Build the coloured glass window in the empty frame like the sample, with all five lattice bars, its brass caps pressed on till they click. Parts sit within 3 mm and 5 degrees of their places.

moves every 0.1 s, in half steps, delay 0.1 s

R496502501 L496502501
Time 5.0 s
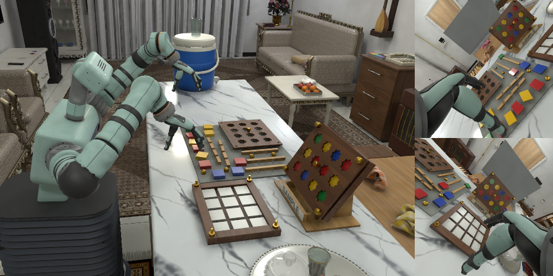C526 R484623478500600500599500511081t513490603i518589604m503589605e425617422 L481611578500600500401500489081t513510603i518411604m503410605e428597637

R494492502 L494492502e490484497
R492474501499500498500e499474503 L492474501499500498500e473454495
R492460501e492456503 L489458499e466436493
R492458501e493450504 L490456501e471436491
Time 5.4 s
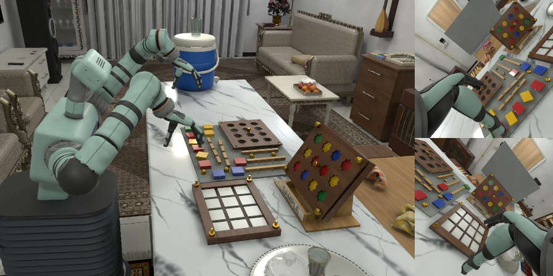C526 R483619478500600500599500511081t513490603i518589604m503589605e424615422 L481606577500600499401500489081t513510603i518411604m503410605e424592637

R498468501e498458505 L499470503e482448491
R507488502e504474505 L508488504e493468492
R510504503501500502500e506492504 L510504503501500502500e501490496
hold
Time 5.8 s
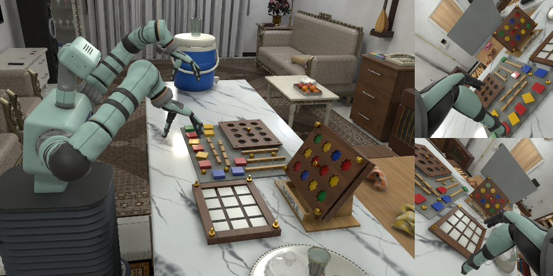C526 R483613478500600500599500511081t513490603i518589604m503589605e423606422 L481600578500600500401500489081t513510603i518411604m503410605e419580636

hold
L494498500
hold
L496502501t500495501i500505501m500505500
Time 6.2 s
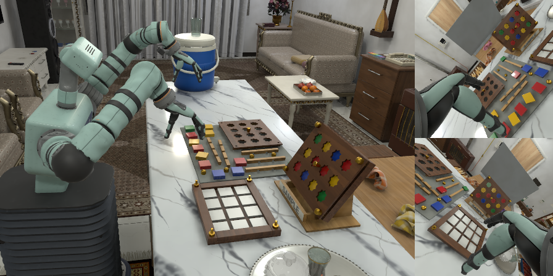C526 R484613478500600500599500511081t513490603i518589604m503589605e423606422 L482601577500600500401500489081t513510603i518411604m503410605e420580636

L503512501t500490501i500510501m500511500
L512526498t500489501i500512501m500512500
L520540495t500487500i500512500m500512500
L527554493t500488500i500511500m500512500
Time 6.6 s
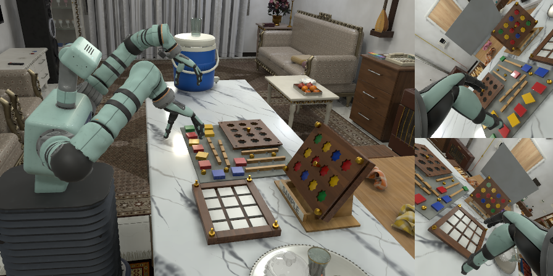C526 R484613478500600500599500511081t513490603i518589604m503589605e423606422 L484605577500600500401500489066t513500605i518422606m504421605e421581636

L535570490t500489500i500511500m500512500
L540580488t500487500i500511500m500512500
L545584489t500488500i500512500m500512500
L547588488499498498500t500490500i500508500m500510500
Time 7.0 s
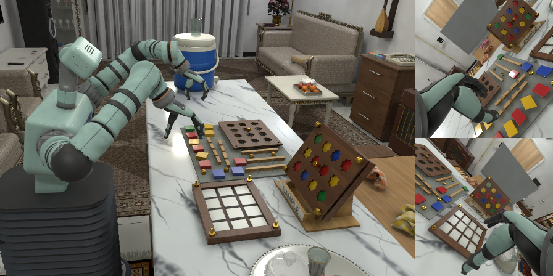C526 R484613478500600500599500511081t513490603i518589604m503589605e423606422 L491618575499600500401500489043t513489605i518434606m504433605e427588634

L545588489t500497500i500506500m500505500
L544586487t500497500i500504500m500503500
L546586486t500498499i500503499
L549582488t501487497i500509498m500505499
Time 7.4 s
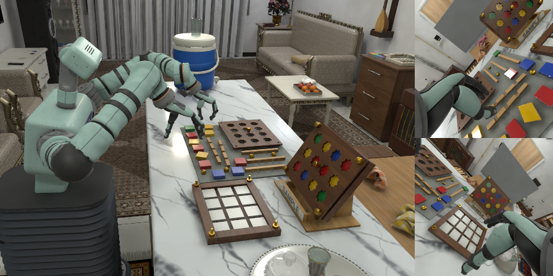C526 R484613478500600500599500511081t513490603i518589604m503589605e423606422 L503640571499600500401500488025t513480605i518443606m504443605e436598631

L552576486t500498500i500501500m500501500
L552564486499498498500t501492498i500505499m500503499
L547550488t499504501i500496501m500499500
L537534490m500499500
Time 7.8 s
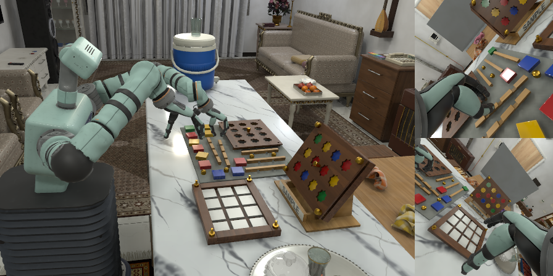C526 R484613478500600500599500511081t513490603i518589604m503589605e423606422 L515655568499600500401499487014t513473603i518448605m504445605e444608624

L523518494
L513508500
L504502501
hold
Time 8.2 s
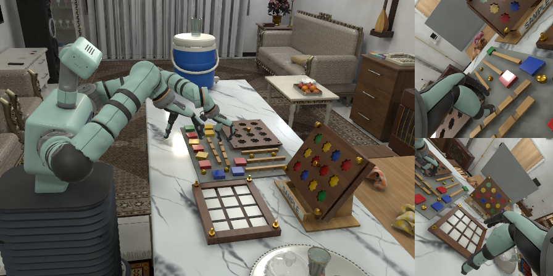C526 R484613478500600500599500511081t513490603i518589604m503589605e423606422 L520659566500600500401500487020t513477604i518444605m504444605e446613619

hold
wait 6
L495502504
hold
hold
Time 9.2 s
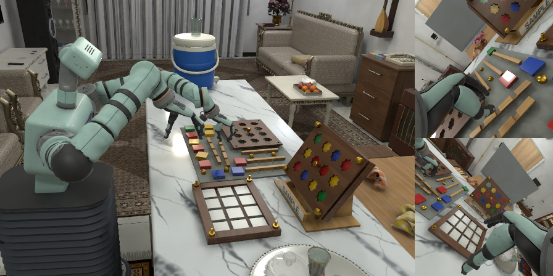C526 R484613478500600500599500511081t513490603i518589604m503589605e423606422 L520659566500600500401500487020t513477604i518444605m504444605e446613619

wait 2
R496502506
R496504512504496499500
R496506520508492499500
R497510528513492500500e505502502
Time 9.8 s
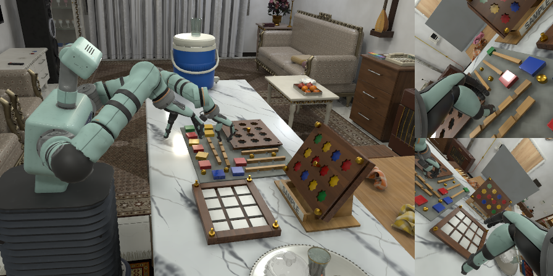C526 R484614480500600502599500513081t513490603i518589604m503589605e423606422 L520659566500600500401500487020t513477604i518444605m504444605e446613620

R496510537517490500500e503498503
R491510548522486503500e503498503
R488510557527484504500e505502502
R484508565534486505500e504504501
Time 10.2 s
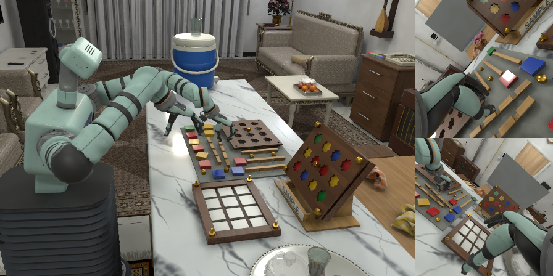C526 R483615488498599514598499520081t513490603i518589604m503589605e423606422 L520659566500600500401500487020t513477604i518444605m504444605e446613620

R478504571541486509500e507506502
R473498577549486513500e504508499
R468492581557488518500e501508497
R467480581565490522500e504510499
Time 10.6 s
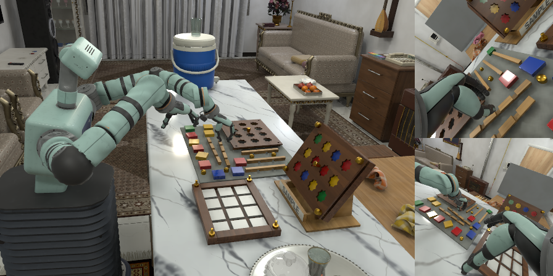C526 R478615506487588546595498531081t513490603i518589604m503589605e423607422 L520659566500600500401500487020t513477604i518444605m504444605e446613620

R466466579571496528500e504508499
R469454570576500537500e504510499
R477442556581506546500e504510501
R493434542586512553500e504510499
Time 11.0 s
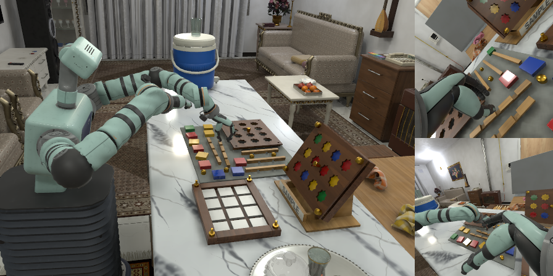C526 R471605524469546583594504533081t513490603i518589604m503589605e423609421 L520659566500600500401500487020t513477604i518444605m504444605e446613620

R514430523588518561500e504508499
R536430500592526572500e506510500
R561438481598530587500
R586452466604530606500
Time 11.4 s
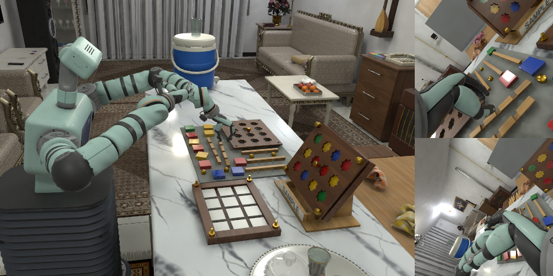C526 R477587527481469593591530529081t513490603i518589604m503589605e423611420 L520659566500600500401500487020t513477604i518444605m504444605e446613620

R600472464607522620500
R599492474608512624500
R588508491605504620500e551494537
R573518509603500615500e550480546
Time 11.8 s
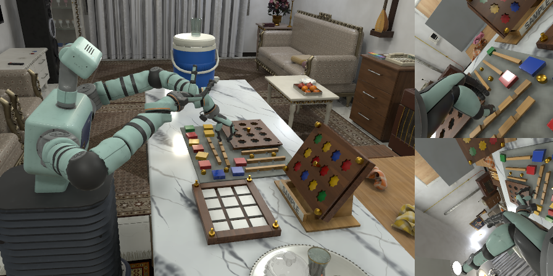C526 R501581518547423542549563560081t513490603i518589604m503589605e430612424 L520659566500600500401500487020t513477604i518444605m504444605e446613619

R555526525600498607500e549478551
R540534535596500602500e546478554
R526538540593504599500e540474554
R516546541589510594500e535476553
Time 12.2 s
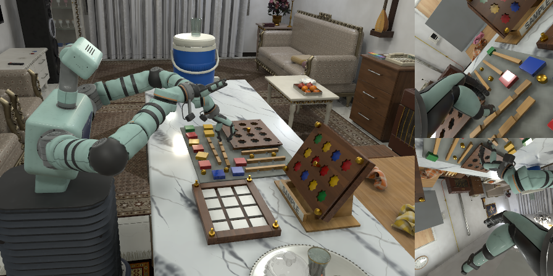C526 R515588522595470497510523597081t513490603i518589604m503589605e440609434 L520659566500600500401500487020t513477604i518444605m504444605e446613620

R506550536584518590500e528474550
R497554528578524585500e521478543
R492554520572532579500e517482537
R487558511564538575500e515488533
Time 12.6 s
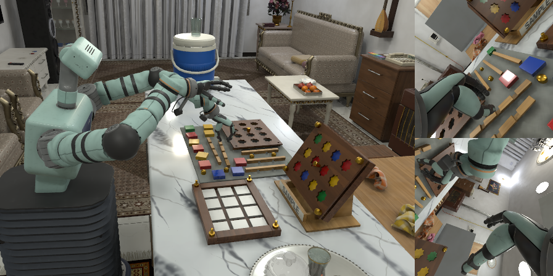C526 R516602529590542486528471591081t513490603i518589604m503590605e446604444 L520659567500600500401500487020t513477604i518444605m504444605e446613620

R482556502558544569500e512488528
R479554494549548562500
R476550491542550555500
R475548488536550549500
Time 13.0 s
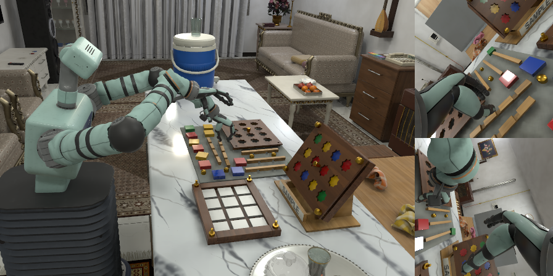C526 R511616528552585488573464558081t513490603i518589604m503590605e448601450 L520659567500600500401500487020t513477604i518444605m504444605e446613620

R474544486528548543500e508498516
R476538485521546537500e510502518
R476532485517542532500e506500513
R476526487513538525500e505496513
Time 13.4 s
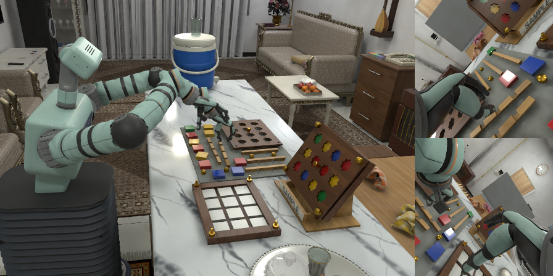C526 R505625525519598494596482521081t513490603i518589604m503590605e449600453 L520659567500600500401500487020t513477604i518444605m504444605e446613620

R481522488509532520500e505496513
R483516489506526517500e504502507
R485512493505520513500e505502509
R489510493503516509500e503498508
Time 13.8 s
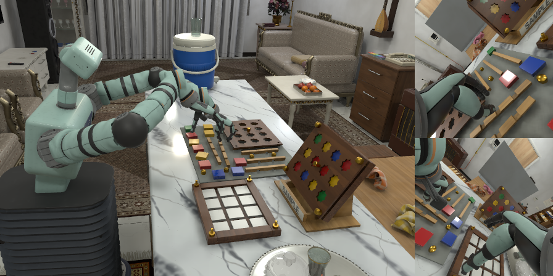C526 R501630523504600499600496497081t513490603i518589604m503590605e450600454 L520659567500600500401500487020t513477604i518444605m504444605e446613620

R492506496502510506500e502498506
R496504499501504502500
hold
hold
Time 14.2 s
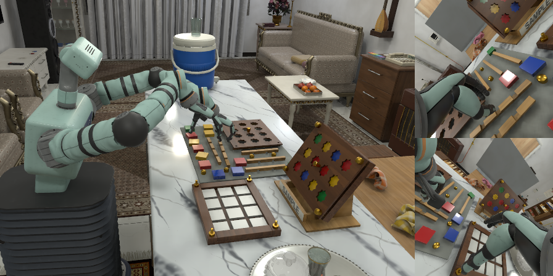C526 R500631522500600500600500491081t513490603i518589604m503590605e450599454 L520659567500600500401500487020t513477604i518444605m504444605e446613620

hold
hold
R496500499
R494500500
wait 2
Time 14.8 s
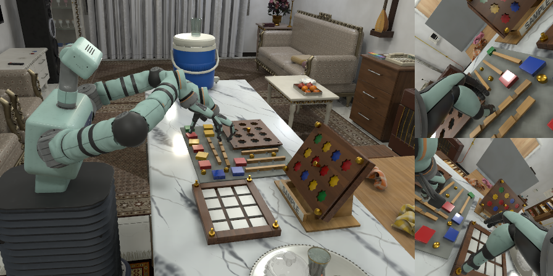C526 R500631522500600500600500491081t513490603i518589604m503590605e450599454 L520659566500600500401500487020t513477604i518444605m504444605e446613620

hold
L498514501
L500530500
L503548501
L503560501
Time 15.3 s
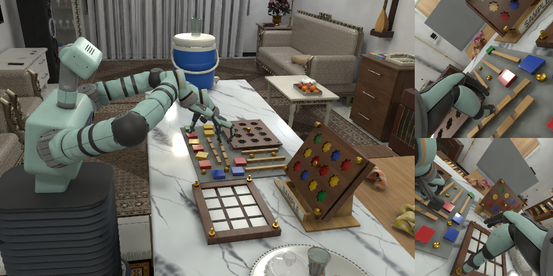C526 R500631522500600500600500491081t513490603i518589604m503590605e450599454 L521662566500600500401500487020t513477604i518444605m504444605e447615620

L500554500
L498538501
L496526501
L496514501
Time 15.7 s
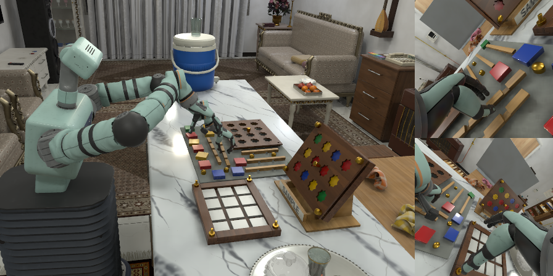C526 R500631522500600500600500491081t513490603i518589604m503590605e450599454 L521673566500600500401500487020t512477604i518444605m504444605e448621619

hold
L498504501
L498502501t500498500i500503500m500502500
Lt500495500i500505500m500504500
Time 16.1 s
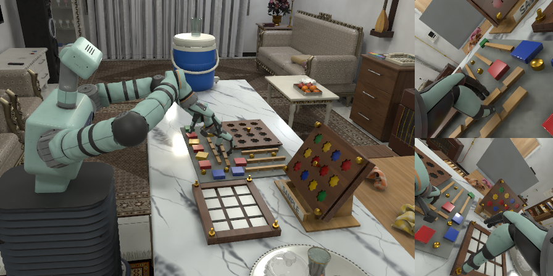C526 R500631522500600500600500491081t513490603i518589604m503590605e450599454 L521675567500600500401500487020t512477604i518444605m504444605e448622619

Li500505500m500504500
Lt500496500i500506500m500504500
Lt500496500i500506500m500504500
Lt500501500i500501499m500505500
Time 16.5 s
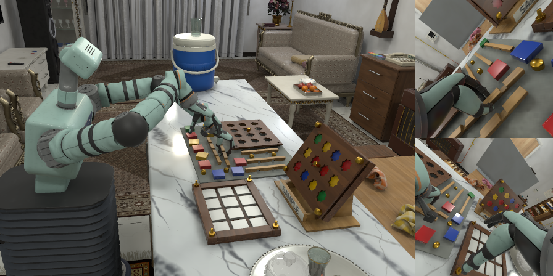C526 R500631522500600500600500491081t513490603i518589604m503590605e450599454 L521675567500600500401500487012t513473604i518449606m504448605e448622619

Lt500499500i500503499m499500500
Lt501493498i500505498m500500499
Lt501487496i499508498m500501499
L496494501t502484495i499510497m501504498
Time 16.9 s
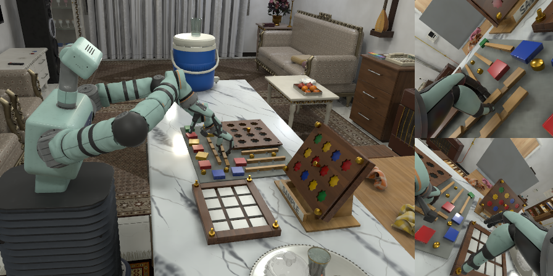C526 R500631522500600500600500491081t513490603i518589604m503590605e450599454 L521675567500600500401500487012t512474605i518451605m503450605e448622619

L496486501t501486495
L498470501t502487496m500505498
L498452501e496472495
L496440501e494466496
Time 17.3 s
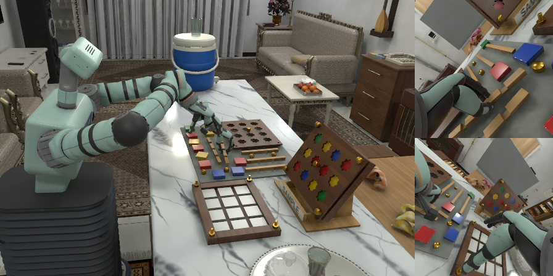C526 R500631522500600500600500491081t513490603i518589604m503590605e450599454 L521671567500600500401500487009t512472604i518451606m504449605e448620620

L496440499e494468494
L498452501
L498470501
L496486501
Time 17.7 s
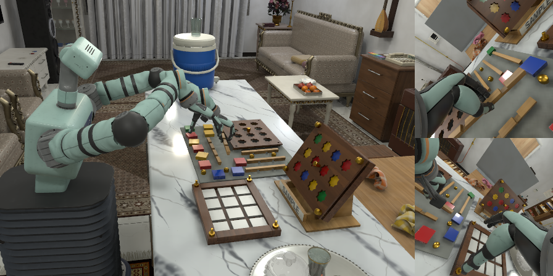C526 R500631522500600500600500491081t513490603i518589604m503590605e450599454 L521659567500600500401500487009t512472604i518451606m503450605e446613619

hold
L498500501
hold
R496502501t500502501i500498501m500497500 L496500501
R499506509t500508501i500492501m500492500 L497500510
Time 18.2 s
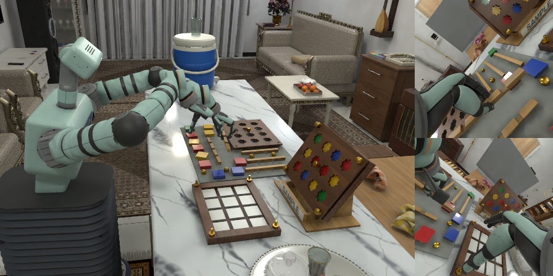C526 R500631522500600500600500491081t513490603i518589604m503590605e450599454 L521657567500600500401500487009t512472604i518451606m503450605e446612619

R501510521500498500500t500511501i500489501m500488500 L498500520
R503518539500494500500t500512500i500488500m500488500 L500500536500496500500
R504526556500492500500t500512500i500489500m500488500 L502496554500494500500
R507536576500490500500t500512500i500489500m500488500 L504494575500494500500
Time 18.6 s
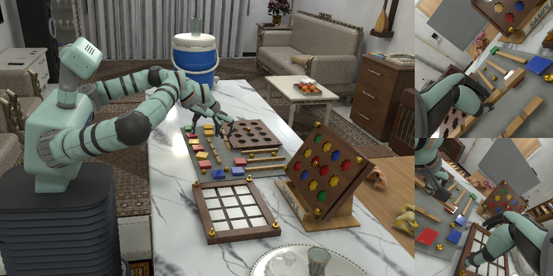C526 R500633526500600500600500493066t513500605i518578605m503579605e452600458 L521657571500600500401500486009t513472604i518451606m503450605e445612622

R512542589499488498500t500513500i500488500m500488500 L505494587500492500500
R512546595499486498500t500513500i500489500m500488500 L505496594500492500500
R510548598501486497500t500511500i500488500m500488500 L505494595500492500500
R510548598502486499500t500508500i500495500m500495500 L505492595500492500500
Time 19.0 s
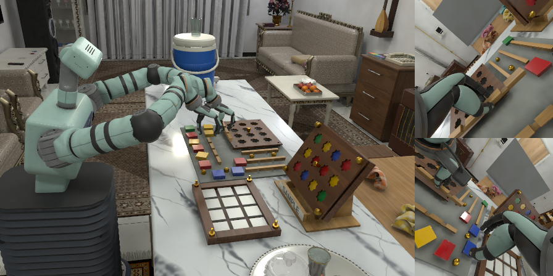C526 R503642545499600499600501502038t513514605i518564605m503565605e458605473 L523655589500600500402500480009t513472604i518451606m503450605e441613632

R512546597502484499500t500503500i500495500m500495500 L505492594500492500500
R512548595501486497500i500499500m500499500 L504492592500492500500
R510546590501486497500t500506498i500493498m500496499 L503494588502492499500e486498522
R509540575503488497500t500501500i500499500m500499500 L502494573502492499500
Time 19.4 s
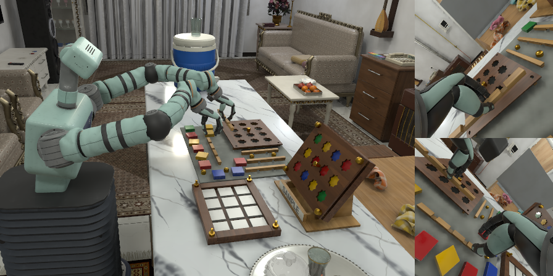C526 R507652567499600499599501512024t513521605i518557606m504557605e461613492 L525654611500600499403500474009t513472604i518451606m503450605e436614642

R507534557503492497500t500506499i500495499m500498499 L502494556500494500500
R504524537502494499500t501512497i500493498m500496499 L500498538500496500500
R501514521502496499500t500499500i500501500m500501500 L499498522
R499506509i500504501m500501501
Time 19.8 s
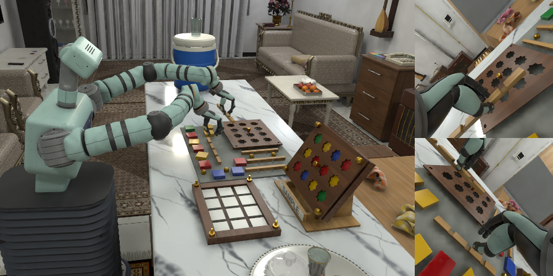C526 R508659580499600499598501519017t513525604i518554605m504556605e460619505 L526653624500600499404500470009t513472604i518451606m503450605e434614645

Rt499492502 L497500499
hold
hold
hold
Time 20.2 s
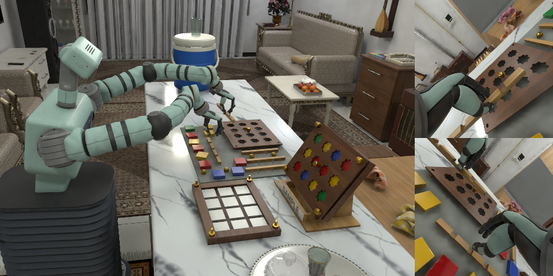C526 R509660582500600500598500520021t512522604i518556605m504556605e460620507 L526653626500600499405500470009t513472604i518451606m503450605e433614646

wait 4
R498500494 L498498494
hold
L496500495
hold
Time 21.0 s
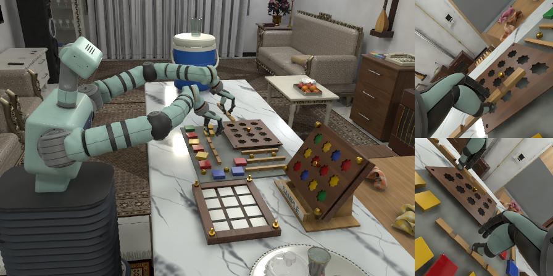C526 R509660582500600500598500520021t512522604i518556605m504556605e460620506 L526652625500600499405500470009t513472604i518451606m503450605e433614645

hold
R497514497
R497530497
R495546498
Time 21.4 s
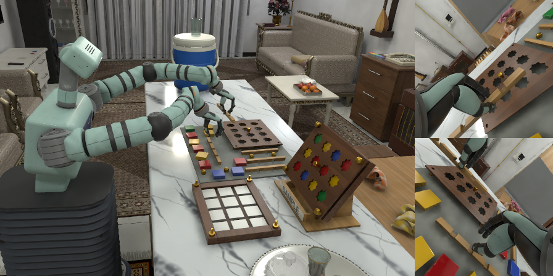C526 R509662582500600500598500520021t512522604i518556605m504556605e460620506 L526652625500600499405500470009t513472604i518451606m503450605e433614645

R495556498
R497550497
R497536497
R497524497
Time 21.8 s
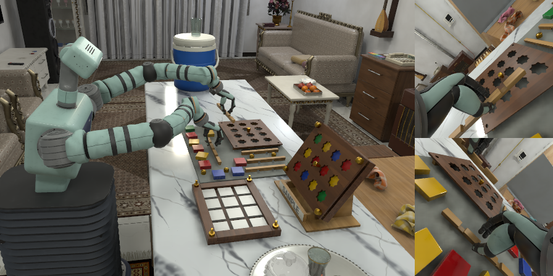C526 R509672582500600500598500520021t512522604i518556605m504556605e461626506 L526652625500600499405500470009t513472604i518451606m503450605e433614645

R497514497
R497508497
hold
hold
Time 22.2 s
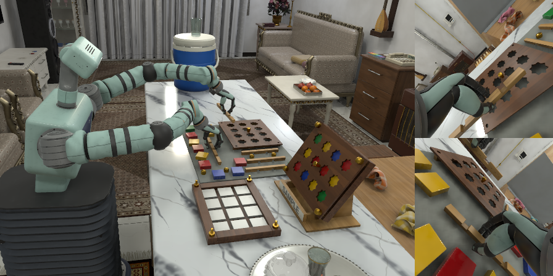C526 R509675582500600500598500520021t512522604i518556605m504556605e461628506 L526652625500600499405500470009t513472604i518451606m503450605e433614646

Rt500504500i500497500m500497500
Rt500506500i500495500m500494500
Ri500495500
Rt500505500i500495500m500494500
Rt500501500i500495500m500499500
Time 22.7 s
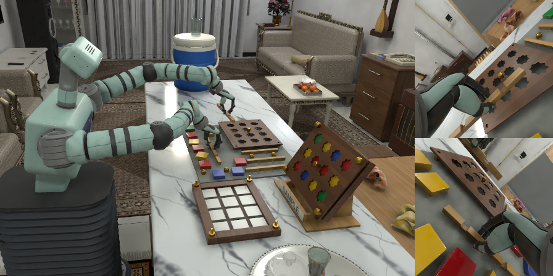C526 R509675582500600500598500520012t513526605i518552605m503551606e461628506 L526652625500600499405500470009t513472604i518451606m503450605e433614645

Rt500500499i500494500
Rt501506498i500497498m500497498
Rt501512497i500495498m500495498
Rt502517495i499493497m500494498
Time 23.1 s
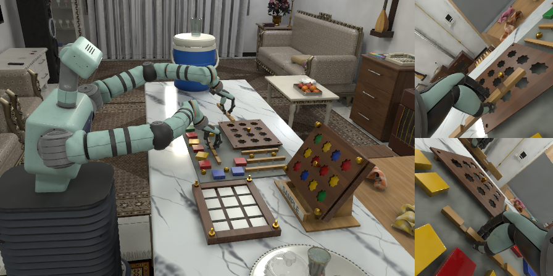C526 R509675582500600500598500520011t512525605i518549606m503550606e461628506 L526652625500600499405500470009t513472604i518451606m503450605e433614645

Rm500495498
Ri499491497
R499494496t501514495m500494497
R499484496
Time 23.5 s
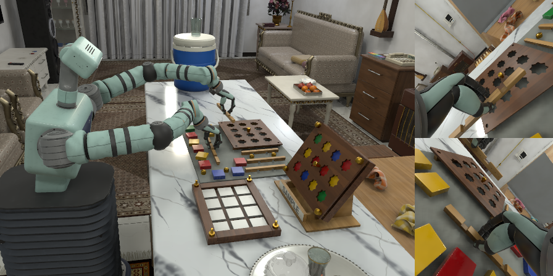C526 R509675582500600500598500520009t513528604i517550606m503550605e461628506 L526652625500600499405500470009t513472604i518451606m503450605e433614645

R497468499
R497454499
R497442497
R495438498
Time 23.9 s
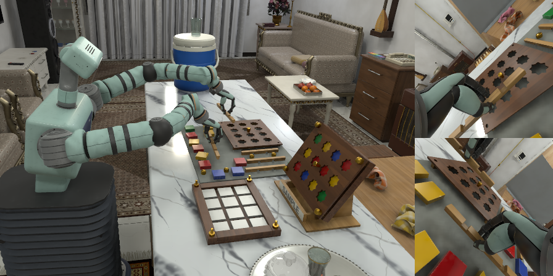C526 R509668582500600500598500520009t513528604i517550606m503550605e461625506 L526652625500600499405500470009t513472604i518451606m503450605e433614646

R497452497
R497470497
R497486497
R499496496
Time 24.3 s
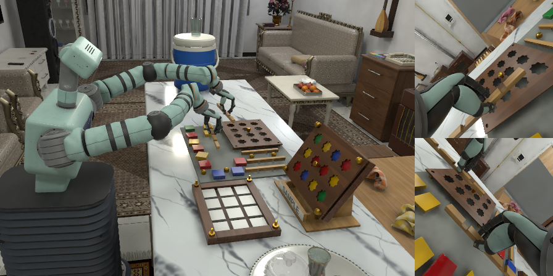C526 R508658582500600500598500520009t513528604i517550606m503550605e460619506 L526652625500600499405500470009t513472604i518451606m503450605e433614645

Rt500513496i500491496m501495498
hold
B500499499
B503495490
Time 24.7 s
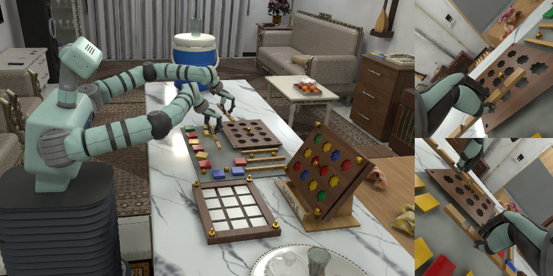C526 R509657582500600500598500520009t512528604i518549605m503550605e460619506 L526652625500600499405500470009t513472604i518451606m503450605e433614645

B507488474
B510479459
B513472446
B515469439
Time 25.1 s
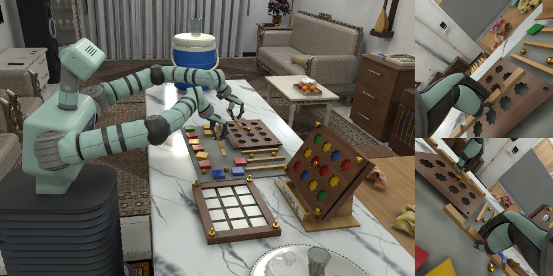C526 R516657561500600499599500511009t512528604i518549605m503550605e460619493 L537653603500600499402500479009t513472604i518451606m503450605e445614634

B515469439
B514472445
B511478456
B507486471
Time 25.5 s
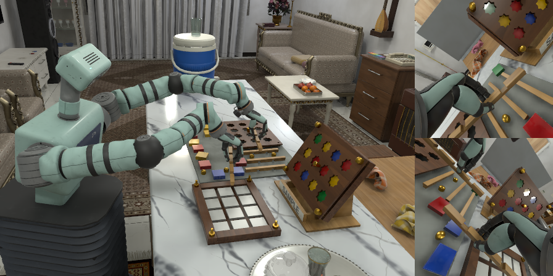C526 R525657519500600500600500493009t512528604i518549605m503550605e458619463 L553652556500600500400500497009t513472604i518451606m503450605e467614605

hold
hold
hold
hold
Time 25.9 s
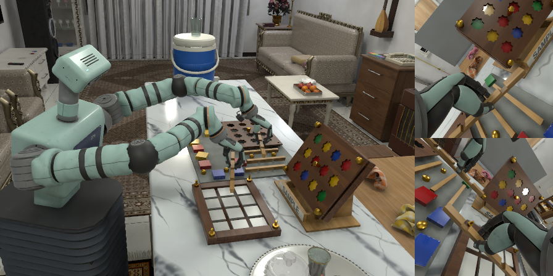C526 R525657512500600500599500490009t512528604i518549605m503550605e456619455 L555652548500600499400500500009t513472604i518451606m503450605e473614596

hold
hold
hold
hold
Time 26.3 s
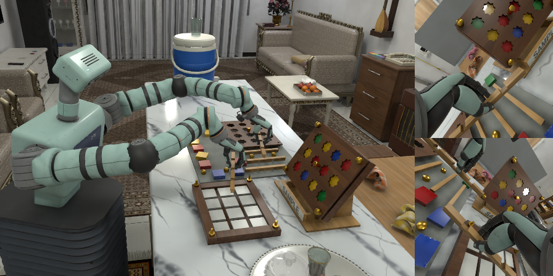C526 R525657512500600500599500490009t512528604i518549605m503550605e456619455 L555652548500600499400500500009t513472604i518451606m503450605e473614596

L496500501
hold
R498500494 L496500495
R497500486500496500500 L494500489
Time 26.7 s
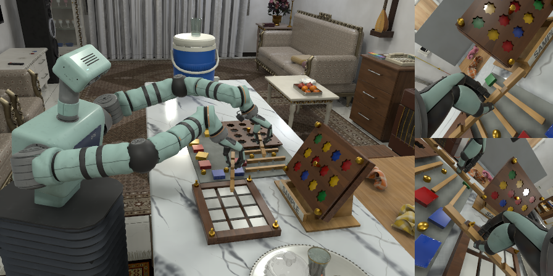C526 R525657512500600500599500490009t512528604i518549605m503550605e456619455 L555652549500600499400500500009t513472604i518451606m503450605e473614596

R500498475500492500500 L493500479
R503496459500488500500 L491500463
R507498440500482500500 L488500447
R510506425500476500500 L485500431
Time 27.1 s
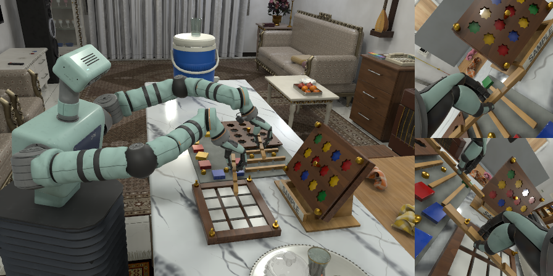C526 R526656505500600499600500497009t512528604i518549605m503550605e456620449 L554652543500600499400500500009t513472604i518451606m503450605e474614593

R510512418503474501500 L483500421
R507520428501478502500 L486500429
R506522445500482500500t502514496i499493498m500494498 L487500445
R503520465500488500500 L490500465
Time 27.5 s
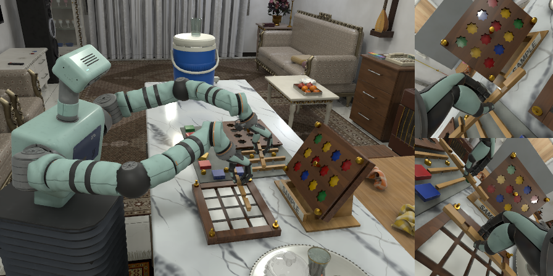C526 R529660489499600500599501515009t512528604i518549605m503550605e453625435 L551652527500600500400500500009t513472604i518451606m503450605e476613583

R500516481500494500500 L493500479
R498508494 L495500491
hold
hold
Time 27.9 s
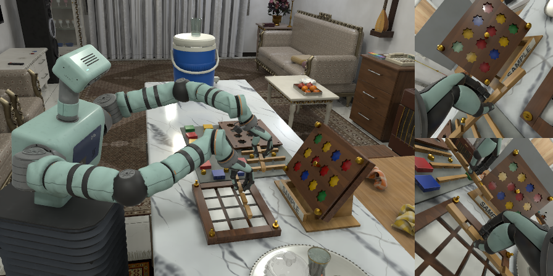C526 R529662486499600500598501520009t513528605i517550605m503550606e452628430 L551652523500600499400500500009t513472604i518451606m503450605e477613579

hold
hold
hold
Rt500513495i500491497
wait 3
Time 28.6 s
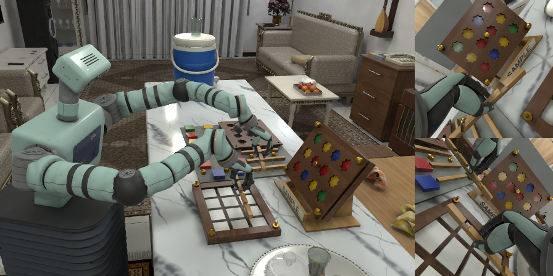C526 R529662486499600500598501519009t513528604i517550605m503550606e452628430 L551652523500600499400500500009t513472604i518451606m503450605e477613579

hold
hold
L496502501
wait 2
R497504499
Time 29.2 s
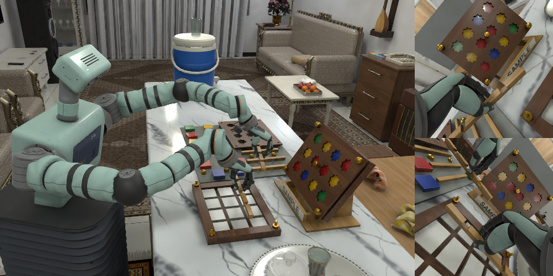C526 R529662486499600500598501519009t513528604i517550605m503550606e452628430 L551652523500600499400500500009t513472604i518451606m503450605e477613580

R498514501501496497500
R498526501502494495500
R498532501503494497500
R498532501
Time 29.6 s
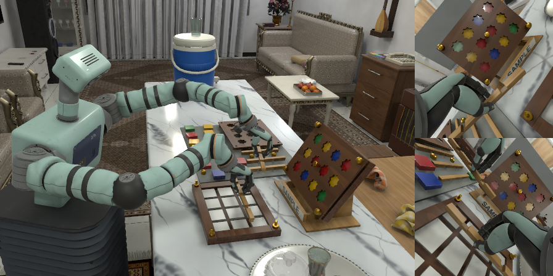C526 R530666486501600501597498522009t513528604i517550605m503550606e452630429 L551652523500600499400500500009t513472604i518451606m503450605e477613580

R496524501
R496516499
R497508497
R498504494499500498500
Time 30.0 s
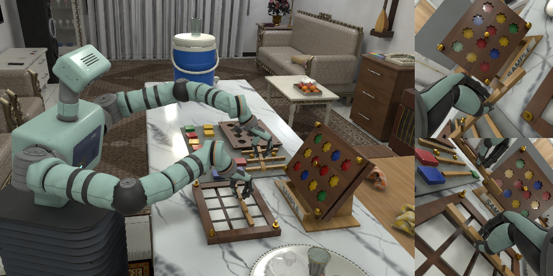C526 R530671486501600502597498523009t513528604i517550605m503550606e452633429 L551652523500600499400500500009t513472604i518451606m503450605e477613580

R499508496497500497500
R497514499493500498500t499513496m501494497
R496518501491500499500
R496516501493500498500
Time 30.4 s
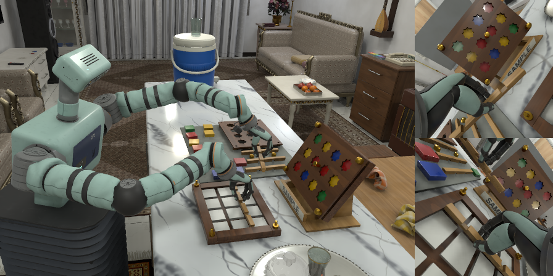C526 R530673486503600498597498523009t513528604i518550605m503549606e452634429 L551652523500600499400500500009t513472604i518451606m503450605e477613580

L497500499
R496504499t499510497i500494498m500496498
Rt500504499i500498499m500499499
Rt500499500i500501500m500501500 Lt501487496i500510496m500503499
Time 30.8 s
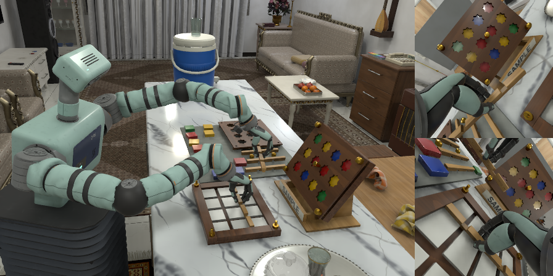C526 R530674486503600496597498523009t512528604i518550605m504549605e452635430 L551652523500600499400500500009t513472604i518451606m503450605e477613579

Rt500498500i500501500m500501500
Rt500498500i500502500m500502500
R498500501t500498500i500502500m500502500
Rt500496500i500505500m500505500
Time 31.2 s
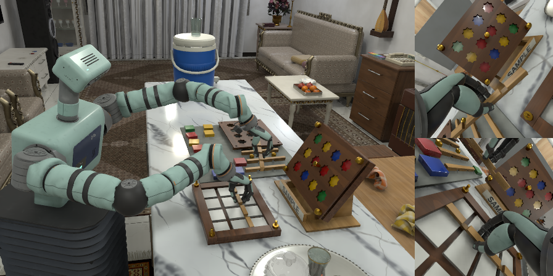C526 R530674486503600496597498523014t513525605i518552605m504551605e452635429 L551652523500600499400500500009t512473604i519452605m503449605e477613579

Rt500497500
Ri500503500
hold
hold
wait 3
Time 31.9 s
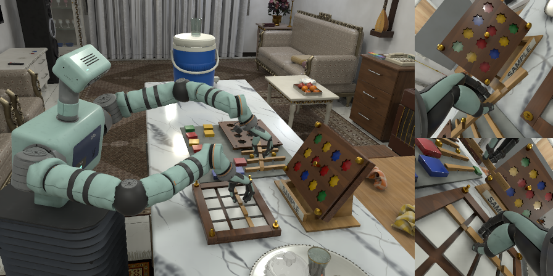C526 R530674486503600496597498523021t512522605i518556605m504556606e452635430 L551652523500600499400500500009t512473604i519452605m503449605e477613579

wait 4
R497496499
R497488497 L496500499t503486496i499509497m500504498
R494476494 L491500492
R489464487 L486502484500498500500
R485454469 L474502469500496500500
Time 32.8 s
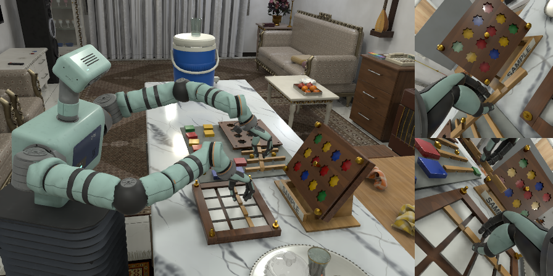C526 R530671485503600496597498523021t512522605i518556605m504556606e452633429 L550652522500600499400500500009t512472604i519451606m503450605e477613579

R479452452501500502500 L464502451500494500500
R472458436e474472450 L454504433500492500500e500484456
R465466421503500501500 L444504424500492500500
R461476412 L440504419500492500500
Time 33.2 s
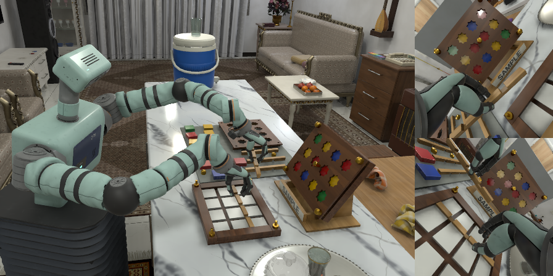C526 R526661475503600496597498523021t512522605i518556605m504556606e448627420 L544653512500600499400500495009t513472605i519451606m503450605e476611574

R461482405501500504500 L439504415500490500500
R461484404501500504500 L440508417500490500500
R459486406 L442510418500492500500
R460486408503500501500 L444516422500492500500
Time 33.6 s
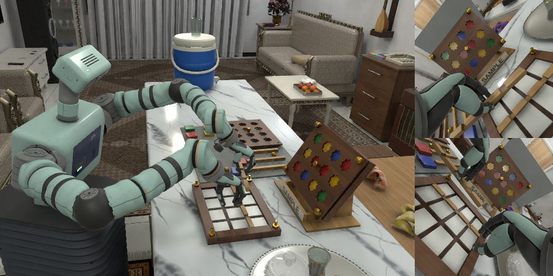C526 R517656455502600498597499523021t512522605i518556605m504556606e436625404 L531654494500600499401500488009t513472605i519451606m503450605e475608560

R461486412503500503500 L448524429500492500500
R468488426 L457528443500494500500
R476490443 L466526457500494500500
R483496462 L476522474
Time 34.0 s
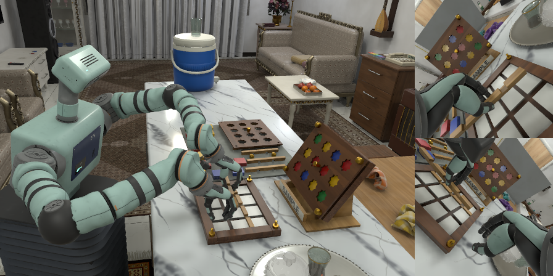C526 R509653436501600500597499524021t512522605i518556605m504556606e424624393 L520659477500600500402500482009t513472605i519451606m503450605e472609545

R488496479 L487516487
R494498494 L492508496
L496502501
hold
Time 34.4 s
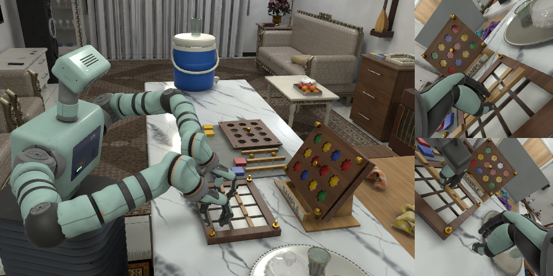C526 R507652430501600500597499524021t512522605i518556605m504556606e419624391 L517662473500600500402500481009t513472605i519451606m503450605e470611540

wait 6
R499502504 L498502505
R500502506
L499500504
R497500503
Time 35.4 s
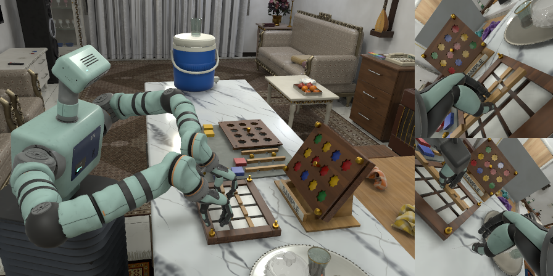C526 R507652430501600500597499524021t512522605i518556605m504556606e420624391 L517662473500600500402500481009t513472605i519451606m503450605e471611541

hold
L497502503
L499510503497496497500
L501522502492494496500
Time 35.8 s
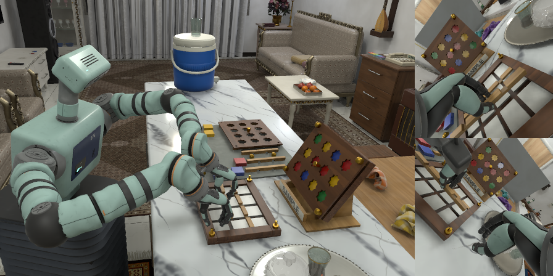C526 R507652430501600500597499524021t512522605i518556605m504556606e420624391 L517662473500600500402500481009t513472605i519451606m503450605e471611541

L501528502492494496500
L501530504
L499526503497498499500
L497518503
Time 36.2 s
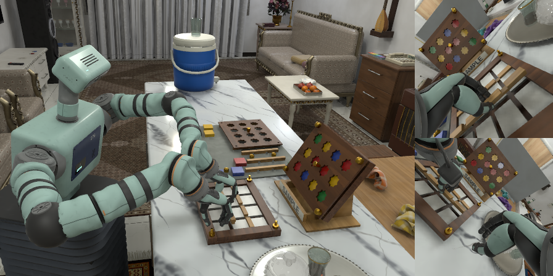C526 R507652430501600500597500524021t512522605i518556605m504556606e420624391 L518668473503600495403501477009t513472605i519451606m503450605e472613541

L498510505
L497504510
L498508507504500501500
L499514503507500502500
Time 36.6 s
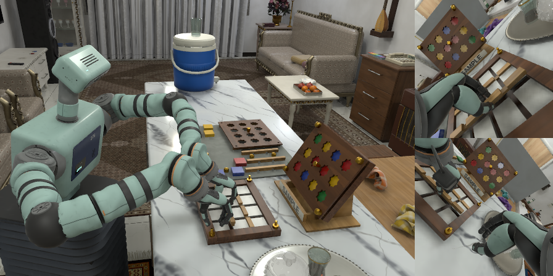C526 R507652430501600500597499524021t512522605i518556605m504556606e420624391 L517670474503600495403502476009t513472605i519451606m503450605e472614542

L498516501507500502500
L497514499506500500500
L498510501504500501500
Lt501488496i498509497m501503499
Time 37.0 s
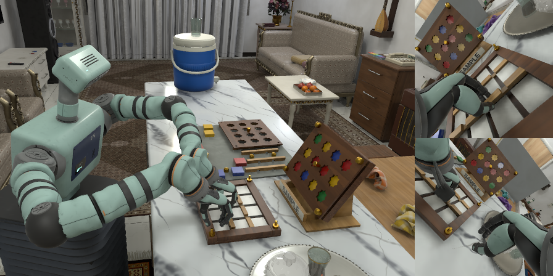C526 R507652430501600500597500524021t512522605i518556605m504556606e420624391 L518674473502600501403502476009t513472605i519451606m503450605e471616539

Lt501495499i499504499m500501500
Lt500501500i500499500m500499500
Li501499500
Lt500502500i501498500m500498500
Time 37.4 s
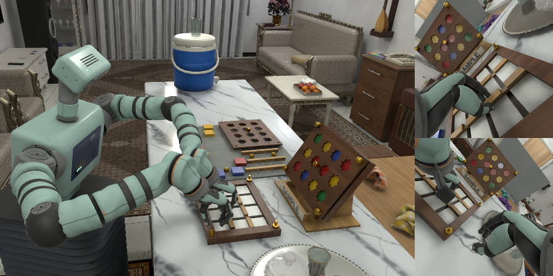C526 R507652430501600500597499524021t512522605i518556605m504556606e420624391 L518674473501600501403502476011t513473605i518450606m503449605e471617538

Lt500502500i500498500m500498500
Lt500504500i500495500m500495500
Li500494500m500497500
Lt500502500i499496500
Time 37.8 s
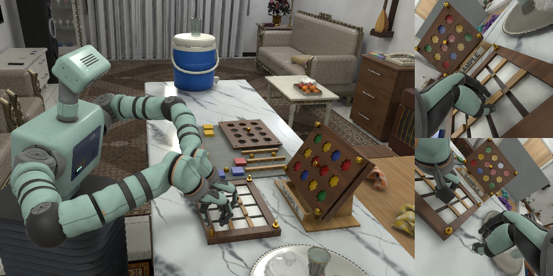C526 R507652430501600500597499524021t512522605i518556605m504556606e420624391 L518674473501600501403502476018t513477605i519446606m503445605e471617538

Li499498499m500499500
hold
hold
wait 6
R489500491500508500500 L497490503
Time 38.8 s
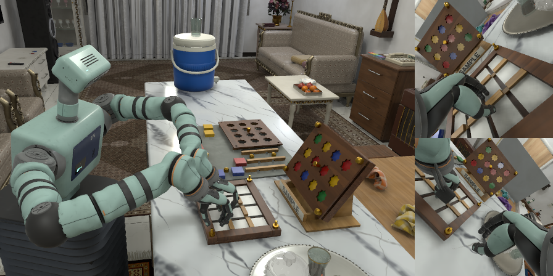C526 R507652430501600500597499524021t512522605i518556605m504556606e420624391 L518674473501600501403502476022t513478605i518443605m503444605e471617538

R477498476500518500500 L497476503
R460494457500532500500 L497454503
R445494439500544500500 L499438503498500501500
R437494428500550500500 L497430503e489464499
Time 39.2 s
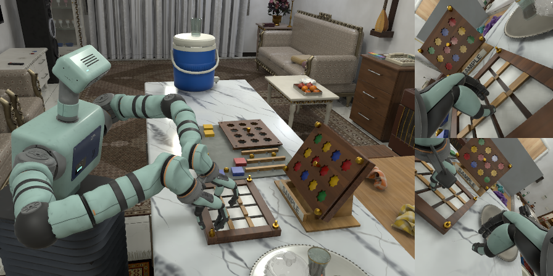C526 R502652424501600500600499509021t512522605i518556605m504556606e414622388 L518668473501600501403502477022t513478605i518443605m503444605e471614539

R434492425501554502500 L497434503499500503500e488468496
R434492423501556502500 L499450504e490478495
R435494423500556500500 L499470504
R435494423498556501500 L499486503
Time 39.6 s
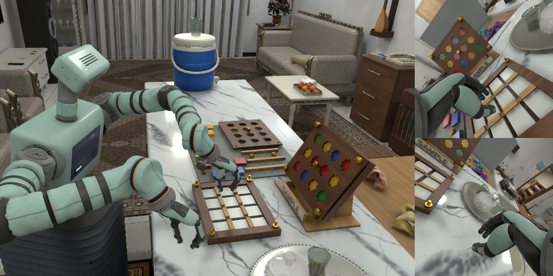C526 R488650407501600500595499469021t512522605i518556605m504556606e398616384 L517654473500600500403500476022t513478605i518443605m503444605e469607539

R435492423499554503500
R435492423501554502500
R433494422501556502500
R433494422499556503500
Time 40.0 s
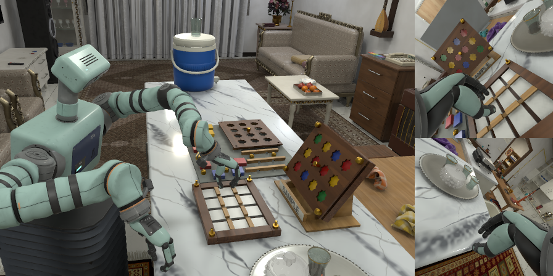C526 R476649392501600500578499437021t512522605i518556605m504556606e384612383 L517652473500600500403500476022t513478605i518443605m503444605e468606539

R434492423498556501500
R435492423498556501500
R435494423499554503500
R435494423501554502500
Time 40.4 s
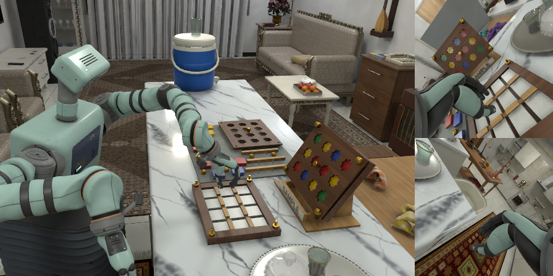C526 R459647372501600500540500408021t512522605i518556605m504556606e375609384 L517652473500600500403500476022t513478605i518443605m503444605e468606539

R433494422500556500500
R434494423498556501500
R434492423499556503500
R433492422499556503500
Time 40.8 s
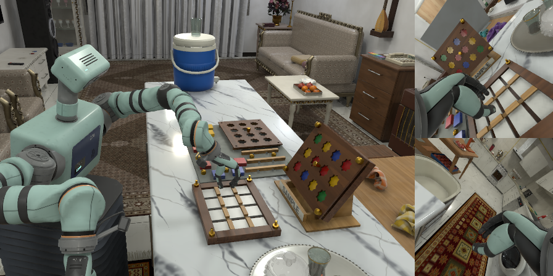C526 R445645354501600500498500400021t512522605i518556605m504556606e369608385 L517652473500600500403500476022t513478605i518443605m503444605e468606539

R435494423498554501500
R435494423500554500500
R434494423500556500500
R434494423499556503500
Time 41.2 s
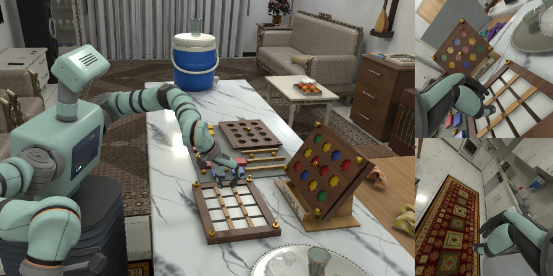C526 R431643337501600501458501409021t512522605i518556605m504556606e370608385 L517652473500600500403500476022t513478605i518443605m503444605e468606539

R435494423499554503500
R438494424498552501500
R441496432498548501500
R454498452498538501500
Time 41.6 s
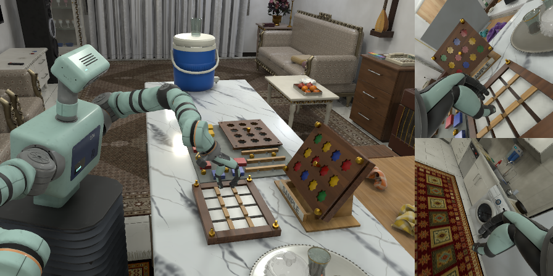C526 R417642319501600501424501435021t512522605i518556605m504556606e377611383 L517652473500600500403500476022t513478605i518443605m503444605e468606539

R472500474498524501500e552508499
R486500490
hold
R498500505498500501500
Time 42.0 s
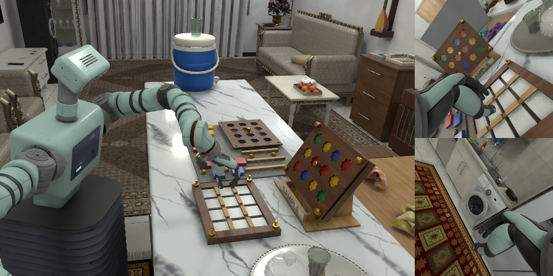C526 R410641311501600501413501451021t512522605i518556605m504556606e386614382 L518652473500600500403500476022t513478605i518443605m503444605e468606539

hold
R499502503
B499502507
B498506518
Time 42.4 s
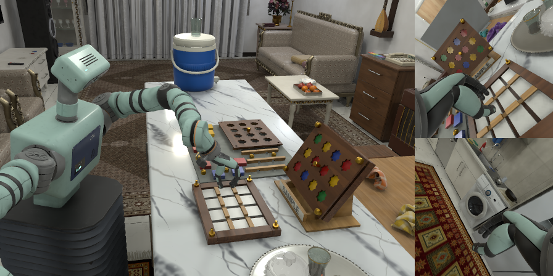C526 R410641311501600500413501451021t512522605i518556605m504556606e386614382 L517652473500600500403500476022t513478605i518443605m503444605e468606539

B496511531
B494515543
B492518553
B491521561
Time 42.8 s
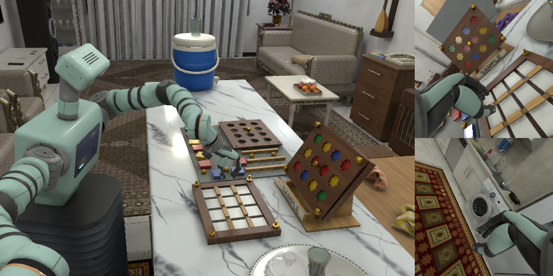C526 R428641319501600500418501443021t512522605i518556605m504556606e397614389 L520652491500600500405500468022t513478605i518443605m503444605e465606553

B490523568
B490524572
B489524574
R496500506 B489524573
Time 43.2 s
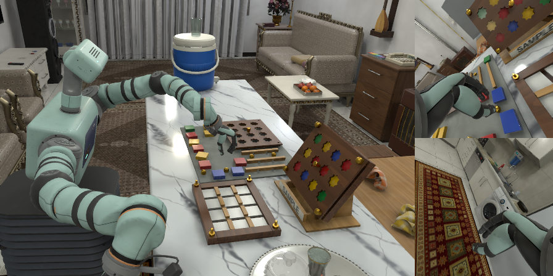C526 R464641346501600500431501427021t512522605i518556605m504556606e421614408 L519652533500600500414500449022t513478605i518443605m503444605e453606582

L494500502 B490524571
B491522565
B492519557
B493516548
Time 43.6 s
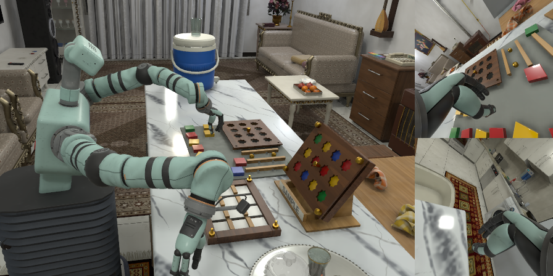C526 R496641382501600500448500414021t512522605i518556605m504556606e440614433 L509652577500600500427500432022t513478605i518443605m503444605e434606610

B495513538
B497509525
B498504512
B501502507
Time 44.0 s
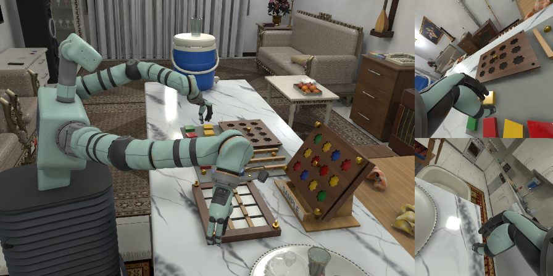C526 R509641405501600500459500409021t512522605i518556605m504556606e448614448 L500652599500600500436500424022t513478605i518443605m503444605e422606623

B504503514
B506506526
R496496512498500501500 B509510538
R493494511 L495502510497500499500 B512514549
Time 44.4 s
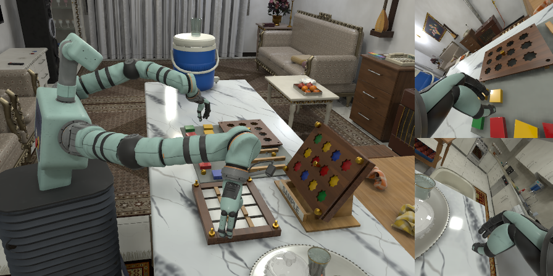C526 R517642413500600501464501407021t512522605i518556605m504556606e454614455 L498652607500600501440500420022t513478605i518443605m503444605e418606628

B514516558
B515517566
B516519571
B517520574
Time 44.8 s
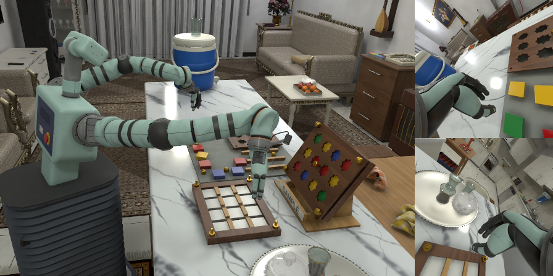C526 R540641454500600500481500402021t512522605i518556605m504556606e470614483 L487652642500600499454500411022t513478605i518443605m503444605e405606648

B517520574
B516519572
B515518567
B514516560
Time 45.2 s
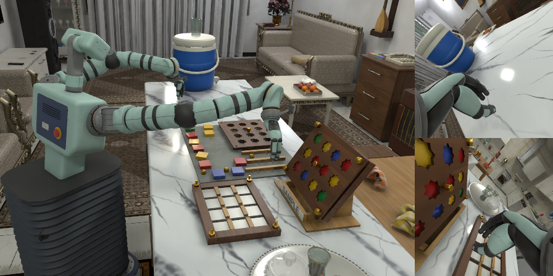C526 R559641510500600500503500400021t512522605i518556605m504556606e484614522 L465652681500600499476500403022t513478605i518443605m503444605e383606668

B512514552
B510511542
B507508530
B504504517
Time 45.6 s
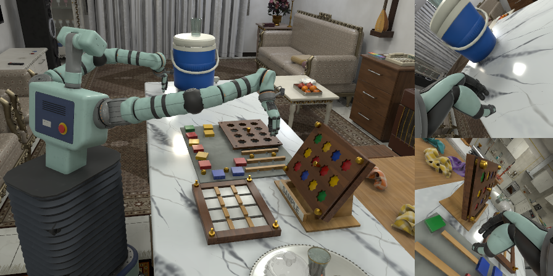C526 R564641551500600500519500402021t512522605i518556605m504556606e488614552 L443652705501600500492500400022t513478605i518443605m503444605e365606679

hold
hold
hold
hold
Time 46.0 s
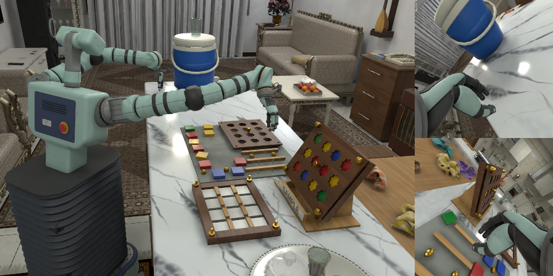C526 R564641559500600500522500402021t512522605i518556605m504556606e489614557 L439652708500600500495500400022t513478605i518443605m503444605e362606680

hold
R492506503
R493514498
R494526496
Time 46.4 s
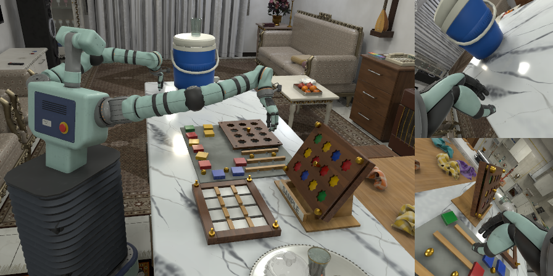C526 R564642559500600500522500403021t512522605i518556605m504556606e489614557 L439652709501600500495500400022t513478605i518443605m503444605e362606681

R495536498
R494546500
R494554502
R494550502
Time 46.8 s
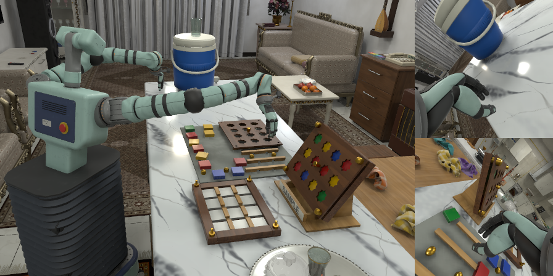C526 R564650559500600500522500402021t512522605i518556605m504556606e488615554 L439652708500600500495500400022t513478605i518443605m503444605e362606680

R494540502
R496526499
R495514498
R496508499
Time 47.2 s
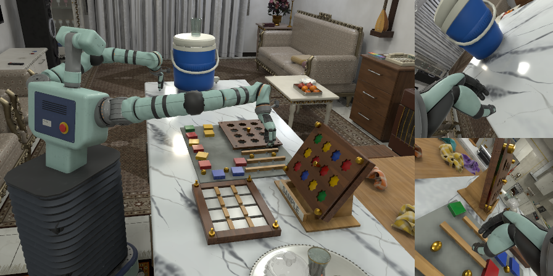C526 R564659559500600500522500402021t512522605i518556605m504556606e488616553 L439652709500600500495500400022t513478605i518443605m503444605e362606680

R496502499
hold
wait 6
R496500501
hold
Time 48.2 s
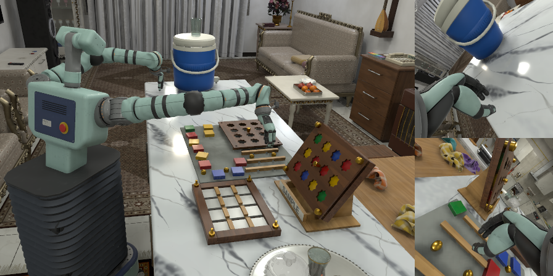C526 R564660559500600500522500402021t512522605i518556605m504556606e488617552 L439652709500600500495500400022t513478605i518443605m503444605e362606680

hold
hold
R495514498
R495530498500502500500
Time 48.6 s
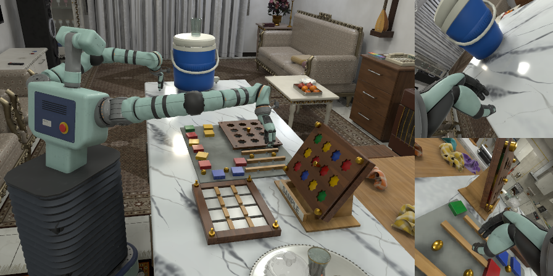C526 R564660560500600500522500402021t512522605i518556605m504556606e488617553 L439652709500600500495500400022t513478605i518443605m503444605e362606680

R497546497
R498556494
R499550496
R497536499
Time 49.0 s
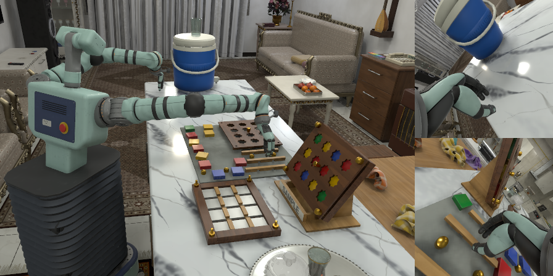C526 R564671559500600500521500402021t512522605i518556605m504556606e489619553 L439652709500600500495500400022t513478605i518443605m503444605e362606680

R496522499
R495512498
R495506498
hold
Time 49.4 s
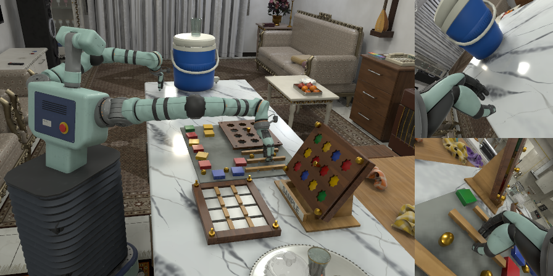C526 R564675559500600500521500402021t512522605i518556605m504556606e489620553 L439652709501600500495500400022t513478605i518443605m503444605e362606680

hold
Rt500504500i500497500m500497500
Rt500506500i500494500m500494500
Rt500506500
Rt500505500i500494500m500494500
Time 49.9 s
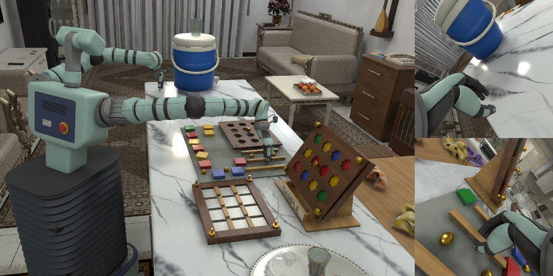C526 R564675559500600500521500402014t513526605i518553606m504553606e489621553 L439652709500600500495500400022t513478605i518443605m503444605e362606680

Rt500501500i500494500m500494500
Rt501505499i500496499m500498499
Rt501511496i499494497m500498498
Rt502517494i499493496m500497497
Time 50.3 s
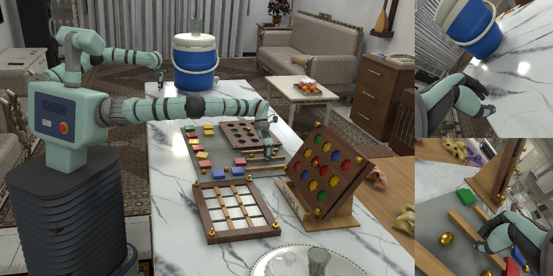C526 R564675559500600500521500402011t513526605i518549606m504550606e489620553 L439652709501600500495500400022t513478605i518443605m503444605e362606680

Rt501515495
Ri500490497m500494498
R496498499
R497492499
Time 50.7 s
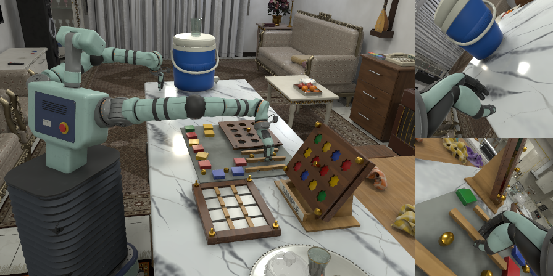C526 R564675559500600500521500402009t513529604i518550605m504550605e489621553 L439652709500600500495500400022t513478605i518443605m503444605e362606680

R497484499
R496468499
R496452499
R496442499
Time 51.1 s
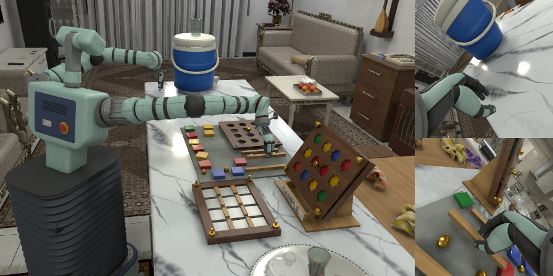C526 R564671559500600500521500402009t513528604i518550606m504550606e489619553 L439652709500600500495500400022t513478605i518443605m503444605e362606680

R496440499
R496452499
R497470497
R497486497
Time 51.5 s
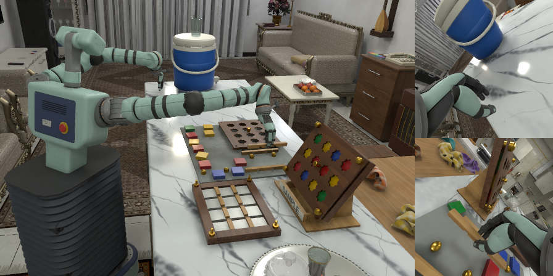C526 R564658559500600500521500402009t513528604i518550606m504550606e488617553 L439652709501600500495500400022t513478605i518443605m503444605e362606680

hold
hold
R493490492500498500500
R487476481500494500500
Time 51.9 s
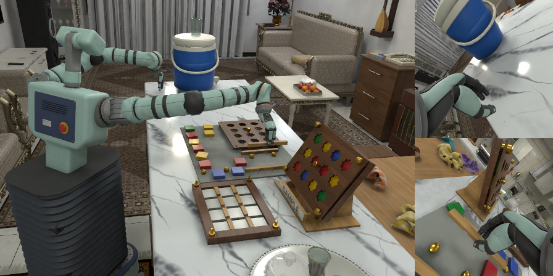C526 R564657559500600500522500402009t513528604i518550606m504550606e488616553 L439652709500600500495500400022t513478605i518443605m503444605e362606680

R480454467502488499500
R475436452502484499500
R472428444500482500500
R472426444500482500500
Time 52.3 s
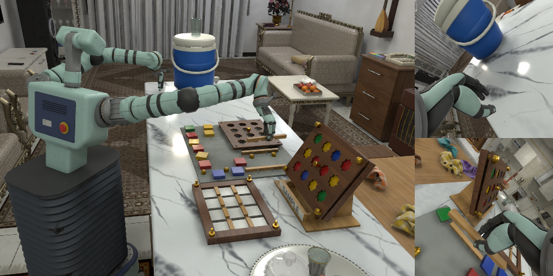C526 R560645550500600501531500405009t513528604i518550606m503550606e484611544 L439652708500600500495500400022t513478605i518443605m503444605e362606680

R473428446500482500500 L497502499
R474434450500482500500
R480450460500486500500e484494478
R487470475500492500500e497504491
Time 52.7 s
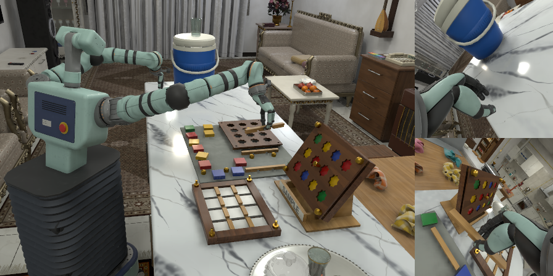C526 R555630539500600501544500410009t513528604i518550606m503550606e476604534 L439652708500600500495500400022t513478605i518443605m503444605e362606680

R494488487
hold
R496500499
hold
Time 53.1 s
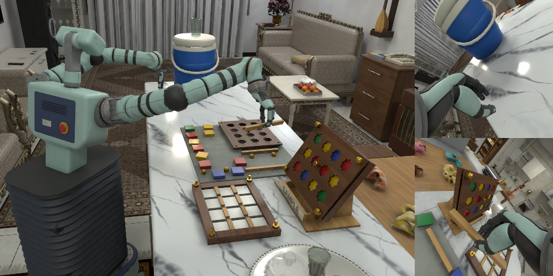C526 R554627537500600501546501411009t513528604i518550606m503550606e474605532 L439652708500600500495500400022t513478605i518443605m503444605e362606680

hold
B498502490
B494505473
R494500496500500500500 B490508457
B487509446
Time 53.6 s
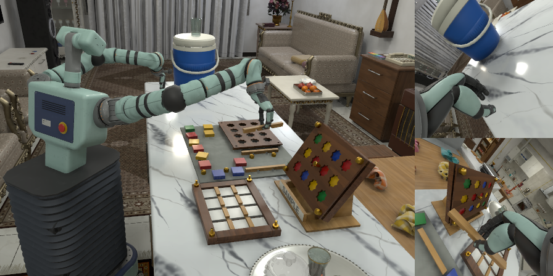C526 R551628529500600500542500409009t513528604i518550606m503550606e471604527 L443653705500600499491499400022t513478605i518443605m503444605e364606679

B486510441
B487511442
B489509449
B492506463
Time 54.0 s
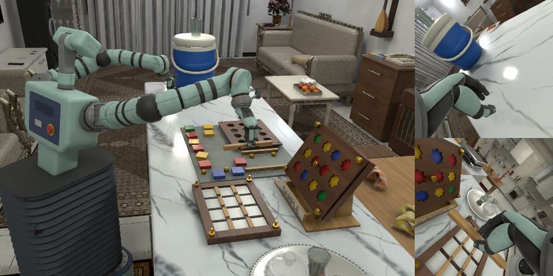C526 R532627492500600501526501403009t513528604i518550606m503550606e454604505 L456652684500600500474500403022t513478605i518443605m503444605e375606673

B496503481
hold
hold
hold
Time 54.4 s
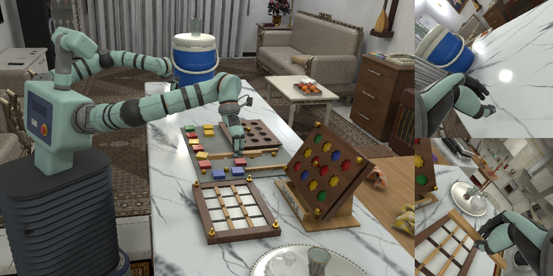C526 R523627479500600501519500402009t513528604i518550606m503550606e446605497 L461652676500600500467500406022t513478605i518443605m503444605e379606670

R493498498
hold
hold
hold
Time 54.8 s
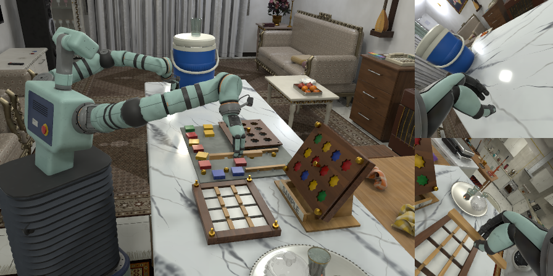C526 R523627479500600500519500402009t513528604i518550606m503550606e446605497 L461652676500600500467500406022t513478605i518443605m503444605e379606671

R498510501
R496518501
R496532499
R496550499
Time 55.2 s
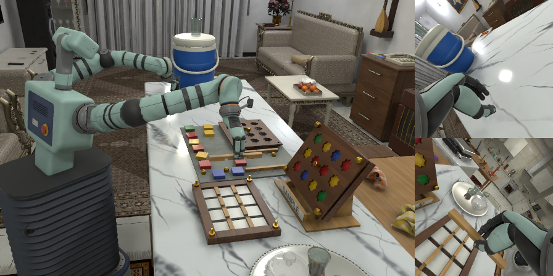C526 R524629479500600500519500402009t513528604i518550606m503550606e445604497 L461652676500600500467500406022t513478605i518443605m503444605e379606671

R496566501 L496500499
R496580501
R498584501
R499582503
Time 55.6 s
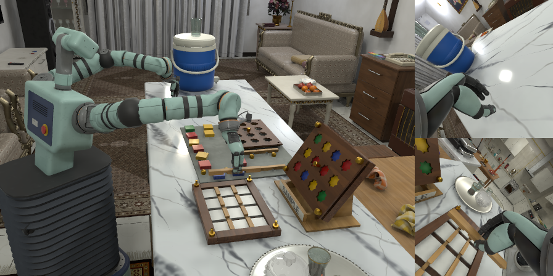C526 R524641479500600500519500402009t513528604i518550606m503550606e443604495 L461652676500600500467500406022t513478605i518443605m503444605e379606671

R496570501
R496556501
R496538501
R496522501
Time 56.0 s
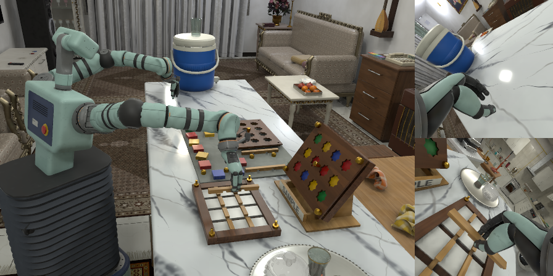C526 R524660480500600500519500402009t513528604i518550606m503550606e444605495 L461652676500600500467500406022t513478605i518443605m503444605e379606671

hold
R497502499
hold
hold
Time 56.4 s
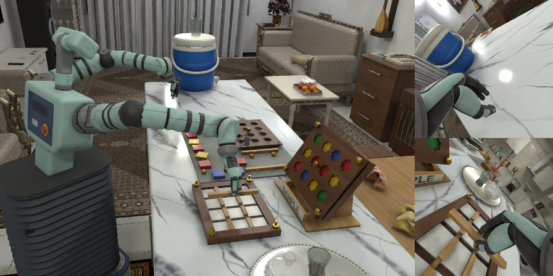C526 R524663480500600500519500402009t513528604i518550606m503550606e445605496 L461652676500600500467500406022t513478605i518443605m503444605e379606671

R496500501
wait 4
R497500499
R497500497
hold
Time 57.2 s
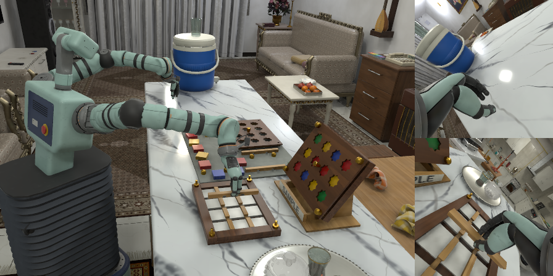C526 R524663480500600500519500402009t513528604i518550606m503550606e445605496 L461652676500600500467500406022t513478605i518443605m503444605e379606671

Rt500513496i499490496m500494497
hold
hold
R498512501499498504500
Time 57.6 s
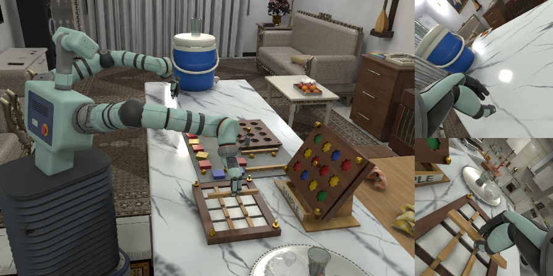C526 R524663479500600500519500402009t512528604i518549605m503550605e445605496 L461652676500600500467500406022t513478605i518443605m503444605e379606671

R497524499497496510500
R497530499497496510500
R496532501498498507500
R496524499
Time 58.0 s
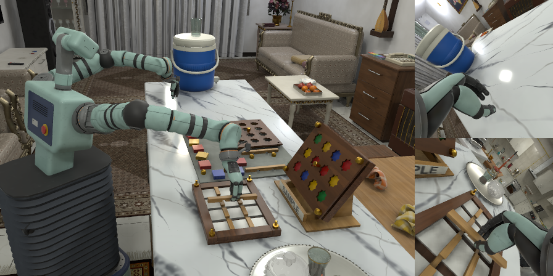C526 R524668479494600499522500402009t512528605i518549605m503550605e447607497 L461652676500600500467500406022t513478605i518443605m503444605e379606671

R496516499
R500508500
R503504501
R500508500502500493500
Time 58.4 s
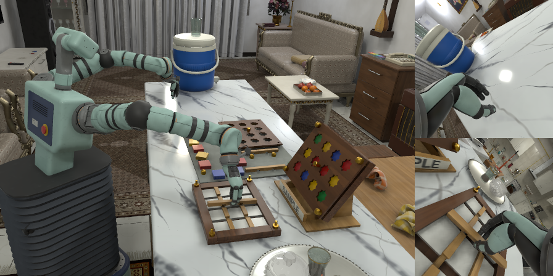C526 R524671479493600499522500402009t512528605i518549605m503550605e449607498 L461652676500600500467500406022t513478605i518443605m503444605e379606671

R496514499502500489500e490502491
R492514501502500489500
R494512500503500490500
R493506498
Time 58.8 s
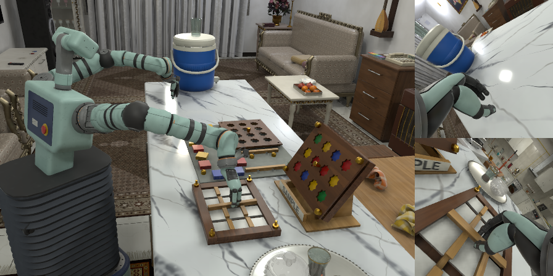C526 R524674479500600500522500402009t512528605i518549605m503550605e447607496 L461652676500600500467500406022t513478605i518443605m503444605e379606671

R496506499499500498500t501511497i499494498m501496498
Rt500504499i500498499m500499499
Rt500499500i500501500m500501500
Rt500499500i500501500m499501500
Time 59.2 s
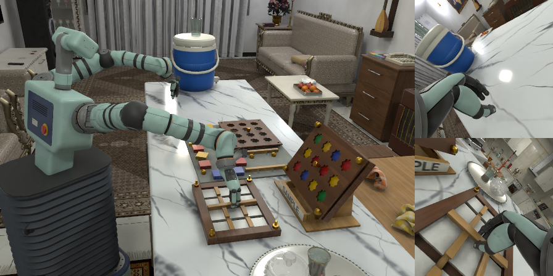C526 R524674479502600500522500402010t512527605i517549605m504550605e446607496 L461652676500600500467500406022t513478605i518443605m503444605e379606670

Rt500498500i500502500m500502500
Rt500498500i500502500m500503500
Rt500495500i500505500m500505500
Rt501497499
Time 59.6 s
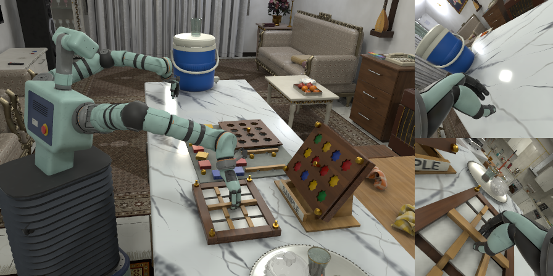C526 R524675479502600500522500402015t512524605i518552605m503553605e446607496 L461652676500600500467500406022t513478605i518443605m503444605e379606670

hold
Rt501500500i500502500
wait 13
R496498501
R496496501501500502500
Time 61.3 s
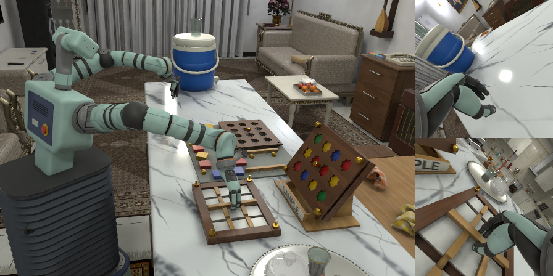C526 R524674479502600500522500402021t512522605i518556605m503556605e446607496 L461652676500600500467500406022t513478605i518443605m503444605e379606671

R496494501
R497494503499500503500
hold
hold
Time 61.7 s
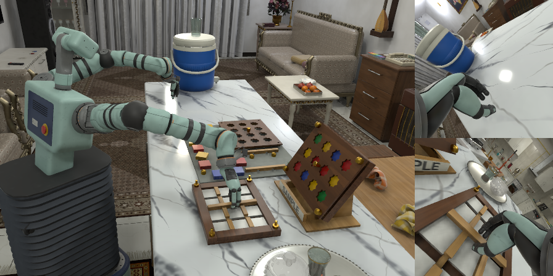C526 R524673480500600500522500402021t512522605i518556605m503556605e446607496 L461652676500600500467500406022t513478605i518443605m503444605e379606671

hold
Rt500506500i500496500m500495500
hold
Rt500506500i500495500
Rt500505500i500495500m500495500
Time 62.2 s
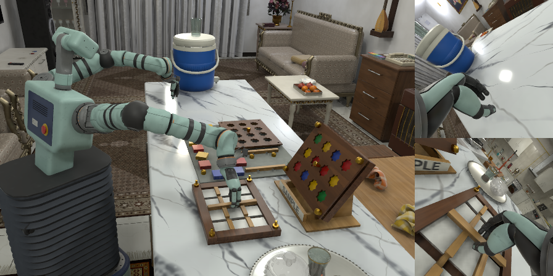C526 R524673480500600500522500402015t513526605i518554605m503553605e446607496 L461652676500600500467500406022t513478605i518443605m503444605e379606671

Rt500501500i500495500m501500500
Rt500504499i500498500m501499500
Rt501509497i500496498m501498499
Rt501514495i499493497m500496498
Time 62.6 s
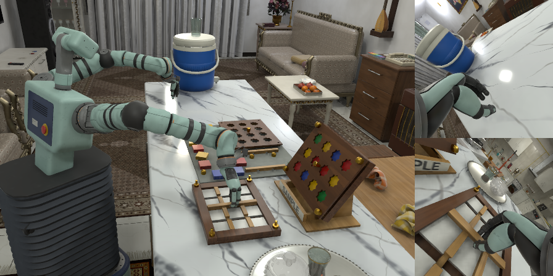C526 R524673480500600500522500402012t513527605i518551606m504552606e446607496 L461652676500600500467500406022t513478605i518443605m503444605e379606671

Rt501514495i499492497m500495498
Ri499491497m500494498
hold
hold
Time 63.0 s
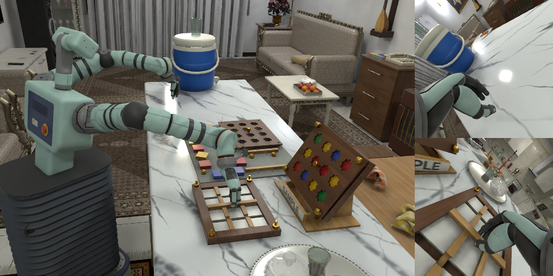C526 R524673480500600500522500402009t513529604i517551605m504551605e446607496 L461652676500600500467500406022t513478605i518443605m503444605e379606671

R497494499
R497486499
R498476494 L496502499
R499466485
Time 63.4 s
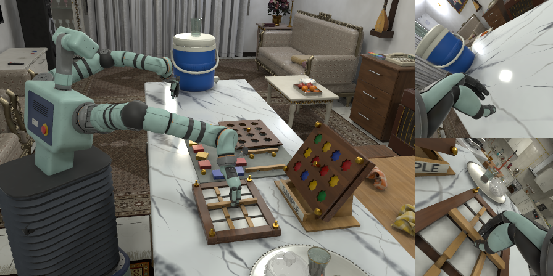C526 R524671480500600500522500402009t513529604i517551605m504551606e446607496 L461652676500600500467500406022t513478605i518443605m503444605e379606671

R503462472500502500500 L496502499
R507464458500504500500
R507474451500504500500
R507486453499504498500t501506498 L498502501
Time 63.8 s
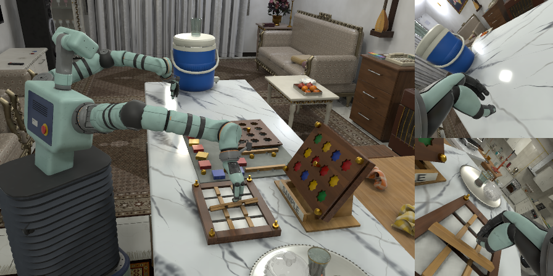C526 R525663472500600500520500402000t513538602i517546604m504546604e446606496 L461652676500600500467500406022t513478605i518443605m503444605e379606671

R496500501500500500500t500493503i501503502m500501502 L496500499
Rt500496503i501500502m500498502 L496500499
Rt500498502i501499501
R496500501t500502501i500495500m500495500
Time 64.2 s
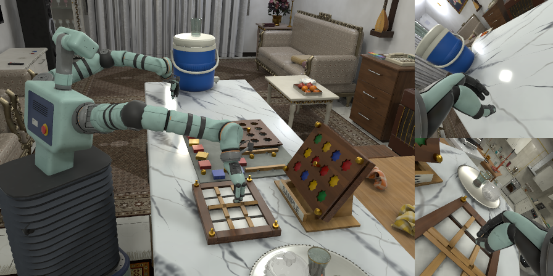C526 R525663471499600501519501402000t513534604i518547606m504546606e446606496 L461652676500600500467500406022t513478605i518443605m503444605e379606671

Rt500502499i500497499m500498499
Rt501505498i499495498m500498498
R496506506t501502499i500499499m500502499
R494510515t500493501i500508501m500510501
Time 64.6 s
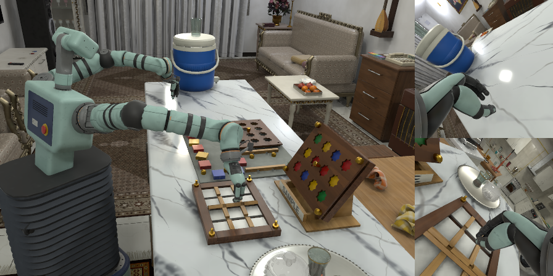C526 R525663471499600501519501402000t513535604i518544605m504543605e446607496 L461652676500600500467500406022t513478605i518443605m503444605e379606671

R493516523499498498500t500484501i500516501m500515501
R491526535t500482500i500516500m500516500
R492530532t500487500m500511500
R495530523
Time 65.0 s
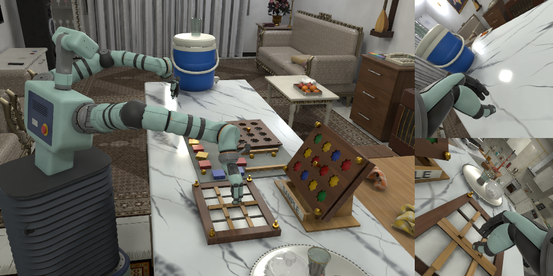C526 R524667477500600500520500402024t513522605i518558605m504558605e446606496 L461652676500600500467500406022t513478605i518443605m503444605e379606671

R496528512
R495524504
R496518499
R497512499
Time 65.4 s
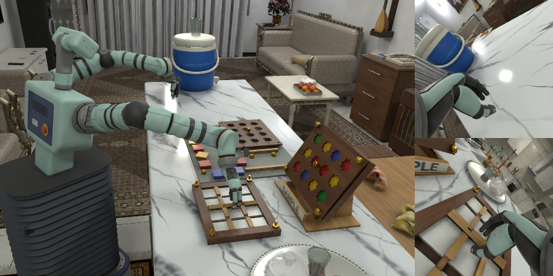C526 R524673479500600500520500402031t513517605i518561605m504561605e447607497 L461652676500600500467500406022t513478605i518443605m503444605e379606671

R498506501
hold
hold
Rt500505500i500497500m500496500
Rt500506500i500496500m500495500
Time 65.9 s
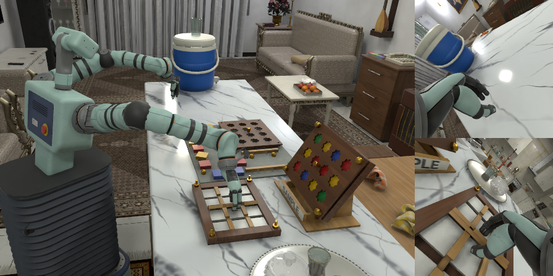C526 R524674479500600500520500402031t513517605i518561605m504561605e448607497 L461652676500600500467500406022t513478605i518443605m503444605e379606671

Rt500506500i500496500m500495500
Rt500505500i500496500m500495500
Rt500504500i500496500m500495500
Rt500504500i500496500m500495500
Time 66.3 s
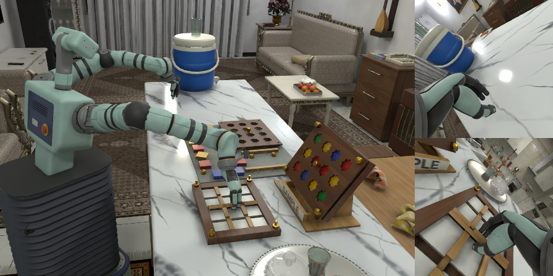C526 R524674479500600500520500402019t513524605i518556605m504555605e448607497 L461652676500600500467500406022t513478605i518443605m503444605e379606671

Rt500504500i500496500m500495500
Rt500501500i500496500m500494500
Rt500499500i500496500m500499500
Ri500495500
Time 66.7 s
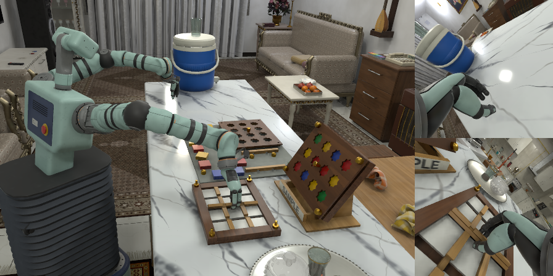C526 R524674479500600500520500402013t513525605i518552605m504550606e448607497 L461652676500600500467500406022t513478605i518443605m503444605e379606671

Ri500497500
R496496499t500507498i500499499m500497499
R496490499t501512497i500497498m500495498
R497486499497500499500t501514496i499495498m500494498
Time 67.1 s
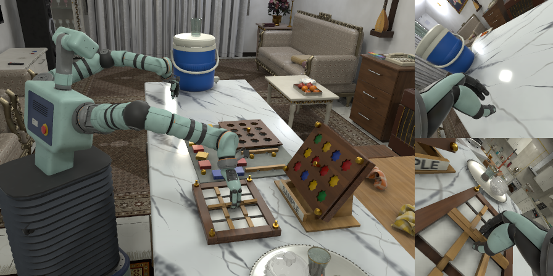C526 R524674479500600500520500402012t513525605i518550605m504550605e447607497 L461652676500600500467500406022t513478605i518443605m503444605e379606671

R497488497493500498500
R498494494486500496500t501511497i499494498
R500498494482500496500
R500500494480500496500
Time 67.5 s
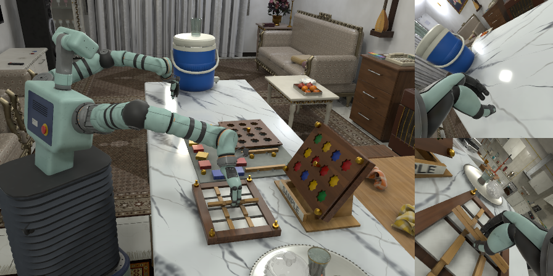C526 R524672478502600493520492402010t513527604i517550605m504549605e447606497 L461652676500600500467500406022t513478605i518443605m503444605e379606671

R497500492477500495500
R497502492477500495500
R499502492479500494500
R499502492480500496500
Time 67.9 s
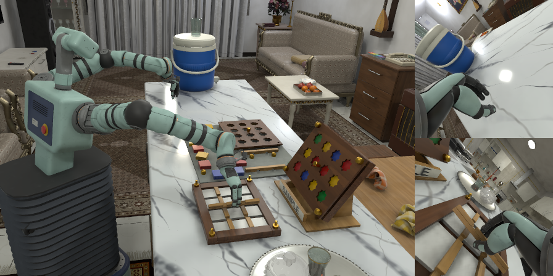C526 R525672476505597476520476405010t513527604i517550605m504549605e448607498 L461652676500600500467500406022t513478605i518443605m503444605e379606671

R499500492480500496500
R499502492480500496500
R498504494482500496500t499511497
R497504497
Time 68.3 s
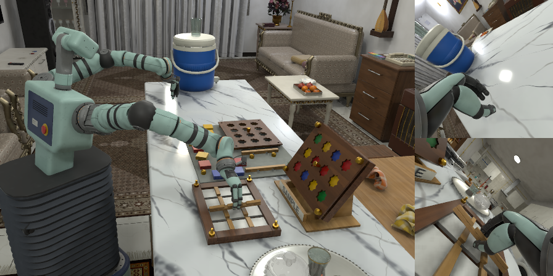C526 R525672474508592462519461410010t513527604i517550605m504549605e450608499 L461652676500600500467500406022t513478605i518443605m503444605e379606671

R495504498496500499500
hold
R498502501t500507498i500496499m500497499
Rt500502500i500499500m500499500
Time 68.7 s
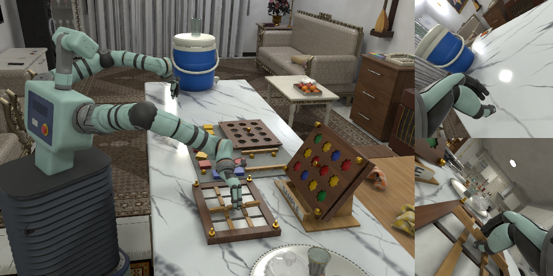C526 R525672473508591458519458411010t513527605i517550605m504549605e451608499 L461652676500600500467500406022t513478605i518443605m503444605e379606671

Rt500499500i500501500m500501500
Rt500499500i500501500m500501500
Rt500498500i500502500m500502500
Rt500498500i500503500m500503500
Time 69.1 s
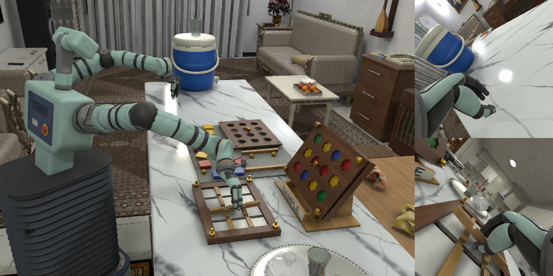C526 R525673473508591458519458411013t513525605i517551605m503551606e452609500 L461652676500600500467500406022t513478605i518443605m503444605e379606671

Rt500494499i500507500m500508499
Rt500492499i500509500m500510499
Rt500494500
hold
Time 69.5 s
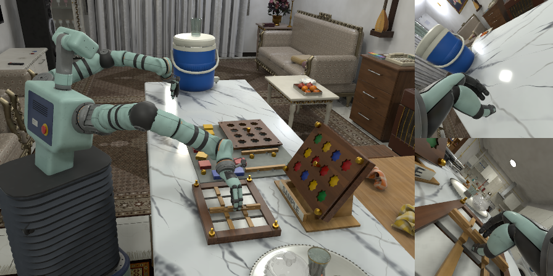C526 R525672473508591458519458411027t512519604i517559605m503559605e451609500 L461652676500600500467500406022t513478605i518443605m503444605e379606671

hold
hold
R496498499
R496494501
R496488506
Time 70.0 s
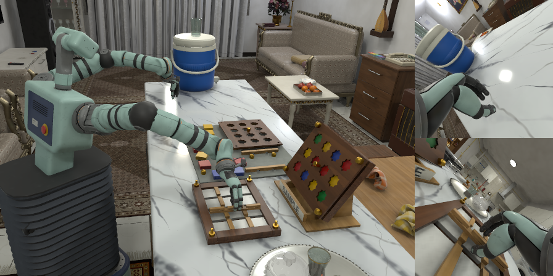C526 R525672473508591458519458411031t512518605i517561605m503562605e451608500 L461652676500600500467500406022t513478605i518443605m503444605e379606671

R492478509504500499500
R487472506509500501500t500504499i501497500m500497500
R478476499518500504500i501496500m500496500
R471482489525500504500i501500500m500501500e465488478
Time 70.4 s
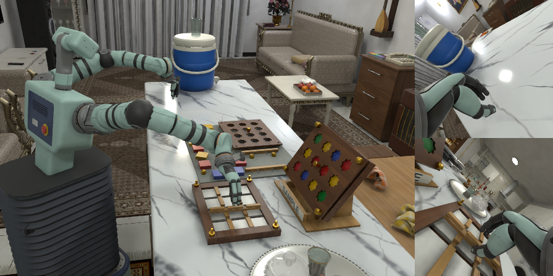C526 R524668475508592461519461410031t512518605i517561605m503561605e449606498 L461652676500600500467500406022t513478605i518443605m503444605e379606671

R467486484529500505500t501506499i500499500m500501500
R466488482534500507500t500501500i500498500m500498500
R466488480534500507500t500501500m500498500
R469490483530500507500t500504499i499495499m500496499
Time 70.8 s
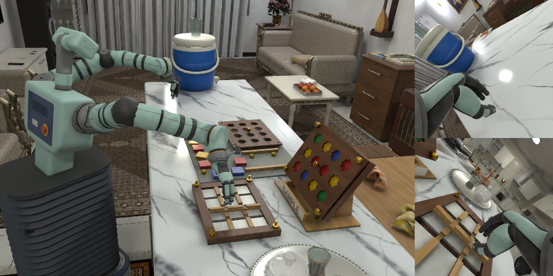C526 R517665472503599486520485403023t513523604i518558605m503559605e440603493 L461652676500600500467500406022t513478605i518443605m503444605e379606671

R477494489521500506500t500499501i500499500m500499500
R487498492513500502500t500501500i500499500
R492498496t500497501i500502501
hold
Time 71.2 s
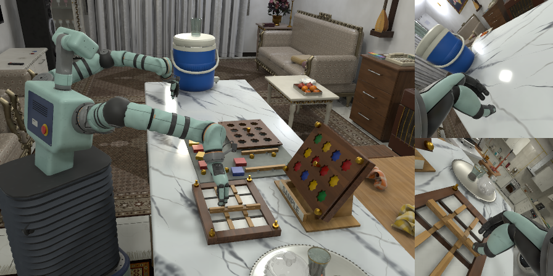C526 R513663470501600500520500402021t513523604i518556605m503558605e434602491 L461652676500600500467500406022t513478605i518443605m503444605e379606671

hold
hold
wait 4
R496512499500502500500
R496522501500504500500
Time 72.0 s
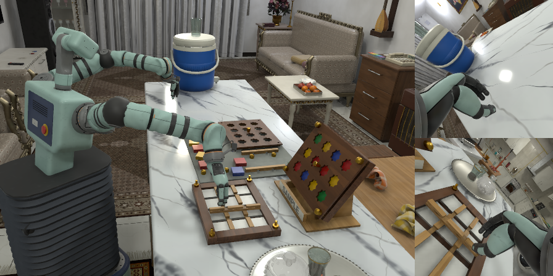C526 R513664470500600500520500402023t513522604i518557606m503558605e434602490 L461652676500600500467500406022t513478605i518443605m503444605e379606671

R496530501500506500500
R494534502500506500500
R496532501
R496524501
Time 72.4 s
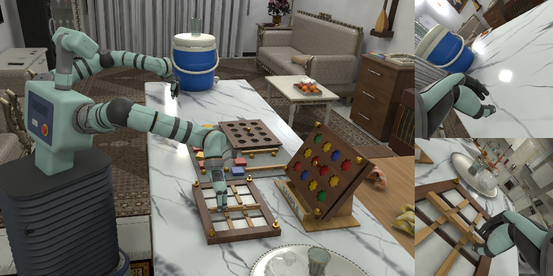C526 R512670471500600500516500401023t513522604i518557606m503558605e436603491 L461652676500600500467500406022t513478605i518443605m503444605e379606671

R496516499
R497510499
R498504501
hold
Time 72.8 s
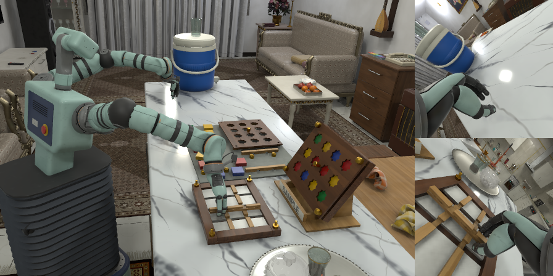C526 R512674471500600500516500401023t513522604i518557606m503558605e438603492 L461652676500600500467500406022t513478605i518443605m503444605e379606671

hold
Rt500503500i500496500m500498500
Rt500505500i500494500m500496500
Ri500494500m500496500
Rt500504500i500494499m500496500
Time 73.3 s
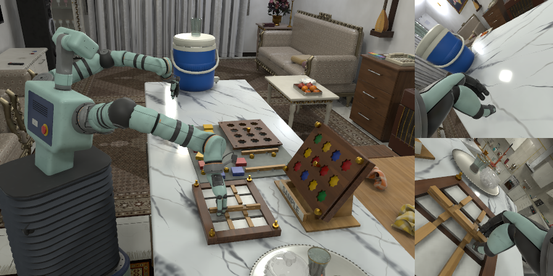C526 R512674471500600500516500401017t513525604i518553606m503555605e438603492 L461652676500600500467500406022t513478605i518443605m503444605e379606671

Rt500504500i500494499m500496500
Rt500499500i500499500m500496500
Rm500496500
Rm500495500
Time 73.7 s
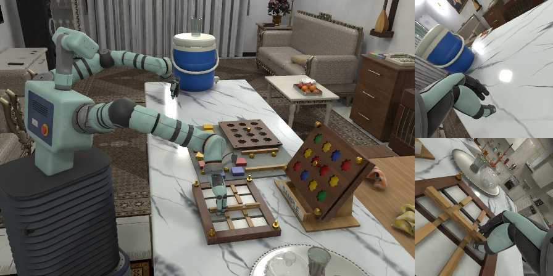C526 R512674471500600500516500401012t513526605i518550606m503551605e438603492 L461652676500600500467500406022t513478605i518443605m503444605e379606671

Rt500501500i500499500m500499500
R497496499t500508498i500495498
R497490499t501514496i500492497m500499498
R496478501t501517495i499490496m500496498e496504495
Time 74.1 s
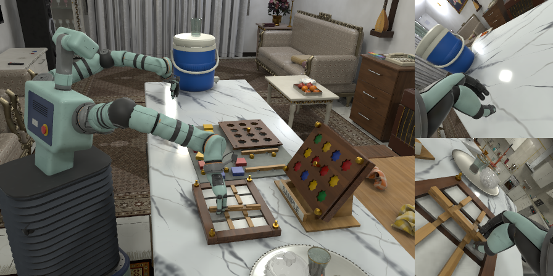C526 R513673471500600500516500401011t513526604i518549605m503550605e438603492 L461652676500600500467500406022t513478605i518443605m503444605e379606671

R496466501t502515495
R496454499
R496448499
R497456499
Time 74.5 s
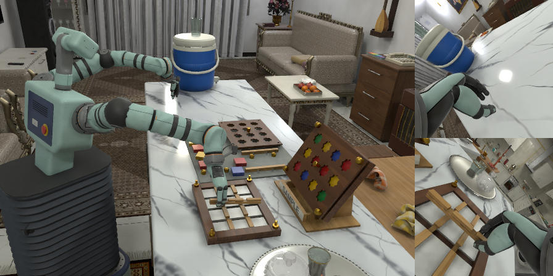C526 R512664471500600500516500401009t513528604i517549605m503550605e435603491 L461652676500600500467500406022t513478605i518443605m503444605e379606671

R497470499
R498486501
hold
hold
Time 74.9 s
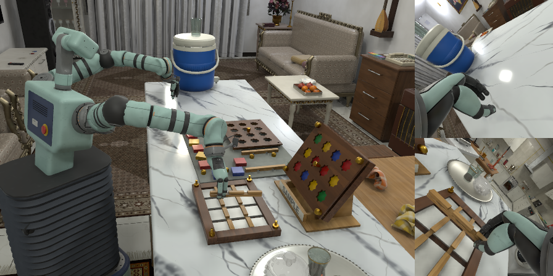C526 R513659471500600500516500401009t513528604i517549605m503550605e434601491 L461652676500600500467500406022t513478605i518443605m503444605e379606671

R496500499
R496500501
R494498508501498502500
R492496520503494503500
R487490536506488504500
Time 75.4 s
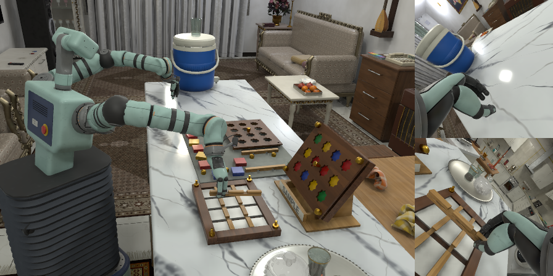C526 R512658472499600501518501402009t513528604i517549605m503550605e434601491 L461652676500600500467500406022t513478605i518443605m503444605e379606671

R482486553509484508500e490500495
R478482571512480511500e489500493
R474478585515474512500t501513496m501495498e490496497
R470476593517472513500e493496498
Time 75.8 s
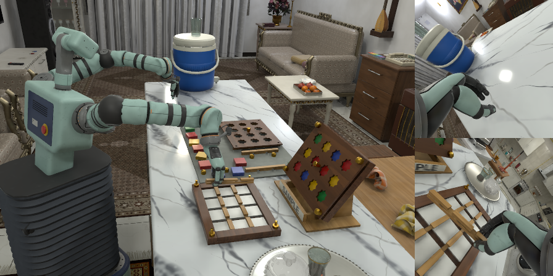C526 R508655486493599507531509405009t513528604i517549605m503550605e431601490 L461652676500600500467500406022t513478605i518443605m503444605e379606671

R470476597519472512500
R472476598521472512500
R472476598523472511500
R470476597522472509500e510504503
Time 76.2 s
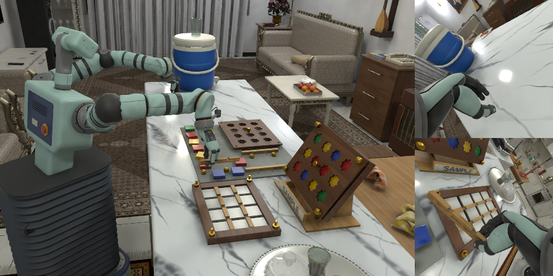C526 R502649507481597518549525416009t513528604i517549605m504549605e429599489 L461652676500600500467500406022t513478605i518443605m503444605e379606670

R470476597524472509500e514508504
R470476597524472509500e519506506
R472476596524472509500e523506507
R471476599526474508500e527506510
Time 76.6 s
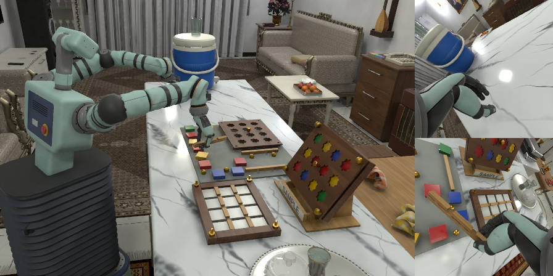C526 R496644529471591528563540434009t513527604i517549605m504549605e431600490 L461652676500600500467500406022t513478605i518443605m503444605e379606670

R471476599528474507500e529508511 Lt500502500i500498500m501498500
R471476599527474505500e534512512 L494498502497500497500m501497500
R471476599529476505500 L492490503496502495500
R471476599529478505500 L487482506492504490500m500499500
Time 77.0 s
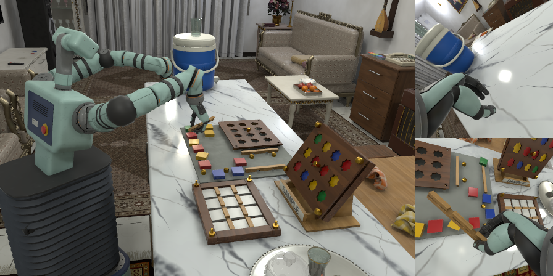C526 R490638551460584538572554457009t513527604i517549605m504549605e436602492 L461652676502600498467499406025t512479605i518442605m504442605e379606671

R470476597530478502500 L484474510487506486500
R468478598530478502500 L484466514481508481500
R471478599530478502500 L481460517477508476500
R471476599532478500500 L479456518478510474500
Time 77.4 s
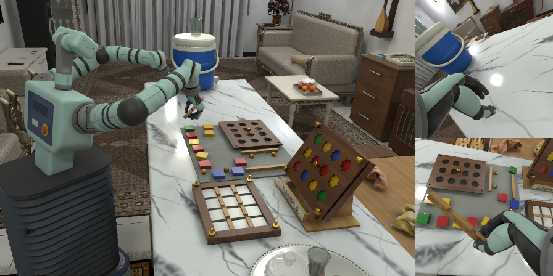C526 R484633573451573547576562482009t513527604i517549605m504549605e444604496 L459645678514598487462493408026t512480605i518441605m504441605e372603679

R471476599532480500500 L479454518478510474500
R470478597534482501500 L478454516476508472500
R471478599534482501500 L479454518478508472500
R471476599534482499500 L477456519480510471500
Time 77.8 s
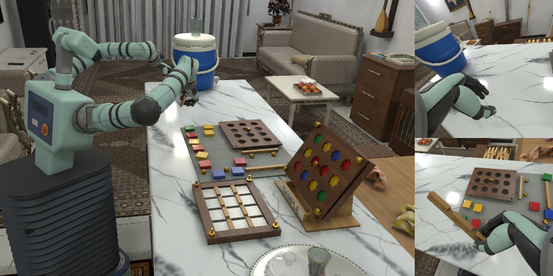C526 R478628593444563554577563505009t513527604i517549605m504549605e452606502 L456636681530591471454487412026t512480605i518441605m504441605e359603690

R471476599535484497500 L479456518478510472500
R471478599535486497500 L479456518478508472500
R470478597535488498500e539512552 L479456518480508471500
R470478597537488498500e536510555 L481458517481508469500
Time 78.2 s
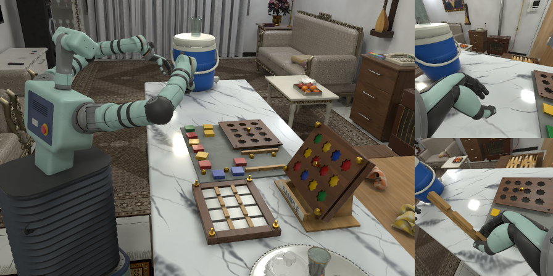C526 R472622615438551560576558530009t513527604i517549605m504549605e462609512 L452625685546577455445485418026t512480605i518441605m504441605e347607698

R469478600537488496500 L481458517479506469500
R469478600537490496500 L478456516479506469500
R471478599537492496500 L480456515481506469500
R471478599537492496500t500514496 L480458515481506469500
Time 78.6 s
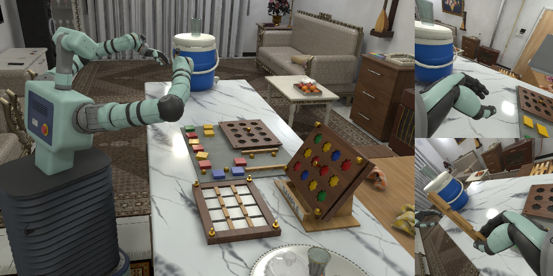C526 R465616639432534565573543553009t513527604i517549605m504549605e470612524 L448613688560554441437487424026t512480605i518441605m504441605e338612703

R468478598537494496500 L480458515481504469500
R469478600539496497500 L482458515483504468500
R471478599539496495500 L482460515483504468500
R471478594537496496500 L482460515481502469500
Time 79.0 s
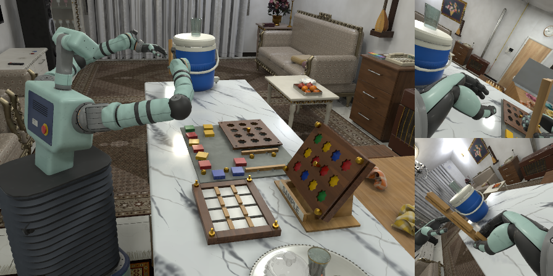C526 R459610662429518569571524566009t512527605i517549605m504549605e476617542 L445602692568529433432492427026t512480605i518441605m504441605e331618706

R470480591535498497500 L483462512481502469500
R474484579530500496500 L486468509486502473500
R479486562527500497500 L489474506488500479500
R486490541518502498500 L492482503491500486500
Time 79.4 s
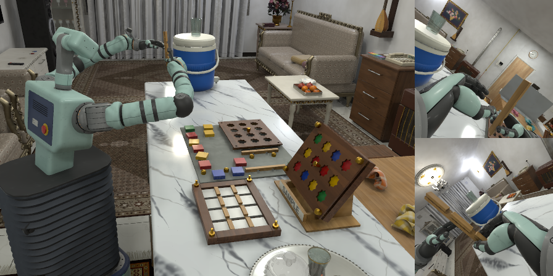C526 R453605681428504569569506572009t512527605i517549605m504549605e477623561 L442593695571506430430499428026t512480605i518441605m504441605e328624708

R493496523511502501500 L496490499495500491500e502504499
R495500510 Le504500499
hold
hold
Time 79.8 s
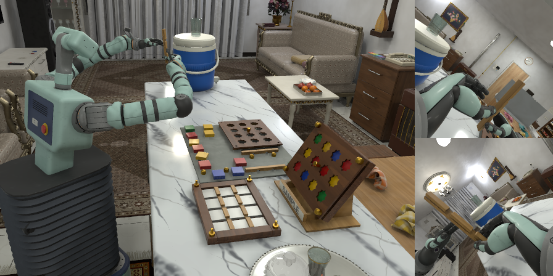C526 R452604686428500570570501572009t512527605i517549605m504549605e476626568 L441591696572500430430500428026t512480605i518441605m504441605e327625708

hold
Rt502514495i501491497m499495497
hold
L497500497
Ri499492497
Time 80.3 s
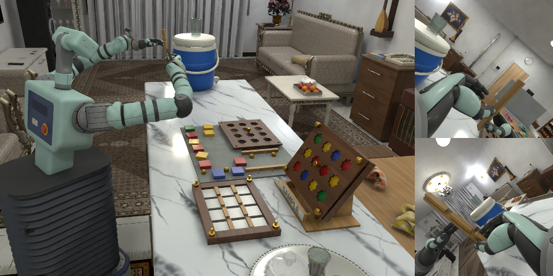C526 R452604686429500570570501571009t512527604i518549605m503550605e476626568 L441591696572500430430500428026t512480605i518441605m504441605e327625708

hold
hold
L500502494
R496502495
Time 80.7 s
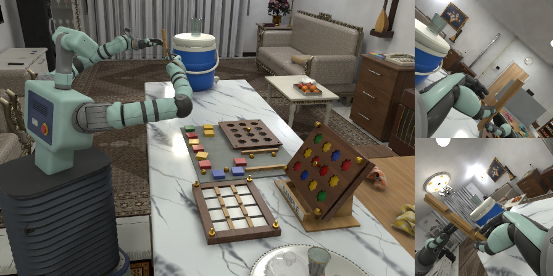C526 R452604686429500570570501571009t512527604i518549605m503549604e476626568 L441591696572500430430500428026t512480605i518441605m504441605e327625708

hold
hold
hold
Rt502515495m501496499
hold
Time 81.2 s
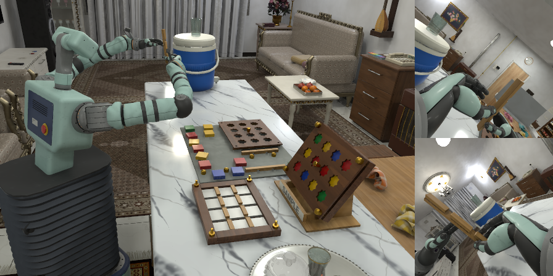C526 R452604685429500570570501571009t512527604i518549605m503549604e476626568 L441591695572500430430500428026t512480605i518441605m504441605e327625708

hold
L502502493497500497500
L507504489496500493500
L513508483492498488500
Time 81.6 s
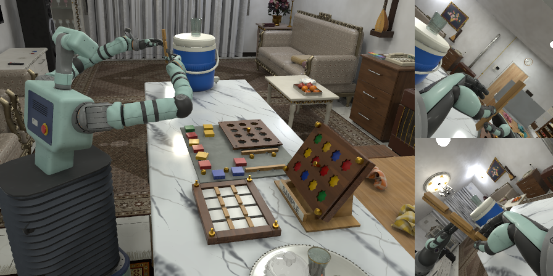C526 R452604685429500570570501571009t512527604i518549605m504550605e476626568 L442591695572498430430500428026t512480605i518441605m504441605e327625708

L518510477487496486500
L518506477490498489500
L516504478493498492500e527510497
L512500481
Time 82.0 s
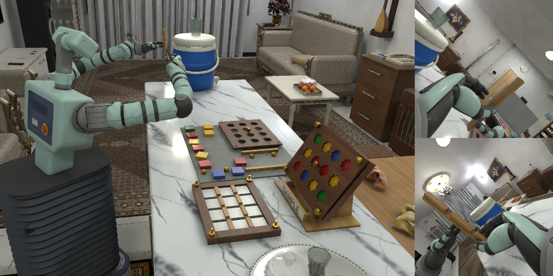C526 R452604685429500570570501571009t512527604i518549605m504550605e476626568 L445592692572487432431501427026t512480605i518441605m504441605e330627708

L511498483
L507498485
L502500489
Rt503514495m500495497 L500502494
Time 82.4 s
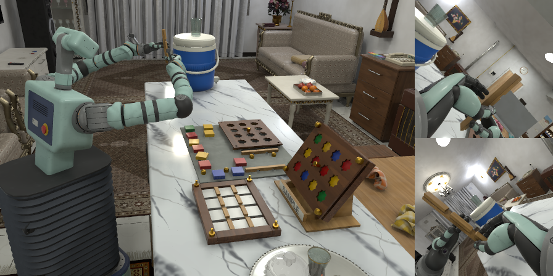C526 R452604685429500570570501571009t512527604i518549605m504550605e476626568 L449591688572485432432501427026t512480605i518441605m504441605e334629707

hold
hold
Lt500496500i500502500m500503500
Lt500494500i500504500m500505500
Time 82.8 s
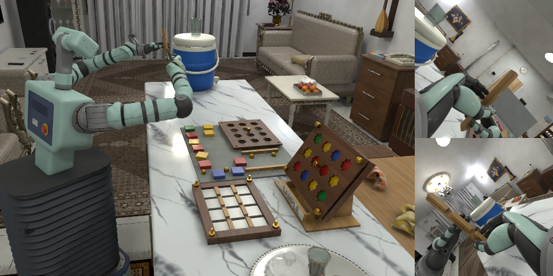C526 R452604685429500570570501571009t513527604i518549605m503549604e476626568 L449591688572485433432501427026t512480605i518441605m504441605e334629707

Lt500494500m500505500
Lt500494500i500504500m500505500
Lt500494500i500504500m500505500
Lt500495500i500504500m500505500
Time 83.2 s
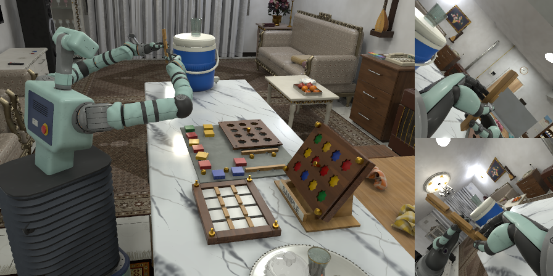C526 R452604685429500570570501571009t513527604i518549605m503549604e476626568 L449591688572485433432501427014t513473605i518446605m504447605e334629707

Li500504500m500501500
Lt500497499i500501500m500502499
Lt501491497i500503499m500503498
Lt501487495i500506498m500505498
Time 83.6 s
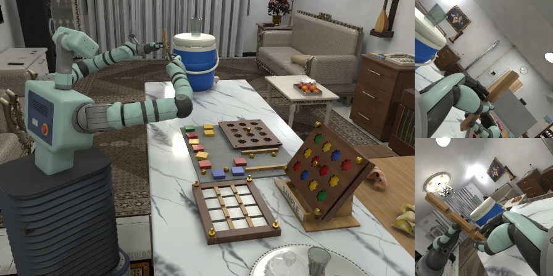C526 R452604685429500570570501571009t513527604i518549605m503549604e476626568 L449591688572485433432501427011t513472605i518448606m504448606e334629707

Lt501484495i499508497m500506498
Lt501486495
Li499509497
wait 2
Rt501507498i500496499m500498500
Rt499500500i500499500m500499500
Rt500499500i500501500m500501500
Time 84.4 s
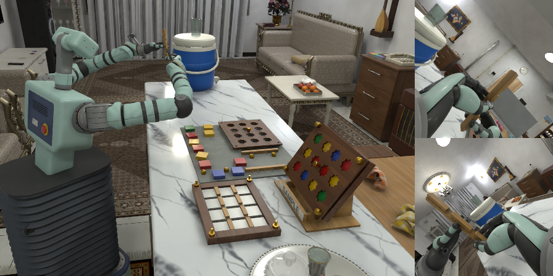C526 R452604685429500570570501571009t513527604i518549605m503549604e476626568 L449591688572485433432501427009t513470605i517448605m503448606e334629707

Rt500499500i500502500m500502500
Rt500499500i500503500m500503500
Rt500498500i500503500m500503500
Rt500492500i500509500m500509500
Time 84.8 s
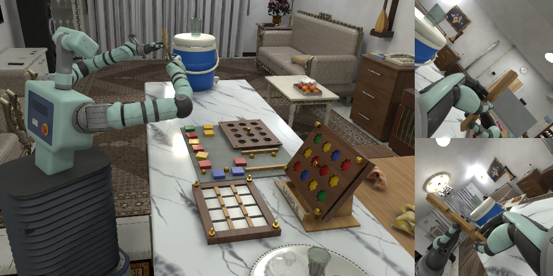C526 R452604685429500570570501571014t513525605i518551605m503551605e476626568 L449591688572485433432501427009t513470605i517448605m503448606e334629707

Rt500492500i500509500
Rt500494500m500507501
hold
hold
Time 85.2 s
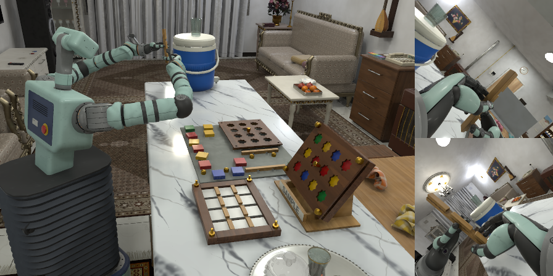C526 R452604685429500570570501571029t513518605i518560605m503560605e476626568 L449591688572485433432501427009t513470605i517448605m503448606e334629707

Rm500501500
R500502494
R508502487e501486489
R519502475e502480476
R531502462501500497500
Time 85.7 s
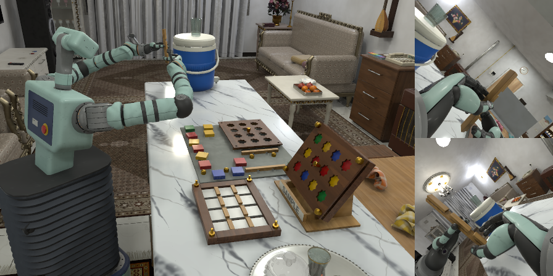C526 R454604684429500570570501571032t512517605i518561605m503561605e476625566 L449591688572485433432501427009t513470605i517448605m503448606e334629707

R536504456497500492500 L498504494503500501500
R530510458495500485500 L496506495507500502500
R522516461492500477500 L495512498516500503500
R515520465490498470500 L491520499525498504500
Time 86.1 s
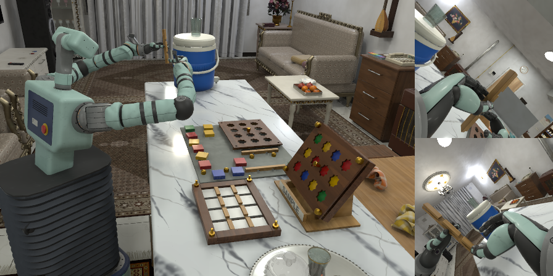C526 R461605676429505570570498571032t512517605i518561605m503561605e477625557 L449592688572487432432502427009t513470605i517448605m503448606e334628707

R514522466486496467500 L489522498531498504500
R512522466486496465500 L488524496534500507500
R514522466486496465500 L488526496534502507500
R514522468486494465500 L488526496534502507500t500487495m500507497
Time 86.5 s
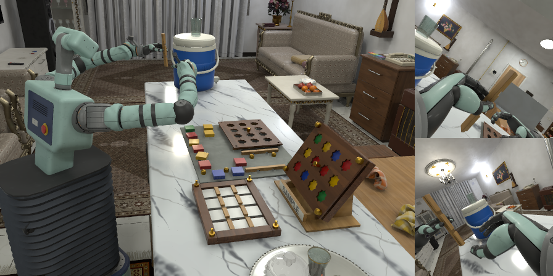C526 R465610669431526568568489573032t512517605i518561605m503562605e477626551 L447596688573502432432514428009t513470605i517448605m503448606e330623707

R514522468486494467500 L488524496535504509500
R514524468486492467500 L490526495535506509500
R514524468485492467500 L490526495534506507500
R512522468485492467500 L490526495534506507500
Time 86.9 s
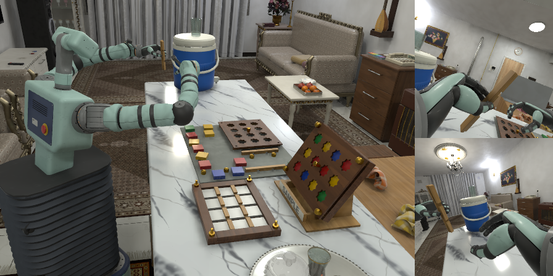C526 R469616661440553560559479578032t513517605i518561605m503562605e477625547 L445603688570527434429529436009t512470604i517449605m503449605e327621707

R512522468485490467500 L490524495532508508500
R512522468485488467500 L490524497532510508500
R512524468483488468500 L490526497533510510500
R515524470483490468500 L490526497533510510500
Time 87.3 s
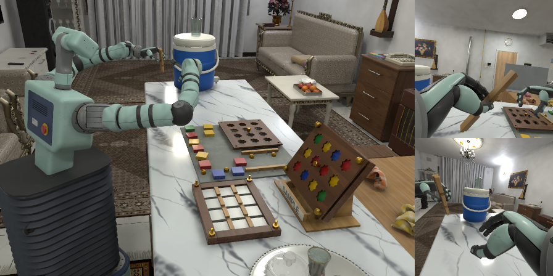C526 R473622653451573548547475585032t513517605i518561605m503562605e477624543 L443609688564547439423540450009t512470604i517449605m503449605e328623708

R512524468481488470500 L489524498533512510500
R512524468481486470500 L489524498531512510500
R512524468481486470500 L490526497529512511500
R512524468480488471500 L492526496529514511500
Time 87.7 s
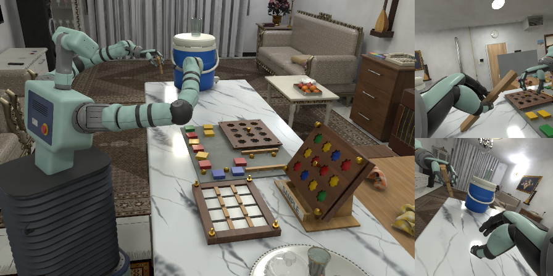C526 R477628646467588533533477592032t513517605i518561605m503562605e476622541 L441615688555566449416544467009t512470604i517449605m503449605e329624707

R513526470480486471500 L493526498529516511500
R511526471478486474500 L491526499529516511500
R510524469478486474500 L490526497530516513500
R510524469478486474500 L490526497528516514500
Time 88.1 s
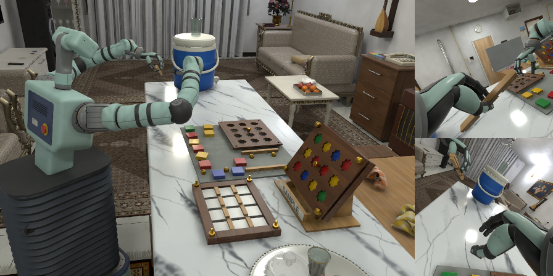C526 R481634639484597516519487597032t513517605i518561605m503562605e476620540 L440621688543580459410542487009t512470604i517449605m503449605e331624707

R510522473480488479500 L490526497526518514500
R507514483487492486500 L490526497527518516500
R503508490493494492500 L492526496527518516500
R499504496497498497500 L492526496525518517500
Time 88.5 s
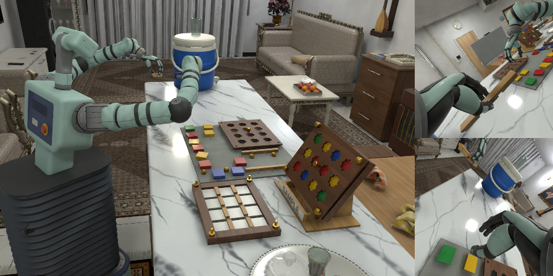C526 R484638633499600502509498600032t513517605i518561605m503562605e476619540 L438627688529592473406532508009t512470604i517449605m503449605e335622706

L492526496523518518500
L490528497523520518500
L490528497523520518500
L492526496521518518500
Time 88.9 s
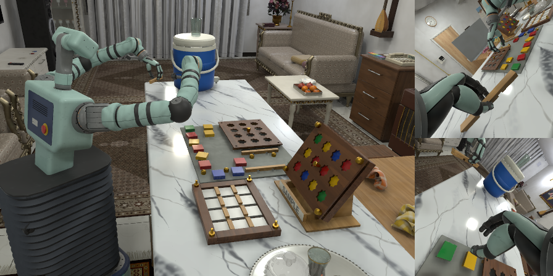C526 R484638633500600501508499600032t513517605i518561605m503562605e476619540 L436633688515598485405519524009t512470604i517449605m503449605e340620705

L492520496516514516500
L495514498510510511500
L496510499506506506500
hold
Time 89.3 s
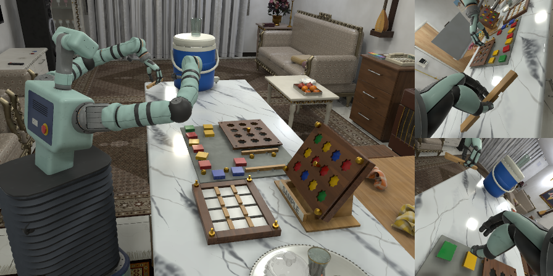C526 R484639633500600501508499600032t513517605i518561605m503562605e476619540 L435638688501600499408502538009t512470604i517449605m503449605e344619703

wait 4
L496500499
hold
hold
hold
B500499498
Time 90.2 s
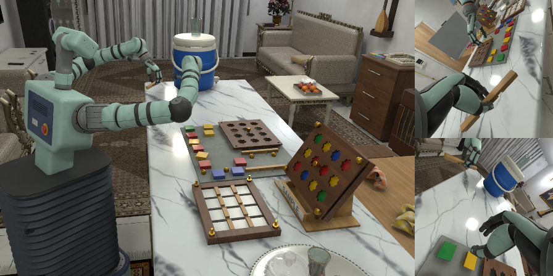C526 R484638633500600501508499600032t513517605i518561605m503562605e476619540 L434639688500600500408500539009t512470604i517449605m503449605e344618703

B500495490
R499502496 B499490480
L502502495 B498485470
B498480460
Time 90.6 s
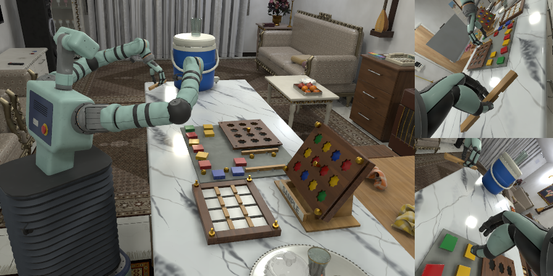C526 R488638625501600500512500599032t513517605i518561605m503562605e476619534 L440639683501600499410501543009t512470604i517449605m503449605e350618701

B497475451
B497471443
B496468436
B495466431
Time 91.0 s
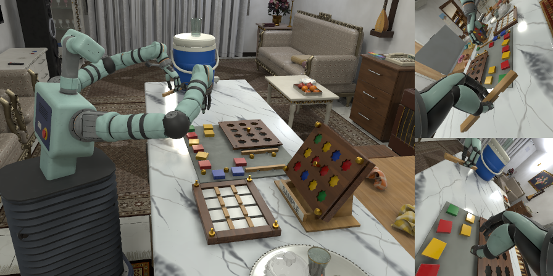C526 R502639591501600500528500596032t513517605i518561605m503562605e475619506 L464639656500600500418500557009t512470604i517449605m503449605e375619690

B495464427
B495462423
B495461422
B495462423
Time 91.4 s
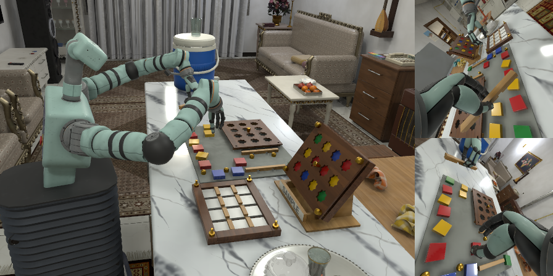C526 R511639541501600500549499587032t513517605i518561605m503562605e466619466 L489639613500600500433500574009t512470604i517449605m503449605e409619667

L496500499 B494463425
B495464428
B496467433
B496469439
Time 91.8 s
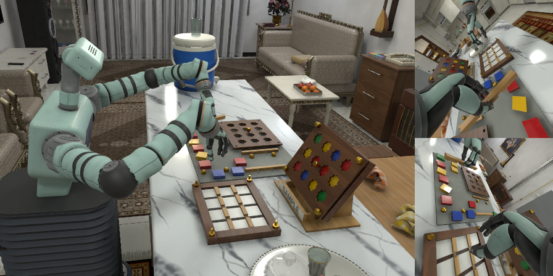C526 R508639490501600500568499574032t513517605i518561605m503562605e447619427 L503638565500600500452500588009t512470604i517449605m503449605e438618636

B496473446
B497478454
B498482464
B499487474
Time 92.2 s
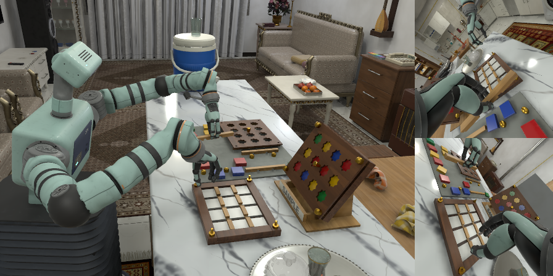C526 R499639455501600500579499562032t513517605i518561605m503562605e427619402 L506639530500600500466500594009t512470604i517449605m503449605e454619609

B500492484
hold
hold
hold
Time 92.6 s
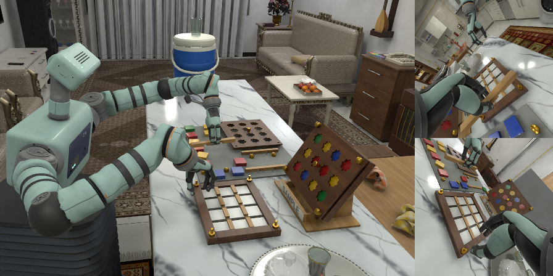C526 R497639447501600500581499559032t513517605i518561605m503562605e421619394 L507639522500600500470500595009t512470604i517449605m503449605e459619600

hold
hold
hold
hold
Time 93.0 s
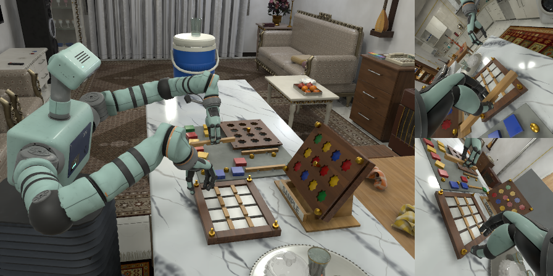C526 R497639448501600500581499559032t513517605i518561605m503562605e421619394 L506639522500600500470500595009t512470604i517449605m503449605e459619600

hold
hold
hold
R496508501 L501506496
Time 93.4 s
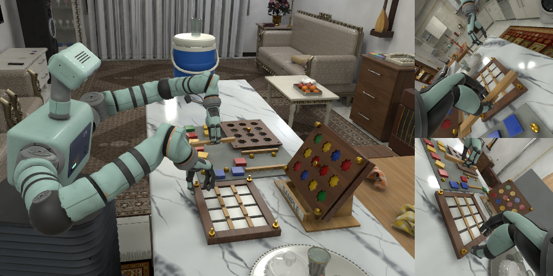C526 R497639448501600500581499559032t513517605i518561605m503562605e421619394 L507639522500600500470500595009t512470604i517449605m503449605e459619600

R499518503 L504514486500502500500
R499530504 L510524473500504500500
R499540504 L516534461500504500500
R499544504 L522544446500504500500
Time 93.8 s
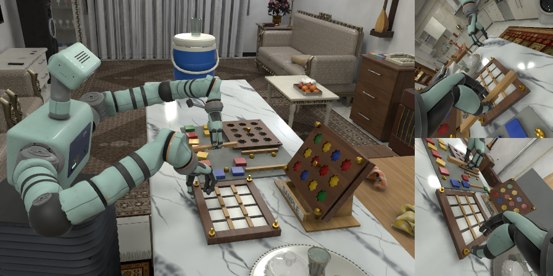C526 R497643448501600500581500559032t513517605i518561605m503562605e420621394 L509642518500600500472500596009t512470604i517449605m503449605e460620597

R499542504 L527552436499506498500
R498532505 L527558431499508498500
R498522505 L526558434499506498500
L523550444499506498500
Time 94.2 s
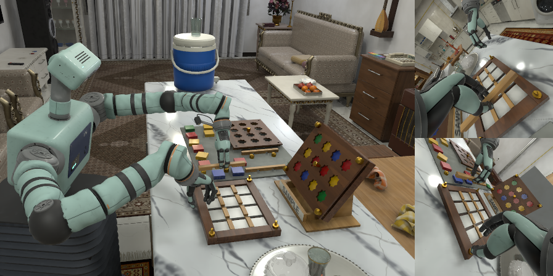C526 R497651449501600500581499559032t513517605i518561605m503562605e420624393 L515654503499600500477500597009t512470604i517449605m503449605e464626582

L517540456
L509526471499502496500
L505516484
hold
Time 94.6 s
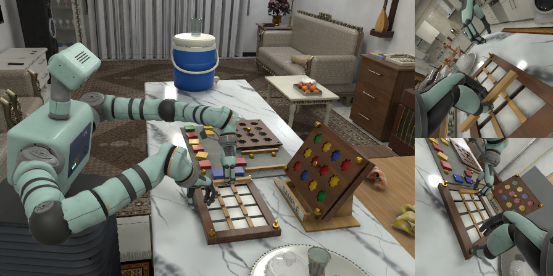C526 R497652449501600500581499559032t513517605i518561605m503562605e420625393 L519661495499600500480500598009t512470604i517449605m503449605e464630568

hold
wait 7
R499500503
L497500503t500487496i500509497m501507497
hold
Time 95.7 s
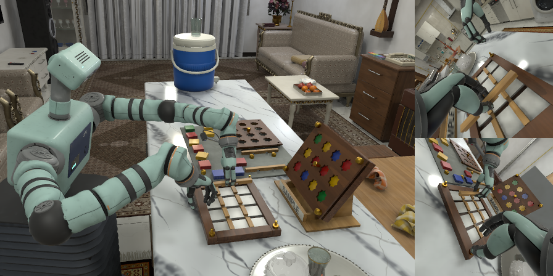C526 R497652449501600500581499559032t513517605i518561605m503562605e420625393 L519662494500600500479500598009t512470604i517449605m503449605e464631567

hold
L497512503500504494500
L498526505501508489500
L498534507501506489500
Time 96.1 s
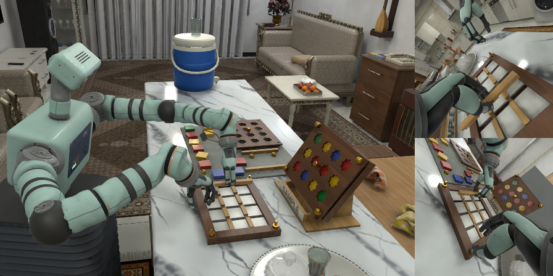C526 R497652449501600500581499559032t513517605i518561605m503562605e420625393 L519662494501600500480501598009t511471605i518450605m503449605e464631567

L498536505499504492500
L497528503
L497520503499502498500t502486495i500507497m501506497
L492510503
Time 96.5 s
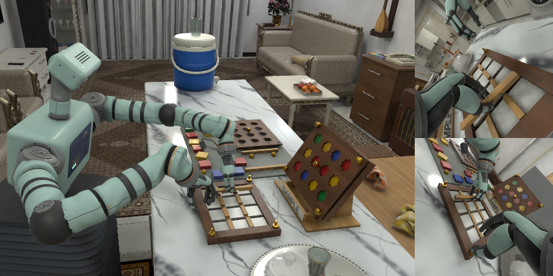C526 R497652449501600500581499559032t513517605i518561605m503562605e420625393 L520670494508600500484502599009t511471605i518450605m503449605e464636570

L490506501500500500500
L494508502500498506500
L499514503498500511500
L499514503498500511500
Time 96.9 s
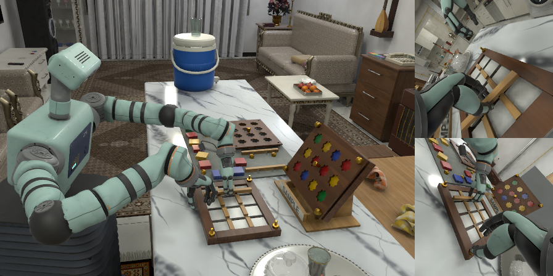C526 R497652449501600500581499559032t513517605i518561605m503562605e420625393 L519672494507600500484501599009t511471605i518450604m504449605e464637570

L499512503499500509500
L499510503
Lt502489497i499505498m500504498
L499510503500500500500t501496499i500502500m500501500
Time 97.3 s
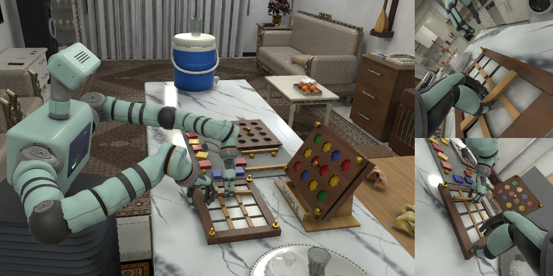C526 R497652449501600500581499559032t513517605i518561605m503562605e420625393 L520673494500600498485502599009t512471605i518450604m504450605e464638567

Lt500501500i500499500m500499500
Li500499500m500499500
Lt500502500i500498500m500498500
Lt500502500i500497500m500497500
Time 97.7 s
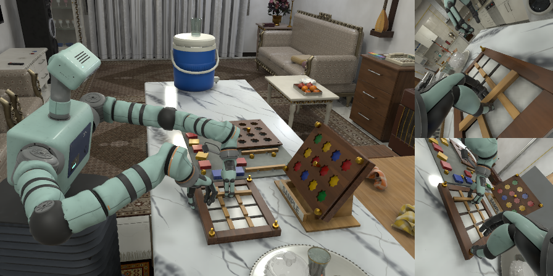C526 R497652449501600500581499559032t513517605i518561605m503562605e420625393 L520675494500600498485502599012t512473605i518449604m504448605e464638566

Lt500504500i500496500m500496500
Li500498500m500498500
Lt500504500i501500500
Li500502500
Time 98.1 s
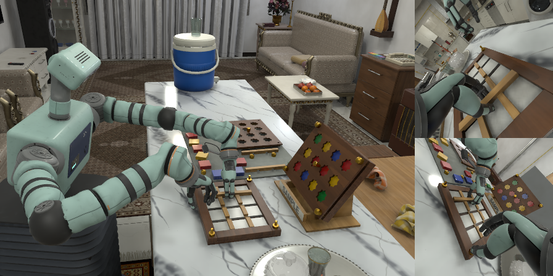C526 R497652449501600500581499559032t513517605i518561605m503562605e420625393 L520675494500600498485502599018t512475605i518445604m504445605e464638566

Lt499503500
hold
Li500501500
hold
Lt500500499
Lt500499500
hold
Lt501500500i500498500m500499500
Lt501500500
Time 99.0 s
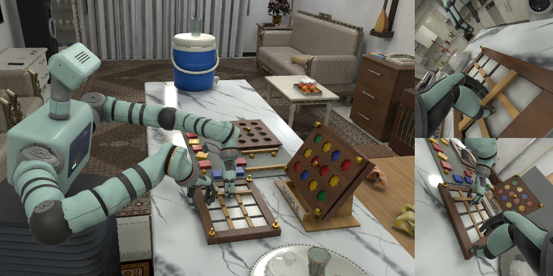C526 R497652449501600500581499559032t513517605i518561605m503562605e420625393 L520675494500600498485502599020t512478604i518447604m504445605e464638567

hold
Li500498500m499500500
Li500498501m499500500
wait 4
L494498502
L494496502
L497496503502500499500
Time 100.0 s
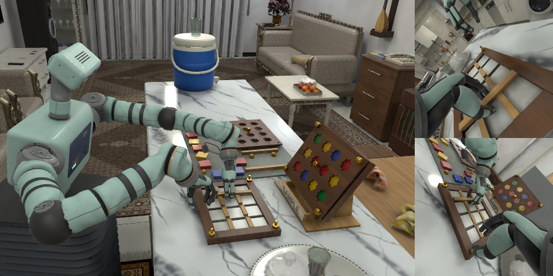C526 R497652449501600500581499559032t513517605i518561605m503562605e420625393 L520674494500600498485502599021t512478604i518444605m503444605e464638567

hold
L497498503
hold
Lt501495500i499505500m500504500
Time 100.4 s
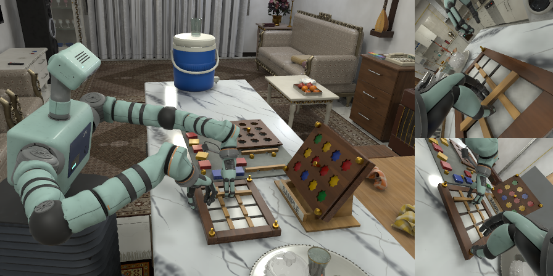C526 R497652449501600500581499559032t513517605i518561605m503562605e420625393 L520674494500600499485501599021t512478604i518444605m503444605e464637566

hold
Li500506500m500504500
Lt500496500i500506500m500504500
Lt500496500i500506500m500504500
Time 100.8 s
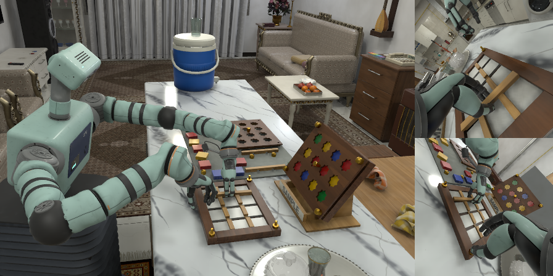C526 R497652449501600500581499559032t513517605i518561605m503562605e420625393 L520673494500600499485501599014t513474604i517448606m503447605e464637566

Lt500501500i500501499m500504500
Lt500498499i500503499m501500500
Lt500493498i500506498m500501499
Lt501487496i499509497m500502498
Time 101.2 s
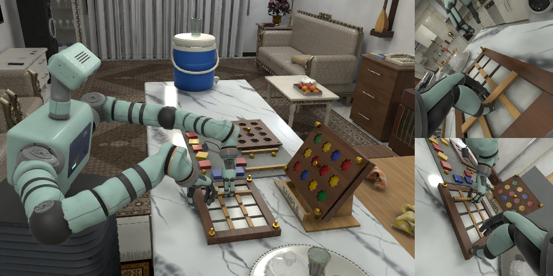C526 R497652449501600500581499559032t513517605i518561605m503562605e420625393 L520673494500600499485501599012t513475605i518450606m503450605e464637566

Lt501485495i499511496m500504498
hold
hold
Lt501487496
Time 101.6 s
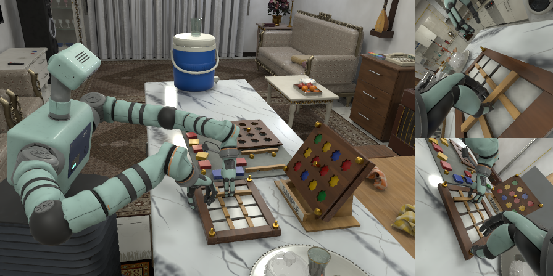C526 R497652449501600500581499559032t513517605i518561605m503562605e420625393 L520674494500600499485501599009t513472604i517451606m504450605e464637566

L496500501502500499500
L496500499504498501500
L497500499506494500500
hold
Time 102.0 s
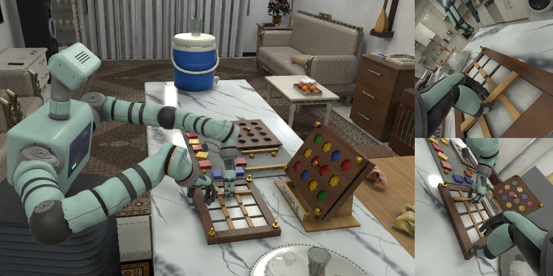C526 R497652449501600500581499559032t513517605i518561605m503562605e420625393 L520674494500600502483498599009t513472604i518451606m504450605e464637565

hold
hold
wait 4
L496500501497498499500
L494498502496494499500
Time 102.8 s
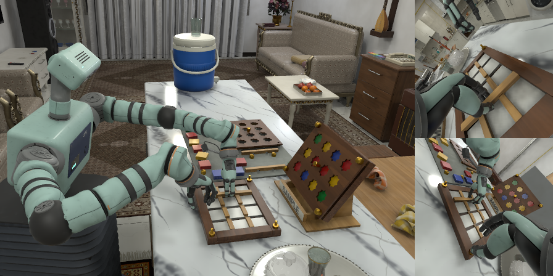C526 R497652449501600500581499559032t513517605i518561605m503562605e420625393 L520673494500600503482497598009t513472604i518451606m504450605e464636565

hold
hold
hold
hold
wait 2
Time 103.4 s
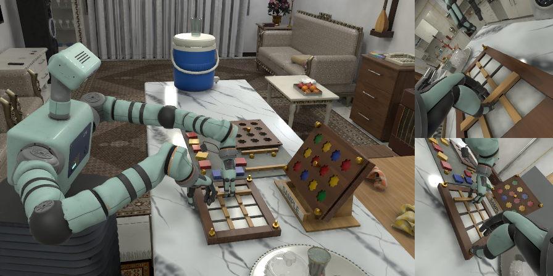C526 R497652449501600500581499559032t513517605i518561605m503562605e420625393 L520673494500600501479499598009t512472604i518451606m504450605e464637567

hold
L497502503497498499500
hold
L498504505
L499506503t503486496
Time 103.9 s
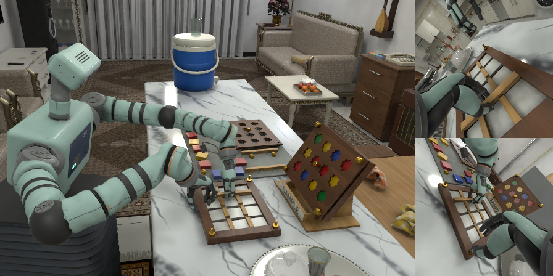C526 R497652449501600500581499559032t513517605i518561605m503562605e420625393 L520673494501600500479500598009t512472604i518451606m504450605e464637567

L499506503
L497506503
hold
hold
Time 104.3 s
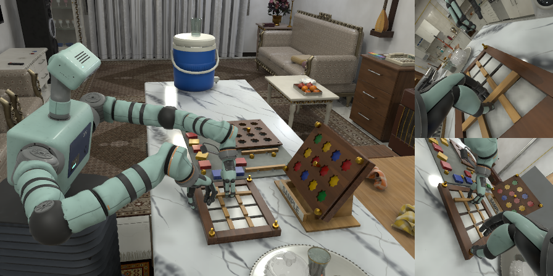C526 R497652449501600500581499559032t513517605i518561605m503562605e420625393 L520674494501600500479500598009t513472604i518451606m504450605e464638567

hold
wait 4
Lt501493498i500505498m500502499
Lt499500500i500501500m500501500
Lt500501500i500499500m500499500
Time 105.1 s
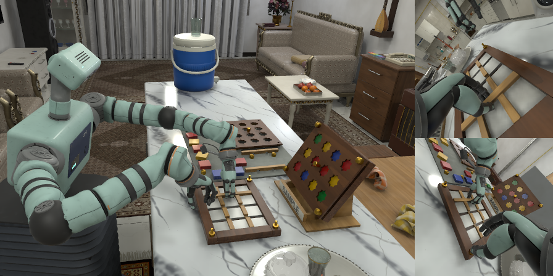C526 R497652449501600500581499559032t513517605i518561605m503562605e420625393 L520675494501600500479500598010t513473605i518451606m504450605e464638567

Lt500501500i500498500m500498500
Lt500502500i500498500m500497500
Lt500502500i500497500m500497500
Lt500504500i500494500m500496500
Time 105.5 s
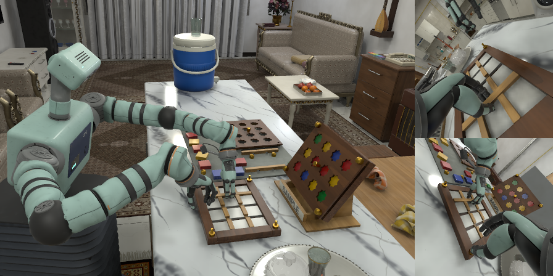C526 R497652449501600500581499559032t513517605i518561605m503562605e420625393 L520675494501600500479500598014t512475605i518448606m504448605e464638567

Lt500502500i500495500
hold
Li500499500
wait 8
R493500492500508500500t500505500i500495500m500495500 L496490501
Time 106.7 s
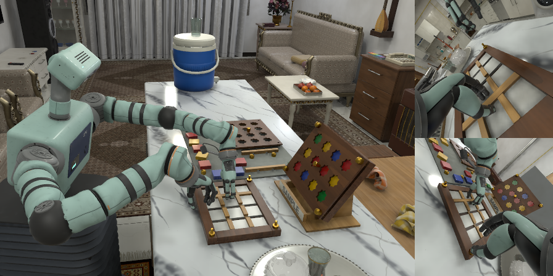C526 R497652449501600500581499559032t513517605i518561605m503562605e420625393 L520675494501600500479500598021t512478605i518443606m504444605e464638567

R486500477500518500500t500505499i499497499m500498499 L496474501
R474496456500532500500t500503500i500498500m500498500 L497452503e500466494
R466494438500546500500t500502500i500498500m500499500 L497436503e500456487
R461494429500552500500t501506499i500495499m500497500 L495428504e499454484
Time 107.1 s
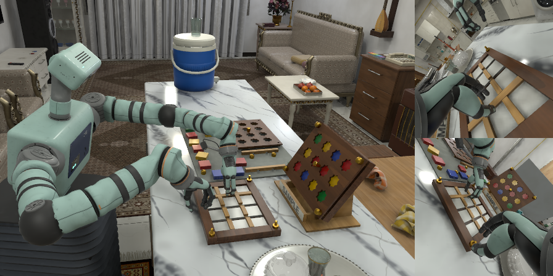C526 R495652444501600500588499547025t513521604i518558605m503559605e414622390 L520669494501600500479500598021t512478605i518443606m504444605e464634567

R460494427500554500500t500501500i500499500m501500500 L494430502
R460494427500556500500t500506498i500496499m500498499 L497448503499500503500
R462494426500556500500t500498501i500501501m500499501 L497468503
R462494426499556503500t500503500i500498500m500498500 L497486503500500500500
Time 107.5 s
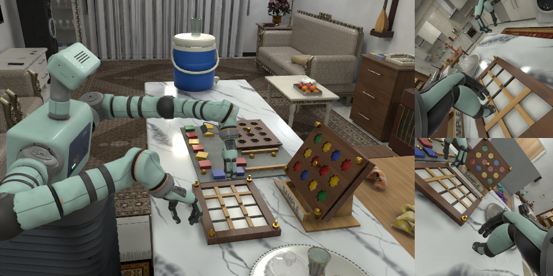C526 R486650427501600501600499507020t513524604i518555605m504558605e399615386 L520654494500600500479500598021t512478605i518443606m504444605e464625565

R461494424499556503500t501507498i500496499m500497499
R459494425500554500500t500498500i500501500m500499500
R459494425500554500500m500501500
R459494425499556503500
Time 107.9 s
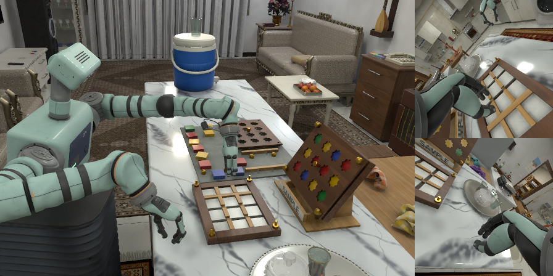C526 R478649410501600501593499465012t514529603i518552604m504555604e387610386 L520652494500600500479500598021t512478605i518443606m504444605e464624564

R462494426499556503500
R462494426498556501500
R459494425498556501500
R459494425498556501500
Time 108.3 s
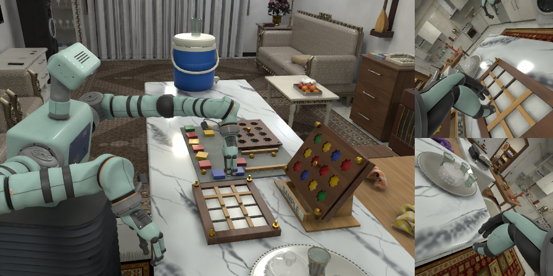C526 R469647393501600501570500428021t513523604i518556605m504556605e380607387 L520652494500600500479500598021t512478605i518443606m504444605e464624564

R461494424501556502500
R459496425501556502500
R460496427498556501500
R462494426498556501500
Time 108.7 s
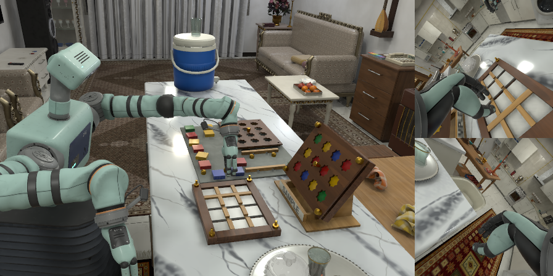C526 R461646375501600501533501406021t513522604i518556605m504557605e377605388 L520652494500600500479500598021t512478605i518443606m504444605e464624564

R461494424499556503500
R459496425501556502500
R460496427501556502500
R460496427499556503500
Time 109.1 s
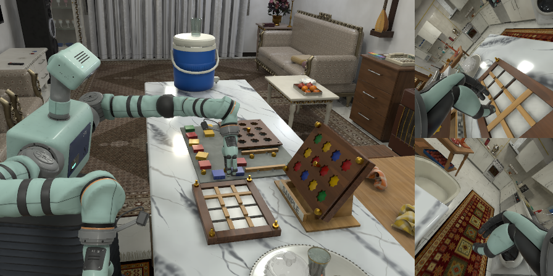C526 R452644358501600501491501400021t513522604i518556605m504557605e378605387 L520652494500600500479500598021t512478605i518443606m504444605e464624564

R459496425498554501500
R461496424500554500500
R462496426501556502500
R463496428499554503500
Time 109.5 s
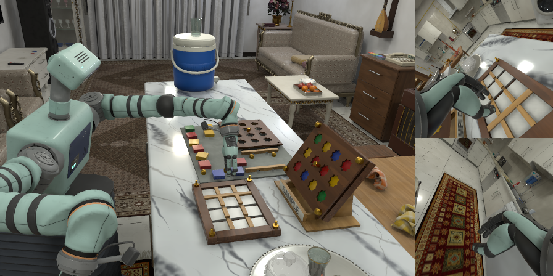C526 R444642341502600501450501413021t513522604i518556605m504557605e384609386 L520652494500600500479500598021t512478605i518443606m504444605e464624565

R467498435498548501500e564526501
R474500454498536501500e558518503
R483498474499522503500
R490500491499510503500
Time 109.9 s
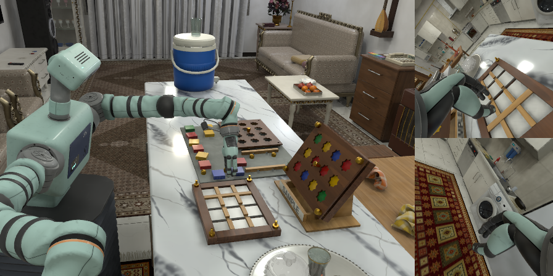C526 R437641326501600501422502437021t513522604i518556605m504557605e395615385 L520652494500600500479500598021t512478605i518443606m504444605e464625565

hold
hold
R498502505500500500500
hold
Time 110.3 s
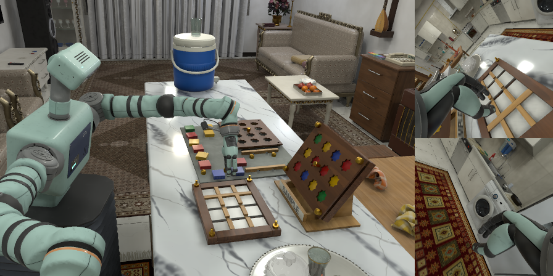C526 R436641325500600500419501441021t513522604i518556605m504557605e398615386 L520652494500600500479500598021t512478605i518443606m504444605e464624565

hold
Re508492504
hold
Re508486506
hold
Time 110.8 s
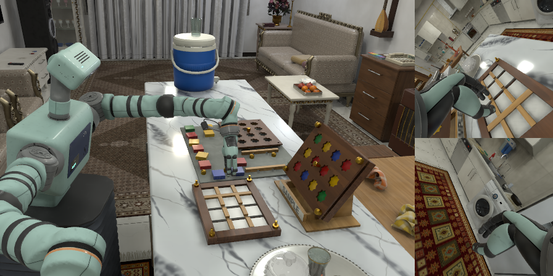C526 R436641325500600500419501441021t513522604i518556605m504557605e398614386 L520652494500600500479500598021t512478605i518443606m504444605e464624565

Re508488506
hold
R497500503e508488506
hold
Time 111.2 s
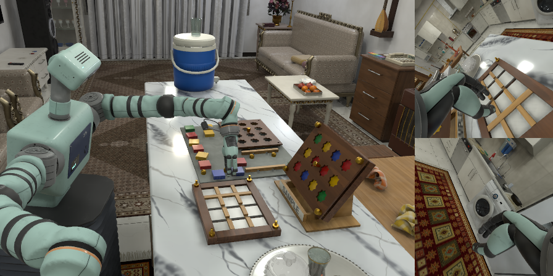C526 R436641325500600500419501441021t513522604i518556605m504557605e397611387 L520652494500600500479500598021t512478605i518443606m504444605e464624565

hold
hold
hold
B500501502
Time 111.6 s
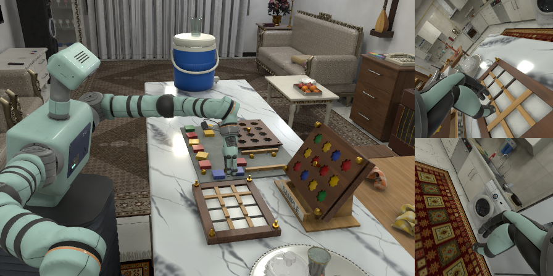C526 R436642325500600500419501441021t513522604i518556605m504557605e397610387 L520652494500600500479500598021t512478605i518443606m504444605e464624565

B500504509
B501509522
B501516535
B501521547
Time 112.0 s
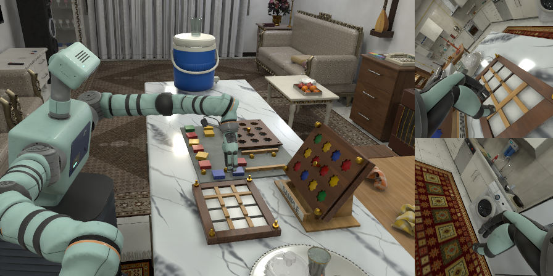C526 R445642330501600501422501437021t513522604i518556605m504557605e402610390 L521652503500600500474500597021t512478605i518443606m504444605e462624570

B501525557
B500529565
B500532570
B500532572
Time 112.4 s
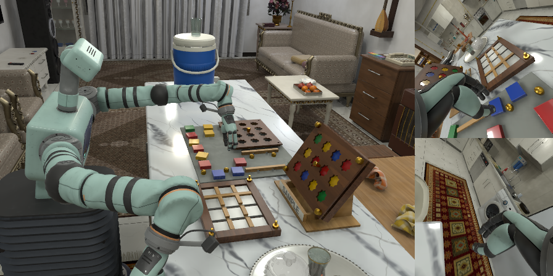C526 R479642362500600501435501424021t513522604i518556605m504557605e423610410 L522652546500600500457500590021t512478605i518443606m504444605e452624598

B500531572
B501530568
B501527561
B500524553
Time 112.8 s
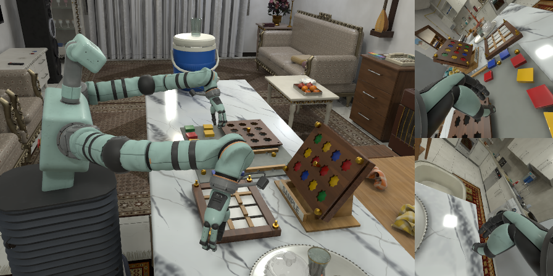C526 R509641404500600501453501412021t513522604i518556605m504557605e446610440 L512652593500600499438500579021t512478605i518443606m504444605e433624629

B500519542
B501513530
B501507516
B501503508
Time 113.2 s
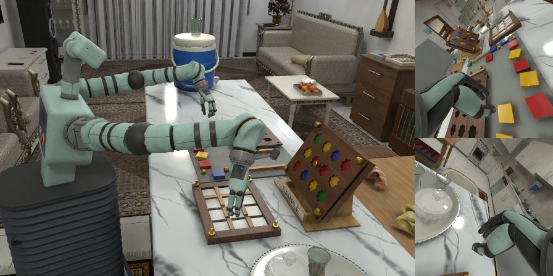C526 R522641430500600500464500407021t513522604i518556605m504557605e456610461 L502652618500600499430501571021t512478605i518443606m504444605e418624646

B503504513
B507508525
B511513538
B514518550
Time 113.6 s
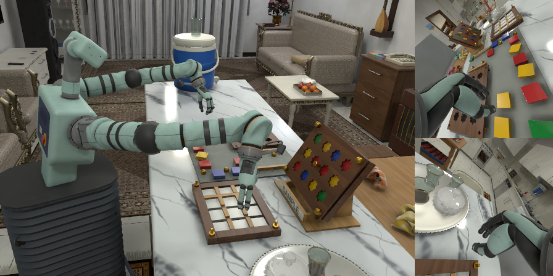C526 R530642442500600501469501405021t513522604i518556605m504557605e461610469 L499652628500600500426500567021t512478605i518443606m504444605e414624652

B516522560
B518524567
B519525571
B519525572
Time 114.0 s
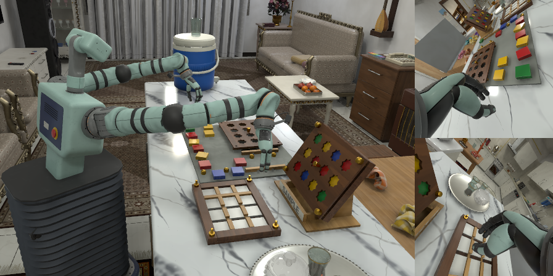C526 R549641491500600500488500401021t513522604i518556605m504557605e475610500 L483652668500600499414500551021t512478605i518443606m504444605e396625673

B518525571
B517524566
B515521559
B513517549
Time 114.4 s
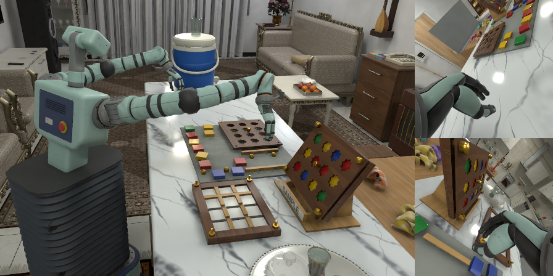C526 R558641546500600500509500400021t513522604i518556605m504557605e485610540 L457652705500600499405500532021t512478605i518443606m504444605e370624692

B510513538
B506508525
B502503510
hold
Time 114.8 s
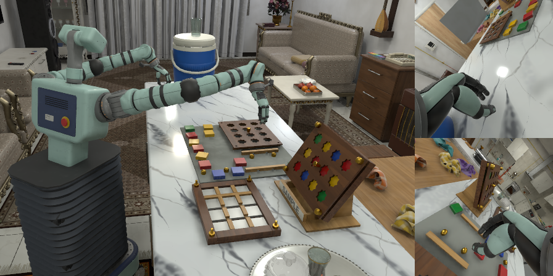C526 R558640575500600500519500402021t513522604i518556605m504557605e486610563 L441653723501600499403501522021t512478605i518443606m504444605e354624700

hold
L497500492
hold
hold
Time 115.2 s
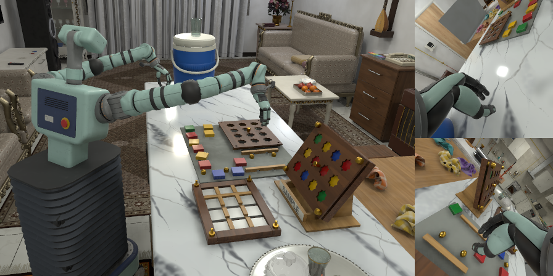C526 R559641572500600501519501402021t513522604i518556605m504557605e486610562 L442652720500600500403500523021t512478605i518443606m504444605e354623700

hold
hold
R502510495
R502518499
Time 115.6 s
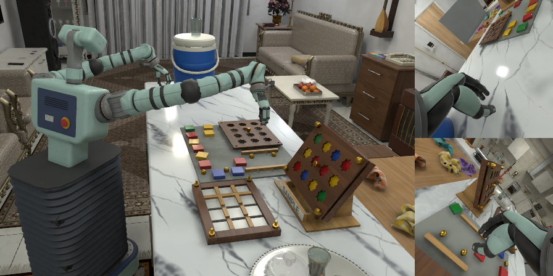C526 R558641572500600500519500402021t513522604i518556605m504557605e486610563 L442652721500600500403500523021t512478605i518443606m504444605e354624700

R503530501
R503542503500498500500 L498502494
R504554505
R504560505
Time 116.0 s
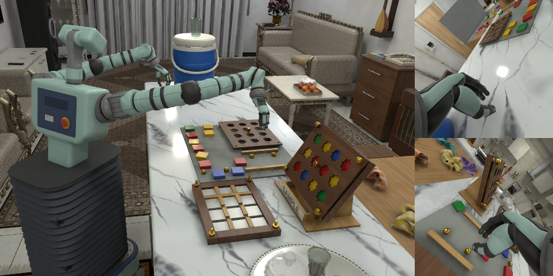C526 R559648574500600500520500402021t513522604i518556605m504557605e486611562 L442652721500600499403500523021t512478605i518443606m504444605e354624700

R504556505
R503546503502498499500
R503532501
R502520499
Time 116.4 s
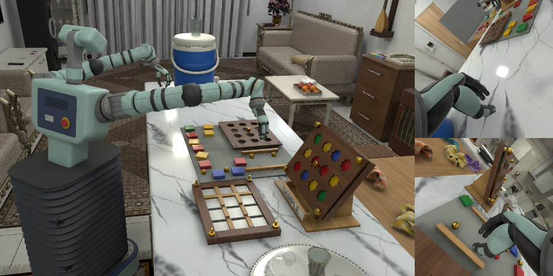C526 R559659575500600500521500402021t513522604i518556605m504557605e487614562 L442652720500600499403500523021t512478605i518443606m504444605e354624700

R501512497
hold
hold
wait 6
R502506495
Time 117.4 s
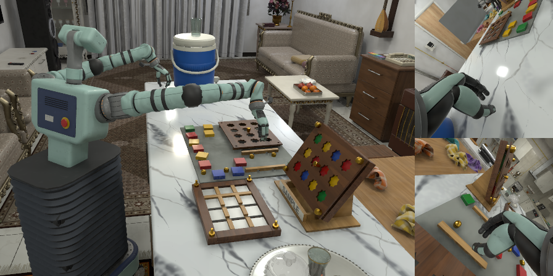C526 R559660575500600501521500402021t513522604i518556605m504557605e487614562 L442652720500600499403500523021t512478605i518443606m504444605e354624700

R504506494
hold
hold
R501518497
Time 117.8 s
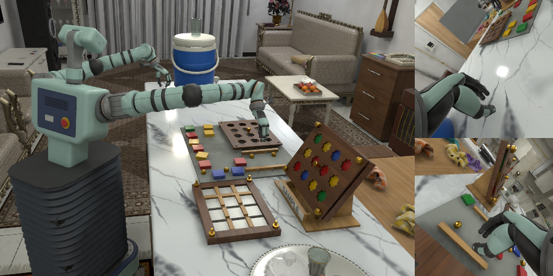C526 R560661575500600501520501402021t513522604i518556605m504557605e487615563 L442652720500600499403500523021t512478605i518443606m504444605e354624700

R502532499
R503548501
R501556504499498503500
R501550502
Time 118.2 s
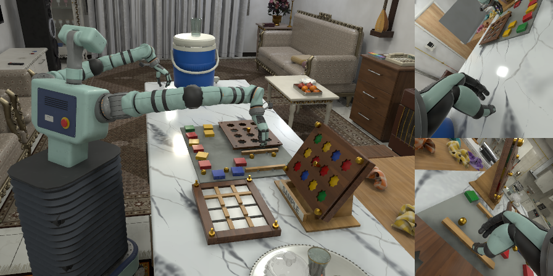C526 R560668576500600500521500402021t513522604i518556605m504557605e488616563 L442652720500600499403500523021t512478605i518443606m504444605e354624700

R501536497
R501524496
R499516496
hold
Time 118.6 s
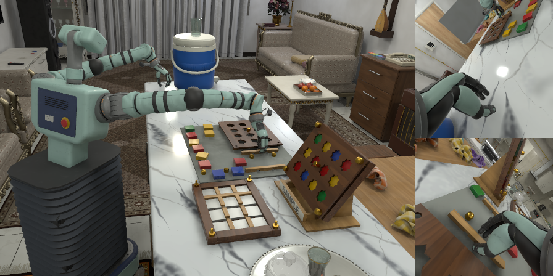C526 R560675576499600500521500402021t513522604i518556605m504557605e489619565 L442652720500600500403500523021t512478605i518443606m504444605e354624700

R501506497
Rt500502500i500498500m500498500
Rt500505500i500496500m500496500
Ri500495500m500496500
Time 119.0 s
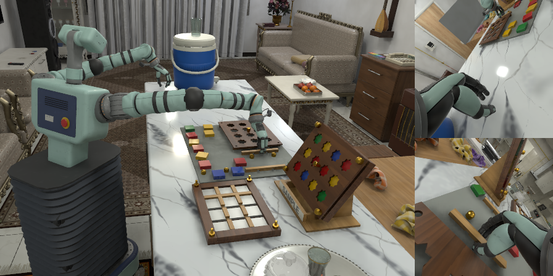C526 R560675576499600500521500402020t513523604i518555605m504556605e489619565 L442652720500600499403500523021t512478605i518443606m504444605e354624700

Ri500495500m500496500
Rt500503500i500495500m500496500
Rt500499500i500499500m500496500
Ri500501500m500495500
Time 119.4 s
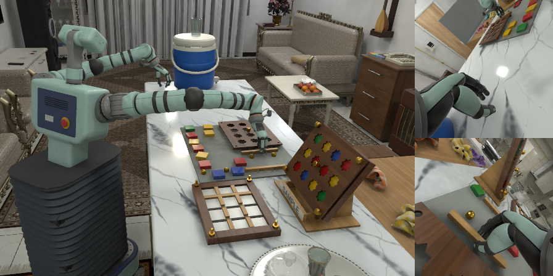C526 R560675576499600500521500402012t513526604i518550606m504551605e489619565 L442652720500600499403500523021t512478605i518443606m504444605e354624700

Rt500504499i500497499m500500499
R501502496t501510497i499493498m500499499
R501496496t501515495i499490496m500498498
R501488497t501514496i499491497
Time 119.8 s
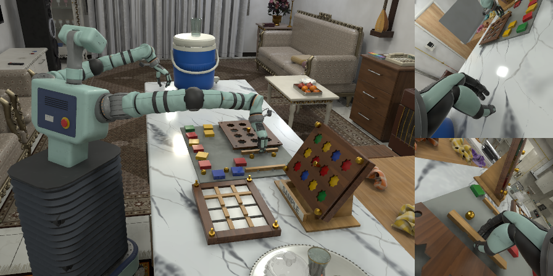C526 R560675576499600500521500402010t513527604i518549605m504551605e489619565 L442652720500600499403500523021t512478605i518443606m504444605e354624700

R501474497
R501458496
R501444496
R501442496t502512496m500496498
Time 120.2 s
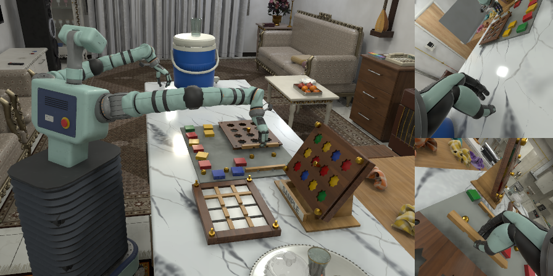C526 R560668576499600500521500402009t513528604i517550605m503551605e488617564 L442652720500600499403500523021t512478605i518443606m504444605e354624700

R501456496
R501474496
R501490497
hold
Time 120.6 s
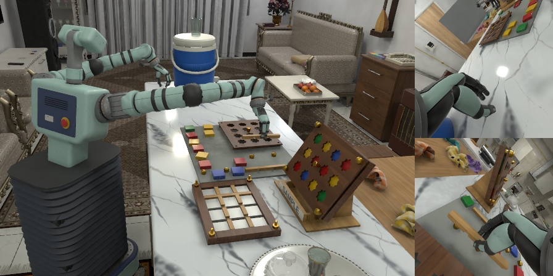C526 R560657576499600500521500402009t513528604i517550605m503550605e488615564 L442652720500600499403500523021t512478605i518443606m504444605e354624700

hold
hold
R501492489500496500500 L494500489
R502478480500492500500 L490500482
R500458468502484499500 L483500474
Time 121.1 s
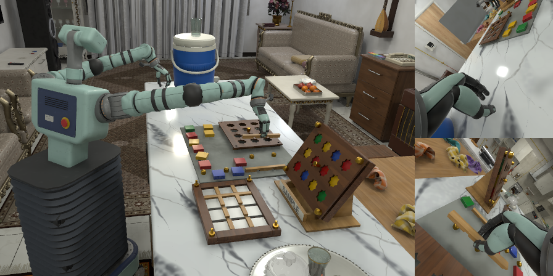C526 R560657576499600500522500402009t513528604i517550605m503550605e487614563 L442652720500600499403500523021t512478605i518443606m504444605e353624701

R500442458502478499500 L478502467
R500432451500474500500 L481500470
R501430449500474500500 L487500481
R502432451500474500500 L494502487501500502500
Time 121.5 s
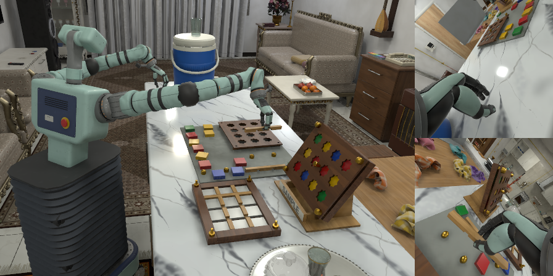C526 R560643568500600500538500407009t513528604i517550605m503550604e484611555 L438652715501600500403501522021t512478605i518443606m504444605e347624704

R501438455500476500500t500512496m500497499
R503456465500482500500
R503474478500488500500
R502490489
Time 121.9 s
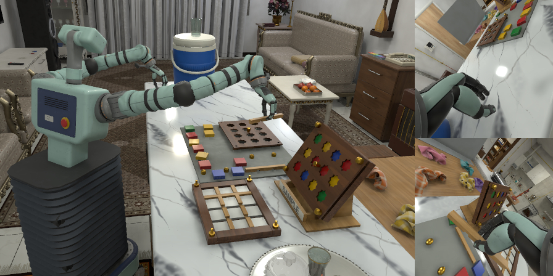C526 R560629559500600500553501415009t512528604i517550605m503551605e481609550 L437652714500600500403500522021t512478605i518443606m504444605e346624705

R502500493
hold
hold
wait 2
L502502495
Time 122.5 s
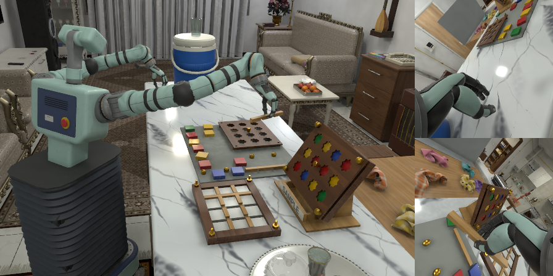C526 R560627558500600500555500416009t512528604i517550605m503551605e481608549 L437652714500600500403500522021t512478605i518443606m504444605e346624705

hold
hold
L501500496
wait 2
B499501496
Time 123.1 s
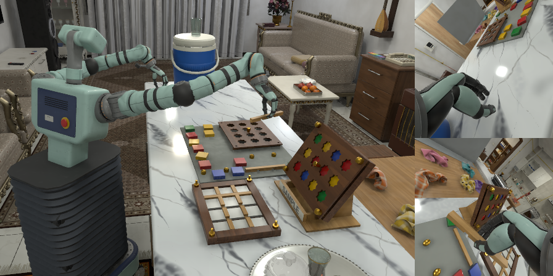C526 R560627558500600500555500416009t512528604i517550605m503551605e481608549 L438652714500600500403500522021t512478605i518443606m504444605e347624704

B498502485
B495503469
B493505454
B492507443
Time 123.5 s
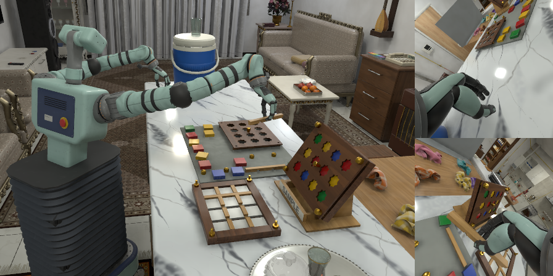C526 R557627548500600500551500414009t512528604i517550605m503551605e477608542 L443652709500600500404500527021t512478605i518443606m504444605e352624704

B490507436
B490507434
B491507436
B491506444
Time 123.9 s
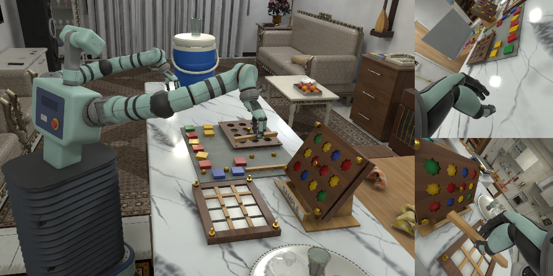C526 R544627512500600500536500407009t512528604i517550605m503551605e462608518 L457652691500600500410500543021t512478605i518443606m504444605e369624700

B493505456
B495503470
B497501486
hold
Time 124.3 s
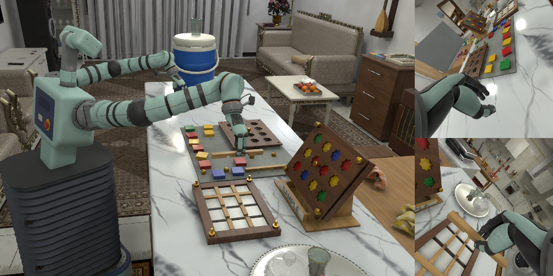C526 R525627481500600501520501402009t512528604i517550605m503551605e448608503 L469652671500600500418500557021t512478605i518443606m504444605e381625696

hold
hold
hold
hold
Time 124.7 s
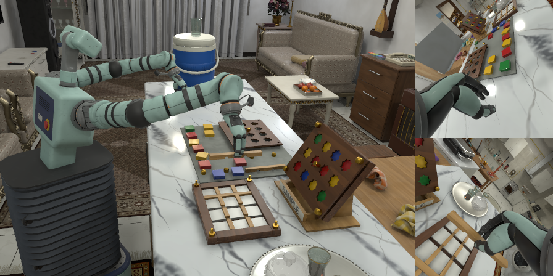C526 R524628480500600500520500402009t512528604i517550605m503551605e447608502 L469652670500600500418500557021t512478605i518443606m504444605e381625696

R497510497
R499522498
R501538497
R499552496
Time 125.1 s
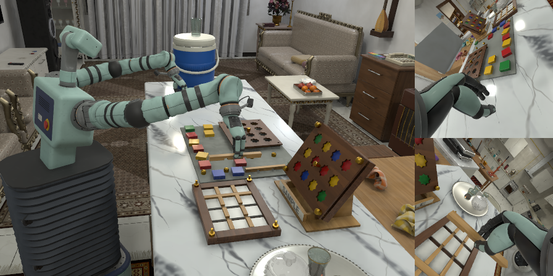C526 R524629480500600500520500402009t512528604i517550605m503551605e447609501 L469652670500600500418500557021t512478605i518443606m504444605e381625696

R498568494
R498582494t502511497i500490497
R499586496
R499584496
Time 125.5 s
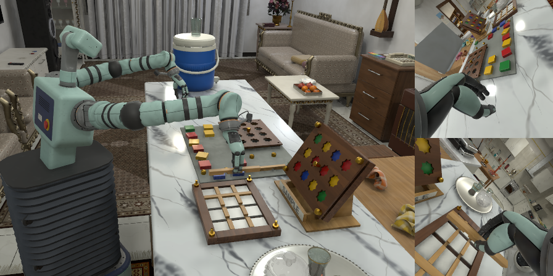C526 R524644480500600500520500402009t512528604i517550605m503551605e444609498 L469652670500600500418500557021t512478605i518443606m504444605e381625696

R497574497
R497558497
R499538496
R499524498
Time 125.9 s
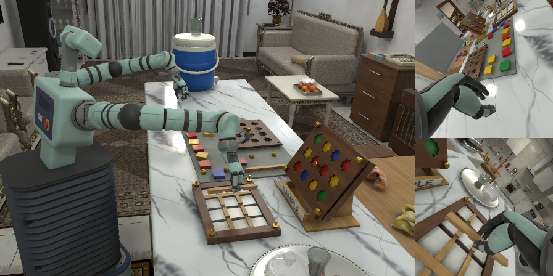C526 R524659480500600500520500402010t512527604i518549606m503551605e443610498 L469652670500600500418500557021t512478605i518443606m504444605e381625696

R499514498
hold
hold
hold
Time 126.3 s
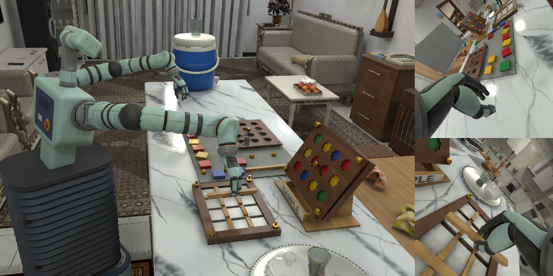C526 R524662480500600500520500402010t512527604i518549606m503551605e443610498 L469652670500600500418500557021t512478605i518443606m504444605e381625696

Rt502513496i499491496
hold
hold
R501516496497504499500
R501530496497508497500
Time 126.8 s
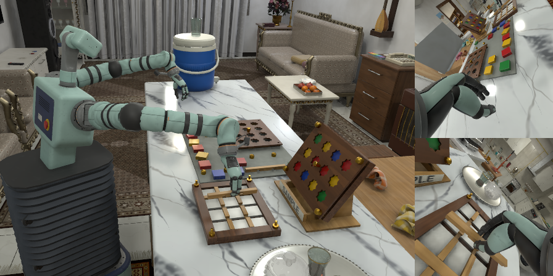C526 R524663480500600500519500402010t512527604i518549605m503550605e443610498 L469652670500600500418500557021t512478605i518443606m504444605e381625696

R499536496497508499500
R499536496497506499500
R499528496
R499518498
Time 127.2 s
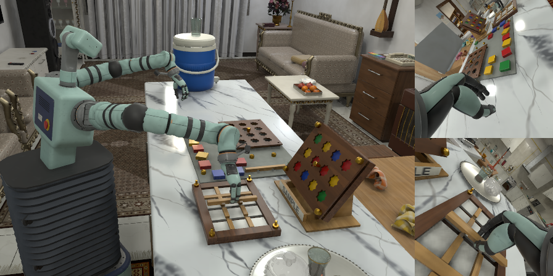C526 R524670479501600497514497401010t512527604i518549605m503550605e445611499 L469652670500600500418500557021t512478605i518443606m504444605e381625696

R499510498
hold
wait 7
R498504494
hold
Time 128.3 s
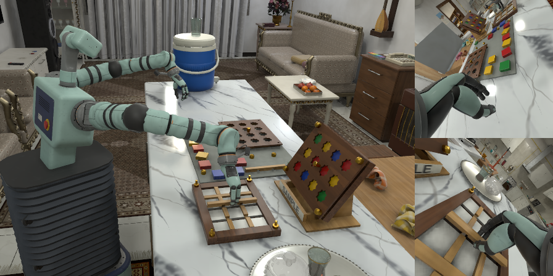C526 R524671479501600498514497401010t512527604i518549605m503550605e446611499 L469652670500600500418500557021t512478605i518443606m504444605e381625696

hold
hold
R502506499497500503500
R504508499494502506500
R504510499495502504500
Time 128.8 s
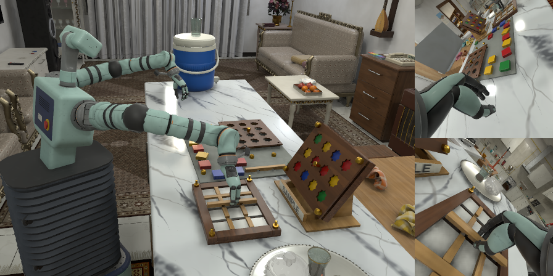C526 R524671479501600497514497401009t512527604i518549605m503550605e446612500 L469652670500600500418500557021t512478605i518443606m504444605e381625696

R502510499499500498500t503513496
R499510496501500496500
R498510494501500496500
R497510497
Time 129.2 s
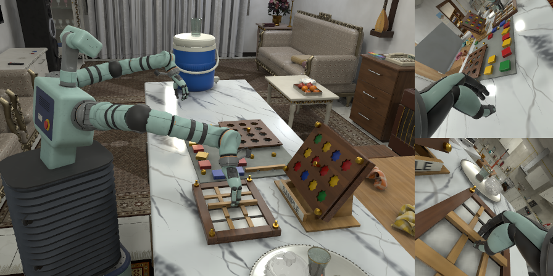C526 R524673479500600494513494401010t512527604i518549605m503550605e447612500 L469652670500600500418500557021t512478605i518443606m504444605e381625696

R497510499501500497500
R499508498
R501506496t502510497i500494498m500498500
Rt501503499i500498499m500499500
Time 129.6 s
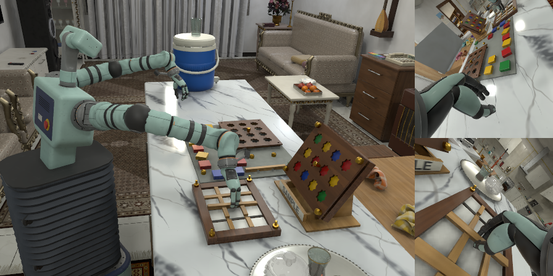C526 R524674479502600495513495401009t513527604i518549605m503550605e447612500 L469652670500600500418500557021t512478605i518443606m504444605e381625696

Rt500499500i500501500m500501500
Rt500499500i500501500
Rt500498500i500502500m500502500
Rt500498500i500502500m500503500
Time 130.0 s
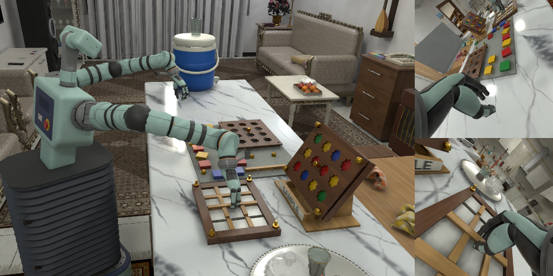C526 R524674479502600495513495401013t512526605i518550605m503551605e447612500 L469652670500600500418500557021t512478605i518443606m504444605e381625696

Rt500496500i500504500m500504500
Rt500497500i500504500
Rt500499500i500504500
hold
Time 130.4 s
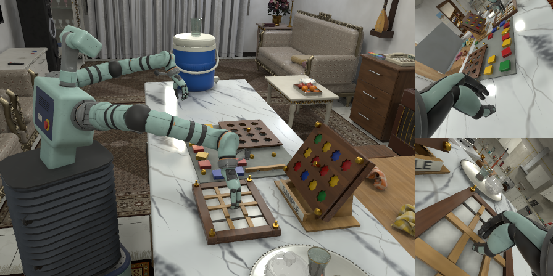C526 R524674479502600495513495401018t512523605i518553605m503554605e447612500 L469652670500600500418500557021t512478605i518443606m504444605e381625696

hold
hold
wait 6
R499494496 L500502483500496500500t500505500i500496500m500495501
R499482498 L505504466500490500500t500510500i500490500m500489501
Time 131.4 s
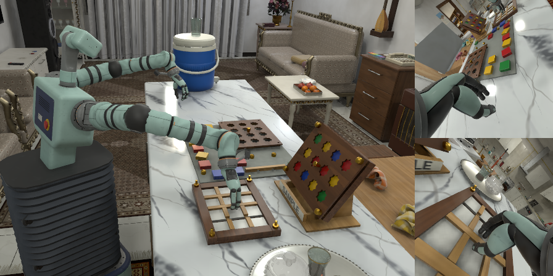C526 R524674479502600495513495401021t512523605i518556605m503556605e447612500 L469652670500600500418500557021t512478605i518443606m504444605e381625696

R503462508 L510504442500484500500t500515499i500485499m500484500
R507444521502504499500 L513504421500478500500t500513500
R515434537503508501500 L518504409502474499500
R521434556503510501500 L518506405502472499500i500497500
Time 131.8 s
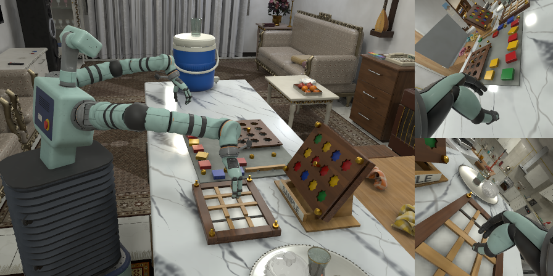C526 R525663483502600496511495401021t512523605i518556605m503556605e446611500 L472653657499600500410499545050t512492605i518429605m504429605e383623692

R526438569504512501500 L518506405500472500500
R530442574504512501500 L518506405499472498500
R529444577503512503500e560498577 L518508405499472498500
R525448572503512503500e556496582 L518510405499472498500
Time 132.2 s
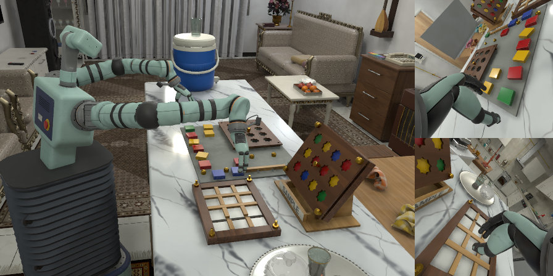C526 R531650497502600498504498400021t512523605i518556605m503556605e454612507 L476654638500600500404499527054t512494605i518427605m504428605e390618681

R518460553502508499500e545496569 L516516412500474500500
R511480532502506499500e531496555 L513524421502478499500
R505490513 L510524442501484497500
L504518463499490498500
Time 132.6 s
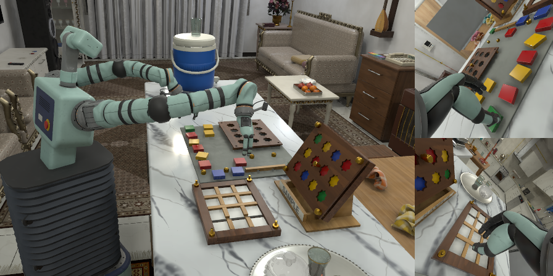C526 R536641509501600500497501400021t512523605i518556605m503556605e461611519 L480658618499600501400499506054t512494605i518427605m504428605e396615664

L500512481
R497504499 L500504494500498500500
hold
hold
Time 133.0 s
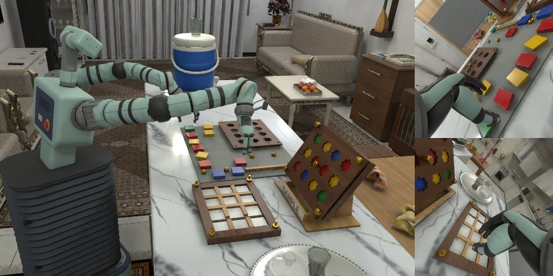C526 R536641510501600500497500400021t512523605i518556605m503556605e462610520 L481660615500600500400500502054t512494605i518427605m504428605e398616659

B500499501
B499494510
B498484527
B496474543
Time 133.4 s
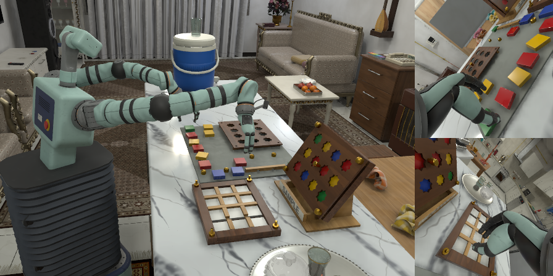C526 R538640513501600500499500400021t512523605i518556605m503556605e463610520 L481659617500600500400500500054t512494605i518427605m504428605e397616659

R502508495501500502500 B495467554
B496466557
R500502506 B497470553
B498478541
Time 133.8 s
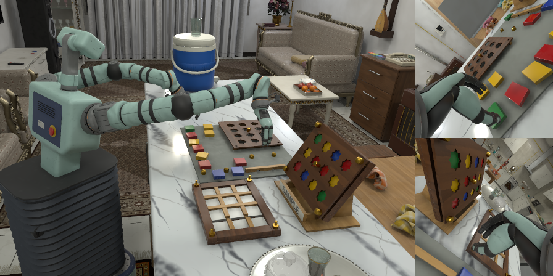C526 R554642528500600501513501401021t512523605i518556605m503556605e480610529 L483659623499600500401500486054t512494605i518427605m504428605e393616655

L490500508499500498500 B499487524
L488498502
hold
hold
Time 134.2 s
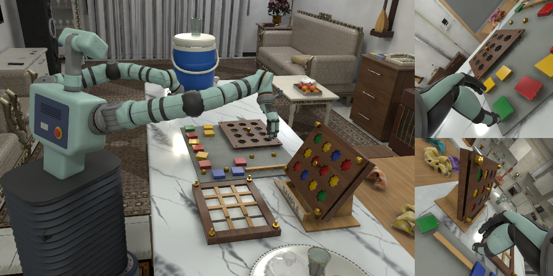C526 R561641542500600500521500402021t512523605i518556605m503556605e487610535 L482660631500600500402500478054t512494605i518427605m504428605e390616655

L499502498
hold
hold
hold
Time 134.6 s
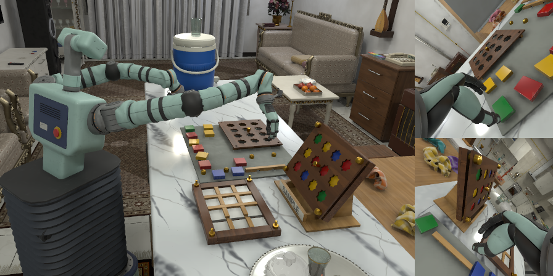C526 R561641542500600501521501402021t512523605i518556605m503556605e487610535 L482660631500600500402500478054t512494605i518427605m504428605e390616654

hold
R494504500
R496514499
R496526499
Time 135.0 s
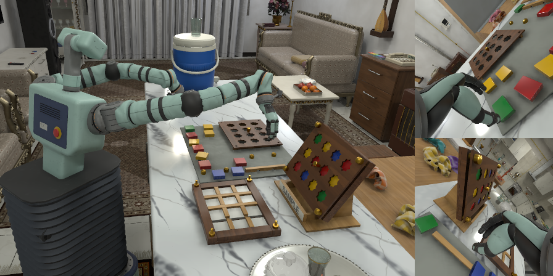C526 R561641542500600501521501402021t512523605i518556605m503556605e487610535 L482660631500600500402500478054t512494605i518427605m504428605e390616654

R496536499
R496546499
R494554500
R494550500501500497500
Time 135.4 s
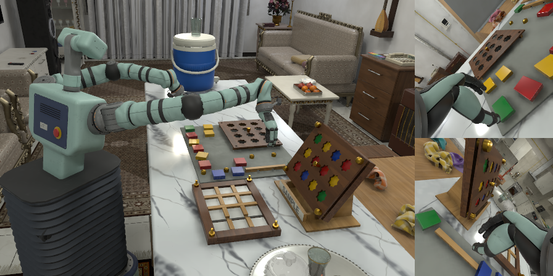C526 R561651542500600500521500402021t512523605i518556605m503556605e487613533 L482660631500600500402500478054t512494605i518427605m504428605e390616654

R496540499
R495526498
R496516499
hold
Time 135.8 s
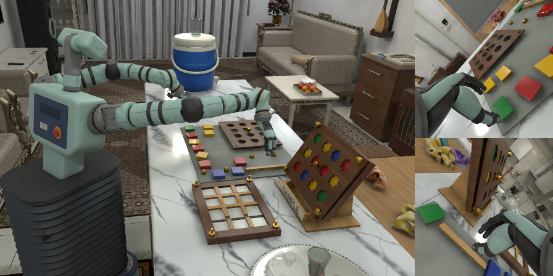C526 R561659542501600501521500402021t512523605i518556605m503556605e487615531 L482660631500600500402500478054t512494605i518427605m504428605e390616654

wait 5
R496500499
hold
hold
hold
hold
R494498502
R492496503
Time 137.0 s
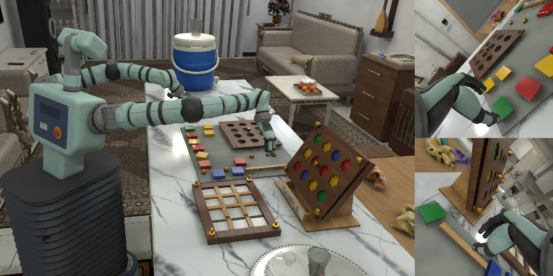C526 R561659542501600501521501402021t512523605i518556605m503556605e487615531 L482660631500600500402500478054t512494605i518427605m504428605e390616654

hold
hold
hold
R496516499 L496514501
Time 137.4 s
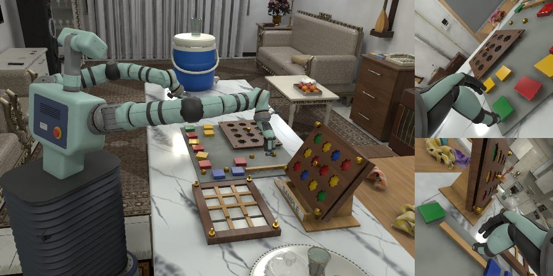C526 R560659542501600501521501402021t512523605i518556605m503556605e487615531 L482660631500600500402500478054t512494605i518427605m504428605e390616654

R496532499498500501500 L497530503
R497548499 L497546503
R497558499 L496556506500502500500
R497552499 L495552504
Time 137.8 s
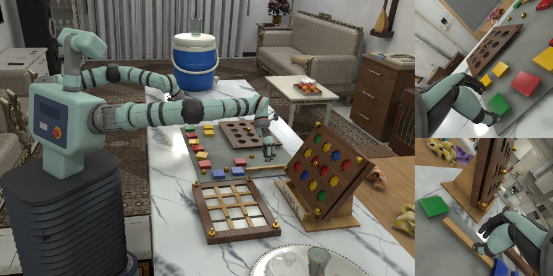C526 R560667542500600500521500402021t512523605i518556605m503556605e488616531 L482667631500600500402500478054t512494605i518427605m504428605e390619655

R496538499 L496536501
R496522499 L496522499
R496512499 L496514499
R496506499 L496508499
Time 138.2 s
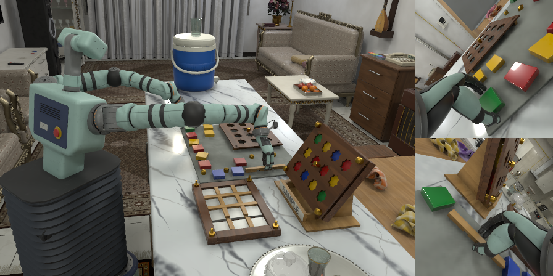C526 R560675542501600500521500402021t512523605i518556605m503556605e488619531 L482675632500600500402500479054t512494605i518427605m504428605e390624656

hold
hold
Rt500504500i500497500m500497500 Lt501499500i500503500m500503500
Rt500506500i500495500m500495500 Lt501497500i500505500m500505500
Li500505500
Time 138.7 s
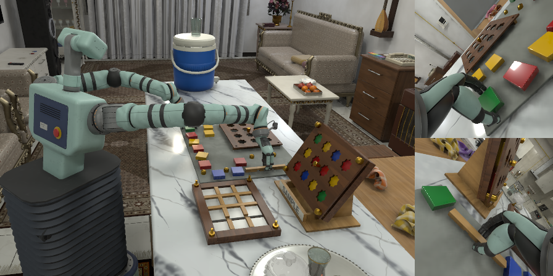C526 R560675542500600500521500402018t512524605i518555605m503554605e488619531 L482675632500600500402500479053t512494605i518429605m504429605e390625656

Rt500505500i500495500m500495500 Lt500496500i500505500m500505500
Rt501500500i500495500 Lt500496500i500505500m500505500
Rt501503499i500498499m501499499 Lt500496500i500505500m500505500
Rt501508498i499497499m501499499 Lt500496500i500505500m500505500
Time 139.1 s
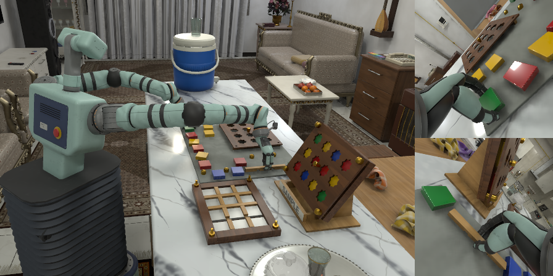C526 R560675542500600500521500402012t513526605i518550606m503550606e488619531 L482675632500600500402500479043t513490605i518434605m504434605e390625656

Rt501513496i499496498m500498499 Lt500498500i500501500m500501500
Ri499494498m500497499 Lt500494499i500503499
Ri500492497m500495498 Lt500489499i500505499m500502499
Li500506499
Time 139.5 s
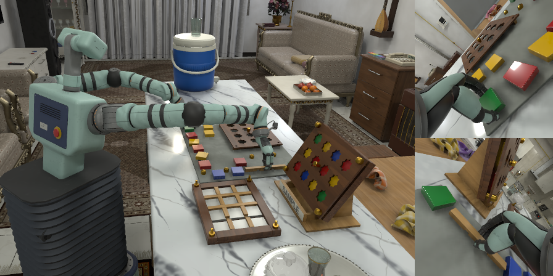C526 R560675542500600500521500402010t513529604i517551605m503551605e488619531 L482675632500600500402500479042t513490605i518436605m504435605e391625656

L496494499t501488499i500508499m500505499
L496484499
R496492499 L496468499
R496484499 L496452501
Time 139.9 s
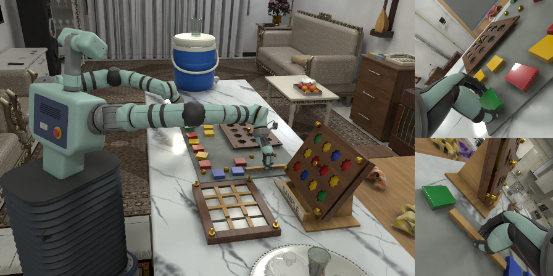C526 R560675542500600500521500402009t513528604i518550605m503551605e488619531 L482673632500600500402500479040t513489605i518436605m504436605e390624656

R496468499 L496442499
R496452499 L496440499
R496442499 L497452499
R497440499 L497470499
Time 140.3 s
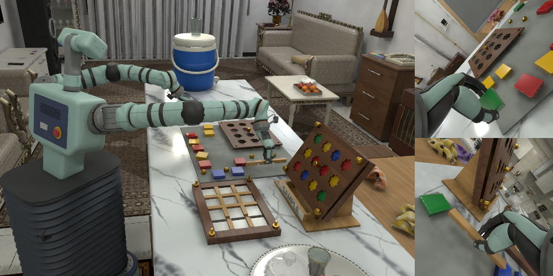C526 R560668542500600500521500402009t513528604i518550605m503551605e488617531 L482661632500600500402500479040t513489605i518436605m504436605e390618656

R497452499 L496486499
R496470501
R496486499498500501500 L496500499
R496496499
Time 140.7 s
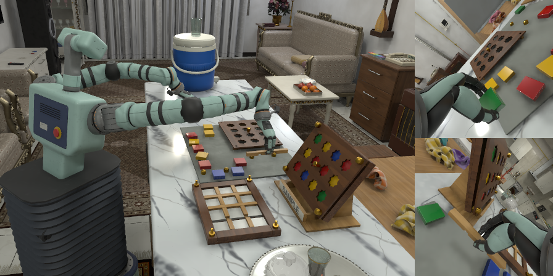C526 R560658542500600500521500402009t513528604i518550605m503551605e487615531 L482657632500600500402500479040t513489605i518436605m504436605e390616655

hold
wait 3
L494500502
hold
L494500502
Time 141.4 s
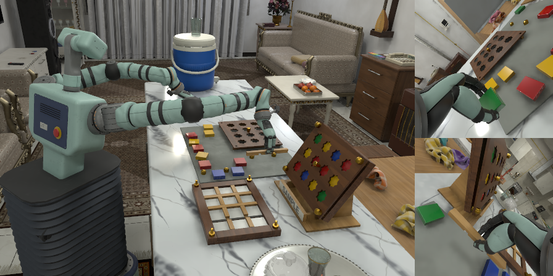C526 R560657542500600499521499402009t513528604i518550605m503551605e487615531 L482657632500600500402500479040t513489605i518436605m504436605e390616655

hold
hold
R490500508500492500500 L493500511500496500500
R482498517500482500500 L490498527500490500500e494492506
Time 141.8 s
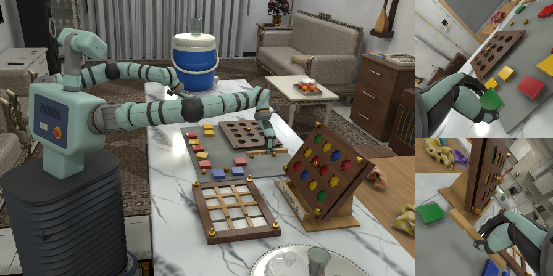C526 R560657542500600499521499402009t513528604i518550605m503551605e487615531 L482657632500600500402500479040t513489605i518436605m504436605e389616656

R472496529502466499500 L486494551500484500500e486486515
R461496541502454499500 L480490570500478500500
R457496548500448500500 L477490580500474500500
R456498551501444502500 L478490584500472500500
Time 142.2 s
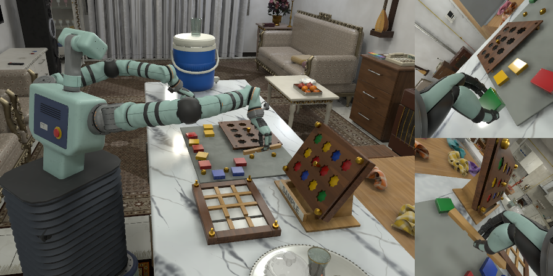C526 R557657547501600500540500408009t513528604i518550605m503551605e484613524 L480656641499600500405499470040t513489605i518436605m504436605e386614660

R456498551501442502500 L479492587502472499500
R456498551501442502500 L479492586502472499500
R456498551501444502500 L479490581500474500500
R456498551501444502500 L479490575500476500500
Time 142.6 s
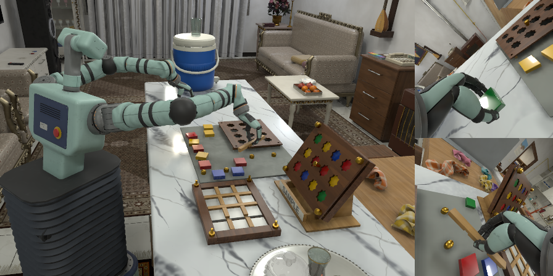C526 R546656560501600499578499437009t513528604i518550605m503551605e479611516 L476654662500600500415500448040t513489605i518436605m504436605e382612666

R456498551503442501500 L483494556502482499500
R456498551503442501500 L489496536502488499500
R456498549501442502500 L493498517
R456498549501442502500
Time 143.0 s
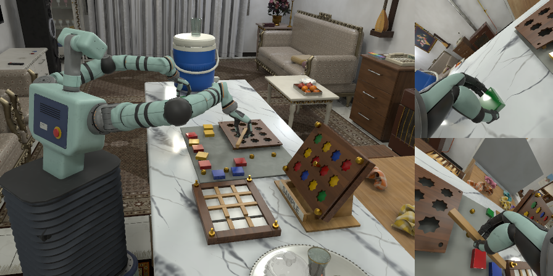C526 R538656570500600500596499471009t513528604i518550605m503551605e476609511 L473653675500600500422500437040t513489605i518436605m504436605e380612669

R456498551501442502500
R456498551500444500500t500511496i499494498
R456498551502444499500
R457498553503442501500
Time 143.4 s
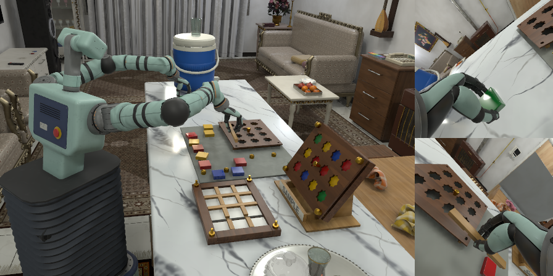C526 R528655582500600499598500519009t513528604i518550605m503551605e474609509 L473652676500600500423500436040t513489605i518436605m504436605e380612669

R456498551501442502500
R454498552501442502500
R456498551501442502500
R456496551503442501500
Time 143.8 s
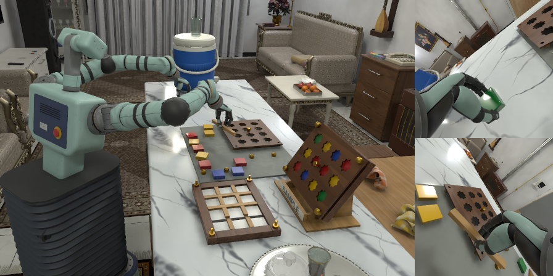C526 R519655594500600499581500559009t512529604i517550605m503551605e475609510 L473652676500600500423500436040t513489605i518436605m504436605e380612669

R457496553503442501500
R457498553500444500500
R457498553500444500500
R456498551503442501500
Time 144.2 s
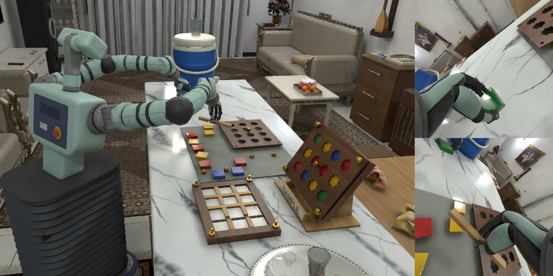C526 R510654606500600499548501588009t512529604i517550605m503551605e478609514 L473652676500600500423500436040t513489605i518436605m504436605e380612669

R456498551503442501500e521498543
R456498551500444500500
R456496551500444500500
R456498549501444502500
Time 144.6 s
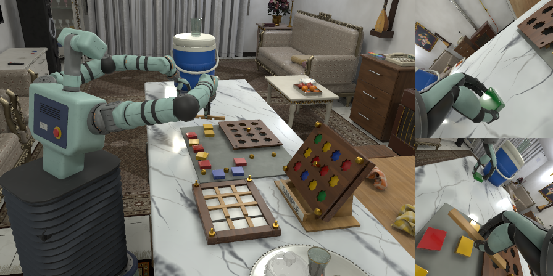C526 R501654617500600499505500600009t512529604i517550605m503551605e483609523 L473652676500600500423500436040t513489605i518436605m504436605e380612669

R456498549500444500500
R456500551500444500500
R457500548500446500500
R461498545502450499500
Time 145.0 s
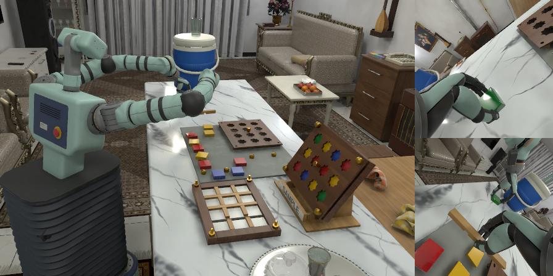C526 R492653629500600499462501593009t512529604i517550605m503551605e488611537 L473652676500600500423500436040t513489605i518436605m504436605e380612669

R469498534502462499500
R481500519500476500500
R490500508
R494500500
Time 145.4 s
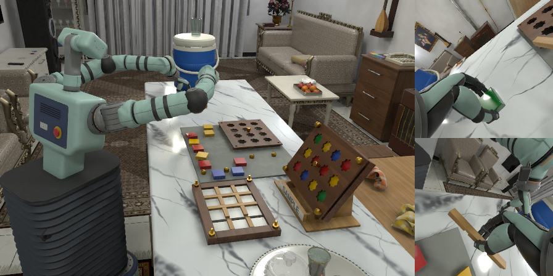C526 R486653636500600500438500579009t512529604i517550605m503551605e490613548 L473653676500600500423500436040t513489605i518436605m504436605e380612669

hold
R497500499500500500500
L496500499
hold
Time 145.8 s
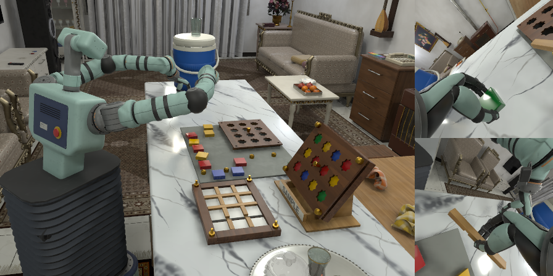C526 R485653637500600500436500577009t512529604i517550605m503551605e490613549 L473652676500600500423500436040t513489605i518436605m504436605e380612669

hold
hold
B498497498
B491490491
B481481483
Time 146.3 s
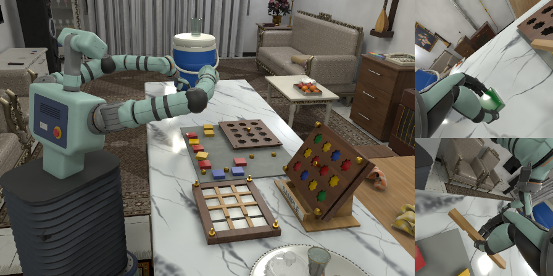C526 R485653636500600499436501577009t512529604i517550605m503551605e490613548 L473653675500600500423500436040t513489605i518436605m504436605e380612668

B473472475
B466465468
B460460463
B458458461
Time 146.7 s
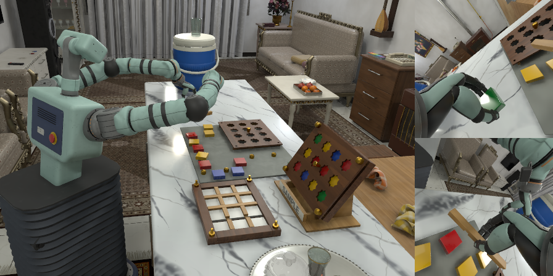C526 R492652610500600499442501582009t512529604i517550605m503551605e490612521 L483652650500600500418500442040t513489605i518436605m504436605e390611650

B459459461
B462462464
B467467469
B474474476
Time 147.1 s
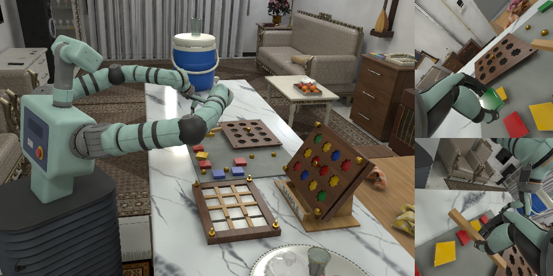C526 R499653572500600500451500587009t512529604i517550605m503551605e487613482 L494652613500600500413500451040t513489605i518436605m504436605e402612620

B484483484
B493492493
B497491494
B497481487
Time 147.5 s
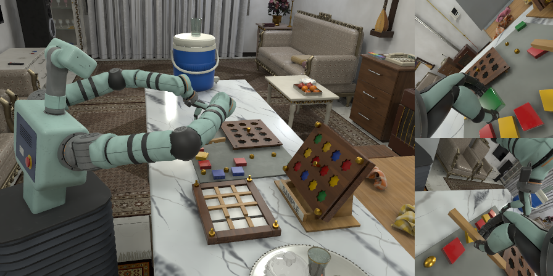C526 R501652549500600500457500590009t512529604i517550605m503551605e484613465 L499652590500600500410500457040t513489605i518436605m504436605e406612607

B495468478
B493457470
R503502478 B491448464
B489442460
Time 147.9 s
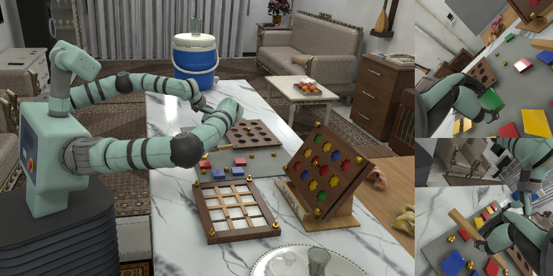C526 R509652530500600499463501593009t512529604i517550605m503551605e487613444 L509652571500600500407500463040t513489605i518436605m504436605e419612591

B489442460
B490444461
B490449464
B492458471
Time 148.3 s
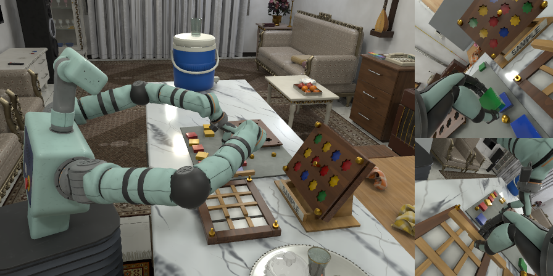C526 R522653487500600500474500597009t512529604i517550605m503551605e489613406 L528652528500600500403500474040t513489605i518436605m504436605e440612561

B495469479
B497483488
hold
hold
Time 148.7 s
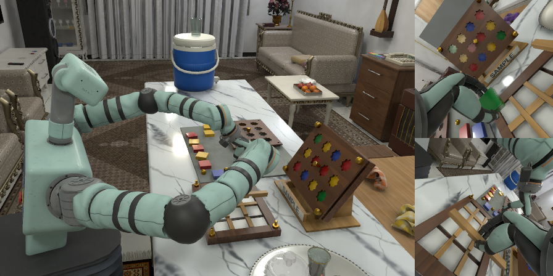C526 R527653462500600500481500598009t512529604i517550605m503551605e489613385 L535652503500600501402500481040t513489605i518436605m504436605e449612543

hold
hold
hold
hold
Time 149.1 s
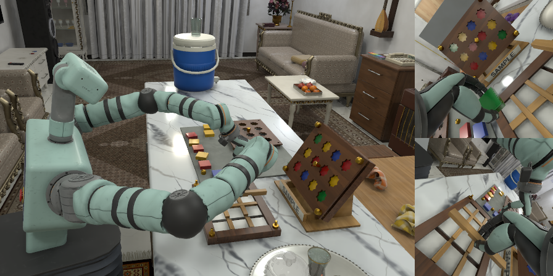C526 R526653465500600499481501598009t512529604i517550605m503551605e488613385 L534652505500600500402500481040t513489605i518436605m504436605e449612542

hold
hold
hold
Rt501510497
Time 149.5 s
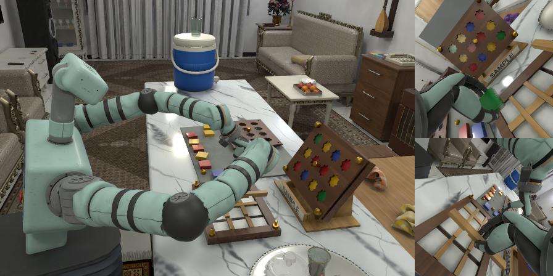C526 R526653464500600500481500598009t512529604i517550605m503551605e488613385 L534652504500600500402500481040t513489605i518436605m504436605e449612542

R497504499 L496502499
R496508499 L496508501
R495514504 L495516504
R496524506 L493524504
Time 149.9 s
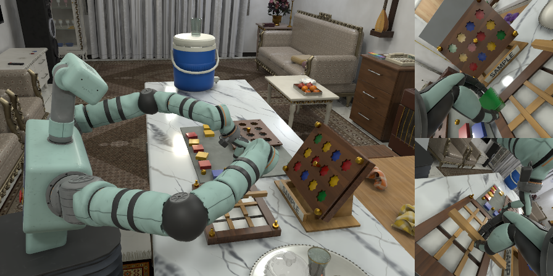C526 R526653464500600500481500598009t512528604i517550605m503551605e488613384 L534653504500600500402500481040t513489605i518436605m504436605e449612543

R496532506 L493532504
R496534506 L494534506
R495530504 L493528504
R496520501 L495520504
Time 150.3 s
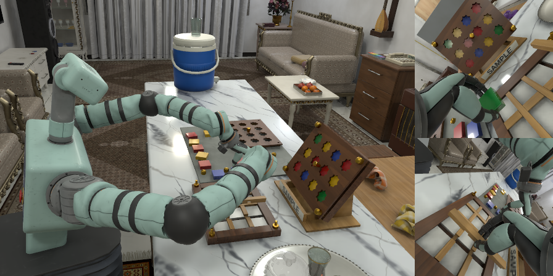C526 R526659465500600500481500598009t512528604i517550605m503551605e489615385 L534659505500600500402500481040t513489605i518436605m504436605e449615545

R496510501 L494512502
hold
R496502501 L496500501
hold
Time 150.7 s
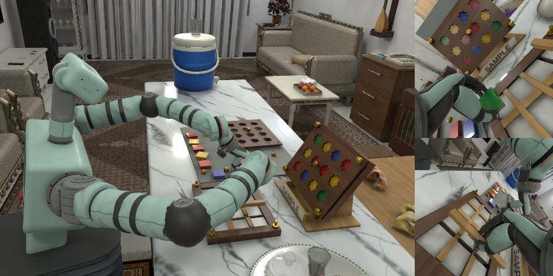C526 R526662465500600500481500598009t512528604i517550605m503551605e489616385 L534662505500600500402500481040t513489605i518436605m504436605e450617545

hold
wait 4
R496514499501496496500
R497528499502494493500 Lt501488498i498507499m501505498
R497534499502496493500
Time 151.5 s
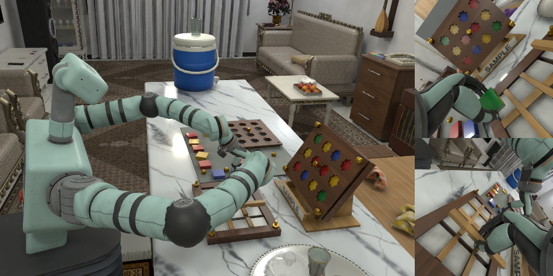C526 R526664465501600500480500598009t512528604i517550605m503551605e489617384 L534662505500600500402500481040t513489605i518436605m504436605e450617545

R497532499
R497524499501500497500
R496516501
hold
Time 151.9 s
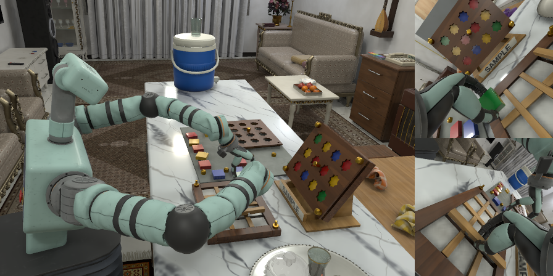C526 R526670465504600501478500598009t512528604i517550605m503551605e489620383 L534662505500600500402500481040t513489604i517436605m504436605e450617545

R496502501
hold
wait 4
R494504500504500499500 L497510499
R494508500506502500500 L497522497
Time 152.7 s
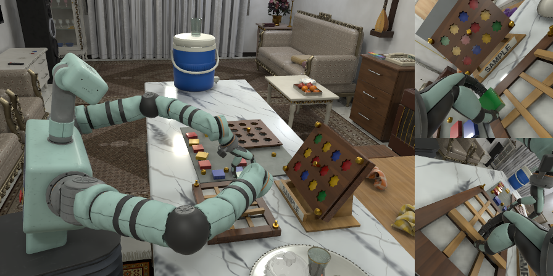C526 R526671465504600501478500598009t512528604i517550605m503551605e489620383 L534662505500600500402500481040t513489604i517436605m504436605e450617545

R496508499505502502500 L499530496
R496508501501500504500 L499534498
R496508501499500504500 L498530501
R496508501 L496524501
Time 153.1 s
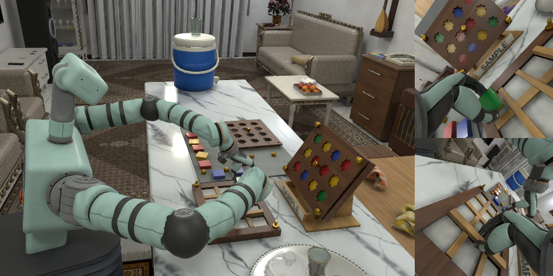C526 R526673465503600504479496598009t512528604i517550605m503551605e489621382 L534668504500600500402500481040t513489604i517436605m504436605e450620545

R496508501499500503500 L494516502
R498506501499500503500 L496510501t499491499i501505499m500503499
R498506501 Lt500497500i500502500m500501500
Lt500501500i500499500m500499500
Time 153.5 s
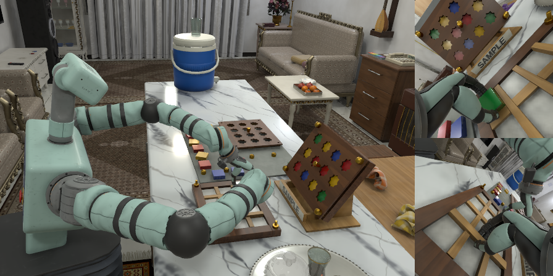C526 R526674465500600504479496598009t512528604i517550605m503551605e489622383 L534672505500600500402500481040t513489604i517436605m504436605e451622545

Lt500501500i499499500m500499500
Lt500502500i499498500m500498500
Lt500502500i500497500m500497500
Lt500502500
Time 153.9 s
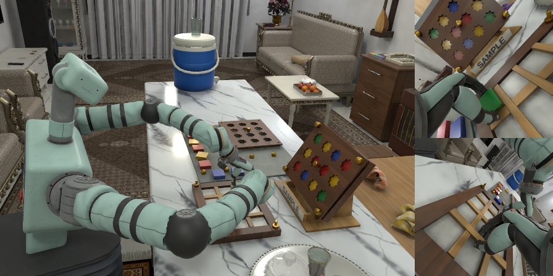C526 R526675465500600504479496598009t512528604i517550605m503551605e490622383 L534673505500600500402500481044t513491604i516435605m504435605e451622545

Lt500501500i501497500m500497500
Rt500507498i500495499m500497499 Lt500499500
Rt500503500i500498500m500499500
Rt500499500i500501500m500501500
Rt500499500m500501500
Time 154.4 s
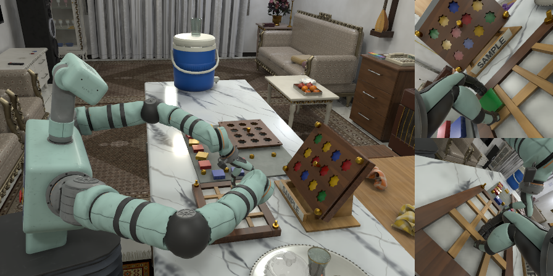C526 R526675465500600504479496598010t512528604i517551605m503551605e490622383 L534672505500600500402500481048t513492604i517431605m504431605e451622545

Rt500498500i500502500m500502500 Lm499499500
Rt500497500i500503500m500503500
Rt500496500i500503500m500503500
Rt500496500
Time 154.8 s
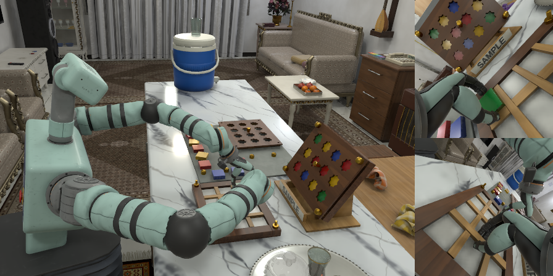C526 R526675465500600504479496598014t512526604i517553605m503553605e490622383 L534672505500600500402500481048t513491604i517431605m503431605e451622545

Rt500496500
hold
hold
hold
hold
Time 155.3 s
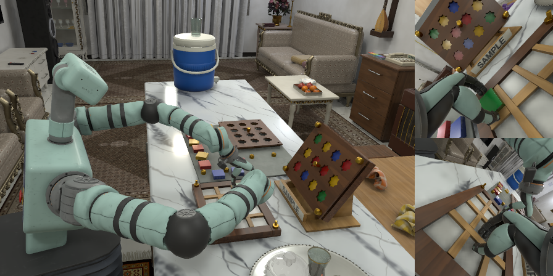C526 R526675465500600504479496598020t512522604i517555605m503555605e490622383 L534672505500600500402500481048t513491604i517431605m503430605e451622545

Rt501499500
hold
Rt501500500
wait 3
Rt500501500
R498502501
hold
Rt500501500
hold
hold
R496498501 L496496501
R496490501t499501500 L496488501
R496476506m500501500 L492476507
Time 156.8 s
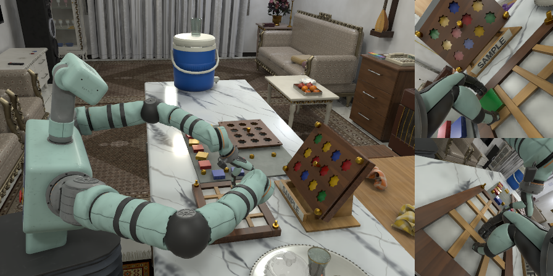C526 R526675464500600504479497598019t513523604i517555605m503555605e490622383 L534672505500600500402500481048t513491604i517431605m503430605e451622545

R494464515t500497500i500503500m500503500e505480513 L486466515500502500500t500502500i500497500m500497501
R491458529t500491500i500509500m500509500 L477462531500506500500t500503500
R487454542498502501500t500486500i500514500m500514500 L469462546500510500500
R485458562t500485500i500514500m500514500 L460468562500514500500e469474570
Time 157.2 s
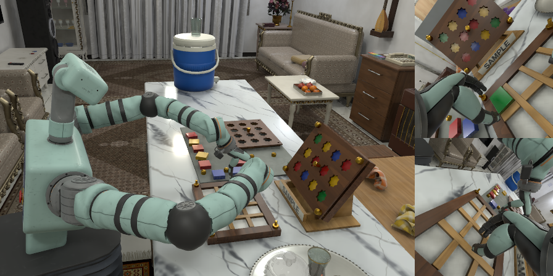C526 R525666469500600504479497598029t512519604i518560605m503560606e490619385 L531664509500600500401500484052t513493605i517429605m503428606e449618550

R482466578i500510500 L452476576500516500500
R479478587 L448482583499518503500
R479486592497502499500 L447488586499518503500
R479488592e521486580 L445490587501518502500
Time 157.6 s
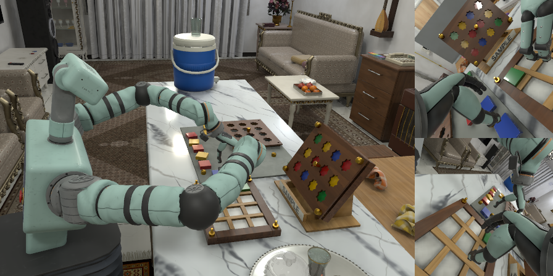C526 R522659486500600502480498598053t512507604i518572606m503572605e495616396 L521659526500600500400500497053t513494604i517428605m503427606e439614568

R477488593e515484580 L444490589501518502500
R477490594500502500500 L443490587500518500500
R477494593 L444494585498520501500
R478502590499502498500 L448502583499518503500
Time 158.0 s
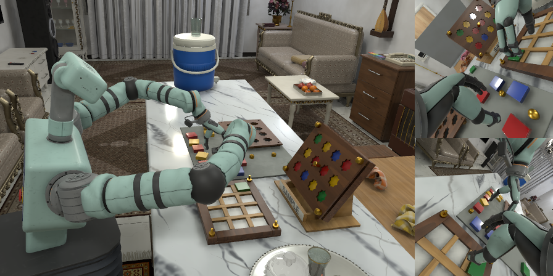C526 R517656507499600500481499598054t512506604i518572606m503572605e498613414 L509656545501600500401501511053t513494604i517428605m503427606e425615585

R482508584 L451508578501516502500
R484512571502502499500 L459514565501514502500
R487516553502502499500 L469516551501512502500
R492516532e495500542 L478514533501508502500
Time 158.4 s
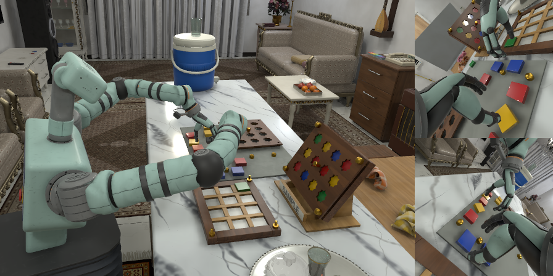C526 R514658523499600500482500598054t512506604i518572606m503572605e499614431 L501658560501600500402501521053t513494604i517428605m503427606e411618595

R494512519e496500525 L486510515500504500500
L493506504
hold
R499502496
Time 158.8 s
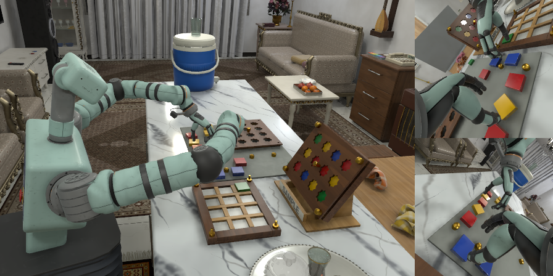C526 R513660529500600500482500598054t512506604i518572606m503572605e498614436 L498660565501600500403501525053t513494604i517428605m503427606e406620598

hold
hold
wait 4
R501500496 L500502494
R500500494
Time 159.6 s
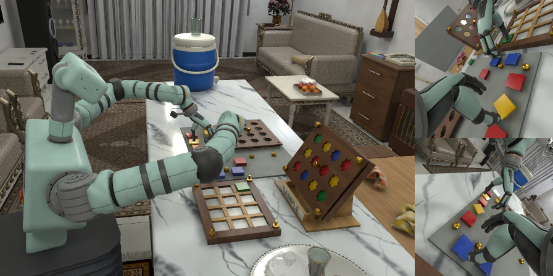C526 R513660529500600500482500598054t512506604i518572606m503572605e498614436 L498660565500600500403500525053t513494604i517428605m503427606e406620598

hold
L499500496
hold
hold
R497510499 L497510499
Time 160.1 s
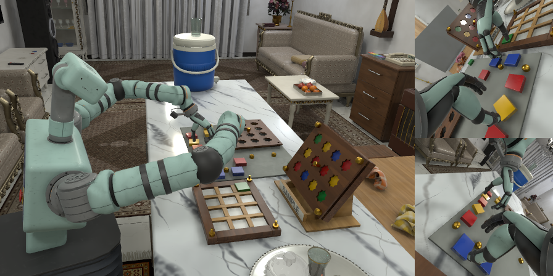C526 R513660529500600500482500598054t512506604i518572606m503572605e498614436 L498660564500600500403500525053t513494604i517428605m503427606e407620597

R499524498 L499522498
R499540498500502500500 L500538500501502502500
R499554496 L500554500
R499554496 L500554500
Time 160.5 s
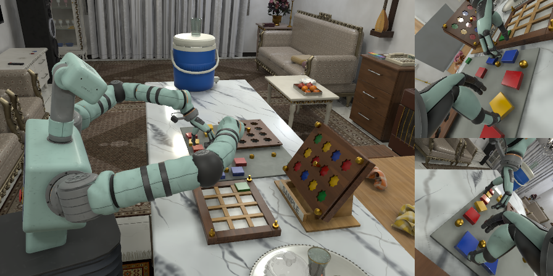C526 R513666529500600500483500599054t512506604i518572606m503572605e499617436 L498666565499600500403499526053t513494604i517428605m503427606e407622598

R499542496 L500542500
R497528497 L497528499
R497518497 L497518497
R499508498 L497508497
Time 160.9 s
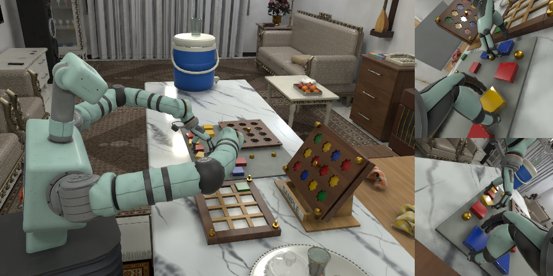C526 R513675528500600500483500599054t512506604i518572606m503572605e500622436 L498674565499600500403499526053t513494604i517428605m503427606e407627598

R499504498
hold
Rt500504500i500497500m500497500 Lt500496500i500504500m500504500
Rt500506500i500496500m500495500 Lt500494500i500505500m500505500
Ri500496500m500495500 Li500505500m500505500
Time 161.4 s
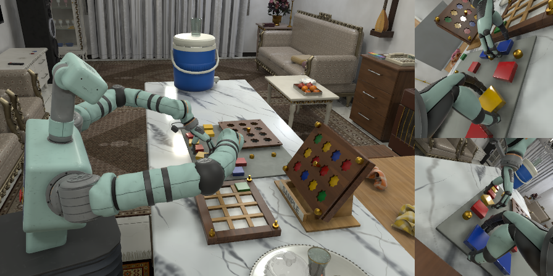C526 R513675528500600500483500599053t512506604i518572606m503572605e500623436 L498675565499600500403499526053t513494604i517429605m503428606e407628598

Rt500505500i500495500m500495500 Lt500495500i500505500m500506499
Rt500504500i500495500m500495500 Lt500496500i500505500m500506500
Rt500504500i500495500m500499500 Lt500501500i501500500
Rt500501500i500499500 Lt500497500i500501500m501500500
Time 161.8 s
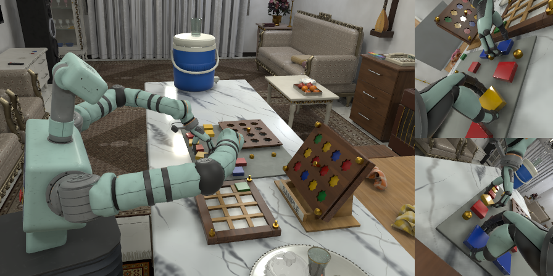C526 R513675529500600500483500599042t512512604i517567606m503566606e500623436 L498675565499600500403499526042t513489605i517434605m503434605e407628598

Rt501505499i500498499m500498499 Lt500492499i500503500m500501499
Rt501510499i500495499m500496499 Lt500487498i500507499
Rt501512499i500493499 Lm500503499
R497498499t500511499m500496499 L499500498i500508499m500505499
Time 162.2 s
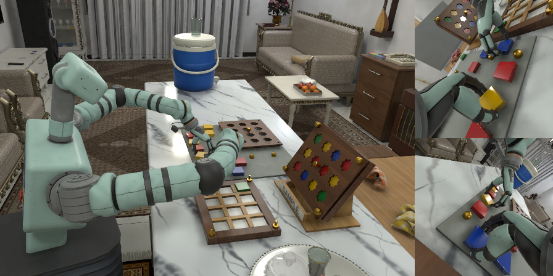C526 R513675528500600500483500599041t513512604i518566605m503566605e500623436 L498675565499600500403499526041t513488604i518434605m503434605e407627598

R497492499t500511499i500492499m500495499 L499494498t501489499m500506499
R499484496 L499484496
R499468496 L499466496m500505499
R497452497e496470506 L497450497
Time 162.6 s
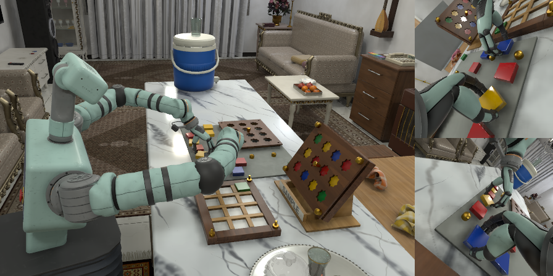C526 R514673529500600500483500599040t513513604i518565605m503566605e500622436 L498673565499600500403499526040t513488604i518435605m503435605e407627598

R497442497 L497442499e502466495
R497440499 L497440499
R497452499 L499452496
R497472497 L499472498
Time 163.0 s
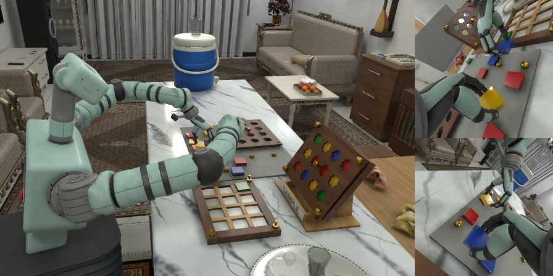C526 R513661529500600500483500599040t513513605i518565605m503566605e498615436 L498661565500600500403500526040t513488605i518435605m503435605e407620597

R499488498 L499488498
hold
hold
hold
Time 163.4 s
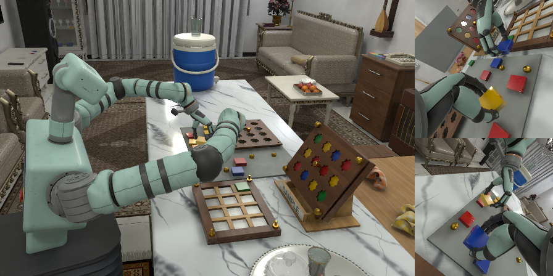C526 R514657529500600500483500599040t513513605i518565605m503566605e498613436 L498657565499600500403499526040t513488605i518435605m503435605e407619597

R499500492500504500500 L501500489500504500500
R503500484500510500500 L504500480500510500500
R511500471500520500500 L510498463502518499500
R516500461500530500500 L515498446502524499500
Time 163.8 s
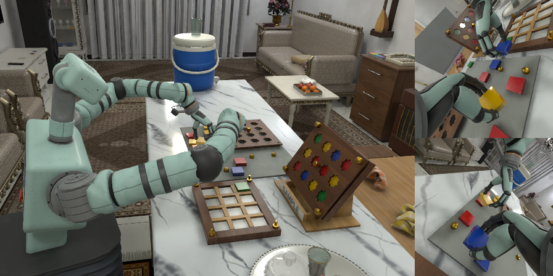C526 R514657527500600500487500599040t513513605i518565605m503566605e498613434 L499657563499600500404499529040t513488605i518435605m503435605e408619596

R522498448500540500500 L520498430500534500500
R527496438500548500500 L524498416500542500500
R529496435500552500500e483452451 L528496408499544498500
R529496435500552500500 L528496408499546498500
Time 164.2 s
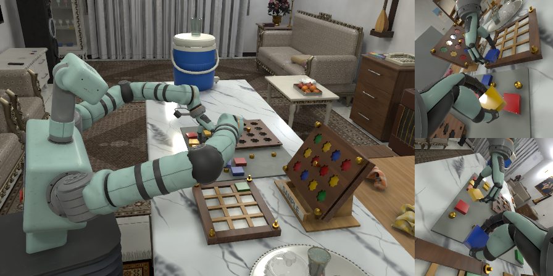C526 R519657517500600500517500599040t513513605i518565605m503566605e497606423 L504657548499600501415499553040t513488605i518435605m503435605e419621591

R528496433500552500500 L528496408500546500500
R530498435498554501500 L528498408500544500500
R530498435498554501500 L526498409499546498500
R529496435497554499500 L526502411499546498500
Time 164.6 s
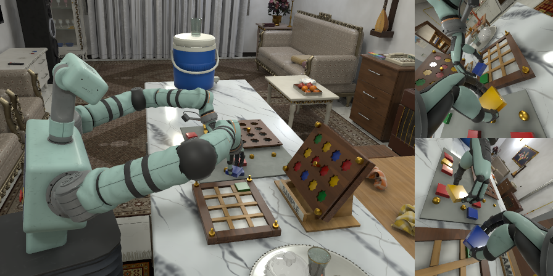C526 R526656502500600501555500584040t513513605i518565605m503566605e492597413 L510656528499600501438499579040t513488605i518435605m503435605e434624579

R529496435497554499500 L526510415500542500500
R527500436499554498500 L522518423500538500500
R527508438499552498500e489484493 L517522437499530498500
R527518442498548501500e492486501 L511524452499522498500
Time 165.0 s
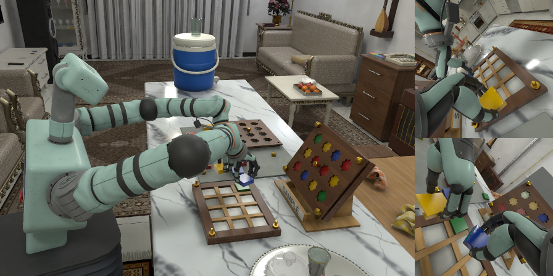C526 R533656488500600501584499555040t513513605i518565605m503566605e488592407 L517658509499600500468499595040t513488605i518435605m503435605e446627560

R522522452498542501500e498494505 L505522471499514498500
R515524463497534499500 L500518487499508498500t500490498i500506499m500505499
R509522476497522499500 L499510496t500494499i500505500m500505500
R493494511500492500500 L495498504500498500500t499501501i500502501m500503501
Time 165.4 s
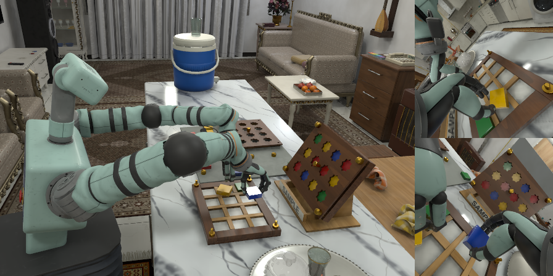C526 R539660476500600501597500525040t513513605i518565605m503566605e487590406 L519662501499600500480500598023t514477603i518442604m503439604e450630550

L493494504t499502502i500502501m500503501
Lt499501502i500503501m500504501
Lt499498500i500504500m500505500
Lt500495500i500505500m500505500
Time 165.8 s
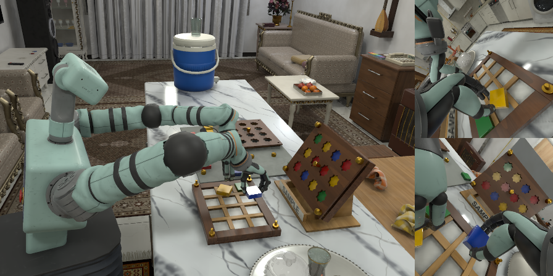C526 R538659478500600501596500528040t512513605i518565605m503566605e487590406 L519662502499600500479500598019t513476605i518445605m503444605e450629551

Lt500495500i500506500m500505500
Lt500496500i500505500m500505500
Lt500496500i500506500m500505500
Lt500495500i500506500m500505500
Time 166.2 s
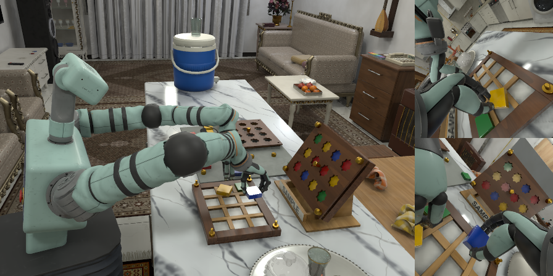C526 R538659478500600501596500528040t512513605i518565605m503566605e487590406 L519662501499600500479500598008t513472605i518452606m503450605e450629550

Li500505500m500505500
Lt500501500i500501500m500499500
L496502501500496500500t500508500i500487501m500491500
L496502499500490500500t500514500i500485500m500485500
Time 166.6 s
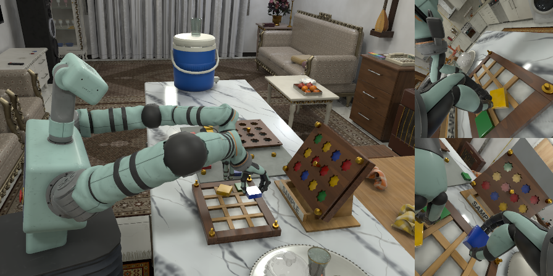C526 R538659478500600501596500529040t512513605i518565605m503566605e487590406 L519662502499600500479500598000t513468605i518457606m503455605e450629551

L495502498499482498500t500517500i500478500m500482500
L493502498499472498500t500519500i500480499m500483500
L493504498500466500500t500516500i500482499m500485500
L494504496500466500500i500489499m500490500
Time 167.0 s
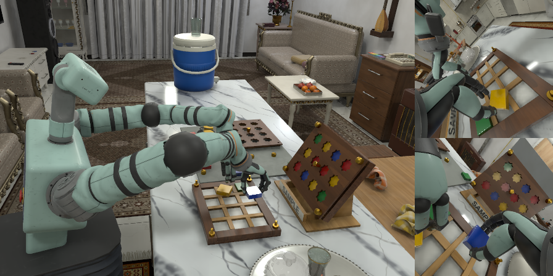C526 R538659478500600501596500529040t512513605i518565605m503566605e487590406 L519662501500600500466500594035t513484605i518437606m503436606e448630555

L496504495500466500500
L496504495500464500500
L494504496499464498500
L495504498499464498500
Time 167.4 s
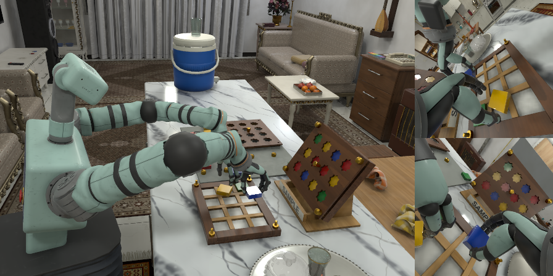C526 R538659478500600501596500529040t512513605i518565605m503566605e487590406 L518663500499600500442499581055t513495605i518427606m503427606e446627560

L494504496500464500500e495470504
L494504496500464500500
L494504496500464500500
L497504497500464500500
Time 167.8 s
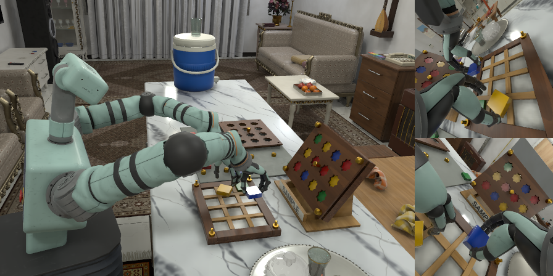C526 R538659478500600501596500529040t512513605i518565605m503566605e487590406 L518664499500600500423500564056t513495605i518426606m503426606e445621562

L497506497500468500500
L494508496499472498500
L495514498499482498500
L496520499500492500500
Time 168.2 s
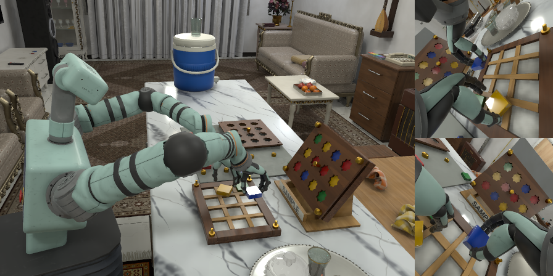C526 R538659478500600501596500528040t512513605i518565605m503566605e487590406 L518665498500600500408500540056t513495605i518426606m503426606e444617560

L496524501
L496524501500498500500
L496520501
L496514499
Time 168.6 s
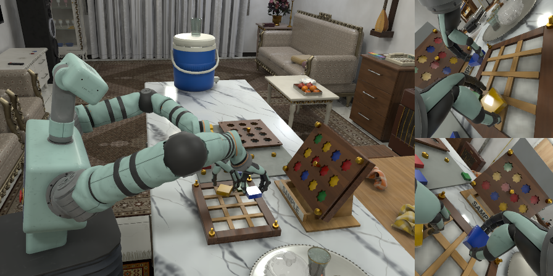C526 R538659478500600501596500529040t512513605i518565605m503566605e487590406 L518670498500600500407500536056t513495605i518426606m503426606e445618560

hold
hold
Li500501500m500502500
Lt500496500i500504500m500505500
hold
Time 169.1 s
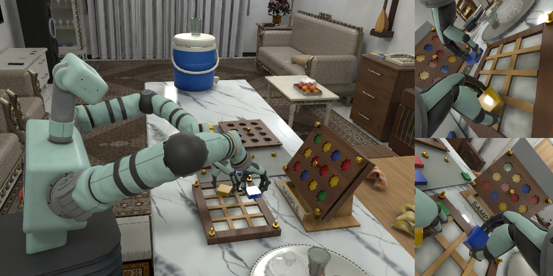C526 R538659478500600501596500529040t512513605i518565605m503566605e487590406 L518671498500600500407500536055t513495605i518427606m503427606e445619560

Li500504500m500505500
Lt500496500i500505500m500505500
Lm500505500
Lt500496500i500505500m500506500
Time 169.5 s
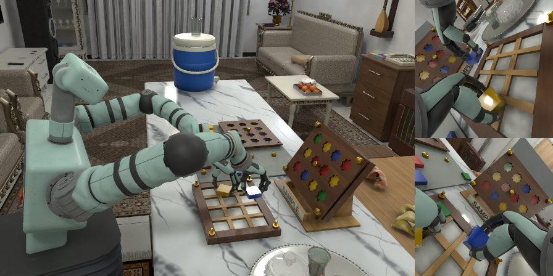C526 R538659478500600501596500529040t512513605i518565605m503566605e487590406 L518671498500600500407500536045t513491605i518432606m503433606e445619560

Lt500496500i500505500m500506500
Lt500501500i500505500m500500499
L498496501t500497499i500502499m500501499
L498488501500502500500t500492499i500503499m500502499
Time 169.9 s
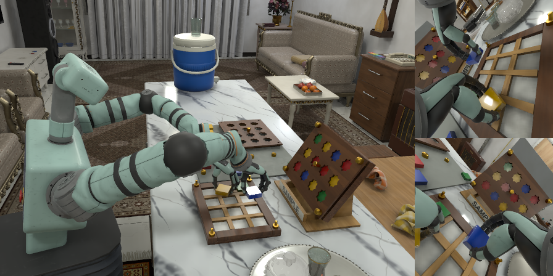C526 R538659478500600501596500529040t512513605i518565605m503566605e487590406 L518671498500600500407500536042t513491605i518436606m503436606e445619560

L497482503500510500500t500487498i500505499m500504499
L498480505500518500500
L498484505500526500500t501488499i500507499m500506499
L498490507499534498500i500508499
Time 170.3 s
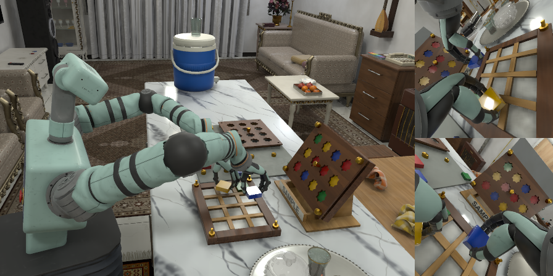C526 R538659478500600501596500529040t512513605i518565605m503566605e487590406 L518667498500600500411500545040t513489604i518436605m503436605e445619561

L498494507499538498500
L498494507500538500500
L499494504500536500500
L499494504500536500500
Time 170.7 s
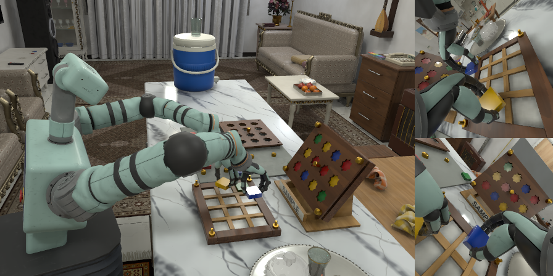C526 R538659478500600501596500529040t512513605i518565605m503566605e487590406 L518666499500600500427500569040t513489605i518436605m503437605e445624562

L498494505500536500500
L498494507500538500500
L498494507500538500500
L498494505500536500500
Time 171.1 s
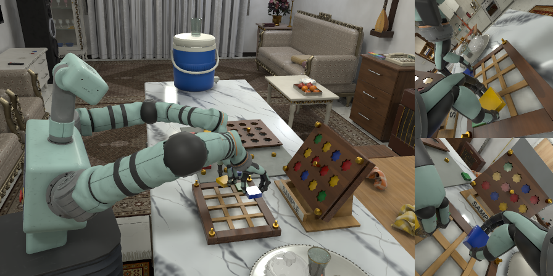C526 R538659478500600501596500528040t512513605i518565605m503566605e487590406 L519664500500600500450500587040t513489605i518437605m503437605e446629559

L498494505500536500500
L499494504500534500500
L499496503500526500500
L497498503499518498500
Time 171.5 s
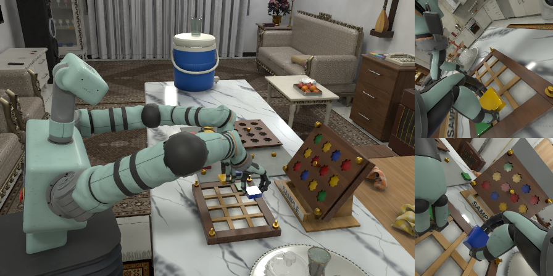C526 R538659478500600501596500528040t512513605i518565605m503566605e487590406 L519663501500600499475500597040t513489605i518437605m503437605e449630553

hold
L494500502502502499500
hold
hold
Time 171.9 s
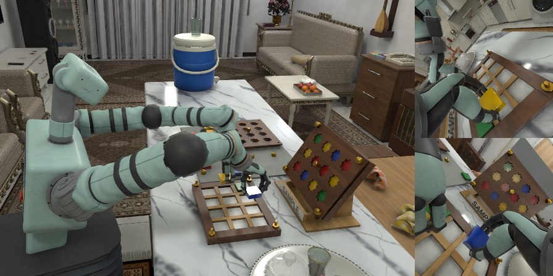C526 R538659478500600501596500529040t512513605i518565605m503566605e487590406 L519663502500600500481500598040t513489605i518437605m503437605e450630551

hold
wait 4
L495500504
L494500506
hold
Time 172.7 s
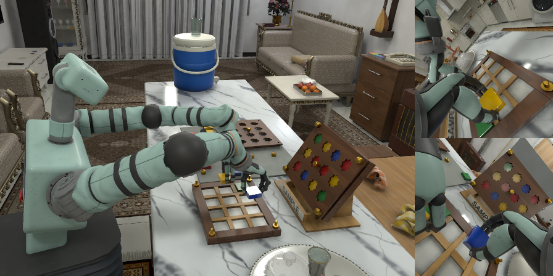C526 R538659478500600501596500529040t512513605i518565605m503566605e487590406 L519662502500600500481500598040t513489605i518437605m503437605e450630551

hold
hold
R497504497500504500500
R500508494500506500500
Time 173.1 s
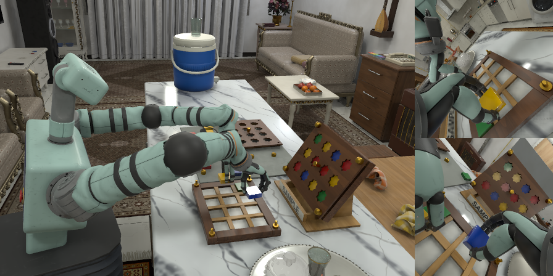C526 R538659478500600501596500528040t512513605i518565605m503566605e487590406 L519662502500600500481500598040t513489605i518437605m503437605e449630551

R502510493500508500500
R502510493499508498500t501512498i499494499m501496499
R502510493497508499500
R500508494498508501500
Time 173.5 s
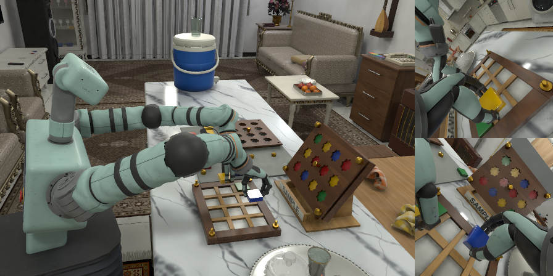C526 R539662476500600500597500522040t513513604i517565605m504566605e488591406 L519663502500600500481500598040t513489605i518437605m503437605e449630551

R499504496
R497502499
hold
hold
hold
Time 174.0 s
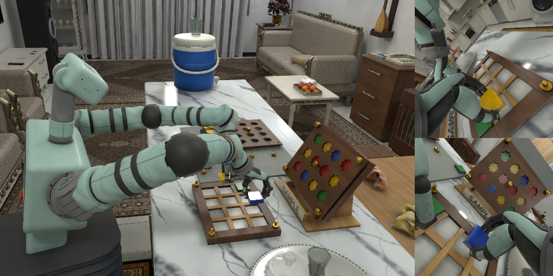C526 R540662475500600500598500520040t513513604i517566605m504566605e488591407 L519662502500600500481500598040t513489605i518437605m503437605e449630551

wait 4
R495500504
hold
R495500504
hold
hold
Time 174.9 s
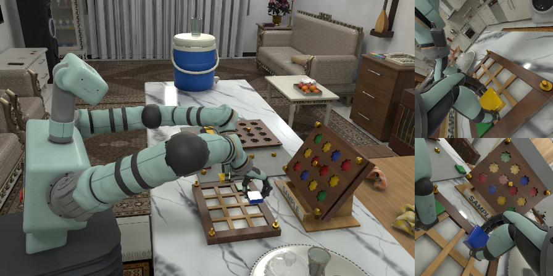C526 R540662475500600500598500520040t513513604i517566605m504566605e488591407 L519662502500600500481500598040t513489605i518437605m503437605e449630551

hold
Re508516493
Re518538483
Re522552478
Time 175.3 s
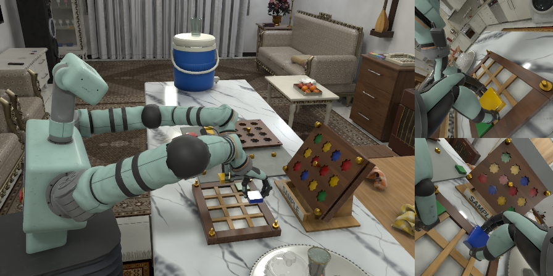C526 R539662476500600500598500520040t513513604i517566605m504566605e489592406 L519662502500600500481500598040t513489605i518437605m503437605e449630551

Re522558478
Re519556481
Re518554490
Re516552490
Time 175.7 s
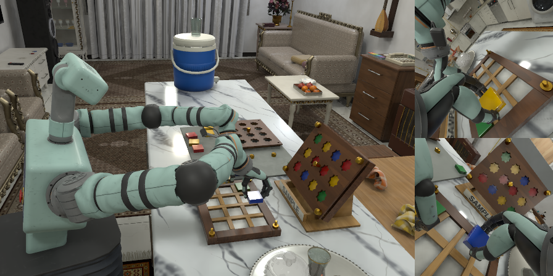C526 R540662476500600500598500520040t513513604i517566605m504566605e493604401 L519662502500600500480500598040t513489605i518437605m503437605e449630551

Re514558493 Le502498493
Re513556495
hold
hold
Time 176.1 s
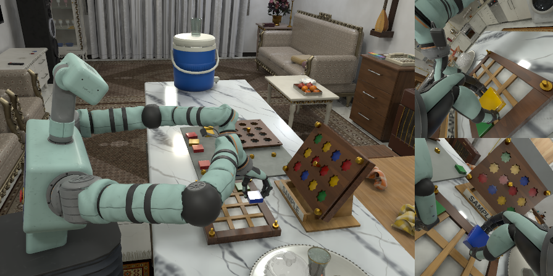C526 R540662475499600500598501520040t513513604i517566605m504566605e496616398 L519662502500600500481500598040t513489605i518437605m503437605e449630551

hold
R496510499 L496510499t499488498i499506499m501505498
R495522498 L496522495500502500500
R497530497 L498530494500504500500
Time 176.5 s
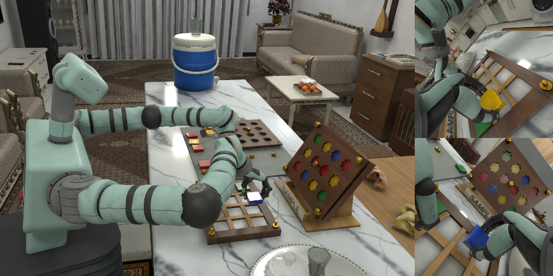C526 R539664475500600500598500520040t513513604i517566605m504566605e496617398 L519664502500600500481500598040t513489604i517436605m503437605e449631551

R497534499499498498500 L498534494
R496532501 L497530497500502500500
R496524501 L496524499
R496514501 L494516502
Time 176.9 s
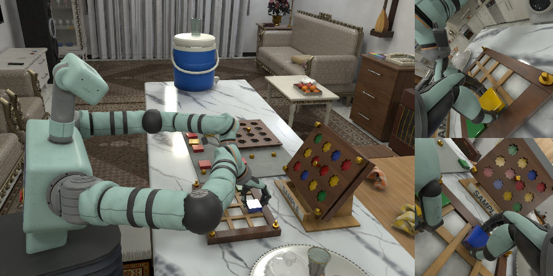C526 R539670475500600500598500521040t513513604i517566605m504566605e496620398 L519670501500600500483500598040t512489604i517436605m504437605e450634549

R496510501t500509499i500495500m500497500 L494510502t501491499i500505499m500504499
Rt500503500i500498500m500499500 Lt500497500i500502500m500501500
Rt500499500i500501500m500501500 Lt500501500i500499500m500499500
Rt500499500i500501500m500501500 L496500499t500501500i500498500
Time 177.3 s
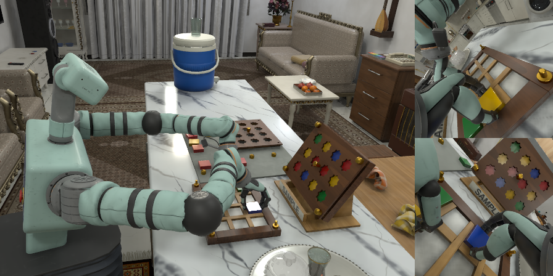C526 R539673475500600500598500521041t513512604i517566605m504566606e496621398 L519673501500600500483500599041t512490604i517436605m504436605e450636550

Rt500498500i500502500m500502500 Lt500502500i500498500m500498500
Rt500498500i500502500m500503500 Lt500502500i500497500m500497500
Rt500498500i500502500 Lt500502500
Rt500498500m500501500 Lt500501500i500497500m500497500
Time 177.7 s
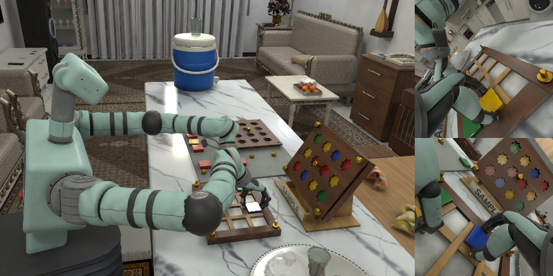C526 R539673475500600500598500521046t513510605i517568605m504569606e496621398 L519672501500600500483500599046t512492604i517433605m504434605e450636550

Lt500499500
Li500498500m500498500
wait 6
R496496501 L496494501e502486495
R496488501 L497488503
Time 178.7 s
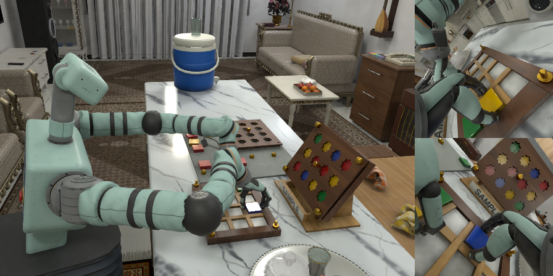C526 R539673475500600500598500521048t513509605i517569605m504569606e496621398 L519673501500600500483500599048t512492604i517431605m504431605e450636549

R494476506500496500500 L492476509500494500500
R488466515500490500500t500498500i500503500m500503500 L489466518500488500500t501502500i500497500m500497500
R479460531500480500500t500497500 L483460537500480500500
R472460548500470500500 L478460554500470500500
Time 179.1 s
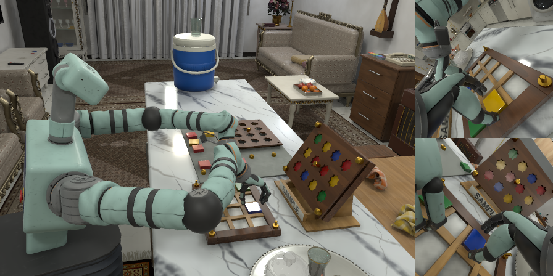C526 R538668476500600500597500524048t513509605i517570605m504570606e496619398 L519667503500600500478500598049t512492604i517430605m504430605e449632553

R463468565500460500500 L472470571500460500500t500501500
R456476576500454500500 L468480585498452501500
R453484584500448500500 L467486594498446501500
R451490586502444499500 L465490596500444500500e432472578
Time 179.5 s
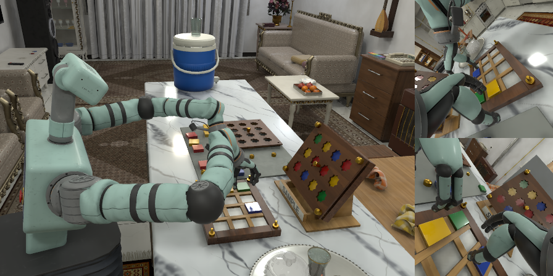C526 R531660490500600499586500551053t513506605i517572605m504572606e498618404 L513660518500600500450500587053t513493604i517428605m504428605e439628572

R449494585503444501500 L465492596500444500500e434466565
R449494585501446502500 L465492596501444502500
R450494587500446500500 L465492596501444502500
R450494587502444499500 L465494596500444500500
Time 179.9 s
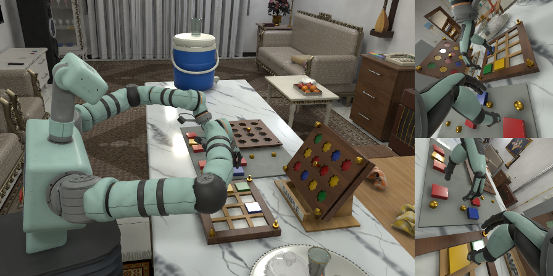C526 R521658509500600499557501582053t513506605i517572605m504572606e500621416 L506658539500600500418500558053t513494604i517428605m504428605e423622588

R451492585502444499500 L465494595500444500500
R451496585502444499500 L467494594501446502500
R452502582502446499500 L468500591501446502500
R456508576502450499500 L470506584500448500500
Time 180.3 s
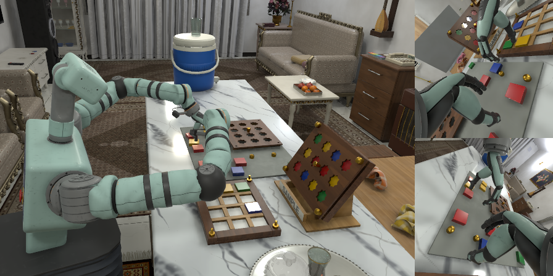C526 R510656529500600499517501598053t513506605i517572605m504572606e500625434 L499656561500600500402500518053t513494604i517428605m504428605e409617596

R463512564502458499500 L473510570500458500500
R470514548502468499500 L481514555501468502500
R479514531502478499500 L486514534503478501500
R488514515500488500500 L491512518502486499500
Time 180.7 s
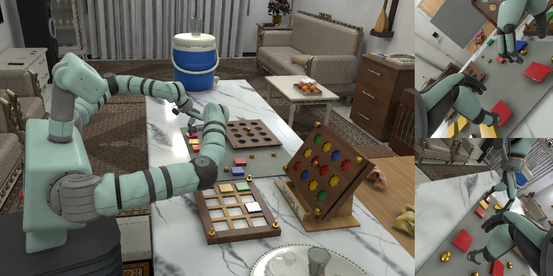C526 R502658544500600500485500599053t513506605i517572605m504572606e496630451 L494658578500600499401500485053t513494604i517428605m504428605e400615599

R495508504500494500500 L496508506
R497502499
hold
hold
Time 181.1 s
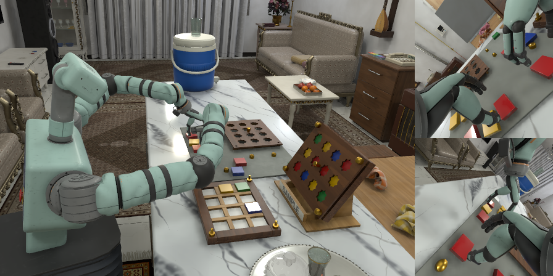C526 R500660547500600500478500598053t513506605i517572605m504572606e494631454 L493660581500600500402500479053t513494604i517428605m504428605e399615599

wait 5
R500500494 L500500494
R501500491 L502500493
hold
R499502496
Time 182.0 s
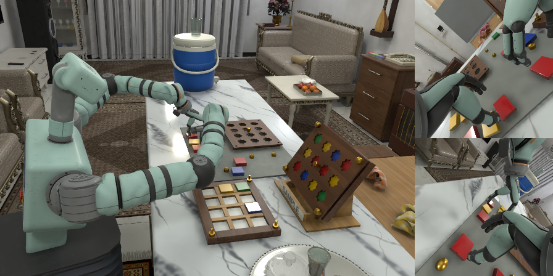C526 R501660546500600500478500598053t513506605i517572605m504572606e495631454 L493660580500600500402500479053t513494604i517428605m504428605e399615599

hold
hold
R499508496 L499510496
R499522496 L499524496
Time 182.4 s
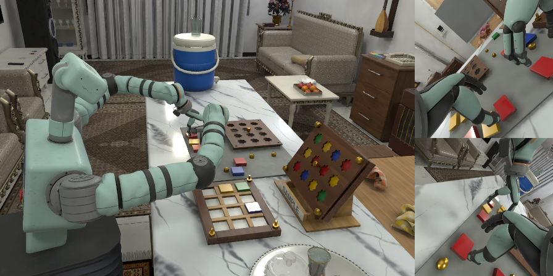C526 R501660546500600500478500598053t513506605i517572605m504572606e495631454 L493660580500600500402500479053t513494604i517428605m504428605e399615599

R499540496 L499538496
R499554496500502500500 L499552498
R499554496 L499554498e509518501
R499542496 L499542496e510510499
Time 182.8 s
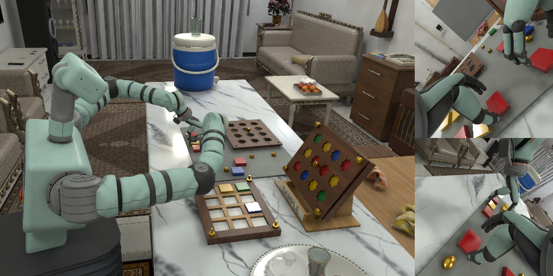C526 R501669546500600500479500598053t513506605i517572605m504572606e495636453 L493670580500600500402500479053t513494604i517428605m504428605e400619600

R497528497 L499528496
R497516497 L497516497
R496510495 L497510497
R499504496
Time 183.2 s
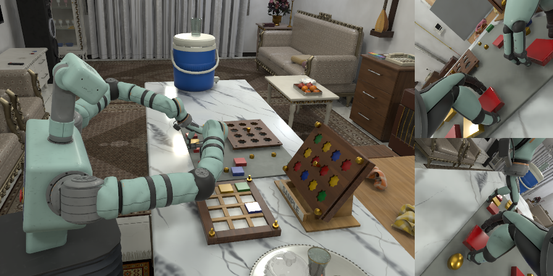C526 R501675546500600500479500598053t513506605i517572605m504572606e495640452 L493675580500600500402500479053t513494604i517428605m504428605e400621600

hold
Rt500501500i500499500m500499500 Lt500499500i500501500
Rt500505500i500495500m500495500 Lt500494500i500505500m500505500
hold
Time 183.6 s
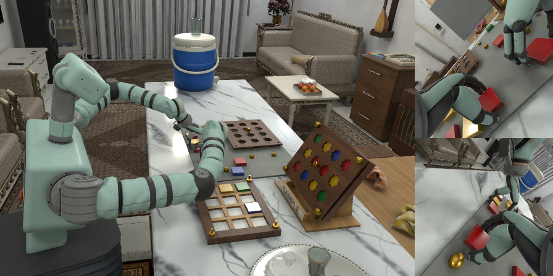C526 R501675546500600500479500598053t513506605i517572605m504572606e495640452 L493675580500600500402500479053t513493604i517428605m504428605e400621600

Rt500505500i500495500m500495500 Li500505500m500505500
Rt500504500i500495500m500495500 Lt500496500i500505500m500505500
Rt500504500i500495500m500494500 Lt500496500i500505500m500505500
Rt500500499i501500500m500499500 Lt500499500i500501500m499500500
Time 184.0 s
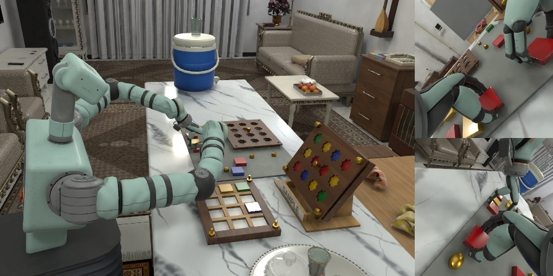C526 R501675546500600500479500598042t513511605i517566605m504566606e495640452 L493675580500600500402500479042t513488604i517434605m504433605e400621600

Rt500505499i500498499m500499499 Lt500495500i500502500m499500500
Rt501510499i500496499m500499499 Lt500490499i500504500m500501500
Rt501512499i500494499m500497499 Lt500488498i500506499m500503499
hold
R499496496t500511499i500492499m500495499 L499496498t501489499i500508499m500505499
R497490497 L499490496
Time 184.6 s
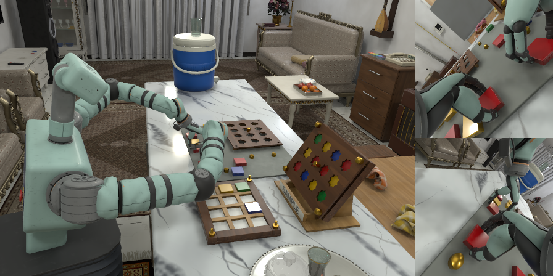C526 R501675546500600500479500598040t513513604i518566605m504566605e495640452 L493675580500600500402500479040t513487604i517434605m503433605e400621600

R497476497 L499476496
R499458496 L499458496
R499444496 L497444497
R499438496 L497438499
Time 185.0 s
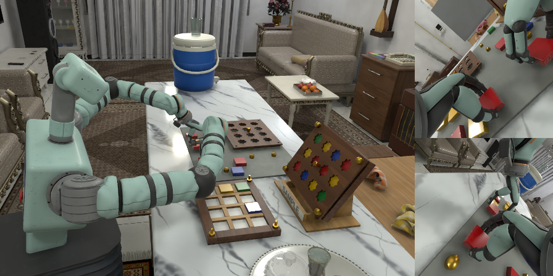C526 R501671546500600500479500598040t513512604i518565605m504566605e495637452 L493671580500600500402500479040t513487605i517434605m503434605e400619600

R499446496 L499446498
R499464496 L499462496
R499480498 L499480496
hold
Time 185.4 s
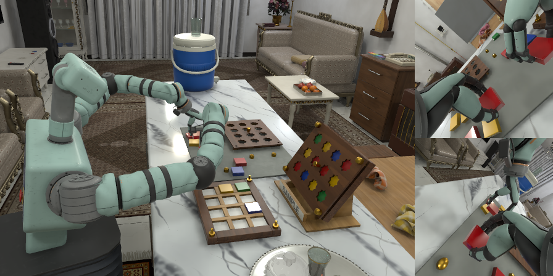C526 R501658546500600500479500598040t513512604i518565605m504565605e495631453 L493658580500600500402500479040t513487605i517435605m503434605e399614599

L499498498
hold
L499500496
R499500490502502499500 L499500490500502500500
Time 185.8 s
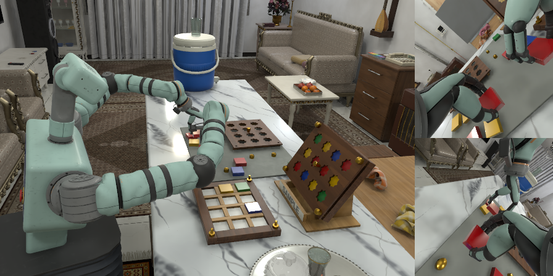C526 R501657546500600500479500598040t513512604i518565605m504565605e495630454 L493657580500600500402500479040t513487605i517435605m503434605e399614599

R502500482502508499500e507492483 L500500483500506500500
R509500470500518500500 L503500467500516500500
R513498453500526500500 L505500447500528500500
R518498435500536500500 L508498430500538500500
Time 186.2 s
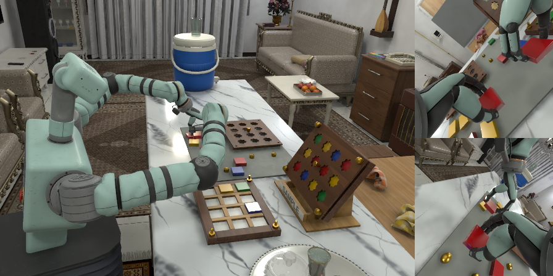C526 R502657542500600500489500599040t513512604i518565605m504565605e497629449 L494657575500600500401500488040t513487605i517435605m503434605e400614599

R523498420500546500500t502512498 L510496412500546500500
R526498411501552502500 L512496401500552500500
R528498408499556503500 L514498398500556500500
R530496407498556501500 L512498399500556500500
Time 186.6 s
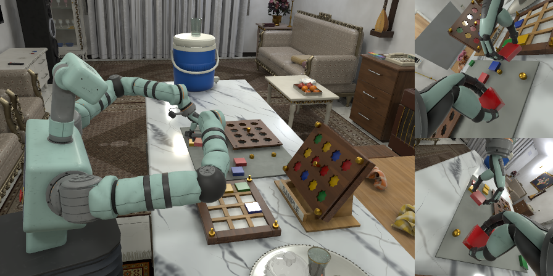C526 R508657524500600501525499597040t513513604i518565605m504565605e501625430 L497657556500600500403500525040t513487605i518435605m503434605e407616596

R530496407498556501500 L512496399500556500500
R530498407498556501500 L512496399498556501500
R530496407500556500500 L511498397498556501500e565516456
R528496408498556501500 L511498397499556498500e570514446
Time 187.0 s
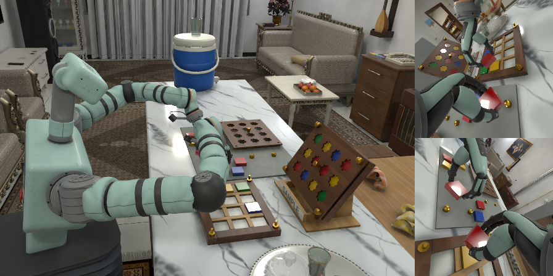C526 R514656506500600501559499580040t514513604i518565605m504565605e499618412 L499656536499600500419499559040t513487605i518435605m503434605e420620590

R528498408498556501500t500511498 L512500399499556498500e568516441
R527504412498554501500 L511506403497554499500
R526514417498552501500 L511514409500550500500
R522520429498546501500 L508522423500544500500
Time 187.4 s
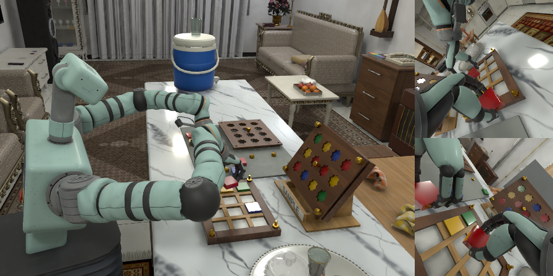C526 R521656484500600501590499544040t513512604i518565605m504565605e495613399 L503656511500600500456500590040t513487605i518435605m503434605e435623577

R517524444497536499500 L505526439499534498500
R512524462497524499500 L503524459499524498500
R506520479498514501500 L500518477499514498500
R501512489498508501500 L496512489499506498500
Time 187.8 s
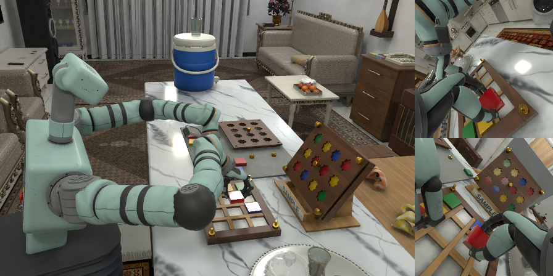C526 R525662472500600501598500522040t513512604i518565605m504565605e493613393 L505661499500600500479500598040t513487605i518435605m503434605e444629565

hold
hold
hold
hold
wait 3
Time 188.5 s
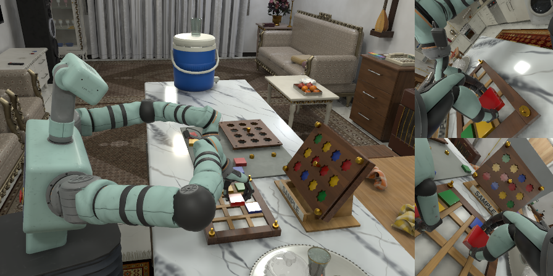C526 R525663471500600500598500519040t513512604i518565605m504565605e493614392 L505662498500600500480500598040t513487605i518435605m503434605e444630564

hold
R497500503 L497500503
R496500506 L496500506
hold
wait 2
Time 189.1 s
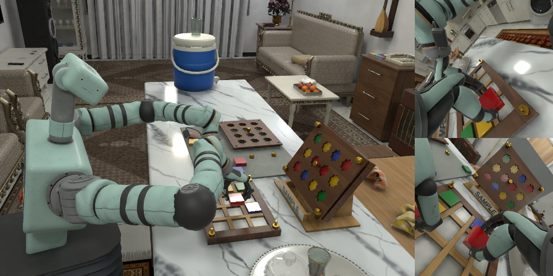C526 R525663472500600500598500519040t513512604i518565605m504565605e493614393 L504662499500600500480500598040t513487605i518435605m503434605e444630564

R496510501 L496512501
R497522503t499511499 L496524501500502500500
R497530503 L496530501
R497534503500498500500 L496534501
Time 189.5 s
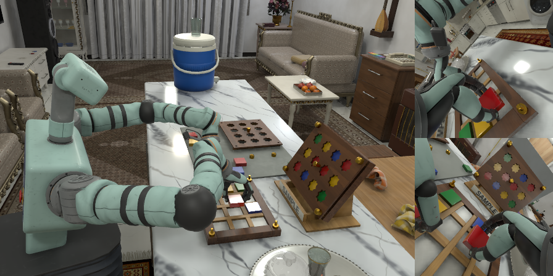C526 R525665472500600500598500520040t513512604i518565605m504565605e493615393 L504665499500600500481500598040t513487605i518435605m503434605e444631564

R498530501 L496530501
R497524499 L496524501
R496516501 L496516501
R496510501t501509499i499495499m500497499 L496510501t501491499i500505500m500503500
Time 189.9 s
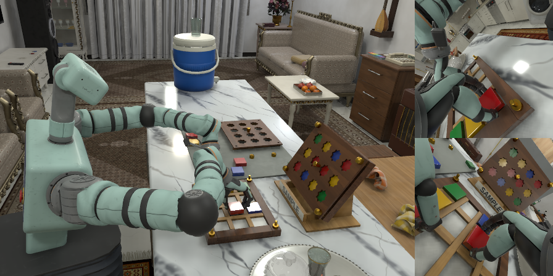C526 R525671472500600500598500520040t512512604i518565605m504565605e494618393 L504671499500600500481500598040t513487605i518435605m503434605e444635565

R496506501t500503500i500498500m500499500 L496506501t500497500i500502500m500501500
Rt500499500i500501500m500501500 Lt500501500i500499500m500499500
Ri501501500m500501500 Lt500502500i500499500
Rt500498500i500502500m500502500 Lt500502500i500498500m500498500
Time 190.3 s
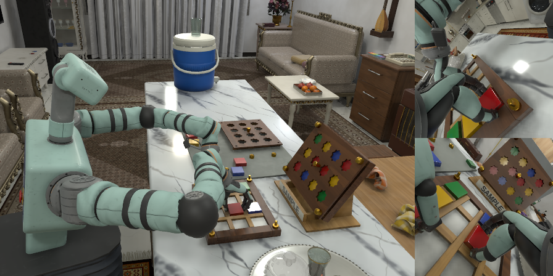C526 R525673472500600500598500520042t511511604i517565605m504566605e494618393 L504673499500600500481500598042t513488605i518434606m503433605e444636565

Rt501498500i500502500m500503500 Lt500502500i500498500m500497500
Rt501498500i500502500 Lt500502500i500498500
Lt500502500m500499500
Ri500501500
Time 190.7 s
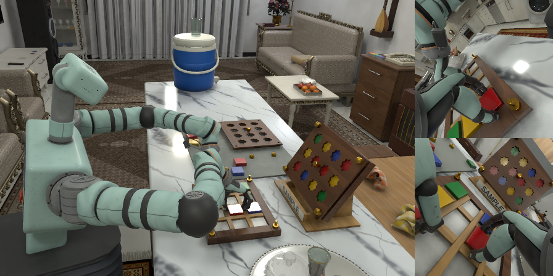C526 R525673473500600500598500520046t512509604i518567605m504568605e494619393 L504673499500600500481500598046t513490605i518432606m503431605e444636565

hold
hold
Rm500501500
hold
hold
Rm500501500
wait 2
R498490501m500501500 L496492501
R499478503 L497478503500498500500
R506460511500502500500i500501500 L501462515500492500500
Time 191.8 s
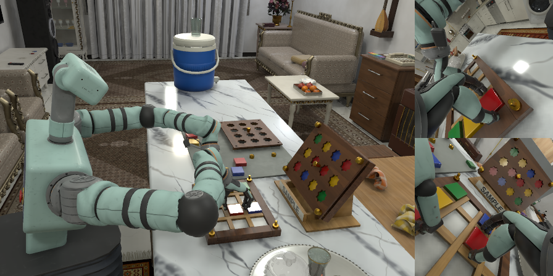C526 R525671473500600500598500520048t512509604i518568605m504570605e494618393 L504671499500600500481500598048t513491605i518431606m503431605e444636565

R519446523500506500500t500498500i500503500m500502500 L507450532500484500500t500503500i500497500m500497500
R534444543499510498500i500504500 L514454559500470500500e481460530
R549446562499514498500m500502500 L520468584500456500500
R558450571500516500500 L526478599500450500500
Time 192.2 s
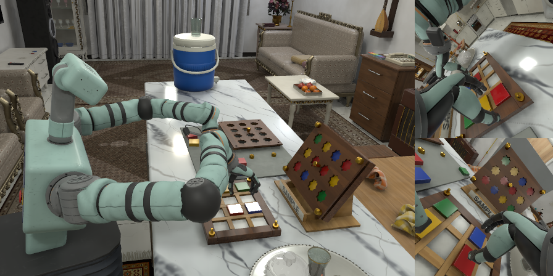C526 R531660479500600500599500515052t512507604i518571605m504571605e496614400 L507661508500600500463500593052t513493605i518428606m503428605e441629569

R563456572500518500500 L527486603500446500500
R563458572499518498500 L527488603500444500500
R563456572501518496500 L527488603502444499500
R560458570501516496500 L527488603502446499500
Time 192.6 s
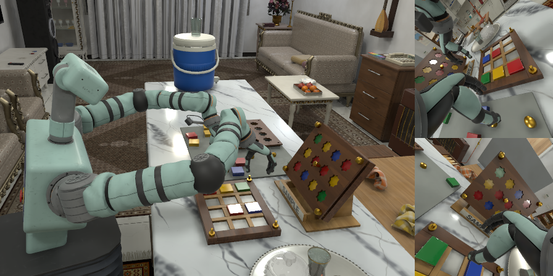C526 R546649496499600500600501501053t512507604i518572605m504572605e499611421 L514658532499600500429500570053t513494605i518428606m503428605e434624579

R556462563501514496500 L526490601502446499500
R541472545501512496500 L524504595502448499500
R524484528501508496500 L523514585501454497500
R510494511 L516518558502466499500e499494498
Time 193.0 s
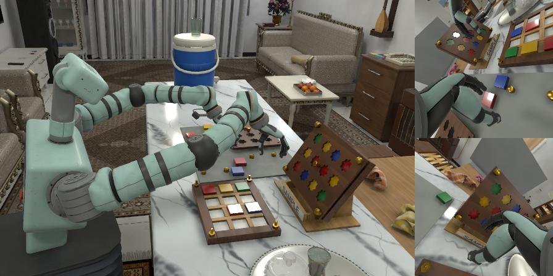C526 R557642508499600499600501491053t512507604i518572605m504572605e495610444 L520657554499600499407500536053t513494605i518428606m503428605e429621583

L507520533502480499500
L503512514502490499500
hold
hold
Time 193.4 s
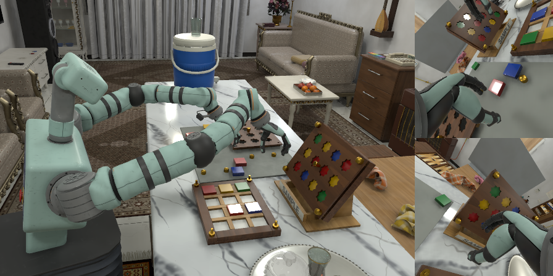C526 R558641509500600500600500490053t512507604i518572605m504572605e494610448 L522660561499600500403500523053t513494605i518428606m503428605e428621584

hold
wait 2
R496502493 L498500494
hold
hold
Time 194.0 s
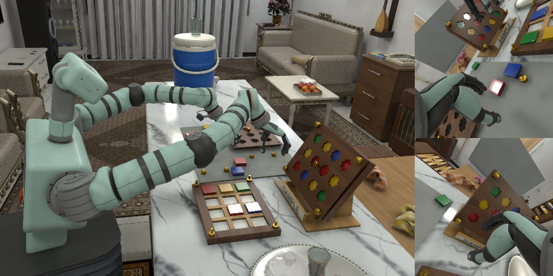C526 R558641509501600500600499490053t512507604i518572605m504572605e494610448 L522660561500600500403500523053t513494605i518428606m503428605e428621583

hold
R497500497
B500500501
B499501509
B497503525
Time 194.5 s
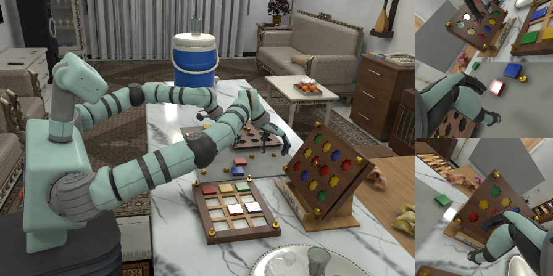C526 R558641509500600500600500491053t512507604i518572605m504572605e494610448 L522660561499600500403499523053t513494605i518428606m503428605e428621583

L496500499 B495505542
B493506554
B493506558
B493506554
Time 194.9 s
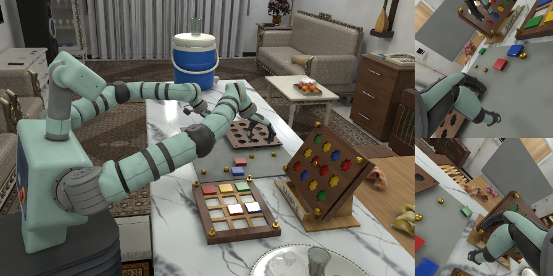C526 R549641530500600500600500502053t512507604i518572605m504572605e493610462 L508660577499600500401499511053t513494605i518428606m503428605e411620589

B494505543
B497503527
hold
hold
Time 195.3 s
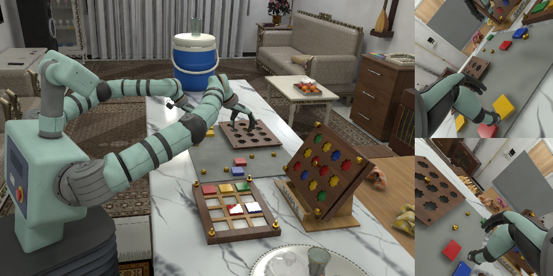C526 R535641553501600500599499516053t512507604i518572605m504572605e489610478 L488660595500600500400500498053t513494605i518428606m503428605e392621593

hold
hold
hold
hold
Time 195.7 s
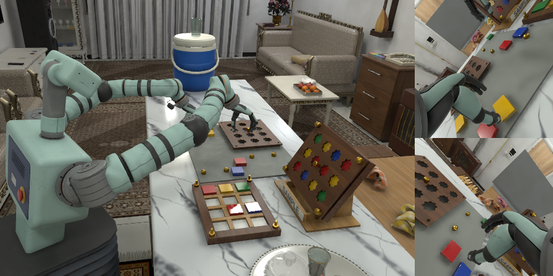C526 R536641553500600500599500515053t512507604i518572605m504572605e489610478 L489660594499600500400499498053t513494605i518428606m503428605e392621593

hold
hold
R499508496
R496514495
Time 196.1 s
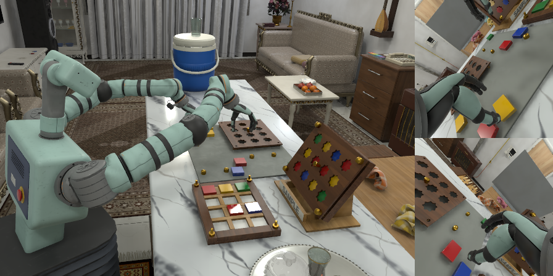C526 R536641553501600500599499515053t512507604i518572605m504572605e489610478 L489660594499600500400499498053t513494605i518428606m503428605e392621593

R496526495
R499538496
R499550496
R499558496
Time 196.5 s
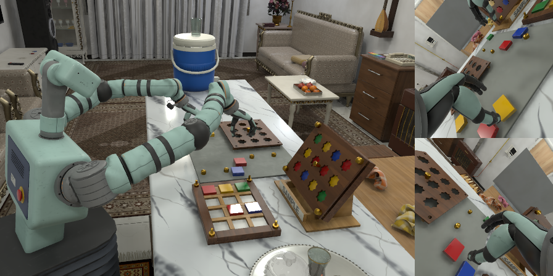C526 R536648553501600500599499515053t512507604i518572605m504572605e491613477 L489660594500600500400500498053t513494605i518428606m503428605e392621593

R499554496
R499544496
R499530496
R499518496
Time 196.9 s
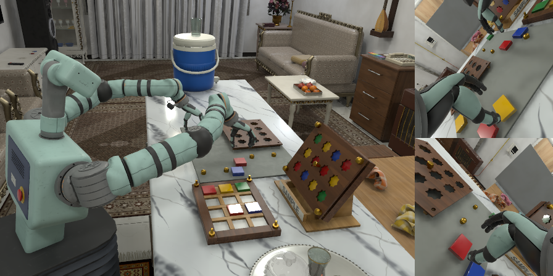C526 R536659553501600500599499515053t512507604i518572605m504572605e493618476 L489660594499600500400499498053t513494605i518428606m503428605e392621593

R497508497
hold
hold
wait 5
R497514497 L497514499
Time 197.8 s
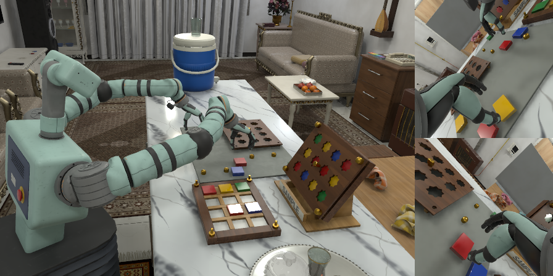C526 R536660553501600500599499515053t512507604i518572605m504572605e493620475 L489660594500600500400500498053t513494605i518428606m503428605e392621593

R497530497 L497530499
R497546499 L499546498
R498554501500502500500 L499556498
R497550499 L499550496
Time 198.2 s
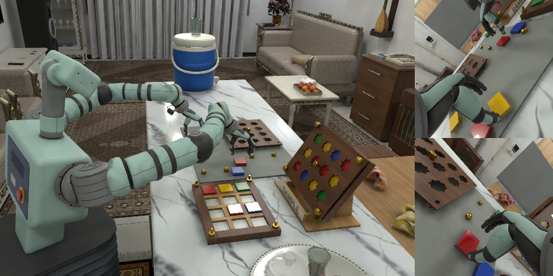C526 R536668553501600500599500515053t512507604i518572605m504572605e494623475 L489668594499600500400499498053t513494605i518428606m503428605e392624593

R497536497 L497536497501500497500
R499522496 L497522497
R499514496 L497512497
hold
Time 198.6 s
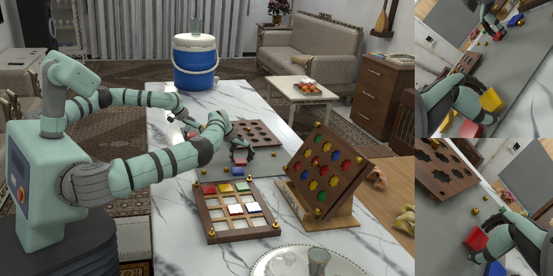C526 R536675553501600500599500514053t512507604i518572605m504572605e494627476 L489675594500600500400500498053t513494605i518428606m503428605e392628594

L499504498
Rt501503500i500496500m500497500 L499502498t500499500i500502500m500503500
Rt501506500i500494500m500495500 Lt500496500i500504500m500505500
Rm500495500
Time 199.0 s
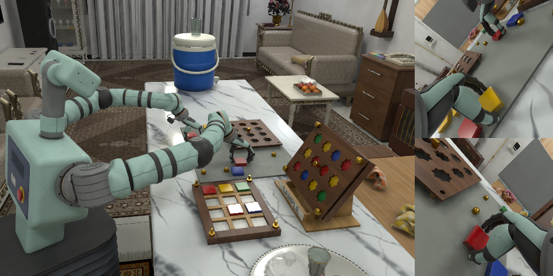C526 R536675553500600500599500514051t512508604i518571605m504571605e494627476 L489675594500600500400500498052t513494605i518429606m503429605e392629594

R497500497t500505500i500495500m500495500 Li500504500m500505500
Rt500504500i500495500m500495500 Lt500497500i500505500m500505500
Rt500499500i500500501m500495500 Lt500496500i500505500m500505500
Rt500503500i500499500m500499500 Li500505500m500505500
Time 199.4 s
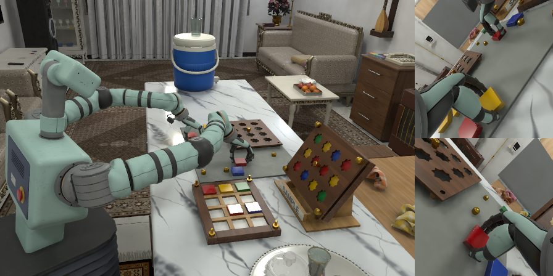C526 R536675553501600500599500514042t513511604i518566605m504566605e494627476 L489675594500600500400500498043t513490605i518434606m503435605e392628594

Rt500508499i500497499 Lt499500500i500501500m500501500
Rt501513498i500493499m500498499 Lt500496499i500503499m500501499
Lt500491499i500505499m501502499
Ri500492500m500495499 Lt501488499i500507499m501504499
R497494497i500492499 L497494497
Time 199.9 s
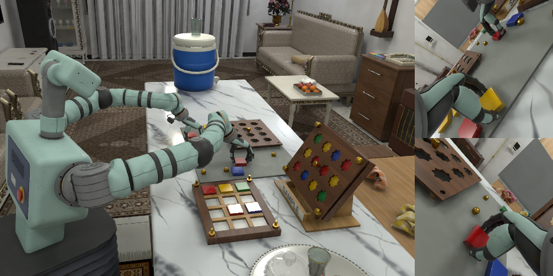C526 R536675553500600500599500514040t513513604i518566605m504566605e494627476 L489675594500600500400500498041t513489605i518436605m503436605e392628594

R497484497t500511499 L497484497t501488499i500508499m500505499
R497468497 L499468498
R497454497e492472507 L499452496
R499442496 L497442497m500505499
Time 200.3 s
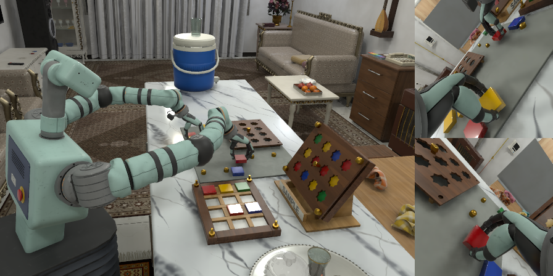C526 R536670553500600500599500515040t513512604i518565605m504566605e494625476 L489670594500600500400500498040t513489605i518436605m504436605e392627594

R499436496 L497438497
R497452497 L497452499
R497472497 L499470498
R497486499 L499486498
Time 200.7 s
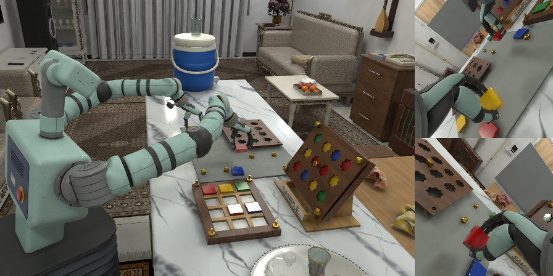C526 R536658553500600500599500514040t513512604i518565605m504566605e493619476 L489658594501600500400501498040t513489605i518436605m504436605e392621593

hold
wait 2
L497500497
R496500495500498500500 L496500495500502500500
R488500496500492500500 L496500489500508500500
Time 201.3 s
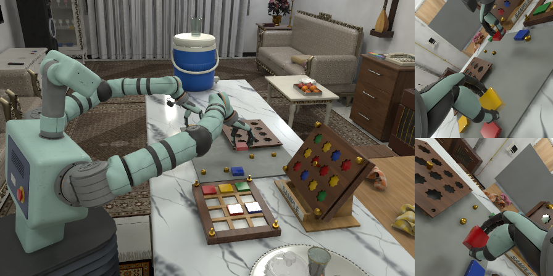C526 R536657553500600500599500514040t513512604i518565605m504566605e492618476 L489657594500600500400500498040t513489605i518436605m504436605e392620593

R475496496500484500500 L495496480500518500500
R454492495500472500500 L492492465500532500500
R437490494500460500500t502512498 L489490451500546500500
R430488492501454502500 L489490444500554500500e520506491
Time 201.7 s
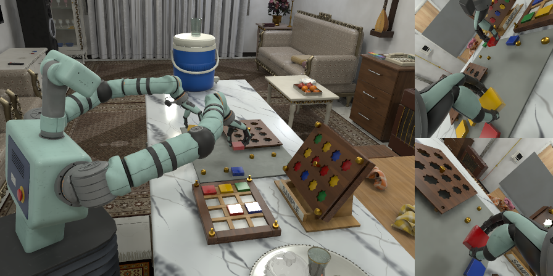C526 R531657553501600500596499527040t513512604i518565605m504566605e495617471 L488656590500600500401500513040t513489605i518436605m504436605e392621593

R426488494501452502500 L491488442500556500500
R427488496501452502500 L491488442500554500500
R433490496499454503500 L491490448500550500500
R449492494499466503500 L493492460498538501500
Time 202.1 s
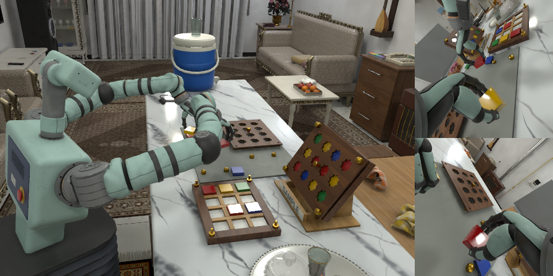C526 R515654552501600501580499559040t514513604i518565605m504566605e499616462 L486654578501600500414500551040t513489605i518436605m504436605e395623592

R467494497501478502500 L495496472499524503500
R482498498 L495498487500512500500
R493500498 L496500495500504500500
hold
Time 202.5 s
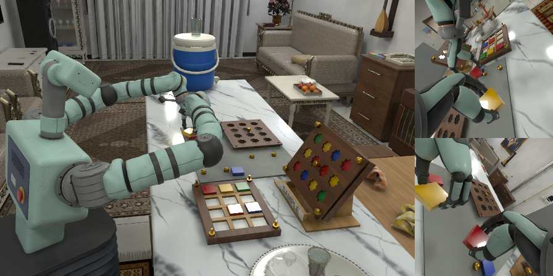C526 R507653551500600500568499573040t514513604i518565605m504566605e500617460 L485652572500600500427500568040t513489605i518436605m504436605e398624590

hold
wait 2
R498500501t500512498i499493499
hold
hold
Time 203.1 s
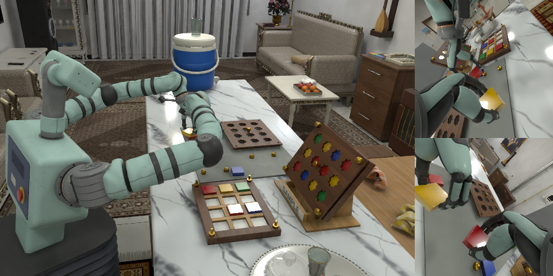C526 R507652552500600500568500573040t514513604i518565605m504566605e500617460 L485652572500600500427500568040t513489605i518436605m504436605e398624590

hold
B500500497
B502500488
B503500475
L501502497 B505499463
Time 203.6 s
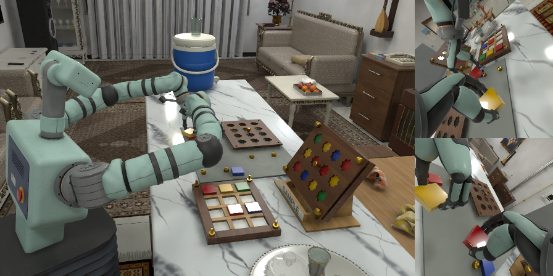C526 R509652550500600500570500572040t513513604i517565605m503566605e500617458 L487652571500600500428500569040t513489605i518436605m504436605e401624589

R501502497500498500500 B506499452
Rt499511499 B507499442
R499500496500500500500 B509498434
B509498429
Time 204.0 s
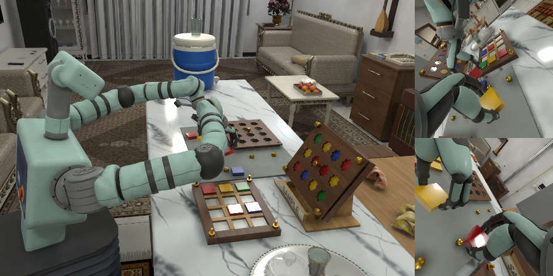C526 R522653531500600500579500562040t513513604i517565605m503566605e499617441 L503653555500600500439500579040t513489605i518436605m504436605e420624585

B509499426
B510499427
B509498429
R496502499 Lt502488498 B508498434
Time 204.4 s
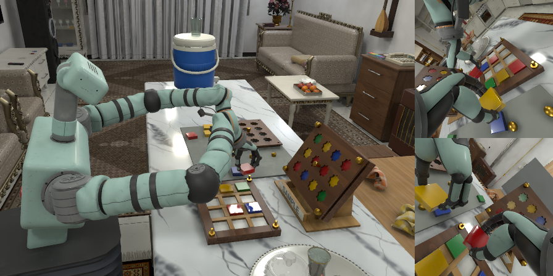C526 R536652498500600500591500542040t512513605i517565605m503566605e494617416 L523652525500600500458500591040t513489605i518436605m504436605e449624574

R495500498 B508499441
B507499450
B505499461
B503499473
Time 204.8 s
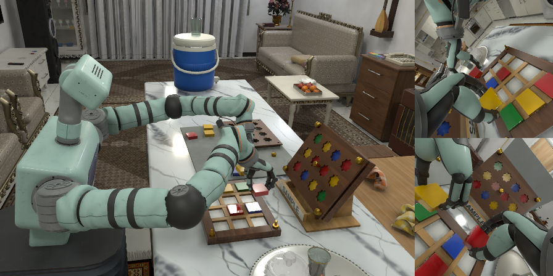C526 R542653469500600500597500525040t512513605i517565605m503566605e486617396 L535652498500600500475500597040t515489604i518436605m504436605e471624560

B502500486
hold
hold
hold
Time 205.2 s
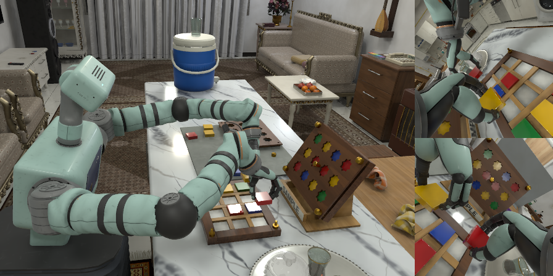C526 R543652460500600500598500520040t512513605i517565605m503566605e483617391 L537652490500600500480500598040t515489604i518436605m504436605e476624555

Lt499488499
Rt501512498
hold
hold
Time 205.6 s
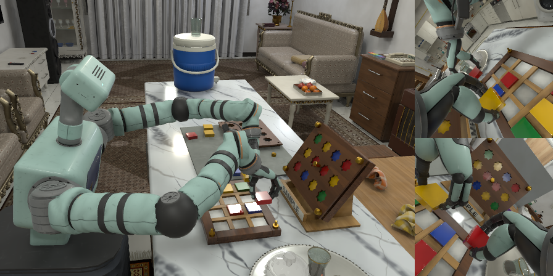C526 R543652461500600500598500520040t512513605i517565605m503566605e483617391 L537652490500600500480500598040t514489605i518437605m504436605e476624555

hold
R497506499 L496506499
R497512499 L496512499
R497522499 L497522499
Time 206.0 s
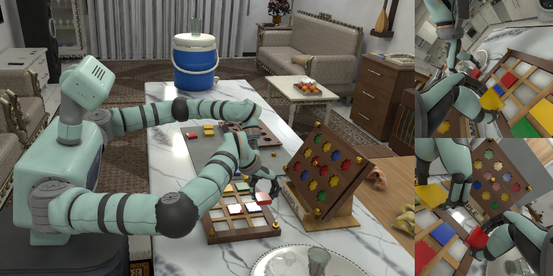C526 R543653461500600500598500520040t512513604i517565605m503566605e483617391 L537653490500600500480500598040t513489605i518437605m504436605e476624555

R495530498 L497530499
R495532498 L495532498
R497530497502502499500 L495530498
R497524499 L496524499
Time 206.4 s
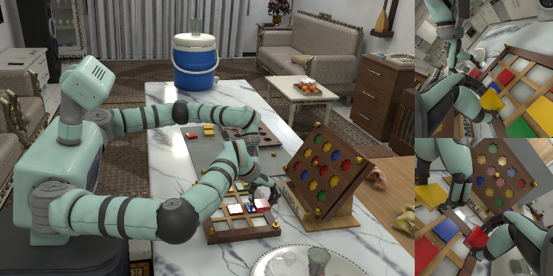C526 R543660461500600500598500520040t512513604i517565605m503566605e483620390 L537660490500600500480500598040t513489605i518437605m504436605e476627556

R497516499 L496516499
hold
hold
hold
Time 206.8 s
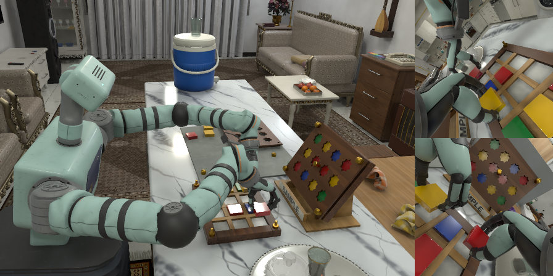C526 R543662461500600501598500519040t512513604i517565605m503566605e484622389 L536662490500600500480500598040t513489605i518437605m504436605e476629556

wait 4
R496512499 L497512499
R496522499498500501500 L499522498500502500500
R497530499 L499530498
R498534501 L499532498
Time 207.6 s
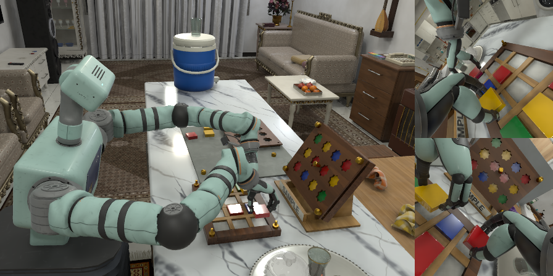C526 R542665460500600500598500519040t512513604i517565605m503566605e484623389 L537665490500600500481500598040t513489605i518437605m504436605e476631556

R496530501 L497530499
R496522499 L496524499
R496516499 L496516499
R497512499t501509499i500495500m500497499 L497510499t501491499i500506499m500503499
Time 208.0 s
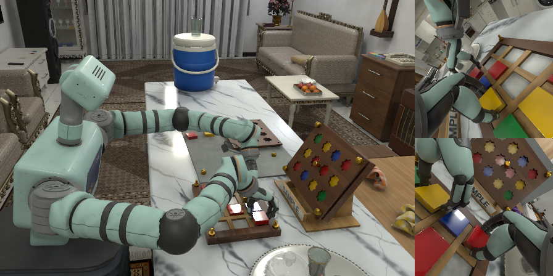C526 R542671461500600500598500519040t512513604i517565605m503566605e484627389 L537671489500600500481500598040t513489605i518437605m504436605e476635556

Rt500503500i500498500m500499500 Lt500497500i500502500m500501500
Rt500499500i500501500m500501500 Lt500501500i500499500m500499500
Rt500499500i500501500m500501500 L496500501t500501500i500498500m500499500
Rt500498500i500502500m500502500 Lt500502500i500498500m500498500
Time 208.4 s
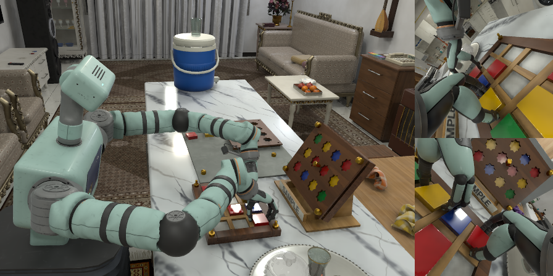C526 R542673460500600500598500519042t512512605i517566605m503566605e484628389 L537673489500600500481500598042t513490605i518436606m504436605e476635556

Rt500498500i500502500m500503500 Lt500502500i500498500m500497500
Rt500498500i500502500 Lt500503500i500497500m500497500
Lt500501500i500496500m500496500
Ri500501500 Lt499499500
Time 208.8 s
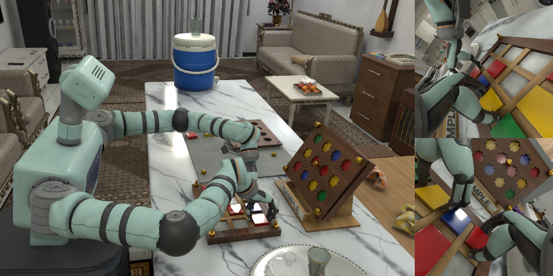C526 R542673460500600500598500519046t512510605i517568605m503569605e484628389 L537672489500600500481500598047t513492605i518433606m503433605e476635556

hold
hold
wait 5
R498492501 L497492499m500499500
R498482501 L498482501
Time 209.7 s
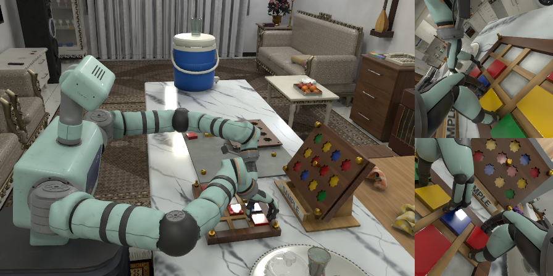C526 R542673460500600500598500519048t512509605i517569605m503570605e484628389 L537672489500600500481500598049t513492605i518430606m503431605e476635556

R499466503500506500500 L499464511500494500500
R502452506500514500500t500497500i500503500m500502500 L502452525500488500500t500502500i500497500m500497500
R509454514499524498500m500503500 L509456550500476500500
R515468520499536498500 L516468571500462500500m500498500e482468540
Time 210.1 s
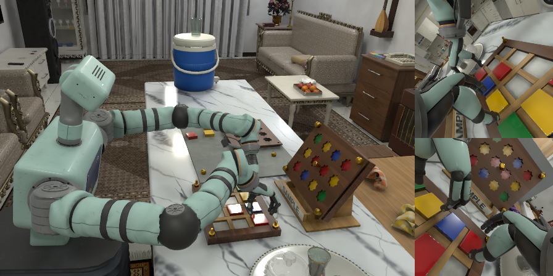C526 R543665461500600500599500514048t512509605i517570605m503570605e484623391 L538665492500600500477500597049t513492605i518430606m503430605e476631558

R519482525500542500500 L521478586500454500500
R519490523500542500500 L524486593500450500500
R514496516499532498500 L522490596500448500500
R507500508499520498500 L522490594500450500500
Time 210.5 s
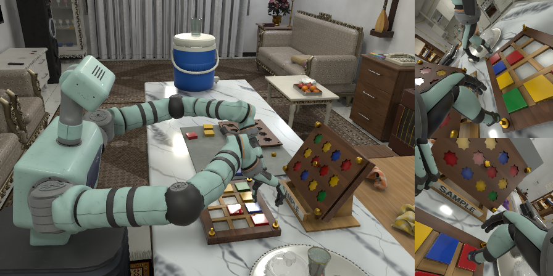C526 R548660466499600500599501484053t512507605i517572605m503572605e486618404 L542659510500600500446500584053t513493605i518428606m503428605e470626569

R501500502499510498500 L521490592502450499500
L522490590502448499500
R497500497500500500500 L522490590502450499500
L523494592502450499500e487482511
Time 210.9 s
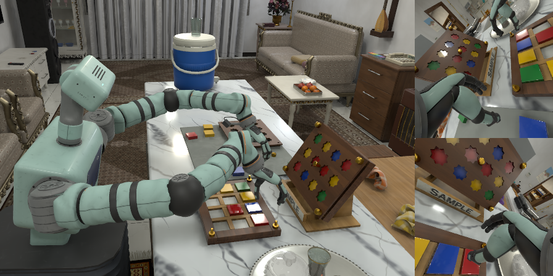C526 R549660467500600500597500475053t512506605i517572605m503572605e487617408 L548657531500600499417500556053t513493605i518428606m503428605e464622577

R497502499 L521504586502452499500e490488508
L520514576501458497500e497496503
L514520552501470497500
L506516530502482499500
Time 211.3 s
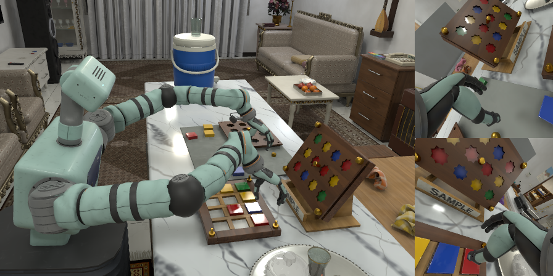C526 R549660467500600500597500475053t512506605i517572605m503572605e487618408 L553658551500600499403500524053t513493605i518428606m503428605e461620580

L500512513
L498504501500498500500
hold
L497500497
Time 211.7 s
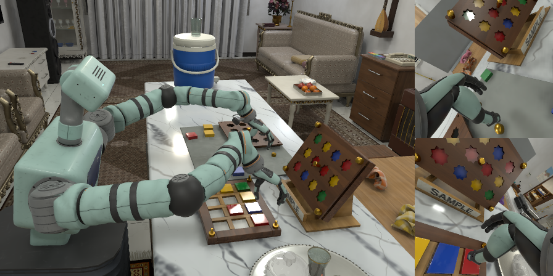C526 R549660467500600500597500475053t512506605i517572605m503572605e487618408 L555660555500600499401500515053t513493605i518428606m503428605e460620580

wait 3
R498502494 L499500496
hold
L497500497
hold
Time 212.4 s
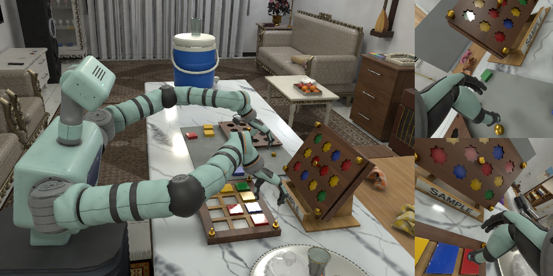C526 R549660467500600500597500475053t512506605i517572605m503572605e487618408 L555660555500600499401500516053t513493605i518428606m503428605e461620580

hold
B500501504
B499503516
B497506532
B495508546
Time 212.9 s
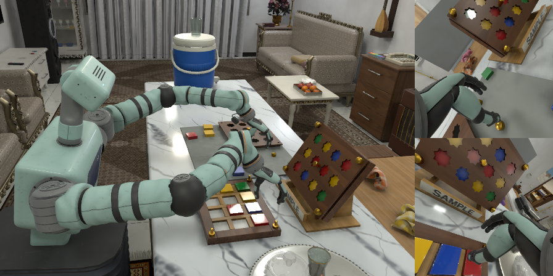C526 R549660470500600500597500477053t512506605i517572605m503572605e488618411 L553660559500600500401500513053t513493605i518428606m503428605e458620582

B494510557
B494512564
B494512566
B494511563
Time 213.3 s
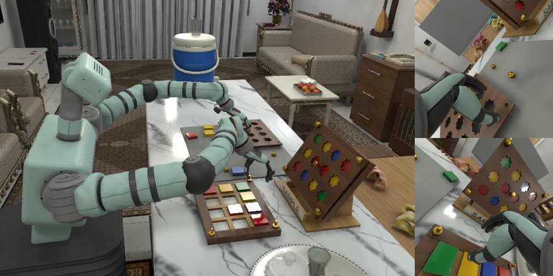C526 R543660502500600500600500494053t512506605i517572605m503572605e493618433 L532660590500600499400500497053t513493605i518428606m503428605e435620597

B495510554
B496508542
B497505527
hold
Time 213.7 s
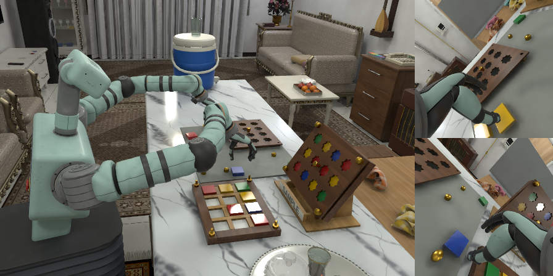C526 R533660533500600499599500510053t512506605i517572605m503573605e495618455 L507660618500600499402500480053t513493605i518428606m503428605e411620608

hold
hold
hold
hold
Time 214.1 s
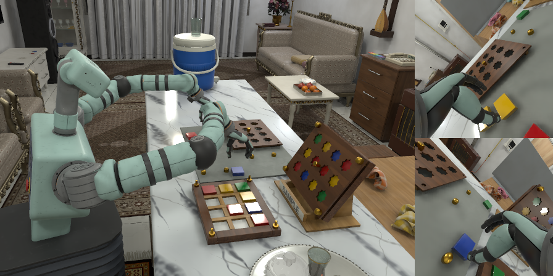C526 R532660535500600500599500512053t512506605i517572605m503572605e495618458 L505660620500600500402500478053t513493605i518428606m503428605e408620609

hold
hold
hold
hold
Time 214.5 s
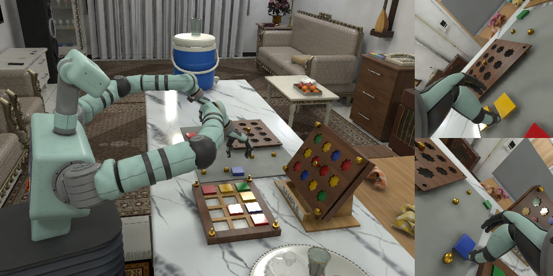C526 R531660536500600500599500512053t512506605i517572605m503572605e495618458 L504660620500600499402500478053t513493605i518428606m503428605e408620609

hold
hold
hold
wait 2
R499514496 L499514496
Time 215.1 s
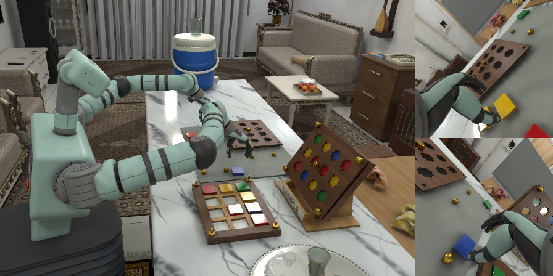C526 R532660536500600500599500512053t512506605i517572605m503572605e495618458 L505660620500600499402500478053t513493605i518428606m503428605e408620609

R498530494 L500530494
R500546494500502500500 L502544493
R501554496 L502554493
R499550496 L502550493
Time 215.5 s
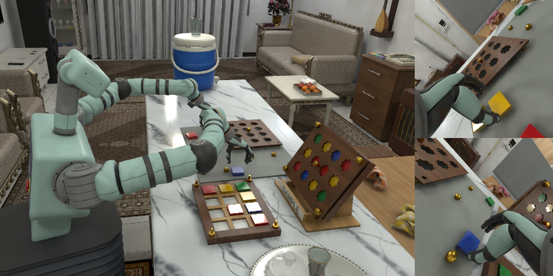C526 R532666535500600500599500512053t512506605i517572605m503573605e496621458 L505666619500600499402500478053t513493605i518428606m503428605e408623609

R499536496 L501536496502500499500
R499524496 L499522496
R499514496 L496512495
L497506497
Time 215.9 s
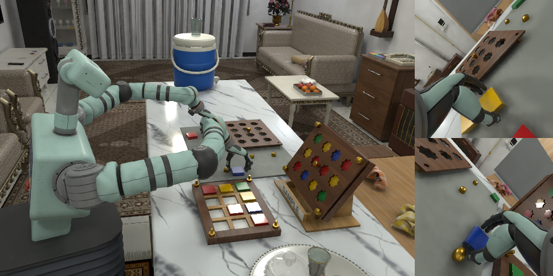C526 R532675535500600500599500511053t512506605i517572605m503573605e496625458 L506675619500600500402500478053t513493605i518428606m503428605e409627609

hold
hold
Rt500503500i500497500m500497500 Lt500498500i499502500m500503500
Rt500505500i500495500m500495500 Lt500496500i499504500m500505500
Rm500495500 Lm500505500
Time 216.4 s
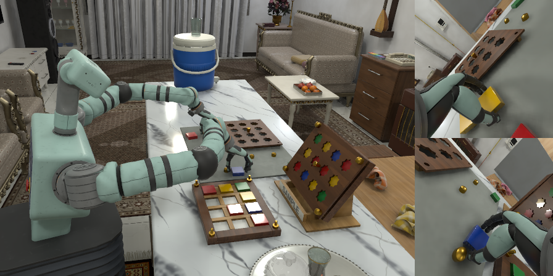C526 R532675535500600500599500511051t512507605i517571605m503571605e496626458 L505675619500600500402500478052t513493605i518428606m503429605e409627609

Rt500505500i500495500m500495500 Lt500496500i500504500m500505500
Rt500504500i500495500m500495500 Lt500496500i500504500m500505500
Rt500504500i500495500m500495500 Lt500496500i500505500m500505500
Rt500501500i500499500m500499500 Lt500501500i500505500m500500499
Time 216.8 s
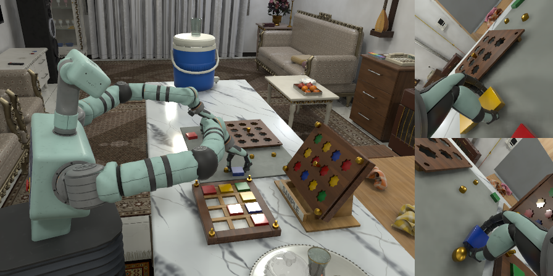C526 R532675535500600500599500511042t512511605i517566605m503566606e496626458 L505675619500600500402500478043t513489605i517433606m503434606e409627609

Rt501506499i500498499m500499499 Li500501500m500501500
Rt501511499i500495499m500498499 Lt500495499i500502499m500502499
Rt501512498i500494499m500497499 Lt501489499i500504499m500504500
Ri500492499m500495499 Lt501487498i500506499m500504499
R499494496t500511498 L499494496
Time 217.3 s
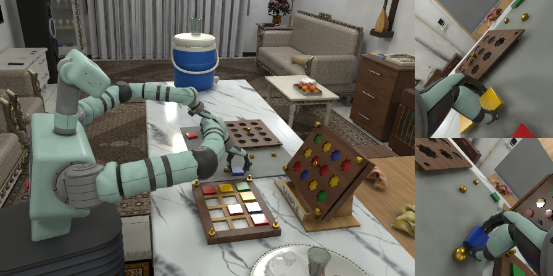C526 R532675535500600500599500511041t513513604i518566605m503566605e496626458 L505675619500600500402500478041t513489604i517435605m503435605e409627609

R497484497t500511499 L499484496i500507499m500506499
R497468497 L497466497
R499454496 L497452497t500489499
R497442497 L498442494
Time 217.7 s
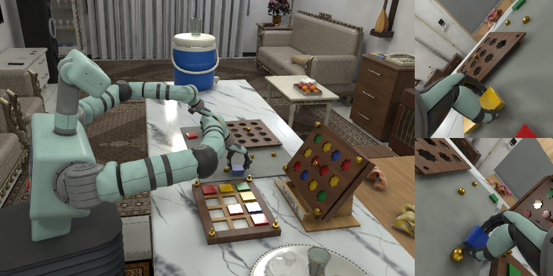C526 R532671535500600500599500511040t513512604i518565605m503566605e496624457 L505671619500600500402500478040t513488604i518435605m503435605e408625609

R497438497 L499440496
R499452496 L497452497
R499470498 L497470497
R499488498 L499484498
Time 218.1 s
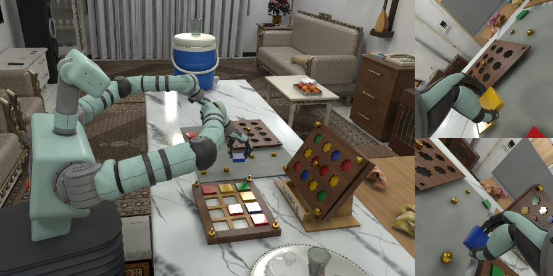C526 R532659535500600500599500511040t513512605i518565605m503565605e495617457 L505659619500600500402500478040t513488605i518435605m503436605e408621609

R499496496
hold
hold
hold
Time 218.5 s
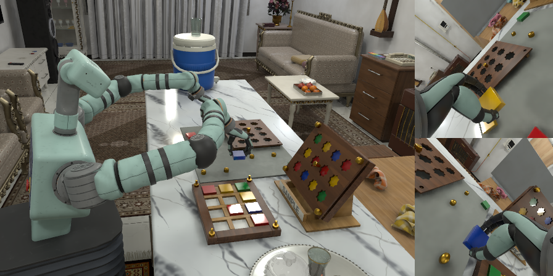C526 R532657535500600500599500511040t513512605i518565605m503565605e495617458 L505657619500600500402500478040t513488605i518435605m503436605e409620608

hold
hold
L497500497
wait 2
R495500491500496500500 L497500486
R492500484500488500500 L497498473
R488500472500478500500 L497496454e507486496
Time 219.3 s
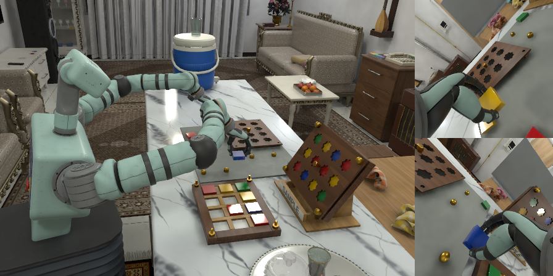C526 R531657534500600499599500514040t513512605i518565605m503565605e495617457 L505658617500600500402500478040t513488605i518435605m503436605e408620609

R483498462502468499500 L496496434e504482494
R477498451501458502500 L495496411500502500500e506484494
R472496442501450502500 L494494396
R470498438501446502500 L495496392
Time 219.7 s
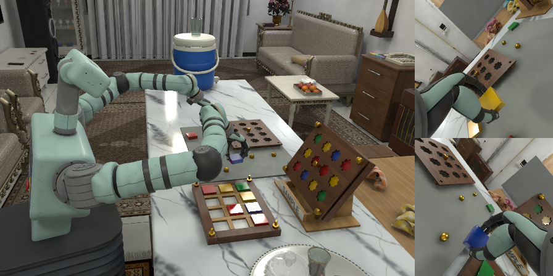C526 R527657526500600500592500540040t513512605i518565605m503565605e498618443 L505657602501600501402501479040t513488605i518435605m503436605e408616608

R470498436500444500500 L496494389
R470498436498442501500 L493494388
R470498436499442503500 L494496390
R468498437499442503500 L495496392
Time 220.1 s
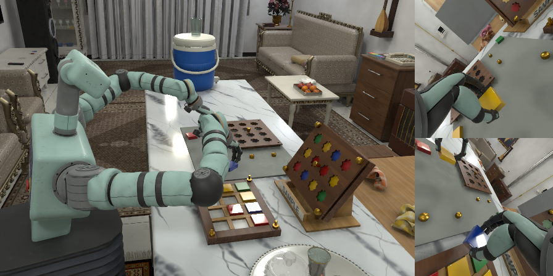C526 R521656512501600500566500575040t512512605i518565605m503565605e498622423 L504655577501600501402501479040t513488605i518435605m503436605e412612605

R468498439501442502500 L494496390
R470498438501442502500 L494496390e545474457
R470500438499444503500 L495496392500502500500
R468506439499444503500 L495494392
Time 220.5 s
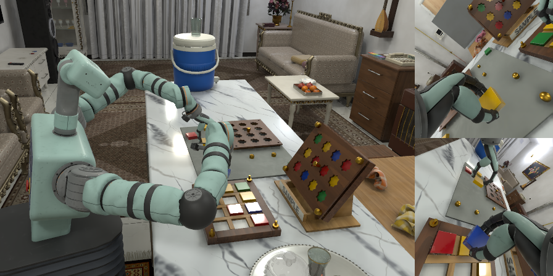C526 R515656500501600500533499594040t512512605i518565605m503565605e494625407 L503655556500600500402500479040t513488605i518435605m503436605e421608597

R470516443501446502500 L493496393498502501500
R475524452500452500500 L493496393
R479526463498462501500 L495496398
R485522474499474503500 L494496413
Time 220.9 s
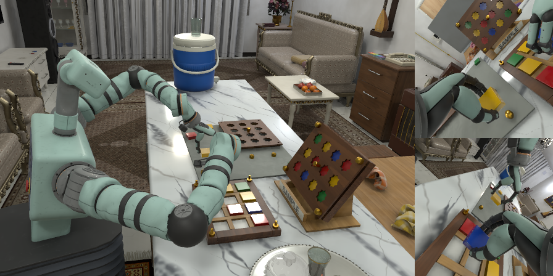C526 R509659486501600501490500600040t512512605i518565605m503565605e489628396 L502653529500600500402500480040t513488605i518435605m503436605e431603584

R488518485499484503500 L493498430
R494510494 L495498453
L495498472
L496498489
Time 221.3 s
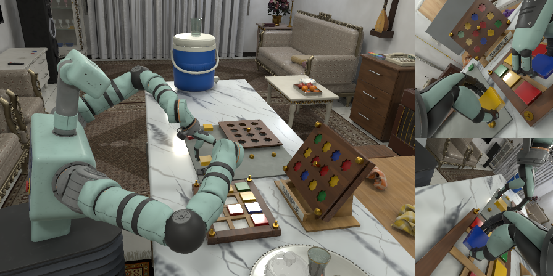C526 R507662483500600500480500598040t512512605i518565605m503565605e488630394 L502653515500600500402500480040t513488605i518435605m503436605e437600573

Lt499488498
hold
hold
hold
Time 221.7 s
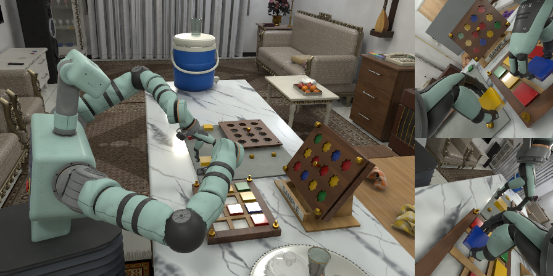C526 R507662483500600500480500598040t512512605i518565605m503565605e488630394 L502652514500600500402500480040t512488604i518435605m503435605e437600572

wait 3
R497502503
R496502506 L497502503
hold
L497500503
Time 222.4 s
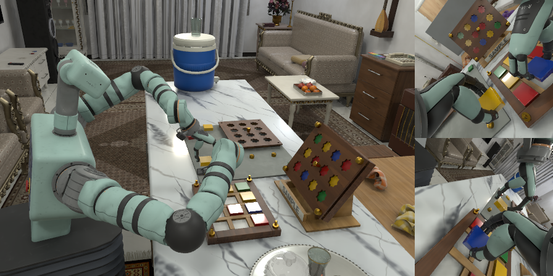C526 R507663484500600500481500598040t512512605i518565605m503565605e488630395 L502653514500600500402500480040t512488604i518436605m503435605e437600572

R496500501
hold
hold
R496506501
R496518501 Lt501488499m501506498
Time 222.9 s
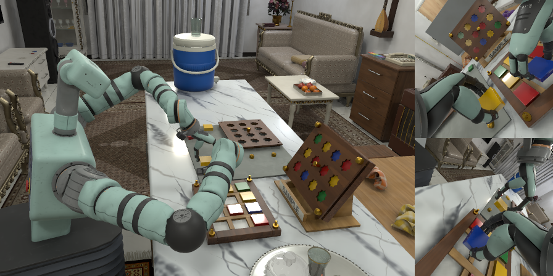C526 R507662484500600500481500598040t512512605i518565605m503565605e488630395 L502653514500600500402500480040t512488604i518436605m503435605e437600572

R496528501
R496534501499498498500
R496530501
R496524499500500500500e500504500
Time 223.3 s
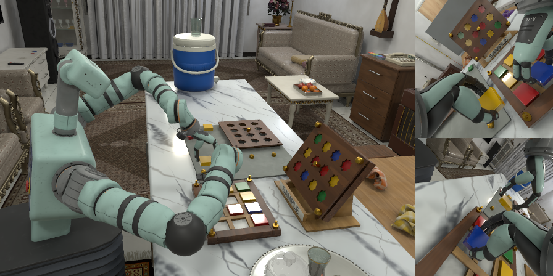C526 R507668484500600500480500598040t512512605i518565605m503565605e488633395 L502653514500600500402500480040t512488605i518436605m504436605e437600572

R496518499
R496512501t501511498i499494499m501496499
R498506501t500505500i500497500m500498500
R498502501t500499500i500501500m500501500
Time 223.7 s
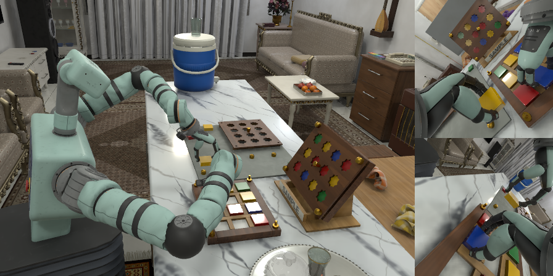C526 R507672484500600500480500598040t513512605i518565605m503565605e488634394 L502652514500600500402500480040t512488605i518436605m504436605e437600572

hold
Rt500499500i500502500m500502500
Rt500498500i500502500m500503500
Rt500497500i500503500 Lt502488499
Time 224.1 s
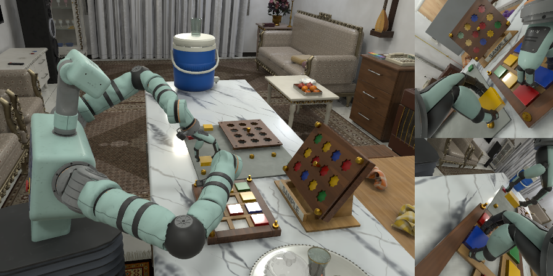C526 R507672484500600500480500598043t513511605i518566605m503567605e488634394 L502653514500600500402500480040t512488605i518436605m504436605e437600572

Rt500498500
hold
hold
hold
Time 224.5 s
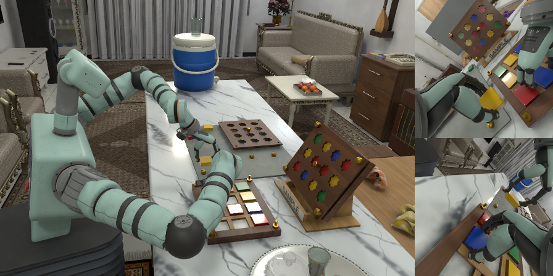C526 R507672484500600500480500598048t512509605i518569605m503569605e488634394 L502653514500600500402500480040t514488605i518436605m504436605e437600572

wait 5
R496496501
R496492501
R498494501e504498505 Le511536509
R498498501e501498504 L496502499t499488498e524576519
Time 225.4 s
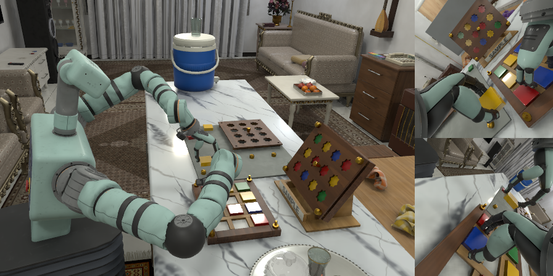C526 R507671484500600500480500598048t512509605i518569605m503569605e488634394 L502652514500600500402500480040t514488605i518436605m504436605e437600572

Le525594512
Le523596505
L496502501e521598495
Le519598483
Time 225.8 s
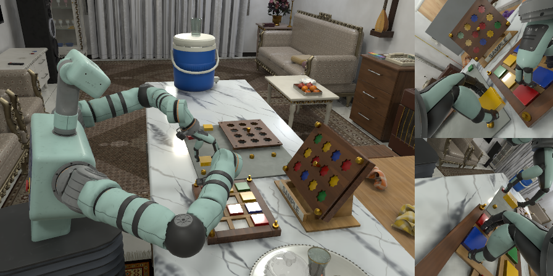C526 R507671484500600500480500598048t512509605i518569605m503569605e488634394 L501653514500600500402500480040t513488605i518436605m504436605e442618575

R499494498 L497502499e515582476
R502482495500504500500 L499504492e509540478
R511468488500510500500 L502502480e507502478
R524460477500518500500 L502504461
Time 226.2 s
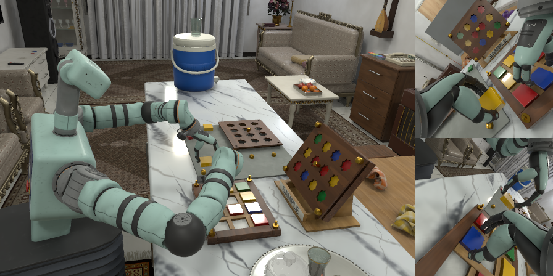C526 R508668483500600500482500598048t512509605i518569605m503569605e488632394 L502653513500600500402500480040t513488605i518436605m504436605e445634571

R537458466500526500500 L506506443
R553464452500534500500 L511506427
R563472444500540500500 L513506415
R568476441499544498500 L516508410
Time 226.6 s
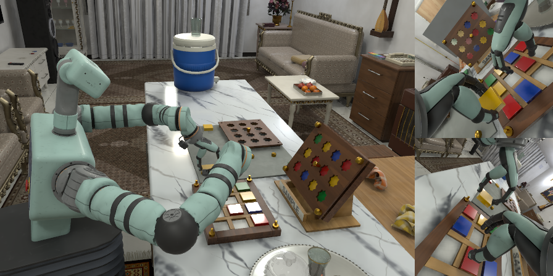C526 R518659474500600500504500600048t512509605i518569605m503569605e484626389 L504654499499600500402499480040t513488605i518436605m504436605e448632561

R570478438499546498500 L514514411
R570482440499546498500 L513520413
R565484444499544498500 L511526422e501494422
R555486451499538498500 L508528438
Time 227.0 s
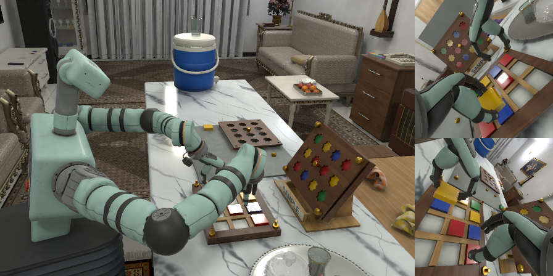C526 R535655461500600500538500592048t512509605i518569605m503569605e480622385 L508657479499600500402499480040t513488605i518436605m504436605e451630542

R543490464499528498500 L505524454t501488499i500506500m499505499
R526494478499518498500 L503518472e496514463
R513496487499512498500 L499512485e497514478
L496506495e499508490
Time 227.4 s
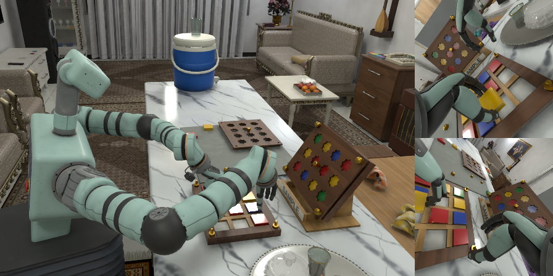C526 R543653453500600501555500583048t512509605i518569605m503569605e479621384 L510662470499600500402499480040t513488605i518436606m503436605e450632530

L496502499
hold
R498500501
hold
hold
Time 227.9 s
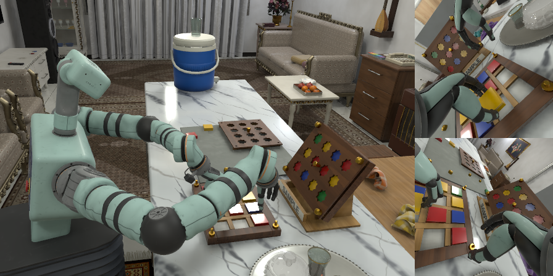C526 R544652453500600500556499583048t512509605i518569605m503569605e478621384 L510663469500600500402500480040t513488605i518436606m503436605e450633529

hold
R496500501 L498510501
L498520501500502500500e500496500
L499528503e501492504
L499532503e501492502
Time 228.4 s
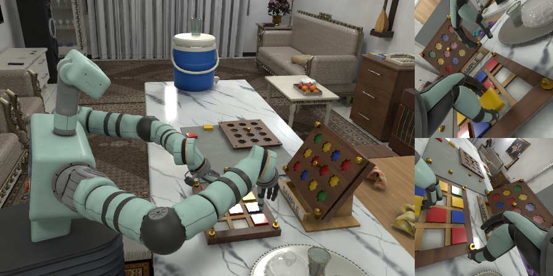C526 R544652453501600500556499583048t512509605i518569605m503569605e478621384 L510666469500600500402500481040t513488605i518436606m503436605e450633530

L498528501e500494500
L496522501e500494500
L497516503e500494500
L497508503t500491499i500505499m501504499e499490498
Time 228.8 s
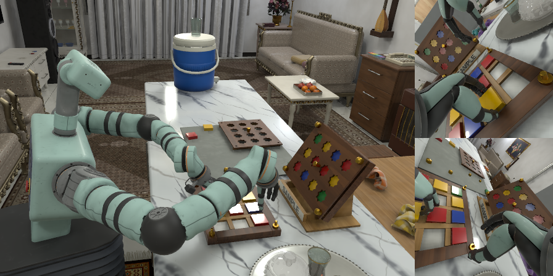C526 R544652453501600500556499583048t512509605i518569605m503569605e478621384 L511672469500600500402500481040t513488605i518436606m503436605e450632531

L496504501t500497500i500502500m500501500e499488498
Lt500501500i500499500m500499500e499488496
Lt500501500i500498500
Lt500502500i500498500m500498500
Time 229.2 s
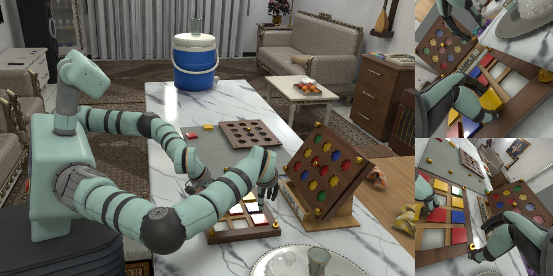C526 R544652453501600500556499583048t512509605i518569605m503569605e478621384 L511672469500600500402500481043t513490605i518435606m503435605e450630531

Lt500502500i500497500m500497500
Lt500503500i500497500m500497500
Lt500501500i500496500m500497500
Li500498500
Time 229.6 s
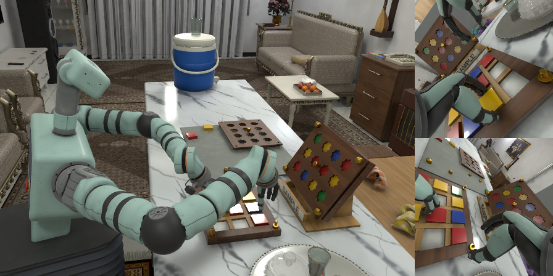C526 R544652453501600500556499583048t512509605i518569605m503569605e478621384 L511672469500600500402500481048t513492605i518431606m503432605e450630531

hold
hold
hold
Lm500499500
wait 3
L496492501m500499500
L497480503500502500500e500474500
L498464511500508500500e500458513
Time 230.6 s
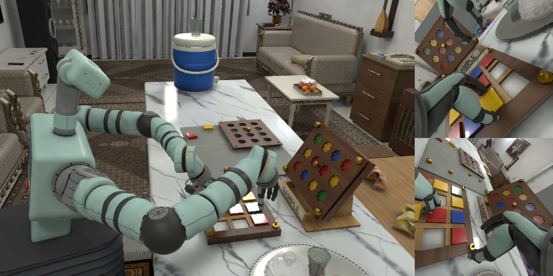C526 R544652453500600500556499583048t512509605i518569605m503569605e478621384 L511671469500600500402500481049t513492605i518430606m503430605e450630531

L498452526500514500500t500502500i500497500m500497500
L497454547500526500500
R495502504t500498500i500503500m500503500 L498466568500540500500
R488502515498494501500 L499480583500548500500
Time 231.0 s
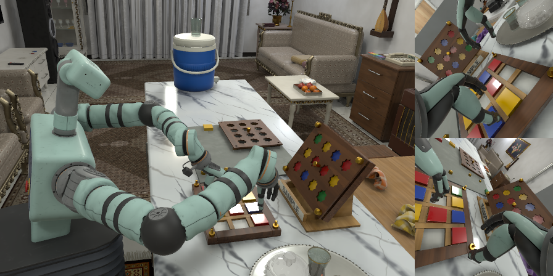C526 R544652453501600500556499583048t512509605i518569605m503569605e478621384 L511661477500600500400500497053t513493605i518428606m503428605e451623540

R476502529498484501500t500498500 L501488589500550500500
R459502552500474500500 L501492590501552502500
R442504571500464500500 L499494589501552502500
R434504580500458500500 L499494589498552501500
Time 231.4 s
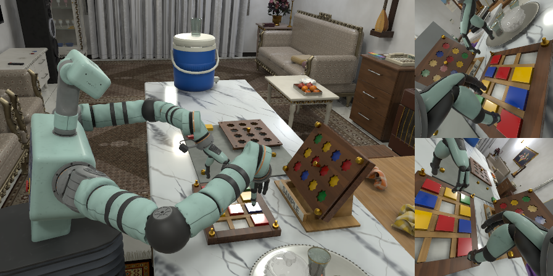C526 R537653461500600500543500590053t512507605i518572605m503572605e480622386 L512658496500600501407500536054t513494605i518427606m503427605e448628562

R432504585500456500500e533512540 L500492591498552501500
R431504589500454500500 L501492590501552502500
R431506587501454502500 L501494589501552502500
R432506585501456502500 L501494589500552500500
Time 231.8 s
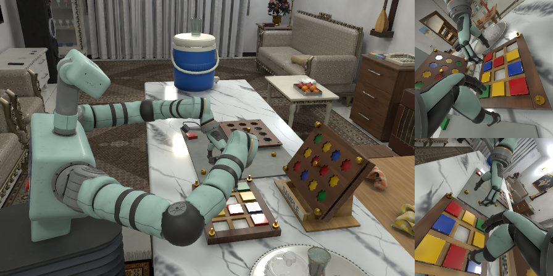C526 R525653478501600499514501599053t512507605i518572605m503572605e487625393 L512657513500600500425500566054t513494605i518427606m503427605e443634576

R431504587501456502500 L500496587500552500500
R431504587502454499500 L499506583500550500500
R432508585502456499500 L499516577502546499500
R436516579500458500500 L498520556502532499500
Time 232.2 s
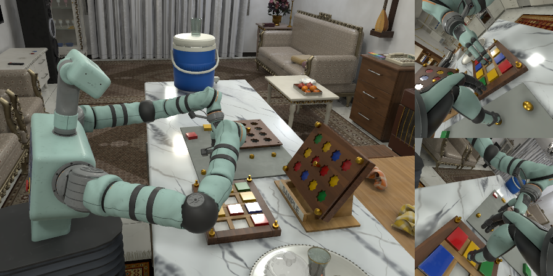C526 R508654500501600500475500597053t512507605i518572605m503572605e495629408 L513657535500600499460501592054t513494605i518427606m503427605e440637580

R442524573500462500500 L497520533503520501500
R456524551501474502500 L496512514503510501500
R472520531501484502500
R487512513502492499500
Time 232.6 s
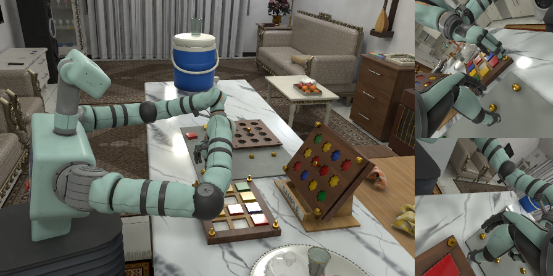C526 R498659513500600499454501589053t512507605i518572605m503572605e499634424 L513660541500600500473500596054t513494605i518427606m503427605e441638579

R494504502 L497502499
hold
hold
hold
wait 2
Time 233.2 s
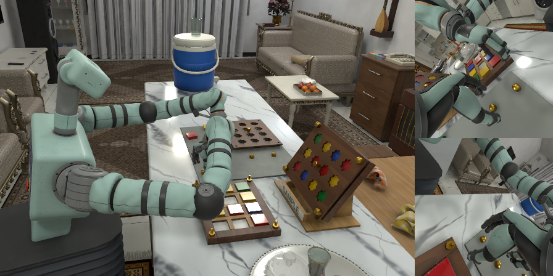C526 R497660515500600500451500587053t512507605i518572605m503572605e499635426 L513660541500600500472500596054t513494605i518427606m503427605e441637579

L496500499
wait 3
Le501480502
Le496464508
Le496458508
R497502499 Le498456505
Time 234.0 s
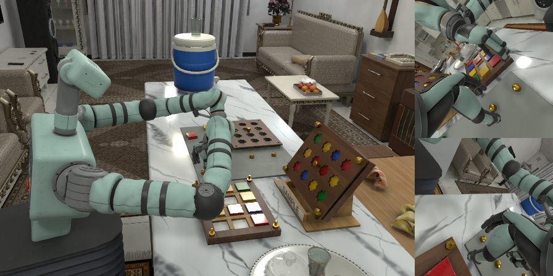C526 R497660515500600500451500587053t512507605i518572605m503572605e499635426 L513660541500600500472500596054t513494605i518427606m503427605e440634580

Le498456501
Le499460496
hold
hold
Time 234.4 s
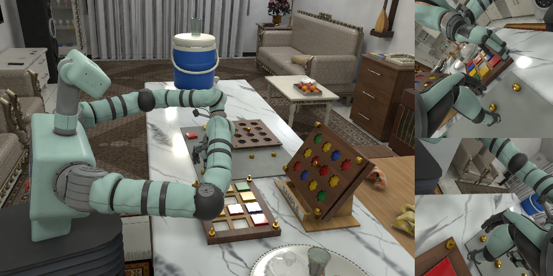C526 R497660514500600500451500587053t512507605i518572605m503572605e499635426 L513660541500600500472500596054t513494605i518427606m503427605e439625582

hold
hold
B501503500
B502511498
B505519496
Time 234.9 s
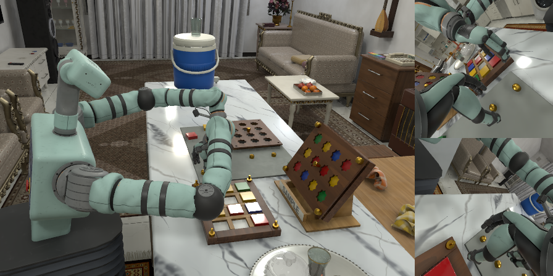C526 R497660515500600500451500587053t512507605i518572605m503572605e499635426 L513660541500600500472500596054t513494605i518427606m503427605e439624583

B507527495
B509535494
B510543492
B512549491
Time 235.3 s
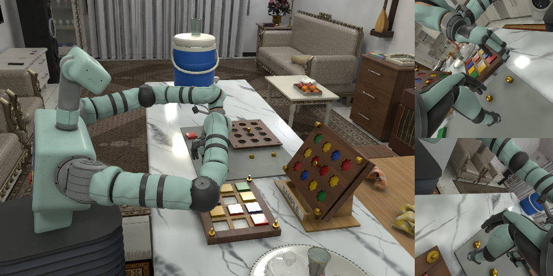C526 R495660525500600500452500588053t512507605i518572605m503572605e496635437 L512660551500600500474500597054t513494605i518427606m503427605e438624594

B514555490
B515559490
B516562489
B516565488
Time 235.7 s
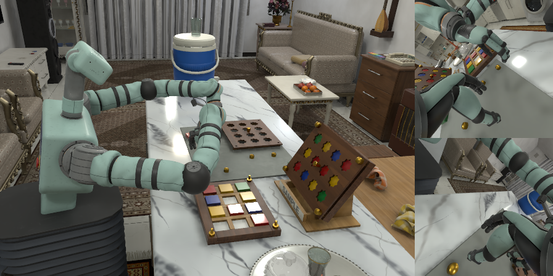C526 R492660545500600500455500589053t512507605i518572605m503572605e490635457 L509660571500600500477500597054t513494605i518427606m503427605e437624616

B516567488
B517566488
B517564488
B516563489
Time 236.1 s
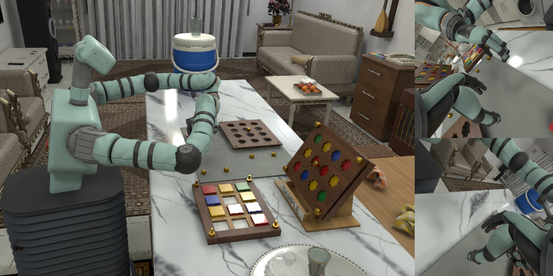C526 R489660571501600500458500591053t512507605i518572605m503572605e484635482 L507659596500600500480500598054t513494605i518427606m503427605e437624643

B515560489
B514555490
B512549491
B510542492
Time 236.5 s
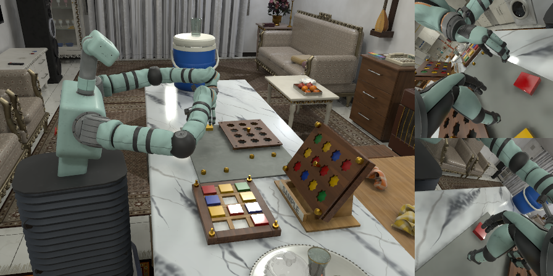C526 R487660595500600500461500592053t512507605i518572605m503572605e479635506 L506660620500600500484500599054t513494605i518427606m503427605e437624668

B509536494
B507528495
B505520496
B503511498
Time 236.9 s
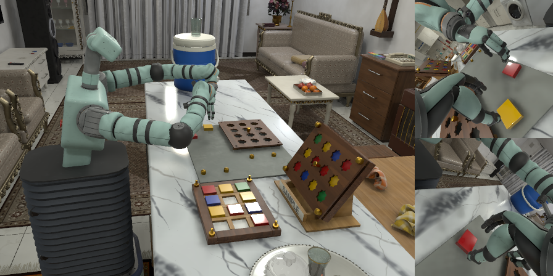C526 R486660609500600500463500593053t512507605i518572605m503572605e477635520 L506660633500600500486500599054t513494605i518427606m503427605e438624683

hold
hold
hold
hold
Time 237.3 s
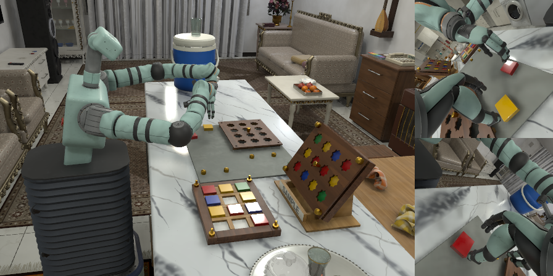C526 R486660611500600500463500593053t512507605i518572605m503572605e476635523 L506660635500600500486500599054t513494605i518427606m503427605e438624686

hold
hold
hold
R497500499
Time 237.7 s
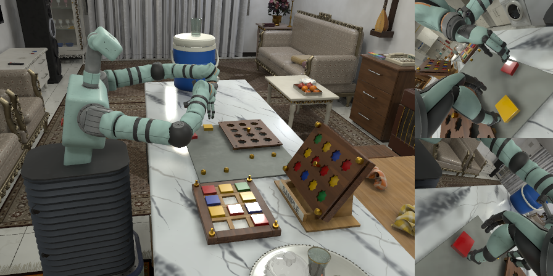C526 R486660611500600500463500593053t512507605i518572605m503572605e476635523 L506660635500600500486500599054t513494605i518427606m503427605e438624686

hold
hold
hold
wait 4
R496514501 L494514502
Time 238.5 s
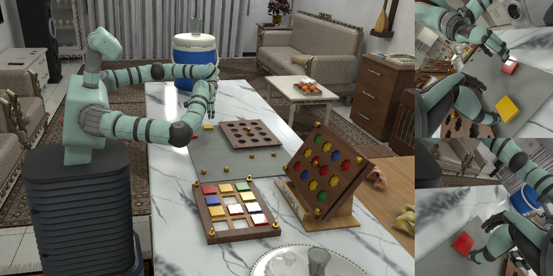C526 R486660611500600500463500593053t512507605i518572605m503572605e476635523 L506660635500600500486500599054t513494605i518427606m503427605e438624686

R494530502 L492532503e501530502
R493548504 L491548505500498500500e500540506
R493556504 L491556505
R494550502 L492550503
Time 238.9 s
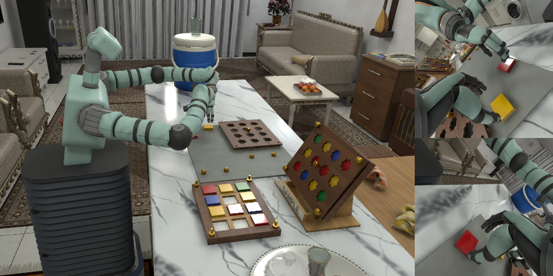C526 R486666611500600500463500593053t512507605i518572605m503572605e476638522 L505666636500600500486500599054t513494605i518427606m503427605e438629687

R496538499 L494538502
R496524499 L496524499
R496516501 L496514499
R498508501 L497508499
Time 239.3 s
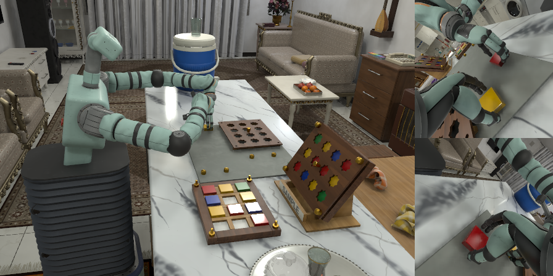C526 R485674611500600500463500593053t512507605i518572605m503572605e475644522 L505674636500600500485500599054t513494605i518427606m503427605e437634689

hold
hold
Rt500502500i500497500m500497500 Lt500498500i500501500m500503500
Rt500504500i500495500m500495500 L496500501t500496500i500503500m500505500
Ri500495500m500495500
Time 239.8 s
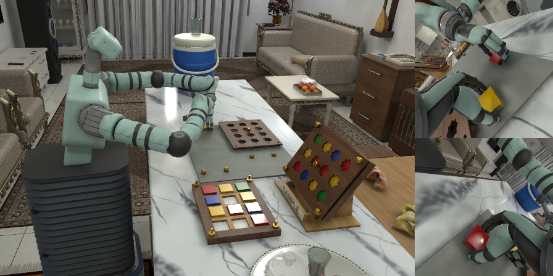C526 R485675611500600500463500593052t512507605i518572605m503572605e475644522 L505675636500600500485500599053t513494605i518427606m503428605e437635688

Rt500504500i500495500m500495500 Lt500496500i500504500m500505500
Rt500504500i500495500m500495500 Lt500496500i500503500m500505500
Rt500504500i500495500m500495500 Li500504500m500505500
Rt500501500i500499500m500499500 Lt500496500i500505500m501500500
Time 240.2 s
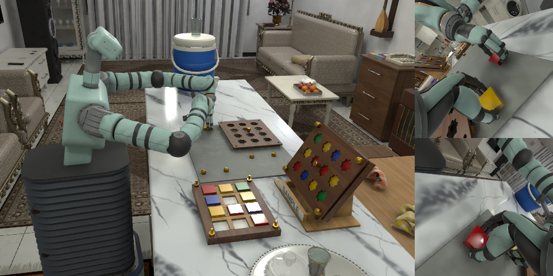C526 R485675611500600500463500593043t513511605i518566605m503566605e475644522 L505675636500600500485500599044t513489605i518431606m503433605e437635689

Rt500505500i500498500 Lt500501500i500505500m500499500
Rt501510499i500496500m500498499 Li500503500
Rt501512498i500494499m500497499 Lt500496499i500503499m500503499
Lt500490499i500504499m500504499
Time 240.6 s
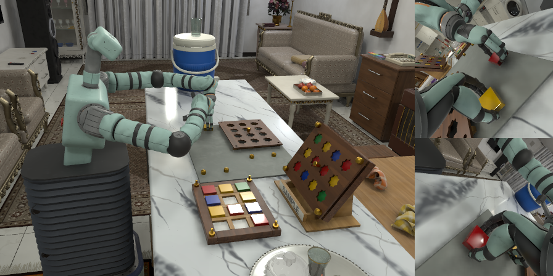C526 R485675611500600500463500593041t513512605i518565605m503565605e475644522 L505675636500600500485500599043t513490605i518435606m503433605e437635689

Rt500512498i500492499m500494499 Lt500487498i500506499m500505499
hold
R497494499 L497494499i500507499m500505499
R497484499 L497484499t501489499i499508499
R498468501 L496468499
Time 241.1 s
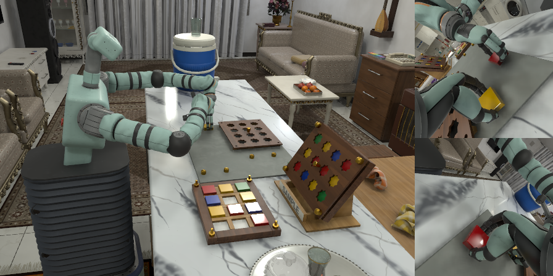C526 R485674611500600500463500593040t513512604i518565605m503565605e475644522 L505674636500600500485500599040t513488604i518435605m503435605e437635689

R496454501 L496454499
R496444501 L496442501
R496440499 L496438501
R496452499 L496452499
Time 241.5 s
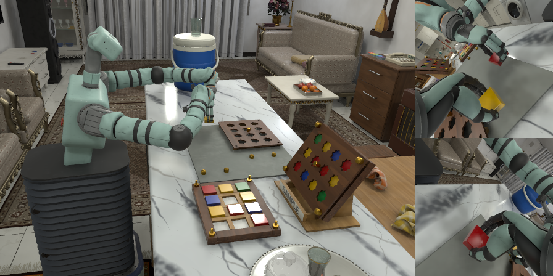C526 R485663611501600500463500593040t513512604i518565605m503565605e476638523 L505663636500600500485500599040t513488605i517435605m503435605e438630688

R498470501 L496472499
R500486500 L498488501
L498496501
hold
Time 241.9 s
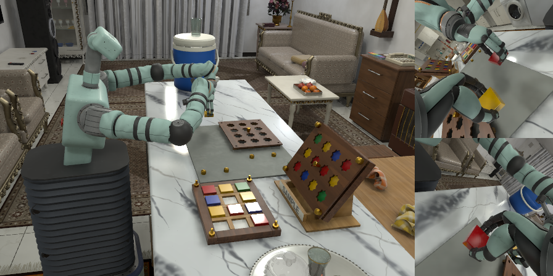C526 R485657611500600500463500593040t513512604i518565605m503565605e477633523 L505657636500600500485500599040t513488605i517435605m503435605e438626687

hold
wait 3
L497502499
hold
hold
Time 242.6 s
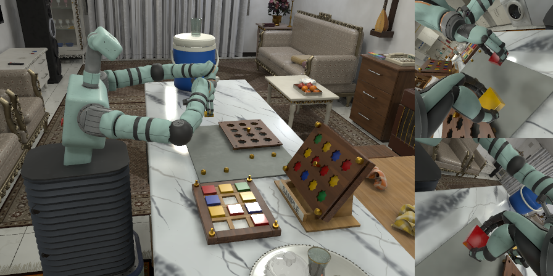C526 R485657611500600500463500593040t513512604i518565605m503565605e477633523 L505657636500600500485500599040t513488605i517435605m503435605e438626687

hold
B500498499
B500492498
B500484496
B500475493
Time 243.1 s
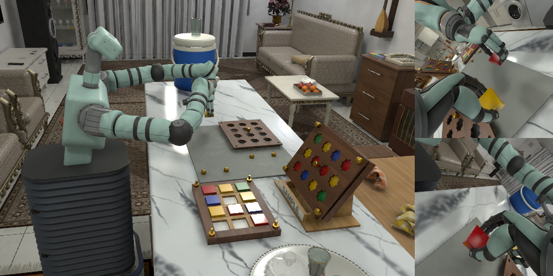C526 R486657610501600500464501593040t513512604i518565605m503565605e477633521 L505657635500600500486500599040t513488605i517435605m503435605e438626685

B499466490
B499458488
L496500493 B499452486
B499446484
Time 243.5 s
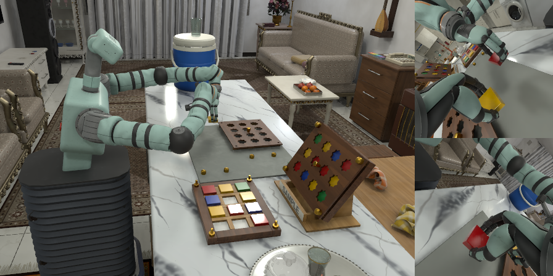C526 R490657593500600500466500594040t513512604i518565605m503565605e479633504 L510658616500600500489500599040t513488605i517435605m503435605e445626669

B499441483
B499437482
B498434481
R497500497 L497500497 B498433480
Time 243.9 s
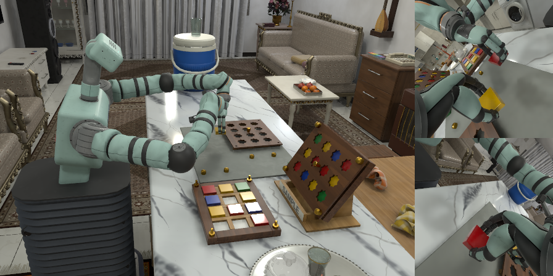C526 R497657561500600500471500596040t513512604i518565605m503565605e481633474 L518658584500600500494500600040t513488605i517435605m503435605e456626640

B498432480
B498432480
B498434481
B499437482
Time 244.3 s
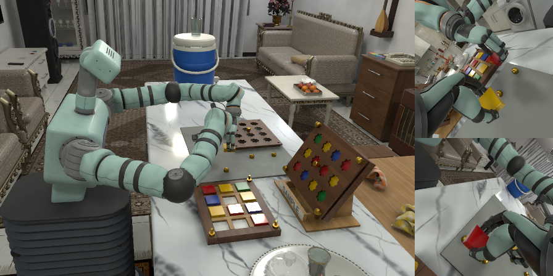C526 R502657523500600500477500597040t513512604i518565605m503565605e481633437 L525657544500600500500500600040t513488605i517435605m503435605e466626605

B499441483
B499446484
B499452486
B499459488
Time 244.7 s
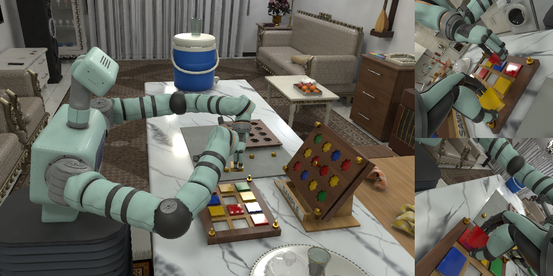C526 R505658490500600500482500598040t513512604i518565605m503565605e479633406 L529658510500600501505499600040t513488605i517435605m503435605e473626574

B499467490
B500475493
Lt500488498i501507499 B500483495
B500492498
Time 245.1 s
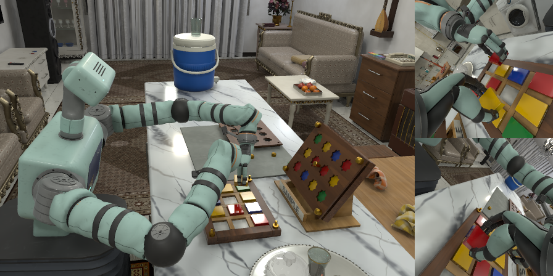C526 R506657471500600500485500599040t513512604i518565605m503565605e478633388 L530657490500600501508499600040t513488605i517435605m503435605e477626556

hold
hold
hold
hold
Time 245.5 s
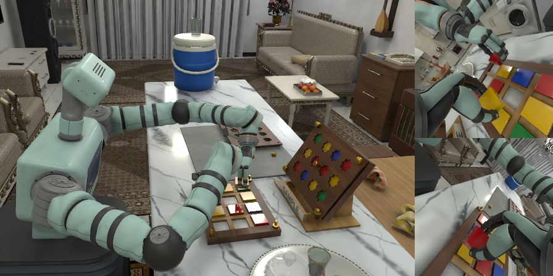C526 R506657469500600500486500599040t513512604i518565605m503565605e477633385 L530658488500600500509500600040t513488604i518435605m503435605e477626554

hold
hold
hold
hold
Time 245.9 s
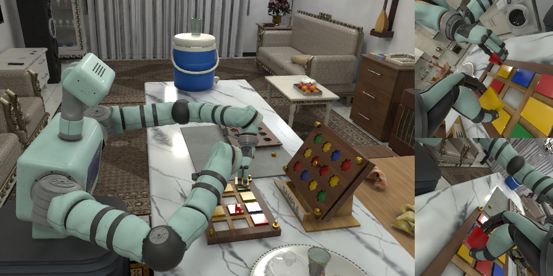C526 R506657469500600500486500599040t513512604i518565605m503565605e477633385 L530658488500600500509500600040t513488604i518436605m503435605e477626554

R503500508 L497500510500496500500
R509498514 L498498518500490500500
R520496527500498500500 L498496532500480500500
R531498540500496500500 L499494547500472500500
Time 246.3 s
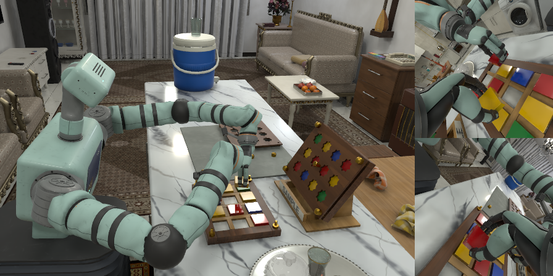C526 R507657470500600500486500599040t513512604i518565605m503565605e478633387 L530657489500600500506500600040t513488604i518436605m503435605e477626556

R539506552499496498500 L501490563500464500500
R543514557499496498500 L503488575500456500500
R538520550499496498500 L502488580500452500500
R530522538501496497500 L501488576500454500500
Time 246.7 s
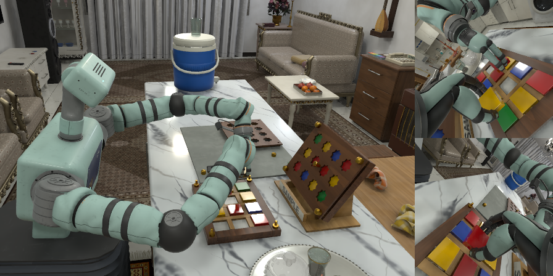C526 R516658481500600500483500598040t513512604i518565605m503565605e483634400 L531655503500600501477499597040t513488604i518436605m503435605e472624570

R519518525 L501490563500460500500
R511514513t501511499i499492499 L500492551500468500500e475480532
R504508505 L501494534500478500500
L500496517500488500500
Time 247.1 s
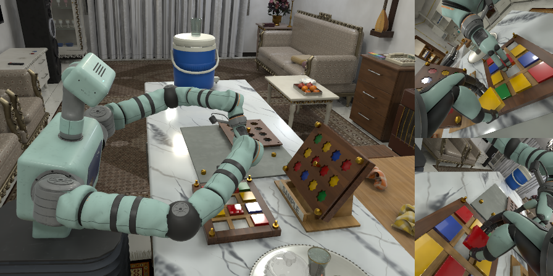C526 R522662487500600500481500598040t513512604i518565605m503565605e485635409 L532653518500600500449500586040t513488604i518436605m503435605e464620582

L498498507t502488499i499507499
L498500501502498499500
hold
hold
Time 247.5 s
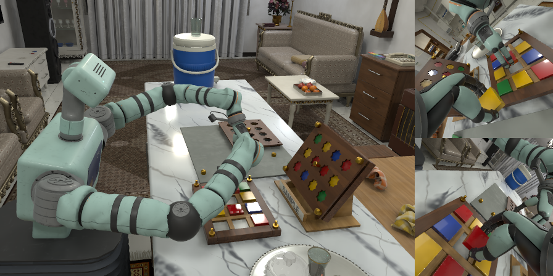C526 R522662487500600500481500598040t513511605i517564605m503564605e485636409 L533652521500600500443500583040t513488605i518435605m503435605e462619583

hold
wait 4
R496500495 L497500497t500488498
hold
L497500497
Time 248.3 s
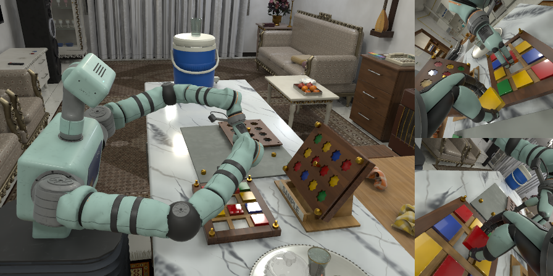C526 R522662487501600500481500598040t513511605i517564605m503564605e485636408 L533652520500600501443500582040t514488605i518435605m503435605e463618583

hold
hold
R497512499500498500500
R496522499
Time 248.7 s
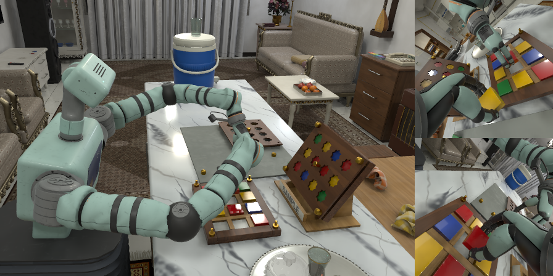C526 R522663487501600500481500598040t513511605i517564605m503564605e485636408 L533652520500600501443500582040t514488604i518435605m503435605e463618583

R496530499
R497534499
R497530499
R497524499
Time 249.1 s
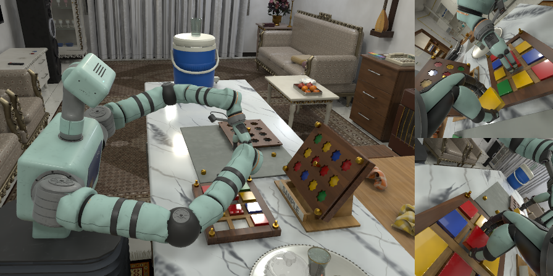C526 R522669487500600500480500598040t513511605i517564605m503564605e485639408 L533652520500600501443500582040t514488604i518435605m503435605e463618583

R497516499 L497500499
R497512499t500509499i500495499m501497499 Lt499489498
Rt500503500i500498500m500499500
Rt500499500i500501500m500501500
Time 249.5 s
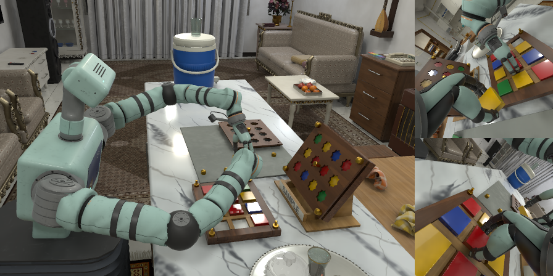C526 R522672487500600500480500598040t513511605i517564605m504564605e485642408 L533652520500600501443500582040t513488604i518435605m503435605e463618583

Rt500499500i500501500m500501500
Rt500498500i500502500m500502500
Rt500498500i500502500m500503500
Rt500497500i500503500
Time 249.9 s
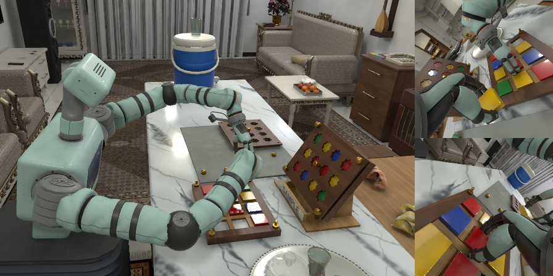C526 R522672487500600500480500598044t513509605i517566605m503566606e485642408 L533652520500600501443500582040t512488604i518436605m503435605e463618583

Rt500499500i500503500m500503500
hold
Rt500501500
Lt501488499
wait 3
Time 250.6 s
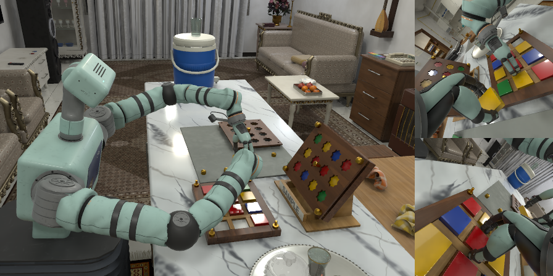C526 R522672487500600500480500598048t513508605i517569605m503569606e485642408 L533652520500600501443500582040t513488604i518436605m503435605e463618583

Rm500501500
hold
Rm500502500
Rm500502499
hold
Rm500501500
R497500499 L497500497
R497494499 L496500489500502500500
R497488497 L497502478500504500500
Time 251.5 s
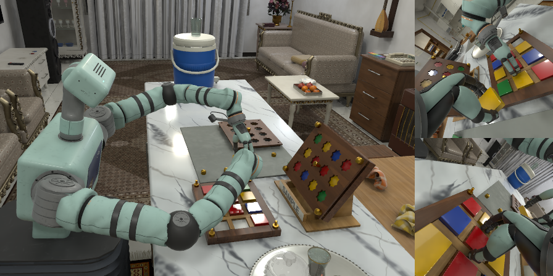C526 R522672487500600500480500598049t513508605i517569605m503570605e485642408 L533652520500600501443500582040t513488604i518436605m503435605e463618583

R494478489m500499500 L495502460500508500500
R491468480500502500500 L492504439500510500500
R485460463500508500500 L491504418500514500500
R479458444500510500500 L490504402500518500500
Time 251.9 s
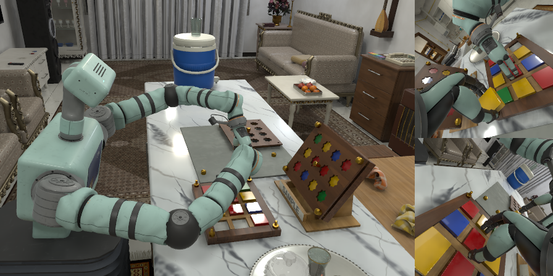C526 R521668486500600500480500598049t513508605i517569605m503571605e484639406 L532653513500600500447500585040t513488604i518436605m503435605e466619578

R472466425500514500500 L489506394499520498500
R468474412501516502500 L488506392499520498500
R465480404501518502500 L487506394500520500500e530500416
R464482400501518502500 L488510396500518500500e525502413
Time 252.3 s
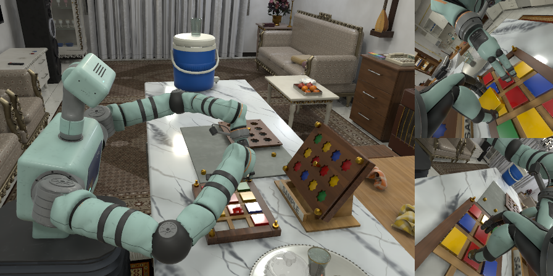C526 R516659470501600500491500600048t513508605i517569605m503570605e479635389 L530654489500600501461499592040t513488604i518435605m503435605e474620564

R464486400499518503500 L489516400499518498500e521512413
R464488400499518503500 L490524408499518498500e514518417
R465486404498518501500 L492528427497514499500e509518429
R464486409498518501500 L491528444497510499500t502488499m500505499
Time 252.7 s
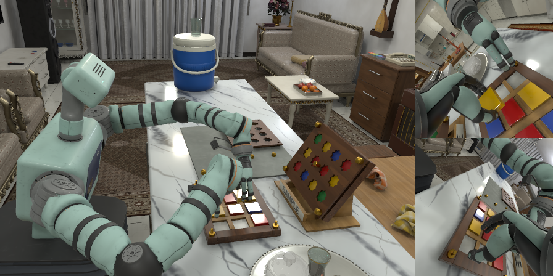C526 R508656448501600501506499600048t513508605i517569605m503570605e465632369 L529657466500600501475499597040t513488604i518435605m503435605e478622545

R470488424499514503500 L495522466499506498500
R477492438499512503500 L496516482
R484496459 L496510495
R490496476500504500500
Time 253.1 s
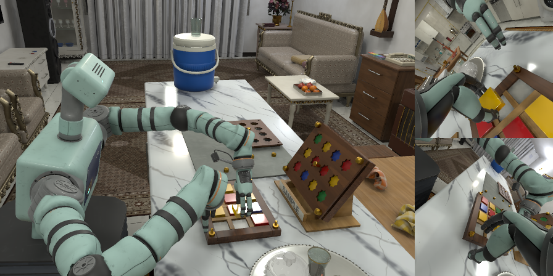C526 R502653430501600500517500598048t513508605i517569605m503570605e450626357 L528662457500600501480499598040t514488605i518435605m503436605e479625536

R494500489
L499500503500502500500
hold
L497500503
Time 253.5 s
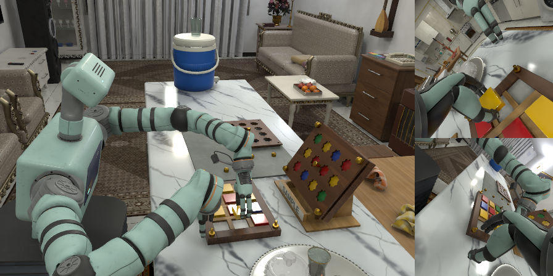C526 R501653426501600500519500598048t513508605i517569605m503570605e446625355 L528663457500600501481499598040t514488605i518435605m503436605e479625536

hold
hold
Lt499488498
hold
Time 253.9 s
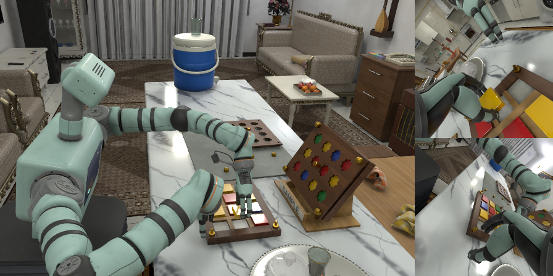C526 R501653426501600500519500598048t513508605i517569605m503570605e446625355 L528663457500600501481499598040t514488605i518435605m503436605e479625536

hold
hold
R497500503
R498500505 L496500506
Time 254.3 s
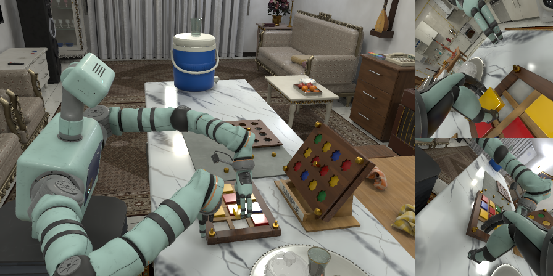C526 R501653426501600500519500598048t513508605i517569605m503570605e446625355 L528663457500600501481499598040t513488605i518436605m503436605e479625536

hold
hold
hold
Re501486502
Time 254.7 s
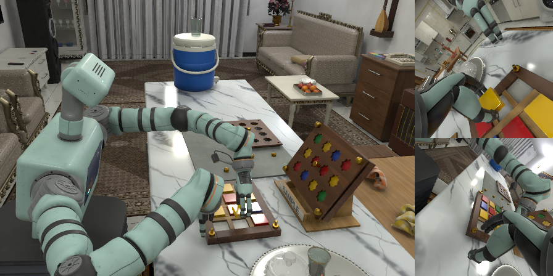C526 R501652427501600500519500598048t513508605i517569605m503570605e447625355 L528663457500600501481499598040t513488604i518436605m503435605e479625537

Re499468504
Re495464504 Le500502494
Re494456506
Re496466506
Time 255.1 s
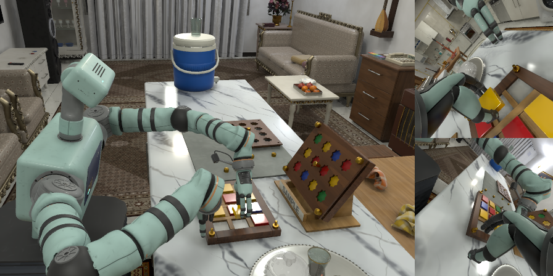C526 R501652427501600500519500598048t513508605i517569605m503570605e445620355 L528663457500600501481499598040t513488604i518436605m503435605e479626537

Re498470507
Re501474508
hold
hold
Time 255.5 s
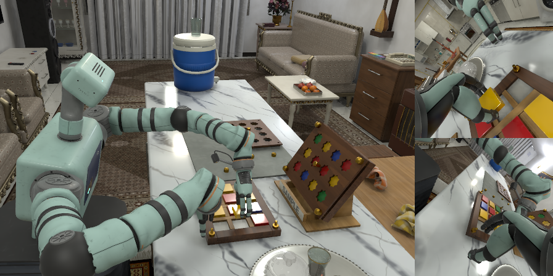C526 R501653427501600500519500598048t513508605i517569605m503570605e444613356 L528663457500600501481499598040t513488604i518436605m503435605e479626536

hold
L497502503
L497510503
L498520501498500501500
L498530501
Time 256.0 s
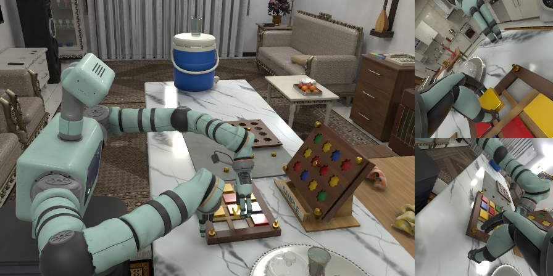C526 R501652427501600500519500598048t513508605i517569605m503570605e443612356 L528664457500600501481499598040t513488604i518436605m503435605e479626537

L498534501
L497530503
L497522503
L496514501
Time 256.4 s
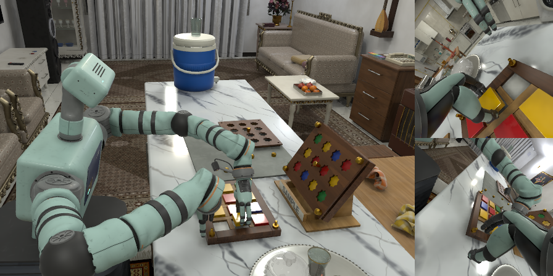C526 R501653427501600500519500598048t513508605i517569605m503570605e443612356 L528670457500600500481500598040t513488604i518436605m503435605e479631537

L496512501t501491499i500505499m500504499
Lt500497500i500502500m500501500
Lt500501500i500499500m500499500
Lt500501500i500499500
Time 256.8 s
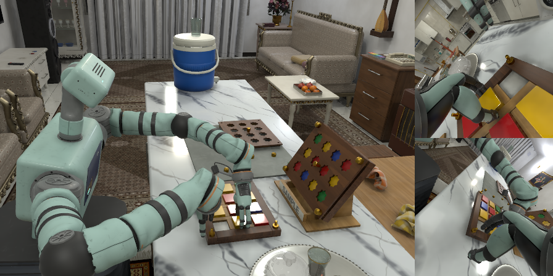C526 R501652427501600500519500598048t513508605i517569605m503570605e443612356 L528673457500600500481500598041t513489605i518435605m503435605e479632537

Lt500502500i500498500m500498500
Lt500502500i500497500m500497500
Lt500503500
Lt500501500i500497500
Lm500498500
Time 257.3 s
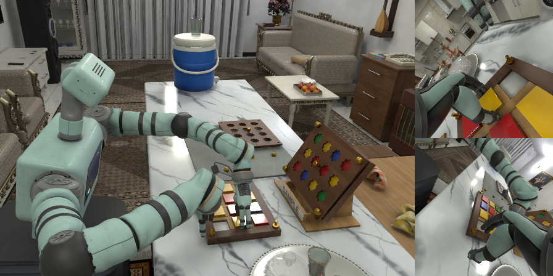C526 R501652427501600500519500598048t513508605i517569605m503570605e443612356 L528673457500600500481500598048t513492605i518432605m503432605e479632537

Lt500499500
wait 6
R494496489500508500500t500498500i500503500m500503500 L497490503
R492490469500518500500 L497476503
R487482443500530500500t500498500m500502500 L496458501
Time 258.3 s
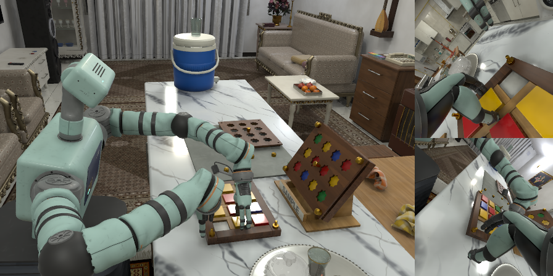C526 R501652426500600500521500598049t513508605i517570606m503570605e442612355 L528672457500600500481500598048t513491605i518430605m503430605e479632537

R482474424500542500500 L496442501e497462491
R478470412498550501500 L496434501e496456489
R478470406498552501500 L497436503
R481470407500552500500 L497454503
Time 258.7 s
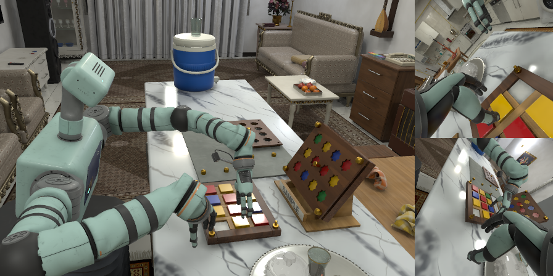C526 R497647410501600500550500587053t513507605i517572606m503572605e425609351 L528660457500600500481500598048t513491605i518430605m503430605e479624536

R483468407500552500500 L499472503
R483468407498552501500 L499488503
R480468405498552501500
R478470406498550501500e451498506
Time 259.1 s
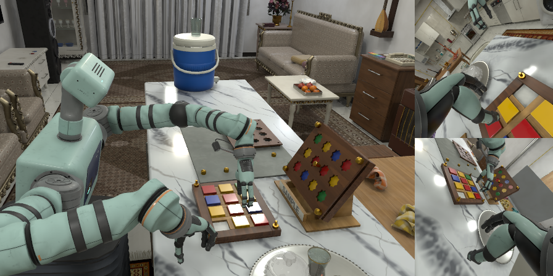C526 R494639388501600500580499560053t513507605i517572605m503572605e407606350 L528652457500600500481500598048t513491605i518430605m503430605e478620535

R478468406498550501500
R481470407500552500500
R481470407500552500500
R481468407498552501500
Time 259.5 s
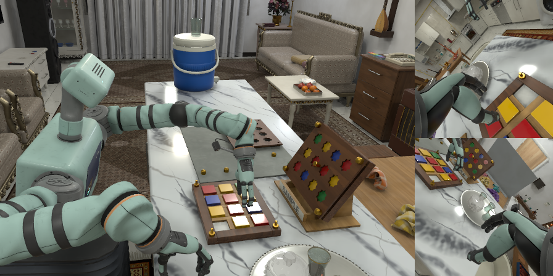C526 R489632367500600501597499524053t513507605i517572605m503572605e396605352 L528652457500600500481500598048t513491605i518430605m503430605e479621535

R480468405498552501500e491490505
R480470405498552501500
R480468405498552501500
R481468407498552501500
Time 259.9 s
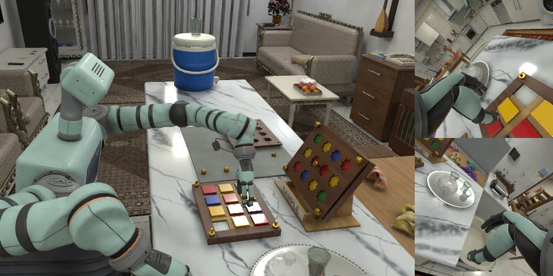C526 R485625345500600501599500484053t513507605i517572605m503572605e391603354 L528652457500600500481500598048t513491605i518430605m503430605e478620535

R481470407498554501500
R483470407498554501500
R483470407496552501500e537494496
R481470407496552501500e544500491
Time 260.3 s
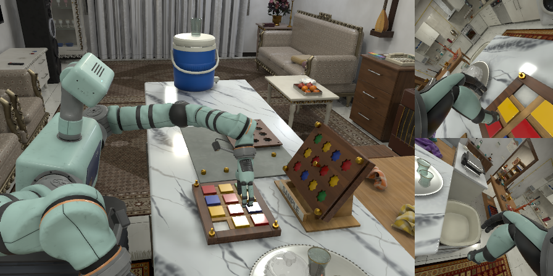C526 R481618324500600502584501446053t513507605i517572605m503572605e394599355 L528652457500600500481500598048t513491605i518430605m503430605e478620535

R483470407497552499500
R483470407497552499500
R482470411496550501500
R484476423496542501500 L497502503
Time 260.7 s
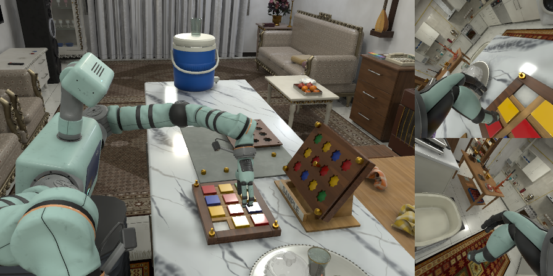C526 R477610302501600501557500418053t513507605i517572605m503572605e404599353 L528652457500600500481500598048t513491605i518430605m503430605e478620535

R486486435496536501500
R487492443498534501500
R492498458501528502500
R499494477498518505500
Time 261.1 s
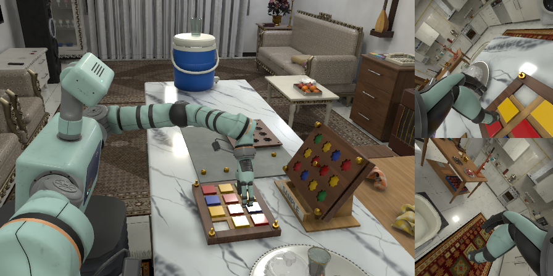C526 R473605285502600501530500405053t513507605i517572605m503572605e427608352 L528653457500600500481500598048t513491605i518430605m503430605e478620535

R497492492495510504500
hold
R498502505497500503500
R499504504
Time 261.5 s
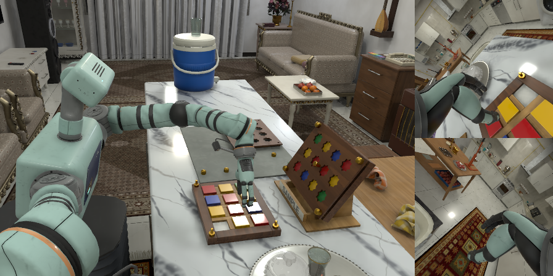C526 R473604281501600501521501402053t513507605i517572605m503572605e436602356 L528652458500600500481500598048t513491605i518430605m503430605e478620535

hold
hold
hold
hold
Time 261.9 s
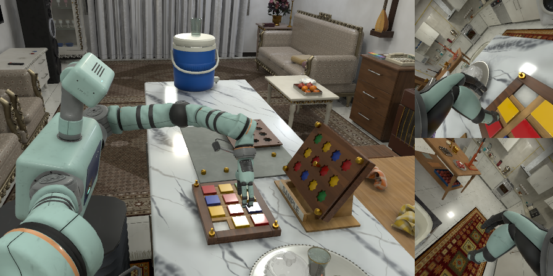C526 R473604281500600500521500402053t513507605i517572605m503572605e436602357 L528653457500600500481500598048t513491605i518430605m503430605e478620535

hold
hold
Re492490501
hold
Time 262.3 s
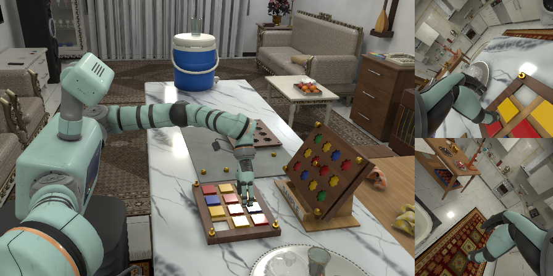C526 R473604281500600500521500402053t513507605i517572605m503572605e436602357 L528652457500600500481500598048t513491605i518430605m503430605e478620535

Re492492501
hold
Re494490502
hold
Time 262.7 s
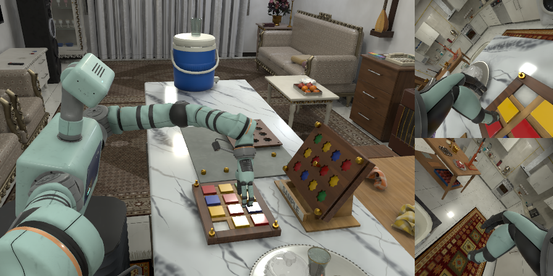C526 R473604281500600500521500402053t513507605i517572605m503572605e434600356 L528652457500600500481500598048t513491605i518430605m503430605e478621535

Re494490502
hold
Re499488504
hold
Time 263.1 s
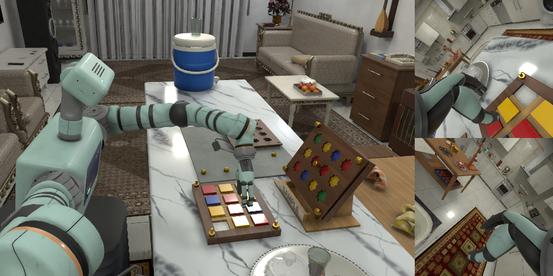C526 R473604281500600500521500402053t513507605i517572605m503572605e431599356 L528652457500600500481500598048t513491605i518430605m503430605e478620535

hold
hold
hold
B499501507
B497503518
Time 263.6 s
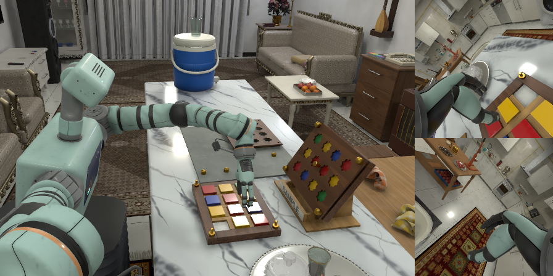C526 R474604281500600500522500402053t513507605i517572605m503572605e431598356 L528653458500600500481500598048t513491605i518430605m503430605e478620535

B496506530
B494508542
B492510552
B491512561
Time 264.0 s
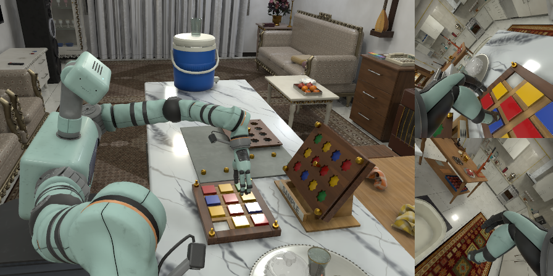C526 R489604292500600500530500405053t513507605i517572605m503572605e439598363 L527653472500600500472500596048t513491605i518430605m503430605e471620546

B490513567
B489513572
B488514574
B489514574
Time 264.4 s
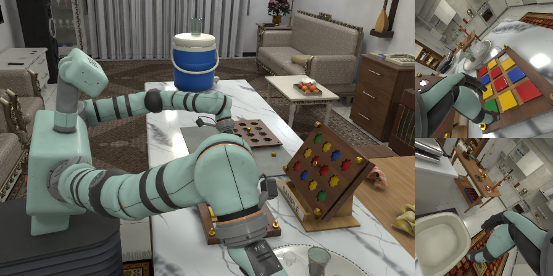C526 R523604328500600500551500414053t513507605i517572605m503572605e457598382 L519653512500600500451500587048t513491605i518430605m503430605e450620567

B489513571
B490512566
B491512560
B492510550
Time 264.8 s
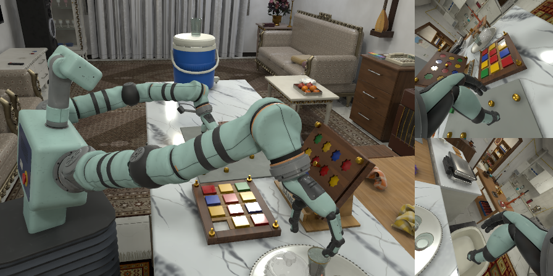C526 R546604366500600500568500427053t513507605i517572605m503572605e470598406 L503652545500600500433500575048t513491605i518430605m503430605e424620585

B494507540
B496505529
R497504499 B498503516
B500501507
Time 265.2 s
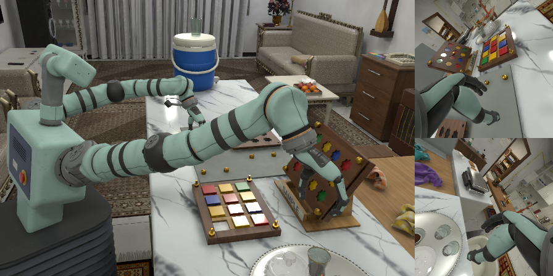C526 R555604388500600500576500435053t513507605i517572605m503572605e476598421 L492652561500600500426500567048t513491605i518430605m503430605e407620592

B502500510
B505499521
B508499534
B511499546
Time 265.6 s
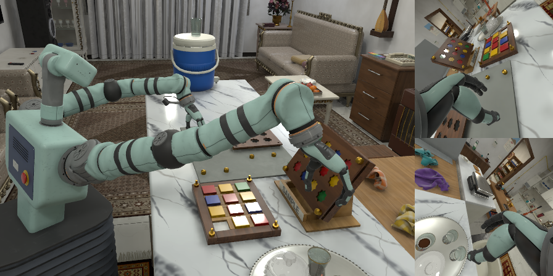C526 R561604398500600500579500439053t513507605i517572605m503572605e479598427 L490652567500600500422500563048t513491605i518430605m503430605e403621595

B513499555
B515499563
B516500569
B517500573
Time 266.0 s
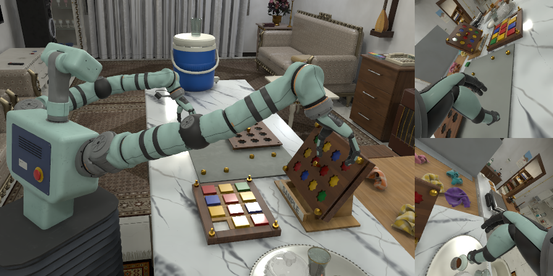C526 R580604439500600500589500454053t513507605i517572605m503572605e493598450 L478653593500600500412500548048t513491605i518430605m503430605e389621604

B517499574
B516499573
B516499570
B515499565
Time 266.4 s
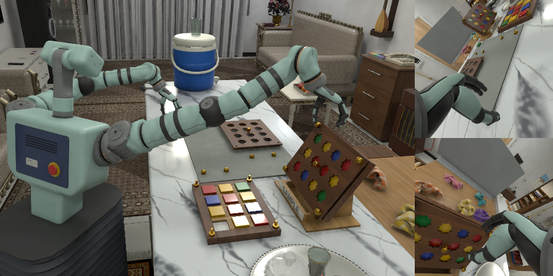C526 R591604494500600500597500475053t513507605i517572605m503572605e504598485 L458653621500600499404500527048t513491605i518430605m503430605e368621611

B513500558
B511500548
B509499537
B506499525
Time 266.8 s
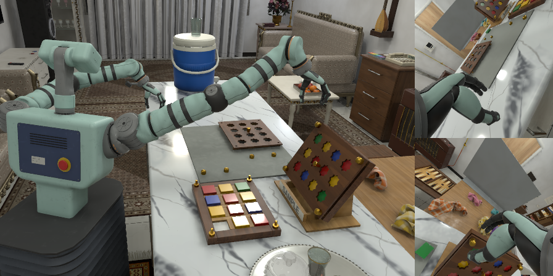C526 R591604535500600500600500492053t513507605i517572605m503572605e507598514 L438653639500600499401500511048t513491605i518430605m503430605e351620614

B503500513
hold
hold
hold
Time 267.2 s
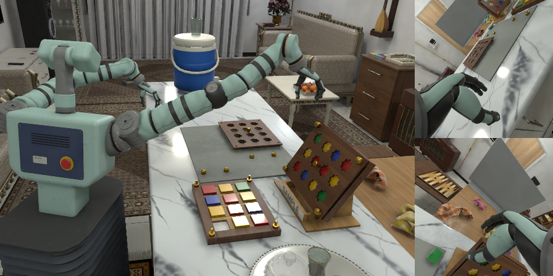C526 R590604544500600500600500495053t513507605i517572605m503572605e507598522 L434653642500600500400500507048t513491605i518430605m503430605e346620614

hold
R494504500
R494510500
R493518498
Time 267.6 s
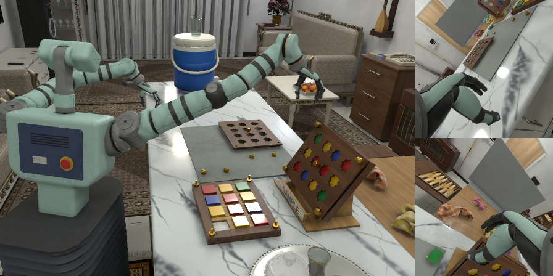C526 R590604543500600500600500495053t513507605i517572605m503572605e507598522 L434653642500600500400500507048t513491605i518430605m503430605e346621614

R493534498
R495552498
R494570500
R494582502
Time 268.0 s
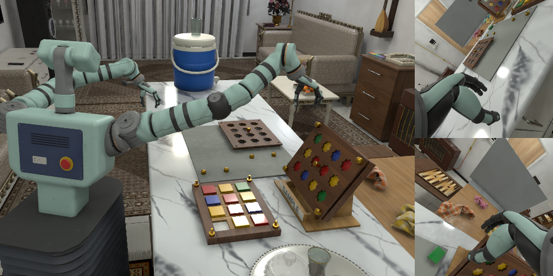C526 R590613544500600499600500495053t513507605i517572605m503572605e509605514 L434652641500600500400500507048t513491605i518430605m503430605e346620614

R495590504
R495592504
R494592502503498501500
R495590504
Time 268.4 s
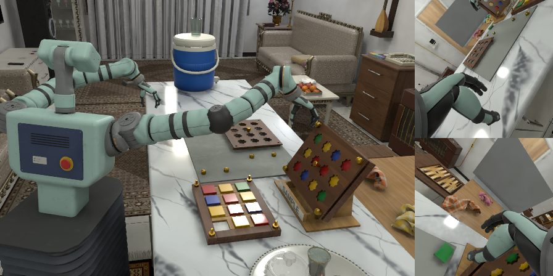C526 R590631545500600499600500495053t513507605i517572605m503572605e510612502 L434652641500600500400500507048t513491605i518430605m503430605e346621614

R497588503e500516487
R497586503
R497574503
R496558499
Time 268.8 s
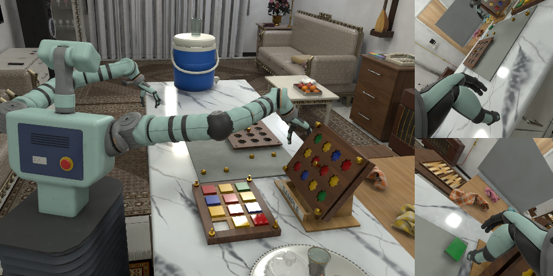C526 R590653546500600500600500496053t513507605i517572605m503572605e509615498 L435653641500600500400500507048t513491605i518430605m503430605e346621614

R496538499
R496522499
R497510499
R497502499
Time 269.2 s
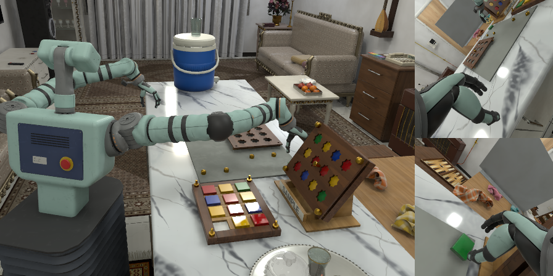C526 R590660546500600500600500496053t513507605i517572605m503572605e509615497 L434652641500600500400500507048t513491605i518430605m503430605e346621614

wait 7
R496498501
hold
hold
hold
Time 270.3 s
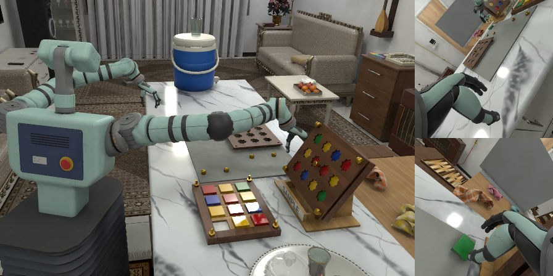C526 R589660547500600500600500496053t513507605i517572605m503572605e509615497 L434653641500600500400500507048t513491605i518430605m503430605e346621614

R495514498
R495528498
R497544497
R497554497
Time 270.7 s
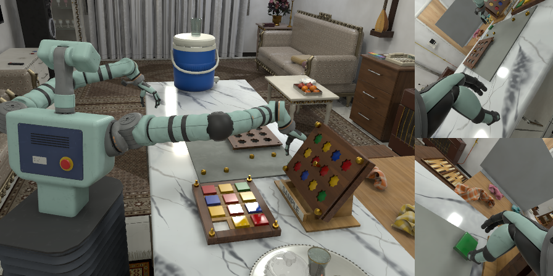C526 R589663547500600500600500496053t513507605i517572605m503572605e509615497 L434652641500600500400500507048t513491605i518430605m503430605e346621614

R497548497
R497534497
R497520497
R497512497
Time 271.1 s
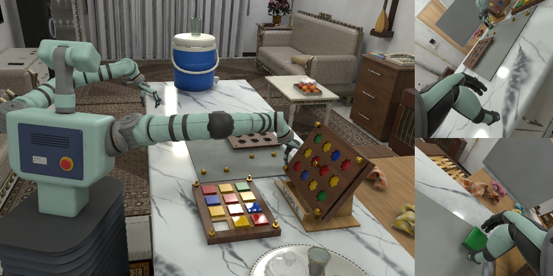C526 R589674546500600500600500496053t513507605i517572605m503572605e510615499 L435653642500600500400500507048t513491605i518430605m503430605e346621614

hold
R497502499
Rt500502500i500498500m500497500
Rt500505500i500496500m500495500
Rm500495500
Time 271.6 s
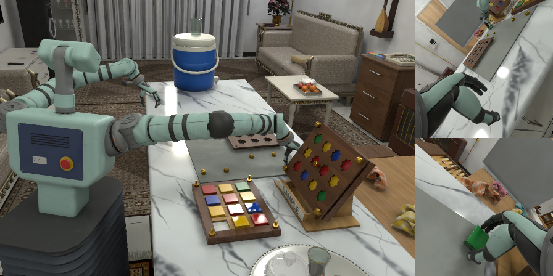C526 R589675546500600500600500496053t513507605i517572605m503572605e510615499 L434652641500600500400500507048t513491605i518430605m503430605e346621614

Rt500504500i500495500m500495500
Rt500504500i500495500m500495500
Rt500504500i500495500m500495500
R496498499t500499500i500498500m500501500
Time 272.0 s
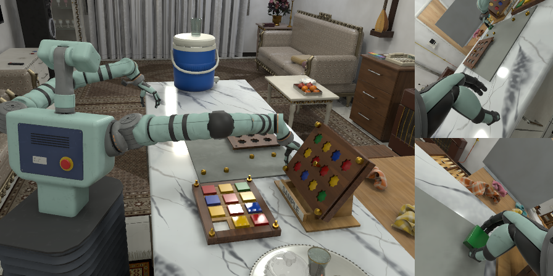C526 R589675546500600500600500496043t513511605i517567606m503567605e510615499 L434652641500600500400500507048t513491605i518430605m503430605e346621614

R496492499t500504500i500498500m500499500
R497484499t500509499i500496499m500498499
R497468497t501513498i500494499m500496499
R497452497t501511498
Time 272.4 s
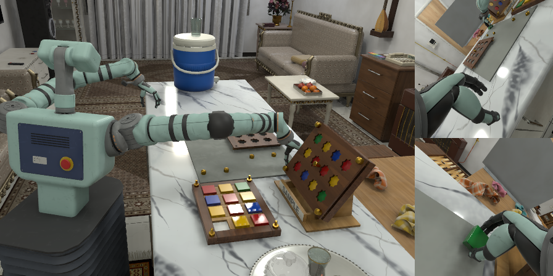C526 R589674546500600500600500496042t513511605i517565606m503566605e510615499 L435653641500600500400500507048t513491605i518430605m503430605e346621614

R496442499t501512498i500492499m500495499
R496440499t500511499
R497452499
R497470499
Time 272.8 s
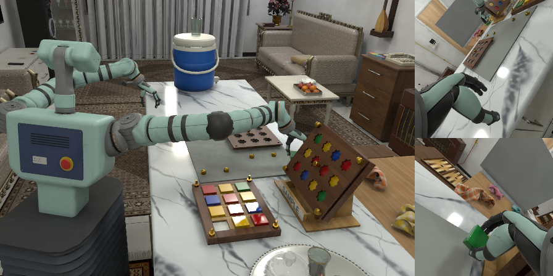C526 R589662546500600500600500496040t513513604i517565605m503565605e509615497 L434652641500600500400500507048t513491605i518430605m503430605e346621614

R497486499
hold
hold
R497484497 L486500507500494500500t500497500i500503500m500503500
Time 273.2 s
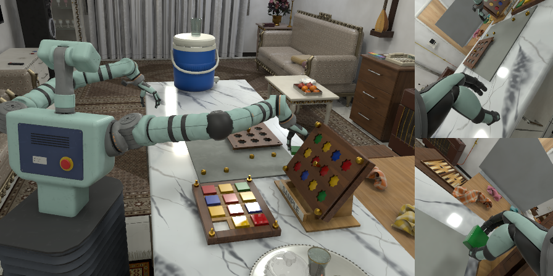C526 R589657546500600500600500496040t513512605i517565605m503565605e509614497 L434653641500600500400500507048t513491605i518430605m503430605e346621614

R495464498 L470502519500484500500t500495500i500505500m500505500
R496436499 L449504537500472500500
R496412499499500498500 L432504553500462500500t500495500i500505500m500505500
R496398499 L421504561500456500500t500496500i500504500m500504500
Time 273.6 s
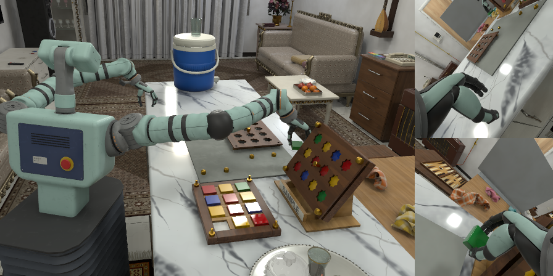C526 R589650546500600500600500496040t513512605i517565605m503565605e509614498 L429653646500600500400500495041t513488605i518434605m503434605e340620615

R496394499 L418504564500454500500t499500500i500501500m501500500
R497394499 L418504564500454500500t500496500i500504500m500501500e449484500
R499396498 L418506564500454500500t500498500i500501500m500501500e457478498
R497398499 L420504563501452502500t500497500i500502500e462482494
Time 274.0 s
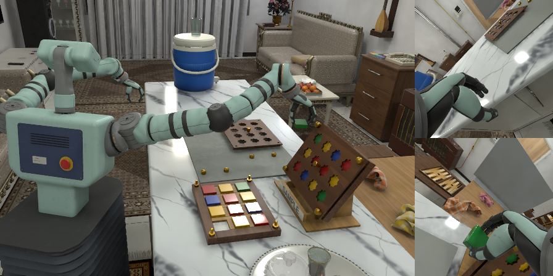C526 R589626546500600500600500496040t513512605i518565605m503565605e510610505 L411654661500600499408500461036t513485605i518437605m504436605e326618617

R496406499 L420504563503452501500t500499500i500499500
R496432499 L419506566503454501500
R494458500 L417506567500454500500
R495480498 L418504564500452500500
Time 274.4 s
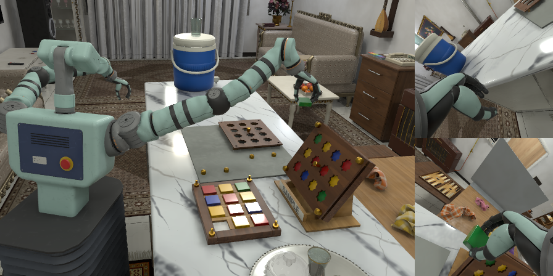C526 R589606546499600501600501496040t513512605i518565605m503565605e508601520 L394655676500600500428500431032t513483605i518438605m503438605e318615616

L421506561501454502500
R497500497 L427514557501458502500i500501500
L433522552503460501500
L450526538503470501500
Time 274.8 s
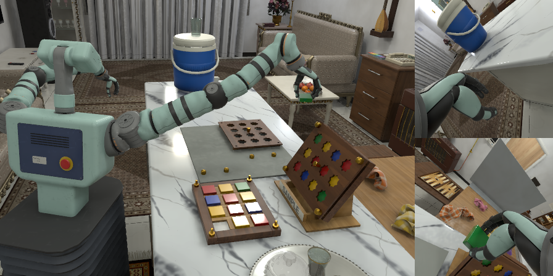C526 R589604546500600500600500496040t513512605i518565605m503565605e507599523 L377656690500600499456499410032t513483605i518438605m503438605e315615616

L469522521501484502500e513504502
L486512507500494500500
L496502499502498499500
hold
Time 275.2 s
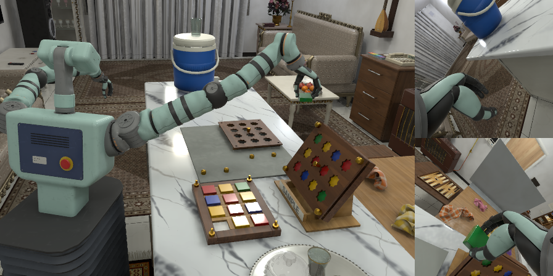C526 R589603547500600500600500496040t513512605i518565605m503565605e507599524 L369660697500600499470499405032t513483605i518439605m503438605e316616616

L499502496
hold
Rt502512498
hold
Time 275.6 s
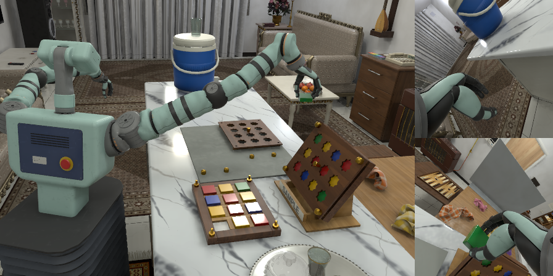C526 R590603546500600500600500496040t513512605i518565605m503565605e507599523 L370660697500600500471500404032t513483605i518439605m503438605e316616616

L497502497
hold
L497502497
hold
hold
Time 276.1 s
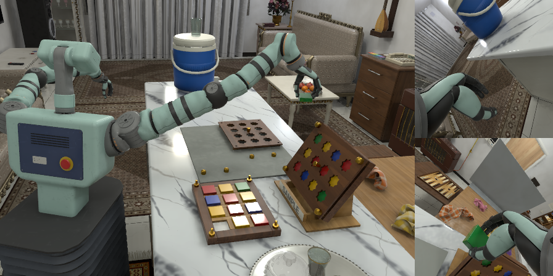C526 R590603546500600500600500496040t514512604i518565605m503565605e507599524 L369661697500600500471500404032t513483605i518439605m503438605e316616616

Lt500501500i500499500
Rt500512498 Lt500506501i500492501m500497501
Lt499515501i501484502m501488502
Lt500520500i502476499m502481501
Lt500521498m502478499
Lt500515498m501482499
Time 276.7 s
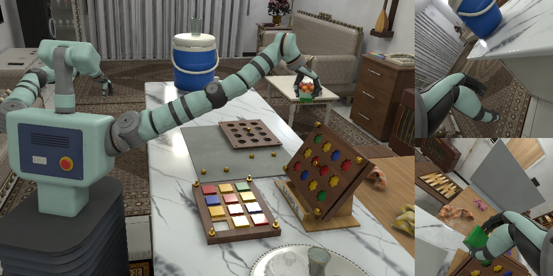C526 R590603546500600500600500496040t514512604i518565605m503565605e507599524 L370661697500600500471500404056t512495606i519424607m504428607e316616616

Lt500510498i501495499m501489499
Li500498500
Li500498499
hold
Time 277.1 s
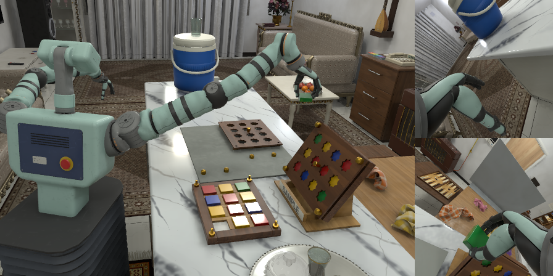C526 R590603546500600500600500496040t514512604i518565605m503565605e507599524 L370661697500600500471500404081t513510603i520412605m505411606e316616616

Rt499511499 B500501498
B501503489
B501506476
B501510463
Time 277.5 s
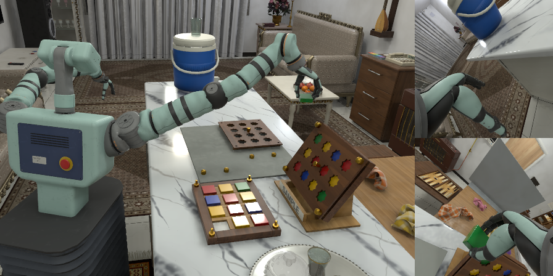C526 R590603544500600500600500494040t513512604i518565605m503565605e507599522 L372661697500600500469500405081t513511603i520414605m506410606e317616617

B502514452
R490500497 B503516442
B504518434
B504519430
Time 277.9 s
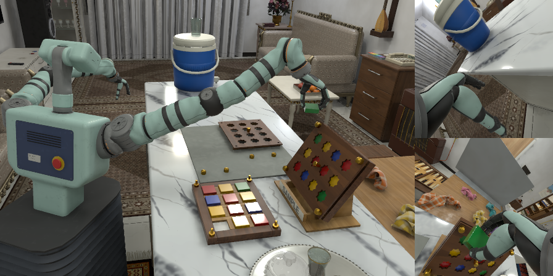C526 R587603515500600500598500480040t512512605i518565605m503565605e502599505 L394660698500600500456500410081t513511603i520415605m506410606e328616627

B504520427
B504520428
B503519430
Rt501512498 B503517436
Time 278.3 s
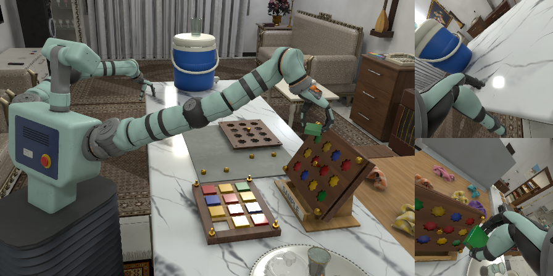C526 R576604472500600500591500459040t512512605i518565605m503565605e491599481 L428661694500600500437500422081t513511603i520415605m506410606e348616638

B503515444
B502512455
B501509467
B501506479
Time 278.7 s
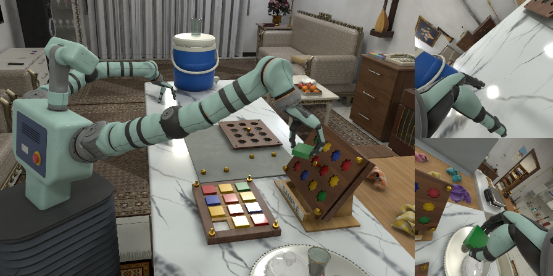C526 R560603441500600500583500444040t512512604i518565605m503565605e478599465 L453661685500600500425500434081t513511603i520415605m506410606e365616644

B501503490
B503501491
B506502481
B511504468
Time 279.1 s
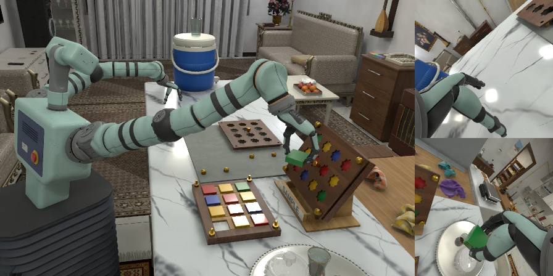C526 R556603434500600500580500440040t512512604i518565605m503565605e475599461 L459661682500600500422500438081t513511603i520415605m506410606e370616645

B515505456
B518505445
B520506437
B522507431
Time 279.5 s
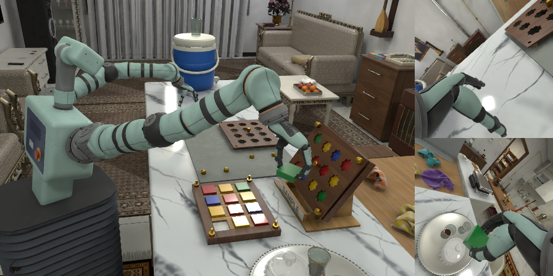C526 R546603414500600500571500430040t512512604i518565605m503565605e469599452 L483661673500600499414500449081t513511603i520415605m506410606e390617648

B524507428
B524506427
B523506429
Rt502512499 B521506434
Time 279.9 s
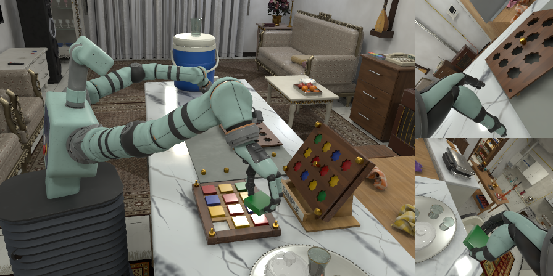C526 R523603384500600500554500416040t512512604i518565605m503565605e457599438 L519661651500600500405500469081t513511603i520415605m506410606e422616647

B519506441
B516505450
B512504462
B508503474
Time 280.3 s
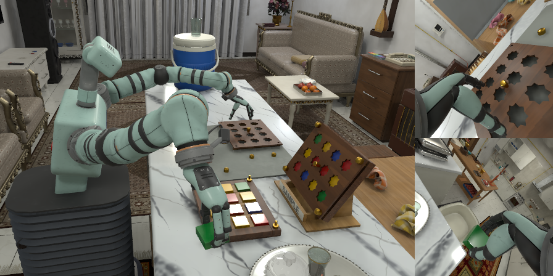C526 R500604364500600500538500408040t514512605i518565605m503565605e445599429 L545661626500600500401500487081t513511603i520415605m506410606e449616641

B504502487
hold
hold
hold
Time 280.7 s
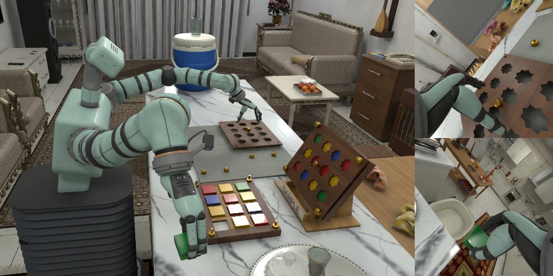C526 R493604359500600500533500406040t514512605i518565605m503565605e441599427 L551661619500600500400500492081t513511603i520415605m506410606e456616639

hold
Lt500499501i500499500m500501500
L498502501t500493502i500505500m500507500
L498502501t500488502i500510500m500512500
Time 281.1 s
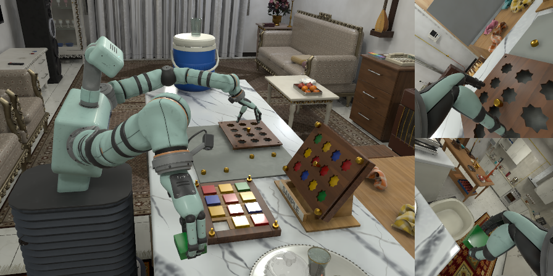C526 R493604359500600500533500406040t514512605i518565605m503565605e441599427 L551661619500600500400500492081t513511603i520415606m506410606e456616639

L498500501t500487501m500511500
L500500500t500490500i501509499m500511500
Lt500493500i501510500m500511500
Rt500512498m501496499 Li500511500m500512500
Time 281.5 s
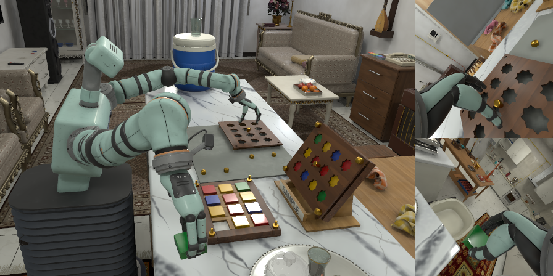C526 R493603359500600500533500406040t514512605i518565605m503565605e441599427 L551661619500600500400500492062t512498606i520425606m506423606e456617638

Lt500498498i500510500m500512500
Lt500494499i500505500m500506500
Lt500491500i500504500m500505500
Lt500494500i500501500m500501500
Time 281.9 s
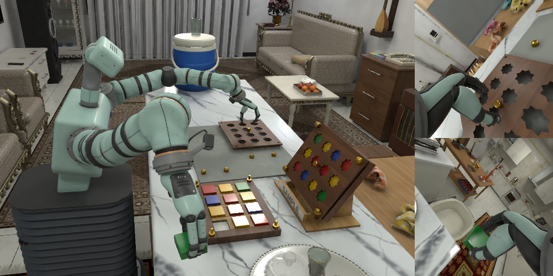C526 R493604359500600500533500406040t513512605i518565605m504565605e441599427 L551661619500600500400500492044t512493605i520437606m506436606e456617638

L496502501t500498500i500504500m500504499
Lt500499500i500501500m500501500
Lt500499500
Lt500495499i500501499m500502499
Lt500497500i500499500m500499500
Lt500497500
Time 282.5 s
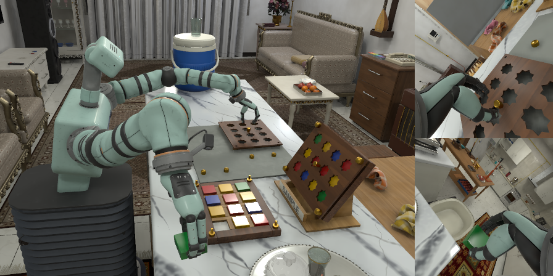C526 R493604359500600500533500406040t513512604i518565605m504565605e441599427 L551661619500600500400500492035t512487605i520439606m506439606e456617638

Lm500499500
L496500501
hold
L498500501
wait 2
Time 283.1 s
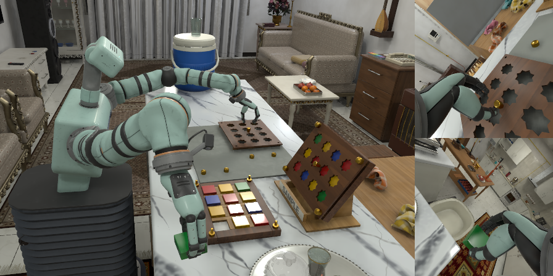C526 R493604359500600500533500406040t513512604i518565605m504565605e441599427 L552661619500600500400500492032t513483605i520439606m506439605e456617638

hold
L496510501
L496522499
L496532499
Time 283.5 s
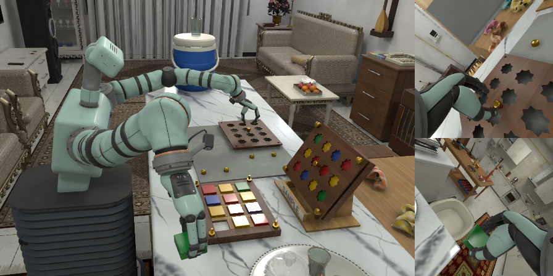C526 R493604359500600500533500406040t513512604i518565605m504565605e441599427 L552662619500600500400500492032t513483605i520439606m506439605e457617638

L496536501
L496534501
L496526501
L496518501
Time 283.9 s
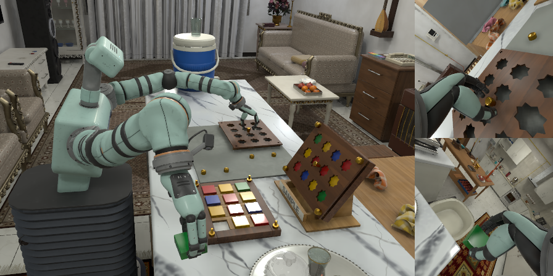C526 R494604359500600500533500406040t513512604i518565605m504565605e441599427 L552669619500600500400500492032t513483605i520439606m506439605e457620638

L496512501
L496506501
hold
Lt500496500i500504500m500502501
Lt500494500i500506500m500504501
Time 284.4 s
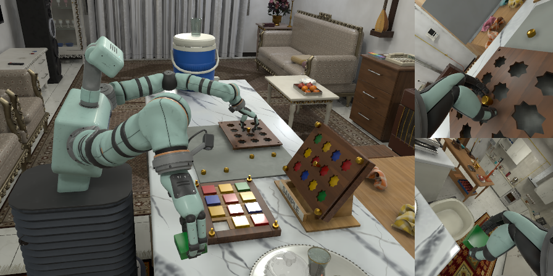C526 R493604359500600500533500406040t513512604i518565605m504565605e441599427 L552671619500600500400500492032t513483605i520439606m506439605e457622638

Lm500505500
Lt500495500i500506500m500506500
Lt500495500i500506500m500506500
Li500506500m500505500
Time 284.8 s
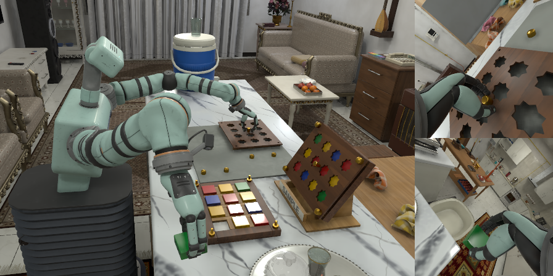C526 R493604359500600500533500406040t513512604i518565605m504565605e441599427 L552671619500600500400500492021t513478605i520445606m506444605e457622638

Lt500495500i500506500m500506500
Lt500497500i500503500m500506500
Lt500498499m500501499
Lt501493498i499505498m500503498
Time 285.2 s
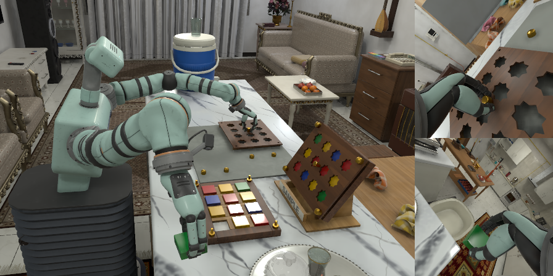C526 R494604359500600500533500406040t513512604i518565605m504565605e441599427 L552671619500600500400500492013t513475605i521450606m506449606e457622638

Lt501488496i498507497m499505497
Lt501489497i499506498m499505498
Lt501489497
Li499506498
L496500501t501489497m500505498
L496496501i498507498
L496488501t501488497
L496476501
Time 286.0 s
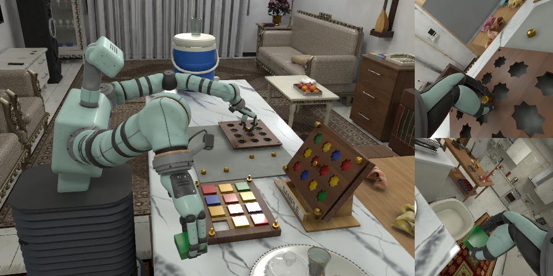C526 R494604359500600500533500406040t513512604i518565605m504565605e441599427 L552671619500600500400500492011t513473605i521451606m505450605e457621638

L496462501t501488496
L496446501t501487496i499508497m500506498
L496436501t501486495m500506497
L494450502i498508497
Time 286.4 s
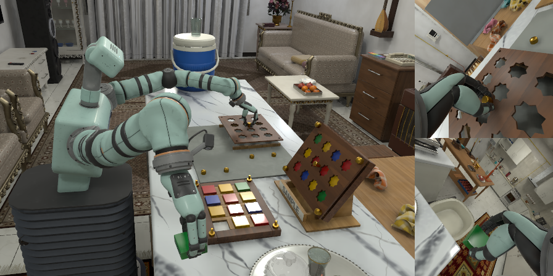C526 R494603359500600500533500406040t513512604i518565605m504565605e441599427 L552663619500600500400500492010t513473605i520451606m505449605e457618638

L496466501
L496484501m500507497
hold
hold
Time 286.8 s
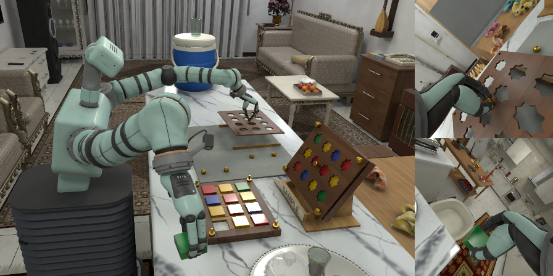C526 R493604359500600500533500406040t513512604i518565605m504565605e441599427 L552655619500600500400500492008t513472604i520453605m505448606e456615637

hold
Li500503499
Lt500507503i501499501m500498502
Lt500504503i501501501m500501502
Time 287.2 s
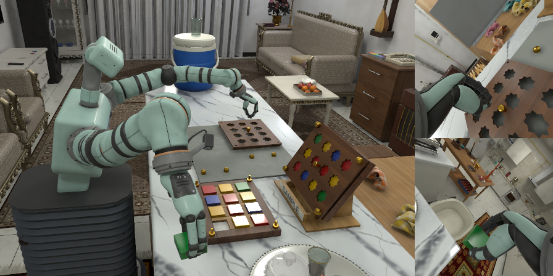C526 R493604359500600500533500406040t513512604i518565605m504565605e441599427 L552654618500600500400500492000t513463601i519456604m505455603e456615637

Lt500503503
L496502501t500506501i500496501m500494501
L497508503t500511500i500487500m500488500
L495516504t500515500i501482500m500484500
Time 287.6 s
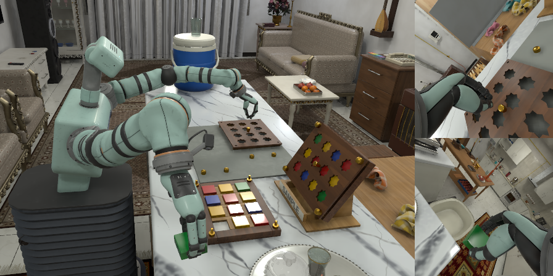C526 R494604359500600500533500406040t513512604i518565605m504565605e441599427 L552654619500600500400500492000t513468604i520457605m505456605e456615637

L495526504i500486500
L496536506e502510499
L496540506e502510499
L496538506
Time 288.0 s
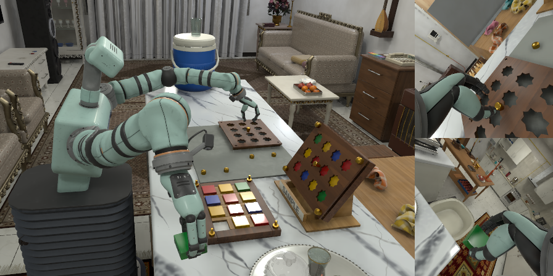C526 R493604359500600500533500406040t513512604i518565605m504565605e441599427 L552660619500600500400500492030t513482604i520439605m505440605e456617638

L495534504
L496528501
L496526501
L496524501
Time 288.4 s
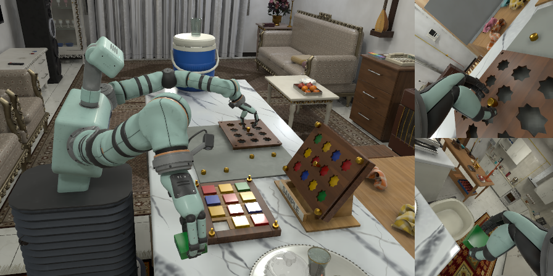C526 R493603359500600500533500406040t513512604i518565605m504565605e441599427 L551667620500600500400500492031t513483604i520439605m505439605e457620639

L496518501
L496512501
L496506501
hold
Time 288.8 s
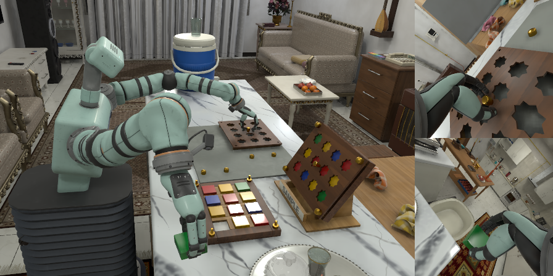C526 R493604359500600500533500406040t513512604i518565605m504565605e441599427 L551671620500600500400500492031t513483604i520439605m505439605e457621639

Lt500496500i500503500m500502500
Lt500494500i500505500m500505500
hold
Lt500495500i500505500m500505500
Lt500496500i500505500m500505500
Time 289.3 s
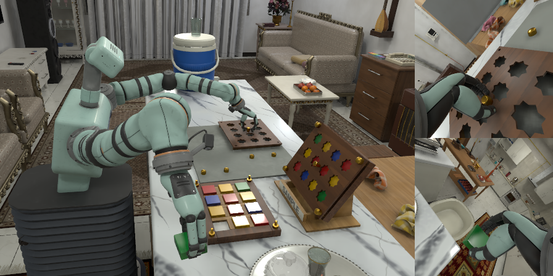C526 R493604359500600500533500406040t513512604i518565605m504565605e441599427 L551671620500600500400500492023t513478604i520443605m505443605e457622639

Lt500496500i500505500
Lt500496500i500505500m500505500
Lt500496500i500505500m500505500
Lt500501500m500505500
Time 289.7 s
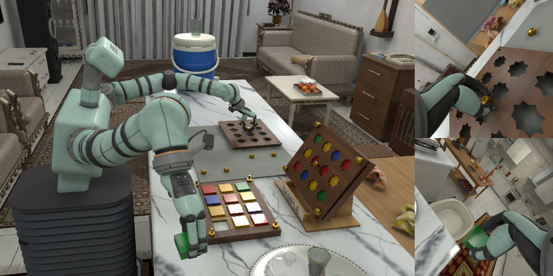C526 R493604359500600500533500406040t513512604i518565605m504565605e441599427 L551671620500600500400500492014t513475605i520448606m505448605e457622639

Lt500496499i500502499m500501499
Lt501489497i499504498m500503498
Lt502482494i499506497m500505497
Li498507498m500506497
Lt502483494i498508497m500507497
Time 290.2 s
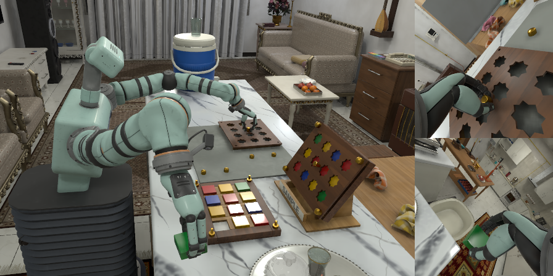C526 R493603359500600500533500406040t513512604i518565605m504565605e441599427 L551671620500600500400500492011t513472604i520450605m505449605e457622639

Lt501484495m500508497
L496498501t501485495i499509497
L496494501
L496490501
L496486501
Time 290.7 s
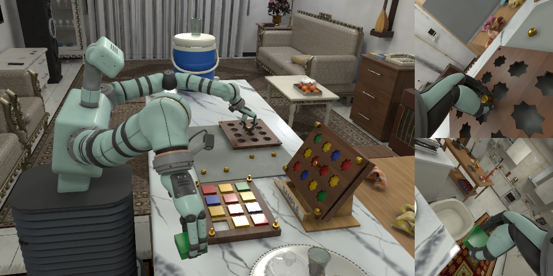C526 R494604359500600500533500406040t513512604i518565605m504565605e441599427 L552671620500600500400500492010t513472604i521450605m506449605e457621639

L496488501
Rm499496500 L496492501
hold
L496498501
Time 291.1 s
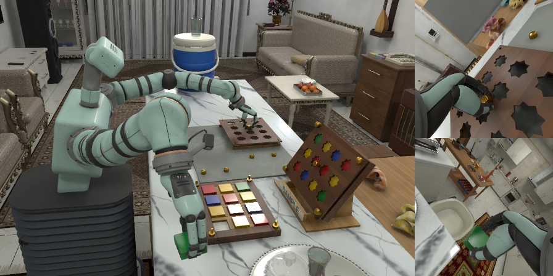C526 R493604359500600500533500406040t513512604i518565605m504565606e441599427 L552669620500600500400500492010t513472604i521450605m506449605e457620639

hold
hold
hold
hold
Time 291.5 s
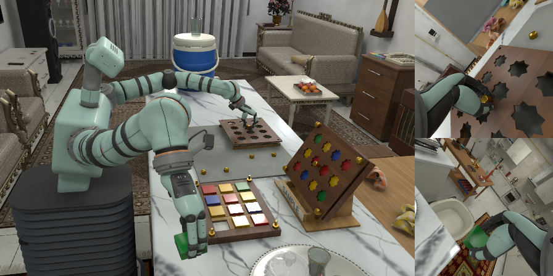C526 R494604359500600500533500406040t513512604i518565605m503565606e441599427 L552668619500600500400500492010t513472604i521450605m506449605e457620639

Lt502484494m499508496
hold
hold
R498506518500496500500 L494490502
R500510536500490500500 L494480500
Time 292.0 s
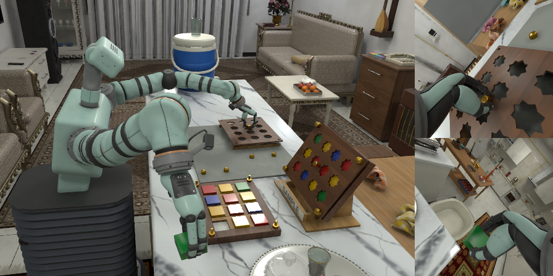C526 R494604359500600500533500406040t513512604i518565605m503565606e441599427 L552668620500600500400500492010t513472604i521450605m505449605e457620639

R502518561500482500500 L484468484500502500500
R508528584501476497500 L474462467500506500500
R508532597502472499500 L458468445500508500500
R510532602503470501500 L447476427500510500500
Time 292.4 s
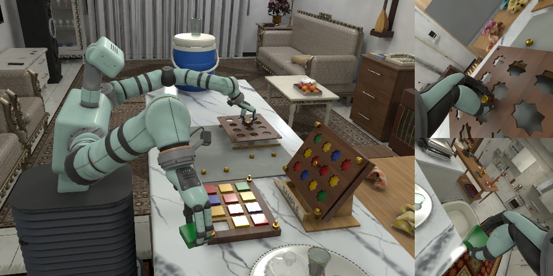C526 R496608371500600498545498411040t513512604i518565605m503565606e429607419 L549662616500600500400500494010t513472604i521450605m505449605e455616640

R512534604504470501500 L442484418500512500500e489464499
R514534601504470501500 L439488415500512500500
R514534601504470501500 L438486411498512501500
R512534602503468501500e495510498 L438486411498512501500
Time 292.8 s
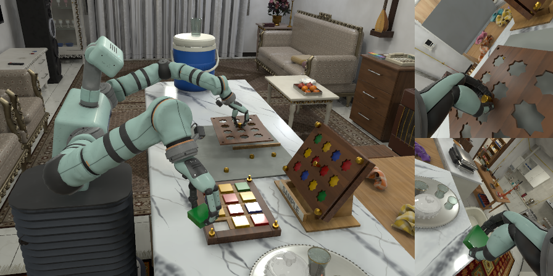C526 R499615394500600498564499423040t513512604i518565605m503565606e419610416 L537658598501600501400501502010t513472604i521450605m505450605e452609641

R514532603502468499500e501510497 L440486413501512502500
R514532601504470499500 L441486415501512502500
R512534602503470501500 L441486415498512501500
R512534602503470501500 L444488422498512501500
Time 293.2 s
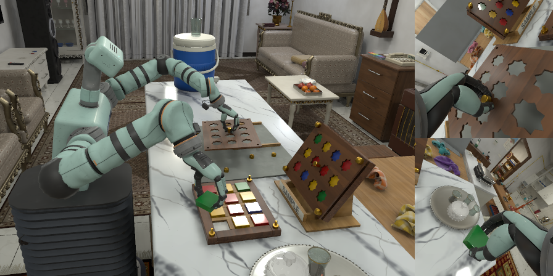C526 R502621413500600498578499438040t513512604i518565605m503565606e418612416 L526655581500600501400500510009t513472604i521450605m505450605e452603637

R514532603503470501500 L458490445
R514532603502468499500 L474494467500504500500
R514532603502468499500 L486498484
R512534604502470499500 L495500498498502501500
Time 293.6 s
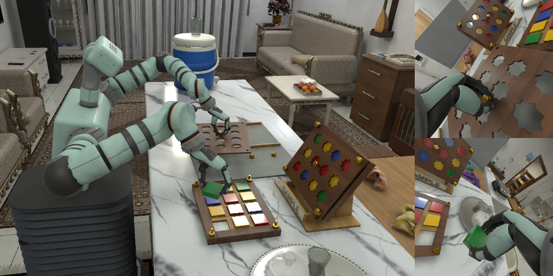C526 R506629435500600499590500457040t513512604i518565605m503565606e421611416 L516653566501600500401501516009t513472604i521450605m505450605e453599632

R512534602502470499500
R514532601503470501500
R514532601503470501500
R514534601500470500500
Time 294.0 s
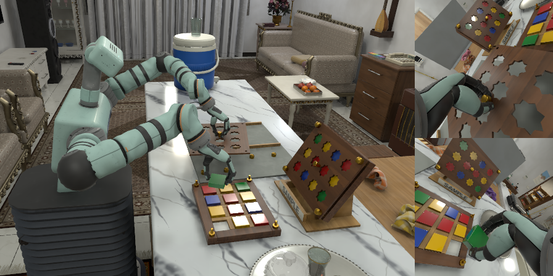C526 R510637460500600499598500481040t513512604i518565605m503565606e429608419 L515652565500600500402500518009t513472604i521450605m505450605e453599632

R514534601502468499500 L496500501
R512534604502468499500
R512532602502470499500e564484537
R514532601502470499500
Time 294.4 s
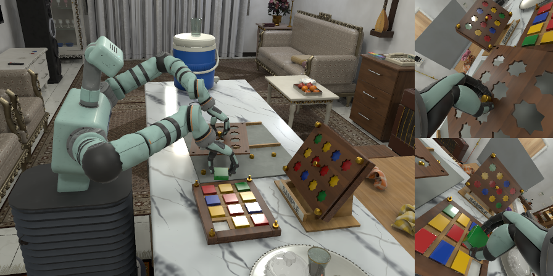C526 R513644482499600499600501505040t513512604i518565605m503565606e442606424 L515653565500600500402500518009t513472604i521450605m505450605e453599632

R513532599501470497500
R510530592502472499500
R507522570502480499500
R505514545501488497500
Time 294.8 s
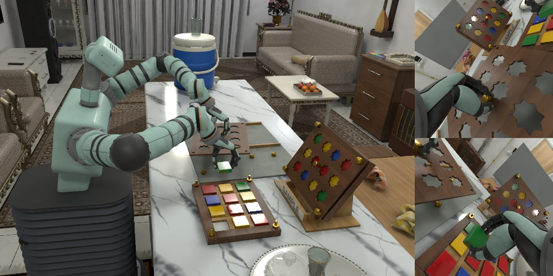C526 R517651503499600499596501526040t513512604i518565605m503565606e455604433 L515653565500600500402500518009t513472604i521450605m505450605e453599632

R501506521501494497500
R496502508
R496500501500498500500
hold
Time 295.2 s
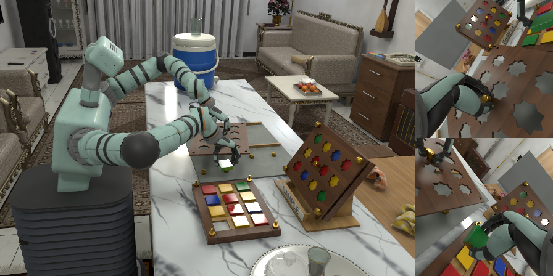C526 R518653509500600500595500532040t513512604i518565605m503565606e459605436 L515653565500600500402500518009t513472604i521450605m505450605e453599632

Rt500512498m501495498
hold
hold
R496500499 Lt502485495i497509497
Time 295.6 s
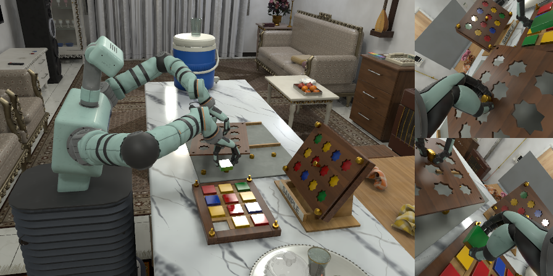C526 R518653509500600499595500532040t513512604i518565605m504565605e459605436 L515653565500600500402500518009t513472604i521450605m505450605e453599632

hold
R496502499
R496502501
hold
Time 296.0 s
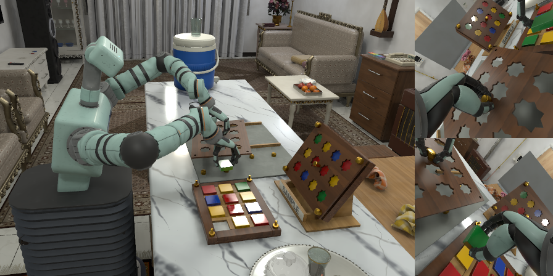C526 R518653508500600499595500532040t513512604i518565605m504565605e459605436 L515652565500600500402500518009t514472604i520450605m505450605e453599632

hold
B500496497
B499485492
B497470485
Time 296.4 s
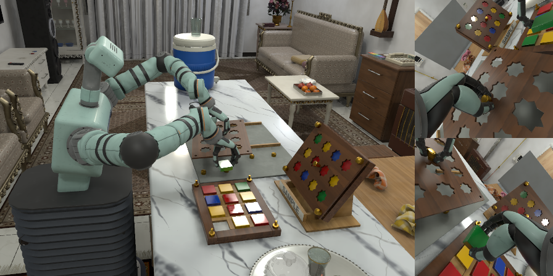C526 R517653508500600499595500532040t513512604i518565605m504565605e458605435 L515653564500600499402500518009t514472604i519450605m505450605e453599631

B495457478
B494450474
B493448473
B494451475
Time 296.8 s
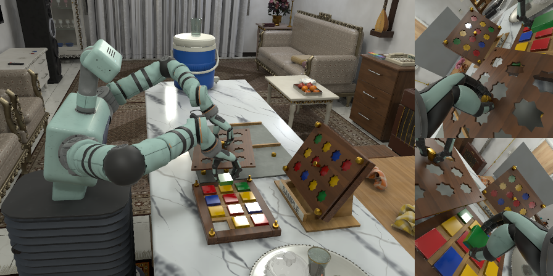C526 R516654481500600499597500526040t513512604i518565605m504565605e452605412 L517653537500600500403500524009t514472604i519450605m505450605e460599609

B496461480
B497475487
hold
hold
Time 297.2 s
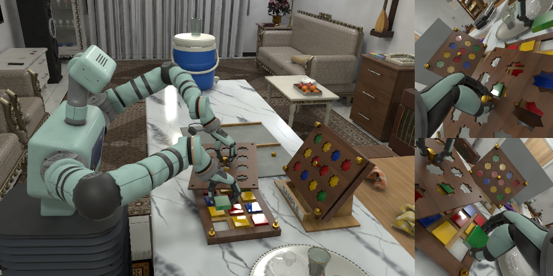C526 R513654454500600500598500520040t513512604i518565605m504565605e446604391 L517652510500600500405500530009t514472604i519450605m505450605e464599588

Lt500485495m500506497
hold
hold
hold
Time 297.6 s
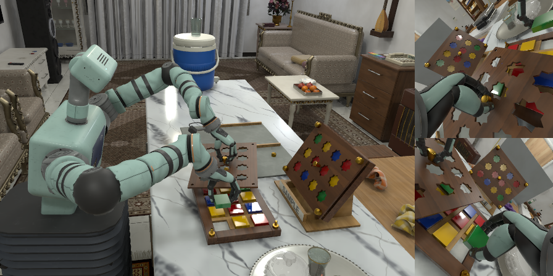C526 R513653456500600499598500520040t513512604i518565605m504565605e445605391 L518653513500600499405500530009t513472604i519450605m505450605e464599587

hold
hold
R498500505
R497504503
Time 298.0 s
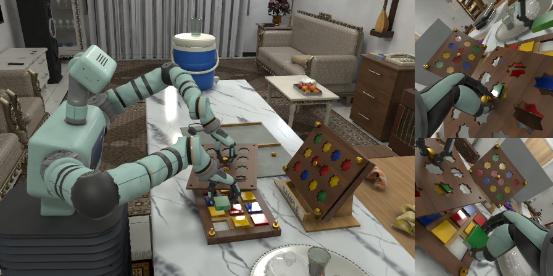C526 R513654455500600500598500520040t513512604i518565605m504565605e445605391 L517652511500600500405500530009t513472604i519450605m505450605e464599587

R497512499
R497522499
R497530499
R498532501
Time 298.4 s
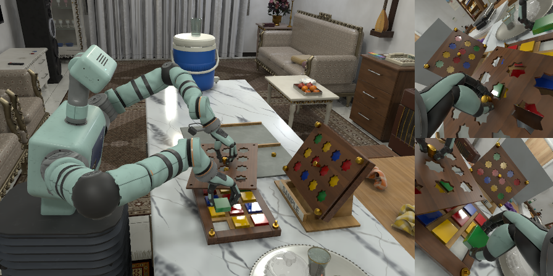C526 R513656455500600500598500520040t513512604i518565605m504565605e445606391 L517652511500600500405500530009t513472604i519450605m505450605e464599587

R496532501
R496524501
R498514501
hold
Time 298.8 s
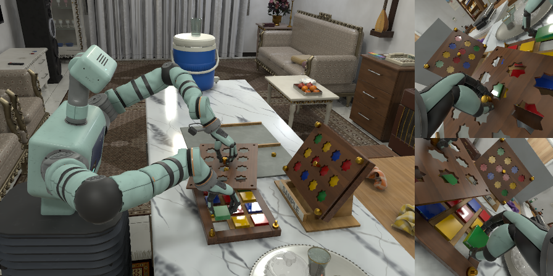C526 R513663455500600499598500520040t513512604i518565605m504565605e446608390 L517653511500600500405500530009t513472604i519450605m505450605e464599587

hold
R497500503 L496500501
hold
hold
Rt501512499m500496499
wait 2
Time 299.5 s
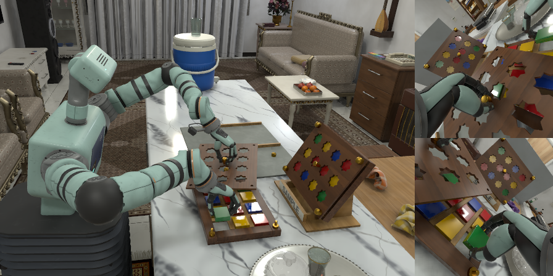C526 R513663455500600499598500520040t513512604i518565605m504565605e447608390 L517653511500600500405500530009t513472604i519450605m505450605e464599587

R498510501
R498520501500498500500
R500526500
R500530500
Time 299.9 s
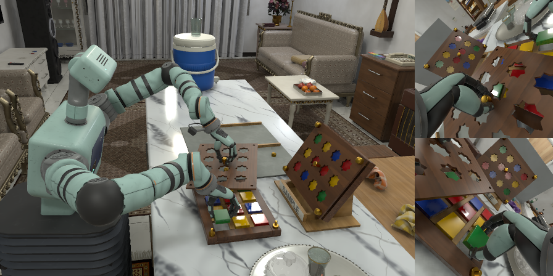C526 R513665455500600500598500521040t513512605i518565605m504565605e447609390 L517653511500600500405500530009t513472604i519450605m505450605e464599587

R498528501
R496522501
R497514503
R497510503t501509499i500495499m500497499
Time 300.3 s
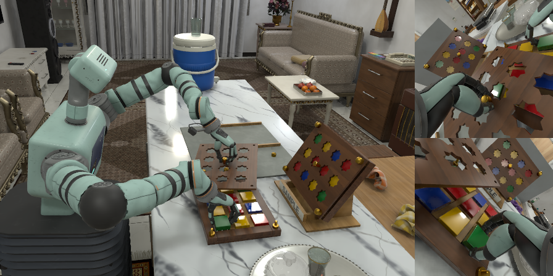C526 R513672454500600500598500521040t513512605i518565605m504565605e448611390 L517653511500600500405500530009t513472604i519450605m505450605e464599587

R498506501t500503500i500498500m500499500
Rt500499500i500501500m500501500
Rt500499500i500501500m500501500
Rt500498500i500502500m500502500
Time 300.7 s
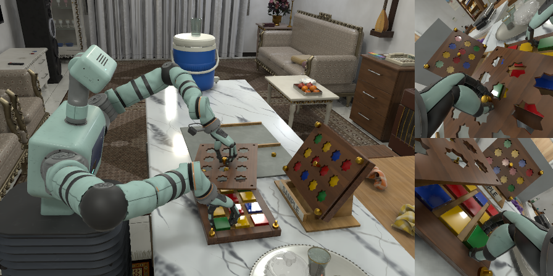C526 R514673454500600500598500521043t513511605i518566605m504566605e448612390 L517653511500600500405500530009t513472604i519450605m505450605e464599587

Rt500498500i500503500m500503500
Rt500497500m500503500
Rt500499500i500503500
hold
Ri500501500
Rm500501500
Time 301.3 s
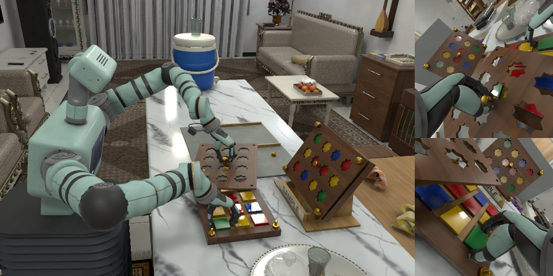C526 R514673454500600500598500521048t513508605i518570605m504569605e448612390 L517653511500600500405500530009t513472604i519450605m505450605e464599587

Rm500502500
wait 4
R497496503 L498500494500498500500
R496488501 L501502485500494500500
R496478495500498500500 L504502469500488500500
R497468486500494500500m500499500 L505504454500482500500
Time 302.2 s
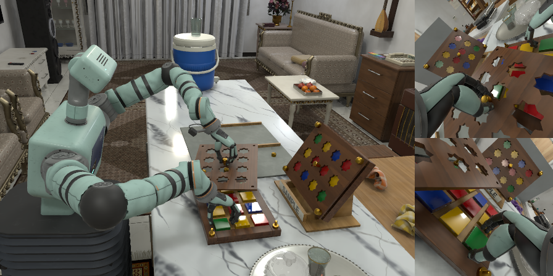C526 R513671455500600500598500521049t513508605i518570605m504570605e448611390 L518653510500600500404500528009t513472604i519450605m505450605e465599584

R495458468500490500500 L508506438500476500500
R493454454500484500500 L509510427502472499500
R491458436500478500500 L509518423502472499500
R492462420500474500500 L509524427499474498500
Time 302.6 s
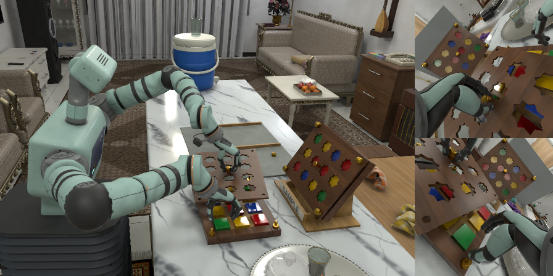C526 R513664449500600500596500527049t513508605i518570605m504570605e441609386 L520654499499600500401499514009t513472604i519450605m505450605e467598567

R492470414500472500500 L507526440499478498500
R490474417500472500500 L506524456499482498500
R491478429498476501500t500501500 L503520472499488498500
R493484443497480499500 L501514485499494498500
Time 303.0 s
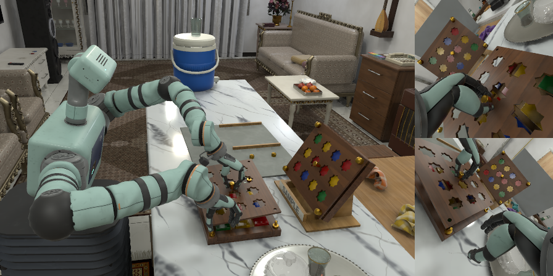C526 R511655429500600500588500548049t513508605i518570605m504570605e428609380 L522660482498600501400499494009t513472604i519450605m505450605e467603548

R495490461498486501500 L499508496
R495494479500492500500
R497498492
R497500499
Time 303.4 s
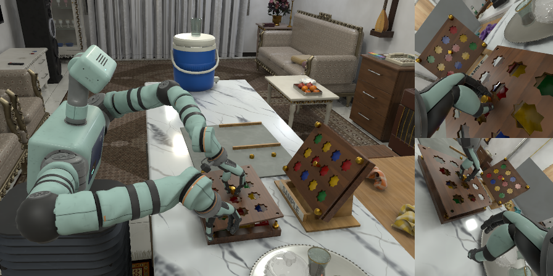C526 R510652419500600500582500557048t513509605i518570605m504570605e423610379 L523662480499600500400499491009t512472604i519450605m505450605e467604545

R496500501498500501500
hold
hold
hold
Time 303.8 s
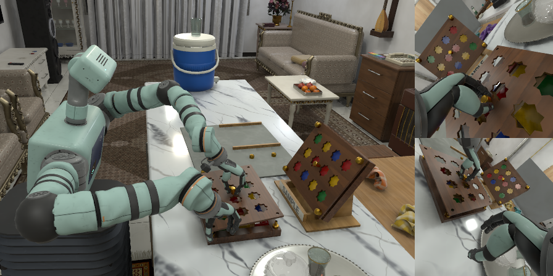C526 R510652419500600499582500557048t513509605i518570605m504570605e423609379 L523662480499600500400499491009t512472604i519450605m505450605e467604545

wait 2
L499502503499500503500
L500506500498502505500
L500508500496502506500
L499510503494502506500
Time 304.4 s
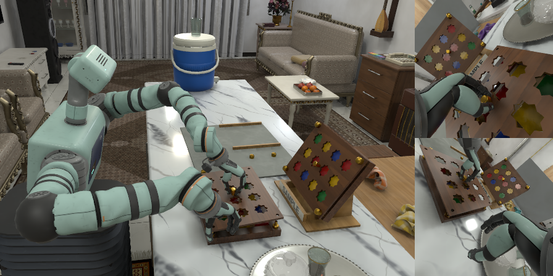C526 R510652419500600499582500557048t513509605i518570605m504570605e423609379 L523663480497600499400497492009t512472604i519450605m505450605e467605545

L498510501496504506500
L498510501498502505500
L498512501497500503500
L497510503
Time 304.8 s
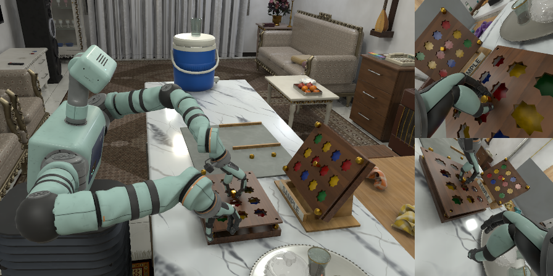C526 R510652419500600499582500557048t513509605i518570605m504570605e423609379 L523665479492600496401492493009t512472604i519450605m505450605e468608546

L497510503
L497510503
L496510501
L496510501
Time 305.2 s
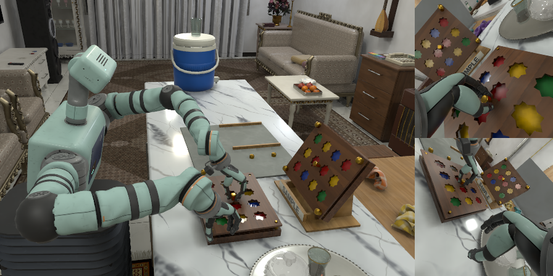C526 R510652419500600499582500557048t513509605i518570605m504570605e423609379 L523668479492600496401491493009t512472604i519450605m505450605e469609546

L497508503
L497504503
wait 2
L497502503t501492498i500504499m500503499
Lt501500500i500501500m500501500
Lt500501500i500499500m500499500
Lt500502500i499498500m500498500
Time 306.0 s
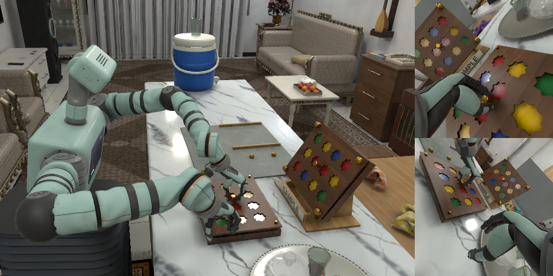C526 R510652419500600499582500557048t513509605i518570605m504570605e423609379 L523669479492600495401492493011t513473605i520450605m505449605e469610546

Lt500502500i499497500m500497500
R499500503 Lt500503500i500496500m500497500
Lt500508500i500489500m500490500
L499502503i500487500m500488500
Li500487500m500488500
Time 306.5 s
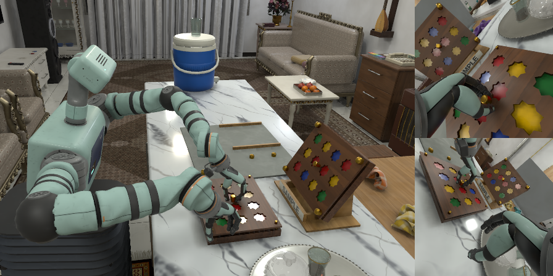C526 R510652419500600499582500557048t513509605i518570605m504570605e424610379 L523669479492600496401492494018t512477605i519447605m505446605e469610546

Li501490500m501491500
hold
Lm501496501
R498502507t500504500i500495500m500495500 L499500503i501498500m500498501
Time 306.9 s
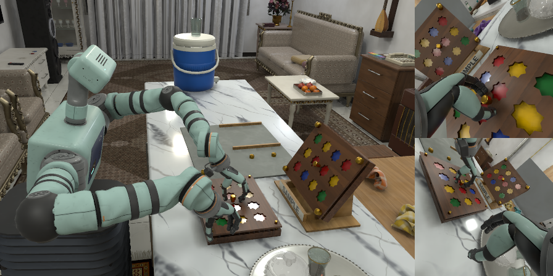C526 R510652419500600499582500557048t513509605i518570605m504570605e424610379 L523669479492600496401492493035t512482604i520435605m506434604e469610546

R497502516500502500500 L499496503i501500500m500499501
R495502534500506500500t499504500i500495500m500495500 L499486509i500503500m500501501
R491502554500508500500t499504500i500495500m500495500 L502476518i500505501m500504501
R489500573500510500500t500504500i500495500m500496500 L506472536502498499500m500505500
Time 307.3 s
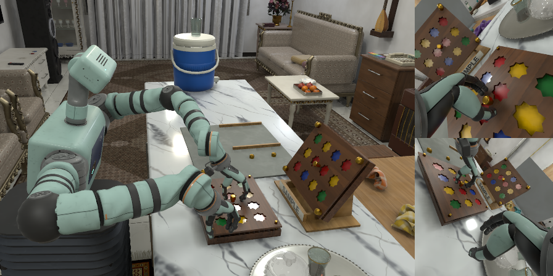C526 R510653422500600499583500556040t513512605i518565605m504565605e424609379 L524667480492600496401492493036t512483604i521434605m506433605e469609547

R488502593500514500500t500504500e537488517 L513470557502494499500i499500500m500501500
R488504606500516500500t500502500m500499500 L520474576501492497500t501494499i499502499m500502499e500474549
R487504610500516500500t500506499i500496499m500497499 L525482591501490497500t500499500i500502500m500502500
R487504610500518500500t500502500i500499500m500499500 L526488599504490499500t501495499i500505500m500504499
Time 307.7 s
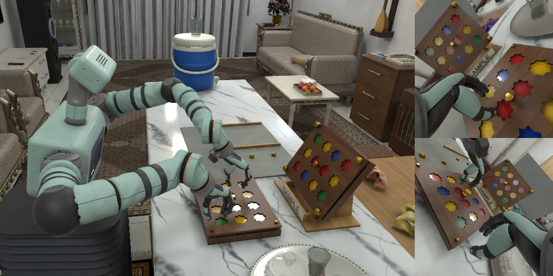C526 R508653442500600499588501547032t513516605i518560605m504561605e432607383 L527661491493600496401493490032t512482604i520437605m506437605e469604556

R487504610502518499500i500501500 L528492605504490499500t501491498i500507499m499506498
R485504611502518499500t500499500 L528490605501488497500t500502500i500501500m500501500
R485504609502518499500 L528490605503488497500i500498500
R486504608502516499500 L528492605504488499500
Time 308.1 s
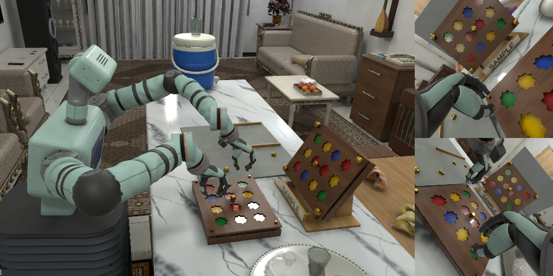C526 R506654466500600499594501535029t513518605i518560605m504560605e448604393 L534658514495600497402495481020t513475603i520443605m505442604e469602571

R487504610500516500500 L527494603504488499500
R485504611500518500500e560464606 L528492605503490497500
R486504608501518497500 L528492605501490497500
R486502608501518497500 L526498601501488497500e488506540
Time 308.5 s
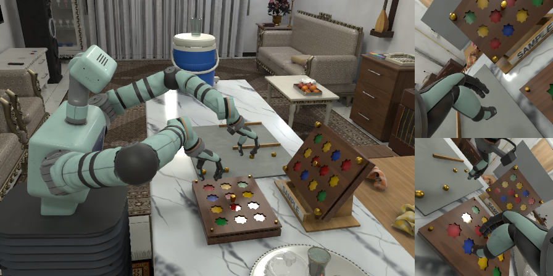C526 R504654490499600499598501522030t513518604i518561605m504560605e463598414 L541656537497600499404497473029t513481604i520439605m506440605e466602584

R485504609502516499500 L525504597503490497500e492508532
R486508606502516499500 L523510585503492497500
R488514601502516499500 L517516568501492497500
R488518589502514499500 L512514549501494497500
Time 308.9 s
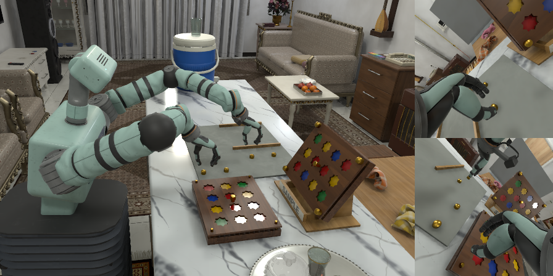C526 R501655514500600499600500509030t513518604i518561605m504560605e470592441 L547657558499600500406499466029t513482604i520439605m506440605e464604594

R489520573502512499500 L507512532501496497500
R492518551502508499500 L503508514
R495514529502504499500
R496510512502502499500
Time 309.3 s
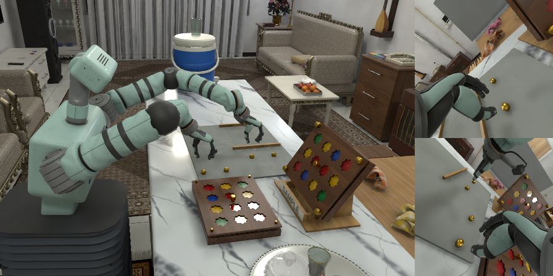C526 R499659531500600499600500500030t513518604i518561605m504560605e470593460 L549660567500600500407500463029t513482604i520439605m506440605e463607597

L497500497
R499502498
hold
R497500499
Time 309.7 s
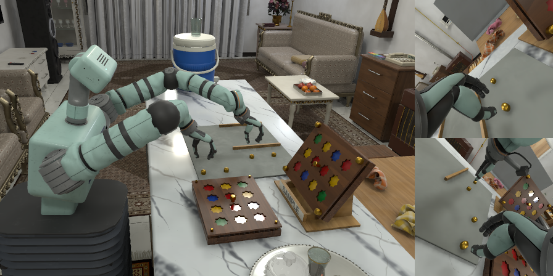C526 R499660533500600500600500498030t513518604i518561605m504560605e470594463 L549660567500600500407500463029t513482604i520439605m506440605e463607597

hold
L497500497
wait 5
R498502494 L498500494
R500502494
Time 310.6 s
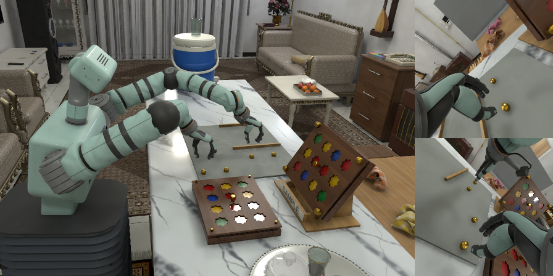C526 R499660533500600500600500499030t513518604i518561605m504560605e470594463 L549660567500600500407500463029t513482604i520439605m506440605e463607597

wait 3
Rt500499500i500501500m500501500
Rt500493501i501508502m500505501
Rt500483502i501515502m500514502
Rt500479500i502524499m501521501
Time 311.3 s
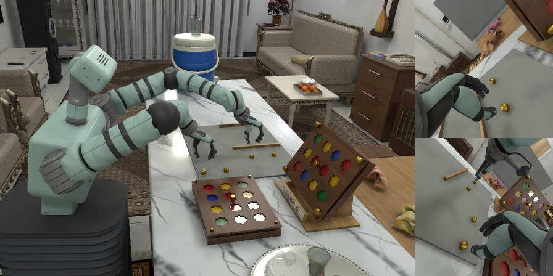C526 R499660533500600500600500499033t513517605i518563606m504561605e470594462 L550660566500600500407500463029t513482604i520439605m506440605e464607596

Rt500479498i502521497m502519500
Rt500485497m502517498
hold
hold
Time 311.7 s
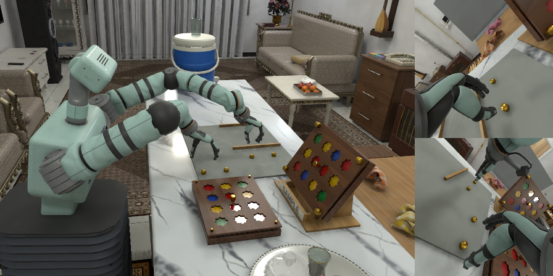C526 R499660533500600500600500499079t513493604i520587605m505583606e470594462 L550660566500600500407500463029t513482604i520439605m506440605e464607596

hold
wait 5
Rt500510501i500491501m500494500
Rt500516501i500485501m500489500
Rt500515501i500485501m500488500
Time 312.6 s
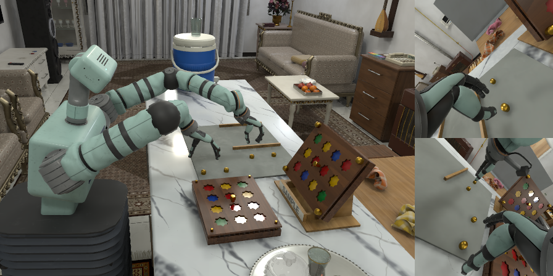C526 R499660533500600500600500499081t512489603i520589604m506589605e470594462 L550660566500600500407500463029t513482604i520439605m506440605e464607596

Rt500512500i500488500m500488500
Rt500512500i500488500m500488500
Rt500513500i500488500m500488500
Rt500506500i500495500m500488500
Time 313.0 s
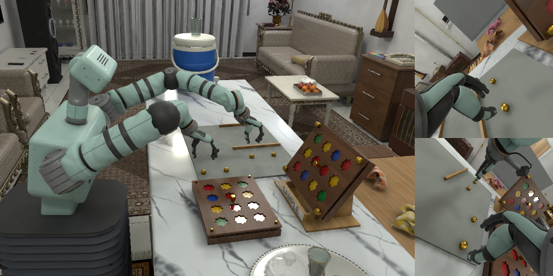C526 R499660533500600500600500499054t513506604i520571605m506575605e470594462 L550660566500600500407500463029t513482604i520439605m506440605e464607596

Rt500504500i500495500m500495500
Rt500503500m500495500
Rt500499500i500499500m500499500
Rt500504499i500497499m500497499
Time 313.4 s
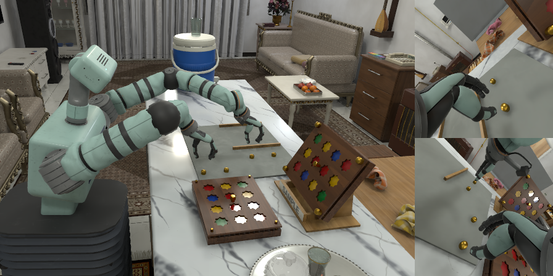C526 R499660533500600500600500499034t512516605i520562605m506563605e470594462 L550660566500600500407500463029t513482604i520439605m506440605e464607596

Rt500502500i500499500m500498500
Rt500504500i500498500
Rt501506499i499497500m500497500
Rt500499500i500501500m499500500
Rt500498500m500501500
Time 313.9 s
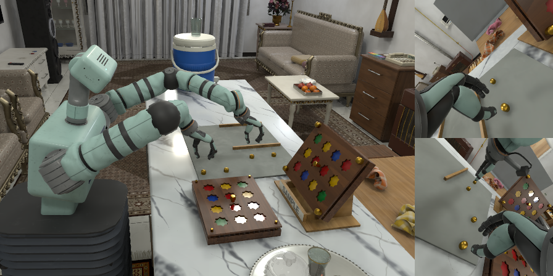C526 R499660533500600500600500499027t513520604i520559605m506560605e470594462 L550660566500600500407500463029t513482604i520439605m506440605e464607596

hold
hold
hold
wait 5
R497514499 L497514497
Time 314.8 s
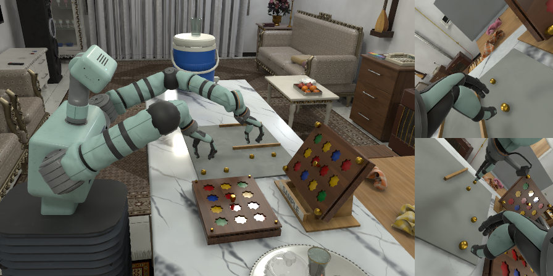C526 R499660533500600500600500499030t513518604i520561605m506561605e470594462 L550660566500600500407500463029t513482604i520439605m506440605e464607596

R497532499499502498500 L497532497
R497548499 L499550498
R499558498 L499560498
R499552498 L497554499
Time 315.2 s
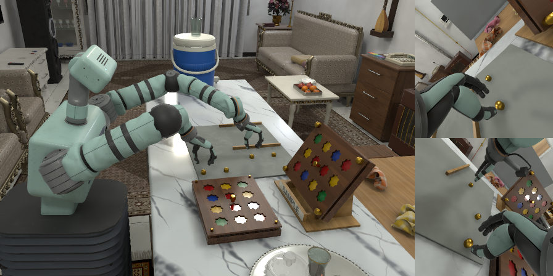C526 R499668533500600499600500498030t513518604i520561605m506561605e471597464 L550668566500600500407500463029t513482604i520439605m506440605e465610596

R499538498 L497540499
R497524497 L497526497
R495514498 L495514498
L495506498
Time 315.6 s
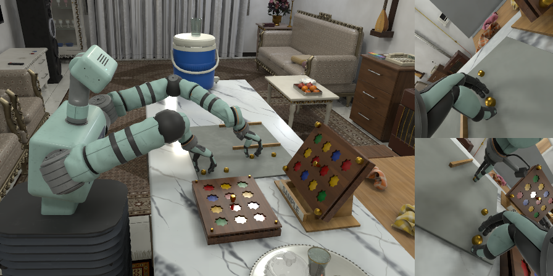C526 R500676533500600499600500498030t513518604i520561605m506561605e473602465 L550676566500600500407500463029t513482604i520439605m506440605e466614596

hold
R499502498
Rt500505500i500495500m500495500 Lt500496500i500504500m500505500
hold
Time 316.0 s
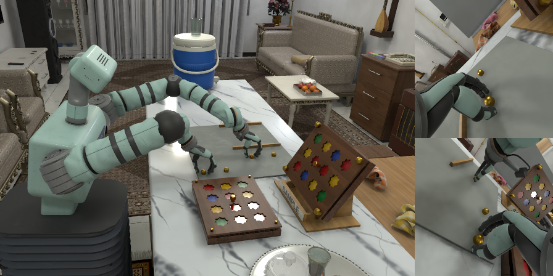C526 R500676533500600499600500498030t513518604i520561605m506561605e473602466 L550676566500600500407500463029t513482604i520439605m506440605e466614597

Ri500495500m500495500 Lt500496500i500504500m500505500
Rt500504500i500495500m500495500 Lt500497500i500505500m500505500
Rt500503500i500495500m500495500 Lt500497500m500505500
Rt500503500i500495500m500495500 Lt500497500i500505500m500505500
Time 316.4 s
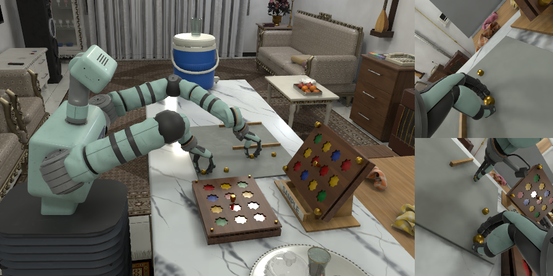C526 R500676533500600499600500498018t513523604i520554605m506555605e473602466 L550676566500600500407500463019t513477604i520445605m506446605e466614597

Rt500503500i500495500m500495500 Lt500497500i500505500m500505500
Rt500499500i500498500m500499500 Lt500502500i500505500m499500500
Rt500506499i499497499m500497499 Lt500499500i500501500m500501499
Rt501513496i499495498m499495497 Lt500492498i499502499m500504498
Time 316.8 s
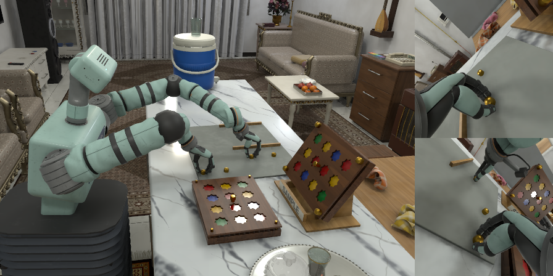C526 R500676533500600499600500498016t513523605i521551606m506552606e473602466 L550676566500600500407500463016t513478605i520449606m505449606e466614597

Rt502518494i498494497m499493496 Lt501485496i499504498m500507497
Lt501487497m499506498
Rt501516495i499492498m500492497 Li499505498
Lm499506498
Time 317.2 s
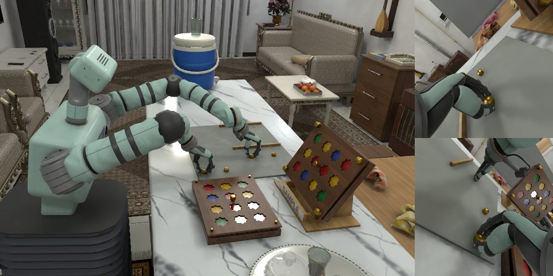C526 R500676533500600499600500498012t513527604i520551605m505551605e473602466 L550676566500600500407500463013t513475604i520449605m505450605e466614597

R497496497 L497496499t501489497
R497490497i498492497 L497490499
R497476499 L497476497e500488494
R497460499 L497458497e497478492
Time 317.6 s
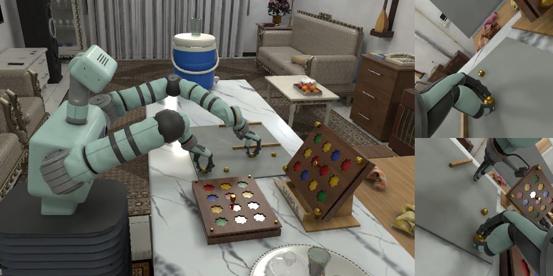C526 R500674533500600499600500498012t513526604i520550605m505551605e473601465 L550675566500600500407500463013t513475604i520449605m505450605e466614597

R497444499 L497444499e497476492
R497436497 L497436499e497476492
R497442497 L497440499e499476490
R499460498 L497458499
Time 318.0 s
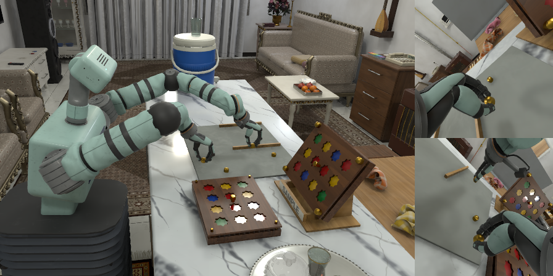C526 R499662533500600499600500498012t513526604i520550605m505551605e471595463 L550662566500600500407500463013t513475604i520449605m505450605e464608596

R499476498 L497476497
R497492499
hold
hold
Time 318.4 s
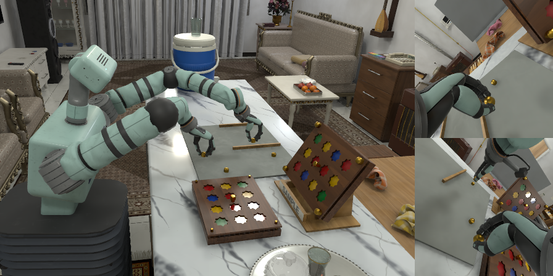C526 R499657533500600499600500498012t513526604i520550605m505551605e469592462 L549657566500600500407500463013t513475604i520449605m505450605e463605596

hold
R499500490502498499500 L496500489500502500500
R499500477502494499500 L495498479500504500500
R501500460500488500500 L491498461502508499500
R504500444500484500500 L488498441502514499500
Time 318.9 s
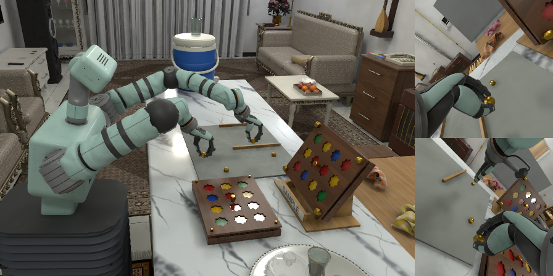C526 R500657531501600500600499500012t513526604i520550605m505551605e470592459 L549657564500600500407500464013t513475604i520449605m505450605e464605595

R506500424500478500500 L483496421500518500500
R505498410498472501500 L481494407498522501500
R505498403498470501500 L481494401500524500500
R506498401500470500500 L481498401500522500500
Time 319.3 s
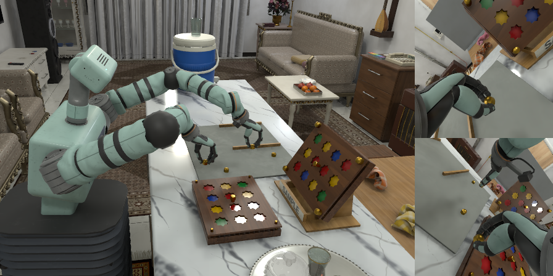C526 R501657518501600500599499514012t513526604i520550605m505551605e471594439 L547657550500600500403500475013t513475604i520449605m505450605e466605590

R506498401501470502500 L480506403500522500500e513500451
R507498403499470503500 L480514412500522500500t500488496
R507498403498468501500t500515495 L484518427498518501500t500487496i499506498m500506497
R507498403498468501500 L487520445498514501500
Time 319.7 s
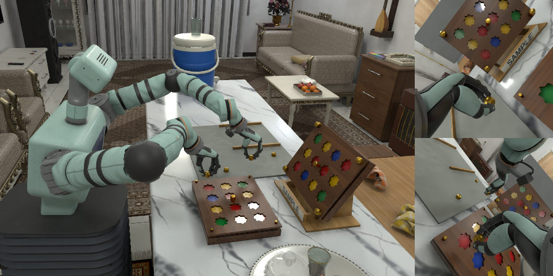C526 R502656496501600500593499537012t513526604i520550605m505551605e464601412 L543657529500600501400500492013t513475604i520449605m505450605e468605580

R507498404498470501500 L492518465
R507498404500470500500 L494514481499504498500
R507500404500468500500 L496508493t501487496
R505500405498468501500 L496502501498502501500t501486496m500507497
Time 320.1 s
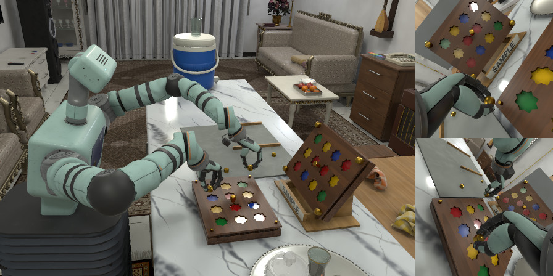C526 R504655474501600500582500558012t512526604i520550605m505551605e449607393 L541661517500600501400500501012t512475604i520449605m505450605e470607575

R507508409498470501500
R506516418498474501500 Li499507498
R504520433498478501500 Lt501485495
R503520448498482501500
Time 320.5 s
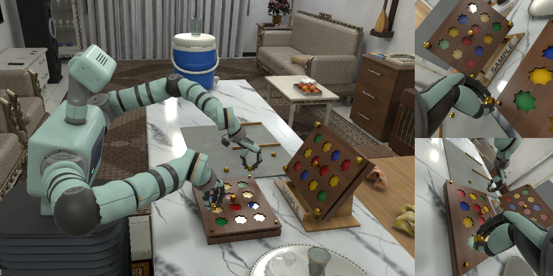C526 R506656453500600501566499575012t512526604i520550605m505551605e437611384 L541661517500600500400500502012t512475604i520449605m505450605e470607575

R503518465497488499500
R500514483497492499500
R498508494
hold
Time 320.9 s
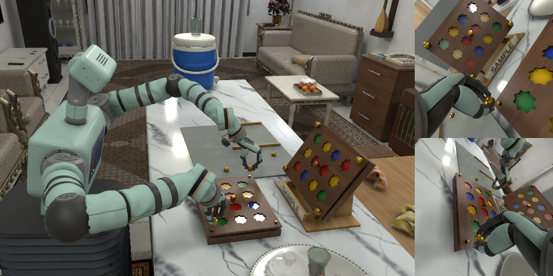C526 R507661442501600500556500583012t512526604i520550605m505551605e434613382 L541661517500600500400500502012t512474604i520449605m505450605e470607575

hold
hold
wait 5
R496500506 L498502505
hold
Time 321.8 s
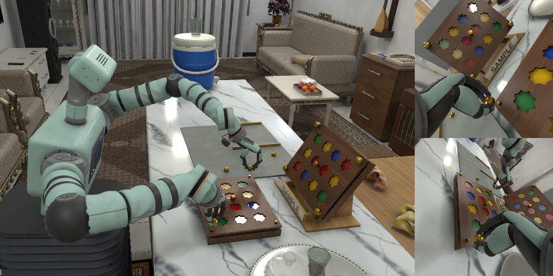C526 R507661442500600499556500583012t512526604i520550605m505551605e435613382 L541661517500600500400500502012t512474604i520449605m505450605e470607575

hold
Ri499493498m499491496
hold
hold
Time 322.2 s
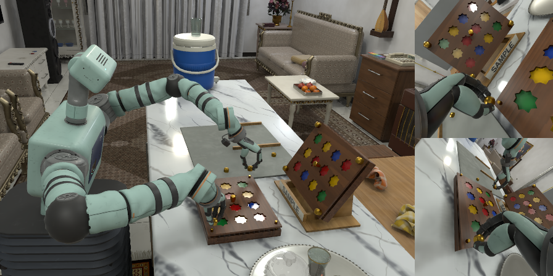C526 R507661443500600499556500583012t512526604i520550605m505551605e435613382 L541661517500600500400500502012t512474604i520449605m505450605e470607576

R497506503 L496504501
R494512506 L497510497
R492518507 L496518495
R490524508 L498522494
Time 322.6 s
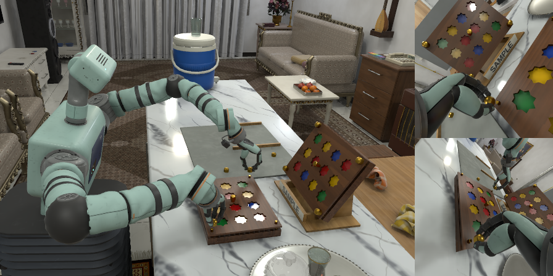C526 R506663443501600499556500583011t512526604i520550605m504551605e435613382 L541663516500600500400500502012t512474604i520449605m505450605e470608575

R494520506 L499518496
R497512503 L498510501
hold
hold
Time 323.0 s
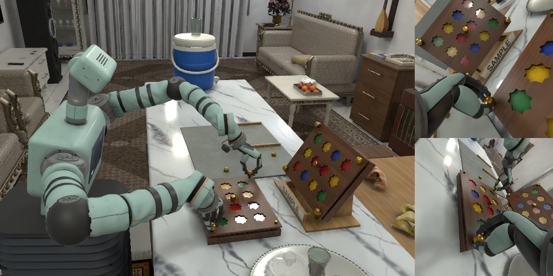C526 R506666444500600499556500583011t512526604i520550605m504551605e435614382 L541666516500600500400500502012t512474604i520449605m505450605e471610574

L496500501
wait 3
Lt502485495i499508497
hold
hold
R496502501 L497502503
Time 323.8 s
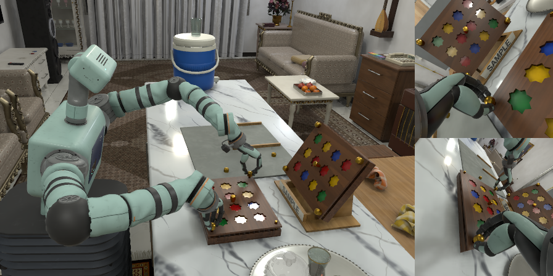C526 R506666444500600499556500583011t512526604i520550605m504551605e435614382 L541666516500600500400500502012t512474604i520449605m505450605e471610574

R494504502 L497504503
R496508501 L496508501
R497510503 L496510501
R499508503 L499508503
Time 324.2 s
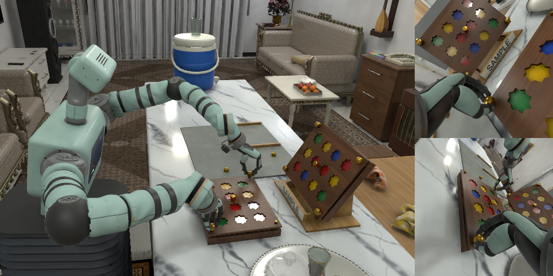C526 R505667444501600499556500583011t512527604i520550605m504551605e435614382 L541667516500600500400500502012t512474604i520449605m505450605e471610574

Rt503514496i498492497m501491496 L499504503
hold
hold
hold
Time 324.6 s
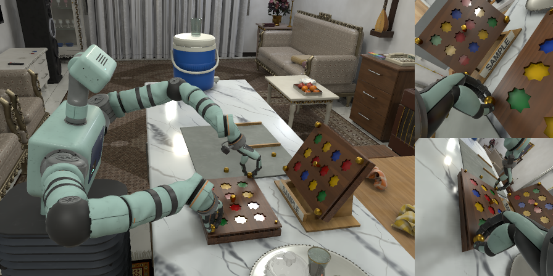C526 R506668444501600499556500583011t512526604i520550605m505551605e435614382 L541668516500600500400500502012t512475604i520449605m505451605e471611574

hold
hold
R496502501 L497504503
R496506501t501512496i499495498m499494497 L497506503t502488497i499505499m500505498
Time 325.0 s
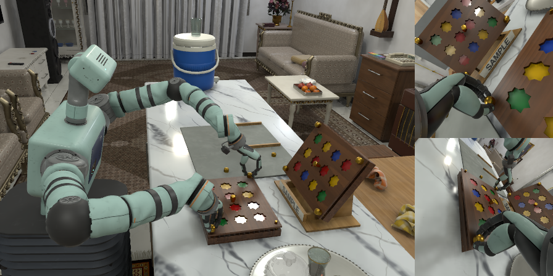C526 R506668444501600499556500583012t512526604i520549605m506551605e435614382 L541668516500600500400500502012t512475604i520449605m505451605e471611574

Rt500504499i500498499m500498499 Lt501496499i500502499m500502499
Rt500499500i500501500m500501500 Lt500501500i500499500m500499500
Rt500498500i500501500 Lt499501500m500498500
Rt500498500i500502500m500502500 Lt499502500i500498500m500498500
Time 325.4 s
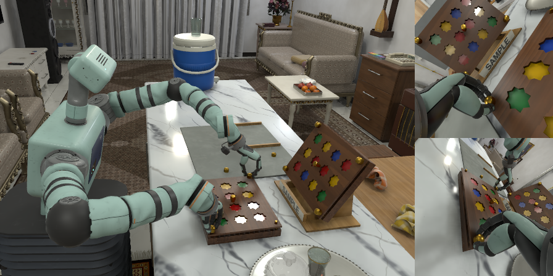C526 R506668444501600499556500583014t512525604i521550605m505552605e435614382 L541668516500600500400500502014t513476604i521448605m505450605e471611574

Rt500498500i500502500m500502500 Lt500502500i500498500m500498500
Rt500496500i500504500m500504500 Lt500504500i500496500m500497500
Rm500504500 Lt500502500i500497500
Rt501499500i500504500 Lm500495500
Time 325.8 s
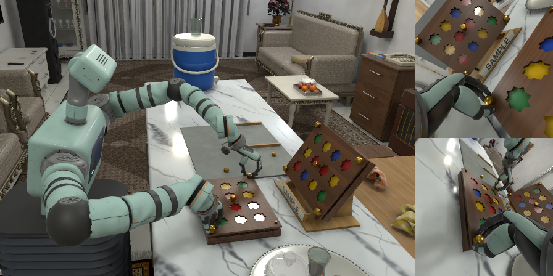C526 R505668444500600499556500583019t512522604i521553605m506555605e435614382 L541668516500600500400500502019t512478604i521446605m505447605e471611574

Li500499500
hold
Li499499500
R497498503 L498498501
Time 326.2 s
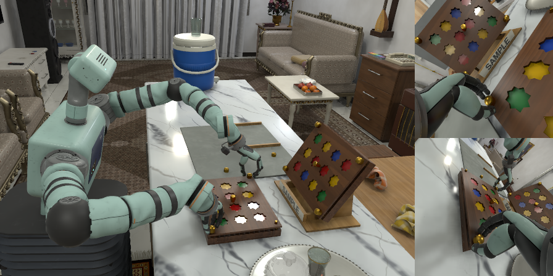C526 R506668444500600499556500583023t513521604i521557605m506558605e435614382 L541668516500600500400500502023t512479604i521444605m505443605e471611574

R499484503 L496486501
R498474501t500503500i499497500m500497500 L496476501t500497500i500502500m500503500
R498480501t500505500i499495500m500495500 L496480501t500495500i500504500m500505500
Rt500505500m500495500
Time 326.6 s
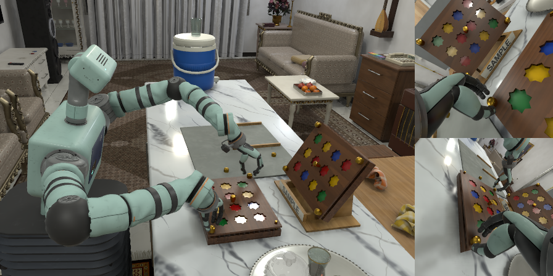C526 R506665444500600499556500583023t513522604i520557605m506557605e435614382 L541665516500600500400500502023t512479604i520443605m505443605e471610574

Rt500504500i500495500m500495500 Lt500496500i500504500m500505500
Rt500504500i500495500m500495500 Lt500496500i500504500m500505500
Rt500504500i500495500m500495500 Lt500496500i500504500m500505500
R497502503t500504500i500495500m500495500 L496502501t500496500i500504500m500505500
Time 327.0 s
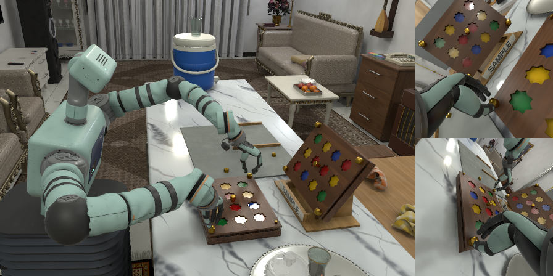C526 R506664444500600499556500583011t513527604i520551605m506551605e435614382 L541664516500600500400500502013t512474604i520448605m505449605e471609574

R497504503t500504500i500495500m500495500 L496504501t500496500i500504500m500505500
R496506501t500504500i500495500m500494500 L497506503t500496500i500505500m500505500
R498508501t500504500i500495500 L497508503t500496500i500505500m500505500
R499510503t500504500 L498510501t500496500i500505500
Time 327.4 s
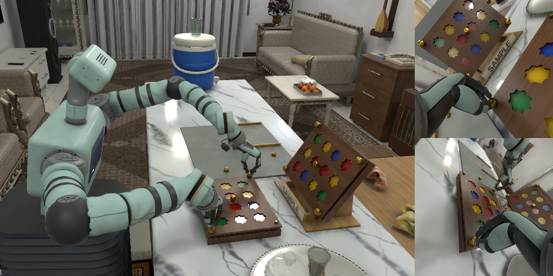C526 R506665444500600499556500583001t513531604i520545606m506545606e435614382 L541665516500600500400500502003t513469604i520453605m505455606e471609574

R496514501t499504500 L498514501t500495500i500504500
R496518499t500504499i499497499m500497499 L496516501t500497499i500502499m500501499
R497520499t500507497i499495498m499496498 L496518499t501491497i499505498m500505498
R497520499501500502500m499495498 L497520499t502485494i498508497m500507497
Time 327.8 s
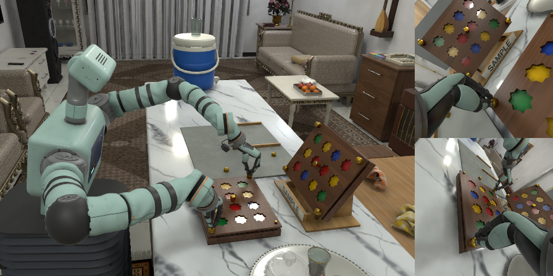C526 R506665444501600500556500583000t513534605i520542606m506543605e435614382 L541666516500600500400500502000t513466605i520456606m505458605e471610574

L497520499t501491497i498507498m500505498
R497520499m500495499 Lt500493498i498505498m500503499
hold
hold
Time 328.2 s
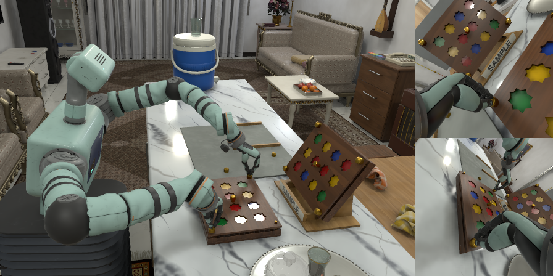C526 R506666444501600500556499583000t512533604i520540605m505543604e435614382 L541666516501600499400501502000t513465604i520456606m506460605e471610574

R497512499 L498510501
R496500501 L499500503i499506498
R498484518 L500484519502498499500
R500470542e522484516 L504468541502496499500t500494498m499502499e488476521
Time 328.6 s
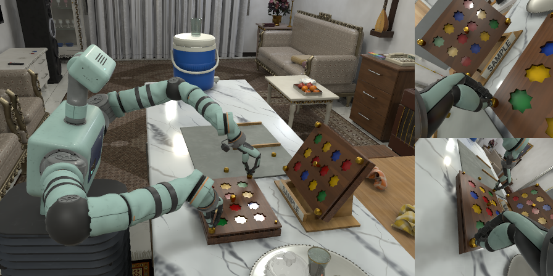C526 R506665444501600500556500583000t512534604i520540605m505542605e435614382 L541666516500600500400500502000t513465605i520456606m506460605e471610574

R502472573500502500500t501501500i500503501m500503500 L508470571500492500500t500499499i500498500m500497500
R505482595500504500500t500491501i501512502m500513501 L513482595500490500500t500510500i500489501m501488501
R509492607500504500500t500485501i501518501m501520501 L519490604500490500500t499516500i501485501m501482500
R512496608500504500500t500485500i500516500m500517500 L521494605500490500500t499516500i500484500m500483500
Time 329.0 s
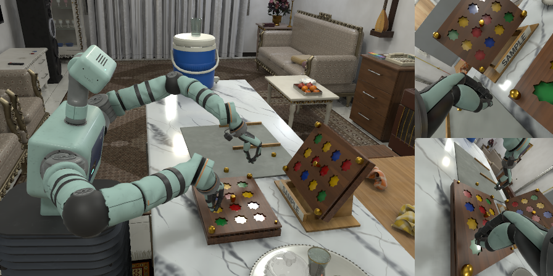C526 R507660458500600500557500582000t513534604i520543606m505544605e444612387 L544660530500600501400500497000t513466604i520455605m506457605e468607583

R510496609i499512499 L521496603500490500500m499489500
R507496607501504497500i499506499e566488570 L517496604500488500500t500505500
R507496607501504497500m500501500e560482577 L517494604500488500500
R507496607501504497500 L517492604500490500500
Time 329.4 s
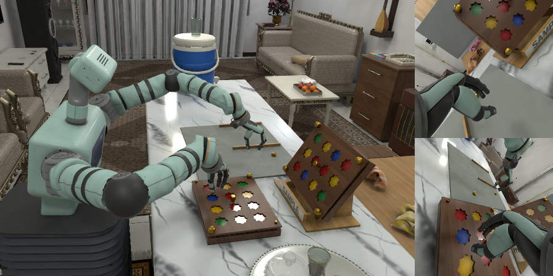C526 R510659482500600500560501580028t513519604i520560605m505561605e459610400 L549658553500600500401500489028t512481604i520440605m506440605e465608595

R510496609500504500500 L519496605502490499500
R512496608500504500500 L519496604502488499500e495508516
R511498606501504497500 L519496604500488500500e494508513
R509496605 L517492600500490500500
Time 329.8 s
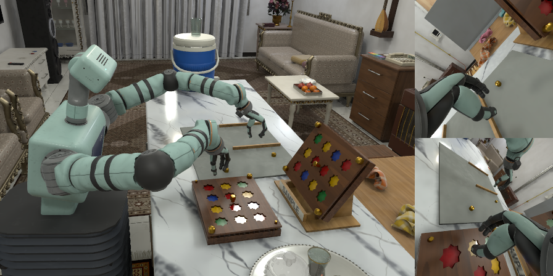C526 R513657506499600499562501578029t513519604i520561605m506561605e471607420 L554657577500600500402500480030t512482604i520439605m505440605e462610602

R507496606502504499500 L518494602502490499500
R509498605502504499500 L517500600501490497500
R510498604501504497500 L517508593501490497500
R511496606501504497500 L514518584502490499500
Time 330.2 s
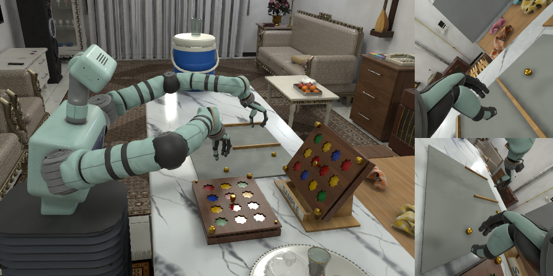C526 R515656530499600499564501577030t513519604i520561605m506561605e476607443 L558656599500600500404500473030t512482604i520439605m505440605e462614604

R510498604504504499500 L507522559502492499500
R510500602504504499500 L503518535
R509510594 L500510513502498499500
R508520586501502497500
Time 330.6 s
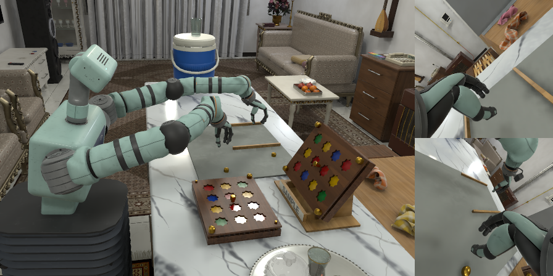C526 R518656554499600499566501575030t513519604i520561605m506561605e476610468 L561659614500600500405500468030t512482604i520439605m505440605e465620601

R504522562
R502520535501502497500
R501512515
hold
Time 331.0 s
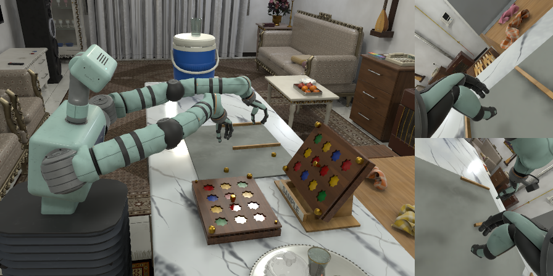C526 R519660569499600499567501574030t513519604i520561605m506561605e470617486 L562660615500600500405500467030t512482604i520439605m505440605e466620600

hold
hold
hold
hold
R496502495 L492500494
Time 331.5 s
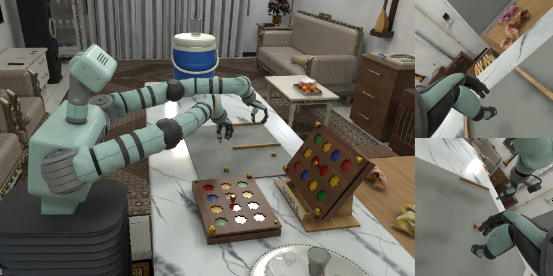C526 R520660570500600499567501574030t513519604i520561605m506561605e469618487 L562660615500600500405500467030t512482604i520439605m505440605e466620600

R497500491 L491500492
L491500492
hold
hold
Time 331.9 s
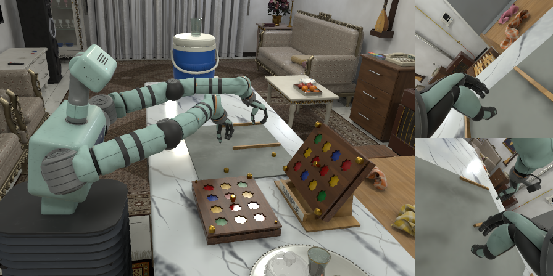C526 R520660569500600499567500574030t513519604i520561605m506561605e470617486 L561660614500600500405500467030t512482604i520439605m505440605e465620601

hold
B499500495
B495502482
B491506465
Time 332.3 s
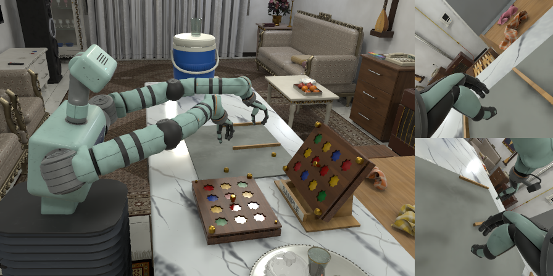C526 R520660568500600499568501573030t513519604i520561605m506561605e470617485 L562660613500600500405500468030t512482604i520439605m505440605e465620601

B487508451
B485509443
B486509443
B488507451
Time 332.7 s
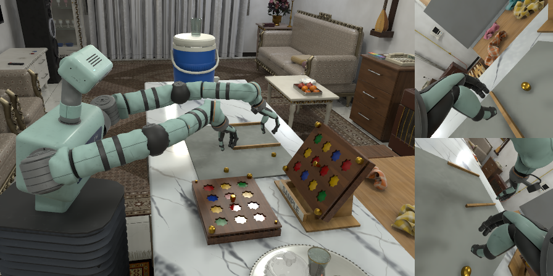C526 R522660551500600500577500563030t513519604i520561605m506561605e461617476 L569660590500600500402500481030t512482604i520439605m505440605e472620591

B491505465
B495503483
hold
hold
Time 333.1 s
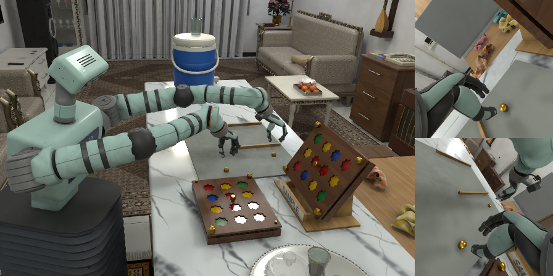C526 R522660537500600500584500554030t513519604i520561605m506561605e453618470 L573660570500600500400500492030t512482604i520439605m505440605e477620582

hold
hold
hold
hold
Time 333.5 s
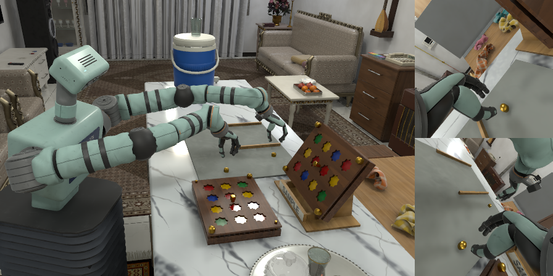C526 R522660537500600500584501555030t513519604i520561605m506561605e453617469 L573660571500600500400500492030t512482604i520439605m505440605e477620582

hold
hold
hold
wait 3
R495514498 L493514498
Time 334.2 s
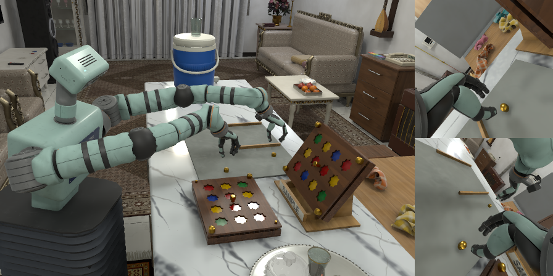C526 R522660538500600500584501555030t513519604i520561605m506561605e453617470 L573660571500600500400500492030t512482604i520439605m505440605e477620582

R495532498 L493532498
R493550498 L496548499
R494560500 L496560499
R496552499 L496554499
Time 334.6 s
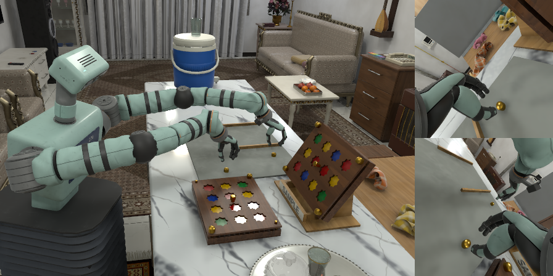C526 R522666538500600500584501555030t513519604i520561605m506561605e453620469 L573666571500600500400500492030t512482604i520439605m505440605e477623583

R495540498 L494538500
R493526498 L493524498
R495514498 L492514496
hold
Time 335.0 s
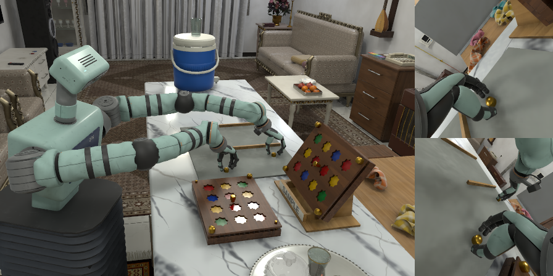C526 R522675538500600500584501555030t513519604i520561605m506561605e454625469 L574675571500600500400500492030t512482604i520439605m505440605e477627584

hold
Rt500502500i500498500m500497500 Lt500497500i500503500m500503500
Rt500504500i500496500m500495500 Lt500494500i500505500m500505500
Ri500496500m500495500 Lm500505500
Rt500504500i500496500m500495500 Lt500495500i500505500m500505500
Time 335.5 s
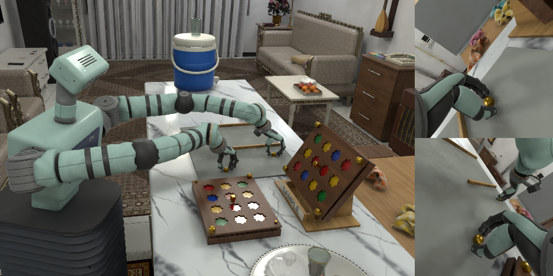C526 R522676538500600500584501555026t513520604i520559605m506559605e454626469 L573676571500600500400500492025t513480605i520442605m505442605e477628584

Rt500503500i500496500m500495500 Lt500496500i500505500m500505500
Rt500503500i500496500m500495500 Lt500496500i500505500m500505500
Rt500503500i500496500m500495500 Lt500496500i500505500m500506500
Rt500499500i500496500m500499500 Lt500499500i500501500m500501500
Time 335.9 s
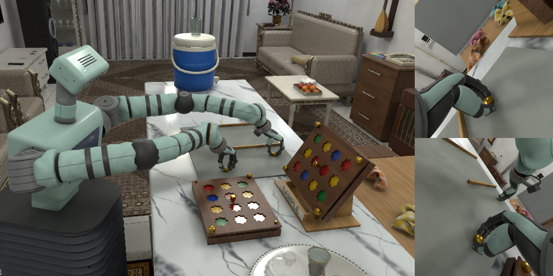C526 R522676538500600500584501555017t513524604i520554605m506553606e454626469 L573676571500600500400500492016t513475605i520447605m505447606e477628584

R495502498i500495500 Lt501492498i499503499m500503498
Ri500497500 Lt501486495i499505498m500505497
Rt500507498i500499499m500496498 Lt502482494i498507497m499508496
Rt501513497i499498499m499493498 Lt501484494
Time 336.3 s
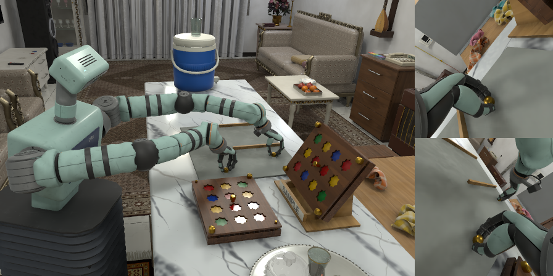C526 R522676538500600500584500555016t513522604i520551606m506552606e454626469 L573676571500600500400500492013t513474605i520448605m505448605e477628584

Rt501509498i499499499m500495498 Li498509497m499509497
Rt501509498i499497499 Lt501485495i499510497
R495498498t501509498i499495499m500494498
R495492498t500510497i499495498 L494494500
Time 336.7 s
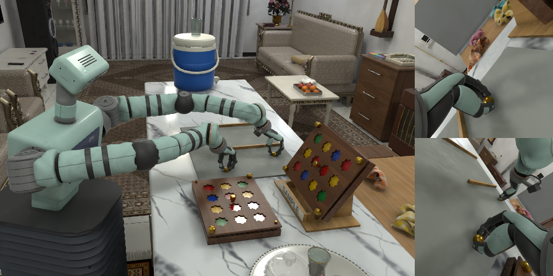C526 R522676538500600500584501555014t513525604i520552605m506551605e454626469 L573676571500600500400500492011t513472604i520448605m504449605e477628584

R497484497t500511497 L494484500
R495468498 L493466498
R495452498 L493448498
R495440498 L493438498
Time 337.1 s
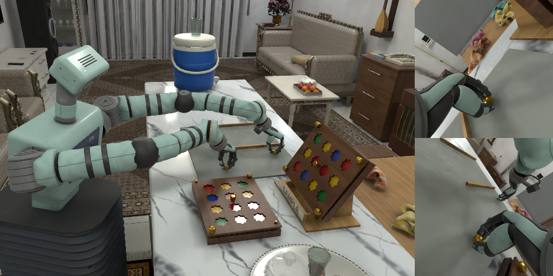C526 R522672538500600500584501555013t513525604i520551605m505551606e454624468 L574672571500600500400500492011t513473604i521449605m504449606e477626584

R495436498 L493434498
R495450498 L493450498
R497468497e493484511 L493468498
R497484497e494488508 L495486498
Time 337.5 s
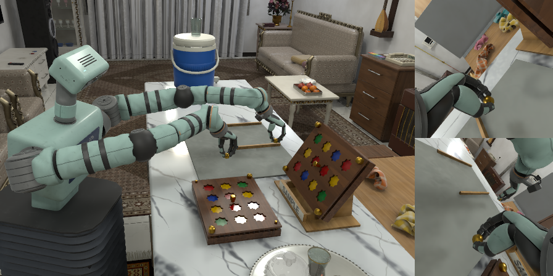C526 R521660538500600500584500555013t513525604i520551605m505550606e453618469 L573660571500600500400500492011t513473604i521449605m504449606e477621582

L495496498
hold
hold
B500499501
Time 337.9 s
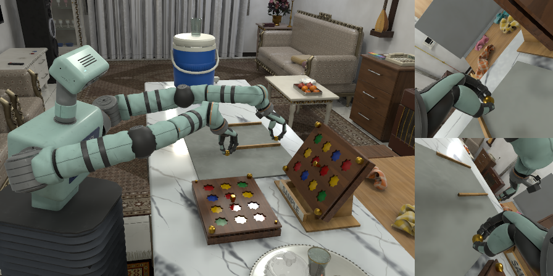C526 R522657538500600500584501555013t513525604i520551605m505550606e452616470 L574657571500600500400500492011t513473604i521449605m504449606e477620581

B504495511
B510488527
Lt500485495m501508496 B514483539
Rm500494497 B514483540
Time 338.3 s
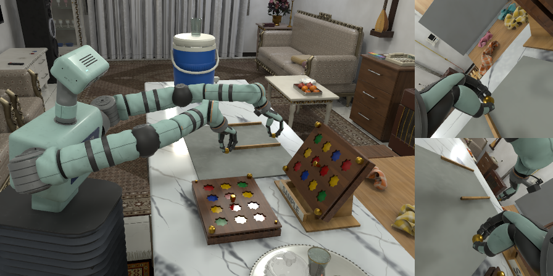C526 R522657543500600499581501559013t513525604i520551605m505550606e456616470 L572657579500600500401500487011t513473604i521449605m504449606e476620582

B510487529
hold
hold
hold
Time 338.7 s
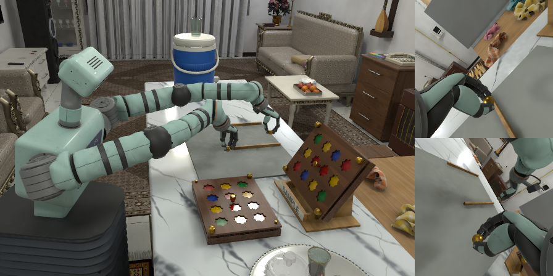C526 R522658547499600500576501565013t513525604i520551605m506550605e462616472 L570658587500600500402500480011t513473604i521449605m506449605e472620586

hold
Rt500511497m499493497
hold
Rt500512497
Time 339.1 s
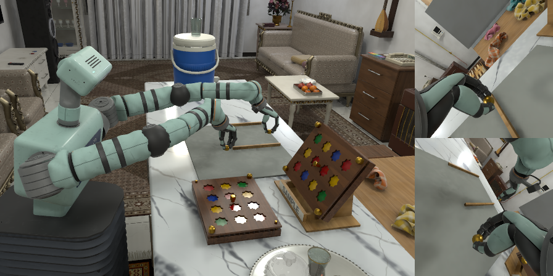C526 R522657548500600500576501565013t513525604i520551605m505550605e462616472 L570658587500600500402500480011t513473604i521449605m506449605e472620585

hold
hold
hold
R499500485 L488500489500504500500
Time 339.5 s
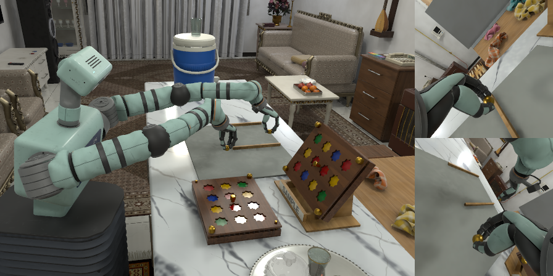C526 R522657548500600499576501565012t513526604i520551605m505550605e462616472 L569657587500600500402500480011t513473604i521449605m506449605e472620585

R504500473500502500500 L481500481500508500500
R509500459500504500500 L468498469500514500500
R515498440500506500500 L453498455500522500500
R521498419500508500500 L439498440500530500500
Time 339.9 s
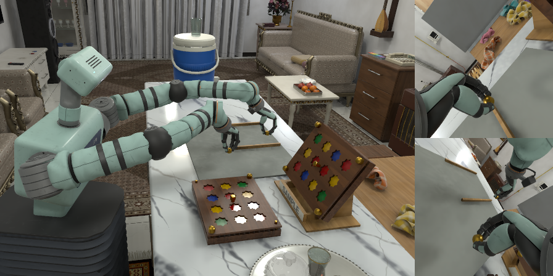C526 R524657541500600499578500563012t513526604i520551605m505550605e464615467 L565657582500600501401500488011t513473604i521449605m506449605e469618592

R526498404500508500500t500512496m500492496 L431498429500536500500
R530498397501510502500t500514496i499494499 L427496422498538501500
R531496394500510500500t500514495e506496430 L426496420499540503500
R532496396500510500500e501496436 L425498422499540503500
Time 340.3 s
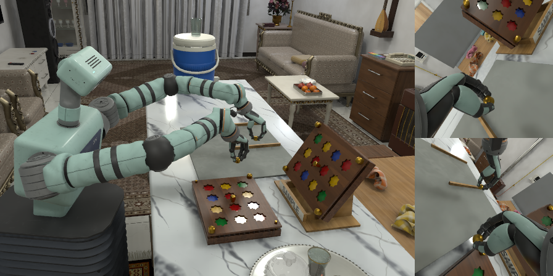C526 R530657523500600500581500558012t513526604i520551605m505550605e467614450 L552657569501600501401501511011t513473604i521449605m506449605e462615603

R532498396500510500500i499494498e499498441 L425498422499540503500
R529498395498510501500 L425498422499540503500
R529498395498510501500 L426496420499540503500e496490501
R532498396500510500500 L426496420499540503500
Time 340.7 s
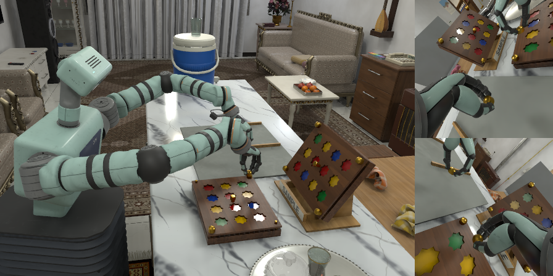C526 R539656497500600500586500551012t512526604i520551605m505550605e466613434 L534656550501600501410500544011t512473604i521449605m506449605e457614608

R532498396500510500500 L426498420499542503500
R532498396500510500500 L426498420499542503500t503485495
R530500397500510500500 L426498420499540503500
R529508401500510500500 L426498420498540501500
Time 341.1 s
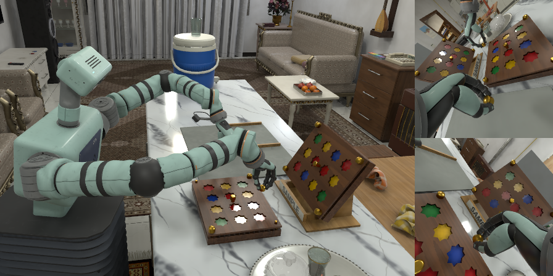C526 R546655474500600500590500544012t512526604i520551605m505550605e464616423 L518656532500600501428500569011t512473604i521449605m506449605e457613608

R528516408498508501500 L426502420498540501500
R522520423497508499500 L429508423501538502500
R515520440499506498500 L435516429501536502500
R510518461500504500500 L446520442498530501500
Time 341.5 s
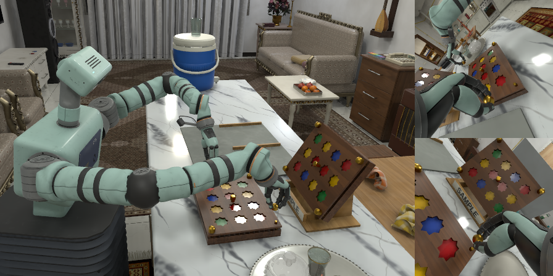C526 R553658455499600500592501538012t512526604i520551605m505550605e463620418 L503657515500600501451499587011t512473604i521449605m506449605e461614603

R505514477 L458520457498524501500e518508477
R499508492499502498500 L469518472498516501500
L482514483498508501500
L491508492
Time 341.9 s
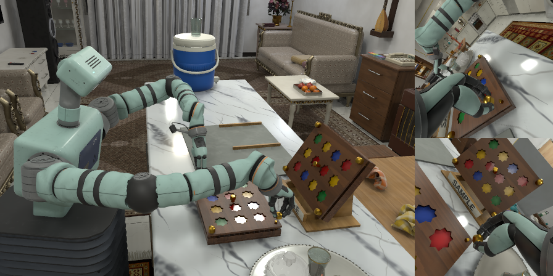C526 R554661451500600500593500537012t512526604i520551605m505550605e463622417 L495661507500600500465500594011t512473604i521449605m506449605e465615599

hold
hold
Rt501514496m500491495 L498502501
hold
hold
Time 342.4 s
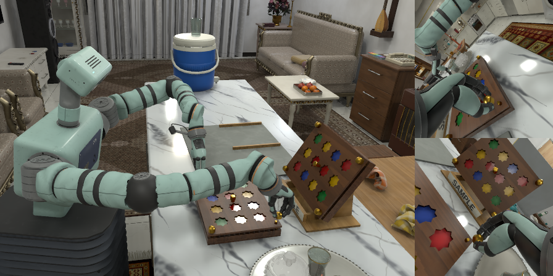C526 R554661451500600500593500537012t512526604i520551605m505550605e463622417 L495661506500600500466500594011t512473604i521449605m506449605e465616598

hold
hold
Lt503485495m499508496
R496500501 L501502502
R495500504
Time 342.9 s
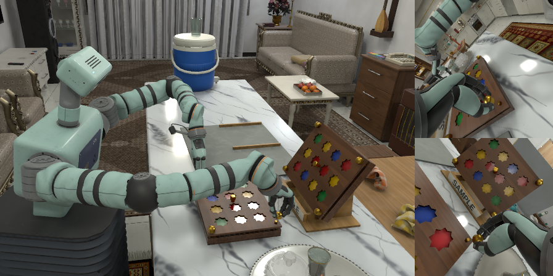C526 R554661451500600500593500537012t512526604i520551605m505550605e463622417 L495661506500600500466500594011t513473604i521449605m506449605e465616598

hold
hold
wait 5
Rt502514495 L498502501
R496506501 L494508500
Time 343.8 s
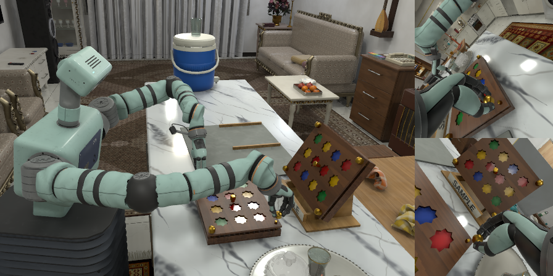C526 R554661451500600500593500537012t512526604i520551605m505550605e463622417 L495661507500600500466500594011t513473604i521449605m505450605e465616598

R496514506 L491514499
R494520508e503502509 L489518499
R494522508 L489522498
R495514504 L491518499
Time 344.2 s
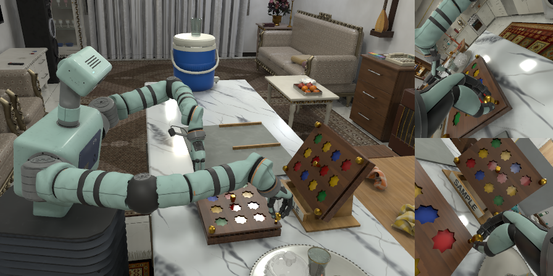C526 R554664452500600500593500537012t513526604i520551605m505550605e464622417 L494664506500600500466500594011t514473604i521449605m505450605e465617599

R496510499 L496510499
hold
hold
R496500501
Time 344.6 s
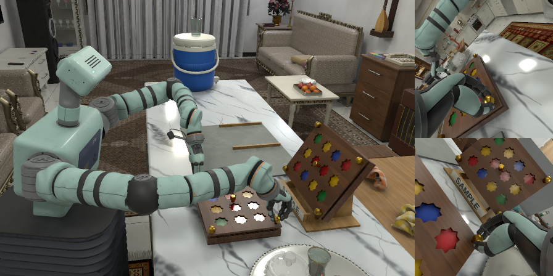C526 R554666453500600500593500537012t513526604i520551605m505550605e464623417 L493666506500600500466500594011t514473604i521449605m505450605e465618599

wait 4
L497504499
R496504499 L497506499
R496508499 L497508499
R496510499 L497510499
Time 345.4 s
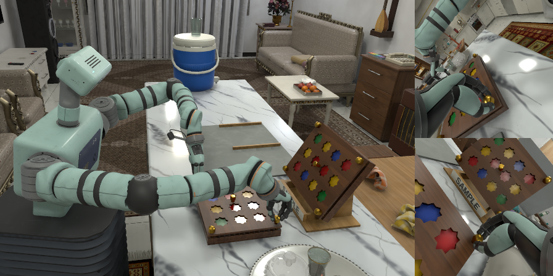C526 R554666453500600500593500537012t513526604i520551605m505550605e464623417 L493667506500600500466500594011t514473604i521449605m505450605e466619599

R496512499 Lt501485495m500506497
L498508501
hold
hold
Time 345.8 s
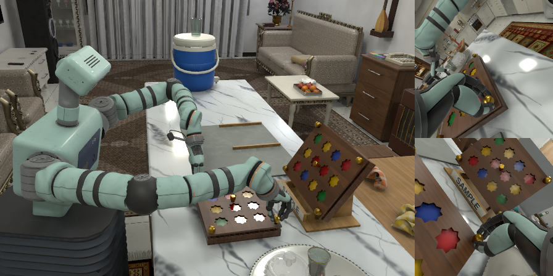C526 R554666453500600500593500537012t513526604i520551605m505551605e464624417 L493667506500600500466500594011t513473604i521449605m505450604e466619598

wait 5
L497506499
L498504501
L498502501
L498500501
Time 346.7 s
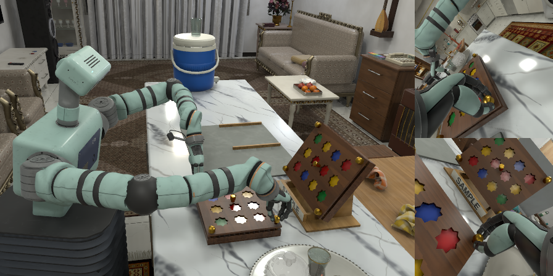C526 R554666453500600500593500537012t513526604i520551605m505550605e464624417 L493667506500600500466500594011t513473604i521449605m505450604e466619598

Rt500513496i499493497 L500502500t500485495i497509497m500506498
hold
L500504500
L500506500
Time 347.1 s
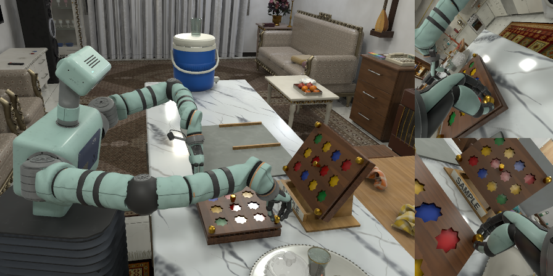C526 R554666453500600500593500537012t513526604i520551605m505550605e464624417 L493667506500600500466500594011t513473604i520449605m505449605e466619598

L499506498
hold
L500504500
L499500498
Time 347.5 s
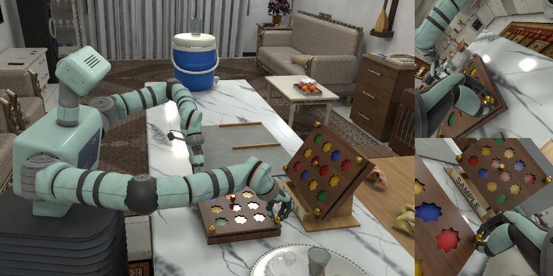C526 R554666453500600500593500537012t513526604i520551604m505550605e464624417 L493667506500600500466500594011t512473604i520449605m505449605e466619598

L497500499
L497504499
L499508498
hold
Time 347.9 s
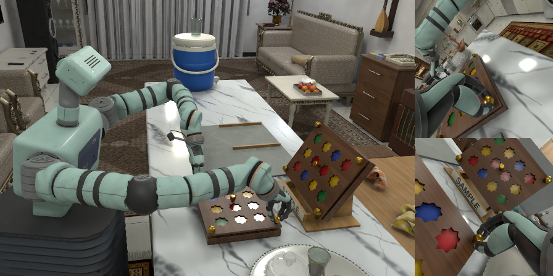C526 R554666453500600500593500537012t513526604i520551604m505550605e464624417 L493668506500600500466500594011t512473604i519449605m505449605e466619598

L498506501
L498506501502500499500
L499506498503500501500
L499506498
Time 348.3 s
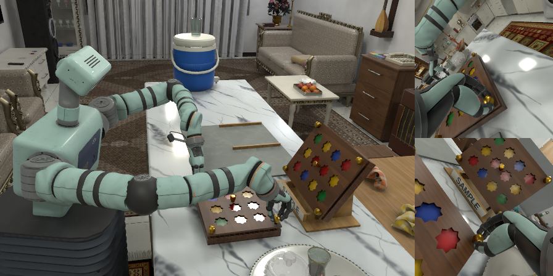C526 R554666453500600500593500537012t513526604i520551604m505550605e464624417 L493669506500600500466500594011t512473604i519449605m505449605e466620598

L498506501
L498508501
hold
L500510500501502502500
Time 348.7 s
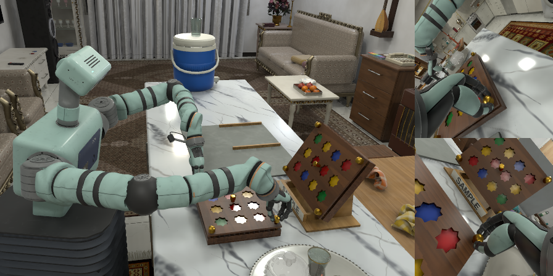C526 R554666453500600500593500537012t513526604i520551604m505550605e464624417 L493669506499600501466499594011t512473604i519449605m505449605e466620598

hold
hold
L500506500
hold
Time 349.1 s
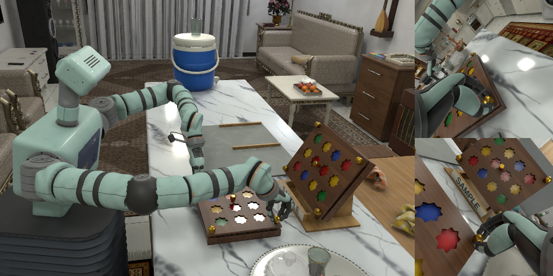C526 R553666453500600500593500537012t513526604i520551604m505550605e464624417 L493669506499600501466499594011t512473604i519449605m505449605e466620598

hold
R497502499 L500502500
hold
hold
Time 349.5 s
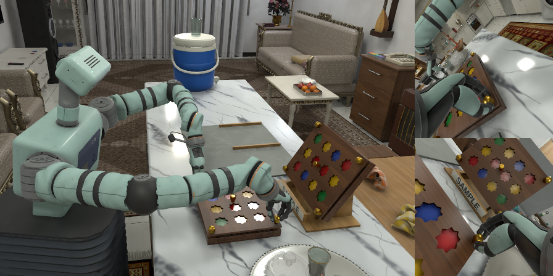C526 R553666453500600500593500537012t513526604i520551604m505550605e464624417 L493669506499600501467499594011t512473604i519449605m505449605e466620598

hold
hold
R498504501
R498506501
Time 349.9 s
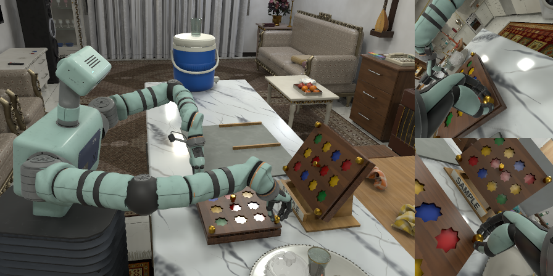C526 R554666453500600500593500537012t513526604i520551604m506550605e464623417 L494669506499600501467499594011t512473604i519449605m505449605e466620598

hold
Rt502514496m499492497
hold
hold
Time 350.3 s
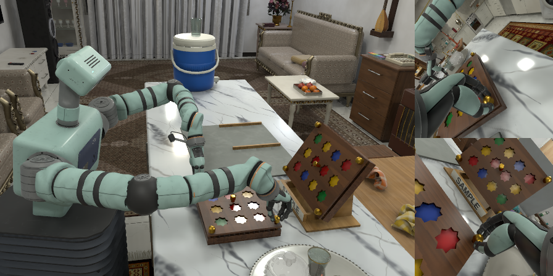C526 R554666453500600500593500537012t513526604i520551604m505550605e464624417 L493669506499600501467499594011t512473604i519449605m505449605e466620598

R496504499
R496504501
R501502502
R501500502t501512497i498494499 Lt503485495
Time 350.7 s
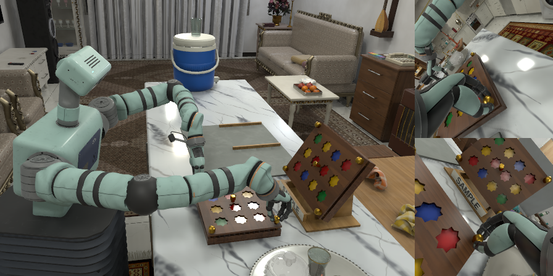C526 R553666453500600500593500537012t513526604i520551604m505550605e464623417 L494669506499600501467499594011t512473604i519449605m505449605e466620598

R496502499t501514496
R496506499t501515495
Ri499493498
R496506501
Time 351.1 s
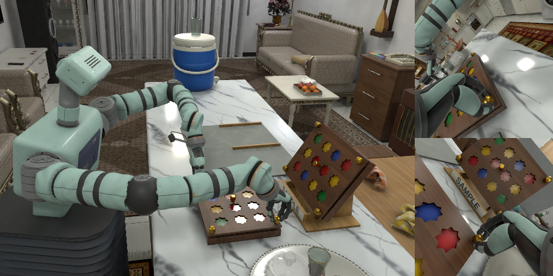C526 R554666453500600500593500537012t513526604i520551605m504549605e464624417 L494669506499600501467499594011t513473604i519449605m505449605e466620598

hold
R500506500
R499500498t500510497i499495498m501495497
R496500499t500511497
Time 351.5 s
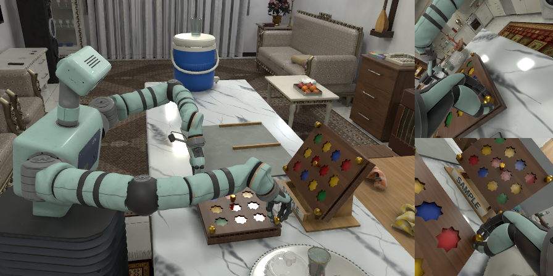C526 R554667453500600500593500537012t513525604i520550605m504549605e464624417 L494669506499600501467499594011t513473604i519449605m505449605e466620598

R496504501t500513496i499494498m500494497
R498506501t500510497i499496498m500495498 Lt500485495
R498506501
R496508499
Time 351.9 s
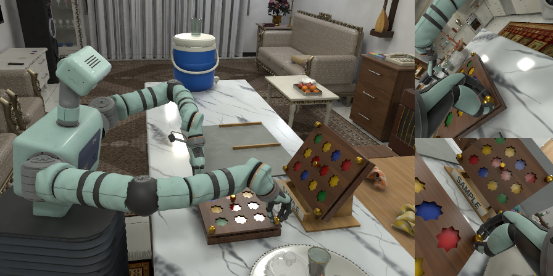C526 R554667453500600500593500537012t513525604i520551605m505550605e464624417 L494669506499600501467499594011t513473604i519449605m505449605e466620598

R496508499i499496499
R498508501
hold
R497506499t500511497i499494499
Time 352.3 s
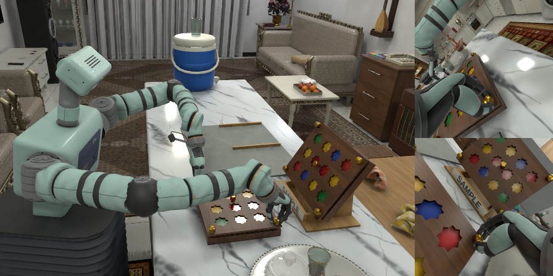C526 R553668453500600500593500537013t513525604i520551605m505550605e464624417 L494669506499600501466499594011t512473604i519449605m505449605e466620598

R497508499t500513496i499494498m500493497
Rt500514496i499493498
R498510501
R496508501m499493497
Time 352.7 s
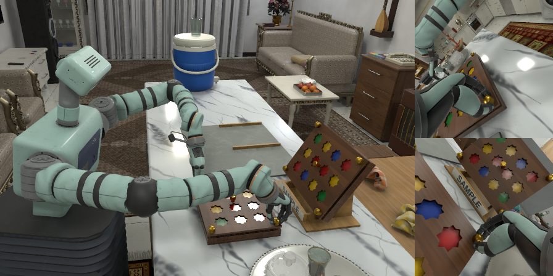C526 R553668453500600500593500537012t513525604i520551605m506550605e464625417 L494669506499600501466499594011t512473604i519449605m505449605e466620598

hold
R498502501 L500502500
hold
hold
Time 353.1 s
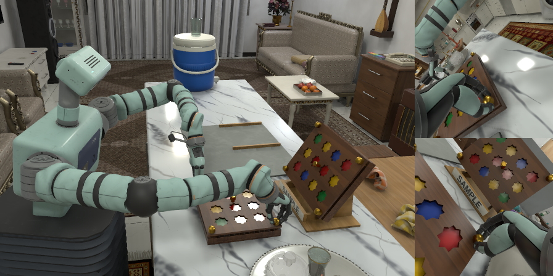C526 R553668453500600500593500537012t512526604i520551605m505550605e464625417 L494669506499600501467499594011t512473604i519449605m505449605e466620598

hold
hold
Rt502514496 L498502501499498498500
Rt502511497i498495498m500494498 L498502501497498497500t501489497i499507498m500505499
Rt500504499i499498499m500498499 Lt500496499i500503499m500502499
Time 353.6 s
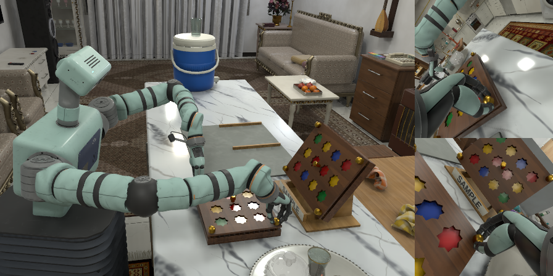C526 R553668453500600500593500537012t512526604i520550605m505550605e464625417 L494669506499600501466499594011t512473604i519449605m505449605e466620598

Rt500499500i500501500m500501500 Lt500501500i500499500m500499500
Rt500499500i501501500m500502500 Lt500501500m500498500
R497504499t500498500i500502500m500502500 Lt500502500i499498500m500498500
Rt500498500i500502500m500503500 Lt500502500i499498500m500497500
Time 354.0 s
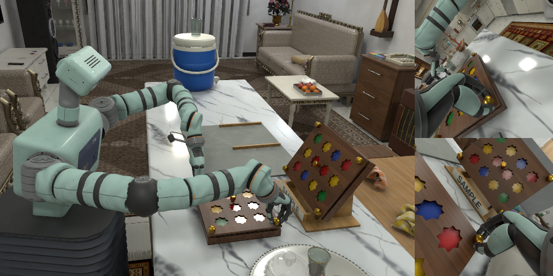C526 R554668453500600500593500537015t512524604i520552605m505551605e464625417 L494669506500600500466500594014t512475604i520447605m505448605e466620598

Rt500497500i500503500m500503500 Lt500504500i499496500m500496500
Li500496500
Rt500499500i500503500m500504500 Lt500502500i500497500m500497500
Li501499500
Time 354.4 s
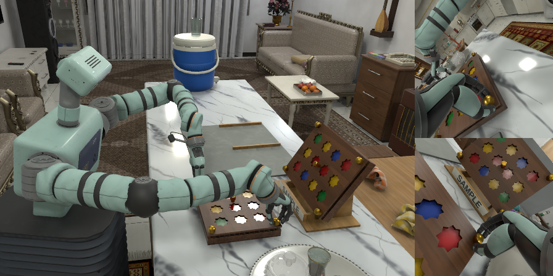C526 R554669453500600500593500537020t512521604i521555605m505554605e464625417 L494669506500600500466500594021t512478604i519444605m505444605e466620598

hold
hold
R496500501i500501500 L497500499
R496486501 L497484499
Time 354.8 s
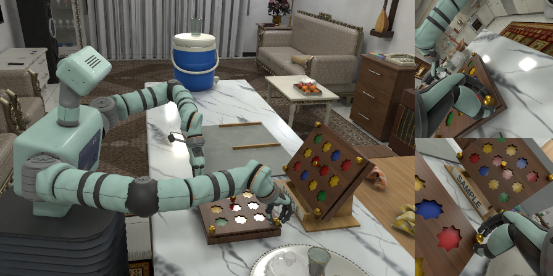C526 R554669453500600500593500537023t512521604i520557605m505557605e464625417 L494669506500600500466500594023t512479604i520443606m505443605e466620598

R496474499t500502500i500498500m500498500 L498470501t500497500i500503500m500503500
R494482500t500504500i500496500m500496500 L496478501t500495500i500506500m500505500
R496494501m500496500 Lt500495500m500505500
Rt500504500i500496500m500495500 Lt500495500i500506500m500505500
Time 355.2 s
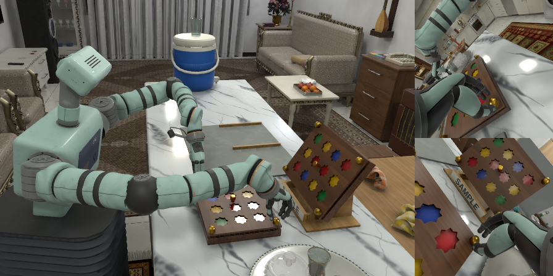C526 R553665453500600500593500537019t512523604i520555605m505555605e463623417 L494664506500600500466500594017t512476604i520446606m505446605e465618598

Rt500503500i500496500m500495500 Lt500496500i500506500m500505500
R496502499t500503500i500496500m500495500 Lt500496500i500506500m500505500
Rt500503500i499495500m500495500 Lt500496500i500506500m500505500
R496502499t500503500i499495500m500495500 L497504499t500496500i500506500m500506500
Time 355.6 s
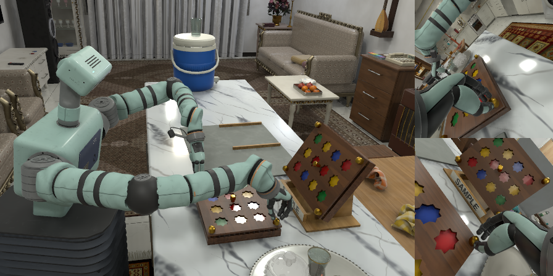C526 R554665453500600500593500537010t512527604i521550605m505549605e463623417 L494664506500600500466500594006t513471604i520453606m505452606e466618598

R496504501t500503500i500495500m500495500 L498506501t500495500m500506500
R496510501t500503500i500495500m500495500 L498510501t500495500
R496512499t500504500i500495500m500496500 L498512501t500495500i500502499
R496514499 L497514499t500497499i499503499m500502499
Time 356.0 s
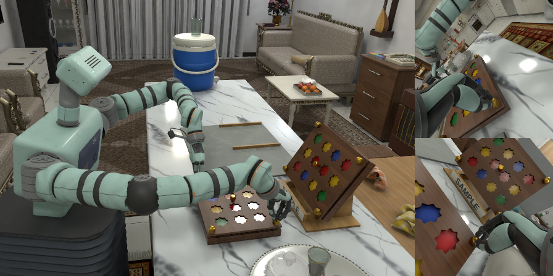C526 R554665453500600500593500537001t513530604i520545606m505544605e463623417 L494665506500600499466501594000t513466605i520457606m505458605e466618598

R496518499500500500500t500504500 L496518499t501491496i498505498m500504498
R496520499t500504500 L496518501t501491496i498507497m500505498
R496522499t500504500 L496520501t501493498i499506498m500504499
Rt500503499i500498499m500499500 Lt501493498
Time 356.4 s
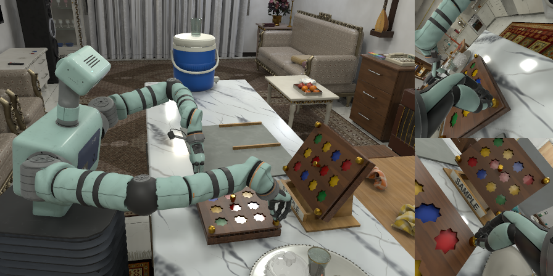C526 R554666453501600500593499537000t513533605i520542606m505543605e464624417 L494666506501600499466501594000t513466604i520458605m505459604e466619598

Rt501506498i499496499m500497499
hold
hold
R496516499 L496514501
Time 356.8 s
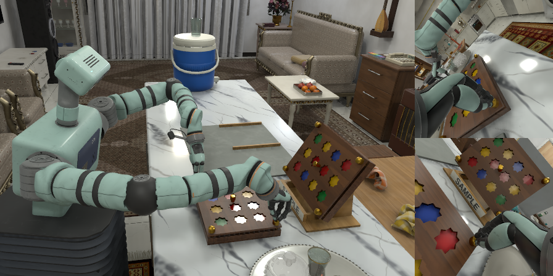C526 R554666453501600500593499537000t513533605i520542605m505544605e464624417 L494666506501600499466501594000t513466605i520460605m505459605e466619598

R494508500 L495504504
R484492495 L487486511501498502500
R471474489m500497499 L476464521500494500500t501494498i499502499m500502499
R451452481t500497500i501505501m500505500 L463440534500492500500t500502500i500494502m500494501
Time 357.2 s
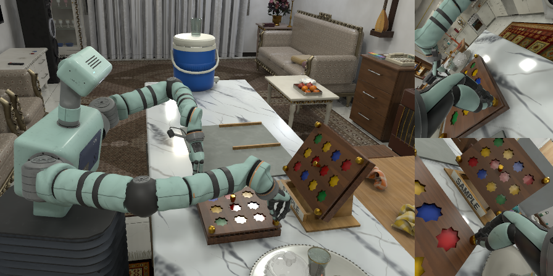C526 R552665452500600500593500537000t513535604i520541605m505543605e463623415 L493664507499600500465500593000t513466604i520461605m506459605e465618599

R437442475t500482501i501519502m501519502 L453428542502492499500t500517501i502481503m501482502
R428440470t500473501i502526501m501528501 L450422547502490499500t500526500i501470501m501471501
R427438466t500475500i501525499m500523500e452454447 L453422548501488502500t500525500m499478500
R427438466i499517498m499514499 L458428544501490502500i499483498m499484498
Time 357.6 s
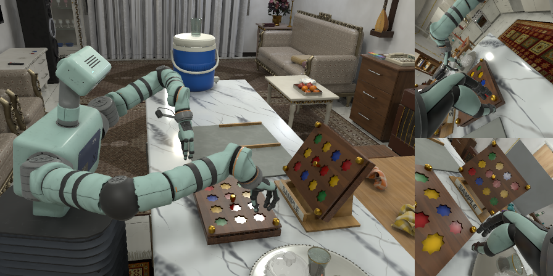C526 R539651446501600500593499537031t513517605i521560607m506563606e454615402 L483647517501600500458501591029t513482605i522441608m507439607e455608608

R428438470m499506499 L462438538501492502500i499491498m499493499
R435444471 L471456527501494502500
R443452475 L482474517
R460466482 L492490509
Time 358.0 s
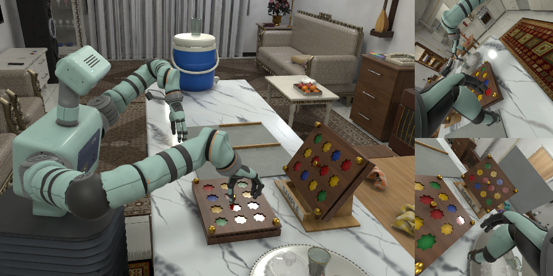C526 R524638440501600500593499537053t513507604i520572605m505572605e442607391 L476635524501600500453501588052t512493605i520429606m505429605e445602615

R475482489
R488492496
hold
hold
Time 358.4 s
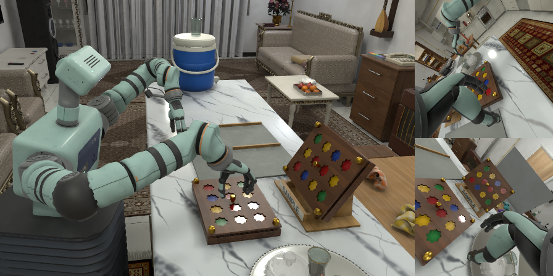C526 R520634438500600500593500537053t513506604i520572605m505572605e438605388 L476634525500600500453500588053t512494605i520428605m505428605e444602615

hold
hold
R497502499
hold
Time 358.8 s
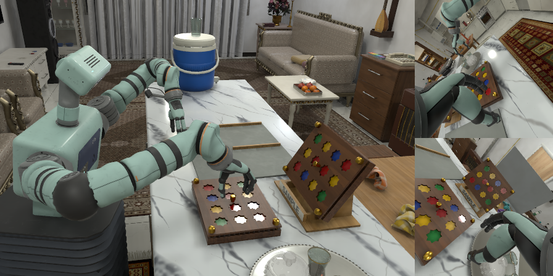C526 R519634438500600500593500537053t513506604i520572605m505572605e438605388 L476634525500600500453500588053t512494605i520428605m505428605e444601615

hold
hold
hold
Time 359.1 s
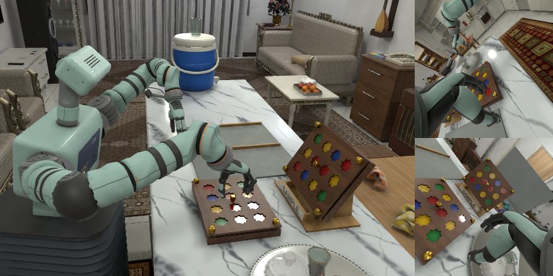C526 R520634438500600500593500537053t513506604i520572605m505572605e438605388 L476634525500600500453500588053t512494605i520428605m505428605e444601615

hold
R498502501
hold
hold
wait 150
done
